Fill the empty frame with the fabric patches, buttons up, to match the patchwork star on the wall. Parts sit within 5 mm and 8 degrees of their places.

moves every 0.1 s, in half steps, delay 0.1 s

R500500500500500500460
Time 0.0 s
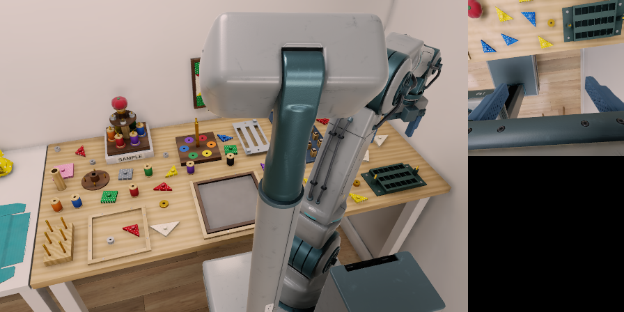C543 R612663444499600499597501524110e560578379

R503510510500502500460
R505526526500504500460
R512546547500510500460
R518564567500520500500
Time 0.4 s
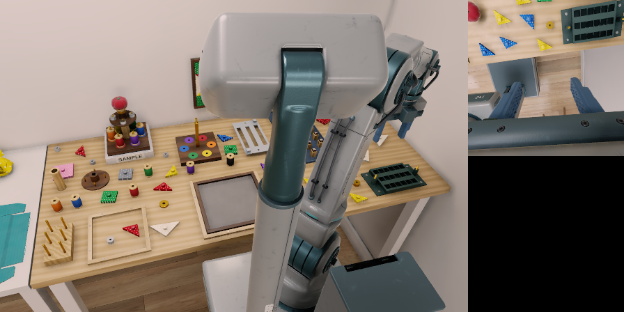C543 R613666447499600499597501523053e561578381

R520576576500528500500
R521580581500534500500
R519580580503536499500
R519578580503538499500
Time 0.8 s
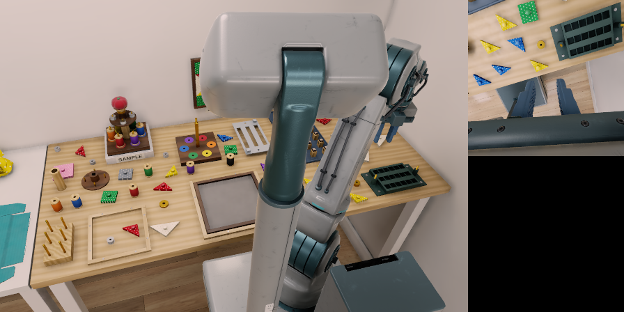C543 R617681462499600499600501503030e570584396

R520578578502538501500
R520576576500540500500
R520578576501540498500
R518578577501540498500
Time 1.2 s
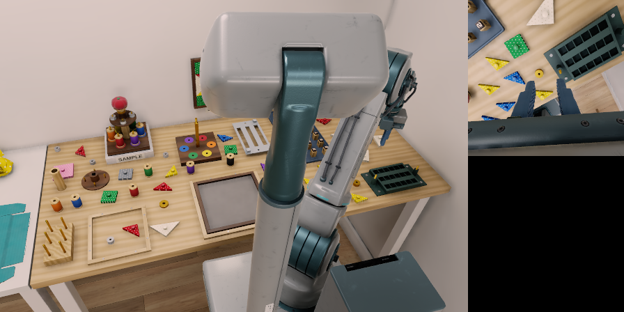C543 R621697478499600499597501476030e577595412

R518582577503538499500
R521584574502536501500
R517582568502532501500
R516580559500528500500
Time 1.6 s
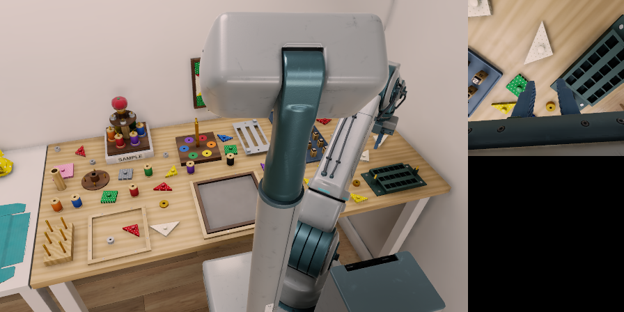C543 R625713493499600500588500452030e582610427

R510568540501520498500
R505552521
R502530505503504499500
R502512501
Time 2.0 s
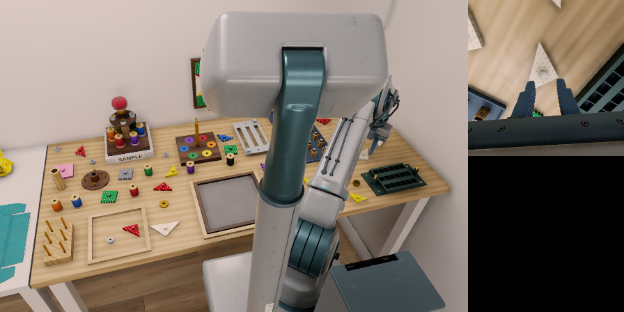C543 R627726500500600499581500442030e584623436

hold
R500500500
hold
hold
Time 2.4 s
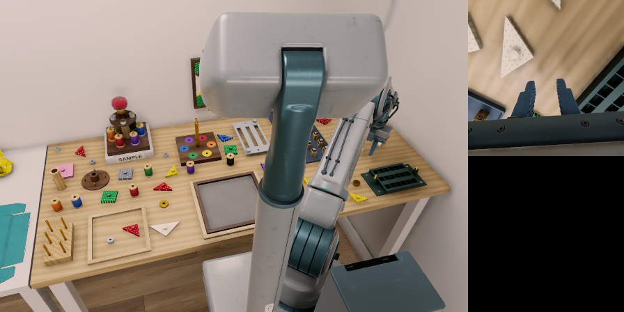C543 R627727500500600500581500441030e585624437

R499476504
R497456514
R492456548
R489482579
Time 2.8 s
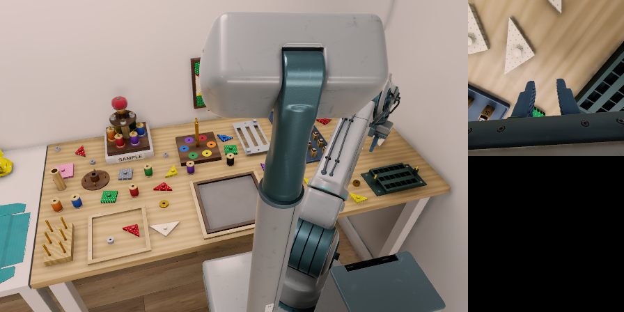C543 R627722502500600500581500441030e584623436

R489526581
R494558555
R497564525
R500550511
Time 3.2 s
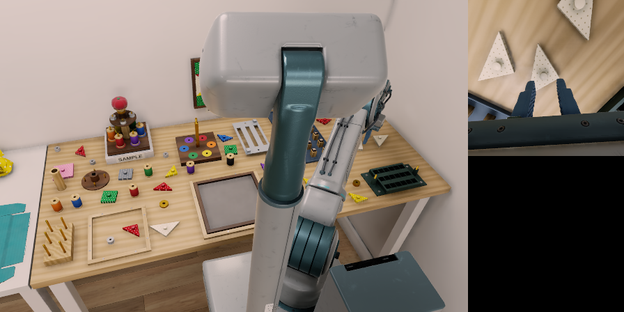C543 R625726515500600500581500441030e584636443

R499526502
hold
hold
R500500500500500500470
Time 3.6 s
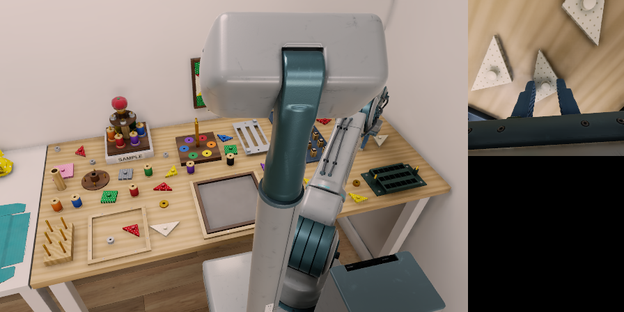C543 R625732516500600500581500441030e585641445

hold
hold
hold
R500496500
R500476500500498500500
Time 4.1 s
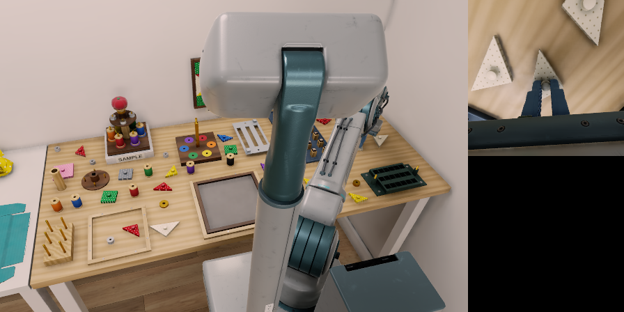C543 R625732516500600500581500441012e585641445

R497450497500496500500
R477426487500490500500
R454418474500486500500
R424440458500480500500
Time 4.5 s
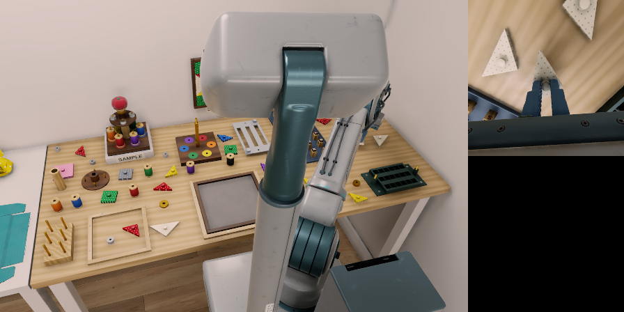C543 R623722515500600500583500445012e583635443

R405472447498478499500
R396496442498478499500
R394500441499478502500
R395500439499476502500
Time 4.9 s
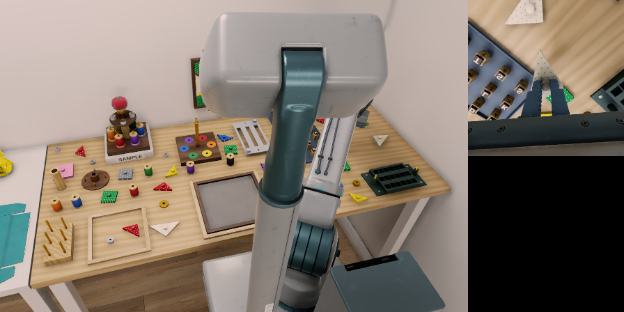C543 R604716505501600500591500458012e573615436

R396500442500474500500
R393500443498472499500
R394500441498472499500
R394500441499472502500
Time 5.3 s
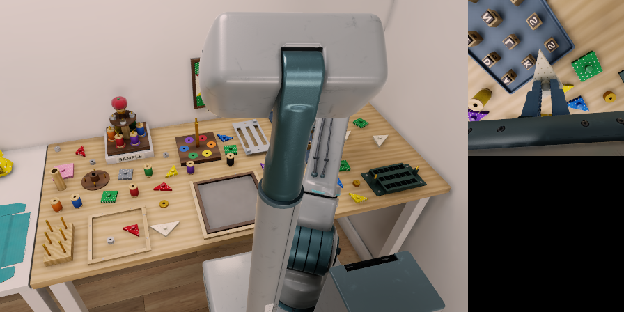C543 R583716493500600500597500475012e563603428

R394500441499472502500
R396500442500472500500
R394500441498472499500
R394500441500472500500
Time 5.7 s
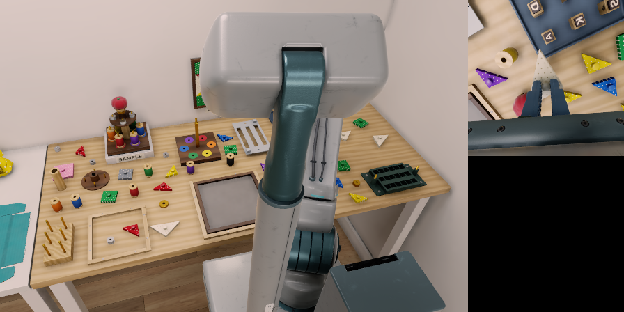C543 R564716483500600500600500492012e555595421

R396500442499472502500
R396500442499472502500
R394500441498472499500
R392500440500472500500
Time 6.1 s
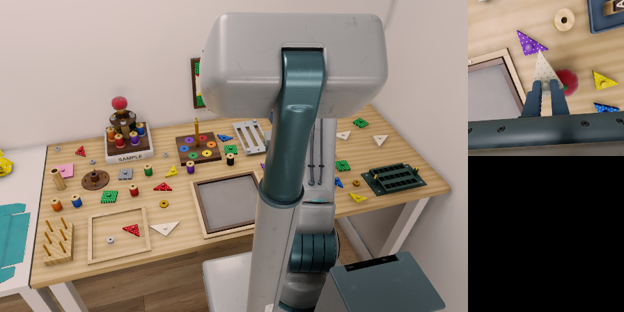C543 R541716470500600500599500514012e546590414

R394500441500472500500
R396498442499474502500
R394500441499474502500
R393500443500476500500
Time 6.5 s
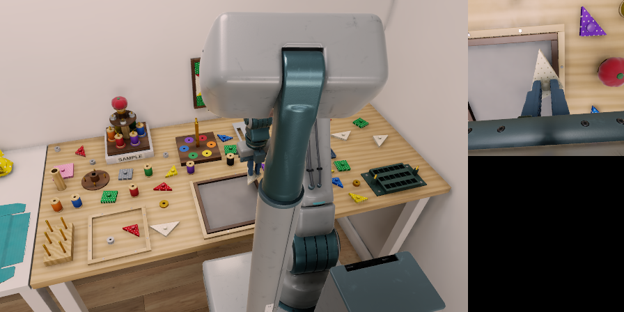C543 R520716458500600500595500532012e538587408

R394500441500476500500
R394500441500478500500
R397504440499478502500
R408522448497482501500
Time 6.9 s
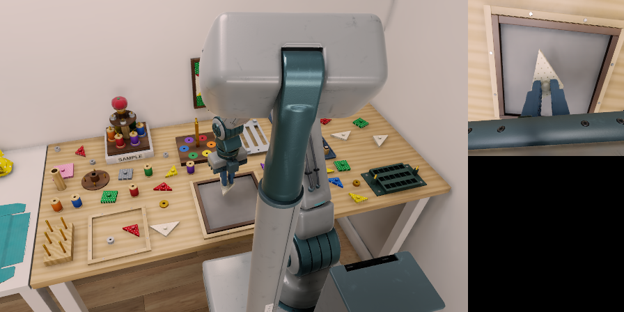C543 R499716446500600500588499547012e529586404

R428540460498484499500
R457550477500490500500
R482544491500494500500
R498526499
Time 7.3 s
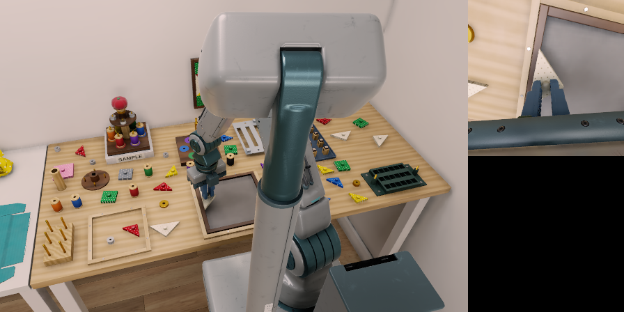C543 R486724439501600500583500555012e520590406

hold
hold
hold
hold
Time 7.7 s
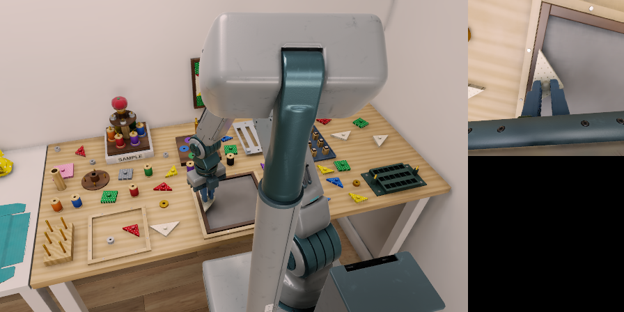C543 R486726439501600500583500556012e518592408

R508506495
R514514490501498503500
R512518492
R505516498
R500514500
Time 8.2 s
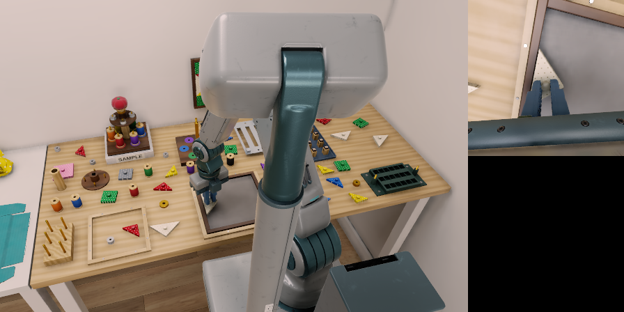C543 R488728438499600500582500557012e518592409

R500512500500500500510
R500508500500500500505
hold
R500500500
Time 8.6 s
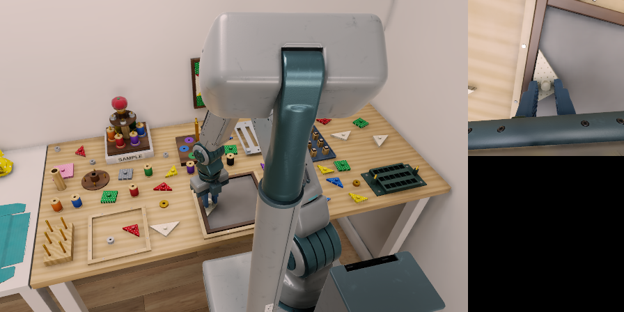C543 R488731438500600500582500557021e517593410

R500498500
R500490500
R498478499
R491456495500502500500
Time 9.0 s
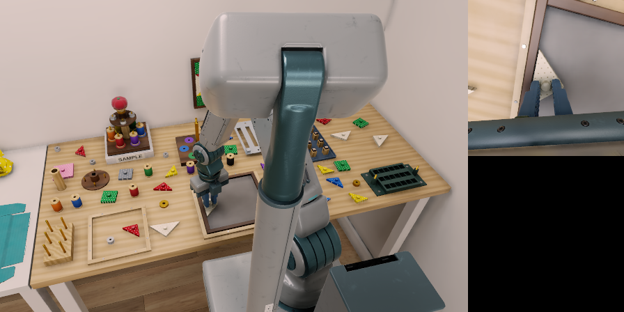C543 R488730438500600500582500557017e517593410

R476438489500504500513
R442446474500506500500
R410468460498508499500
R390490452498510499500e451510484
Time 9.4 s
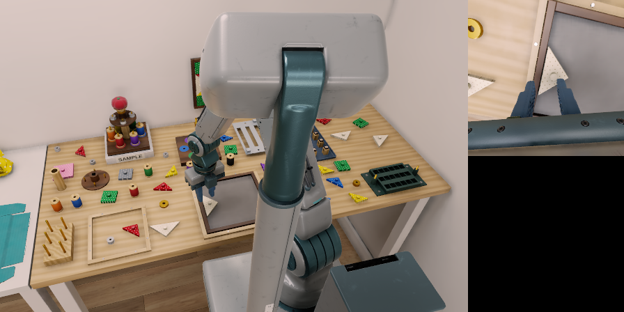C543 R483720436499600500584500555030e519588403

R388496451500510500500e445516488
R388498451500510500500
R388500451500510500500
R386502451500510500500
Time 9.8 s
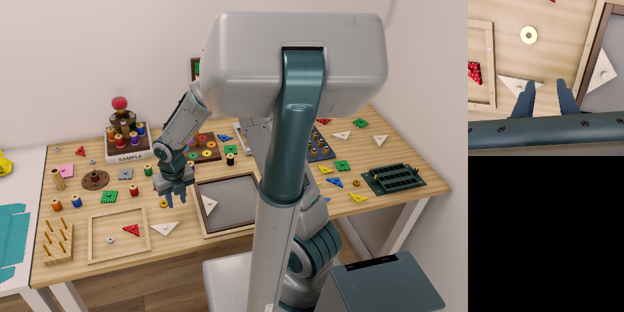C543 R461719427500600500587500549030e508591400

R390502452499510502500
R397512455499508502500
R413526463499508502500
R445538475
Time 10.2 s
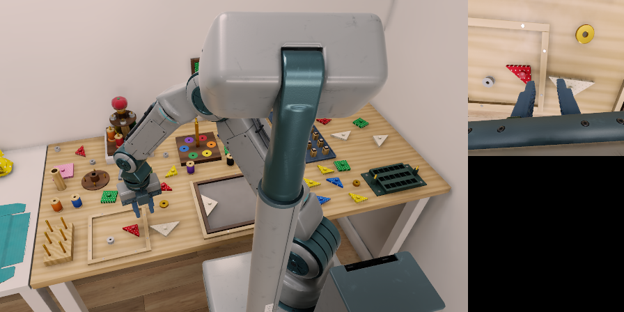C543 R439720417500600500590500543030e495597396

R476538489
R496524499
hold
hold
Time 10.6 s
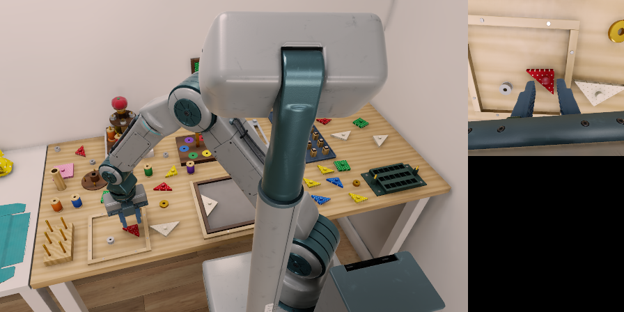C543 R431726414500600500591500541030e488603396

R502500501
hold
hold
R500512500
R500524500
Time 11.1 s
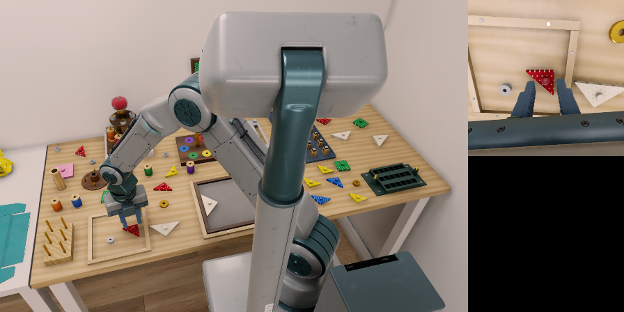C543 R431727414500600500591500541030e488603396

R501528498
R500522500
R500512500
R500506500
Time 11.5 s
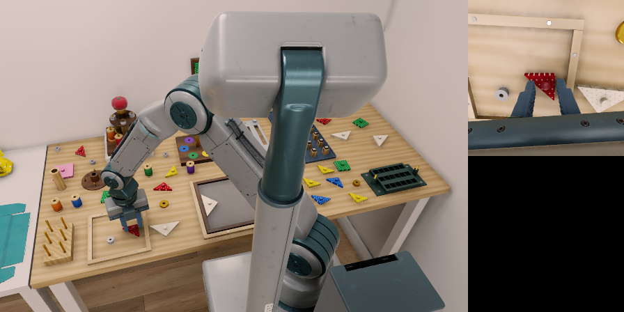C543 R431731414500600500591500541030e486605397

hold
R500500500500502500470
hold
R500500500500500500500
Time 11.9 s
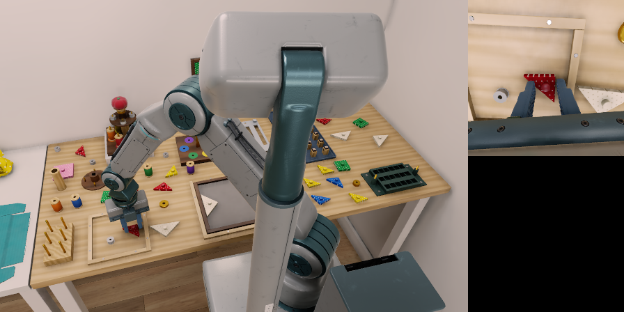C543 R431732414500600500591500541030e485605397

hold
R501496498
R500478500
R504454501
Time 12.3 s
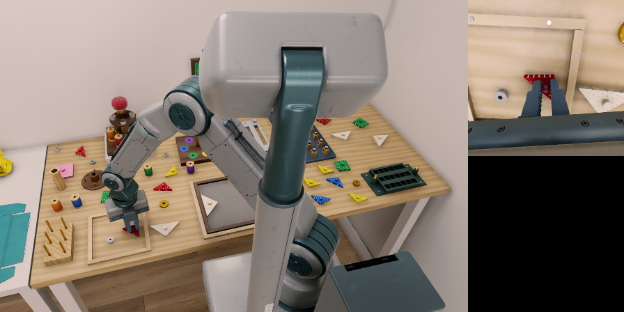C543 R431732414500600500591500541012e485605397

R519430512
R536422522500502500500
R562442539
R584470549
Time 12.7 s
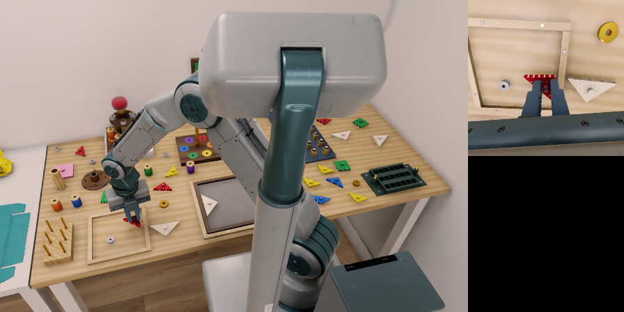C543 R434720416499600500591500540012e493598396

R594492557501502498500
R596496558501504498500
R596500558
R598500558500502500500
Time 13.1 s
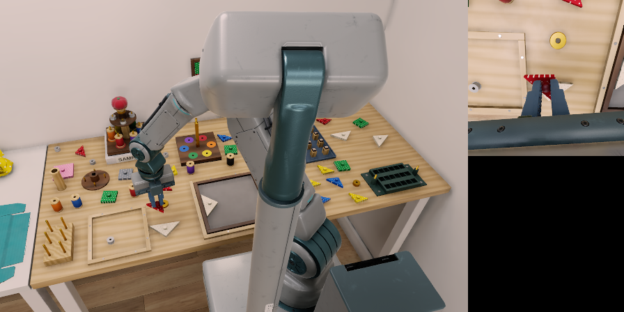C543 R452716426500600500592500539012e504592398

R598500558500502500500
R596500558500504500500
R596502558
R592508556501502498500
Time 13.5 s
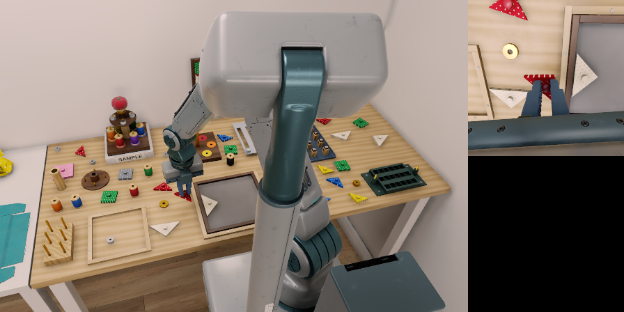C543 R471716437499600500593501537012e515589402

R578528549
R558546535
R531552520500502500500
R512542509
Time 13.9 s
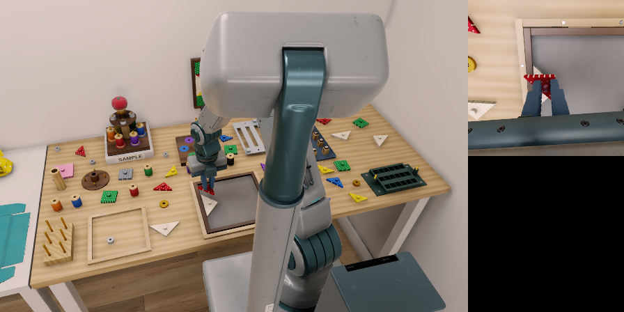C543 R487721447500600500593500536012e520591408

R500524500
hold
hold
hold
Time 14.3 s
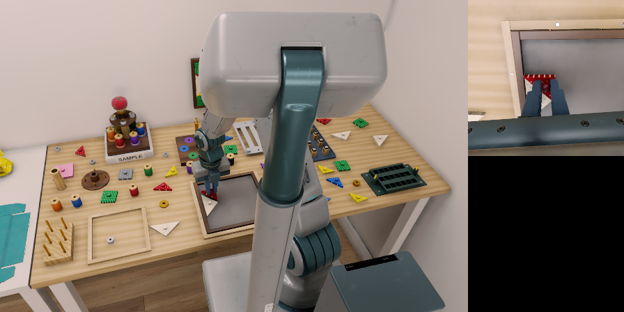C543 R488727448500600500593500536012e518593412

hold
R500504500
R501510498
R501514498
R500514500
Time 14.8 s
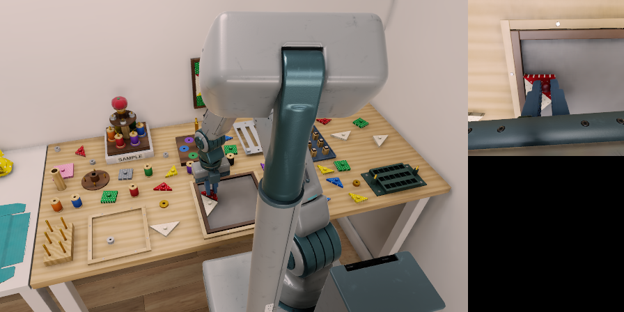C543 R488728447500600500593500536012e518594412

R500512500
R500512500500500500510
R500508500500500500506
hold
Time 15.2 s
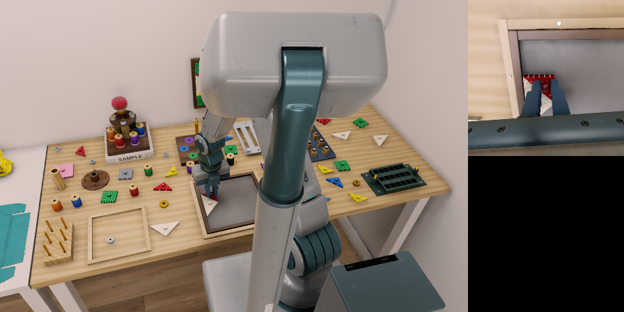C543 R488731447500600500593500536023e517595414

hold
R500498500
R500490500
R500480500
R493458502500506500500
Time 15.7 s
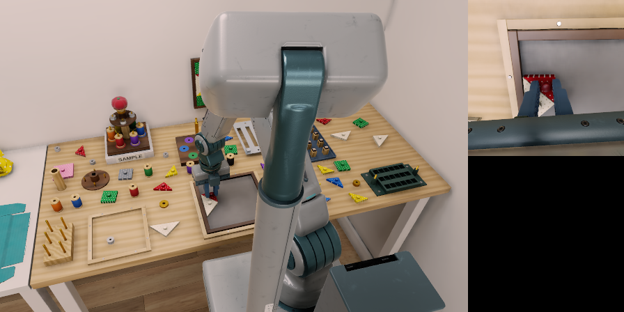C543 R488731447500600500593500536018e517595414

R482442504500512500512
R448446513500520500500
R418466520500526500500
R395486524498530499500
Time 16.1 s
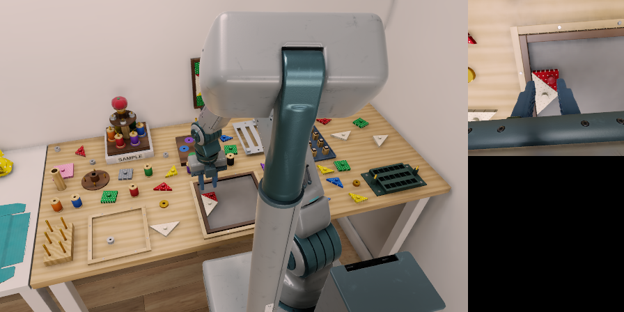C543 R486722448500600500595500530030e518591408

R389496527500532500500
R392500526500534500500
R394504526499532502500
R406520522499528502500
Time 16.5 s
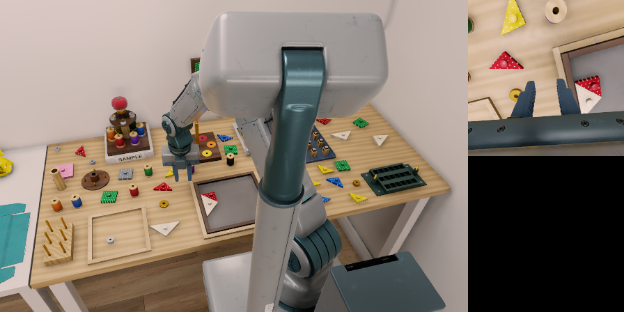C543 R463719454501600500600500507030e506598410

R426536519502522501500
R457544512502514501500
R483538504
R500522500499502502500
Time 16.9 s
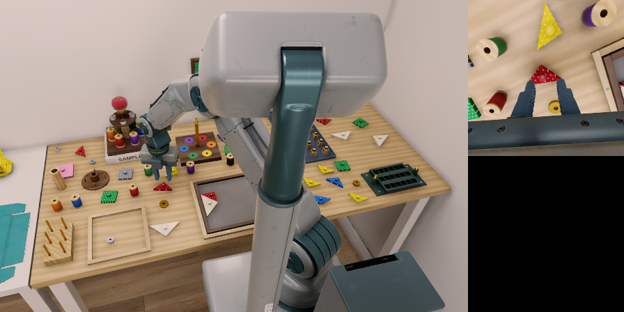C543 R447725458501600500600499491030e495607413

hold
R500500500
hold
hold
R500510500
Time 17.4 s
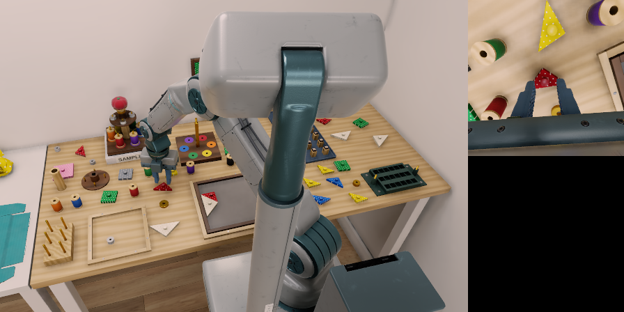C543 R447728458500600500599500490030e494609414

R498520499
R498524499
R498518499
R498510499
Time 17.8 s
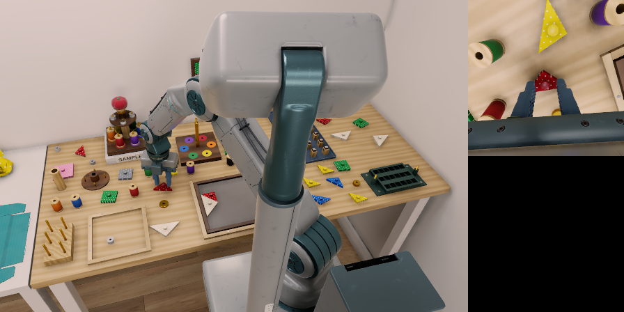C543 R447731458500600499599500490030e493610415

hold
hold
R500500500500502500470
hold
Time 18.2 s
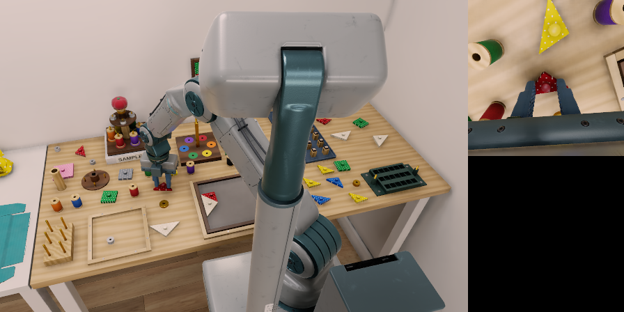C543 R447732458500600500599500490030e493611415

hold
hold
R500496500
R502478501500496500500
R505454498500492500500
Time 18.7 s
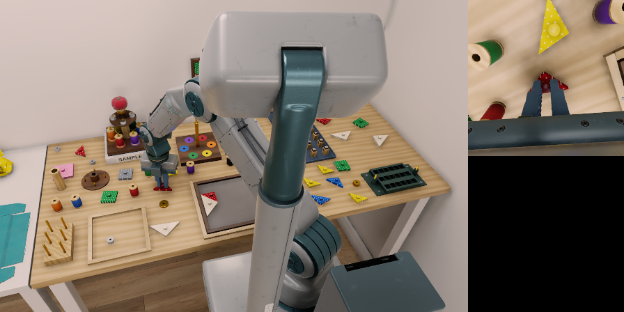C543 R447732458500600500599500489012e492611415

R519430490500482500500
R535422481500472500500
R556440470501464498500
R571468460501462498500
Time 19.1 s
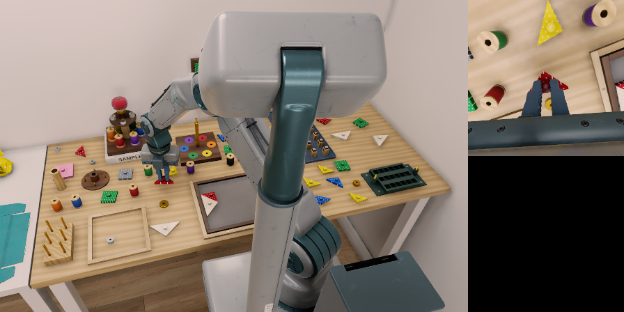C543 R450720456500600500600500501012e499603411

R576490456501462498500
R576498456500462500500
R576500458498462499500
R573502459498460499500
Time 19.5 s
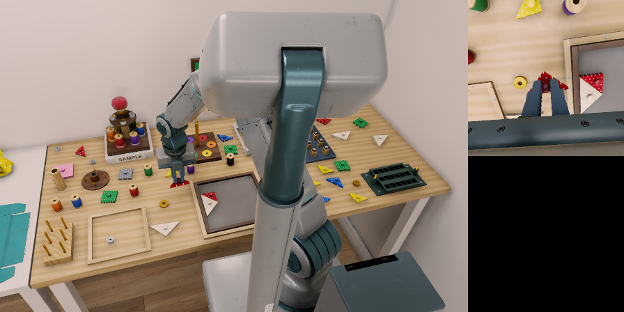C543 R463716449500600500597500524012e509594406

R571500460501460498500
R572500461501462498500
R573500459500462500500
R576500458498462499500
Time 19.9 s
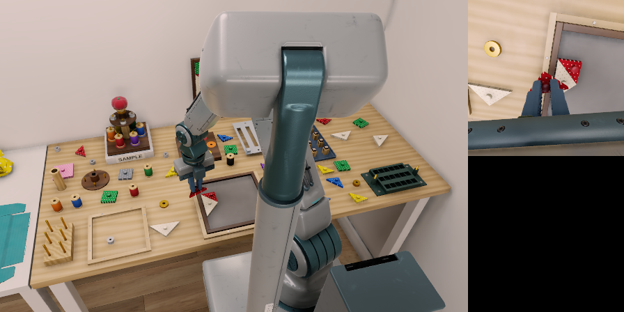C543 R479716440500600500585500552012e519588402

R578502457500462500500
R579508455501462498500
R572528461501466498500
R557546468498470499500
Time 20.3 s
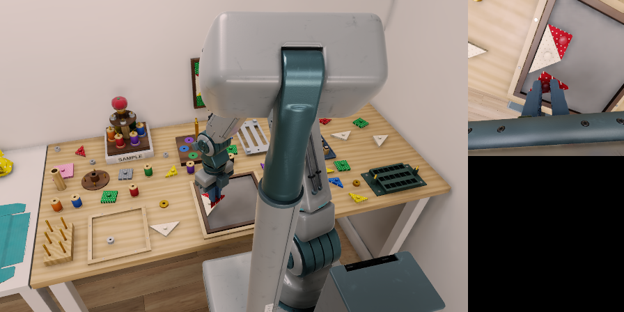C543 R494717431500600500569500573012e527583397

R532550482498480499500
R511542493500490500500
R500524500
hold
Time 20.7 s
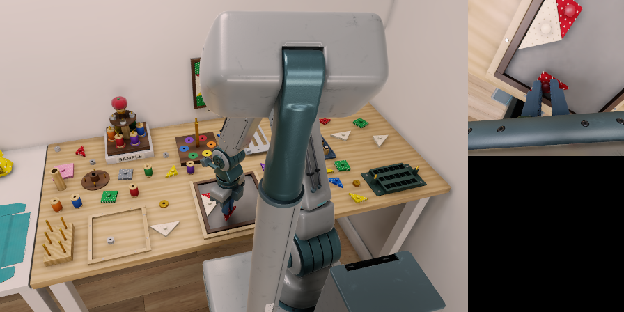C543 R502725426500600500557500582012e527586402

hold
hold
hold
R501504498498498499500
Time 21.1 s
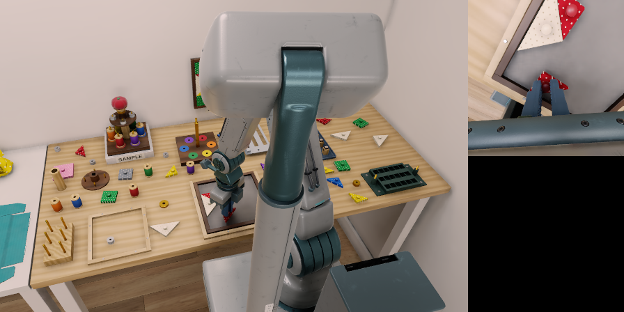C543 R502727426500600500557500582012e526586403

R503510499496498499500
R502514501
R500514500
R500512500
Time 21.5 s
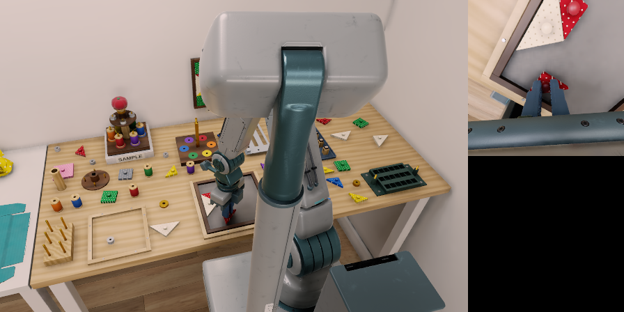C543 R502729426501600498556501583012e525587405

R500512500501500498510
R500508500500500500506
hold
hold
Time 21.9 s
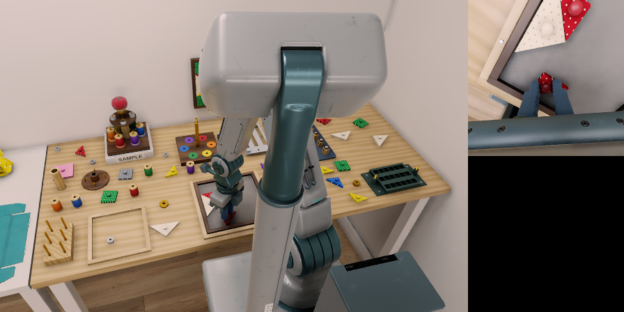C543 R502731426501600498556501583018e523589406

hold
R500492500
R502480501
R511456504
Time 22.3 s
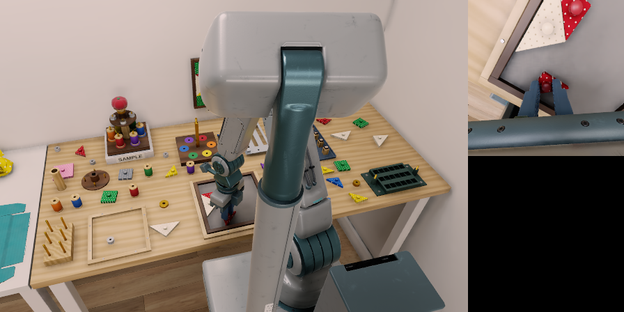C543 R502730426501600498556501583018e524589406

R524440509501500498512
R555446523
R587468535
R608488543500502500500
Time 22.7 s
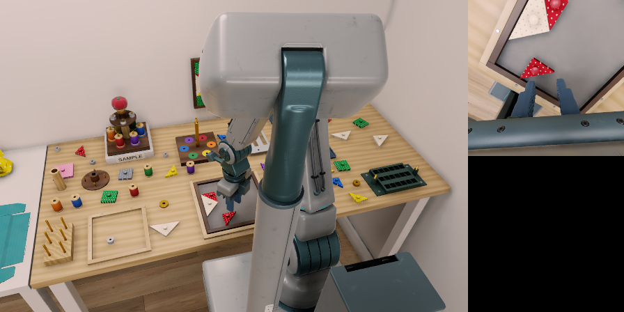C543 R509720429501600499556500583030e532583398

R614496539
R615498529502502501500
R618500521
R620500511503504499500
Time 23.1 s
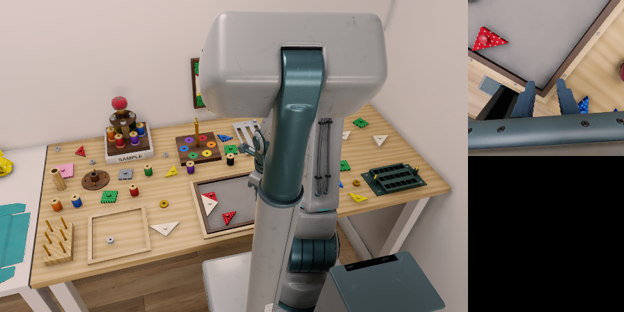C543 R532719436500600499557501582030e544582398

R618504504
R605518499
R587536496
R552544498
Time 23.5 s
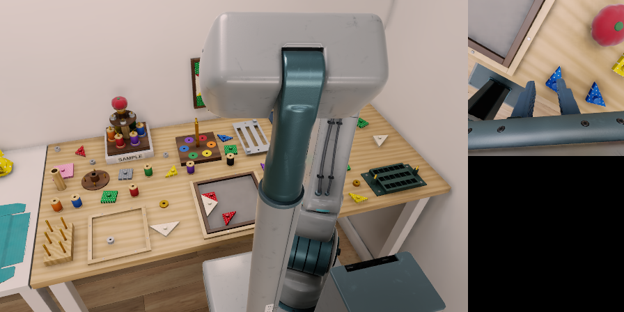C543 R554721436500600500558500581030e554582398

R522540500
R502524501
R500510500
hold
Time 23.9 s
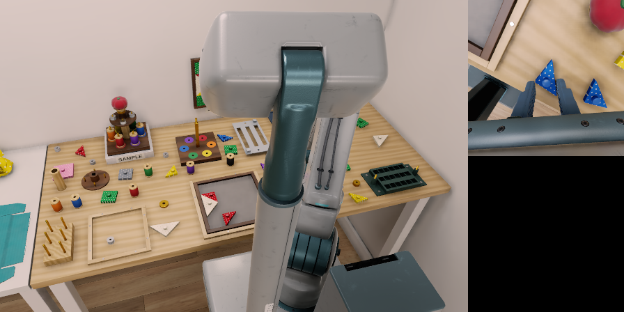C543 R558728436500600500558500581030e558586405

hold
hold
R500508500
R500518500
R500522500
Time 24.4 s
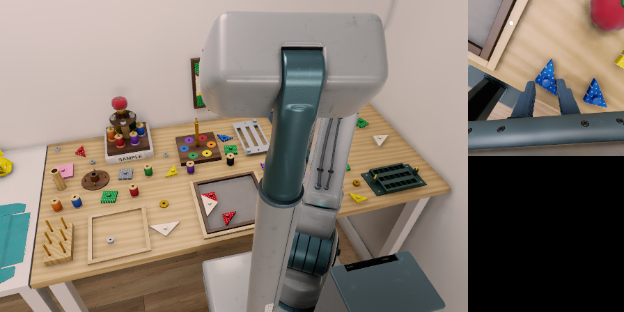C543 R558728436501600500558500581030e558586406

R500518500
R502510501500502500500
R500504500
hold
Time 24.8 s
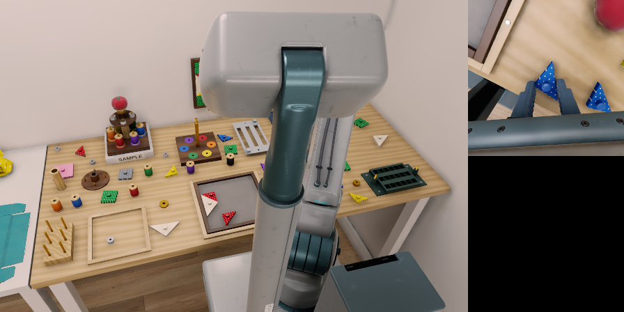C543 R558732436500600500559500581030e558589410

R500498500500500500470
hold
R500500500
hold
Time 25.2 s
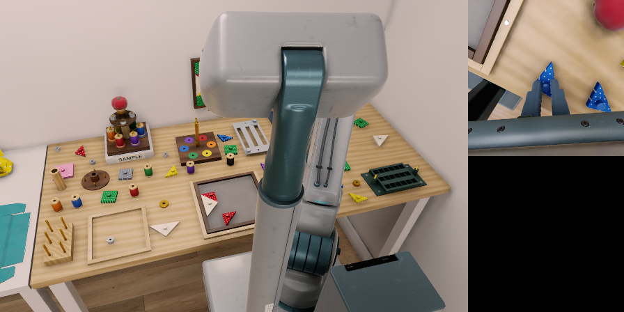C543 R558732436500600500559500581012e558589410

R500496500
R500476500500504500500
R497452501500510500500
R485434501500522500500
R468430505499532502500
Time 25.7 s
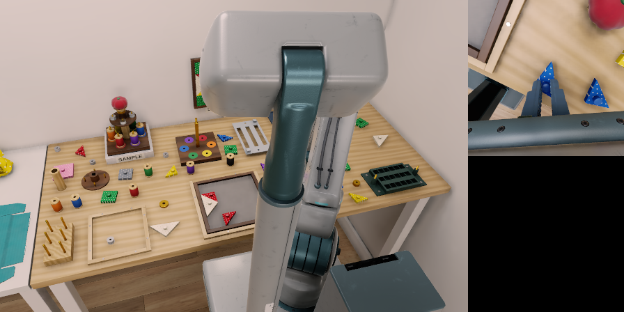C543 R558727436501600500562500579012e557586405

R447446510499540502500
R433468513499542502500
R428488516500542500500
R430496514500542500500
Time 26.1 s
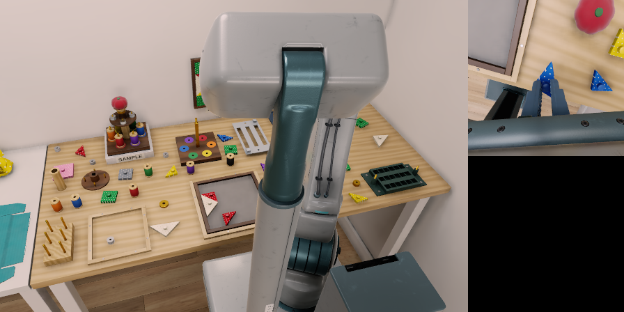C543 R551717437500600500577500564012e551581395

R433500513499542502500
R433500513499542502500
R435500514499542502500
R436500512502542501500
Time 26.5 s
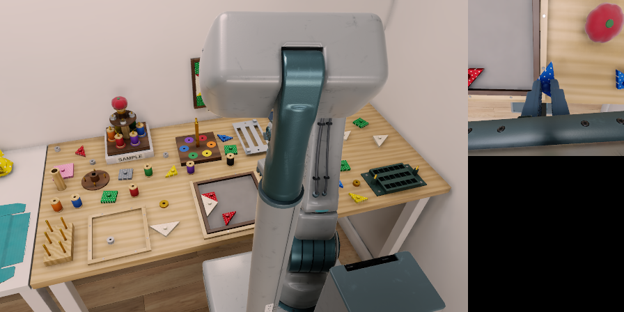C543 R536716441500600499593500536012e544581397

R436500512502542501500
R436500512500542500500
R435500514499542502500
R435500514499542502500e472510513
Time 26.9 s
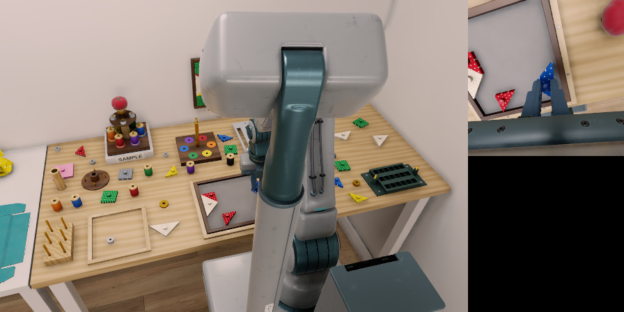C543 R525716443500600500599500511012e537583399

R433500513499542502500e470510512
R430500514500542500500e466512511
R427504513500542500500e459514512
R427508513500540500500e454516515
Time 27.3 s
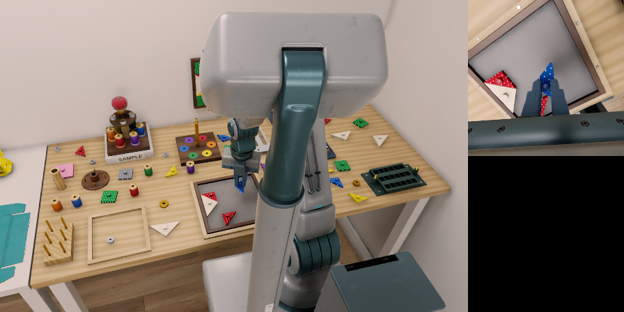C543 R510716446500600499598500478012e531585401

R433526513501538503500
R446542512501536503500
R467550507499526502500
R489542502500514500500
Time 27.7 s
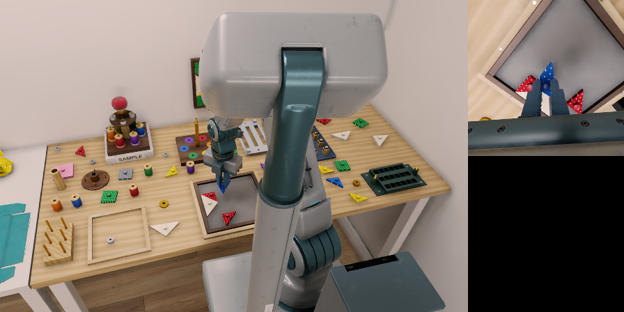C543 R496721449500600500588500453012e521589406

R500526500
R501510498500502500500
R500500500
hold
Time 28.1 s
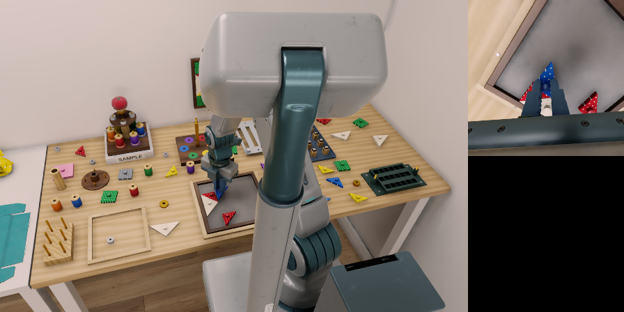C543 R495727449500600500585500447012e517592410

hold
R499504502
R499510502
R499514502
R500514500
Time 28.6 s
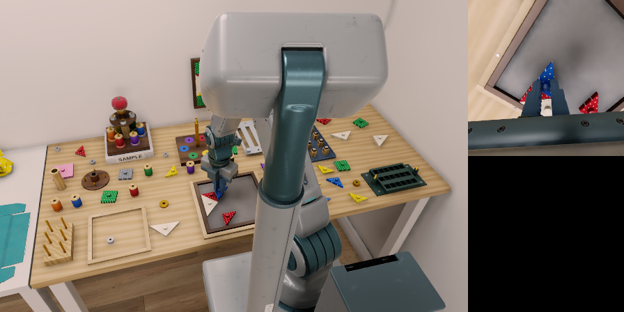C543 R495727450500600499585500447012e517593410

R501512498
R500512500500500500510
R500508500500500500505
R500502500
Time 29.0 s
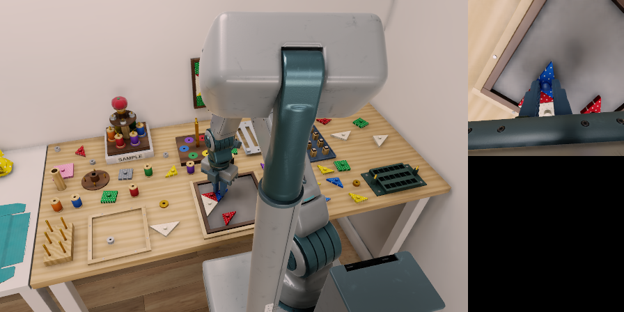C543 R495730449500600499585500447022e516594412

R501492498
R502480501
R502458507500498500500
R505440521502496501513
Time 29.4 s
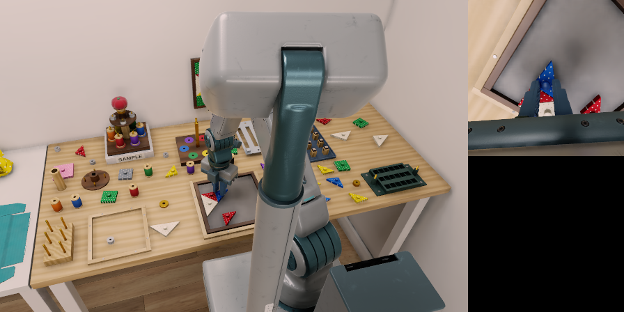C543 R495729449500600499585500447017e517594411

R511446551502494501500
R518466584501492498500
R519486608499490497500
R518496611500488500500
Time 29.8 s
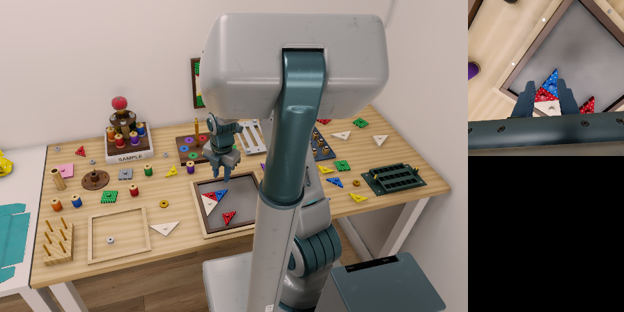C543 R497719459500600500587500451030e521591410

R516498611500488500500
R512500609500488500500
R505500611500488500500
R501500611502488501500
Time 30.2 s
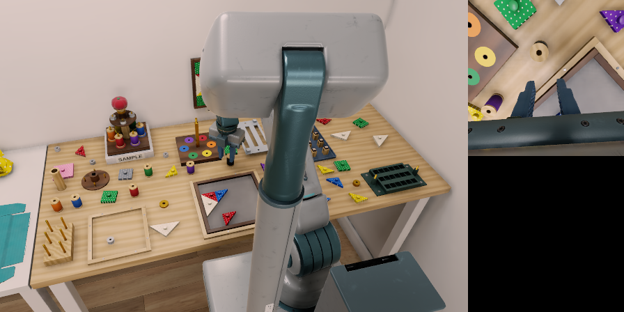C543 R500719481500600499591499458030e523599422

R494500611502488501500
R491500610502488501500
R484502610500490500500
R485506608500490500500
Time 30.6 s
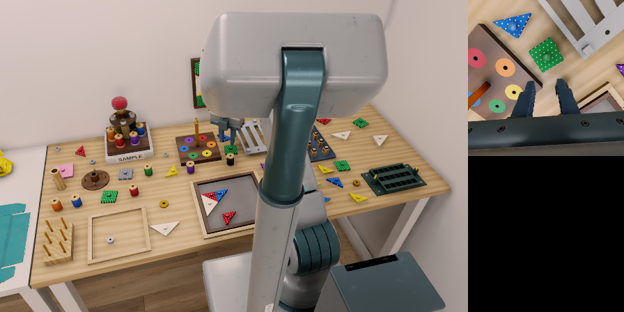C543 R500719500500600499594500465030e523611434

R484522592502492501500
R488538572502492501500
R493544540
R497540518
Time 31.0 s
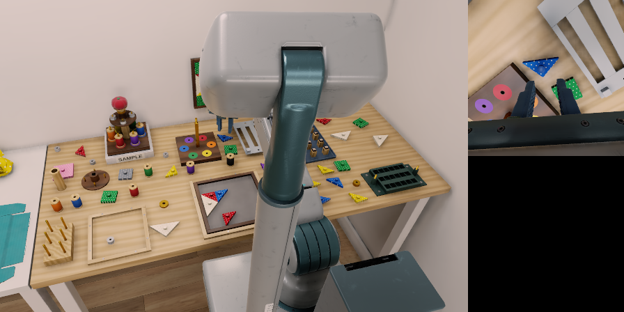C543 R497723522500600499596500471030e521629445

R499522504
hold
hold
hold
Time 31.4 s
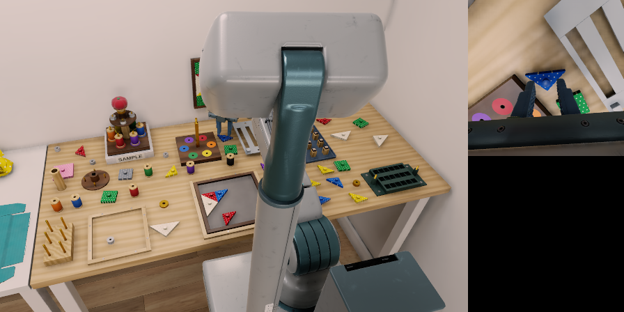C543 R496728524500600499596500472030e521634447

hold
R501508498
R501518498
R501522498
R500518500
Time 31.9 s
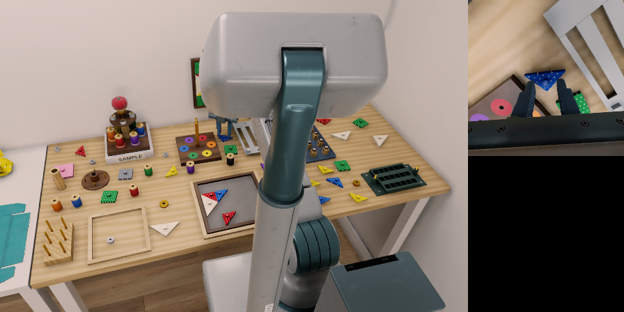C543 R496730524500600500596500472030e521634448

R500510500
hold
R500500500
R501500498500500500470
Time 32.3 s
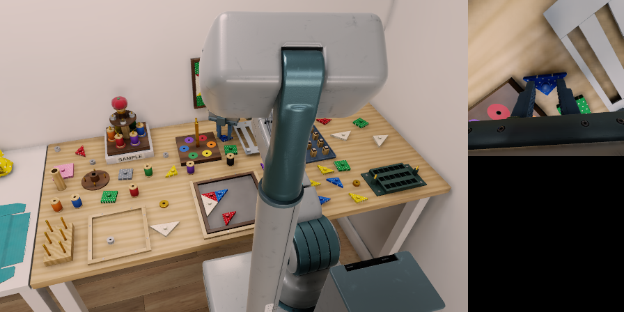C543 R496732524500600499596500472030e521635448

hold
R500500500
hold
R500496500
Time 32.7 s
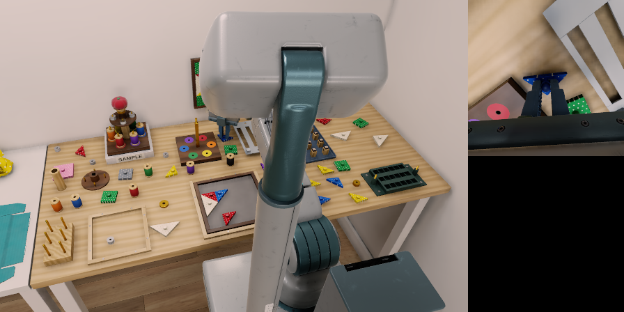C543 R496732523500600499596500472012e521635448

R500478500500496500500
R501454496500492500500
R505430481501484498500
R510420461501474498500
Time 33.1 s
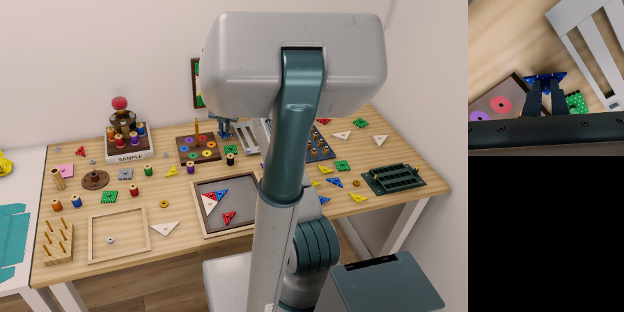C543 R496726523500600500597500476012e521633447

R515438433500466500500
R521466412500462500500
R524490402500462500500
R524496402498462499500e534432451
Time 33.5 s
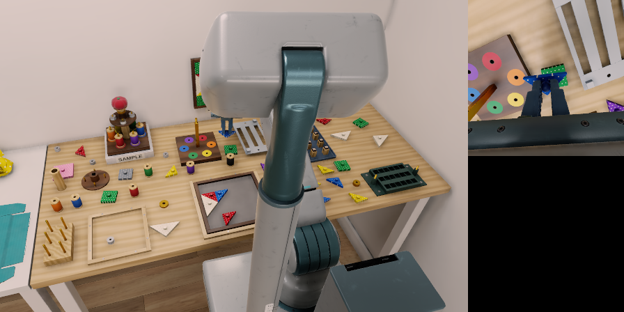C543 R500716509500600501600500499012e525616438

R523500406498462499500
R523500410498460499500
R521500412500460500500
R520500413498462499500
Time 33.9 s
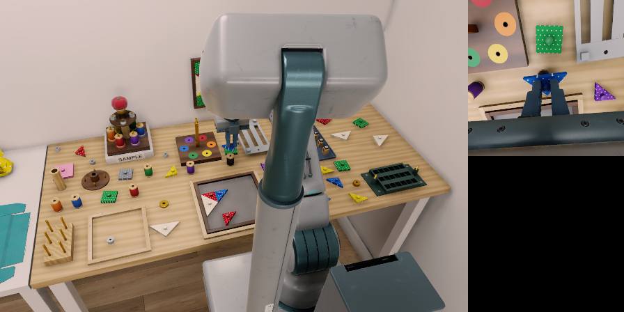C543 R504716490500600500597500526012e531603428

R522500414498462499500
R521500416498462499500
R520500413500462500500
R521500412501462498500
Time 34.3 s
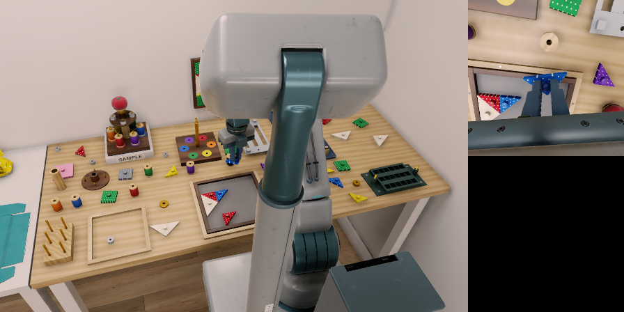C543 R508716473500600500586500550012e535595419

R522500408500462500500
R523502404498462499500
R525502400498462499500
R525508400498462499500
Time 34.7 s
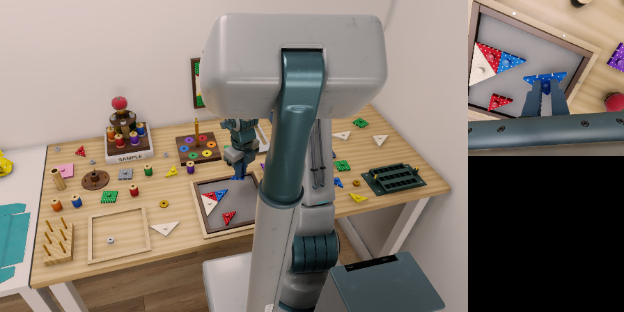C543 R512716454500600500570500571012e539588409

R520526413500466500500
R517546434500472500500
R508552462498482499500
R503542486498490499500
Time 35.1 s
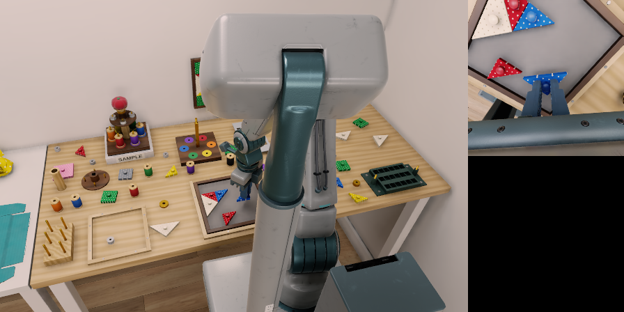C543 R516722438500600500553500585012e540585404

R501524498
hold
hold
hold
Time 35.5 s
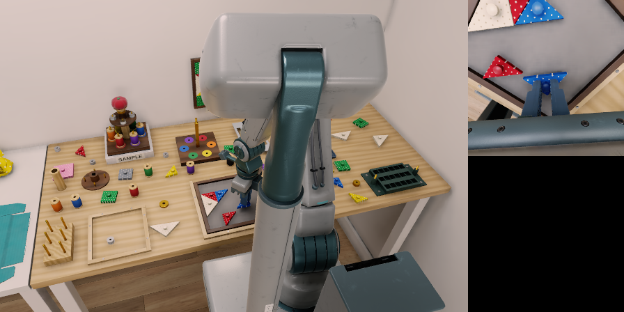C543 R516726437500600500550500586012e538587408

hold
R501504503
R501510503
R501514503
R500514500
R500514500
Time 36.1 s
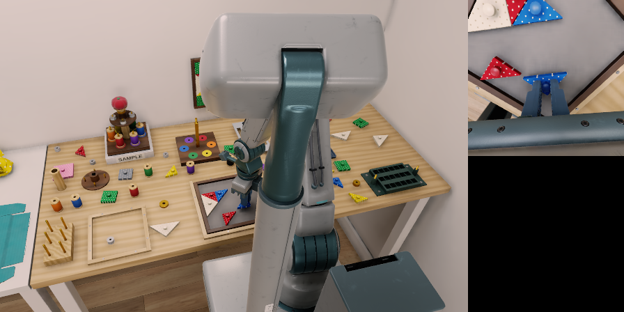C543 R516728438500600500551500586012e537588410

R500514500500500500510
R500508500500502500505
hold
hold
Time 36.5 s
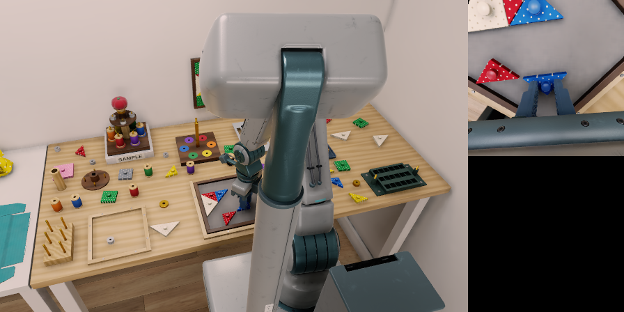C543 R516730438500600500551500586019e536590412

R500498500
R500492500
R502480501
R508458501502502501500
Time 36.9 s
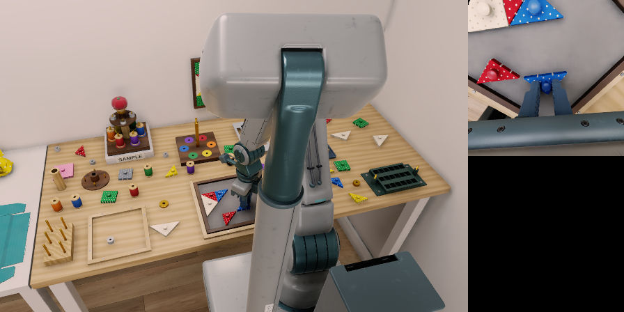C543 R516730438500600500551500586017e536589411

R518442503502506501513
R551448506500512500500
R583466512498516499500
R605486516498520499500
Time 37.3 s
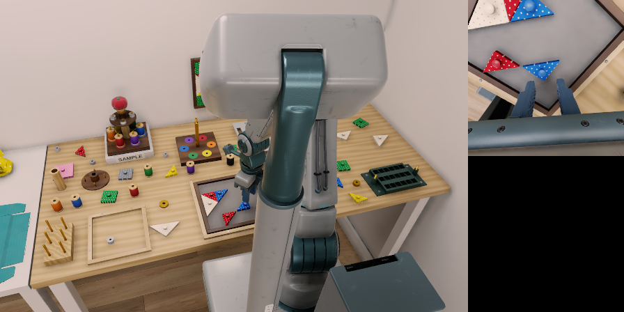C543 R520720438500600501555499584030e542584402

R610494516500520500500
R610500516500522500500
R611500516501522498500
R611500516501524498500
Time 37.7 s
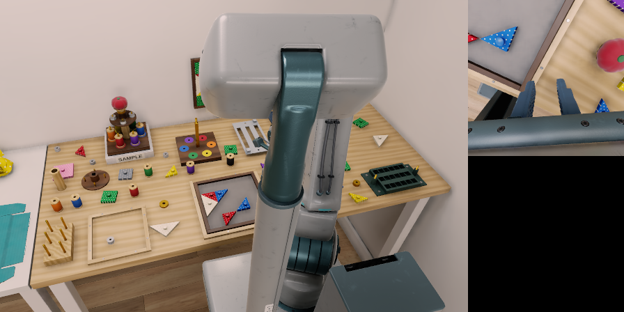C543 R541719441500600500566500575030e551583399

R610500516500522500500
R609502518500522500500
R607506517500520500500
R591522513501516498500
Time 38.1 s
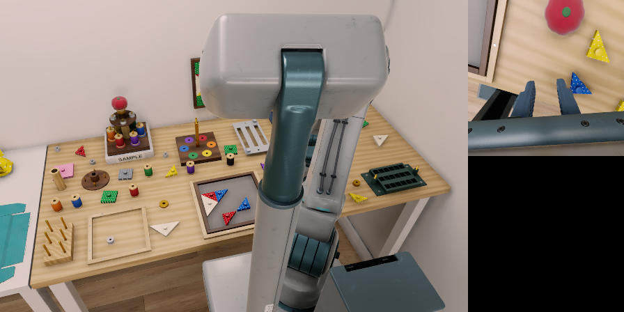C543 R563719444499600500577500564030e560584400

R571536510501512498500
R540544507501508498500
R516538504
R500522500500502500500
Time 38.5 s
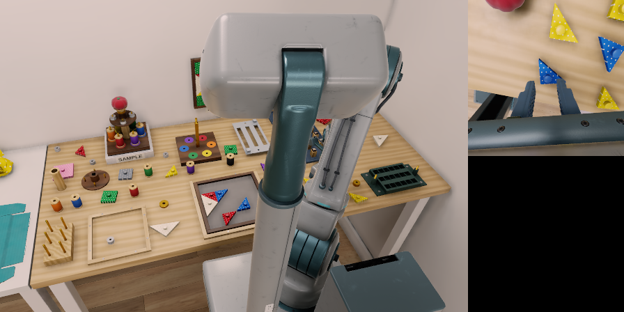C543 R578725447500600500582500557030e568588405

R498508499
hold
hold
hold
R500508500
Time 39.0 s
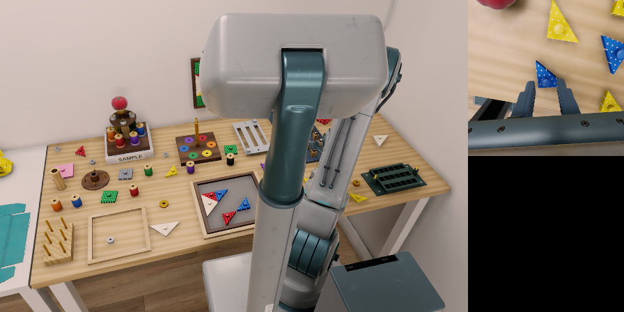C543 R578728447500600500583500556030e569590408

R500516500
R500522500
R500518500
hold
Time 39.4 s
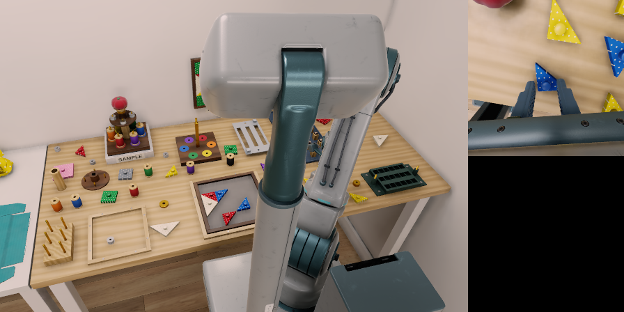C543 R578731447500600500583500556030e570592410

R500504500
hold
R501500498500500500470
hold
hold
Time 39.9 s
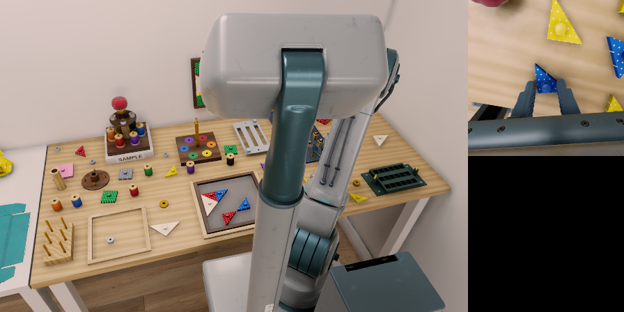C543 R578732446500600500583500556020e570592411

hold
R499488502
R500466500500502500500
R488442498500504500500
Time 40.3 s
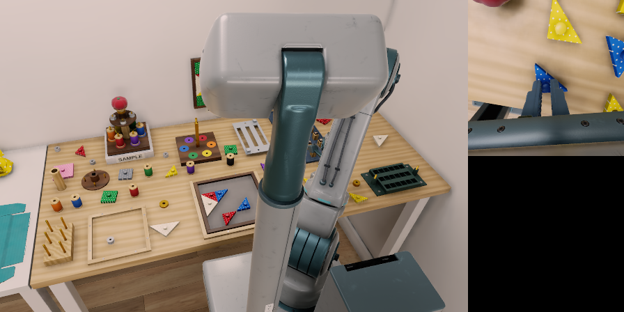C543 R578730447500600500583500556012e570592411

R469424492500506500500
R440430490500508500500
R411456486498508499500
R394484481498510499500
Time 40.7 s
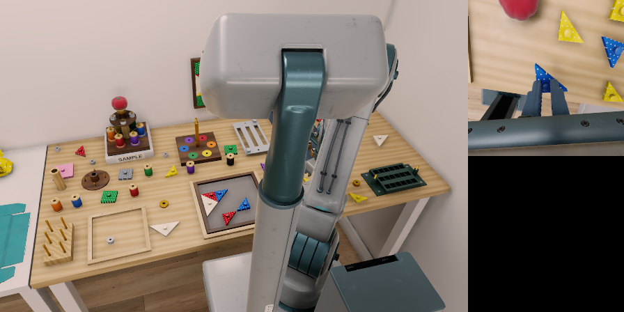C543 R570717445500600501585499552012e563584399

R387496481500510500500
R388498479501510503500
R388500479499512502500
R387502481499512502500
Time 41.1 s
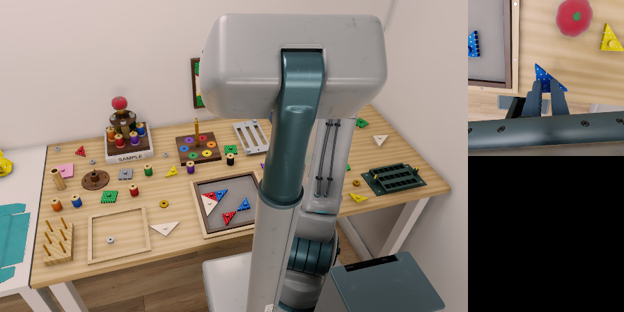C543 R551716442501600500588499547012e552582396

R386502480499512502500
R386500478499512502500
R388498479499512502500
R388500479499510502500
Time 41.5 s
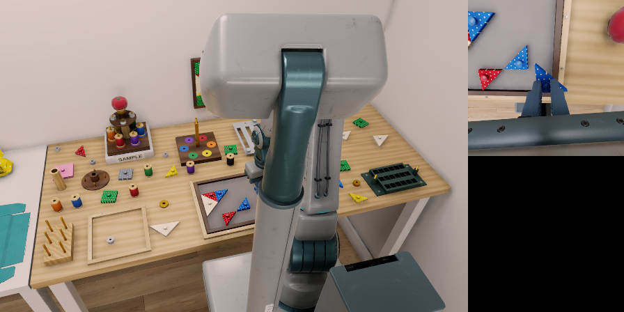C543 R526716437501600500592499538012e543581396

R388502479499510502500e459506512
R398516481499508502500e455514524
R418538486500508500500e449522539
R446552490500506500500
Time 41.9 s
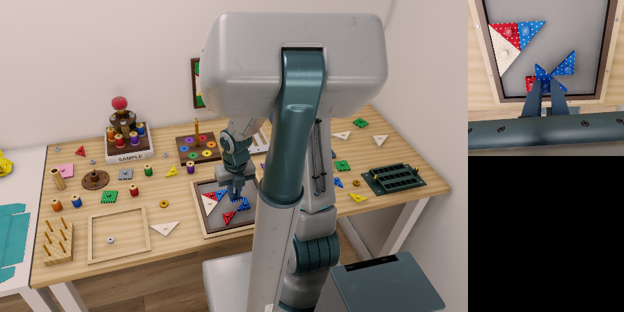C543 R505718434500600499595500533012e534583398

R474548496
R494532500501502503500
R502516501
hold
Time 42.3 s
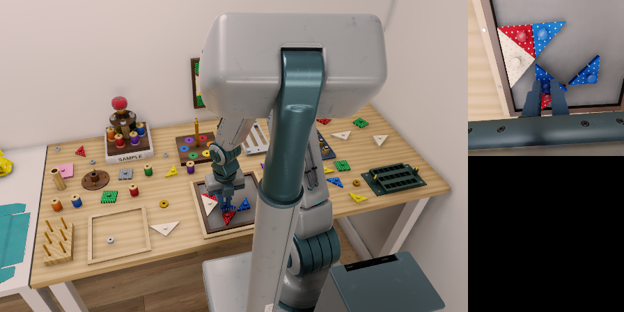C543 R500726433500600500595500530012e526588405

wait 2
R500504500
R501510498
R501514498499498497500
R500514500
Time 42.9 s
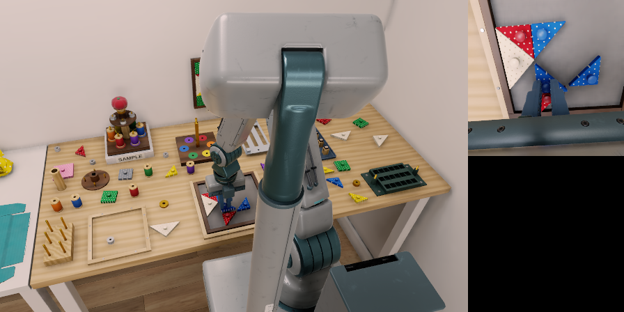C543 R500727433500600500595500530012e525588406

R499514502500500500500
R500512500502500501510
R501508498500500500506
hold
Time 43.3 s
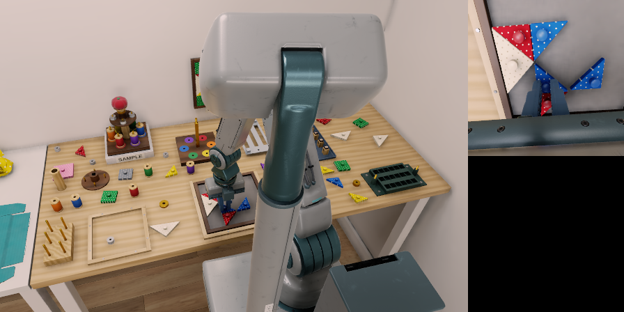C543 R500730433501600500595499530019e523590408

hold
R500498500
R500490500
R502478501
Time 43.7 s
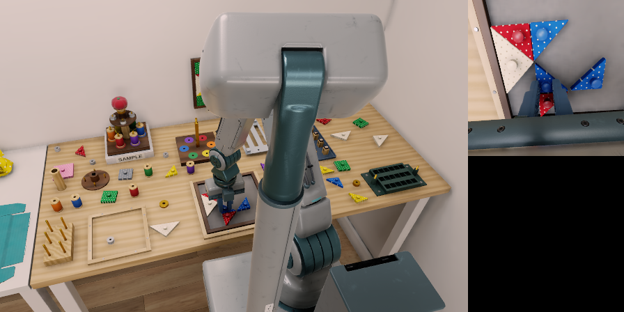C543 R500730433501600500595499530018e523590409

R511456506500508500500
R522440515500518500512
R550446536500528500500
R575468556500536500500
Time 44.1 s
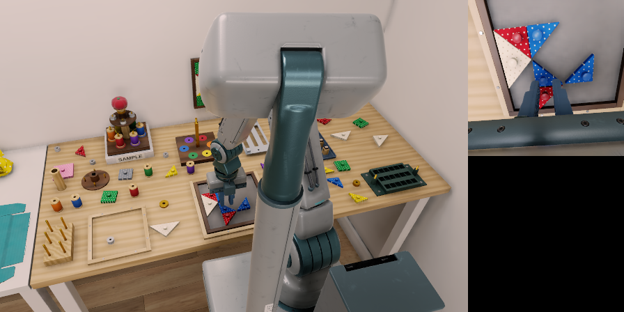C543 R502723434501600500597499525022e528586403

R589488565500540500500
R587496565500542500500
R583500559500542500500
R580500560500542500500
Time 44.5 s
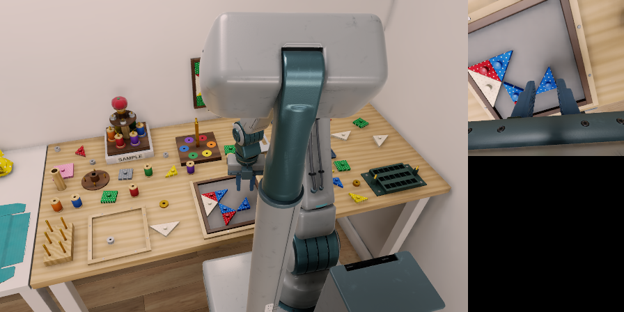C543 R517719445500600499600500499030e537585403

R579502557500540500500
R579500557500542500500
R579500557502542501500
R580500560502542501500
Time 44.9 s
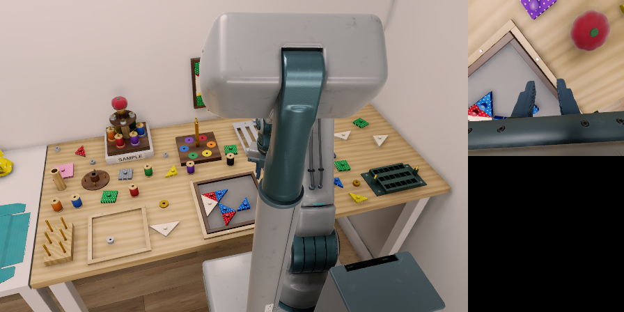C543 R533719457500600499596500471030e542587409

R586500562501540498500
R589500565501540498500
R587500565500538500500
R583498559500532500500
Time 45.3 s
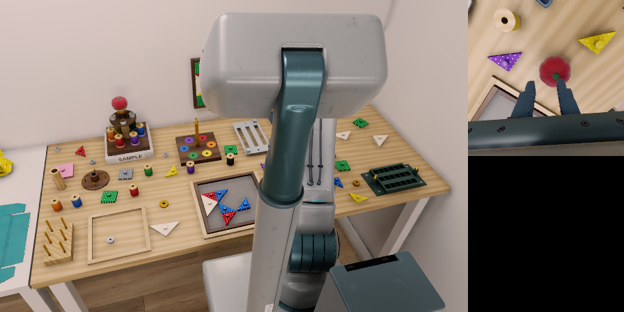C543 R550719469500600499583500445030e547591415

R564500546500522500500
R544500531
R522500517501504498500
hold
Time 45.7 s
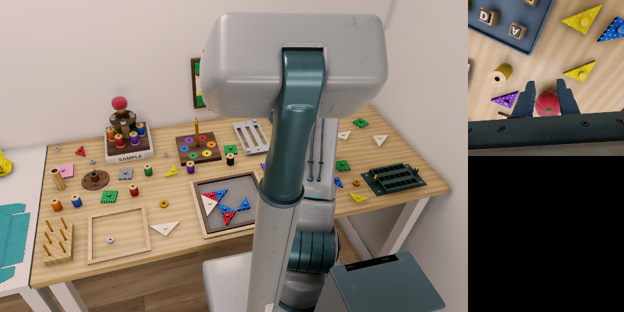C543 R562719478500600499573500432030e552595420

hold
hold
hold
R500496500
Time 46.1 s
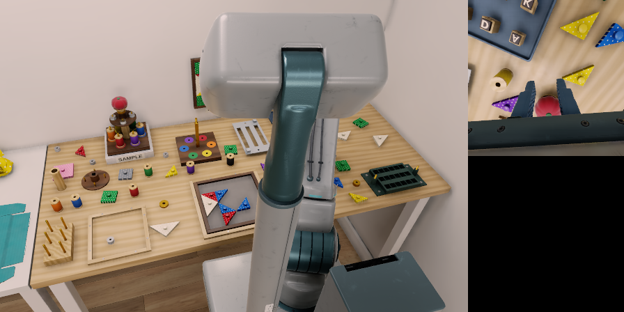C543 R564719480500600499573499431030e552595421

R500482500e509482499
R500464500e509464499
R502448501e505450498
R500444500e500450496
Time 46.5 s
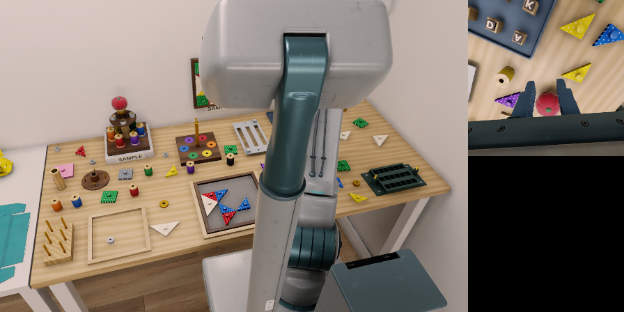C543 R564715480501600500573499431030e553592420

R500448500e500452496
R500454500e501456498
R500464500e500460504
R500478500e501468509
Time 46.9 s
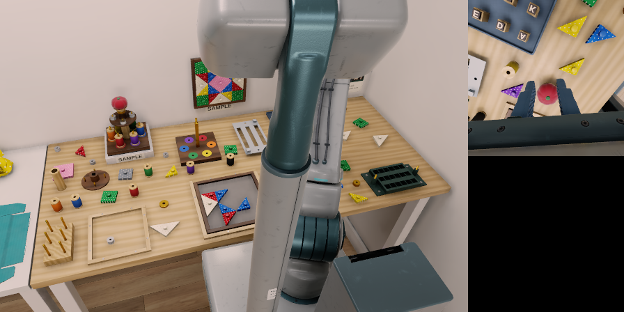C543 R564704480501600500573499431030e553582420

Re500484506
hold
hold
R500496500
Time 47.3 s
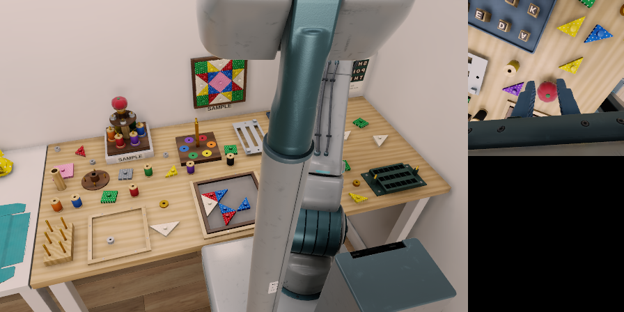C543 R564702480500600499573499431030e554578421

hold
B500500501
B500500506
B500500515
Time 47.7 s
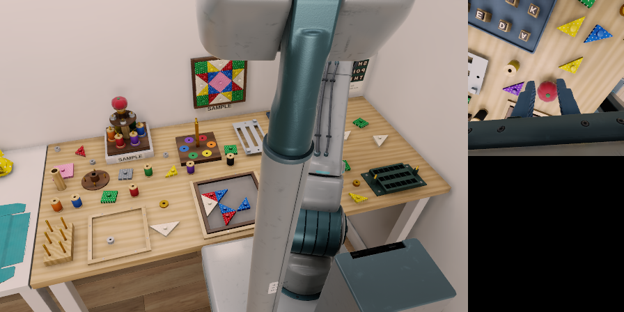C543 R564702480501600499573499431030e553578421

B500500526
R498500499 B500500537
B500500547
R498500499 B500500556
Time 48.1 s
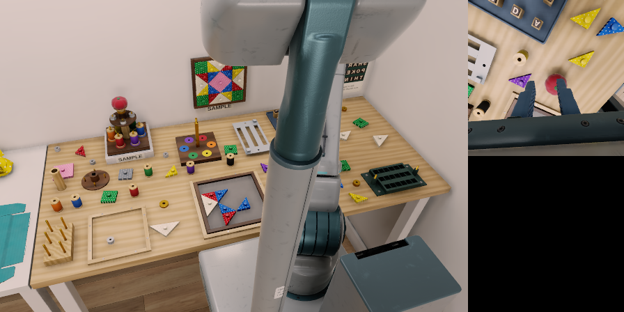C543 R554702480500600500578499437030e549578421

B500500564
R498500499 B500500570
B500500576
R498500499 B500500581
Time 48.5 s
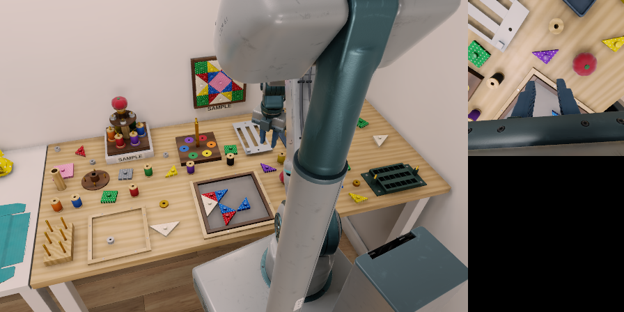C543 R531702479501600500588499452030e537578420

B500500586
B500500589
B500500590
B500500589
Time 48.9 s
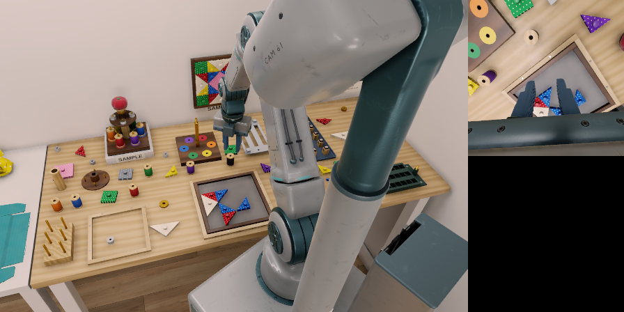C543 R500702471501600500597499474030e521578415

B500500587
B500500584
B500500581
B500500575
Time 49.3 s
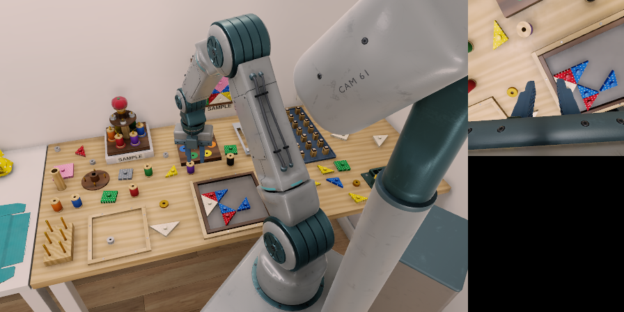C543 R473702456501600500600499497030e506578406

R500498500499500502500 B500500569
B500500560
R501500503 B500500552
B500500542
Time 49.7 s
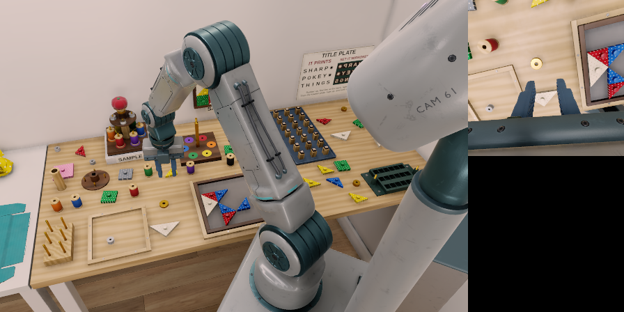C543 R454702440500600500599500516030e496578397

B500500533
B500500522
R502498501 B500500512
B504500503
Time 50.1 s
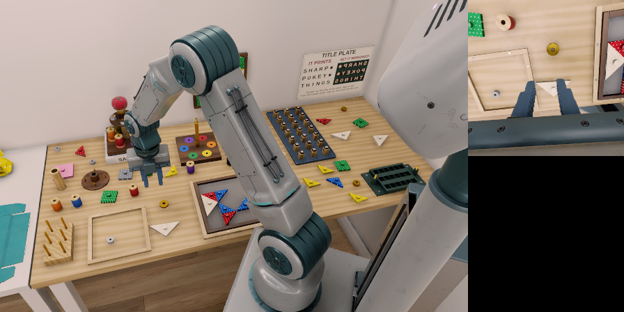C543 R447702431500600500597500524030e491578391

R501500503 B516500500
R499502502 B532500499
B547500499
B557500500
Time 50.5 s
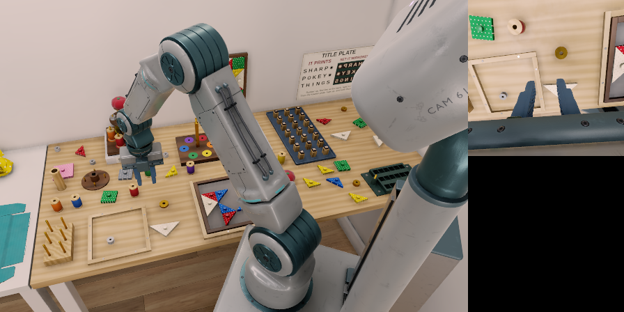C543 R440702434500600500597500525030e486578393

B562500500
B562500500
B558500500
B549500500
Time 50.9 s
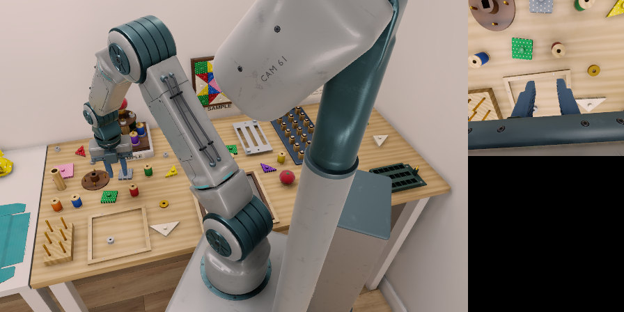C543 R416702442500600500597500524030e464578400

B535500500
B519500500
hold
hold
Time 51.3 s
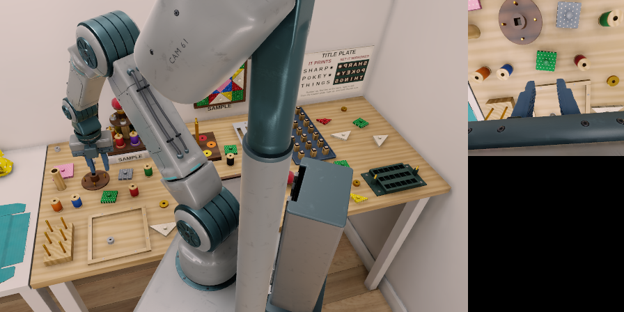C543 R404702446500600500597500524030e449578405

hold
hold
hold
hold
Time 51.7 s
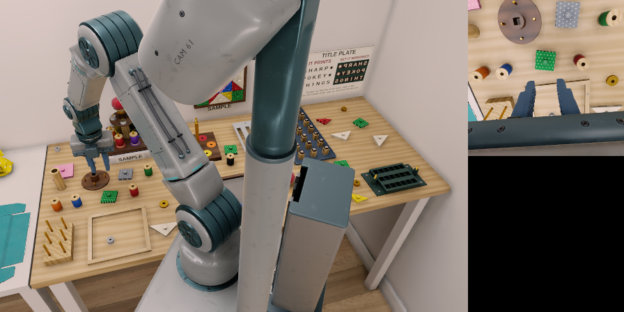C543 R405702446500600500597500524030e449578405

R500518500
R498542499
R498570499
R497586501
R500590500
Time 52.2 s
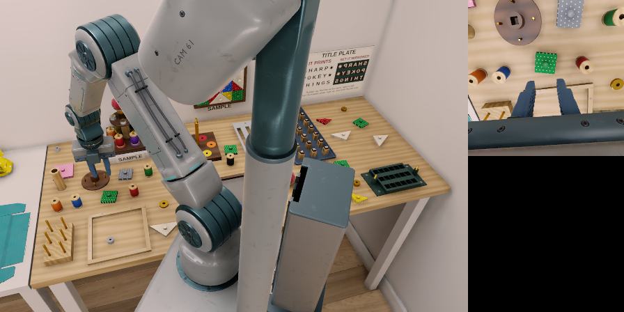C543 R405709446500600500597500524030e445582408

R497580501
R498560499
R500540500
R500520500
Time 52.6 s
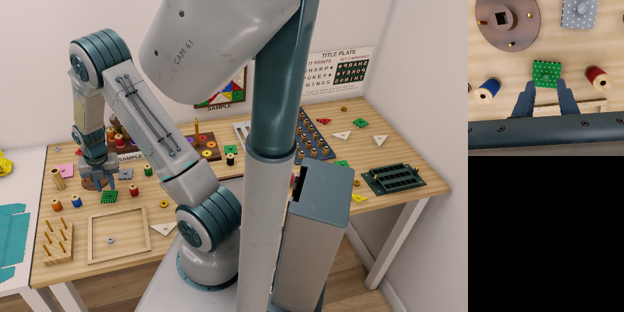C543 R404725446500600499597500524030e438591414

R500508500
hold
hold
hold
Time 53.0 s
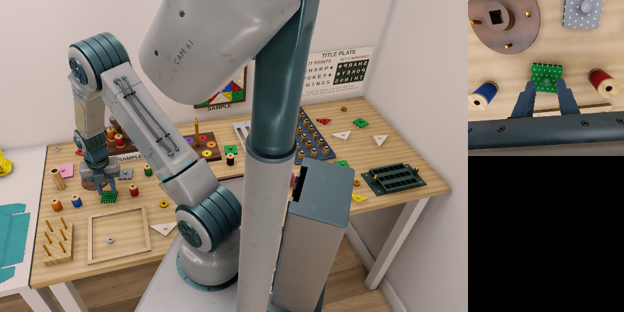C543 R404728446500600500597500524030e437593415

R502508501
R502516501
R499520502
R499518502
hold
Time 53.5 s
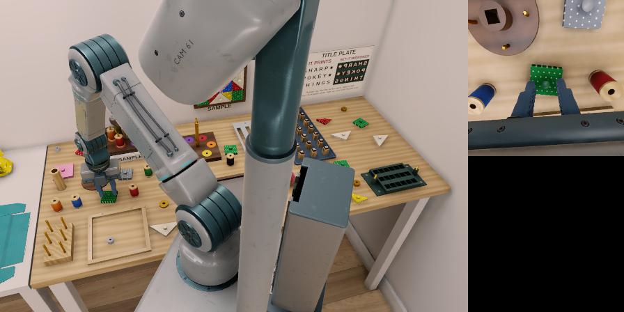C543 R404730446500600500597500524030e436595416

hold
hold
R500500500500500500470
hold
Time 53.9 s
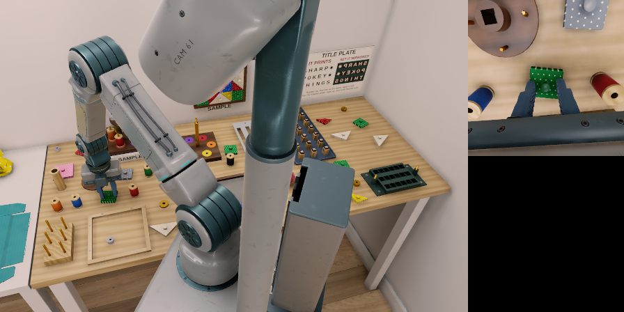C543 R405732446500600500597500524030e436596417

hold
hold
R500488500
R500466500
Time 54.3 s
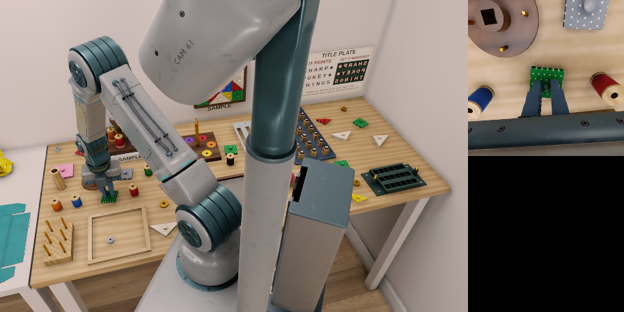C543 R405732446500600500597500524012e436596417

R511440500500498500500
R531422503500496500500
R559428507500494500500
R589454514500494500500
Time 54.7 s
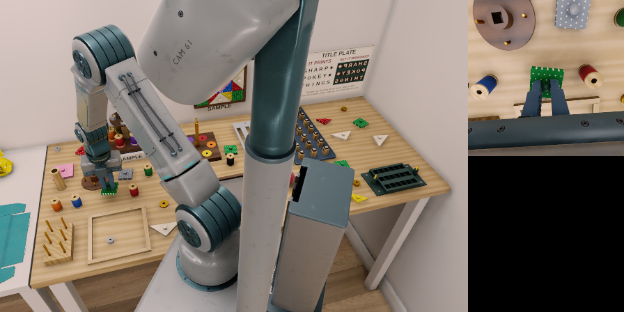C543 R408719446500600500596500526012e441588413

R608482515500492500500
R613496517500492500500
R614500515501490498500
R614502515501490498500
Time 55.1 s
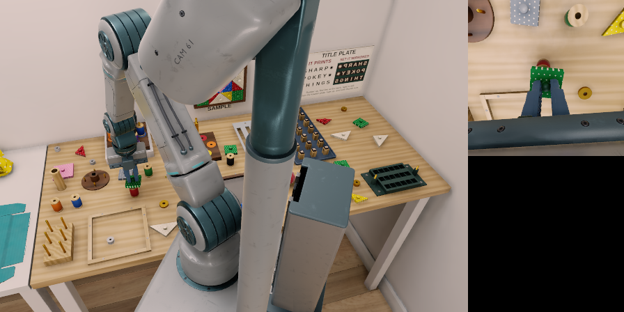C543 R429715449499600500595501531012e455580414

R614502515501490498500
R613500517500492500500
R613500517500492500500
R614500515501492498500
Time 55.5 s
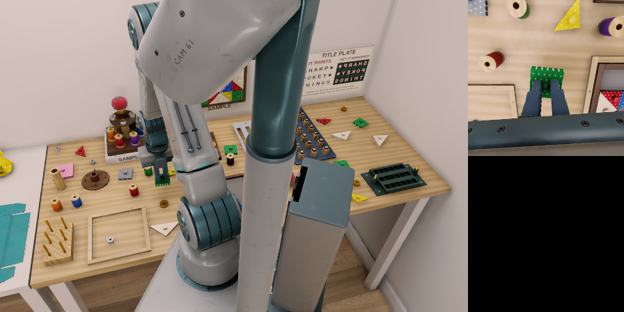C543 R452716452499600500593501538012e467577418

R614500515499492497500
R614502515499492497500
R603516515500492500500
R583538512500494500500
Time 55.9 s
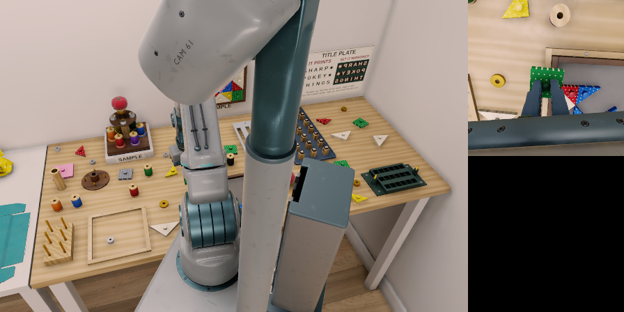C543 R474716455500600500590500543012e482576421

R553552507500496500500
R524550505
R506534500501498498500
hold
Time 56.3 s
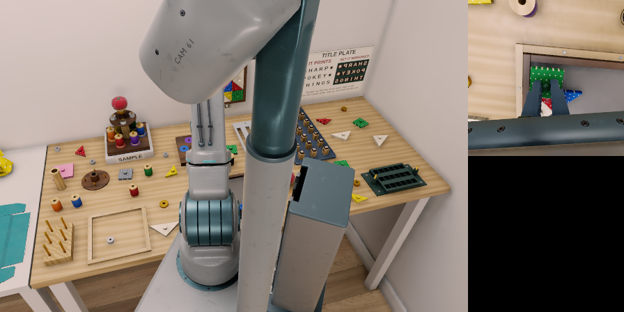C543 R483725456500600500589501545012e489582429

hold
R500500500
hold
hold
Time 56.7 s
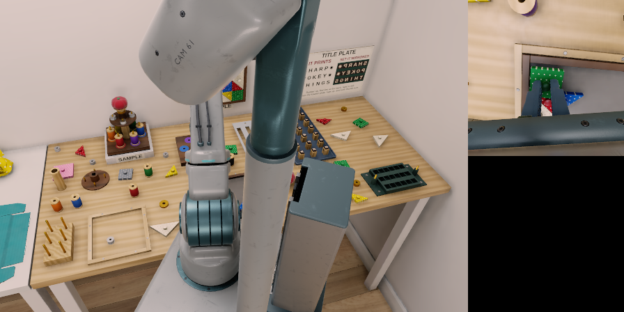C543 R483726456500600500589500546012e488583431

R497504501
R496510500
R496514500
R498514499
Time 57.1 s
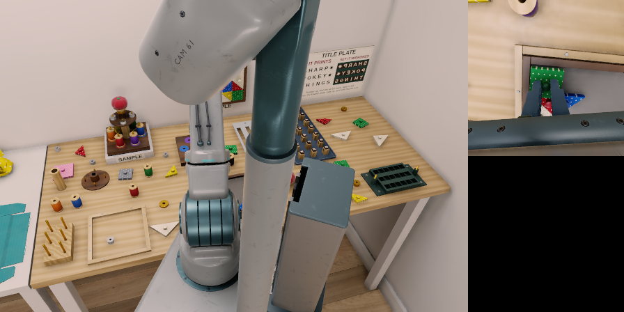C543 R483728456500600500589500546012e487584432

R500512500
R500512500500500500510
R500508500500500500505
hold
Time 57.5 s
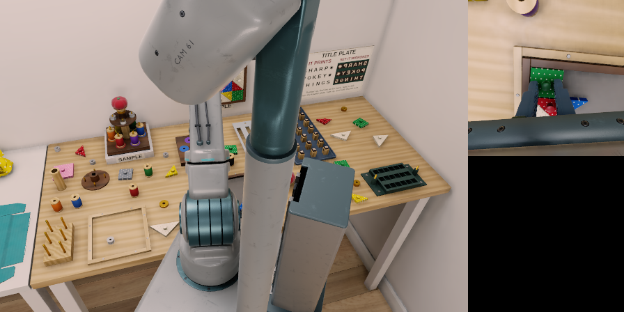C543 R483730456500600500589500546022e487586434

hold
R500498500
R500490500
R500480500
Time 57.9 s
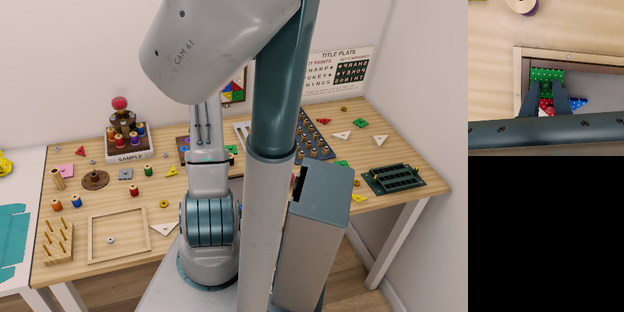C543 R483730456500600500589500546017e487586434

R493458502502500501500
R476440506504500501513
R443446515503500503500
R410466524503502503500
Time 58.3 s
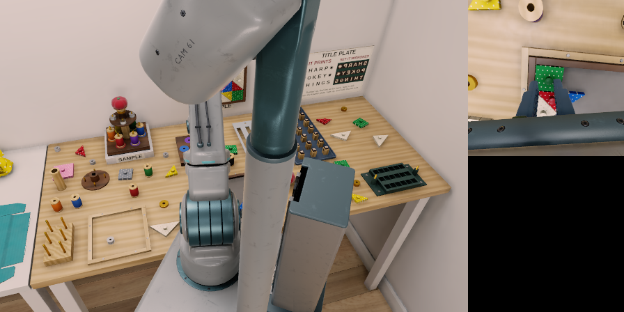C543 R480721457500600501589500546031e487581428

R389486533503502503500
R385494533506502502500
R385498532506500502500e439516503
R385500532507500505500e441520503
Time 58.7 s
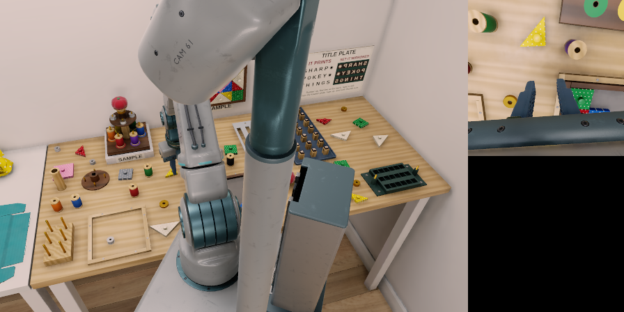C543 R459718463498600504590500544030e476580425

R385500533507502505500e440522501
R385500532507502505500
R384500531507502505500
R387500532507502505500
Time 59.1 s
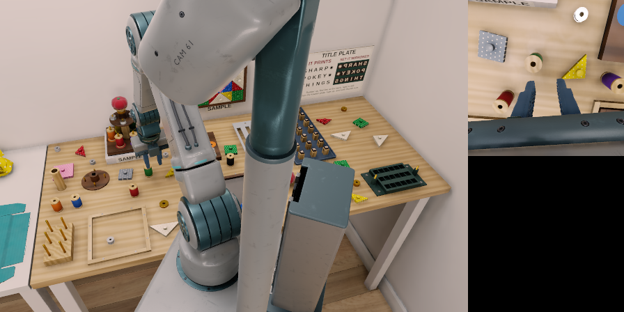C543 R436718470496600509590500544030e464584425

R387498534507502503500
R387498534507500503500
R387498534507500503500
R390500537507502505500
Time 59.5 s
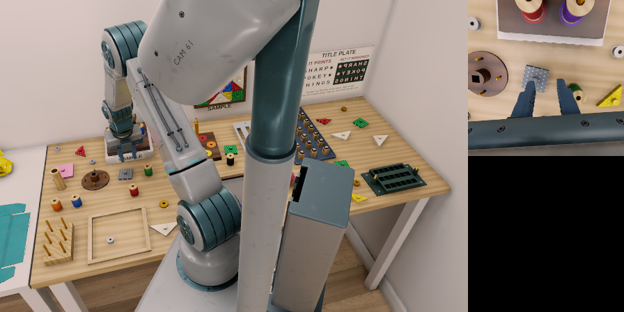C543 R413718477494599513590500543030e451590425

R389500539507502505500
R390500542507502505500
R391498545507502503500
R392498547507502503500
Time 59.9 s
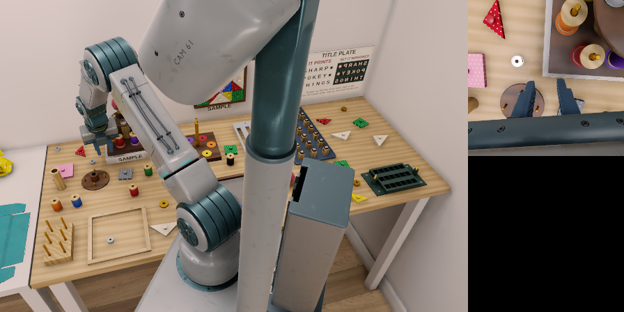C543 R391718485492598517591500542030e440600425

R395498552507500505500
R400504556507500505500
R412520552
R428536543506502502500
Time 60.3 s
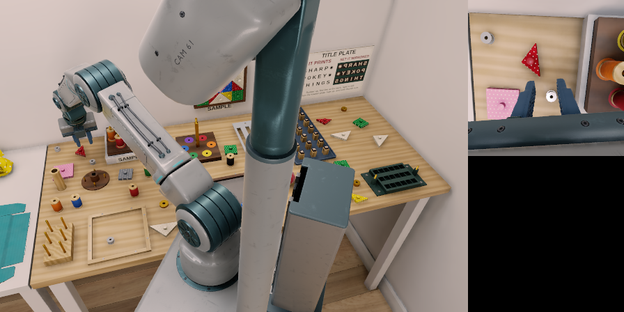C543 R371719496490597522591500541030e430615427

R458544527
R483540511
R499524502
hold
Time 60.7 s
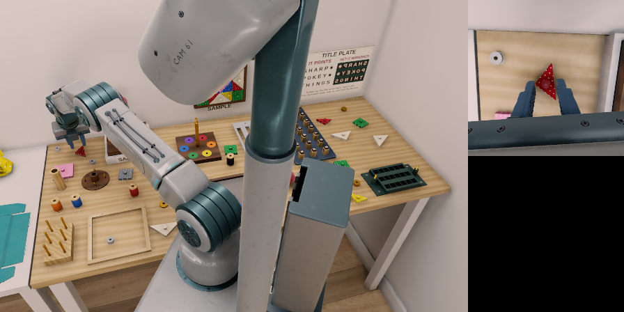C543 R363727500490597523592500540030e425631430

hold
hold
hold
R499510502
R497518501
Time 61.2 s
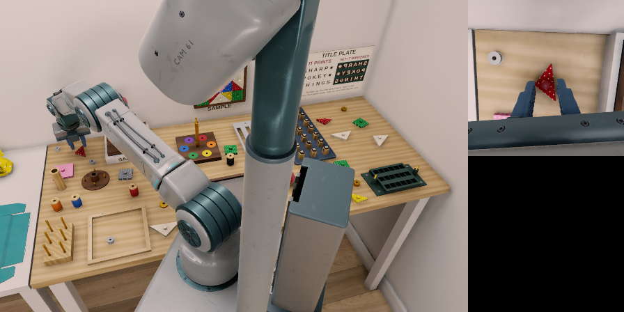C543 R363727500490597524592500540030e425631430

R497524501
R498520499
hold
R500504500
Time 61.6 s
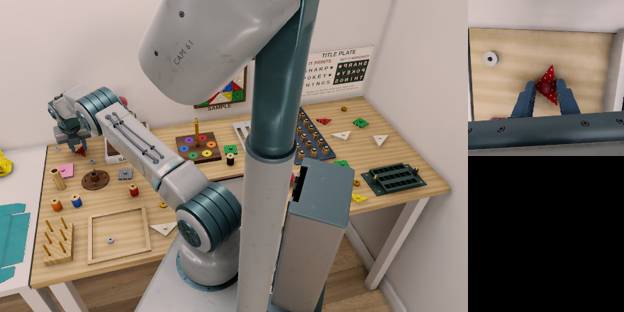C543 R363732500490597524592500540030e424634430

hold
R502500501500500500470
hold
hold
hold
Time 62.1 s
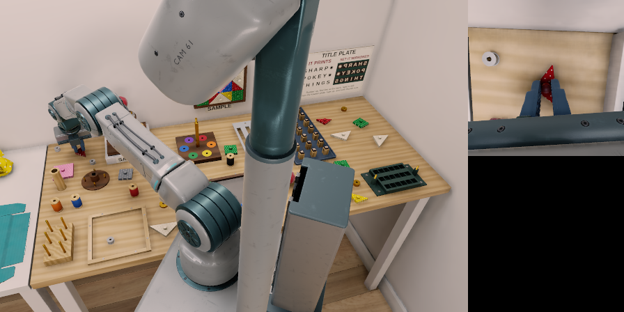C543 R363732501490597524592500540015e424635431

R498486499500498500500
R500462500
R512436492500494500500
R530418477500488500500
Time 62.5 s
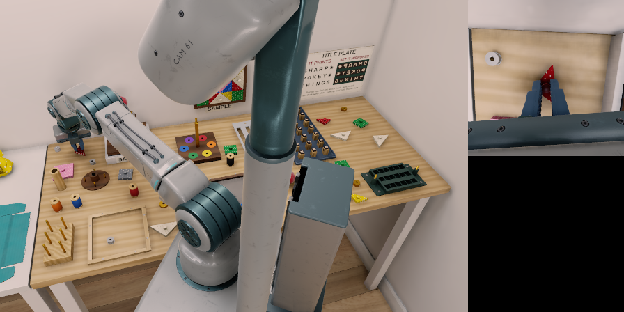C543 R363729501489597524591500541012e424633430

R554428458500484500500
R578456442500482500500
R592486432498480499500
R599498430498480499500
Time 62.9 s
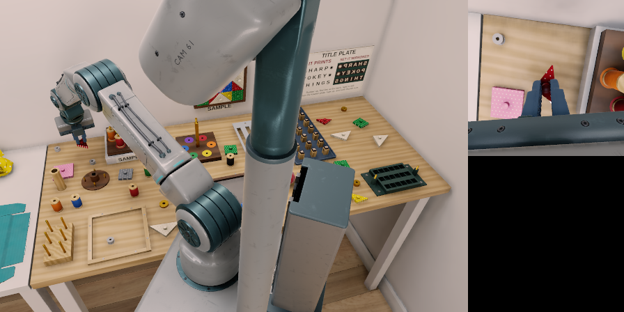C543 R372716493487596523587500550012e431611426

R603502432498478499500
R605502437501478498500
R607502444499476497500
R609502449498476499500
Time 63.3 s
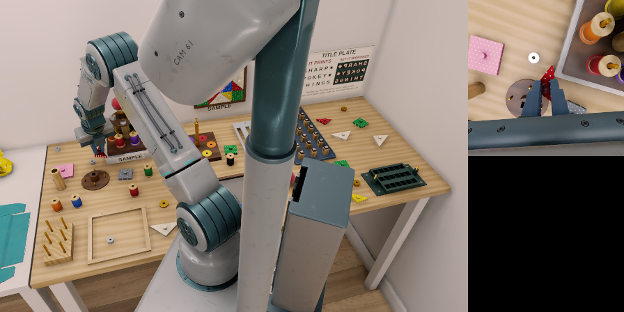C543 R392715480483596521578500562012e444594423

R613502455498478499500
R616500458500478500500
R615500460501478498500
R616502465499478497500
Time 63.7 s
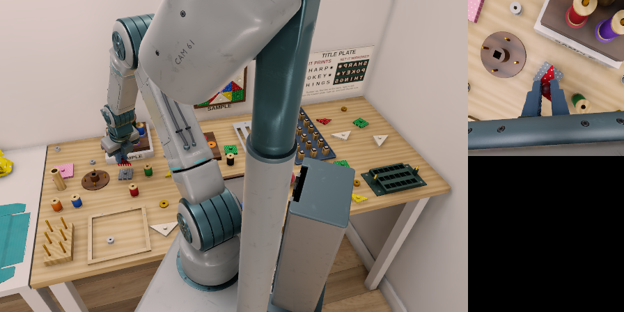C543 R414715470480596518567500574012e459585424

R617502467498480499500
R616502469498482499500
R618500470500484500500
R618500470500486500500
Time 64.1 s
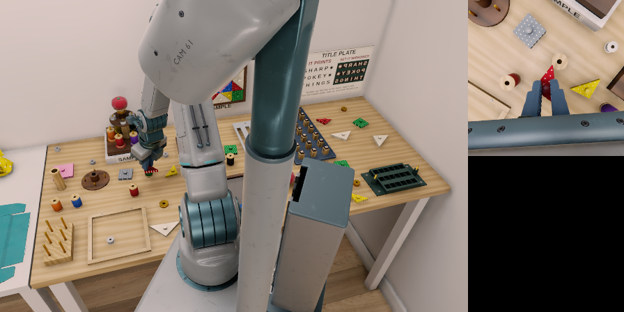C543 R437715463478597514556500583012e478580426

R618502470
R618502470500496500500
R618502470
R618500470499500497500
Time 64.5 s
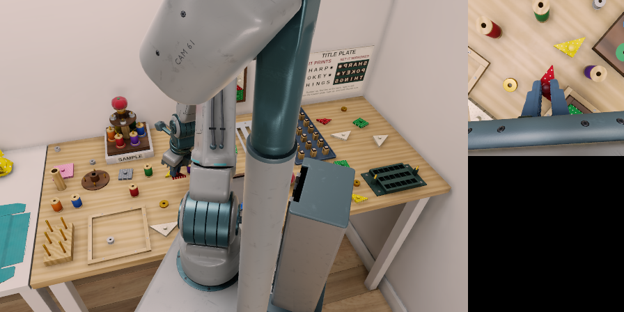C543 R461715456477596513550500586012e498577424

R620500470
R620500470
R621500469
R621500469
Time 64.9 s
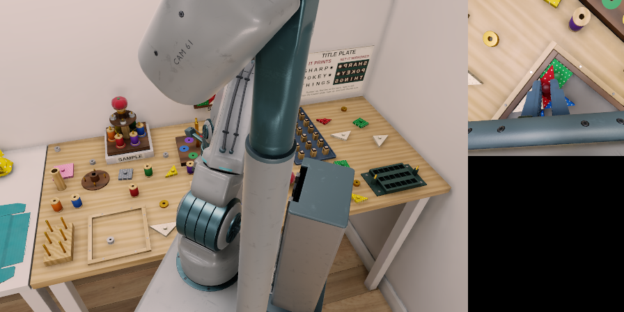C543 R484715450478597513550500587012e517576417

R619502468
R620502470
R611514471
R597532475
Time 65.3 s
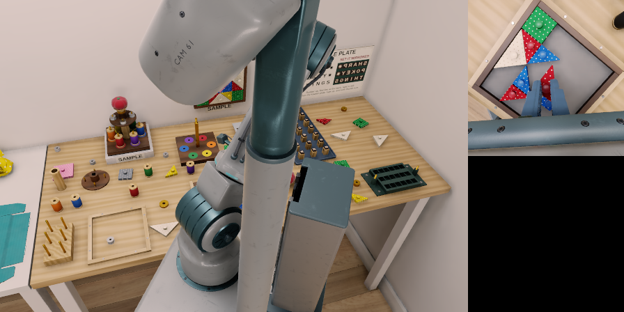C543 R507716444477597513550500587012e538578404

R567546482
R534548494
R509536499
R500518500
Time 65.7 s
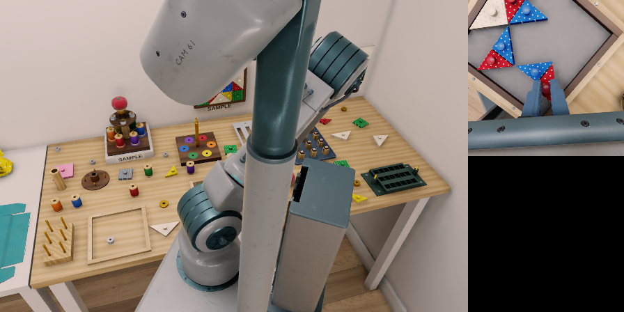C543 R522723440477596513550500587012e550585401

hold
hold
hold
R497506503
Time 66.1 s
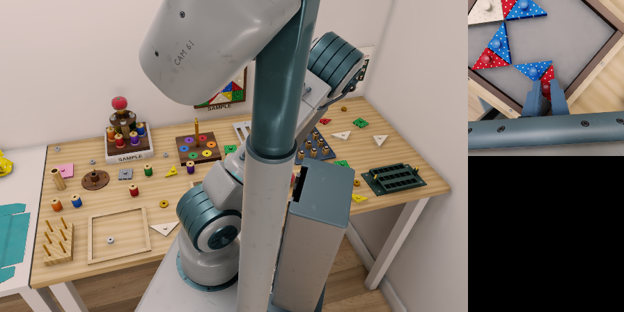C543 R522725440477597513550500586012e549586404

R496510505
R496514505
R497514501
R498514499500502500500
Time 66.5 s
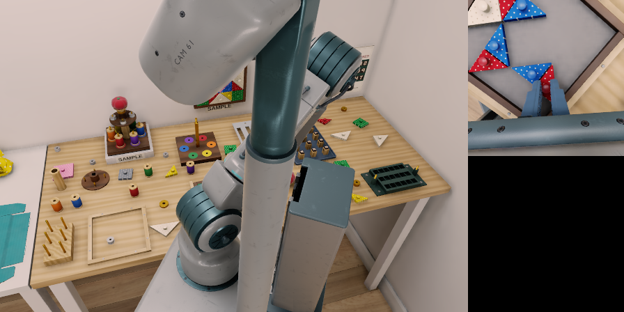C543 R521727441477597513550500586012e549587407

R500512500500502500510
R500508500500500500506
hold
hold
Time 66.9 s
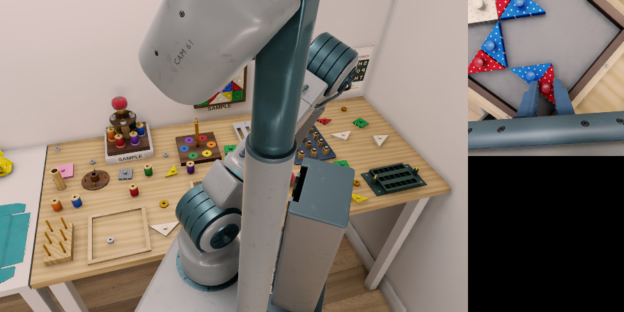C543 R521730441477597513551500586018e549589410

R500498500
R500492500
R502480501
R509458505499502497500
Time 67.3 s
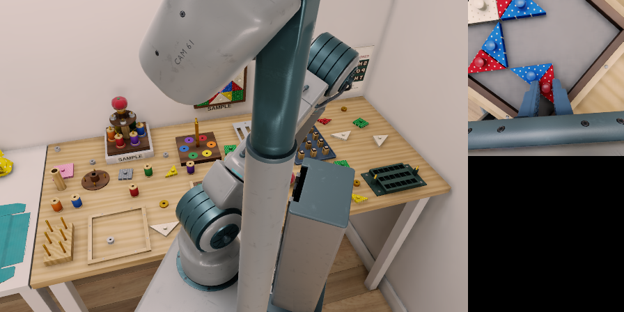C543 R521729441477596513551500586018e549589409

R519444512498502495512
R547450528496502494500e515484444
R574470547496502494500e534508460
R594488561496504494500e539524483
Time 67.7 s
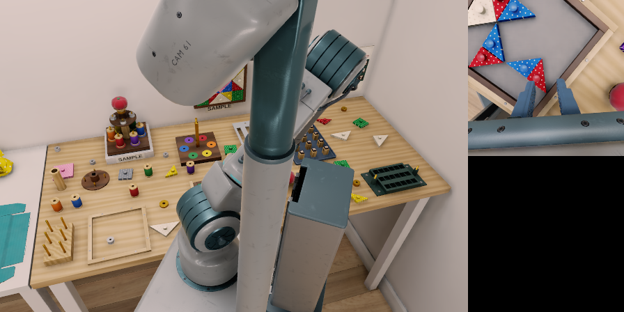C543 R527719444481597511552500586030e548583400

R596496564495504492500e530528505
R594500561495504490500
R597500560493504489500
R597500560493506489500
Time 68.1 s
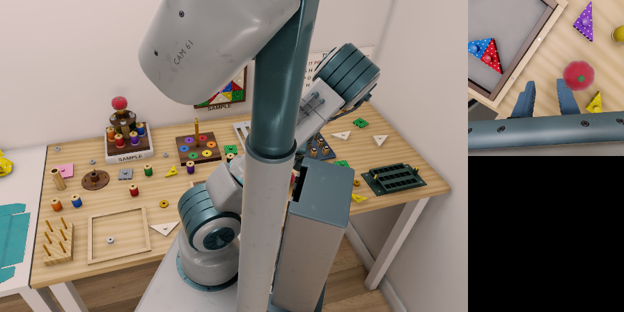C543 R546718457486599509554500584030e555589399

R596498562493504489500
R594500561495504490500
R594500561495504490500
R594502561495504490500e521550534
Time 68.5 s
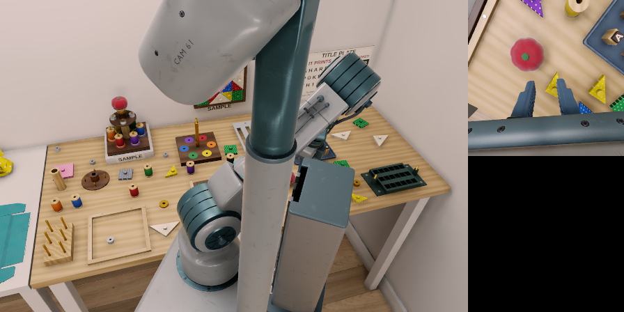C543 R566718469493600504556500583030e559596404

R593504561495504492500
R581522552497504492500
R562538540496504494500
R534546523498502495500
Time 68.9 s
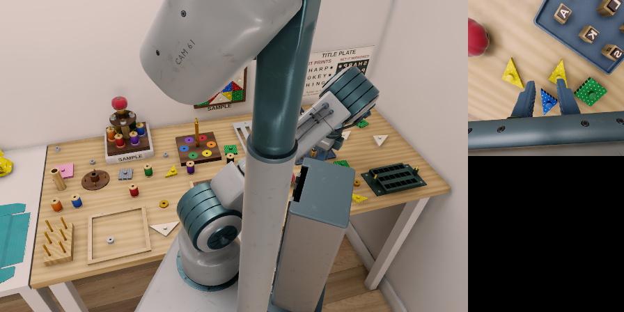C543 R583721480498600501558500581030e564607411

R515538510
R502522501
hold
hold
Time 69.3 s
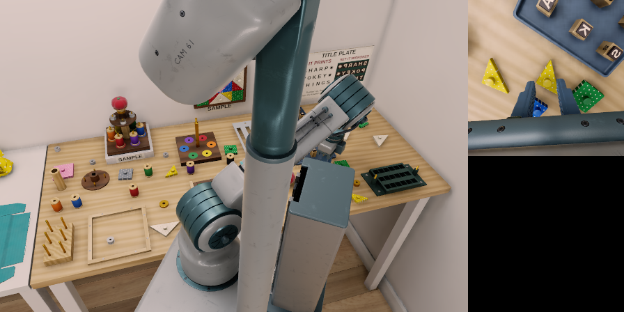C543 R586728482500600500559500581030e565614416

hold
R503510499
R504520500
R504524500
R504518501
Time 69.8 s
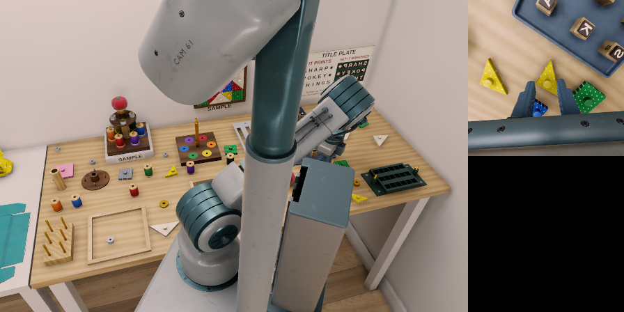C543 R586729482500600500559500581030e566615416

hold
hold
hold
R500500500500500500470
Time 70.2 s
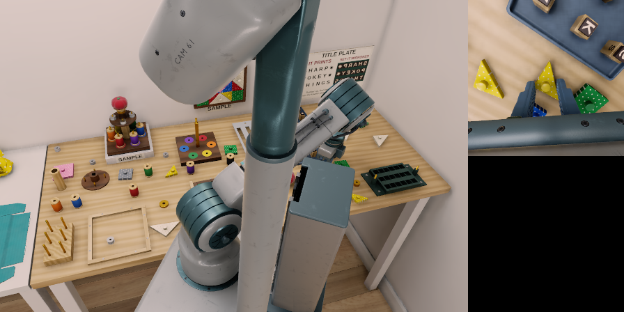C543 R587732482500600500559500581030e566617417

hold
hold
hold
R500488500500502500500
R498466499500506500500
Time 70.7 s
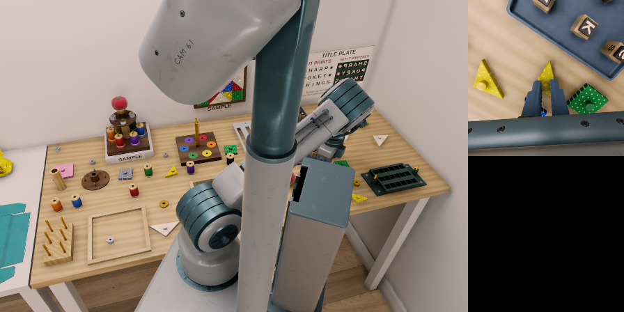C543 R587732482500600500559500581012e566617417

R491440496500514500500
R478424492500526500500e477440481
R461432485500536500500e468434482
R442454478500540500500e464438488
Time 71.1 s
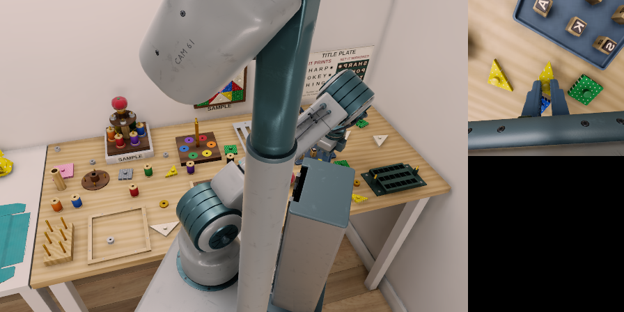C543 R585722481500600500566500575012e563609415

R431478474500540500500
R428492475499540502500
R431498474499540502500
R433500475499542502500
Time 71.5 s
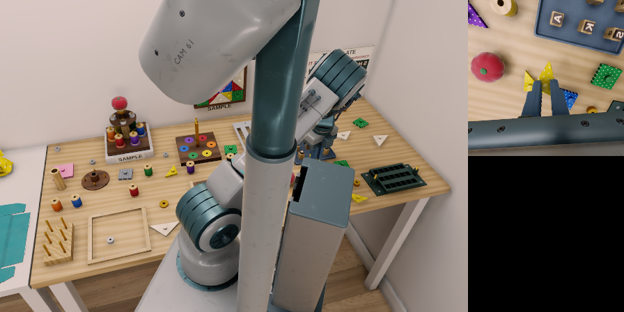C543 R573716477500600500584499554012e555598413

R435500475500540500500
R434500477500540500500
R436500476500540500500
R436500476499540502500
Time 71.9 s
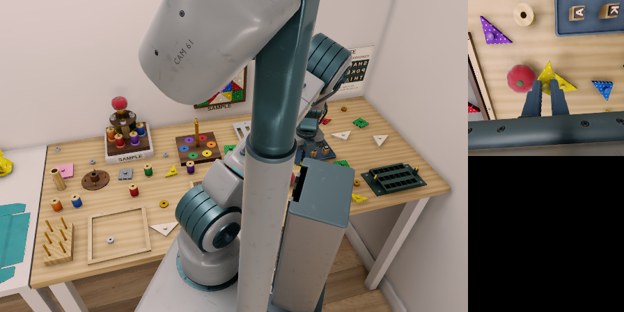C543 R560716472500600500596500528012e546591415

R436500476499540502500
R438500479500540500500
R436500476500540500500
R435500475500540500500
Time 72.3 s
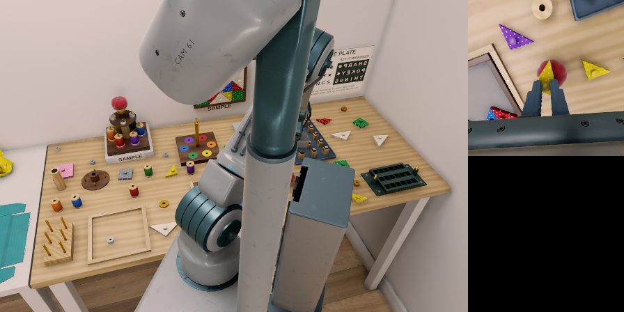C543 R547716467500600500600500500012e537585417

R433500475499540502500
R430500476499540502500
R429502473500540500500e452482503
R425504472500540500500e448484506
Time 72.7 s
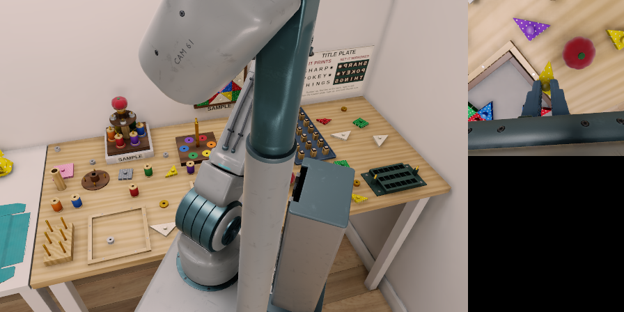C543 R534716462500600500596500472012e527581419

R429516473500540500500
R438536479499538502500
R457548484499528502500
R479548492500518500500
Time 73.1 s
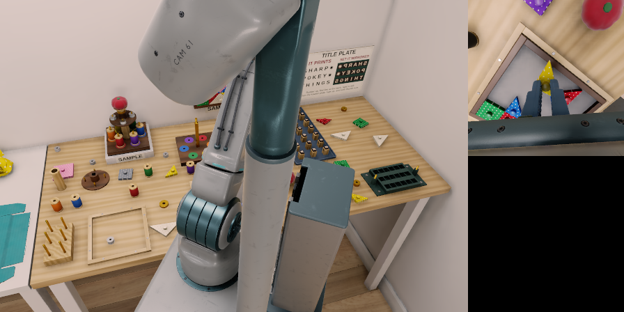C543 R520719457500600500585500447012e517580422

R494534498
R500518500500504500500
hold
hold
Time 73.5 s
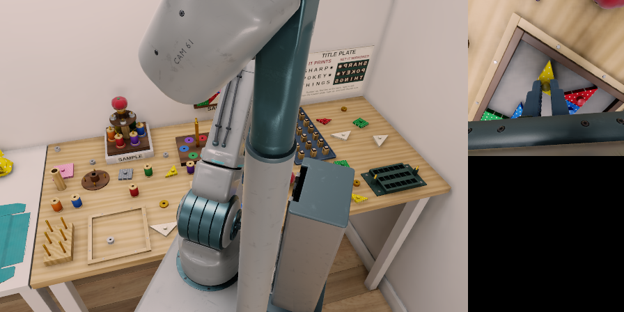C543 R517726456500600499580500440012e514584429

hold
R498506499
R498510499
R498514499
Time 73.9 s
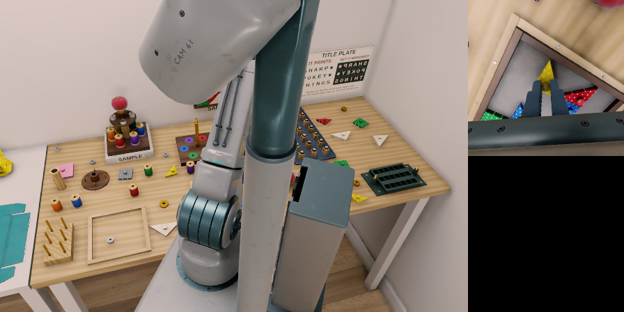C543 R517727456500600499580500440012e515584429

R499514502
R500514500
R500512500502500501510
R500508500502500501506
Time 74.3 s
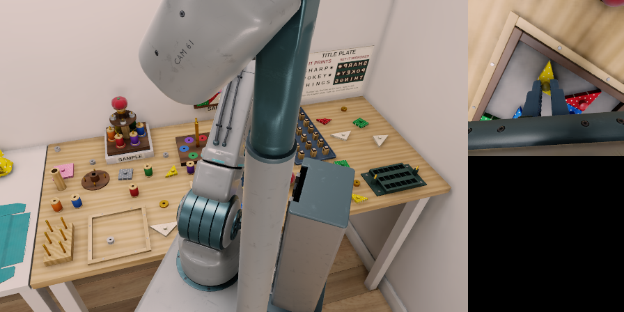C543 R517729456500600499580500440012e515586431

hold
hold
R500498500
R500490500
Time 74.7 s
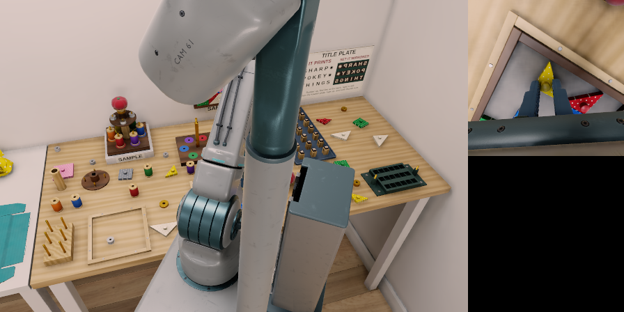C543 R517731456500600500580500440018e515587432

R500478500
R508456501
R523442502498500499512
R557446509
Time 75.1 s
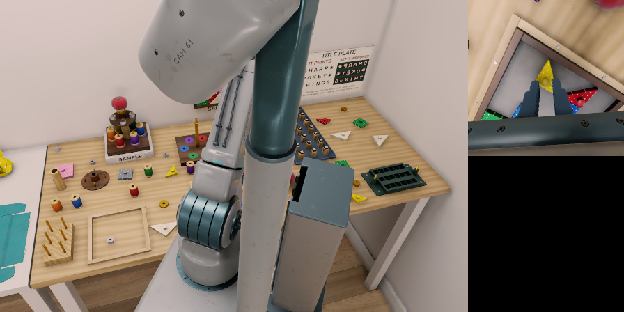C543 R518725456500600500580500440018e515584428

R589466514500498500500
R611486518
R616496520
R614500520
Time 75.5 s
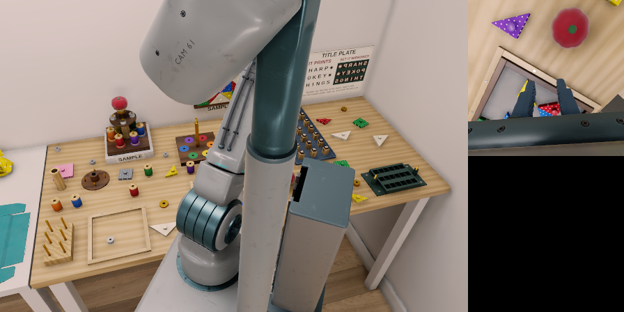C543 R535719459500600500580500441030e524581420

R614500520e567526487
R615500518e565530486
R615500518e563532487
R613500519e559534492
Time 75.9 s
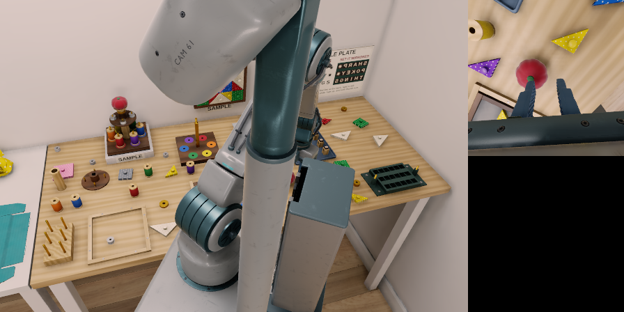C543 R556718463499600500580501440030e537586418

R614500520501498498500e556538493
R614500520e556542493
R613504519e553548496
R598518518e550554504
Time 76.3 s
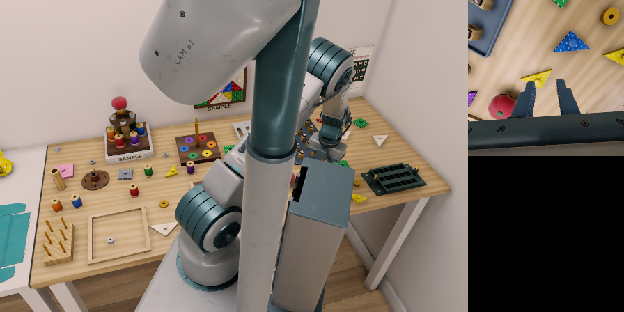C543 R581719467499600500581500441030e549594416

R579536513e543558510
R546544509e532548512
R518540503e517532511
R501524503e505516508
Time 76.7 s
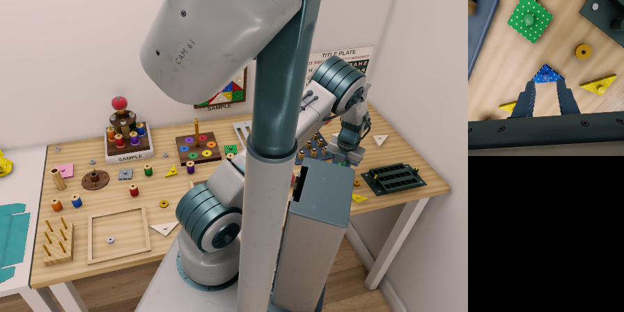C543 R595725469499600500581501441030e558604417

Re500506504
R500500500
hold
hold
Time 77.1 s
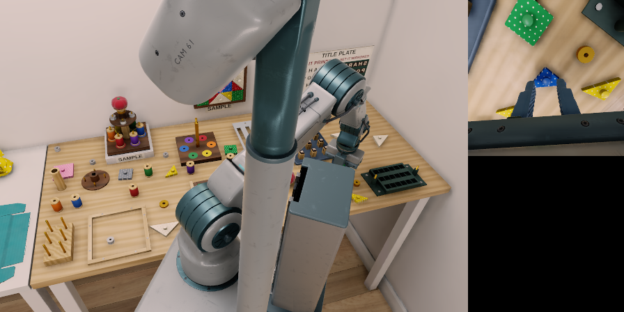C543 R595728469500600500581500441030e559607418

R500510500
R500520500498500499500
R500524500
R499518502
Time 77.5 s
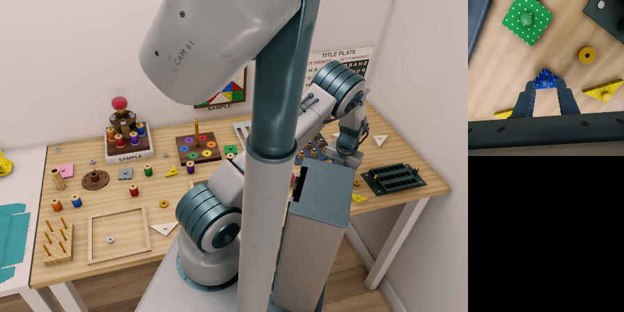C543 R595730469500600500581500441030e559608418

R500510500
hold
hold
R500500500500500500470
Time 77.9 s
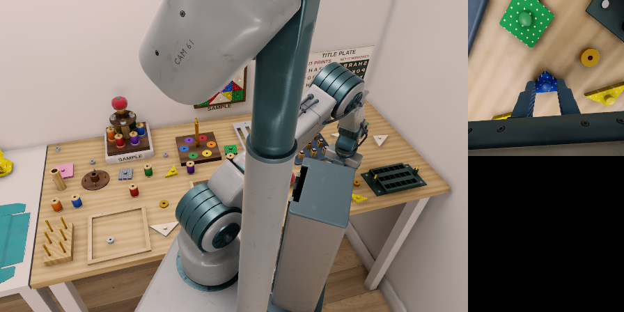C543 R595732469500600500581500441030e559609420

hold
hold
hold
R500496500
R500476500
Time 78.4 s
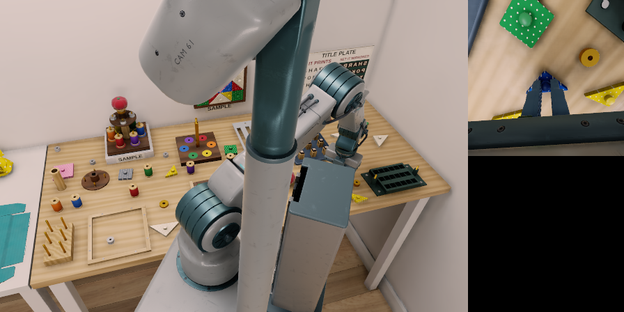C543 R595732469500600500581500441012e559609420

R496450499
R476426495500498500500
R449418489500496500500
R416440485e453428478
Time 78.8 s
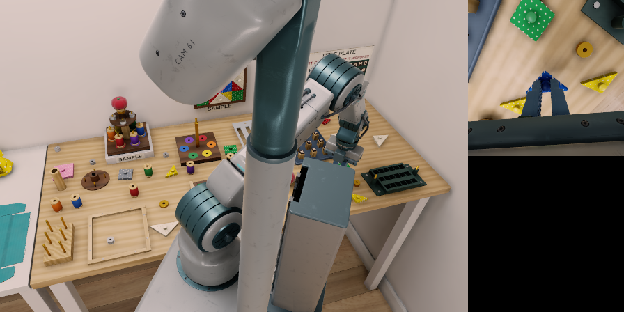C543 R592722469500600500581500442012e557603417

R394472481500496500500
R382496479499496502500
R382500479499494502500
R380500478
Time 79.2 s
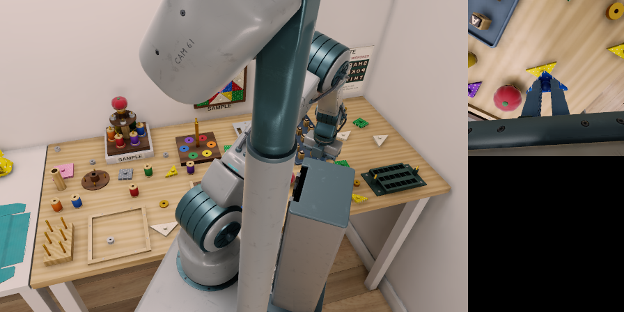C543 R571716465500600500583500444012e546590415

R382500479500496500500
R380500478500494500500
R380500478
R381500476499496502500
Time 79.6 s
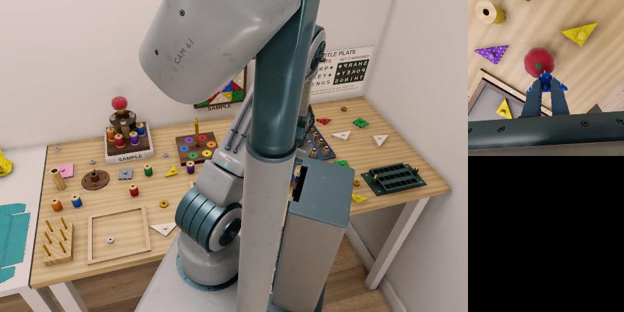C543 R547716461501600500585499447012e534583417

R382500479499496502500e442478506
R382502479499494502500e440482507
R384506480e436486512
R398524481500496500500e440502529
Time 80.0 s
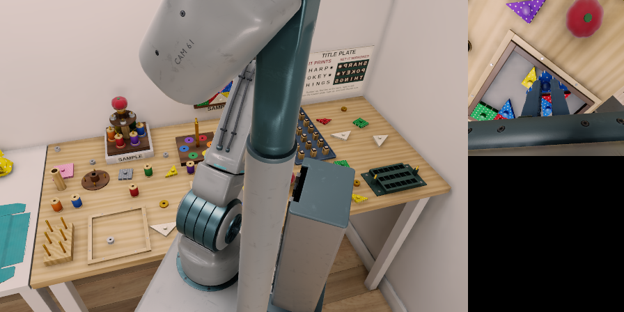C543 R524716456500600500587500450012e521578418

R420544485
R454552491
R482546497500498500500
R498526499
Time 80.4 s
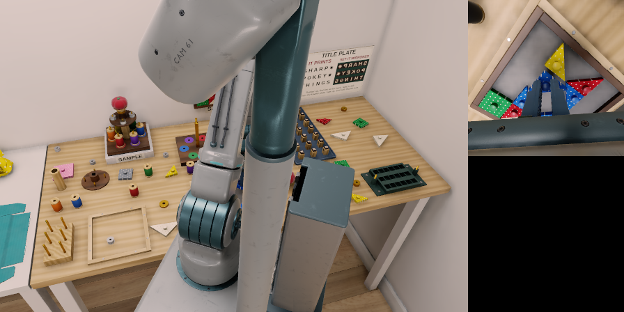C543 R510724454501600500587499451012e511581426

hold
R502500501
hold
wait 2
R498506499499500502500
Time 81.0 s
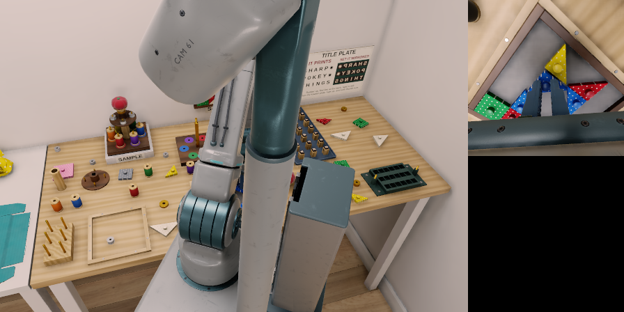C543 R510726454501600500588499452012e510583429

R498510499
R498514499
R498514499
R498514499
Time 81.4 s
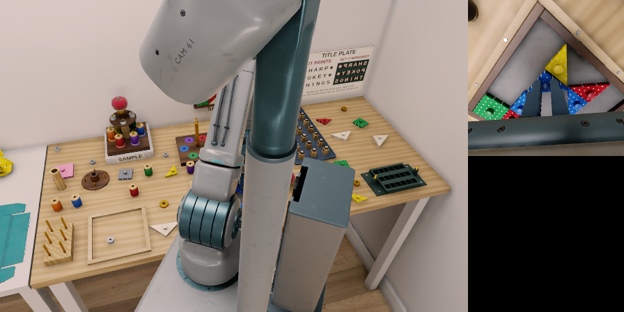C543 R510728454500600499588500452012e511584430

R500512500500502500510
R502508501500502500505
hold
R500500500
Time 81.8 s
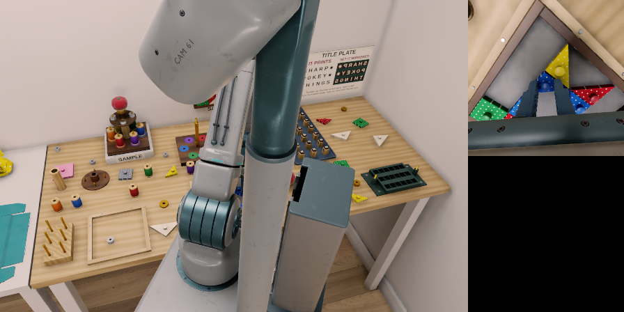C543 R510730454500600499587500451017e511586432

R500498500
R500490500
R498480499
R489456500500496500500
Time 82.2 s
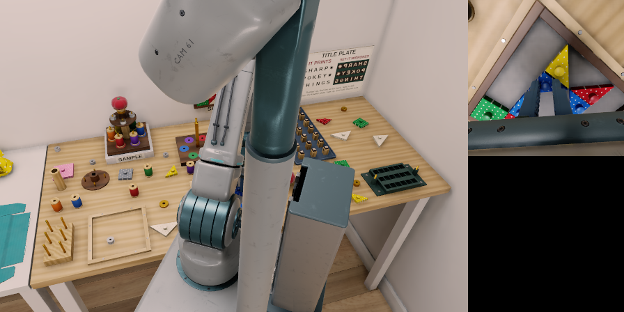C543 R510729454500600499587500451017e511586432

R473440503500492500513
R440446507500488500500
R405468509500486500500
R382486513500484500500
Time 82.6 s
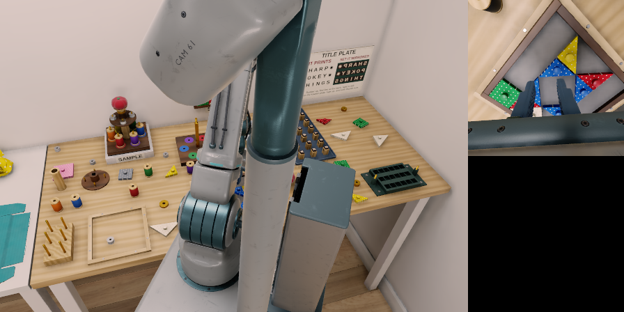C543 R502720455500600500590500456030e507579425

R379496514500482500500
R380500512499482502500
R380502512499480502500
R379500514500480500500e439512509
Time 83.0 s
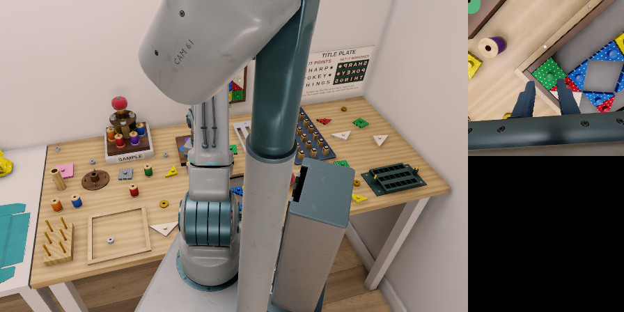C543 R479719458500600499595500467030e492578426

R379498514500478500500
R379498514500478500500
R380500512501478503500
R380500512502478501500
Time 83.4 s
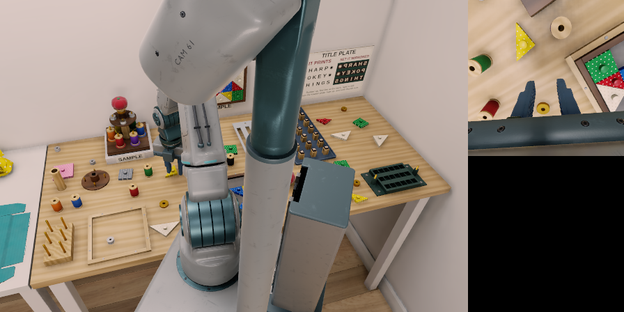C543 R455718461500600499598499482030e480581428

R380500512500478500500
R379500514500478500500
R379500514499478502500
R382500513500476500500e450534513
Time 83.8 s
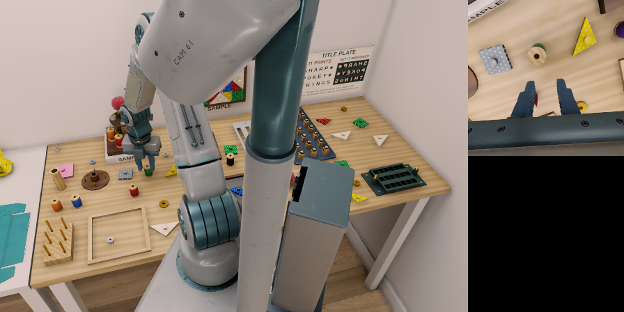C543 R431719464500600499600500497030e467586429

R382498513500476500500
R381500515502478501500
R381500515502480501500
R380500512502480501500
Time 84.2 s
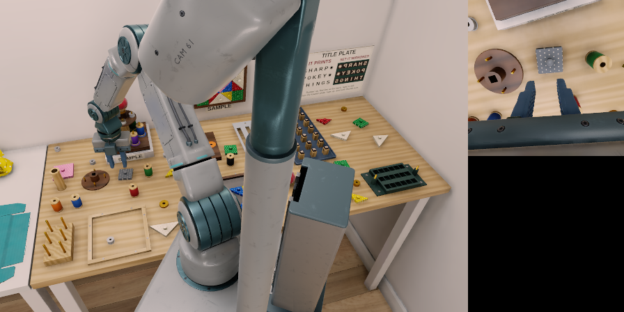C543 R407719467500600500599500513030e457594432

R380500512499478502500
R382500513499480502500
R384500514500480500500e443570509
R380500512502482501500
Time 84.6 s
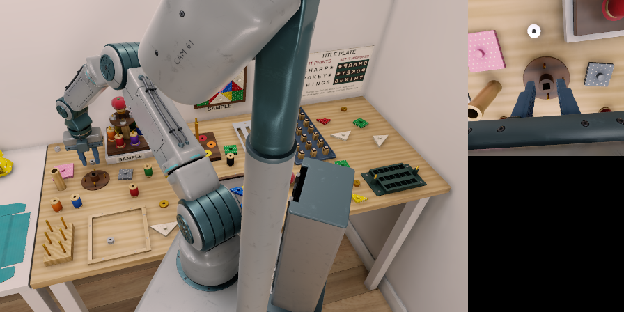C543 R383719470500600499596500527030e444605433

R384504514502484501500
R395518512502486501500
R415536511502488501500
R448546506501490503500
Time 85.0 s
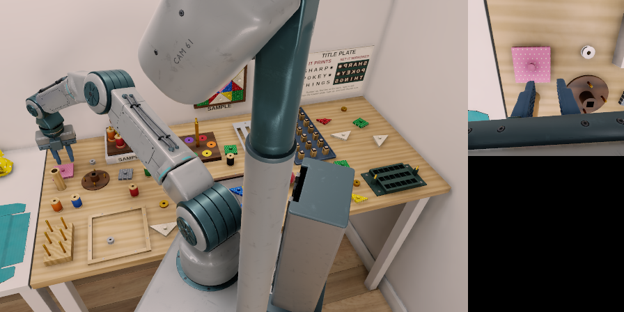C543 R361721472501600500593499538030e431622433

R479542505
R497524503
R502510501500500500500
hold
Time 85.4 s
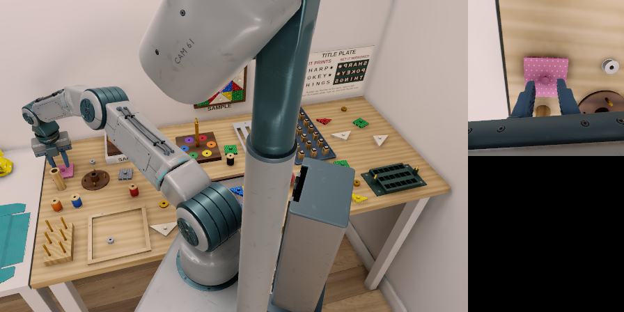C543 R357728473500600500591500541030e426633433

R500498500
hold
R499504502
R499514502
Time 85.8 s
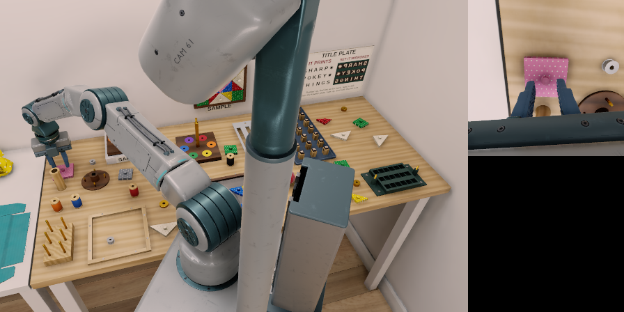C543 R357728473500600500591500541030e426633432

R499520502
R498520499
R498514499
hold
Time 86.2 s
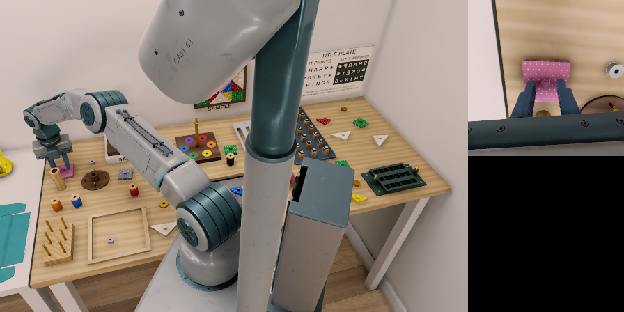C543 R356732473500600500591500541030e426636433

R500502500
hold
R500500500500500500470
hold
hold
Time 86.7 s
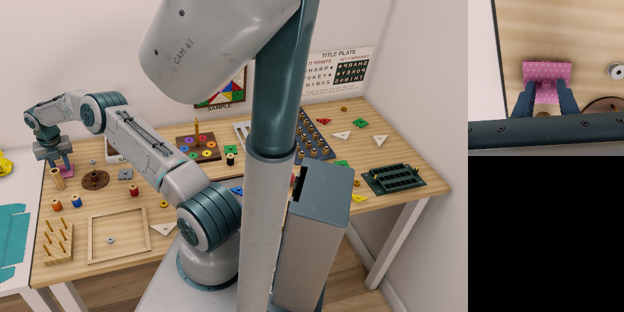C543 R356732473500600500591500541023e425637433

hold
R500486500
R500464500500502500500
R513436505500504500500
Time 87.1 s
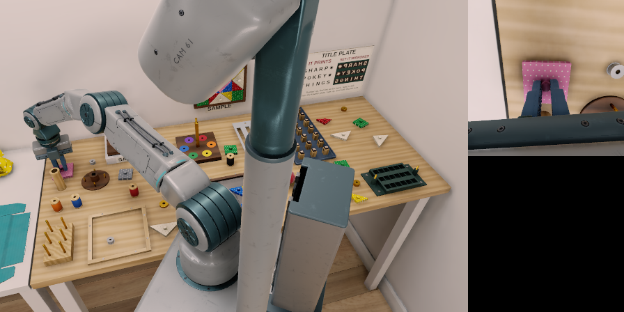C543 R356731473500600500591500541012e425636433

R534418511500508500500
R564426522500512500500
R591456530500514500500e567422525
R609486535500514500500
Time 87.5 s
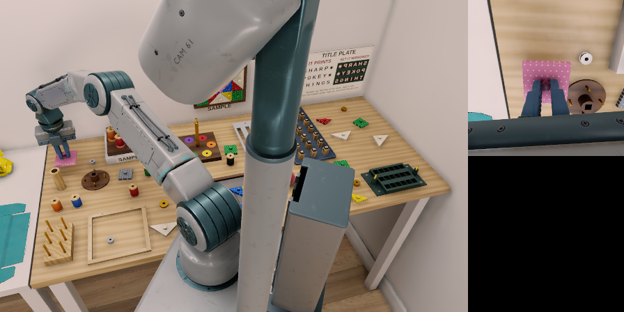C543 R365717476500600500594500535012e431623433

R615498535498514499500
R617498525498516499500
R617500514500516500500
R619500502500516500500
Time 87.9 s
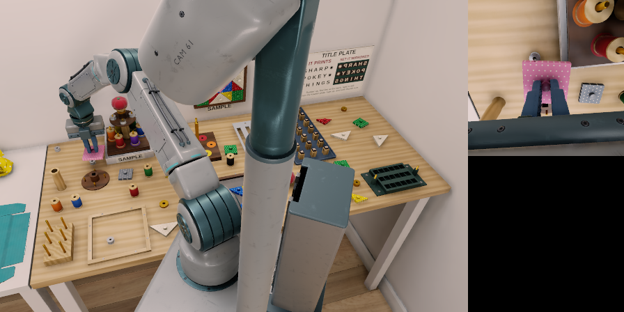C543 R388716482500600500597500525012e446610438

R621500492501518498500
R620500483499518497500
R616500475498518499500e562448489
R616500471500518500500e563450487
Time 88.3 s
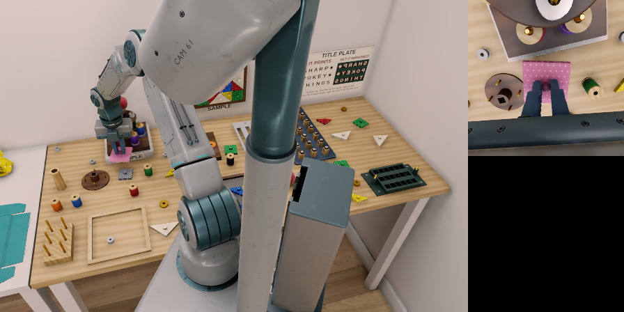C543 R411716479500600500599500513012e458598436

R613500466500518500500
R614500459500518500500
R612500457498518499500
R612500457498520499500
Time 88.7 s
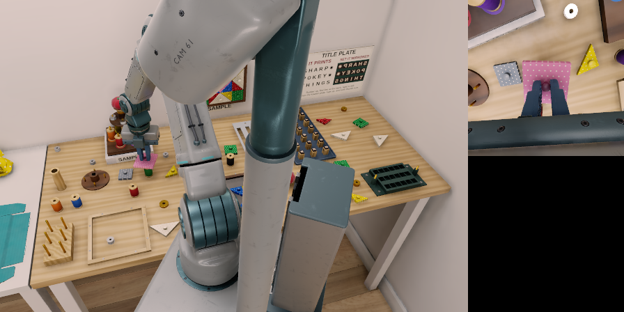C543 R434716472499600500600501500012e470588433

R610500458498520499500
R611500456500518500500
R612500457501518498500
R612500457501518498500
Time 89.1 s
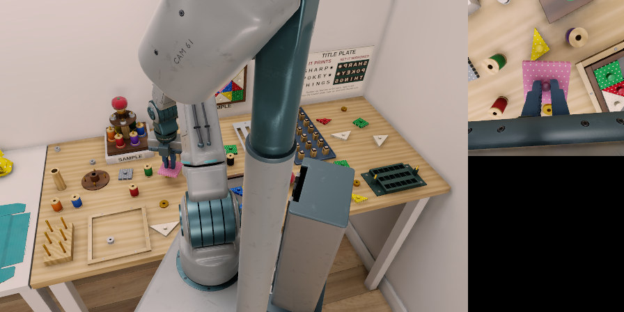C543 R453716464499600500599501489012e479581428

R612500457498516499500e559478480
R612500457498516499500e565480480
R612500457500516500500
R611500456500516500500
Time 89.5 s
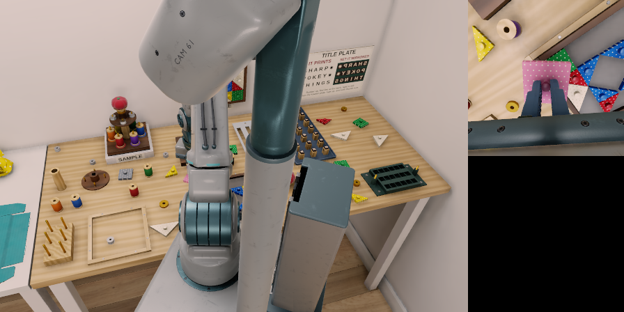C543 R479716454500600500597500476012e491576423

R612502457501514498500
R605514460499512497500
R587536467498510499500
R558550477498510499500
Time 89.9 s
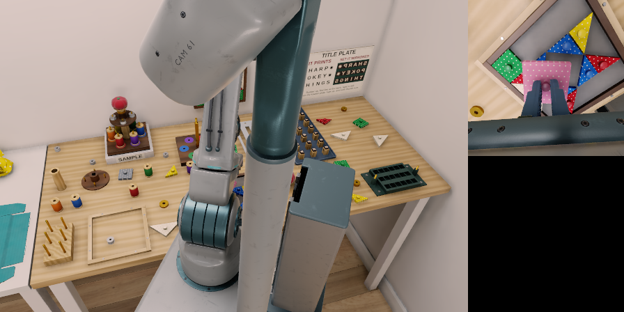C543 R499717446500600500594500467012e502574419

R530550490
R507534498
R500516500
R500504500
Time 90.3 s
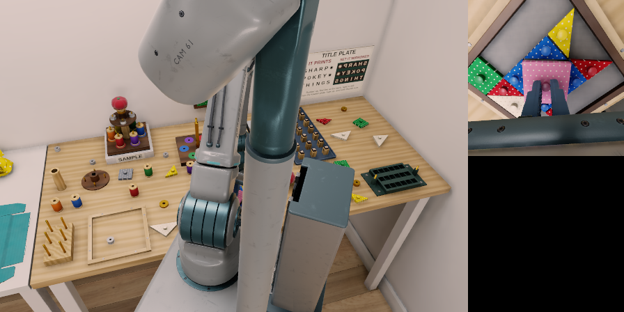C543 R505726444500600499593500464012e505580427

hold
hold
R497506501
R497510501
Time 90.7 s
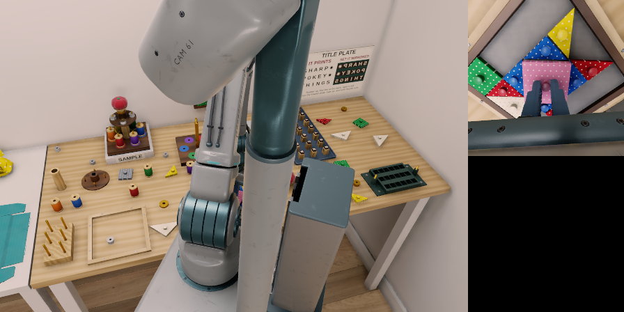C543 R505726444500600500593500463012e505581428

R498514499
R498514499502500501500
R500514500
R500512500500500500510
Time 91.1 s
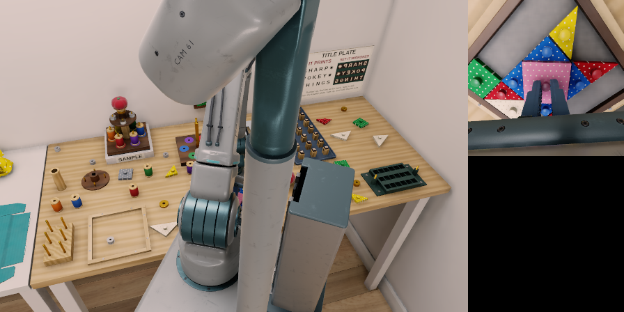C543 R505729443500600500593500463012e504583430

R500508500500500500505
R500502500
R501492498
R500478500
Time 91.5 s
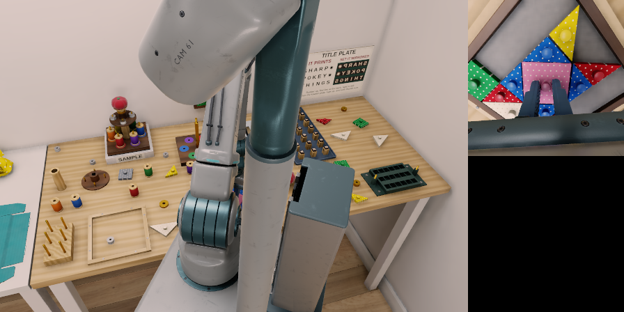C543 R505730444500600500593500463017e504584432

R504458506500502500500
R513442518500504500513
R530446545500506500500
R547464573500508500500
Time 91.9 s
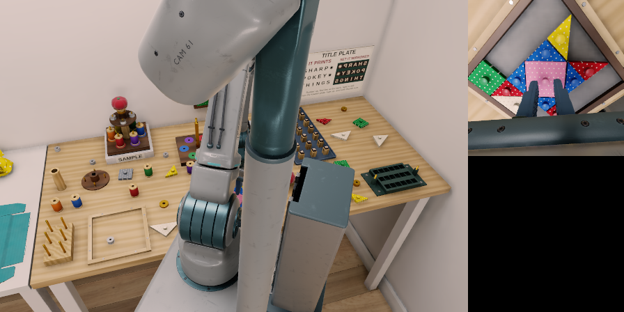C543 R506722446500600500592500462031e506579424

R557484592500510500500
R561496594500510500500e551528519
R557500586500508500500
R552500577500506500500
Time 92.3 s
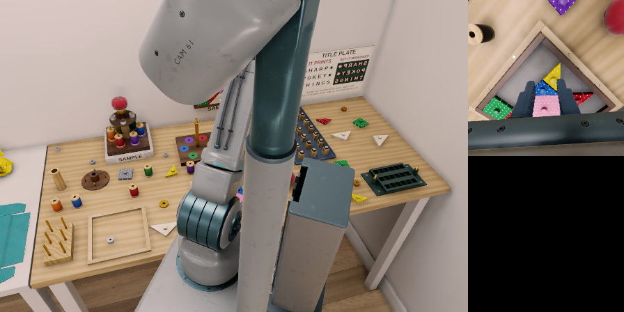C543 R517718463500600500590500456030e515580423

R539500560
R525500541500502500500
R514500520
hold
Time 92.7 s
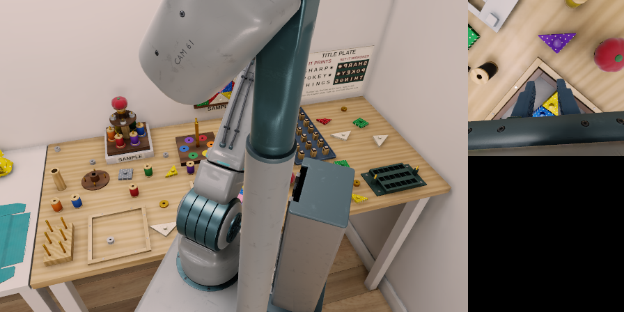C543 R525719474500600500589500454030e522585427

hold
hold
B499500503
B495500510
B490500522
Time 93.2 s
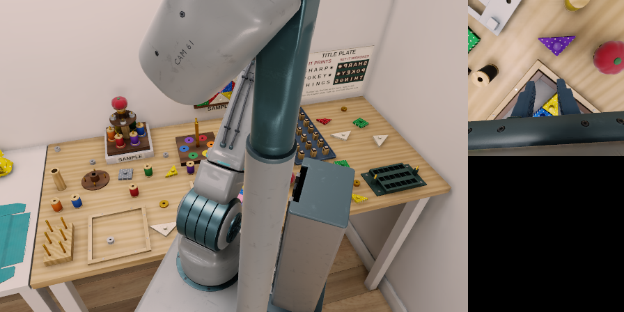C543 R525719474500600500589500454030e522585427

R500500500 B484499536
B479499548
R497500501 B474499558
B470498565
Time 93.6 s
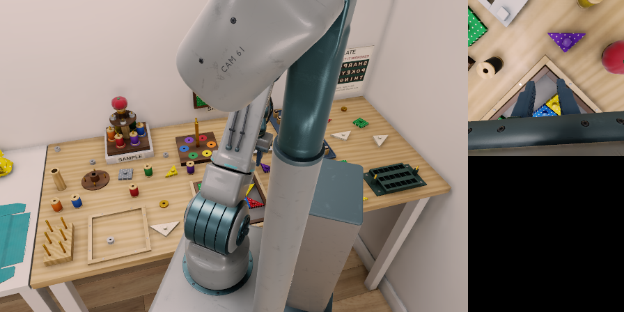C543 R520719474500600500592500462030e521585427

B467498574
R498500499 B464497580
B462497583
B461497585
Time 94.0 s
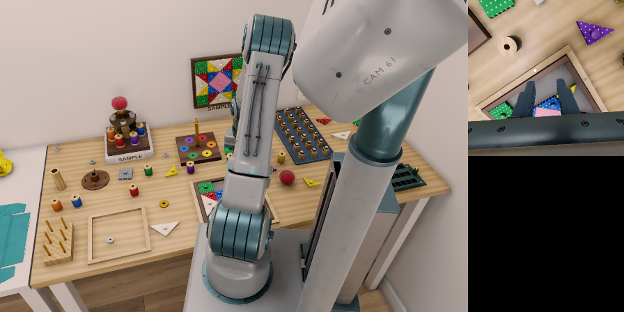C543 R511719472500600500598500481030e521585425

B462497584
B463497583
B464497580
B466497575
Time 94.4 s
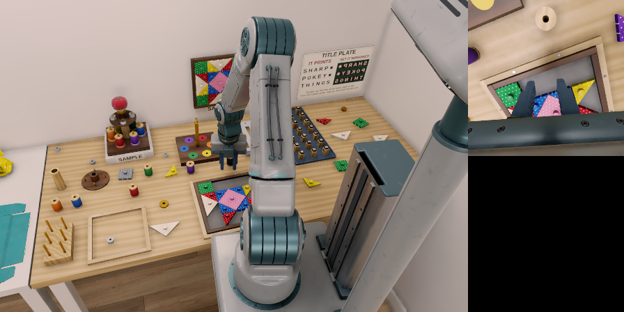C543 R500719466500600500600500504030e521585424

B469498567
B473498558
R500500500 B478498547
B483499538
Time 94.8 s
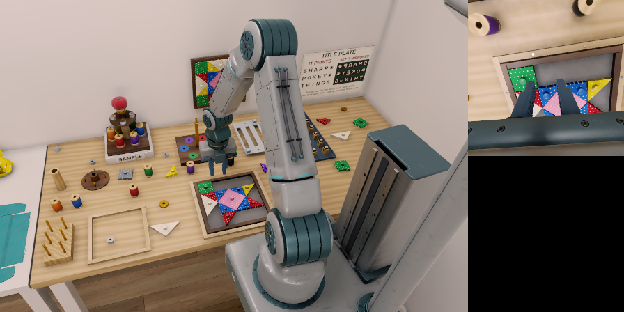C543 R492719460500600500597500523030e521585422

R502500501 B488499526
B494499513
B496499501
R500500500 B492499487
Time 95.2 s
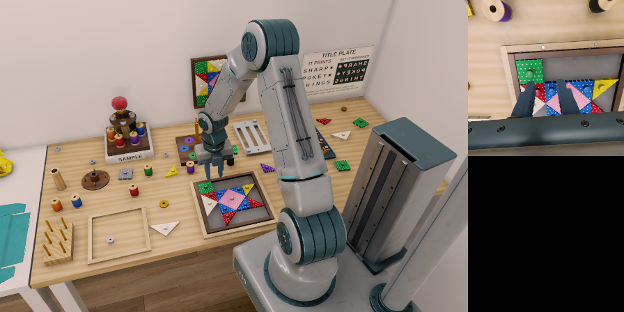C543 R490719457500600500595500531030e522585422

B483500472
R505498504 B474500455
B466501440
B460502429
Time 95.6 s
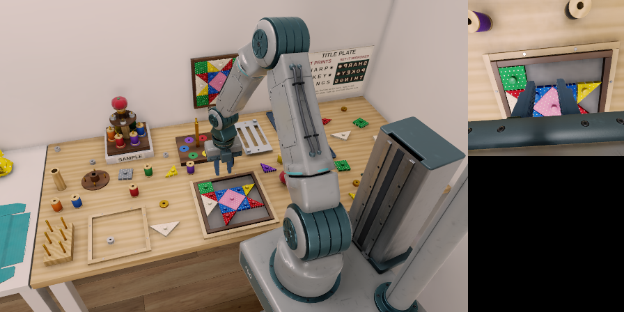C543 R500719463500600500597500526030e530585426

R502500501 B455503418
B451504413
B450504412
B450504413
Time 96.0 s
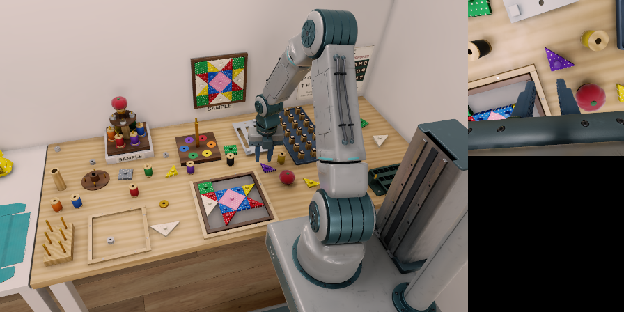C543 R537719480500600500600500506030e558585437

B452504417
B455504423
B461504432
B468503445
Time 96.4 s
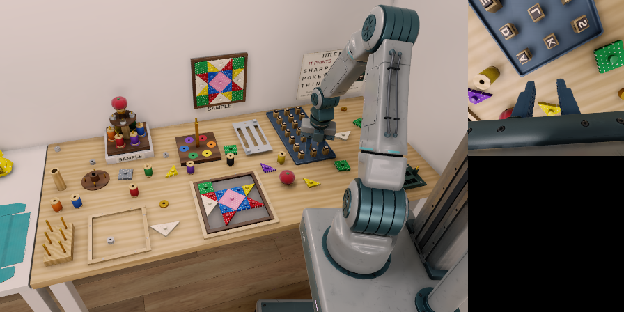C543 R580719489500600500599500484030e592585442

B476502460
R496500499 B484502477
B493502490
R496500500
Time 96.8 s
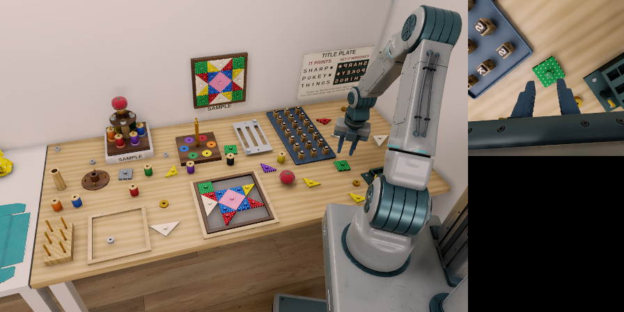C543 R605719489499600500596501472030e611585442

hold
hold
hold
hold
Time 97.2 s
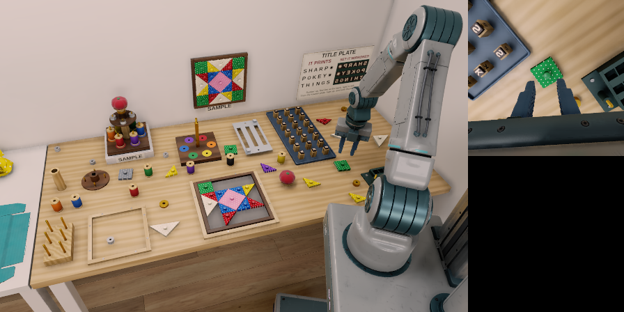C543 R605719489500600500596500472030e611585442

hold
R500518496 B500500500
R497538492
R497548492500498500500
R499542497
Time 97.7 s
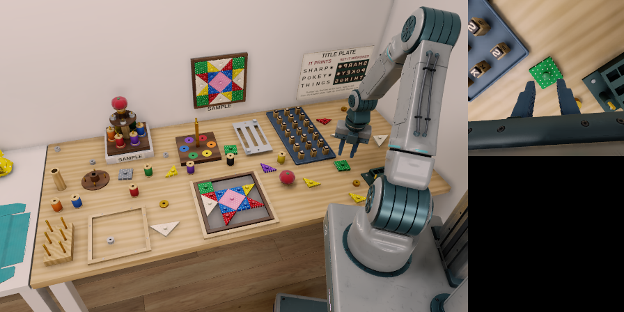C543 R605722488500600500596500472030e611587444

R501526498
hold
hold
hold
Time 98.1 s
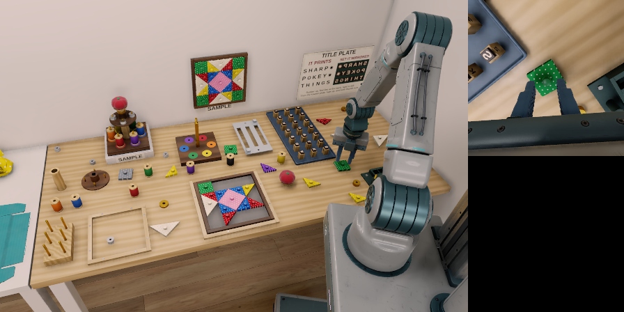C543 R605728488500600500596500473030e610591448

R502508501
R502518501
R500522500
R500518500
hold
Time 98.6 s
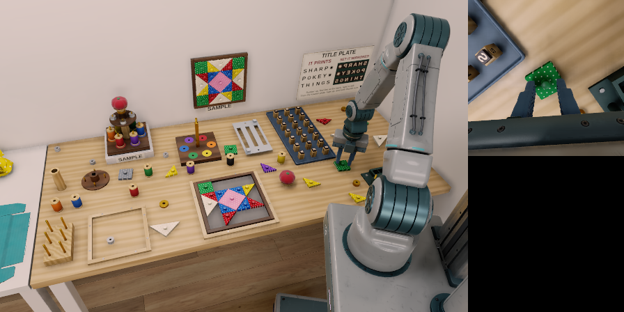C543 R605730488500600500596500472030e610593449

hold
hold
R500500500501500498470
hold
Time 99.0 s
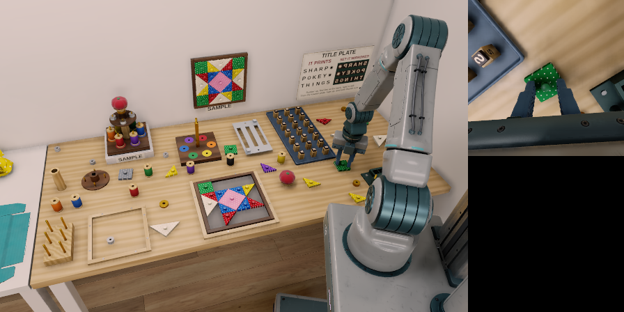C543 R605732488500600500596500472030e610593450

R500500500500500500500
R500500500
R500486500
R498464499
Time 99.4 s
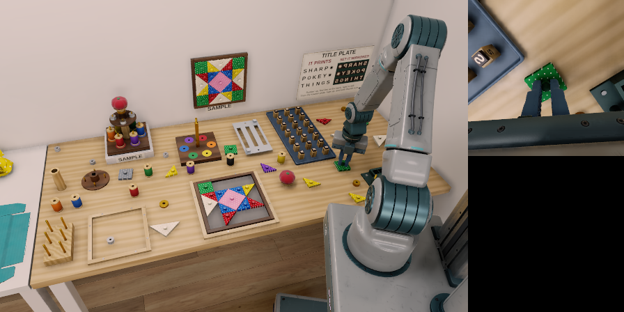C543 R605732488500600500596500472012e610593450

R488438491
R472420477500498500500
R447428459
R423456443498498499500
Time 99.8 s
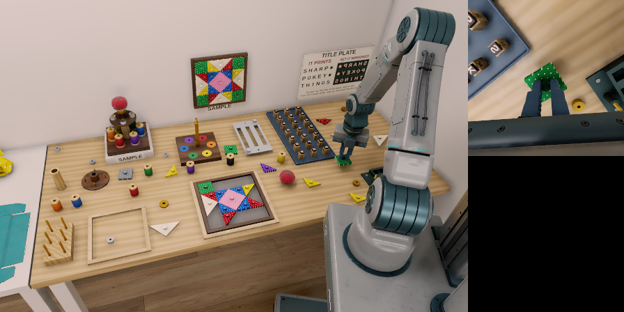C543 R603721486500600500596500473012e608586443

R408486433498496499500
R405498430e443478476
R405500428499496502500
R405500428
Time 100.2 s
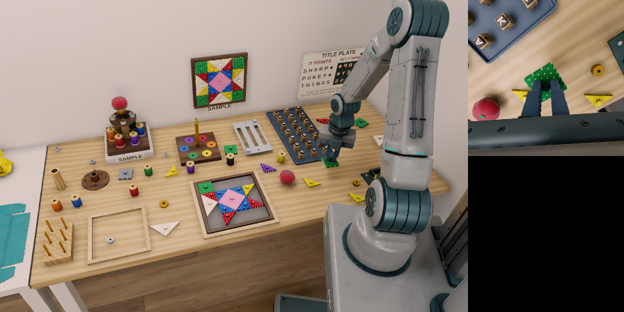C543 R586716474501600500597499475012e597578436

R403500429499496502500
R401500428
R403500427500496500500
R403500427
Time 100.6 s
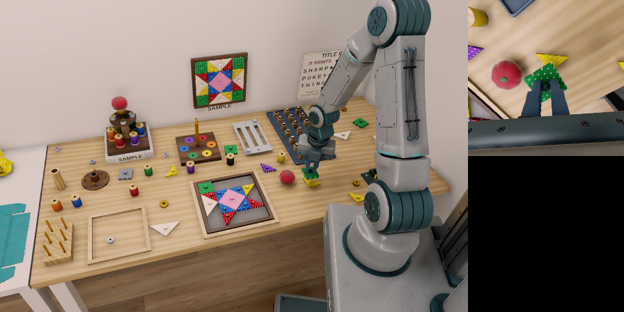C543 R567715460500600500597500477012e584575431

R405500428500498500500
R405500428499496502500
R403500427
R403502427
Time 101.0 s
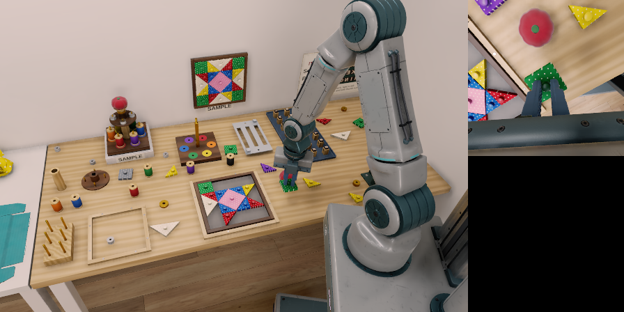C543 R548715446501600500598500479012e569574423

R412514433500498500500
R427536445
R450550464
R475550482497498501500
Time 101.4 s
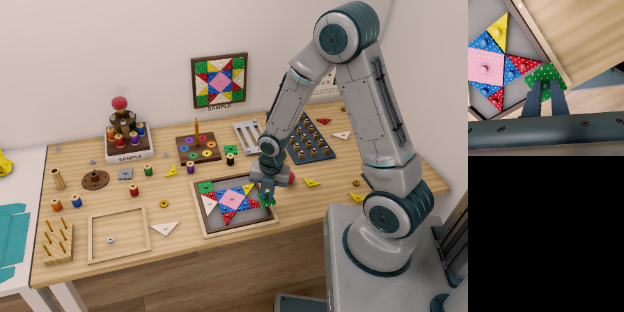C543 R532717434501600500598500480012e554576416

R493534495
R502516501
R501504503502500501500
R500500500
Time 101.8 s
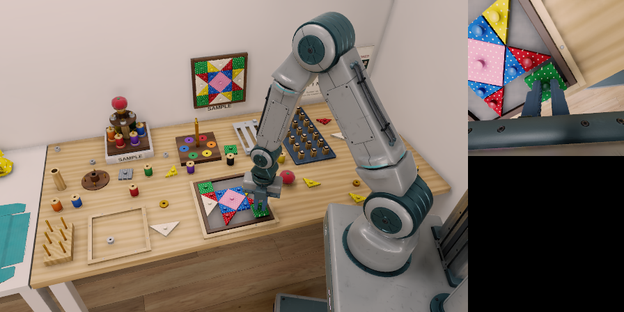C543 R528726431500600499598500481012e547582419

hold
R500500500
R504506501
R505514504
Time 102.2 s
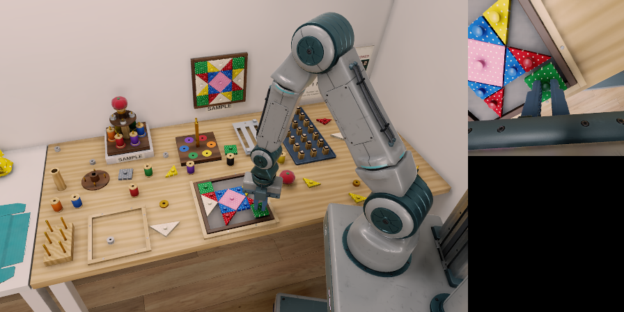C543 R528726431500600500598500481012e547582418

R505516504
R501516503
R500514500
R500512500500500500510
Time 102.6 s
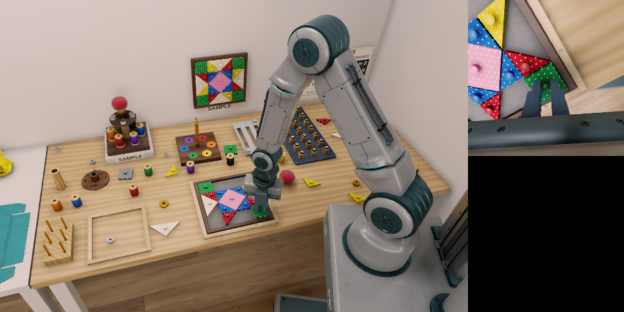C543 R528729431500600500598500481012e545584420

R500506500500500500505
R500502500
hold
hold
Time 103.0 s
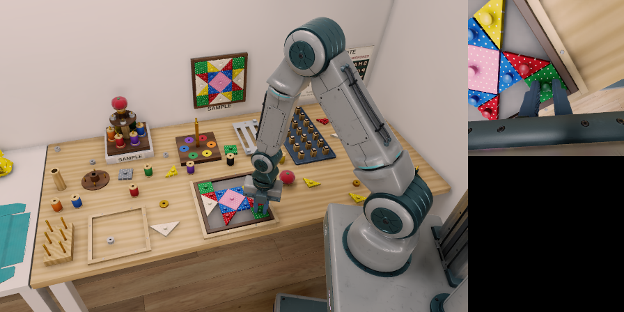C543 R528730431500600500598500481017e544585421

R500492500
R502480501
R508456507
R516440519500500500513
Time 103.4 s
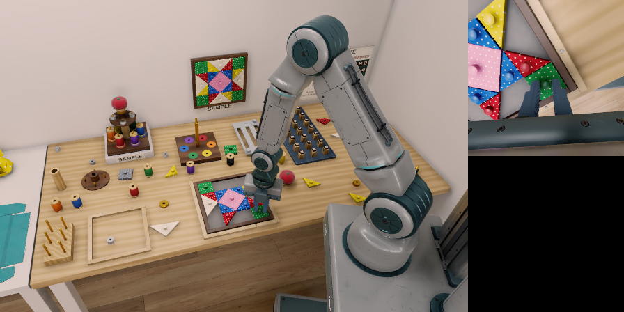C543 R528728431500600500598500481017e545584420

R539446545e575462511
R563468571501502498500e575480535
R578488587
R579496592503502499500
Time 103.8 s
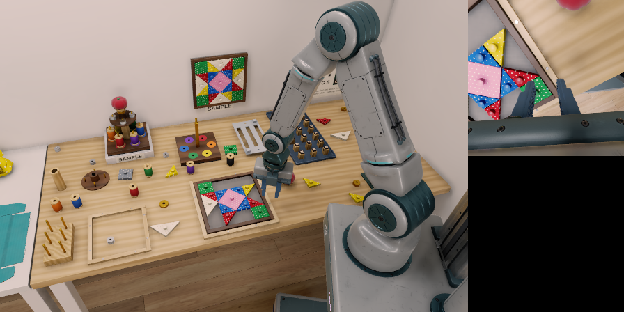C543 R535719439500600500598500481030e558577422

R579498590
R580500588503502499500
R580500588
R578500587503502499500
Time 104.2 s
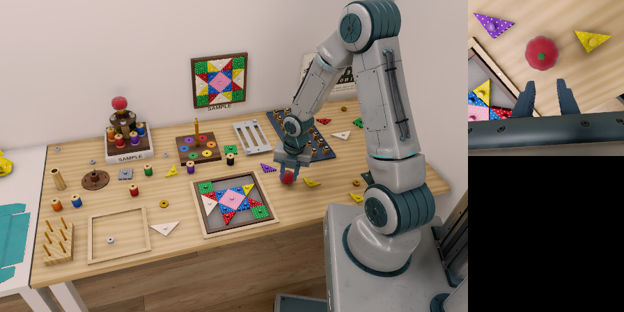C543 R553719459501600502598500480030e571578431

R579500590
R579500590503502499500
R580500588503502499500
R578498587503504499500
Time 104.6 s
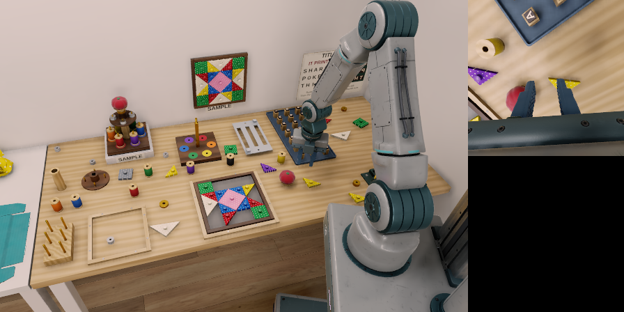C543 R569719477501600502598500479030e584581438

R578498587e565524531
R579500590503502499500
R580500588503502499500
R578500587504502500500
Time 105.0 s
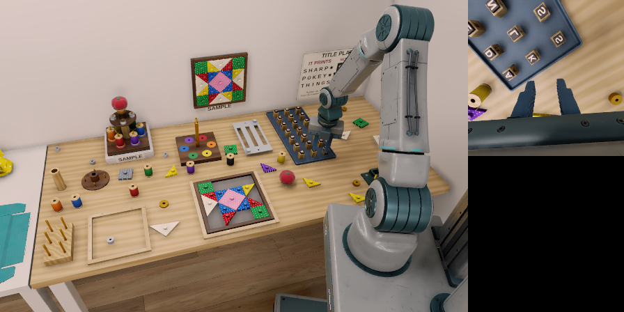C543 R585719494501600504597500477030e597586444

R578498587
R580500588503502499500
R578500587
R578500589503502499500
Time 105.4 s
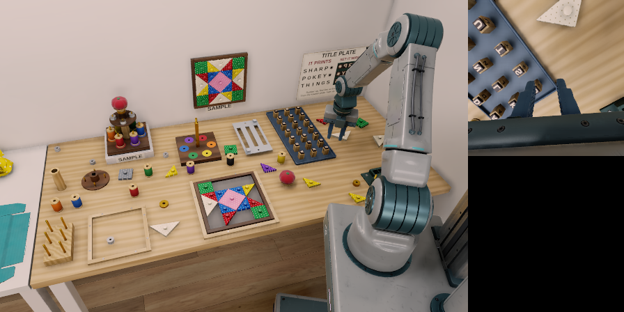C543 R601719511502600505597500476030e607593450

R578498587503502499500e549552529
R578498587503504499500
R578500587
R578500589504502500500
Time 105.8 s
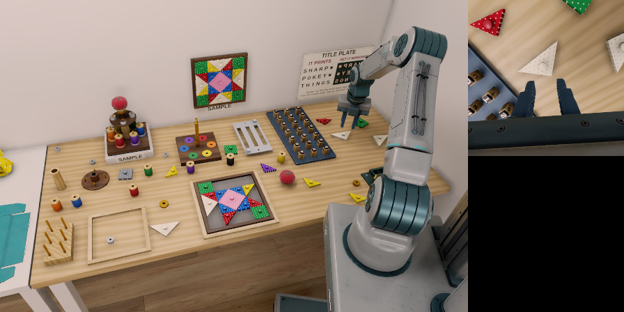C543 R617718529502600506596500474030e616603456

R578500587
R576502587
R569518577503502499500
R557534564
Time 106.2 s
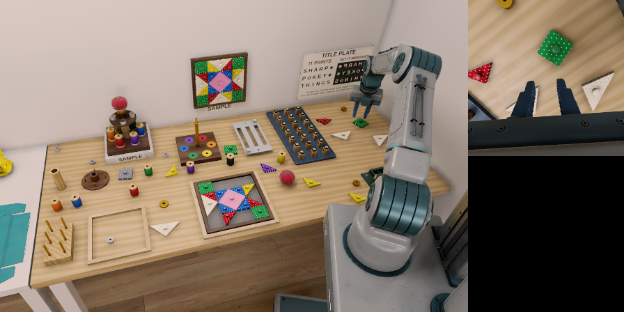C543 R632719546502600507596500473030e622619462

R535542539
R513538518
R500522504
R500508500
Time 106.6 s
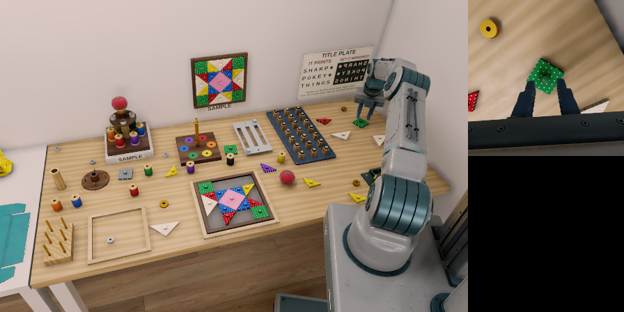C543 R638727553502600508596500473030e624636467

hold
hold
hold
R499510502
R500520504
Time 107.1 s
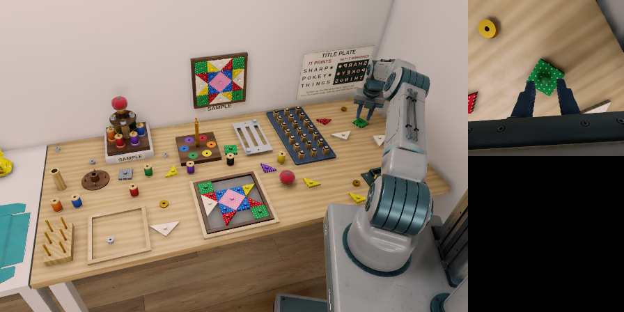C543 R638727553503600508596500473030e623636467

R500526504
R499520504
R499510502
hold
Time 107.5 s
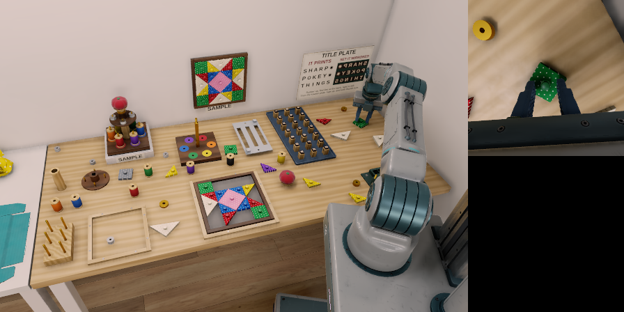C543 R638731554503600508596500473030e623640468

hold
R500500500500500500470
hold
hold
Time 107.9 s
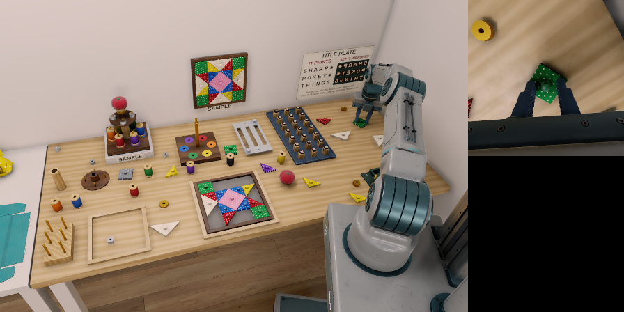C543 R638732554503600508596500473020e623641468

hold
R500496500
R500476500
R497450497500496500500
R478426483500490500500
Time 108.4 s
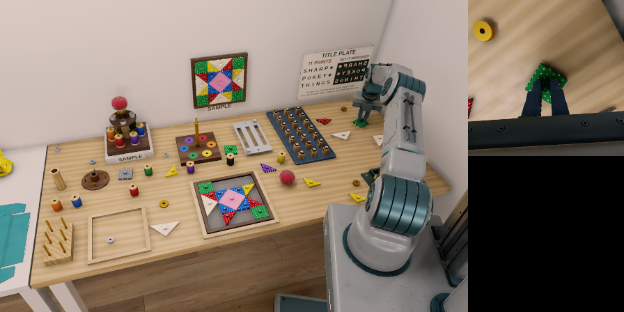C543 R638731554503600508596500473012e623640468

R457418467500484500500e500394472
R430440448500480500500e494388466
R411472435500476500500
R401496428497474501500
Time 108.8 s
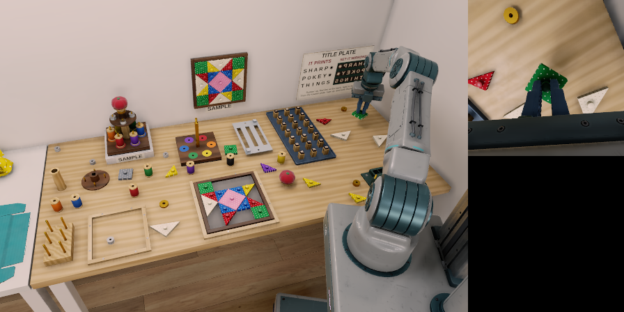C543 R631717548502600509598500482012e623621463

R399500428497474501500
R402500427498474499500
R402500427500472500500
R400500426500472500500
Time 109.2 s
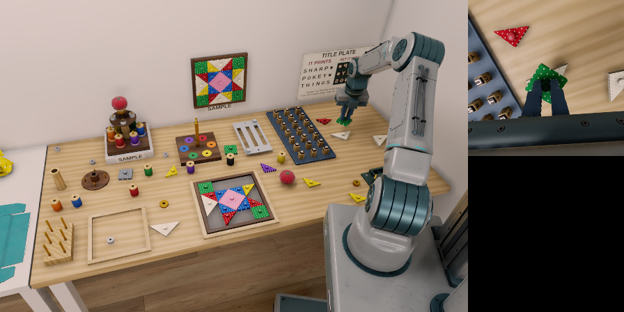C543 R613716536500600509600500497012e616606457

R402500427499472502500
R401500428497470501500e467462479
R401500428498470499500e467468481
R401500428500470500500e460470483
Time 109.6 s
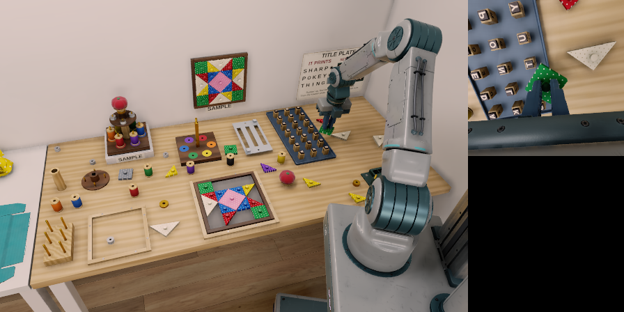C543 R594716521499600509599500517012e609597453

R400500426500470500500
R400500426500468500500
R402500427500470500500
R401500428499470502500
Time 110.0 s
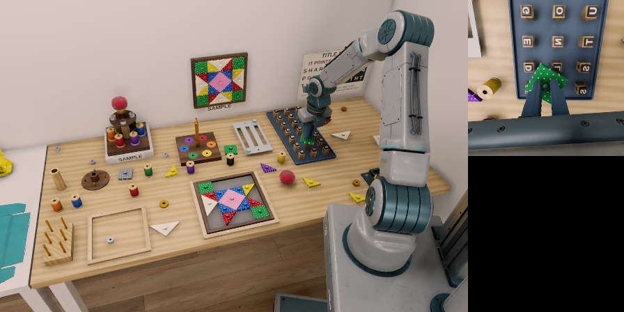C543 R571716505497600508592499540012e599591449

R402500427497470501500
R402500427498472499500
R402500427500472500500
R400500426500474500500e446492484
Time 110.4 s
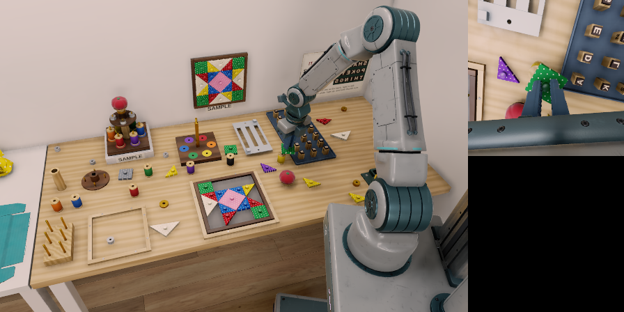C543 R552716491495600507582500558012e588587446

R402500427499474502500
R402500427500476500500
R403504429500476500500
R413522437500480500500
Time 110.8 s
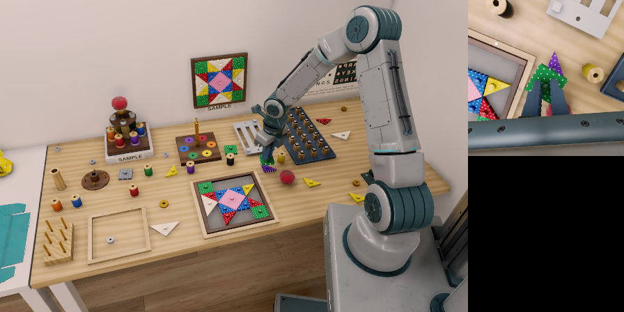C543 R532716476494600506570500572012e577586442

R433544451499484502500
R462552471499488502500
R485546488
R498526499500498500500
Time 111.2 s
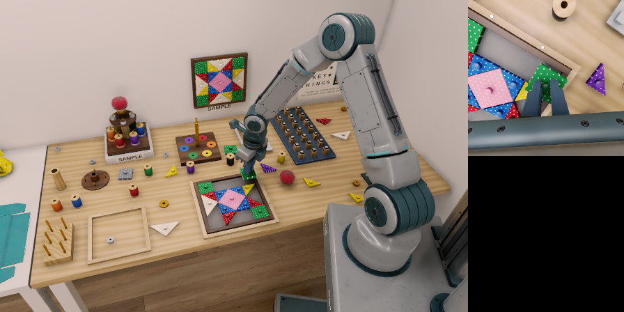C543 R518723466493600505561500579012e564590442

hold
R500500500
hold
hold
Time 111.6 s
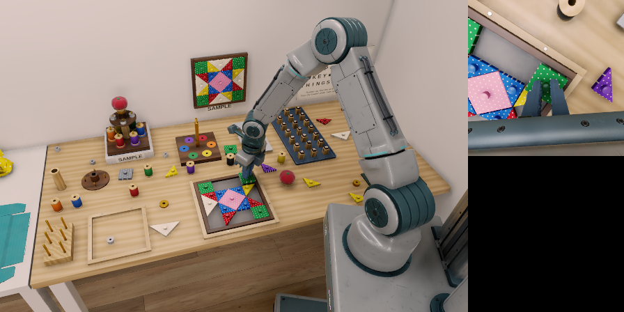C543 R518726466493600505560500580012e562592443

R500504500500498500500
R500510500
R500514500
R500514500
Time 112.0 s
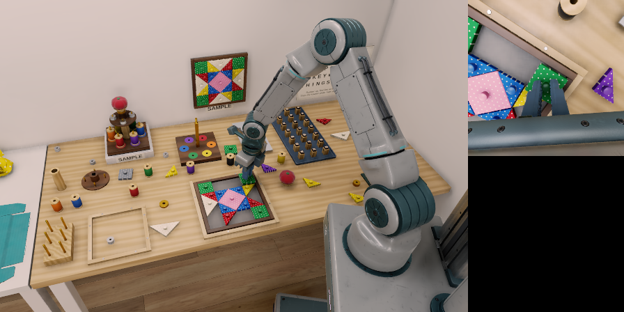C543 R518728466493600505559500580012e562592443

R501514498
R501512498500500500510
R500508500500500500506
hold
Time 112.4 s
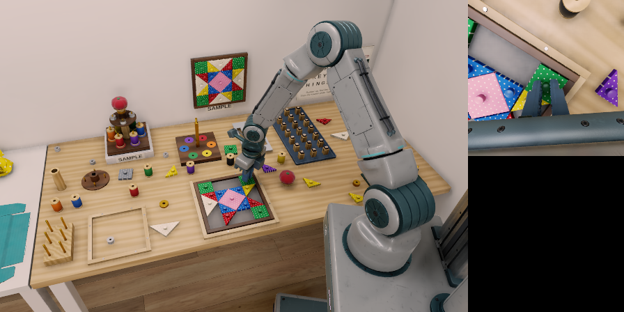C543 R518730466493600505559500580022e560594444

R500500500
hold
R500490500
R500478500
R497456507
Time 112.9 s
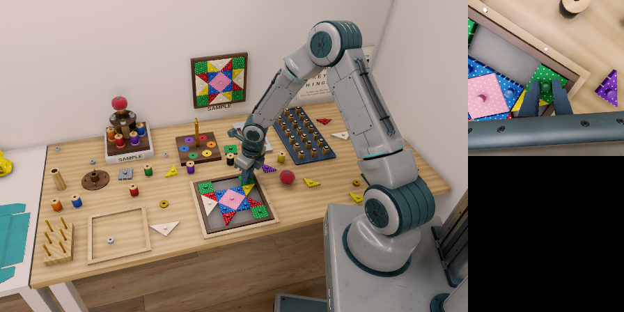C543 R518729466493600505559500580018e560594444

R493442519499500497512
R482448553497500497500e537500516
R473468584498500495500e525530537
R465488604496500494500
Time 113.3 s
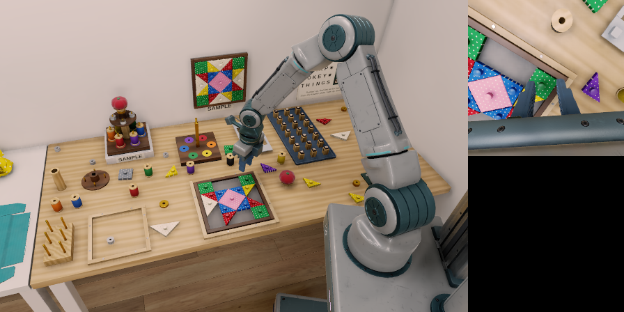C543 R515720472494600504559500580030e566591443

R462496607
R462500606497498497500
R463506604498498495500
R468522591498500495500
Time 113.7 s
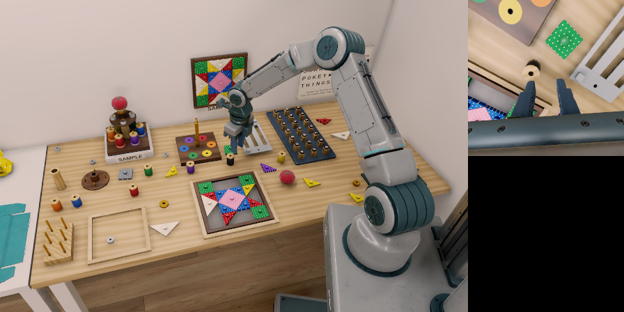C543 R508719494498600501559500581030e566602453

R475538572
R486544544501500498500
R495538519
R497524501500500500500
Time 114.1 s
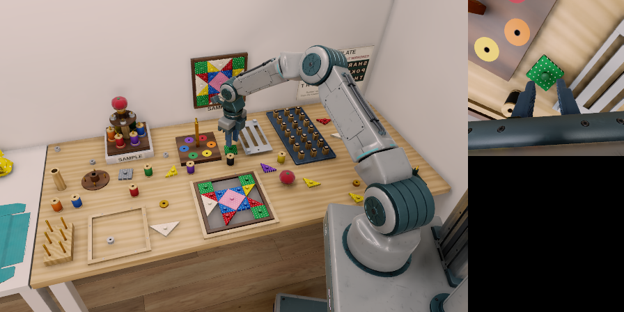C543 R504726507500600500559500581030e561617459

hold
R500500500
hold
hold
R498510499
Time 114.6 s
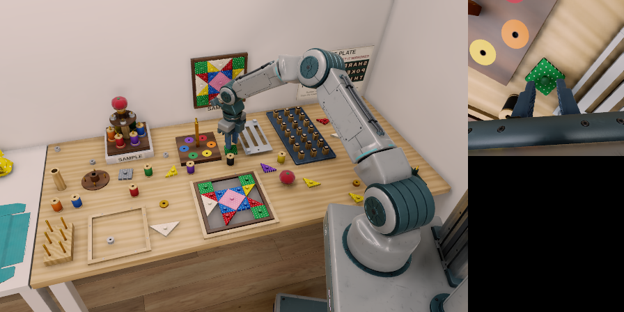C543 R504728507500600500559500581030e560620460

R497518501
R496522500
R497518501
hold
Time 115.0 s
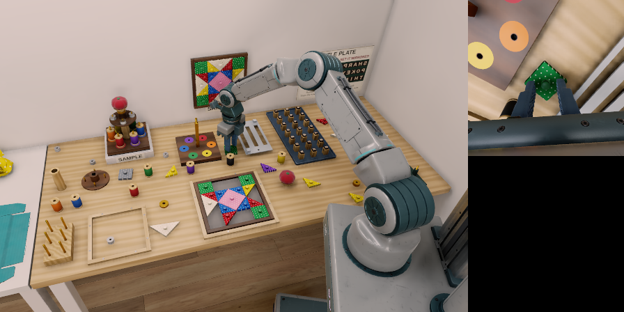C543 R503731507500600500559500581030e559622461

R500504500
hold
R501500498500500500470
hold
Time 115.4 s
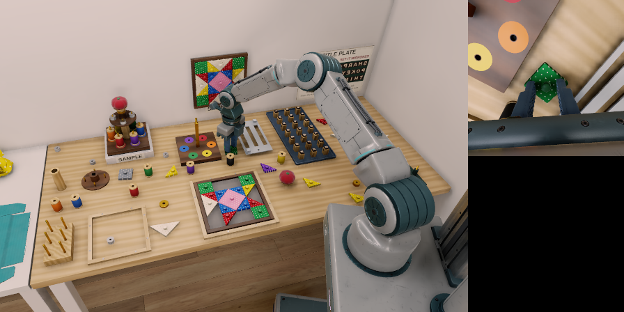C543 R503732507500600500559500581028e559623461

hold
hold
R500486500
R500464500e511480498
R499436487500498500500
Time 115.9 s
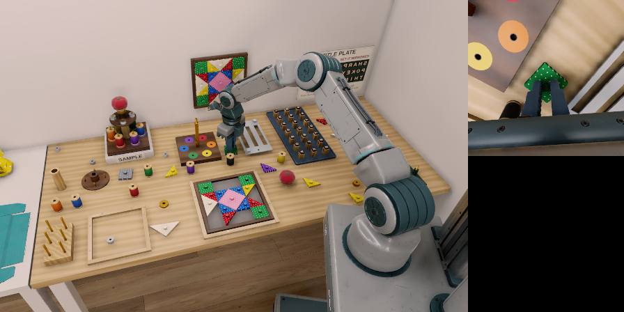C543 R503731506500600500559500581012e559622461

R497420463500496500500
R492428431500494500500
R490458402500494500500
R487486386498494499500
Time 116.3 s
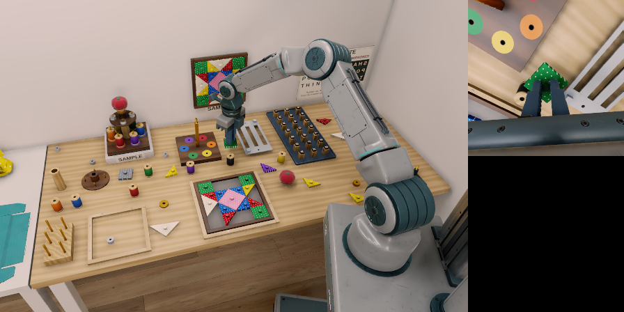C543 R502718500500600500557500582012e562610456

R488498380498494499500e490450460
R488498380500494500500e488454459
R489500381500494500500
R488500380500492500500
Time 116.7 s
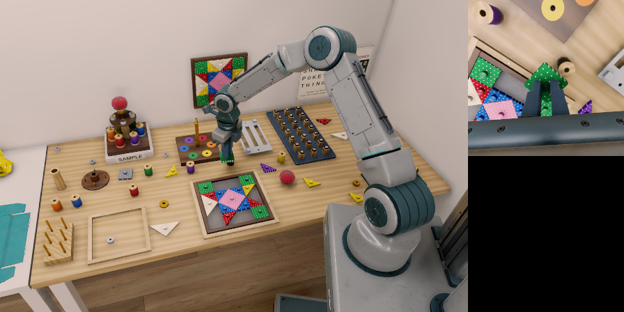C543 R500716477500600500554500584012e560599448

R488500380498492499500
R488500380498494499500
R488500380498494499500e473472451
R488502380500494500500e472476451
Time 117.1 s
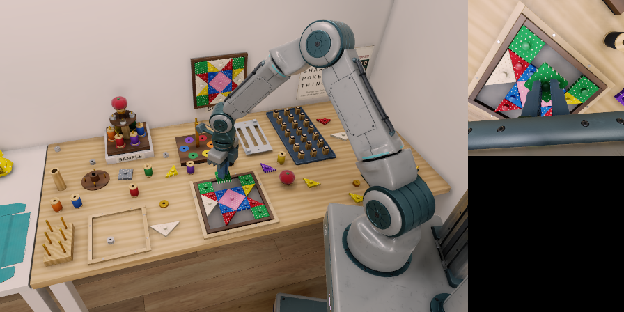C543 R498716453500600500549500587012e554591438

R488502380500494500500
R488514389500494500500
R490534407
R494550436498496499500
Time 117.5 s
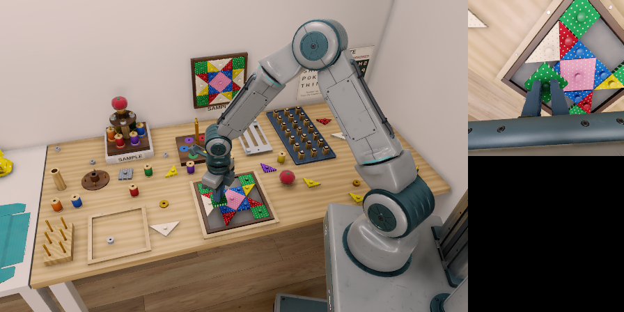C543 R495717429500600501546499589012e547587427

R499550470
R498536493
hold
R500504500
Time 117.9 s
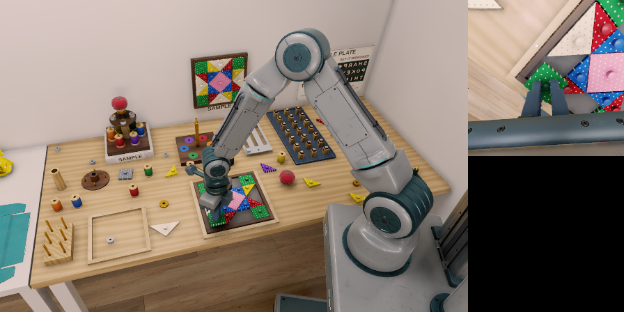C543 R494726421501600500544500590012e539591424

hold
hold
R497504501
R497510503
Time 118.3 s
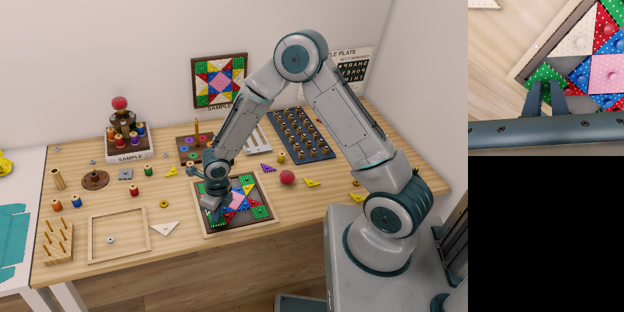C543 R494726421501600500544500590012e539592424

R497516503
R499516502
R500514500
R501510498501498503510
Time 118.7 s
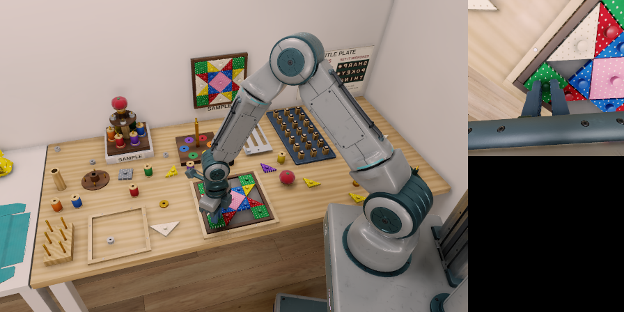C543 R494729422501600500545500590012e537594425

R500508500499498502505
R500502500500500500500
hold
hold
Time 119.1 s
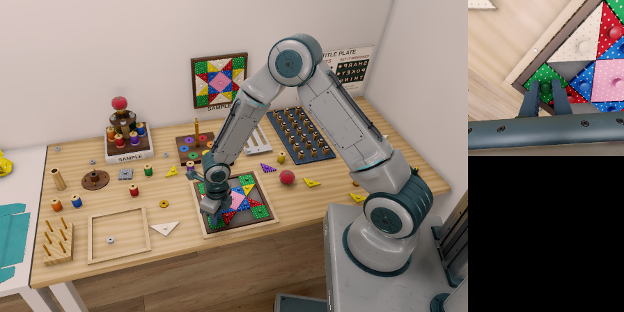C543 R494731422500600500544500590017e536595425

R502492501
R500480500
R496458499
R482444496500500500513
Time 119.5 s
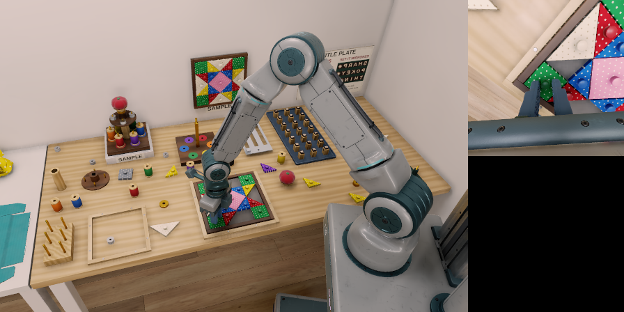C543 R494728422500600500544500590017e537593424

R454448491e513488499
R422464486e487512500
R401482480
R395494478
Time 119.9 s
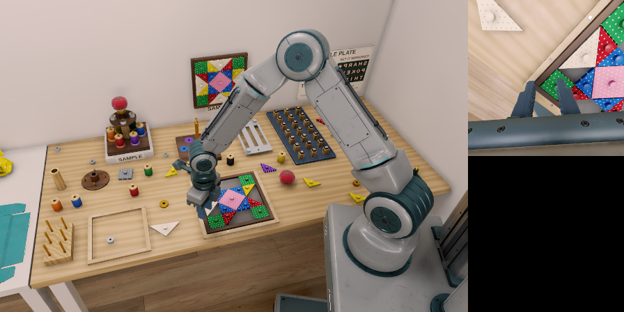C543 R486719420500600500544500590030e539591424

R394502479
R398508481
R414522485
R437538487
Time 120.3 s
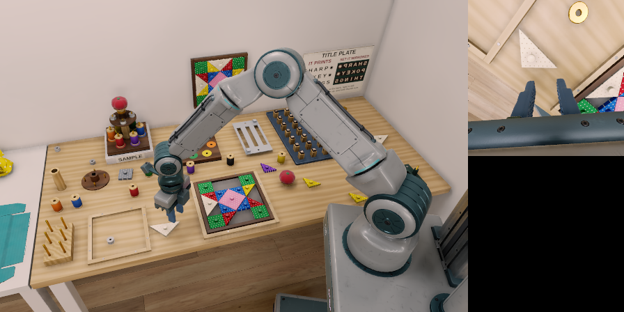C543 R462720416501600500544500590030e529600421

R463544495
R485538499
R498520499
hold
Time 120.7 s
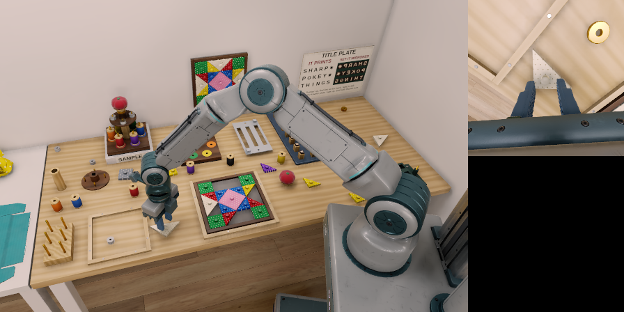C543 R456727415501600500544500590030e521609420

R500500500
hold
hold
hold
R500508500e499508508
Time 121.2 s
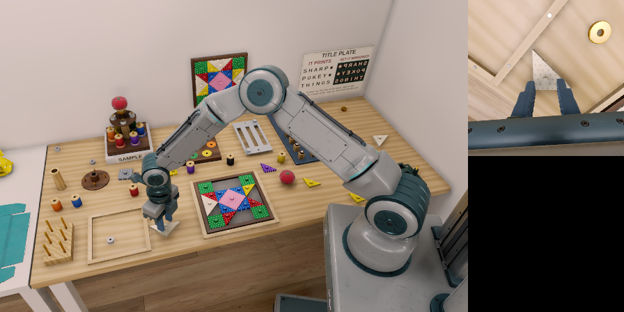C543 R456728415500600500544500590030e521610420

R500518500
R500522500500498500500
R498518499
R498510499
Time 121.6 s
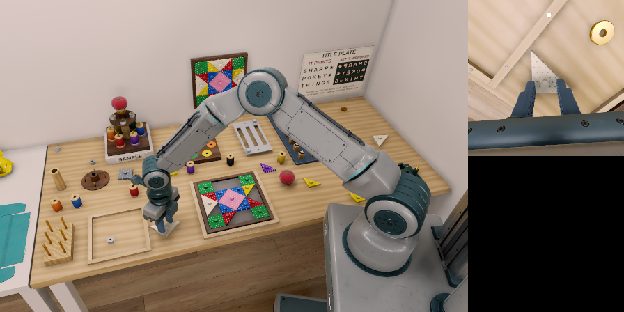C543 R456731415500600500544500590030e520612421

hold
hold
R500500500500500500470
hold
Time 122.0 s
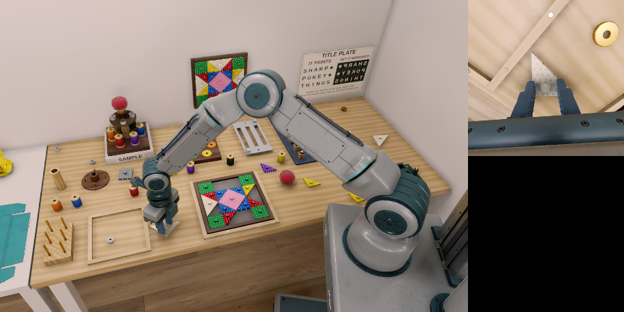C543 R456732415500600500543500590030e520613421

R500500500
hold
R501488498
R501468498
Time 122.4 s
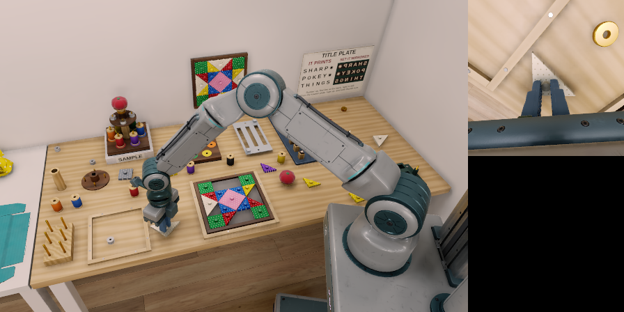C543 R456732415500600500543500590012e520613421

R506442507
R520424520
R538428542500498500500
R558454562
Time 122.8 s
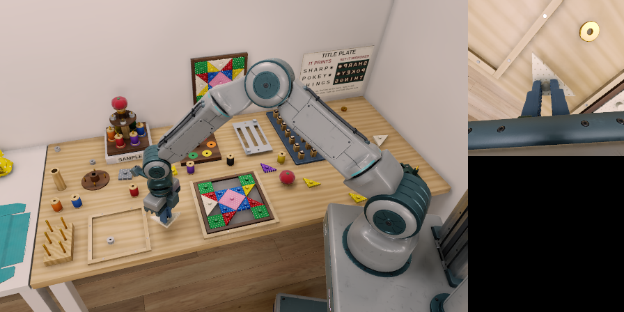C543 R458720417500600500543500590012e524606421

R572482576498498499500
R576496582500496500500e559476548
R576498582
R577500580501496498500
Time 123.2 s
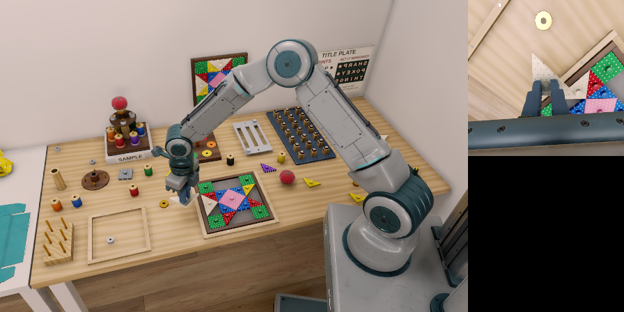C543 R472716432499600500541500591012e536598428

R574500581
R576500582
R576502582500498500500
R576502582500496500500e560496540
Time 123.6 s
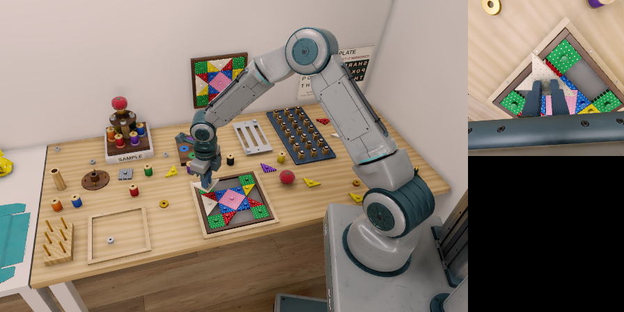C543 R487716448500600500540500592012e547595436

R567518572e549506540
R554538557
R534552534
R515548516
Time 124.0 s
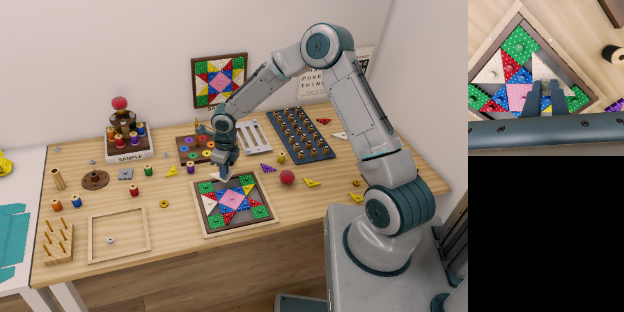C543 R499721461500600499538501592012e556596443

R503532503502498501500
hold
R498504499
R500500500
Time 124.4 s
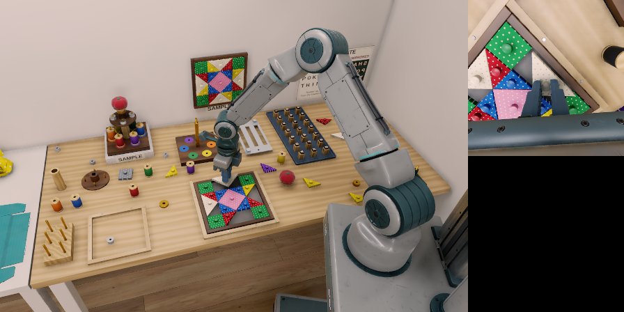C543 R500726462500600500537500593012e555600446

R500500500
R500500500
R500504500
R500510500
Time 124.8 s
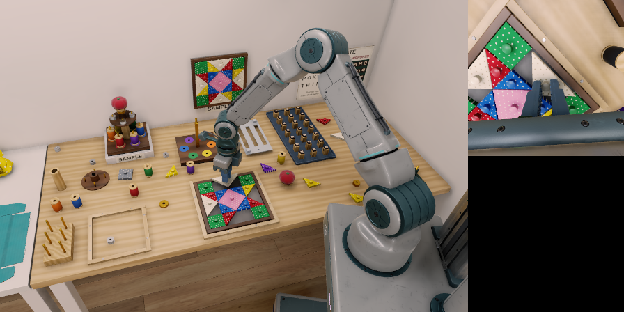C543 R500727462500600500537500593012e555600446

R500514500
R500514500
R500514500
R500512500500500500510
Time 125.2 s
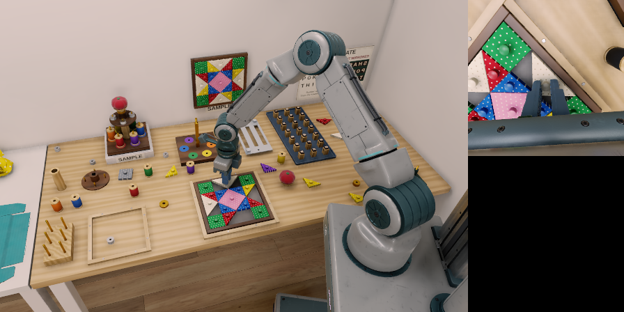C543 R500729462500600500537500593012e554601446

R500508500500500500505
hold
hold
hold
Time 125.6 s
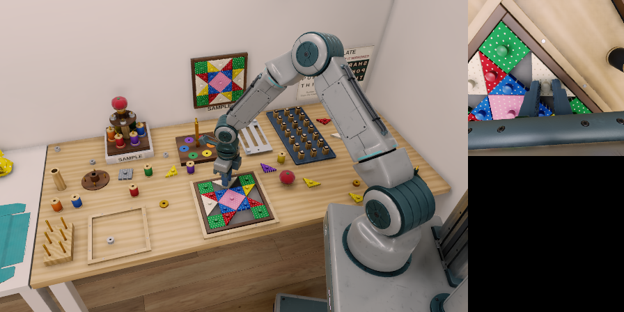C543 R500731462500600500537500593017e553602447

R500492500
R502478501
R509454505
R523438513500500500513
R554446533500498500500e564464505
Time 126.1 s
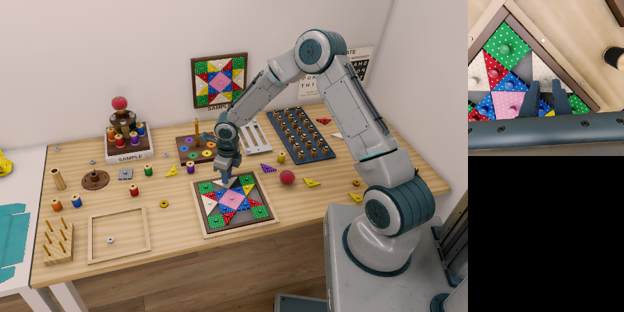C543 R501726462500600500537500593017e555600446

R583468551
R604488565498498499500
R606496566
R606500564500498500500
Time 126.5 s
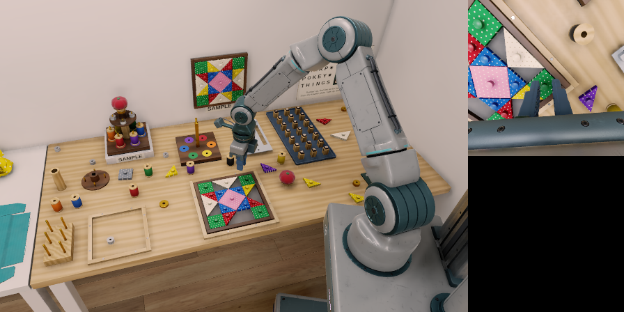C543 R515719471500600500536500593017e569593447

R606500566501496498500
R606500566
R604500565e577508516
R604500565500498500500
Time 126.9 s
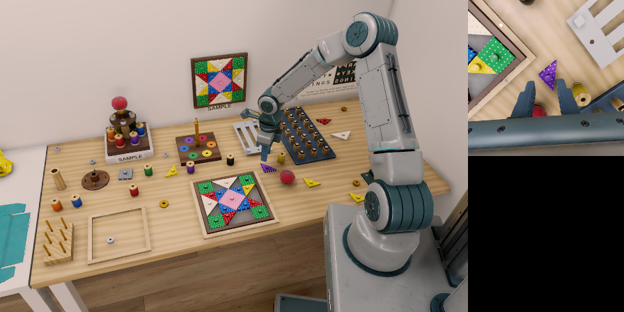C543 R536719483500600500534500594030e583593450

R606500566500496500500
R605500563500496500500
R605500563
R606500566501498498500
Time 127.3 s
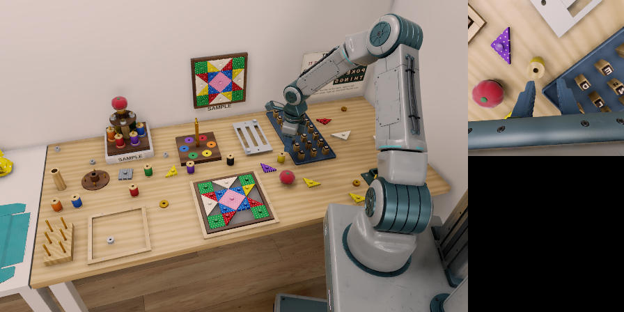C543 R557719496500600500532501595030e599595453

R606500566501496498500
R604500565e569528509
R604500565500498500500e568530506
R606500566500498500500e562534506
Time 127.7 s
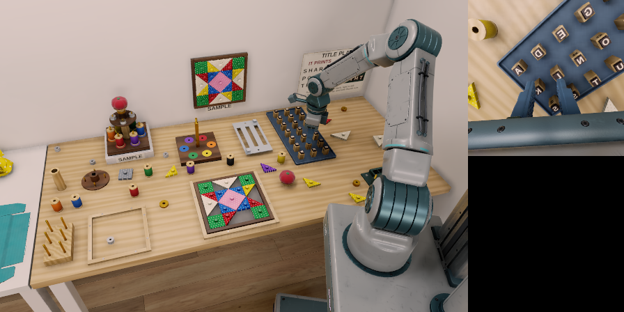C543 R578719509500600499530500595030e612600454

R605500563e555536506
R605500563500496500500
R603504562
R592518556
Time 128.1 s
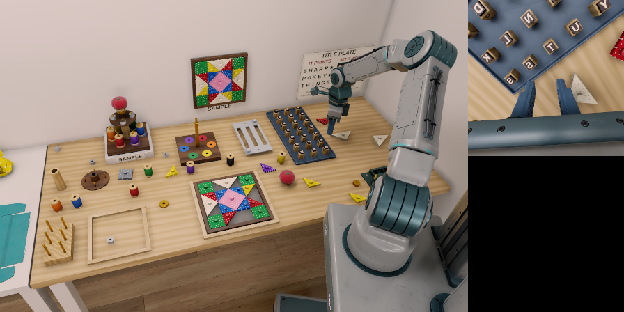C543 R599719522500600499529501596030e624607456

R576534548503498499500
R547544528
R519542512
R502526501
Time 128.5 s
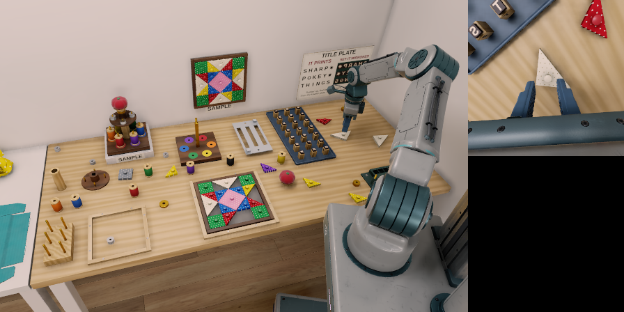C543 R615724531500600500527501596030e630618459

R498510499
hold
hold
R498510499
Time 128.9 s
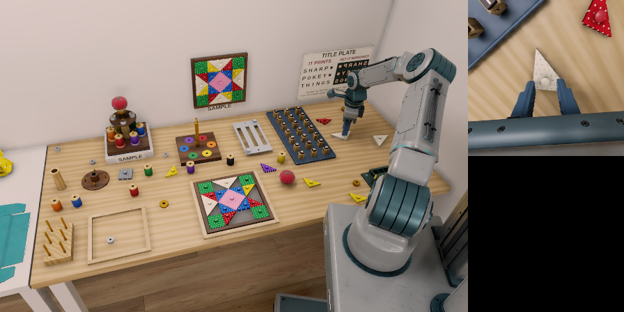C543 R615728531500600500527500596030e630620459

R498518499
R498522499
R500516500
R500510500
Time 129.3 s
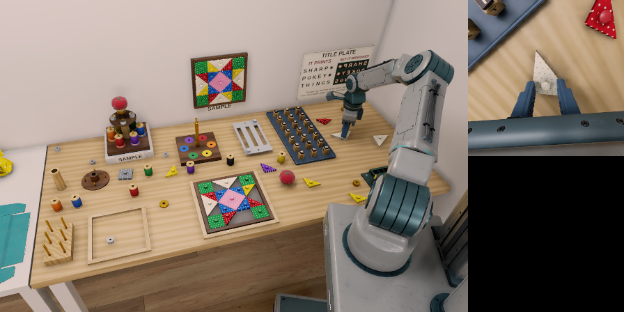C543 R615731531500600500527500596030e630621460

hold
hold
R500500500500500500470
hold
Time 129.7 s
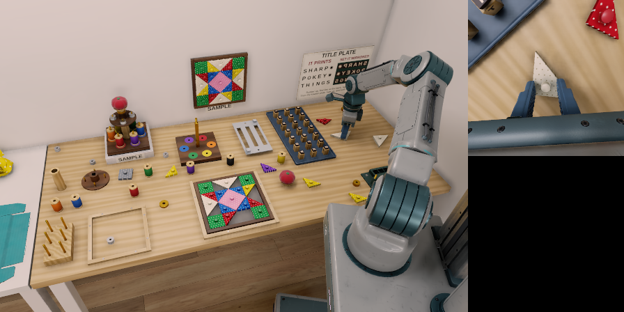C543 R615732531500600500527500596030e629622461

hold
hold
R501496498
R501476498500504500500
R497452497500506500500
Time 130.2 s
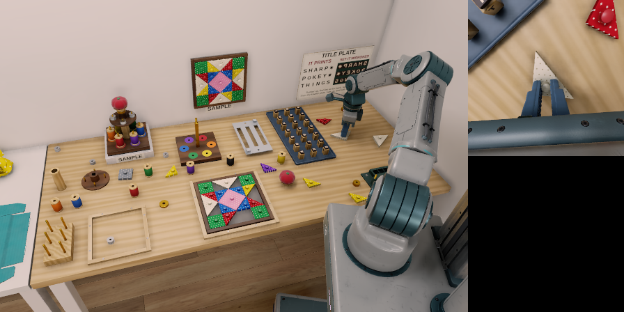C543 R615732531500600500527500596012e629622461

R482428485500514500500e496446477
R463420467498524499500e488430470
R441440448500532500500
R424470431499534502500
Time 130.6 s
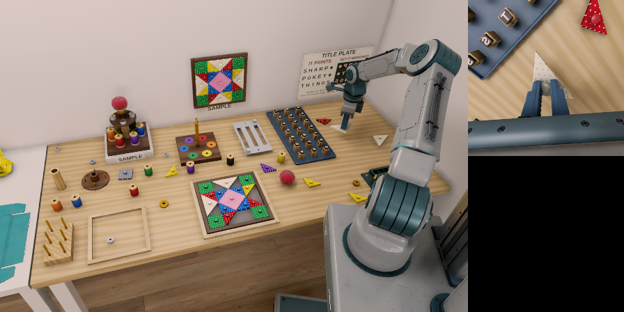C543 R610718527500600500539500592012e628612457

R416494423499536502500
R414498423497538501500
R416500423498540499500
R418500424500540500500
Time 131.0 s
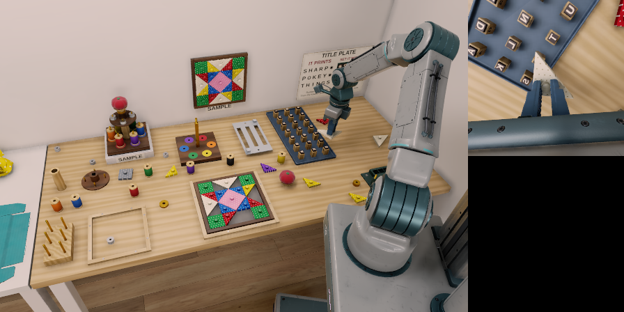C543 R594716512500600500561500579012e619599452

R419500427500540500500
R422500428499540502500
R424500431499540502500
R424500431499540502500e439472479
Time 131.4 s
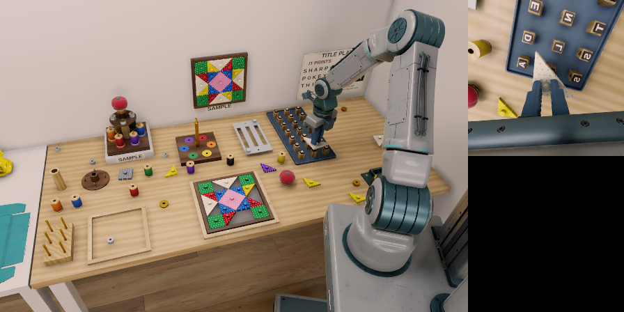C543 R578716498500600500581500559012e606590448

R422500430500540500500e438476479
R424500431498540499500
R422500430500540500500
R422500428499540502500
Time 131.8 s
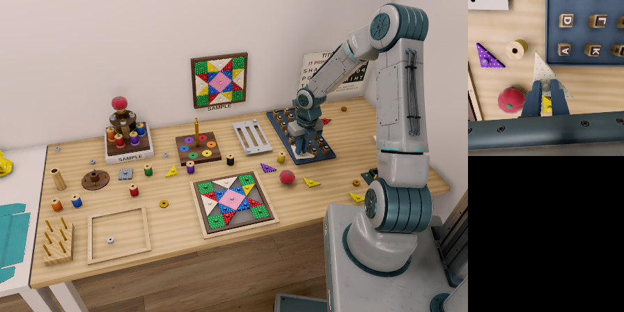C543 R562716484500600500594500535012e593585444

R419500425499540502500
R419500425497540501500
R416500423500540500500
R414500423500538500500
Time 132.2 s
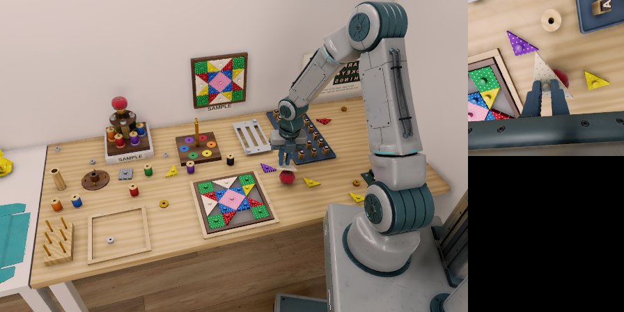C543 R546716469500600499600500507012e578581438

R413500420500536500500
R416506421497534501500
R429526433499532502500
R444544449499526502500
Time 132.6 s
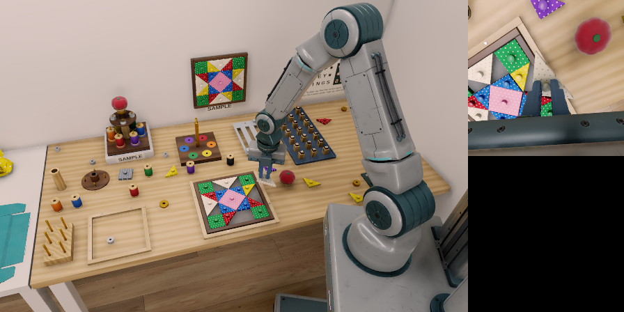C543 R529717454500600499598500483012e563580429

R468550471500516500500
R486542491500508500500
R500526500500504500500
hold
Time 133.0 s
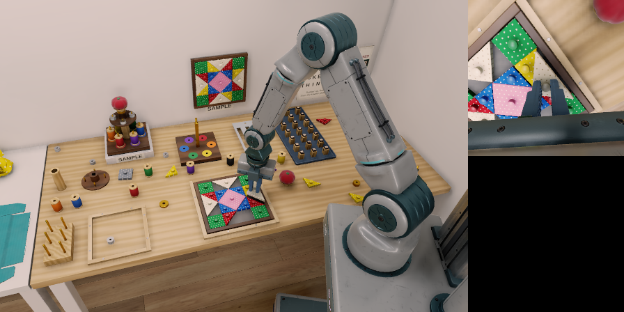C543 R524726449500600500596500472012e551585428

hold
hold
R499504502
R499510502
R500516500
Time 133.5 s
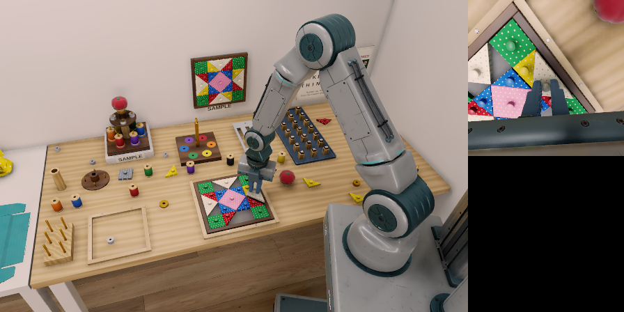C543 R524727449500600500596500472012e551586429

R502516501
R502514501
R500512500500500500510
R500506500500500500505
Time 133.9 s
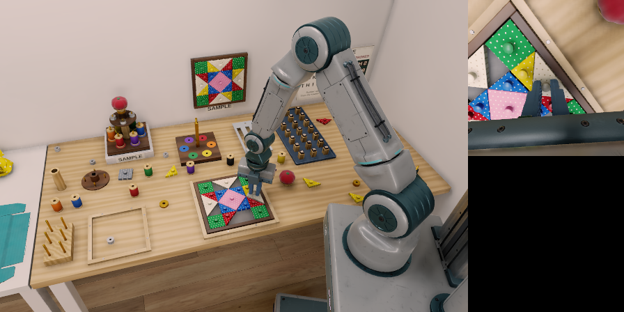C543 R524730449500600499596500472012e549589430

R500502500
hold
R500498500
R500492500
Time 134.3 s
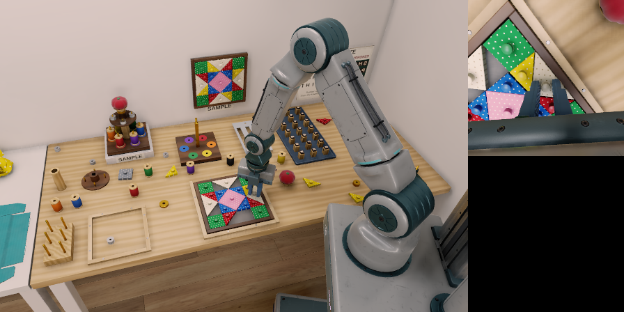C543 R524731449500600499596500472017e549589431

R500480500
R507456505500498500500e532470489
R519440512500498500513e552458487
R550446532500498500500e566462499
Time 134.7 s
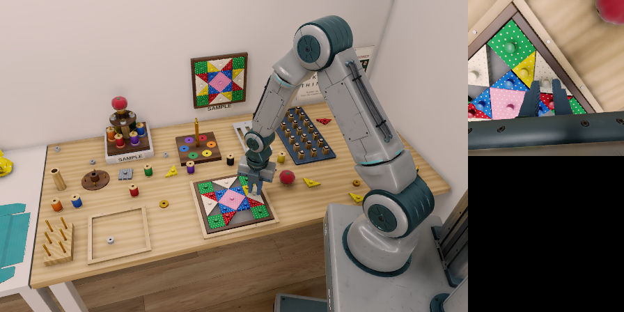C543 R524727449500600499596500472017e551586429

R578466549501498498500e571476516
R594486561501496498500e572488529
R598496563e571496533
R599500561500496500500e569502532
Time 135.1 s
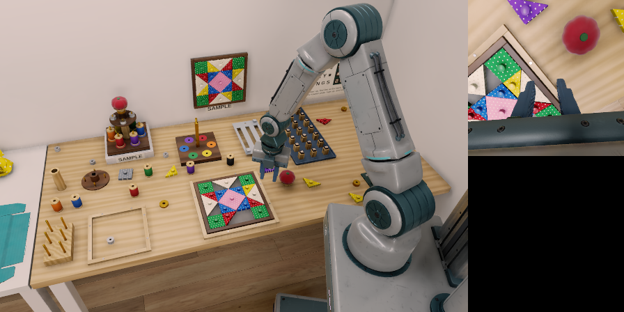C543 R537719458501600500597499474030e565580431

R599500561500496500500
R600500563500496500500
R600500563500496500500
R598500563500496500500
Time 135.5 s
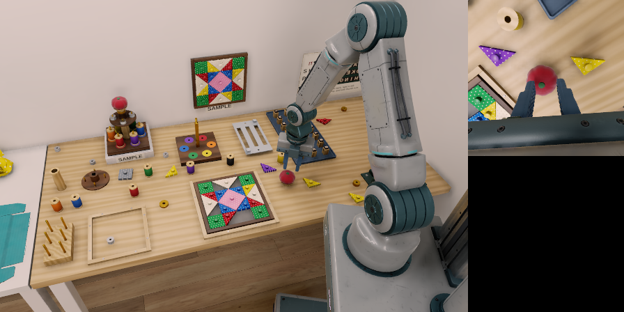C543 R557719470500600500597500476030e579581437

R598500563501496498500
R599500561501496498500
R599500561500496500500
R599500561500496500500
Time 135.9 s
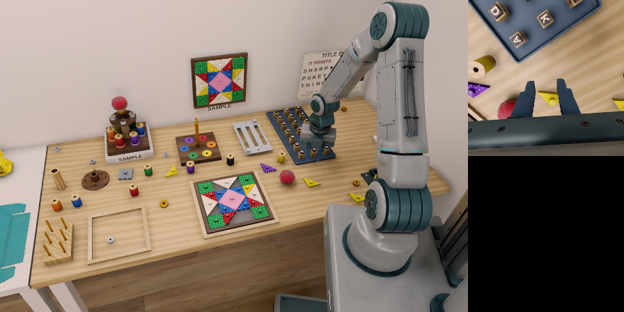C543 R577719482500600499598500479030e593583442

R598500563500496500500
R598498563501496498500e569524515
R599500561501496498500
R599500561500496500500
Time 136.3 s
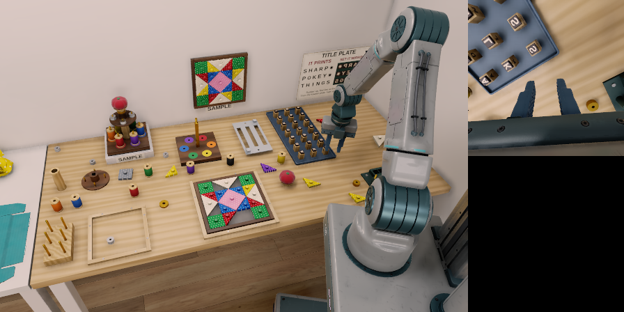C543 R596719494500600499598500482030e607588445

R598500563502496501500
R598498563502496501500
R599500561501496498500
R597500560501496498500
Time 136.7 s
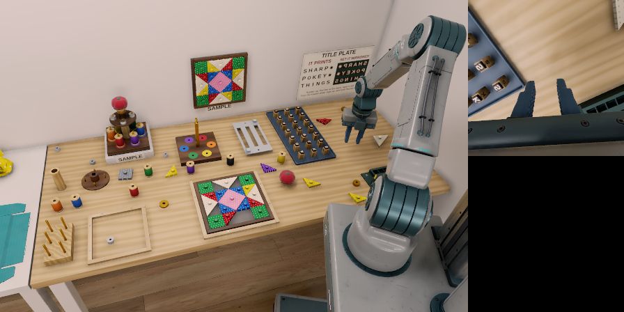C543 R616719506500600500599500485030e620594448

R597500560501496498500
R599500561
R595504559500498500500e551562517
R585520553500498500500
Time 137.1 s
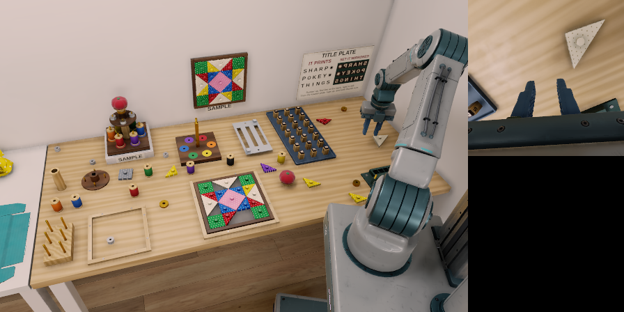C543 R636719518500600500599500488030e630604451

R569534543
R540544526501498498500
R515540512
R501524503
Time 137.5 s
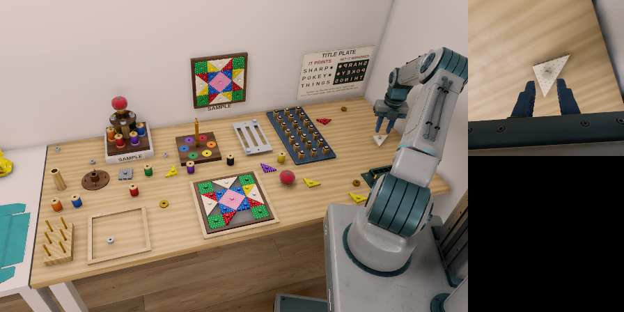C543 R650725527500600499599500489030e637617455

R500508500502500501500
hold
hold
hold
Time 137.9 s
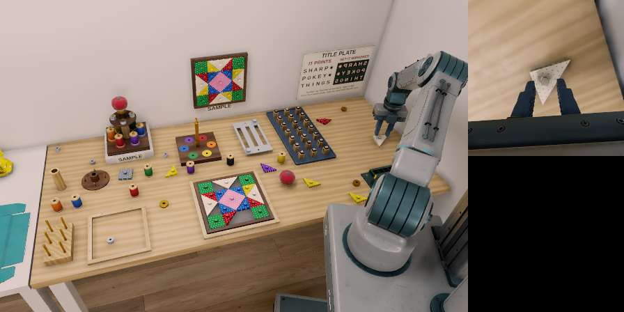C543 R650728527500600500599500489030e637619456

hold
R497510501
R497518501
R497524501
R500520500
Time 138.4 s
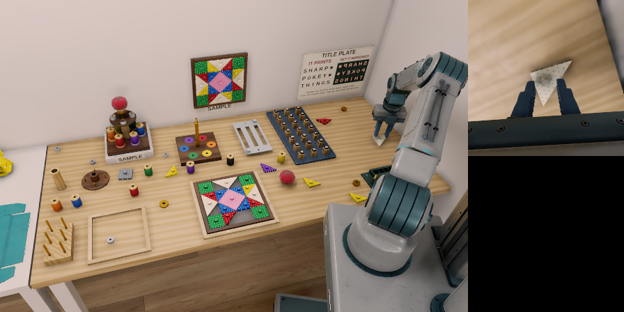C543 R650729527500600500599500489030e637620456

hold
hold
hold
R500500500500500500470
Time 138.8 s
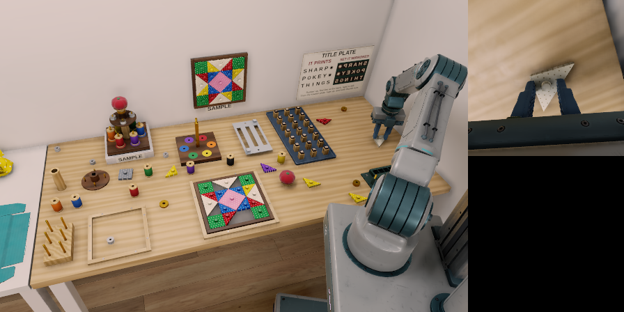C543 R650732527500600500599500489030e637622457

hold
hold
hold
R500486500
R500462500
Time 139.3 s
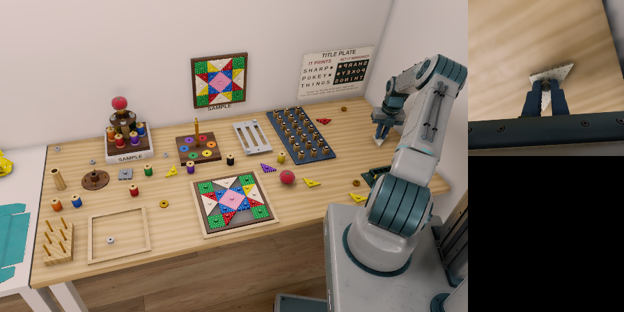C543 R650732528500600500599500489012e637622457

R488436491500502500500
R469420475500506500500
R443430457500508500500
R420458440500510500500e466418466
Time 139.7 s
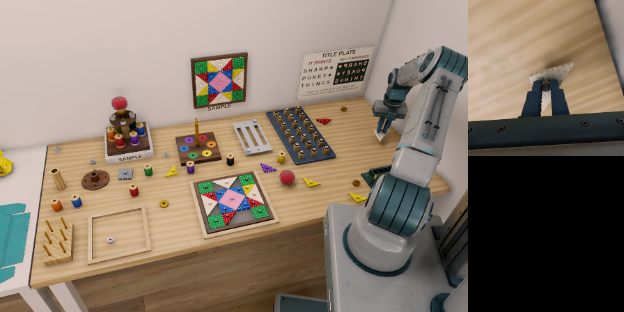C543 R647721526500600500599500488012e635613454

R406486431497510501500
R402498427497510501500
R402500427500510500500
R402500427500512500500
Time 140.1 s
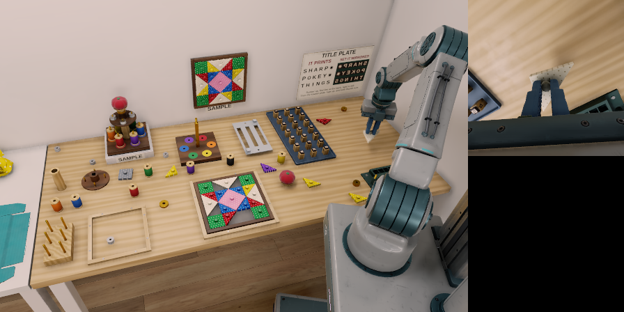C543 R630716513500600500598500481012e627598448

R401500428499512502500
R403500429499512502500
R402500427500512500500
R402500427500512500500e439466479
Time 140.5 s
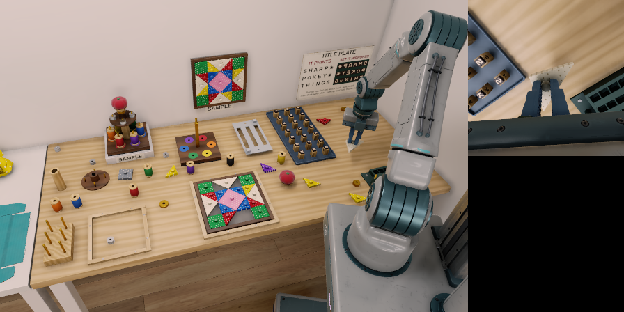C543 R613716500500600500597500474012e615588444

R402500427498512499500e441470480
R403500429497514501500e439474479
R402500427499514502500
R402500427499514502500
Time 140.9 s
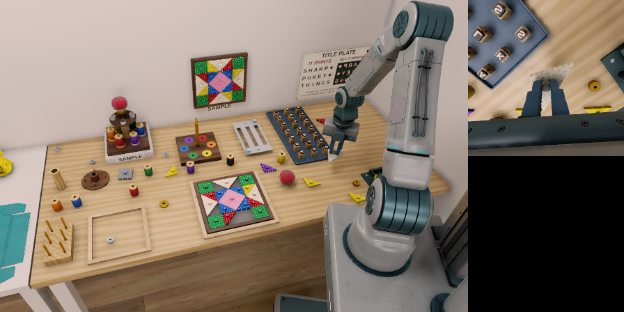C543 R591716484500600500593499464012e602582440

R402500427500512500500
R401500428500512500500
R402500427500512500500
R402500427499514502500
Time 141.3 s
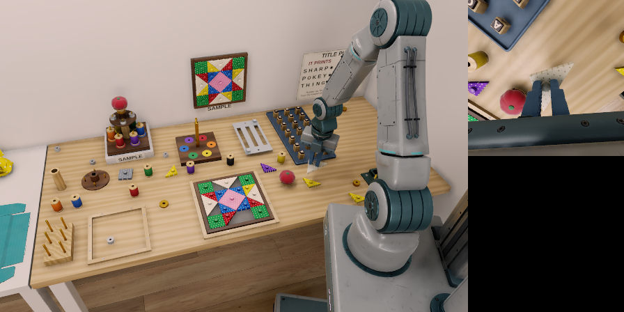C543 R572716470500600500590500456012e587578435

R402500427499514502500
R402500427499512502500
R402500427500512500500
R402500427500512500500
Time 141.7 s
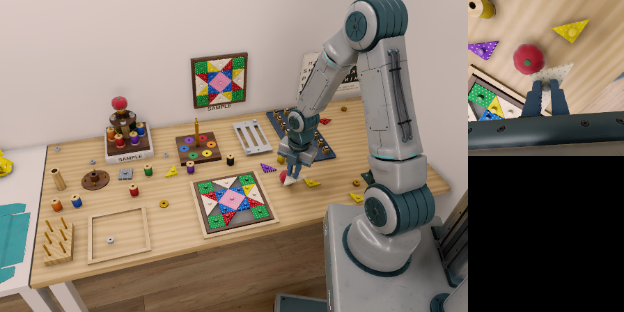C543 R552716455500600500585500448012e572576428

R402500427499512502500
R402500425499510502500e443502457
R403500427499510502500
R402500427498510499500
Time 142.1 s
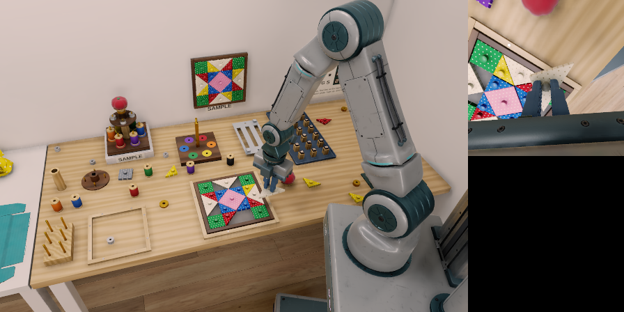C543 R533716441500600500581500441012e558576418

R410512432498508499500
R422534441499508502500
R446550461499506502500
R475550482
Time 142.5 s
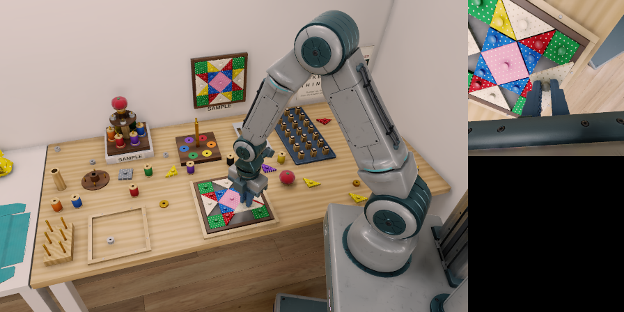C543 R515719428500600500577500436012e545579410

R493536495500502500500
hold
hold
R502500501
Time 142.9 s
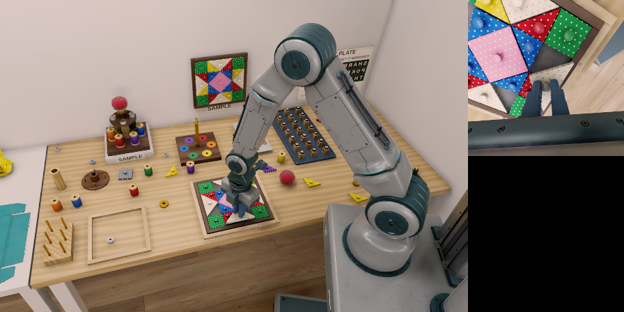C543 R511726425500600500576500434012e538585411

hold
hold
R499504502
R500510504
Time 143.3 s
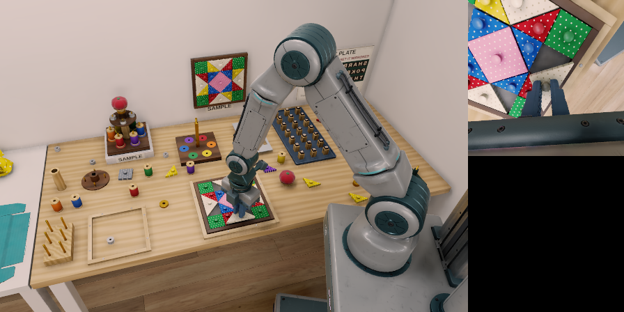C543 R511726425500600500576500435012e538585411

R500516504500502500500
R499516502
R500514500
R500512500500500500510
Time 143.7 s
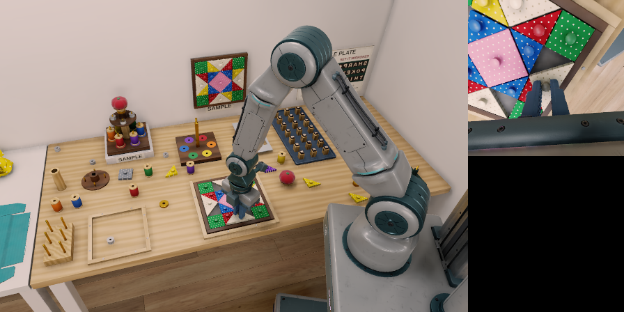C543 R511729426500600500575500434012e536587412

R500506500500500500505
R500502500
hold
hold
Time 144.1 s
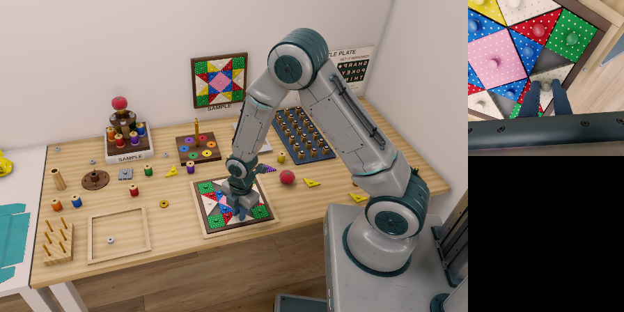C543 R511731426500600500575500434017e535588413

R500492500
R502480501
R506454507
R516438521501498498513
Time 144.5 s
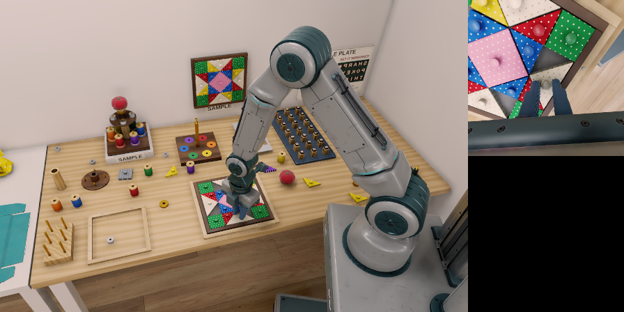C543 R511729426500600500575500434017e536587412

R536446552
R555468581503498499500
R567488600e555494559
R568496603
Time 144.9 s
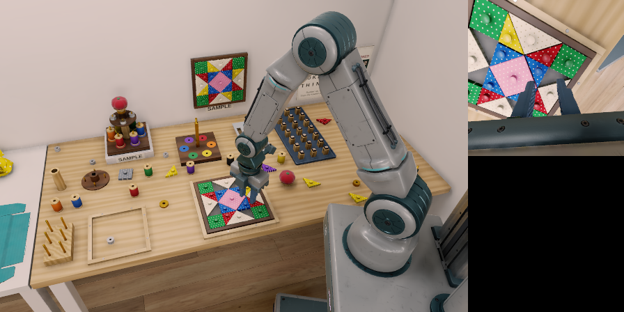C543 R519719437501600501576500435030e546580414

R569500601501498498500
R569500601
R569500601503498499500
R571500601503498499500
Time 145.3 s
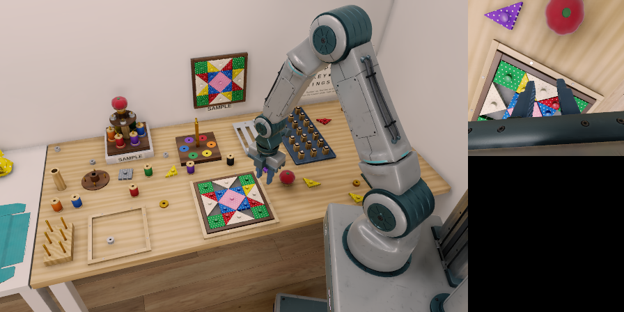C543 R533719457501600501576499436030e557581426

R569500601503498497500
R569500601503498497500
R569500601503498499500e552520549
R569498601503498499500e556522549
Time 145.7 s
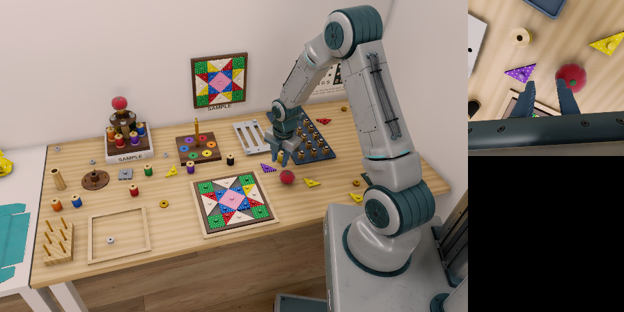C543 R547719477502600503577500437030e566583435

R569500601503498499500
R567500600503498499500
R567500600503498499500
R569498601503498499500
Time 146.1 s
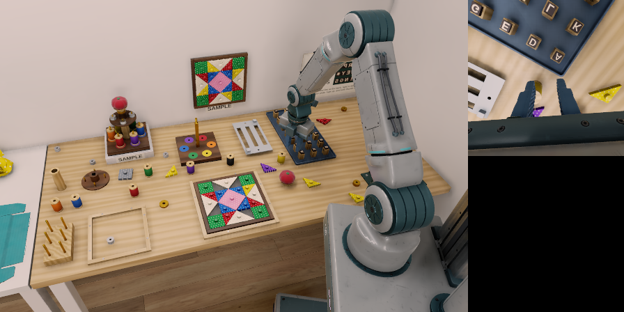C543 R561719497503600504578500438030e577588445

R569498601503498499500
R569500601503498499500
R569500601503498499500
R569500601503498499500
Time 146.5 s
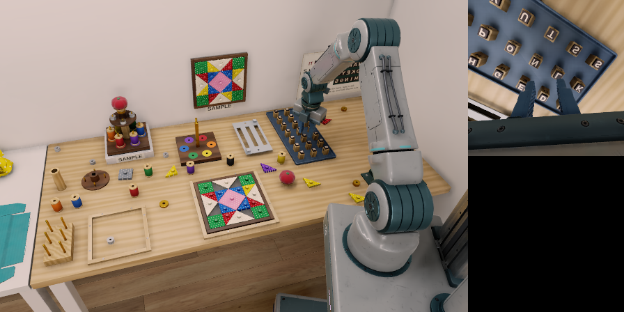C543 R575719517503600505579500439030e585596453

R568498598503498499500e543556540
R568500598503498497500e542564542
R569500601
R568504598503498499500
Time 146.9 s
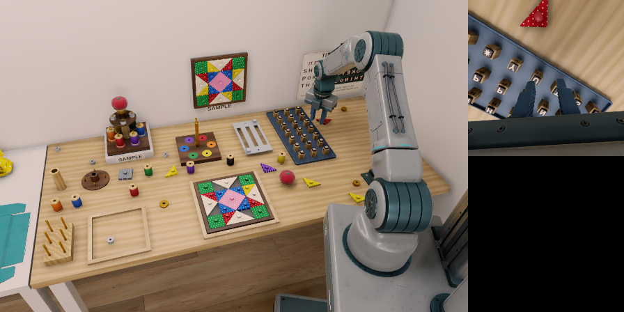C543 R587719535504600506580500440030e594607461

R560518589
R549532574
R530542545
R512540519503498499500
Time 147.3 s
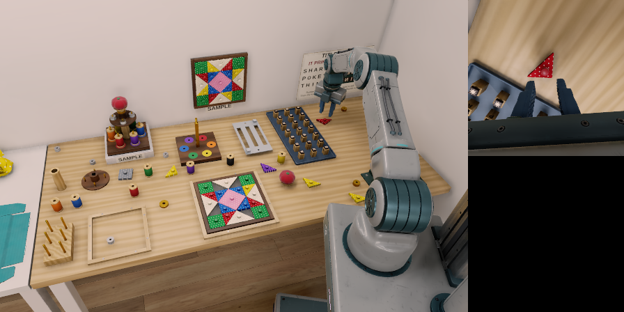C543 R600723554504600506581500441030e600626469

R501526503
hold
hold
hold
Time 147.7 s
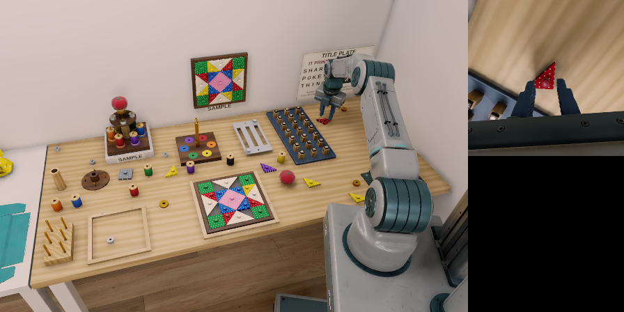C543 R601728555505600507581500442030e600632471

R498508499
R497518501
R497524501
R499518502
R500510500
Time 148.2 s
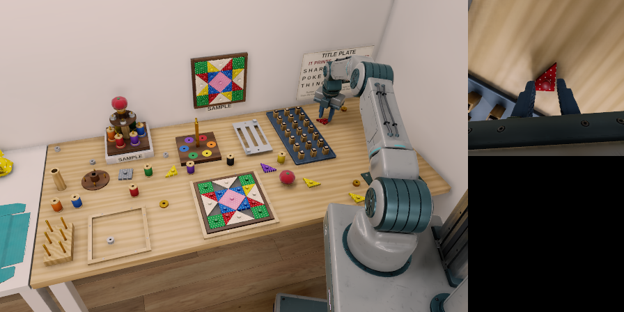C543 R600731555505600507581500442030e600634471

hold
hold
R500500500500500500470
hold
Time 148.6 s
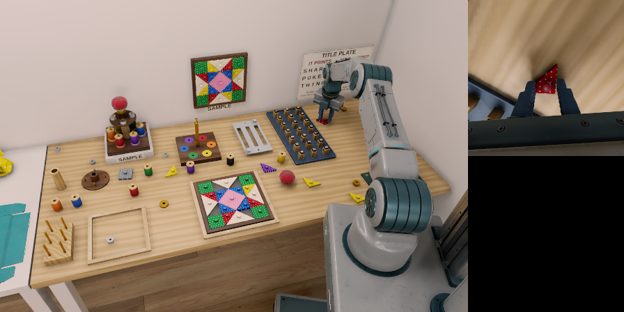C543 R600732555505600507581500442030e600635471

hold
hold
R501496498
R501476498
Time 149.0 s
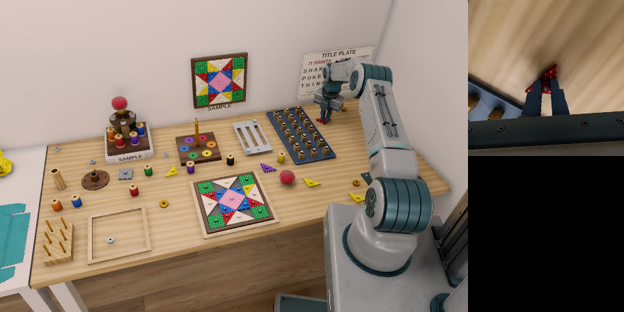C543 R600732555505600507581500442012e600635471

R497450497500496500500
R483426483500490500500
R467420464498486499500
R443440442498482499500
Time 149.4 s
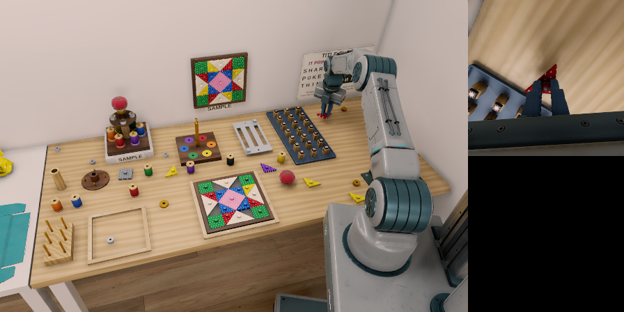C543 R599724554505600507583500444012e600628470

R428470426500478500500
R420494417500476500500e478422462
R419498414500476500500
R419500414498474499500
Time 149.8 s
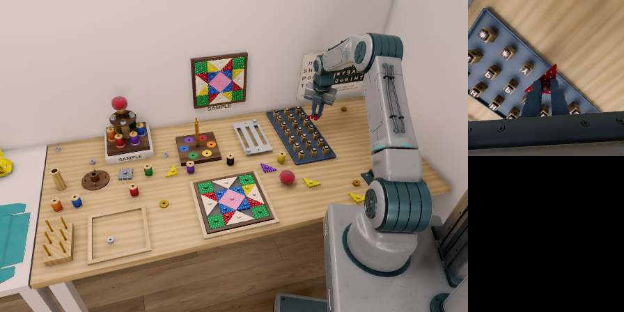C543 R584716538504600508591500458012e595609462

R417500415498474499500
R417500415498472499500
R417500415499472502500
R417500413499472502500
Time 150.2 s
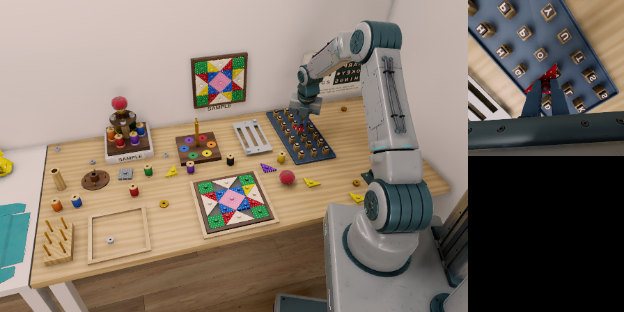C543 R568716521503600508597500476012e588599455

R419500414500472500500
R418500416500472500500e466472470
R418500416500472500500
R419502414498472499500
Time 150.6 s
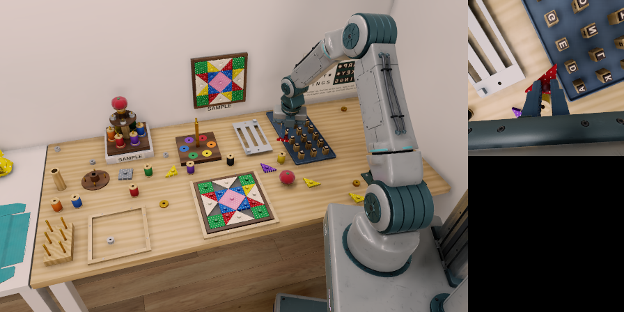C543 R551716504500600509600500495012e580592449

R417500413498472499500
R417500415500472500500
R418498416499472502500
R419500414499474502500
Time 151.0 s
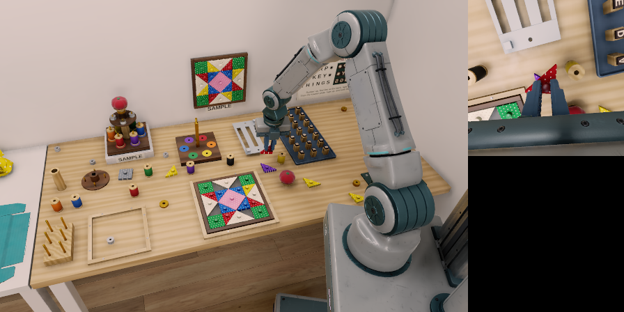C543 R535716487499600509599500515012e571588442

R417500413500476500500
R417502413500476500500e452494469
R418506416498478499500e452500473
R433526428498482499500e451514484
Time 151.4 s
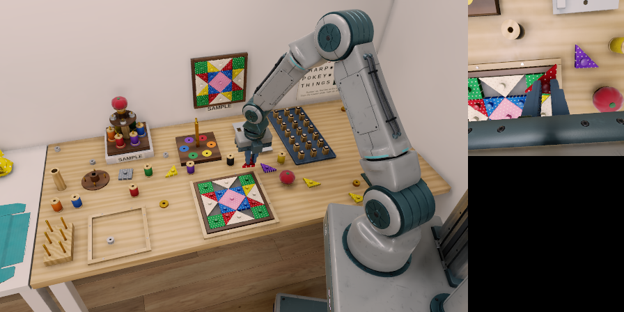C543 R521716472497600509596500530012e562585436

R446544443500484500500
R470552467500488500500
R487542489
R500526500
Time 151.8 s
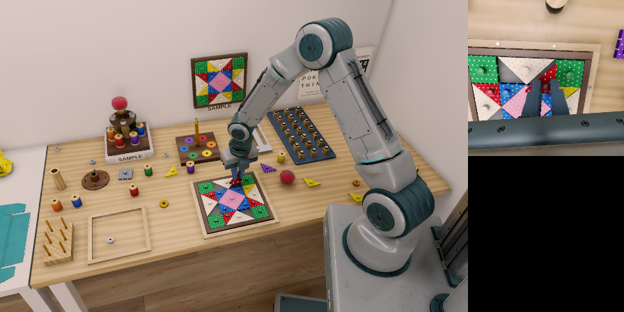C543 R509724461497600508591500541012e552589433

R501510503
hold
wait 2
R500504500
R500510500
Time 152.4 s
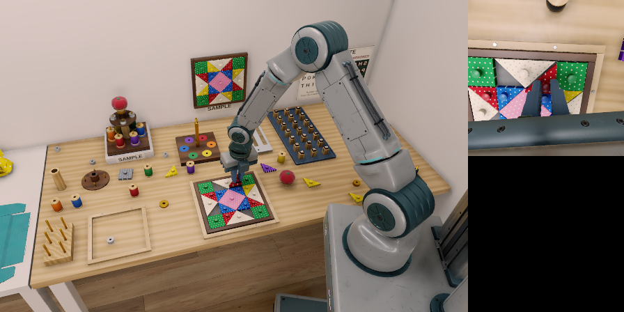C543 R509726461497600508591500541012e550592434

R500514500500498500500
R500516500
R500514500
R500512500500500500510
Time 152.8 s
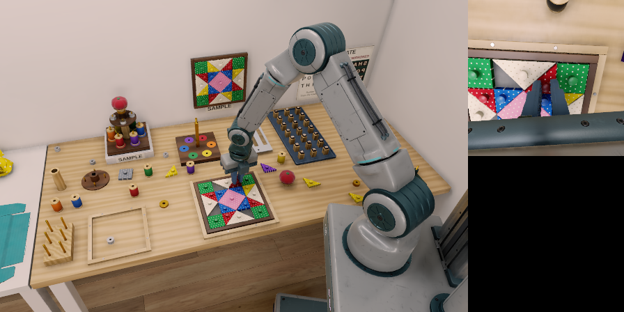C543 R509729461497600508591500541012e549593435

R500506500500500500505
hold
hold
hold
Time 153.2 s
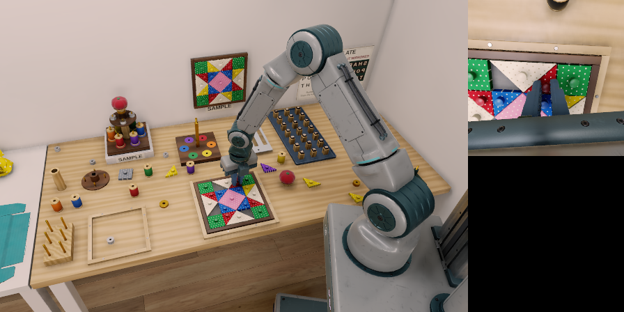C543 R509730461497600507591500541012e548594436

hold
hold
R500492500
R502480501
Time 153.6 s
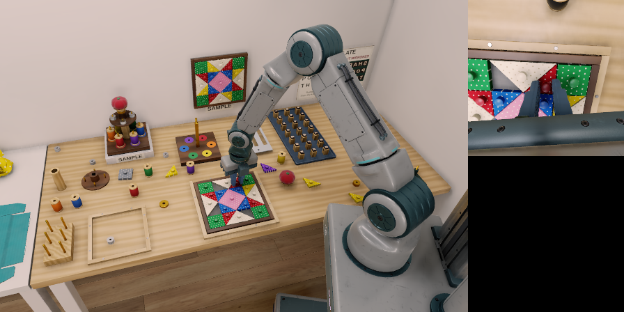C543 R509730461497600507591500541017e548594436

R508458501500504500500
R521442501500506500513
R552448503498510499500
R585466506496512499500
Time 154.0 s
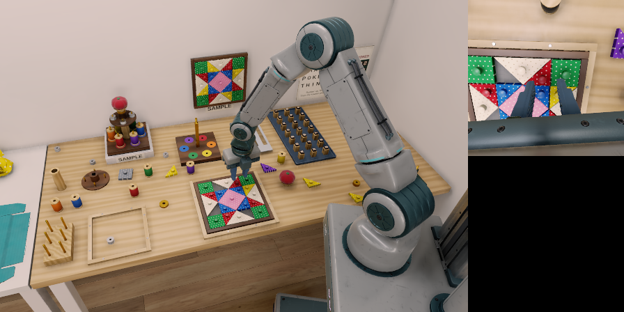C543 R512722461497600508592500539030e552589433

R606486508496516499500
R612496510496516499500
R612500508496518499500
R612500508494518498500e567486515
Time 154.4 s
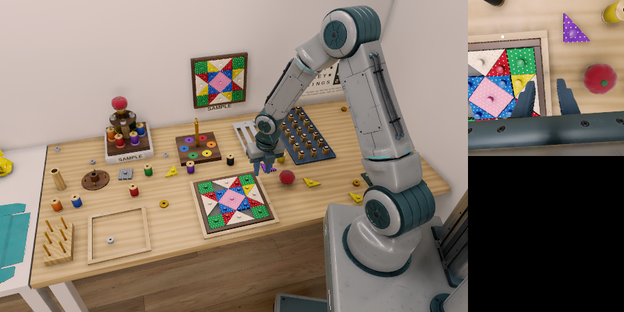C543 R533719462498600505596500529030e564582433

R612500508494518498500e569488515
R612500508496518499500e570490513
R610502507496516499500e567492508
R609506507496516499500e565496509
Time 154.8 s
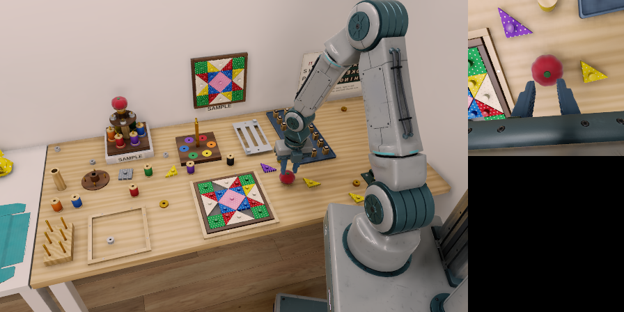C543 R555719464499600503599500517030e577580435

R593520507496514499500e549508518
R575536505496512499500e529520530
R542544503
R516538502
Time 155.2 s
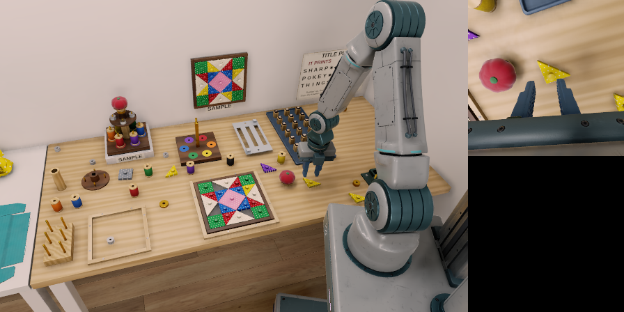C543 R572724465500600500600500508030e588581439

R502522501
hold
hold
hold
R500508500500502500500
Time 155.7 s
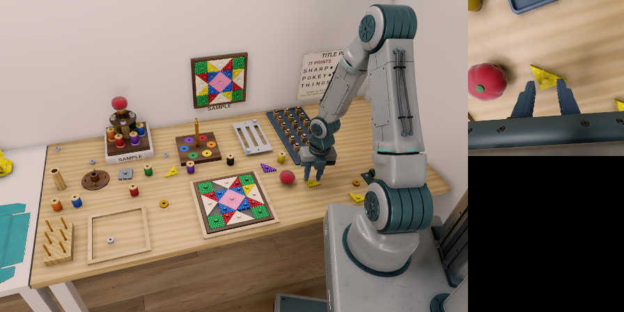C543 R573728465500600500600500508030e586584443

R501518498
R501522498
R501518498
R500510500
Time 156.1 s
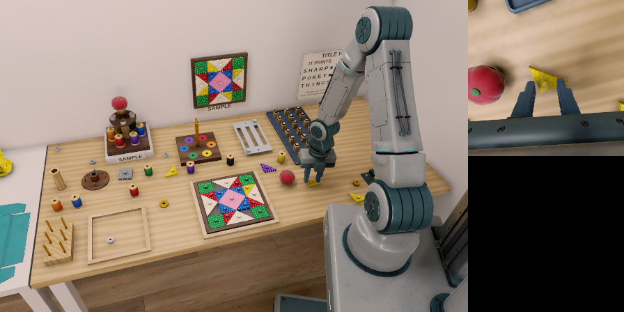C543 R573730465500600500600500507030e585586444

R500504500
hold
R501500498500500500470
R500500500
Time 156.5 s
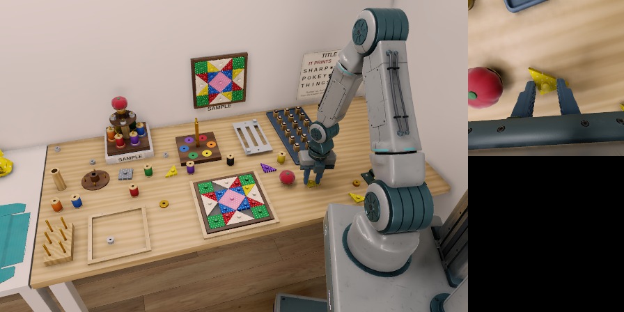C543 R573732465500600500600500507030e584587445

hold
hold
R500496500
R500478500
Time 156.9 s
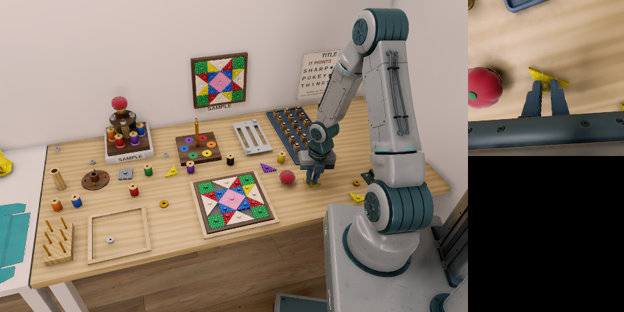C543 R573732465500600500600500507012e584588445

R496454499
R478430496
R453422493500502500500
R423442490
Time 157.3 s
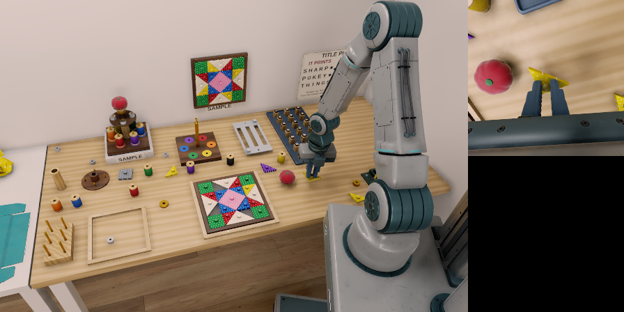C543 R571722464500600500600500507012e587582440

R400472488499502502500
R385494487499502502500
R383498486500504500500e435512497
R386500485500504500500
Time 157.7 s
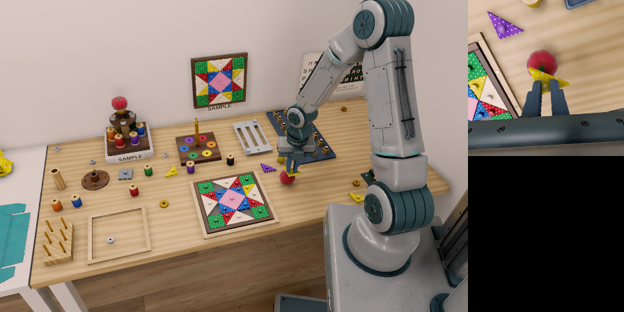C543 R551716462500600500600500505012e579578433

R385500487
R385500487499502502500
R385500487500504500500
R386500485
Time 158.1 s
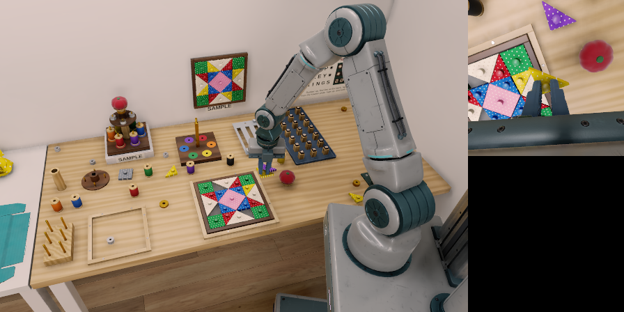C543 R528716460500600500600500503012e566581432

R386500485
R386500485499502502500
R392506487499504502500e445534498
R408526489e445544505
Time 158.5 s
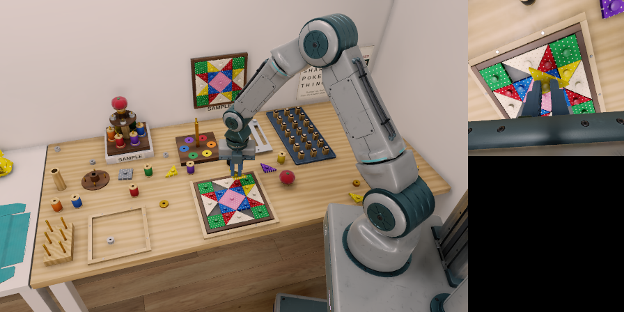C543 R506716457500600499600500501012e553586430

R430546493e447550510
R461552496e458542510
R485542499e475530510
R500524500e489514507
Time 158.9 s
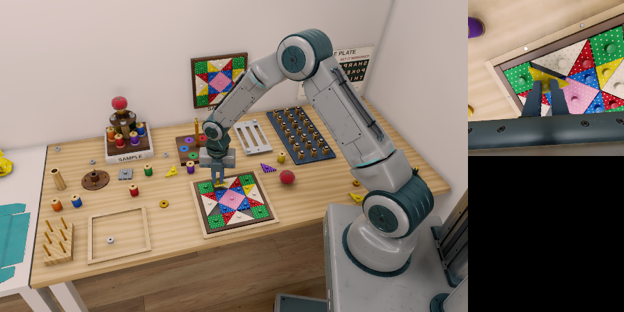C543 R493725456500600499600500500012e542595432

Re497506503
hold
R500500500
hold
R500504500500502500500
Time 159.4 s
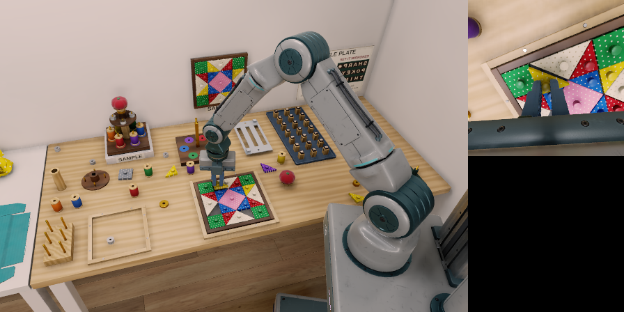C543 R493727456500600500600500500012e541597433

R499508502
R499512502
R499514502
R500514500
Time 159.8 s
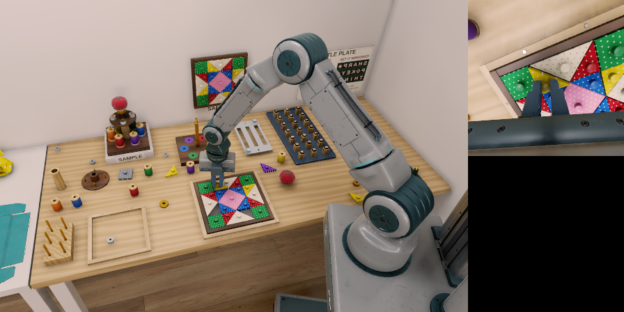C543 R493728456500600499600500499012e540598433

R500514500
R500510500502500501510
R500506500502500501506
hold
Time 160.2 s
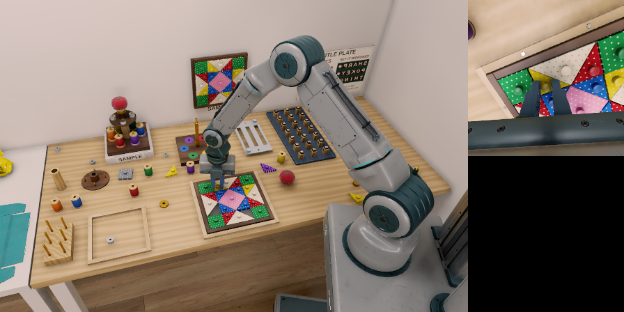C543 R493731456500600500600500499022e539600434

R500500500
R500494500
R500486500
R496468500500504500500
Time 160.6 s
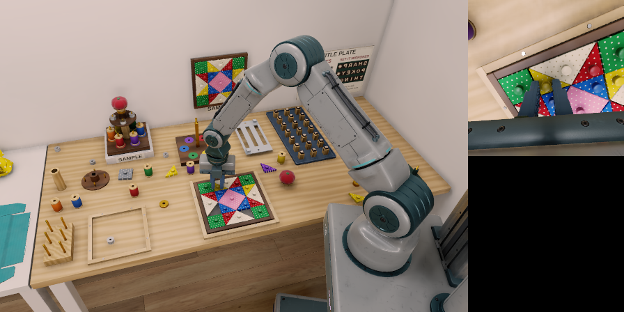C543 R493730456500600500600500499018e539600433

R490446505498508499500
R464440516500514500512
R432454532500522500500
R407476544500528500500e466542506
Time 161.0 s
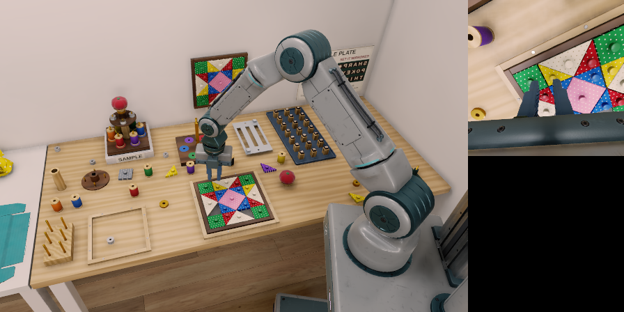C543 R489721458500600500600500492030e541596431

R396492548498530499500
R396498550500530500500
R394502548499530502500
R400512544501528503500
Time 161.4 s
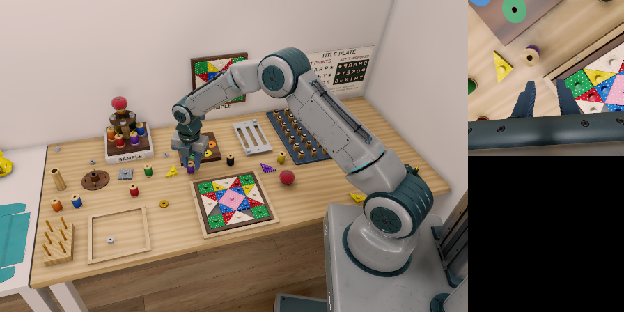C543 R468719468500600500596499471030e532607433

R416530541502526501500
R442542529502518501500
R471544515502510501500
R492532505501504503500
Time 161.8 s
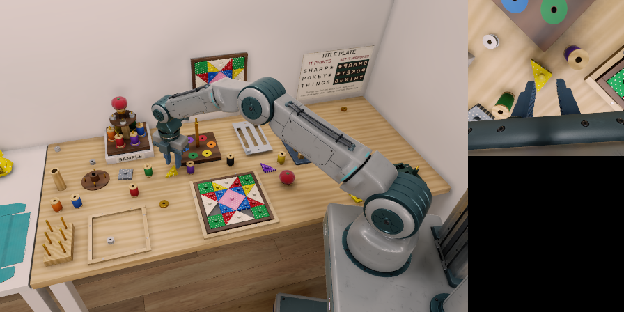C543 R454725475501600500590499457030e522627434

hold
hold
hold
R500500500
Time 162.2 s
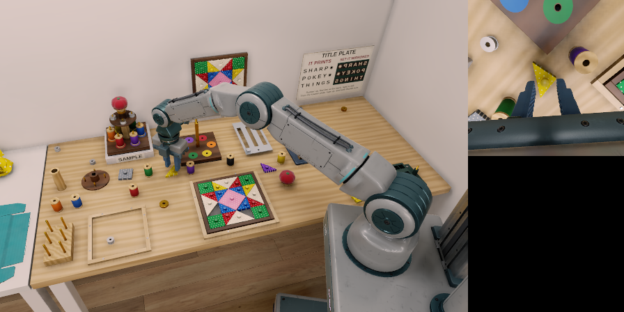C543 R453728475500600500590500456030e521630434

hold
R498510499
R498518499
R498522499
R497516501
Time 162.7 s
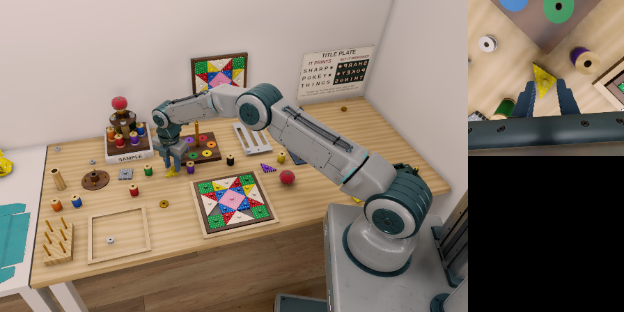C543 R453730475500600500590500456030e520632434

R498510499
R500504500
hold
R502498501500500500470
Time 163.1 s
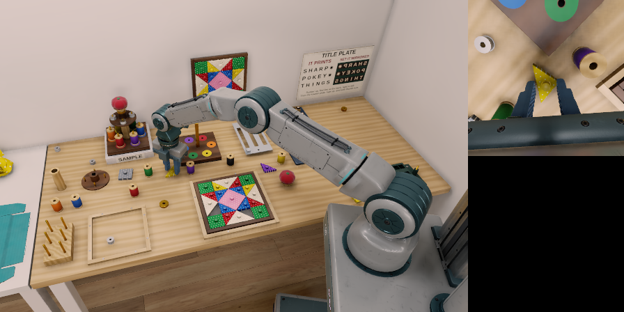C543 R453732475500600500590500456030e520634434

R500500500
hold
hold
R500496500
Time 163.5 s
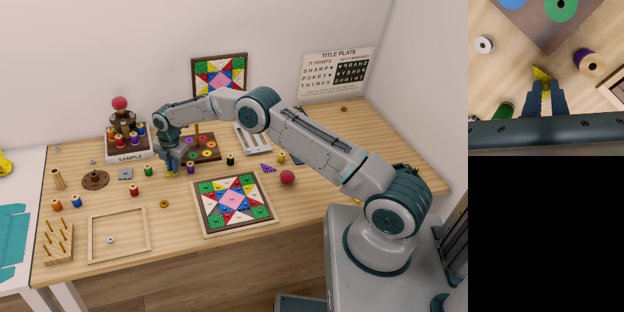C543 R453732475500600500590500456012e520634434

R500476500500496500500
R503452499500492500500
R517428489500480500500
R536422477500468500500e537406499
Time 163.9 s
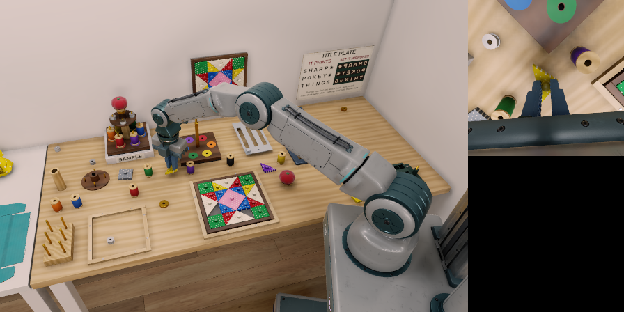C543 R453726475500600500591500459012e521630434

R557440462500460500500e547398501
R571470454501460498500
R574492451499460497500
R571498452499460497500
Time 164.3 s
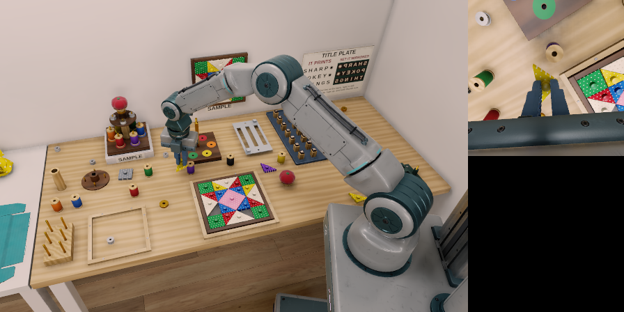C543 R465716468500600501599500485012e529611433

R568500455498458499500
R566500454500458500500
R566500456500460500500
R566500456501460498500
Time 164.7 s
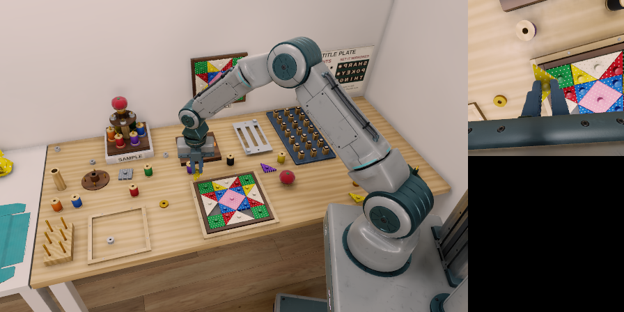C543 R478716458500600500599500514012e537599431

R565500458501460498500
R565500458500460500500
R566500456498460499500
R568500455499458497500e539470498
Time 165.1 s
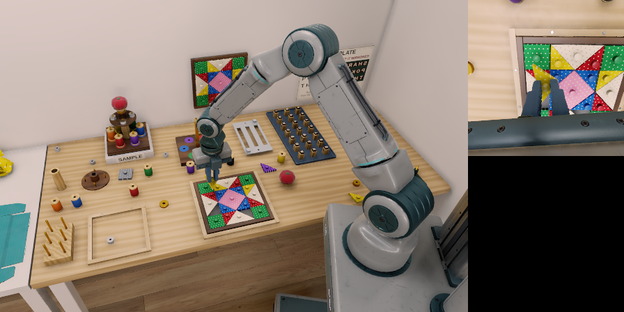C543 R491716449499600500591501541012e544591429

R568500455501460498500
R571500454500460500500
R574502451500460500500
R577508450498460499500
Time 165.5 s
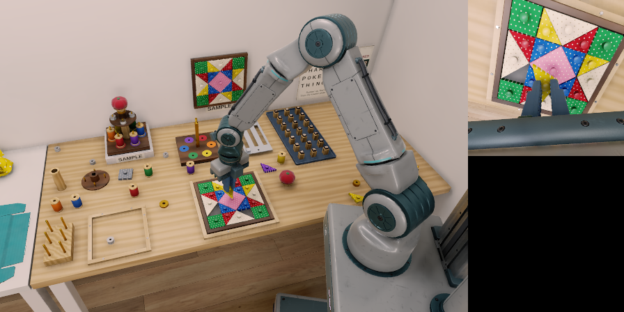C543 R503716441500600500578500562012e552585427

R569524453501462498500
R557542462501466498500
R534550477500476500500
R512546490498488499500
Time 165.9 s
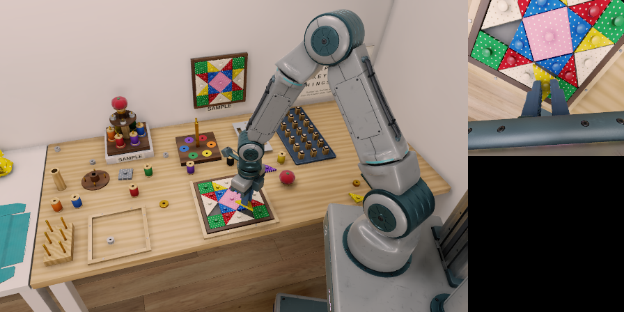C543 R518722431500600500557500582012e554582425

R502526501500496500500
hold
R500500500
hold
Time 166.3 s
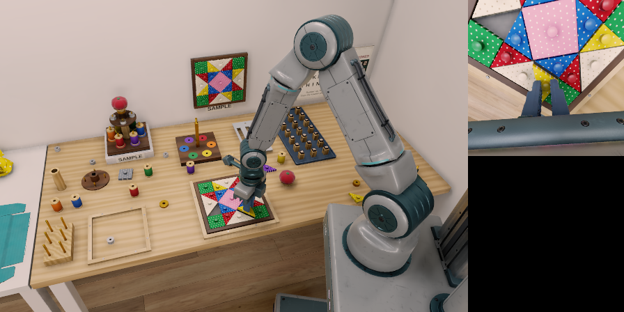C543 R519726431500600500555500584012e549585426

hold
R499504502
R499510502
R499514502
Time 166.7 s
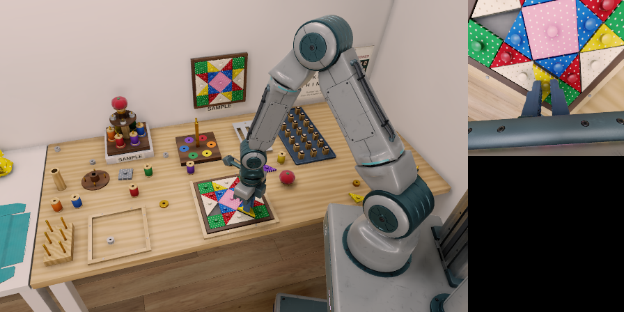C543 R519727431500600500555500584012e549585426

R500516500
R500514500498500499500
R500512500498500499510
R500506500500500500506
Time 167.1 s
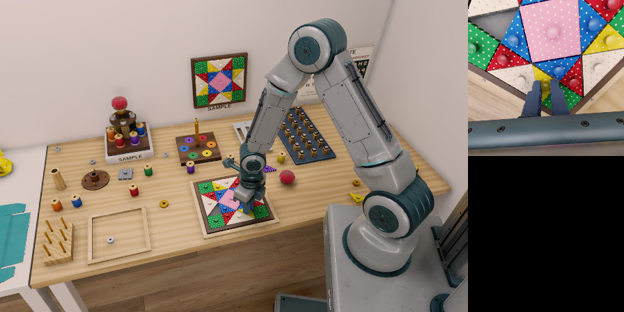C543 R518730431500600499555501584013e547587427

hold
hold
hold
R500492500
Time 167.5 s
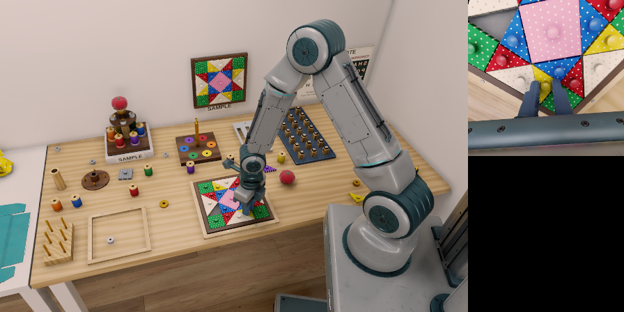C543 R518730431500600500555500584018e546588427

R502480501
R509456504500504500500
R524440509499510497512
R557446519499518497500
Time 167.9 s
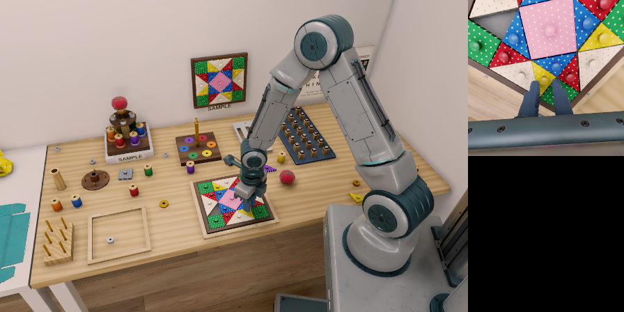C543 R519725432500600500556500583022e550585426

R589468529498524499500e576468509
R610488537498530499500e573478517
R614496539497532497500
R614500539497532497500
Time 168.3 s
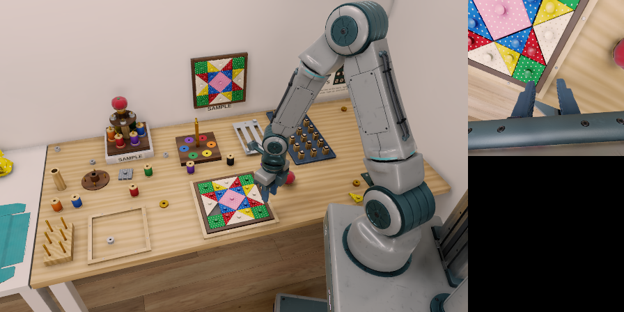C543 R537719437501600499570500572030e564578427

R613500534497534497500
R617500531499536497500
R616500527499536497500
R617500523497536497500
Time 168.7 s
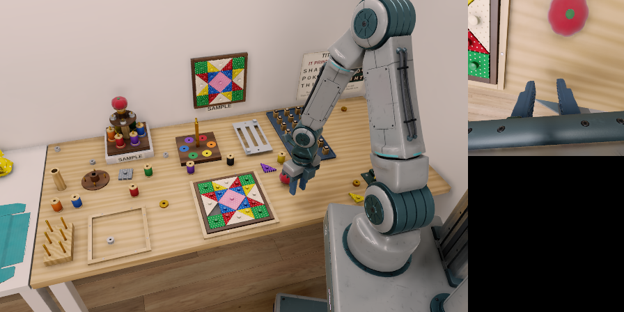C543 R557719443502600496583500556030e578576430

R619500519496534499500
R620500515496534499500
R619500513499534497500
R619500508499532497500
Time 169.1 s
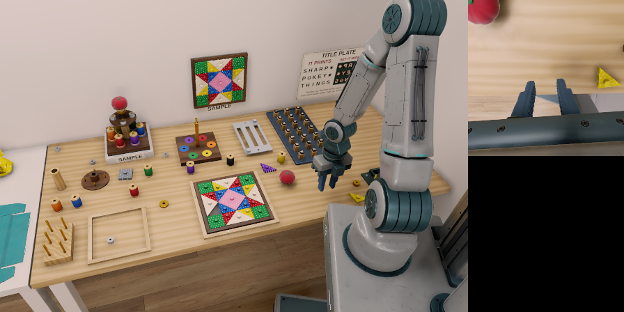C543 R583719447501600493595501531030e593575431

R617504508498530499500e585504496
R607516506496526499500e578516508
R590532506496522499500
R552540505499514497500
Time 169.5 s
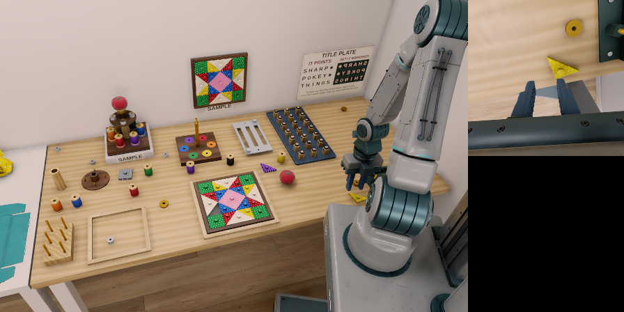C543 R605721448500600491599501512030e610576431

R521540501
R502524501
hold
R500500500500500500500
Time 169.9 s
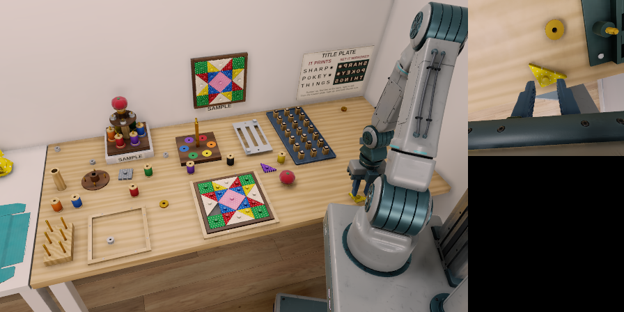C543 R610727449501600491600500507030e612582438

hold
hold
R500510500
R499518497
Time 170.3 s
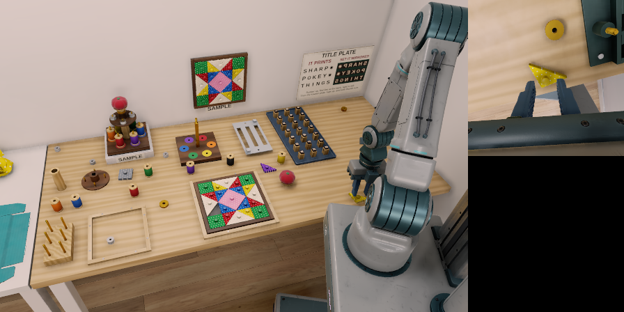C543 R610727448501600491600500507030e612582438

R498522499
R498518499
hold
hold
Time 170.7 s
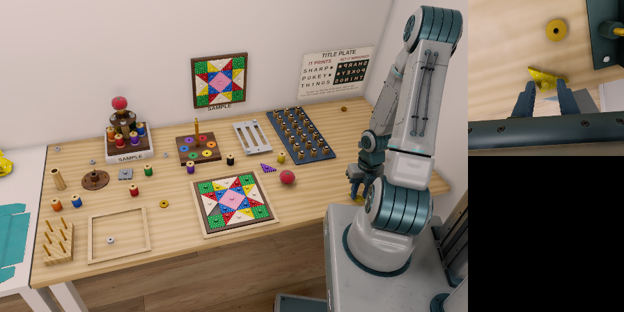C543 R610731448501600491600500507030e611585442

hold
R498500499500500500470
hold
hold
hold
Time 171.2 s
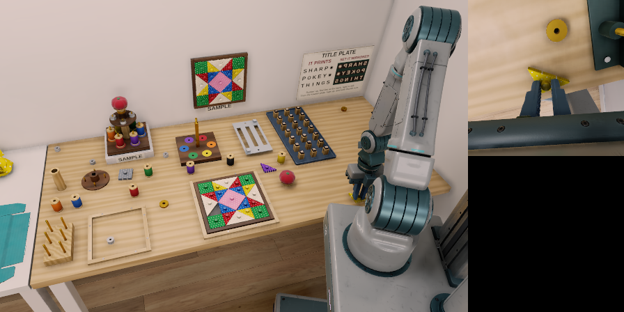C543 R610731448501600491600500507012e611585442

R500488500
R500464500500498500500
R487438500500490500500
R463422497500480500500
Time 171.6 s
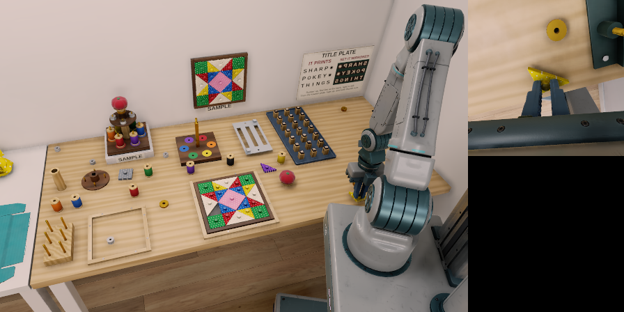C543 R609729448501600491600500508012e611583439

R429434497500472500500
R401462495500468500500
R385488493499466502500
R380498495499464502500e436502512
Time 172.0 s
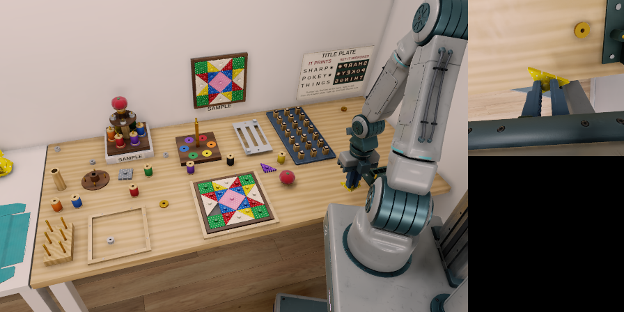C543 R598716448503600492597500525012e605574428

R381500493499460502500e437506513
R381500492500460500500e436508512
R384500490500460500500
R387500487500460500500
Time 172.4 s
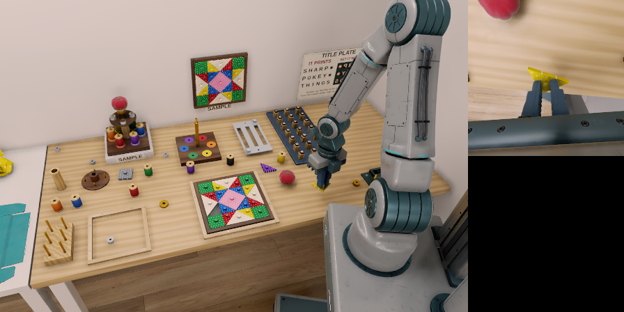C543 R574716447504600492587500549012e592574430

R390500486499458502500
R390500484499458502500
R391500482500460500500
R390500480500460500500
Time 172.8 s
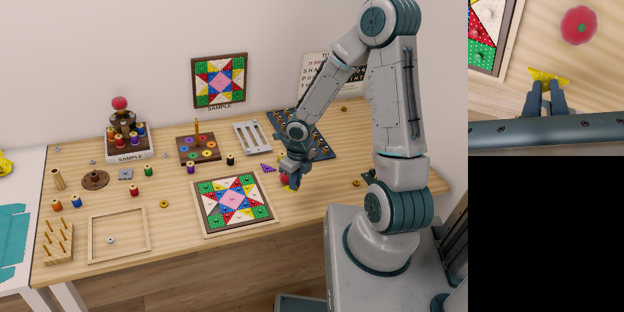C543 R552716444506600494570500572012e580577432

R387500477500460500500e445522509
R388500475499460502500
R387500472499460502500
R387500470500460500500
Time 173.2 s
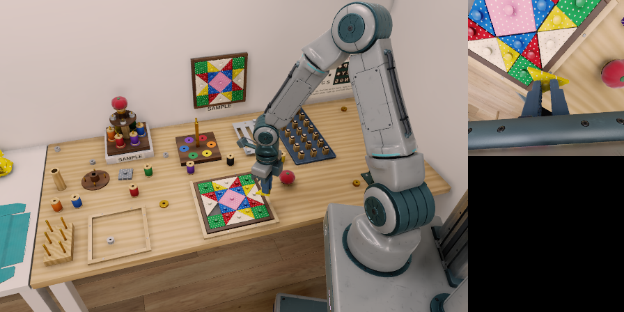C543 R533716441508600495550500587012e568581433

R385500470502462501500
R385502470502464501500
R395514471499468502500e437546508
R411534475499472502500e437556513
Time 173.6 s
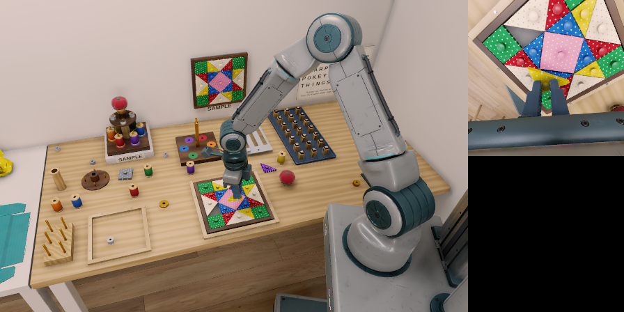C543 R507716435509600498522500598012e555587433

R441548486500480500500e446554514
R471548493500488500500
R493534497
R502518501
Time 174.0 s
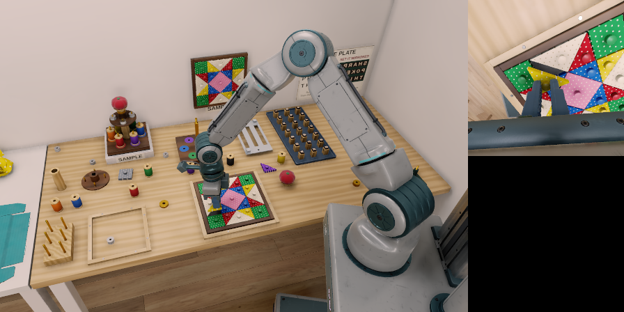C543 R494724431510600499507500600012e544597436

hold
R500500500
hold
R500500500500498500500
R500504500
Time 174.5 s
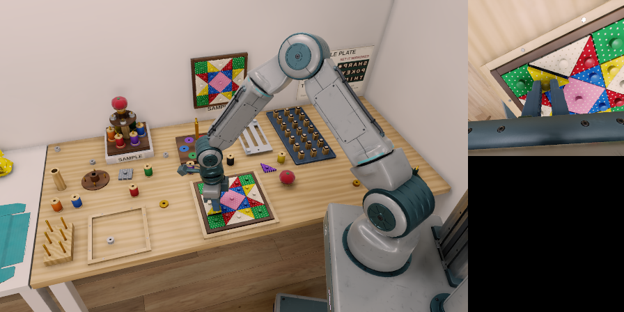C543 R494726431509600499507500600012e543599436

R500510500500498500500
R497514501500498500500
R500514500
R500512500
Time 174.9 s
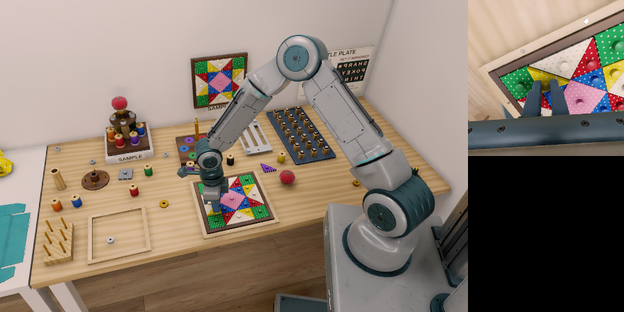C543 R494728431509600499505501600012e542600437

R502512501502500501510
R500508500502500501506
R500504500500500500500
hold
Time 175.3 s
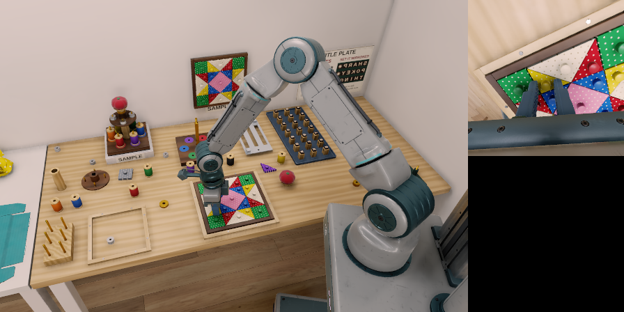C543 R494730431509600500505500600018e541601436

R500498500
R500490500
R500480500
R500460500499500502500
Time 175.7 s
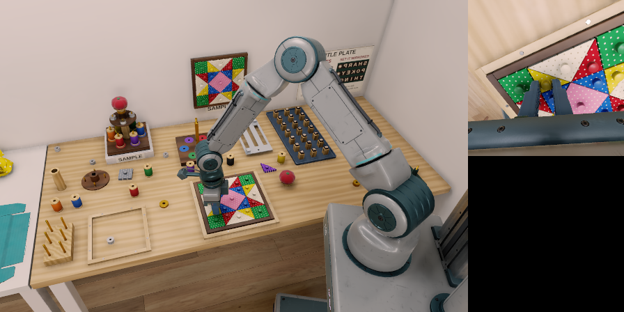C543 R494729431509600499505500600018e541601437

R500442500500500504540
R498422499501500509540
R498410499500500511540e557444485
R498412499501500509513e557448485
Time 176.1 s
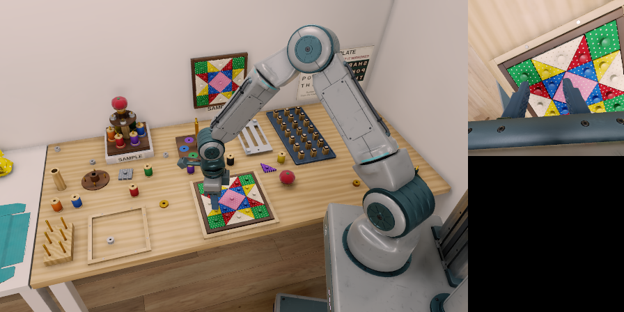C543 R493717431505600500505500600058e547593434

R499422502500500506500
R498444499
R500462500499500502500
R500482500
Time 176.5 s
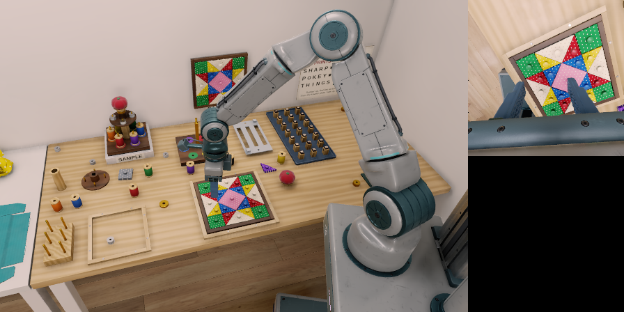C543 R493703431501600500505500600060e557584431

R500492500
hold
hold
hold
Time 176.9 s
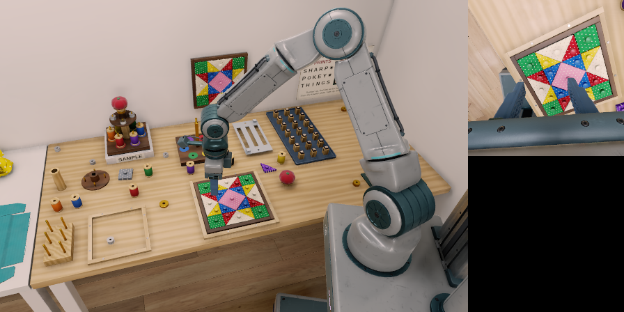C543 R493701431500600500505500600060e558583430

hold
hold
hold
hold
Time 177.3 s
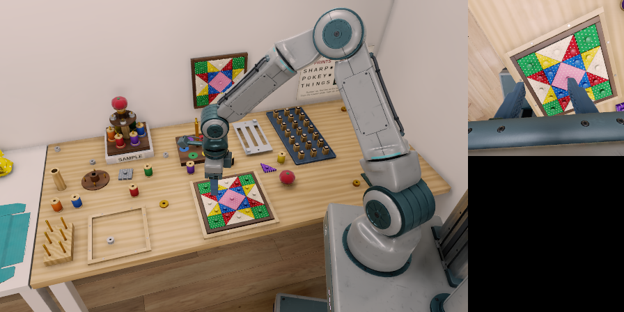C543 R493701431500600500505500600060e558583430

hold
hold
hold
hold
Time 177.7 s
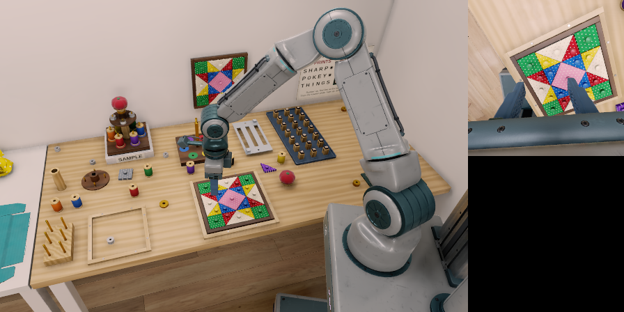C543 R493701431500600500505500600060e558583430

done
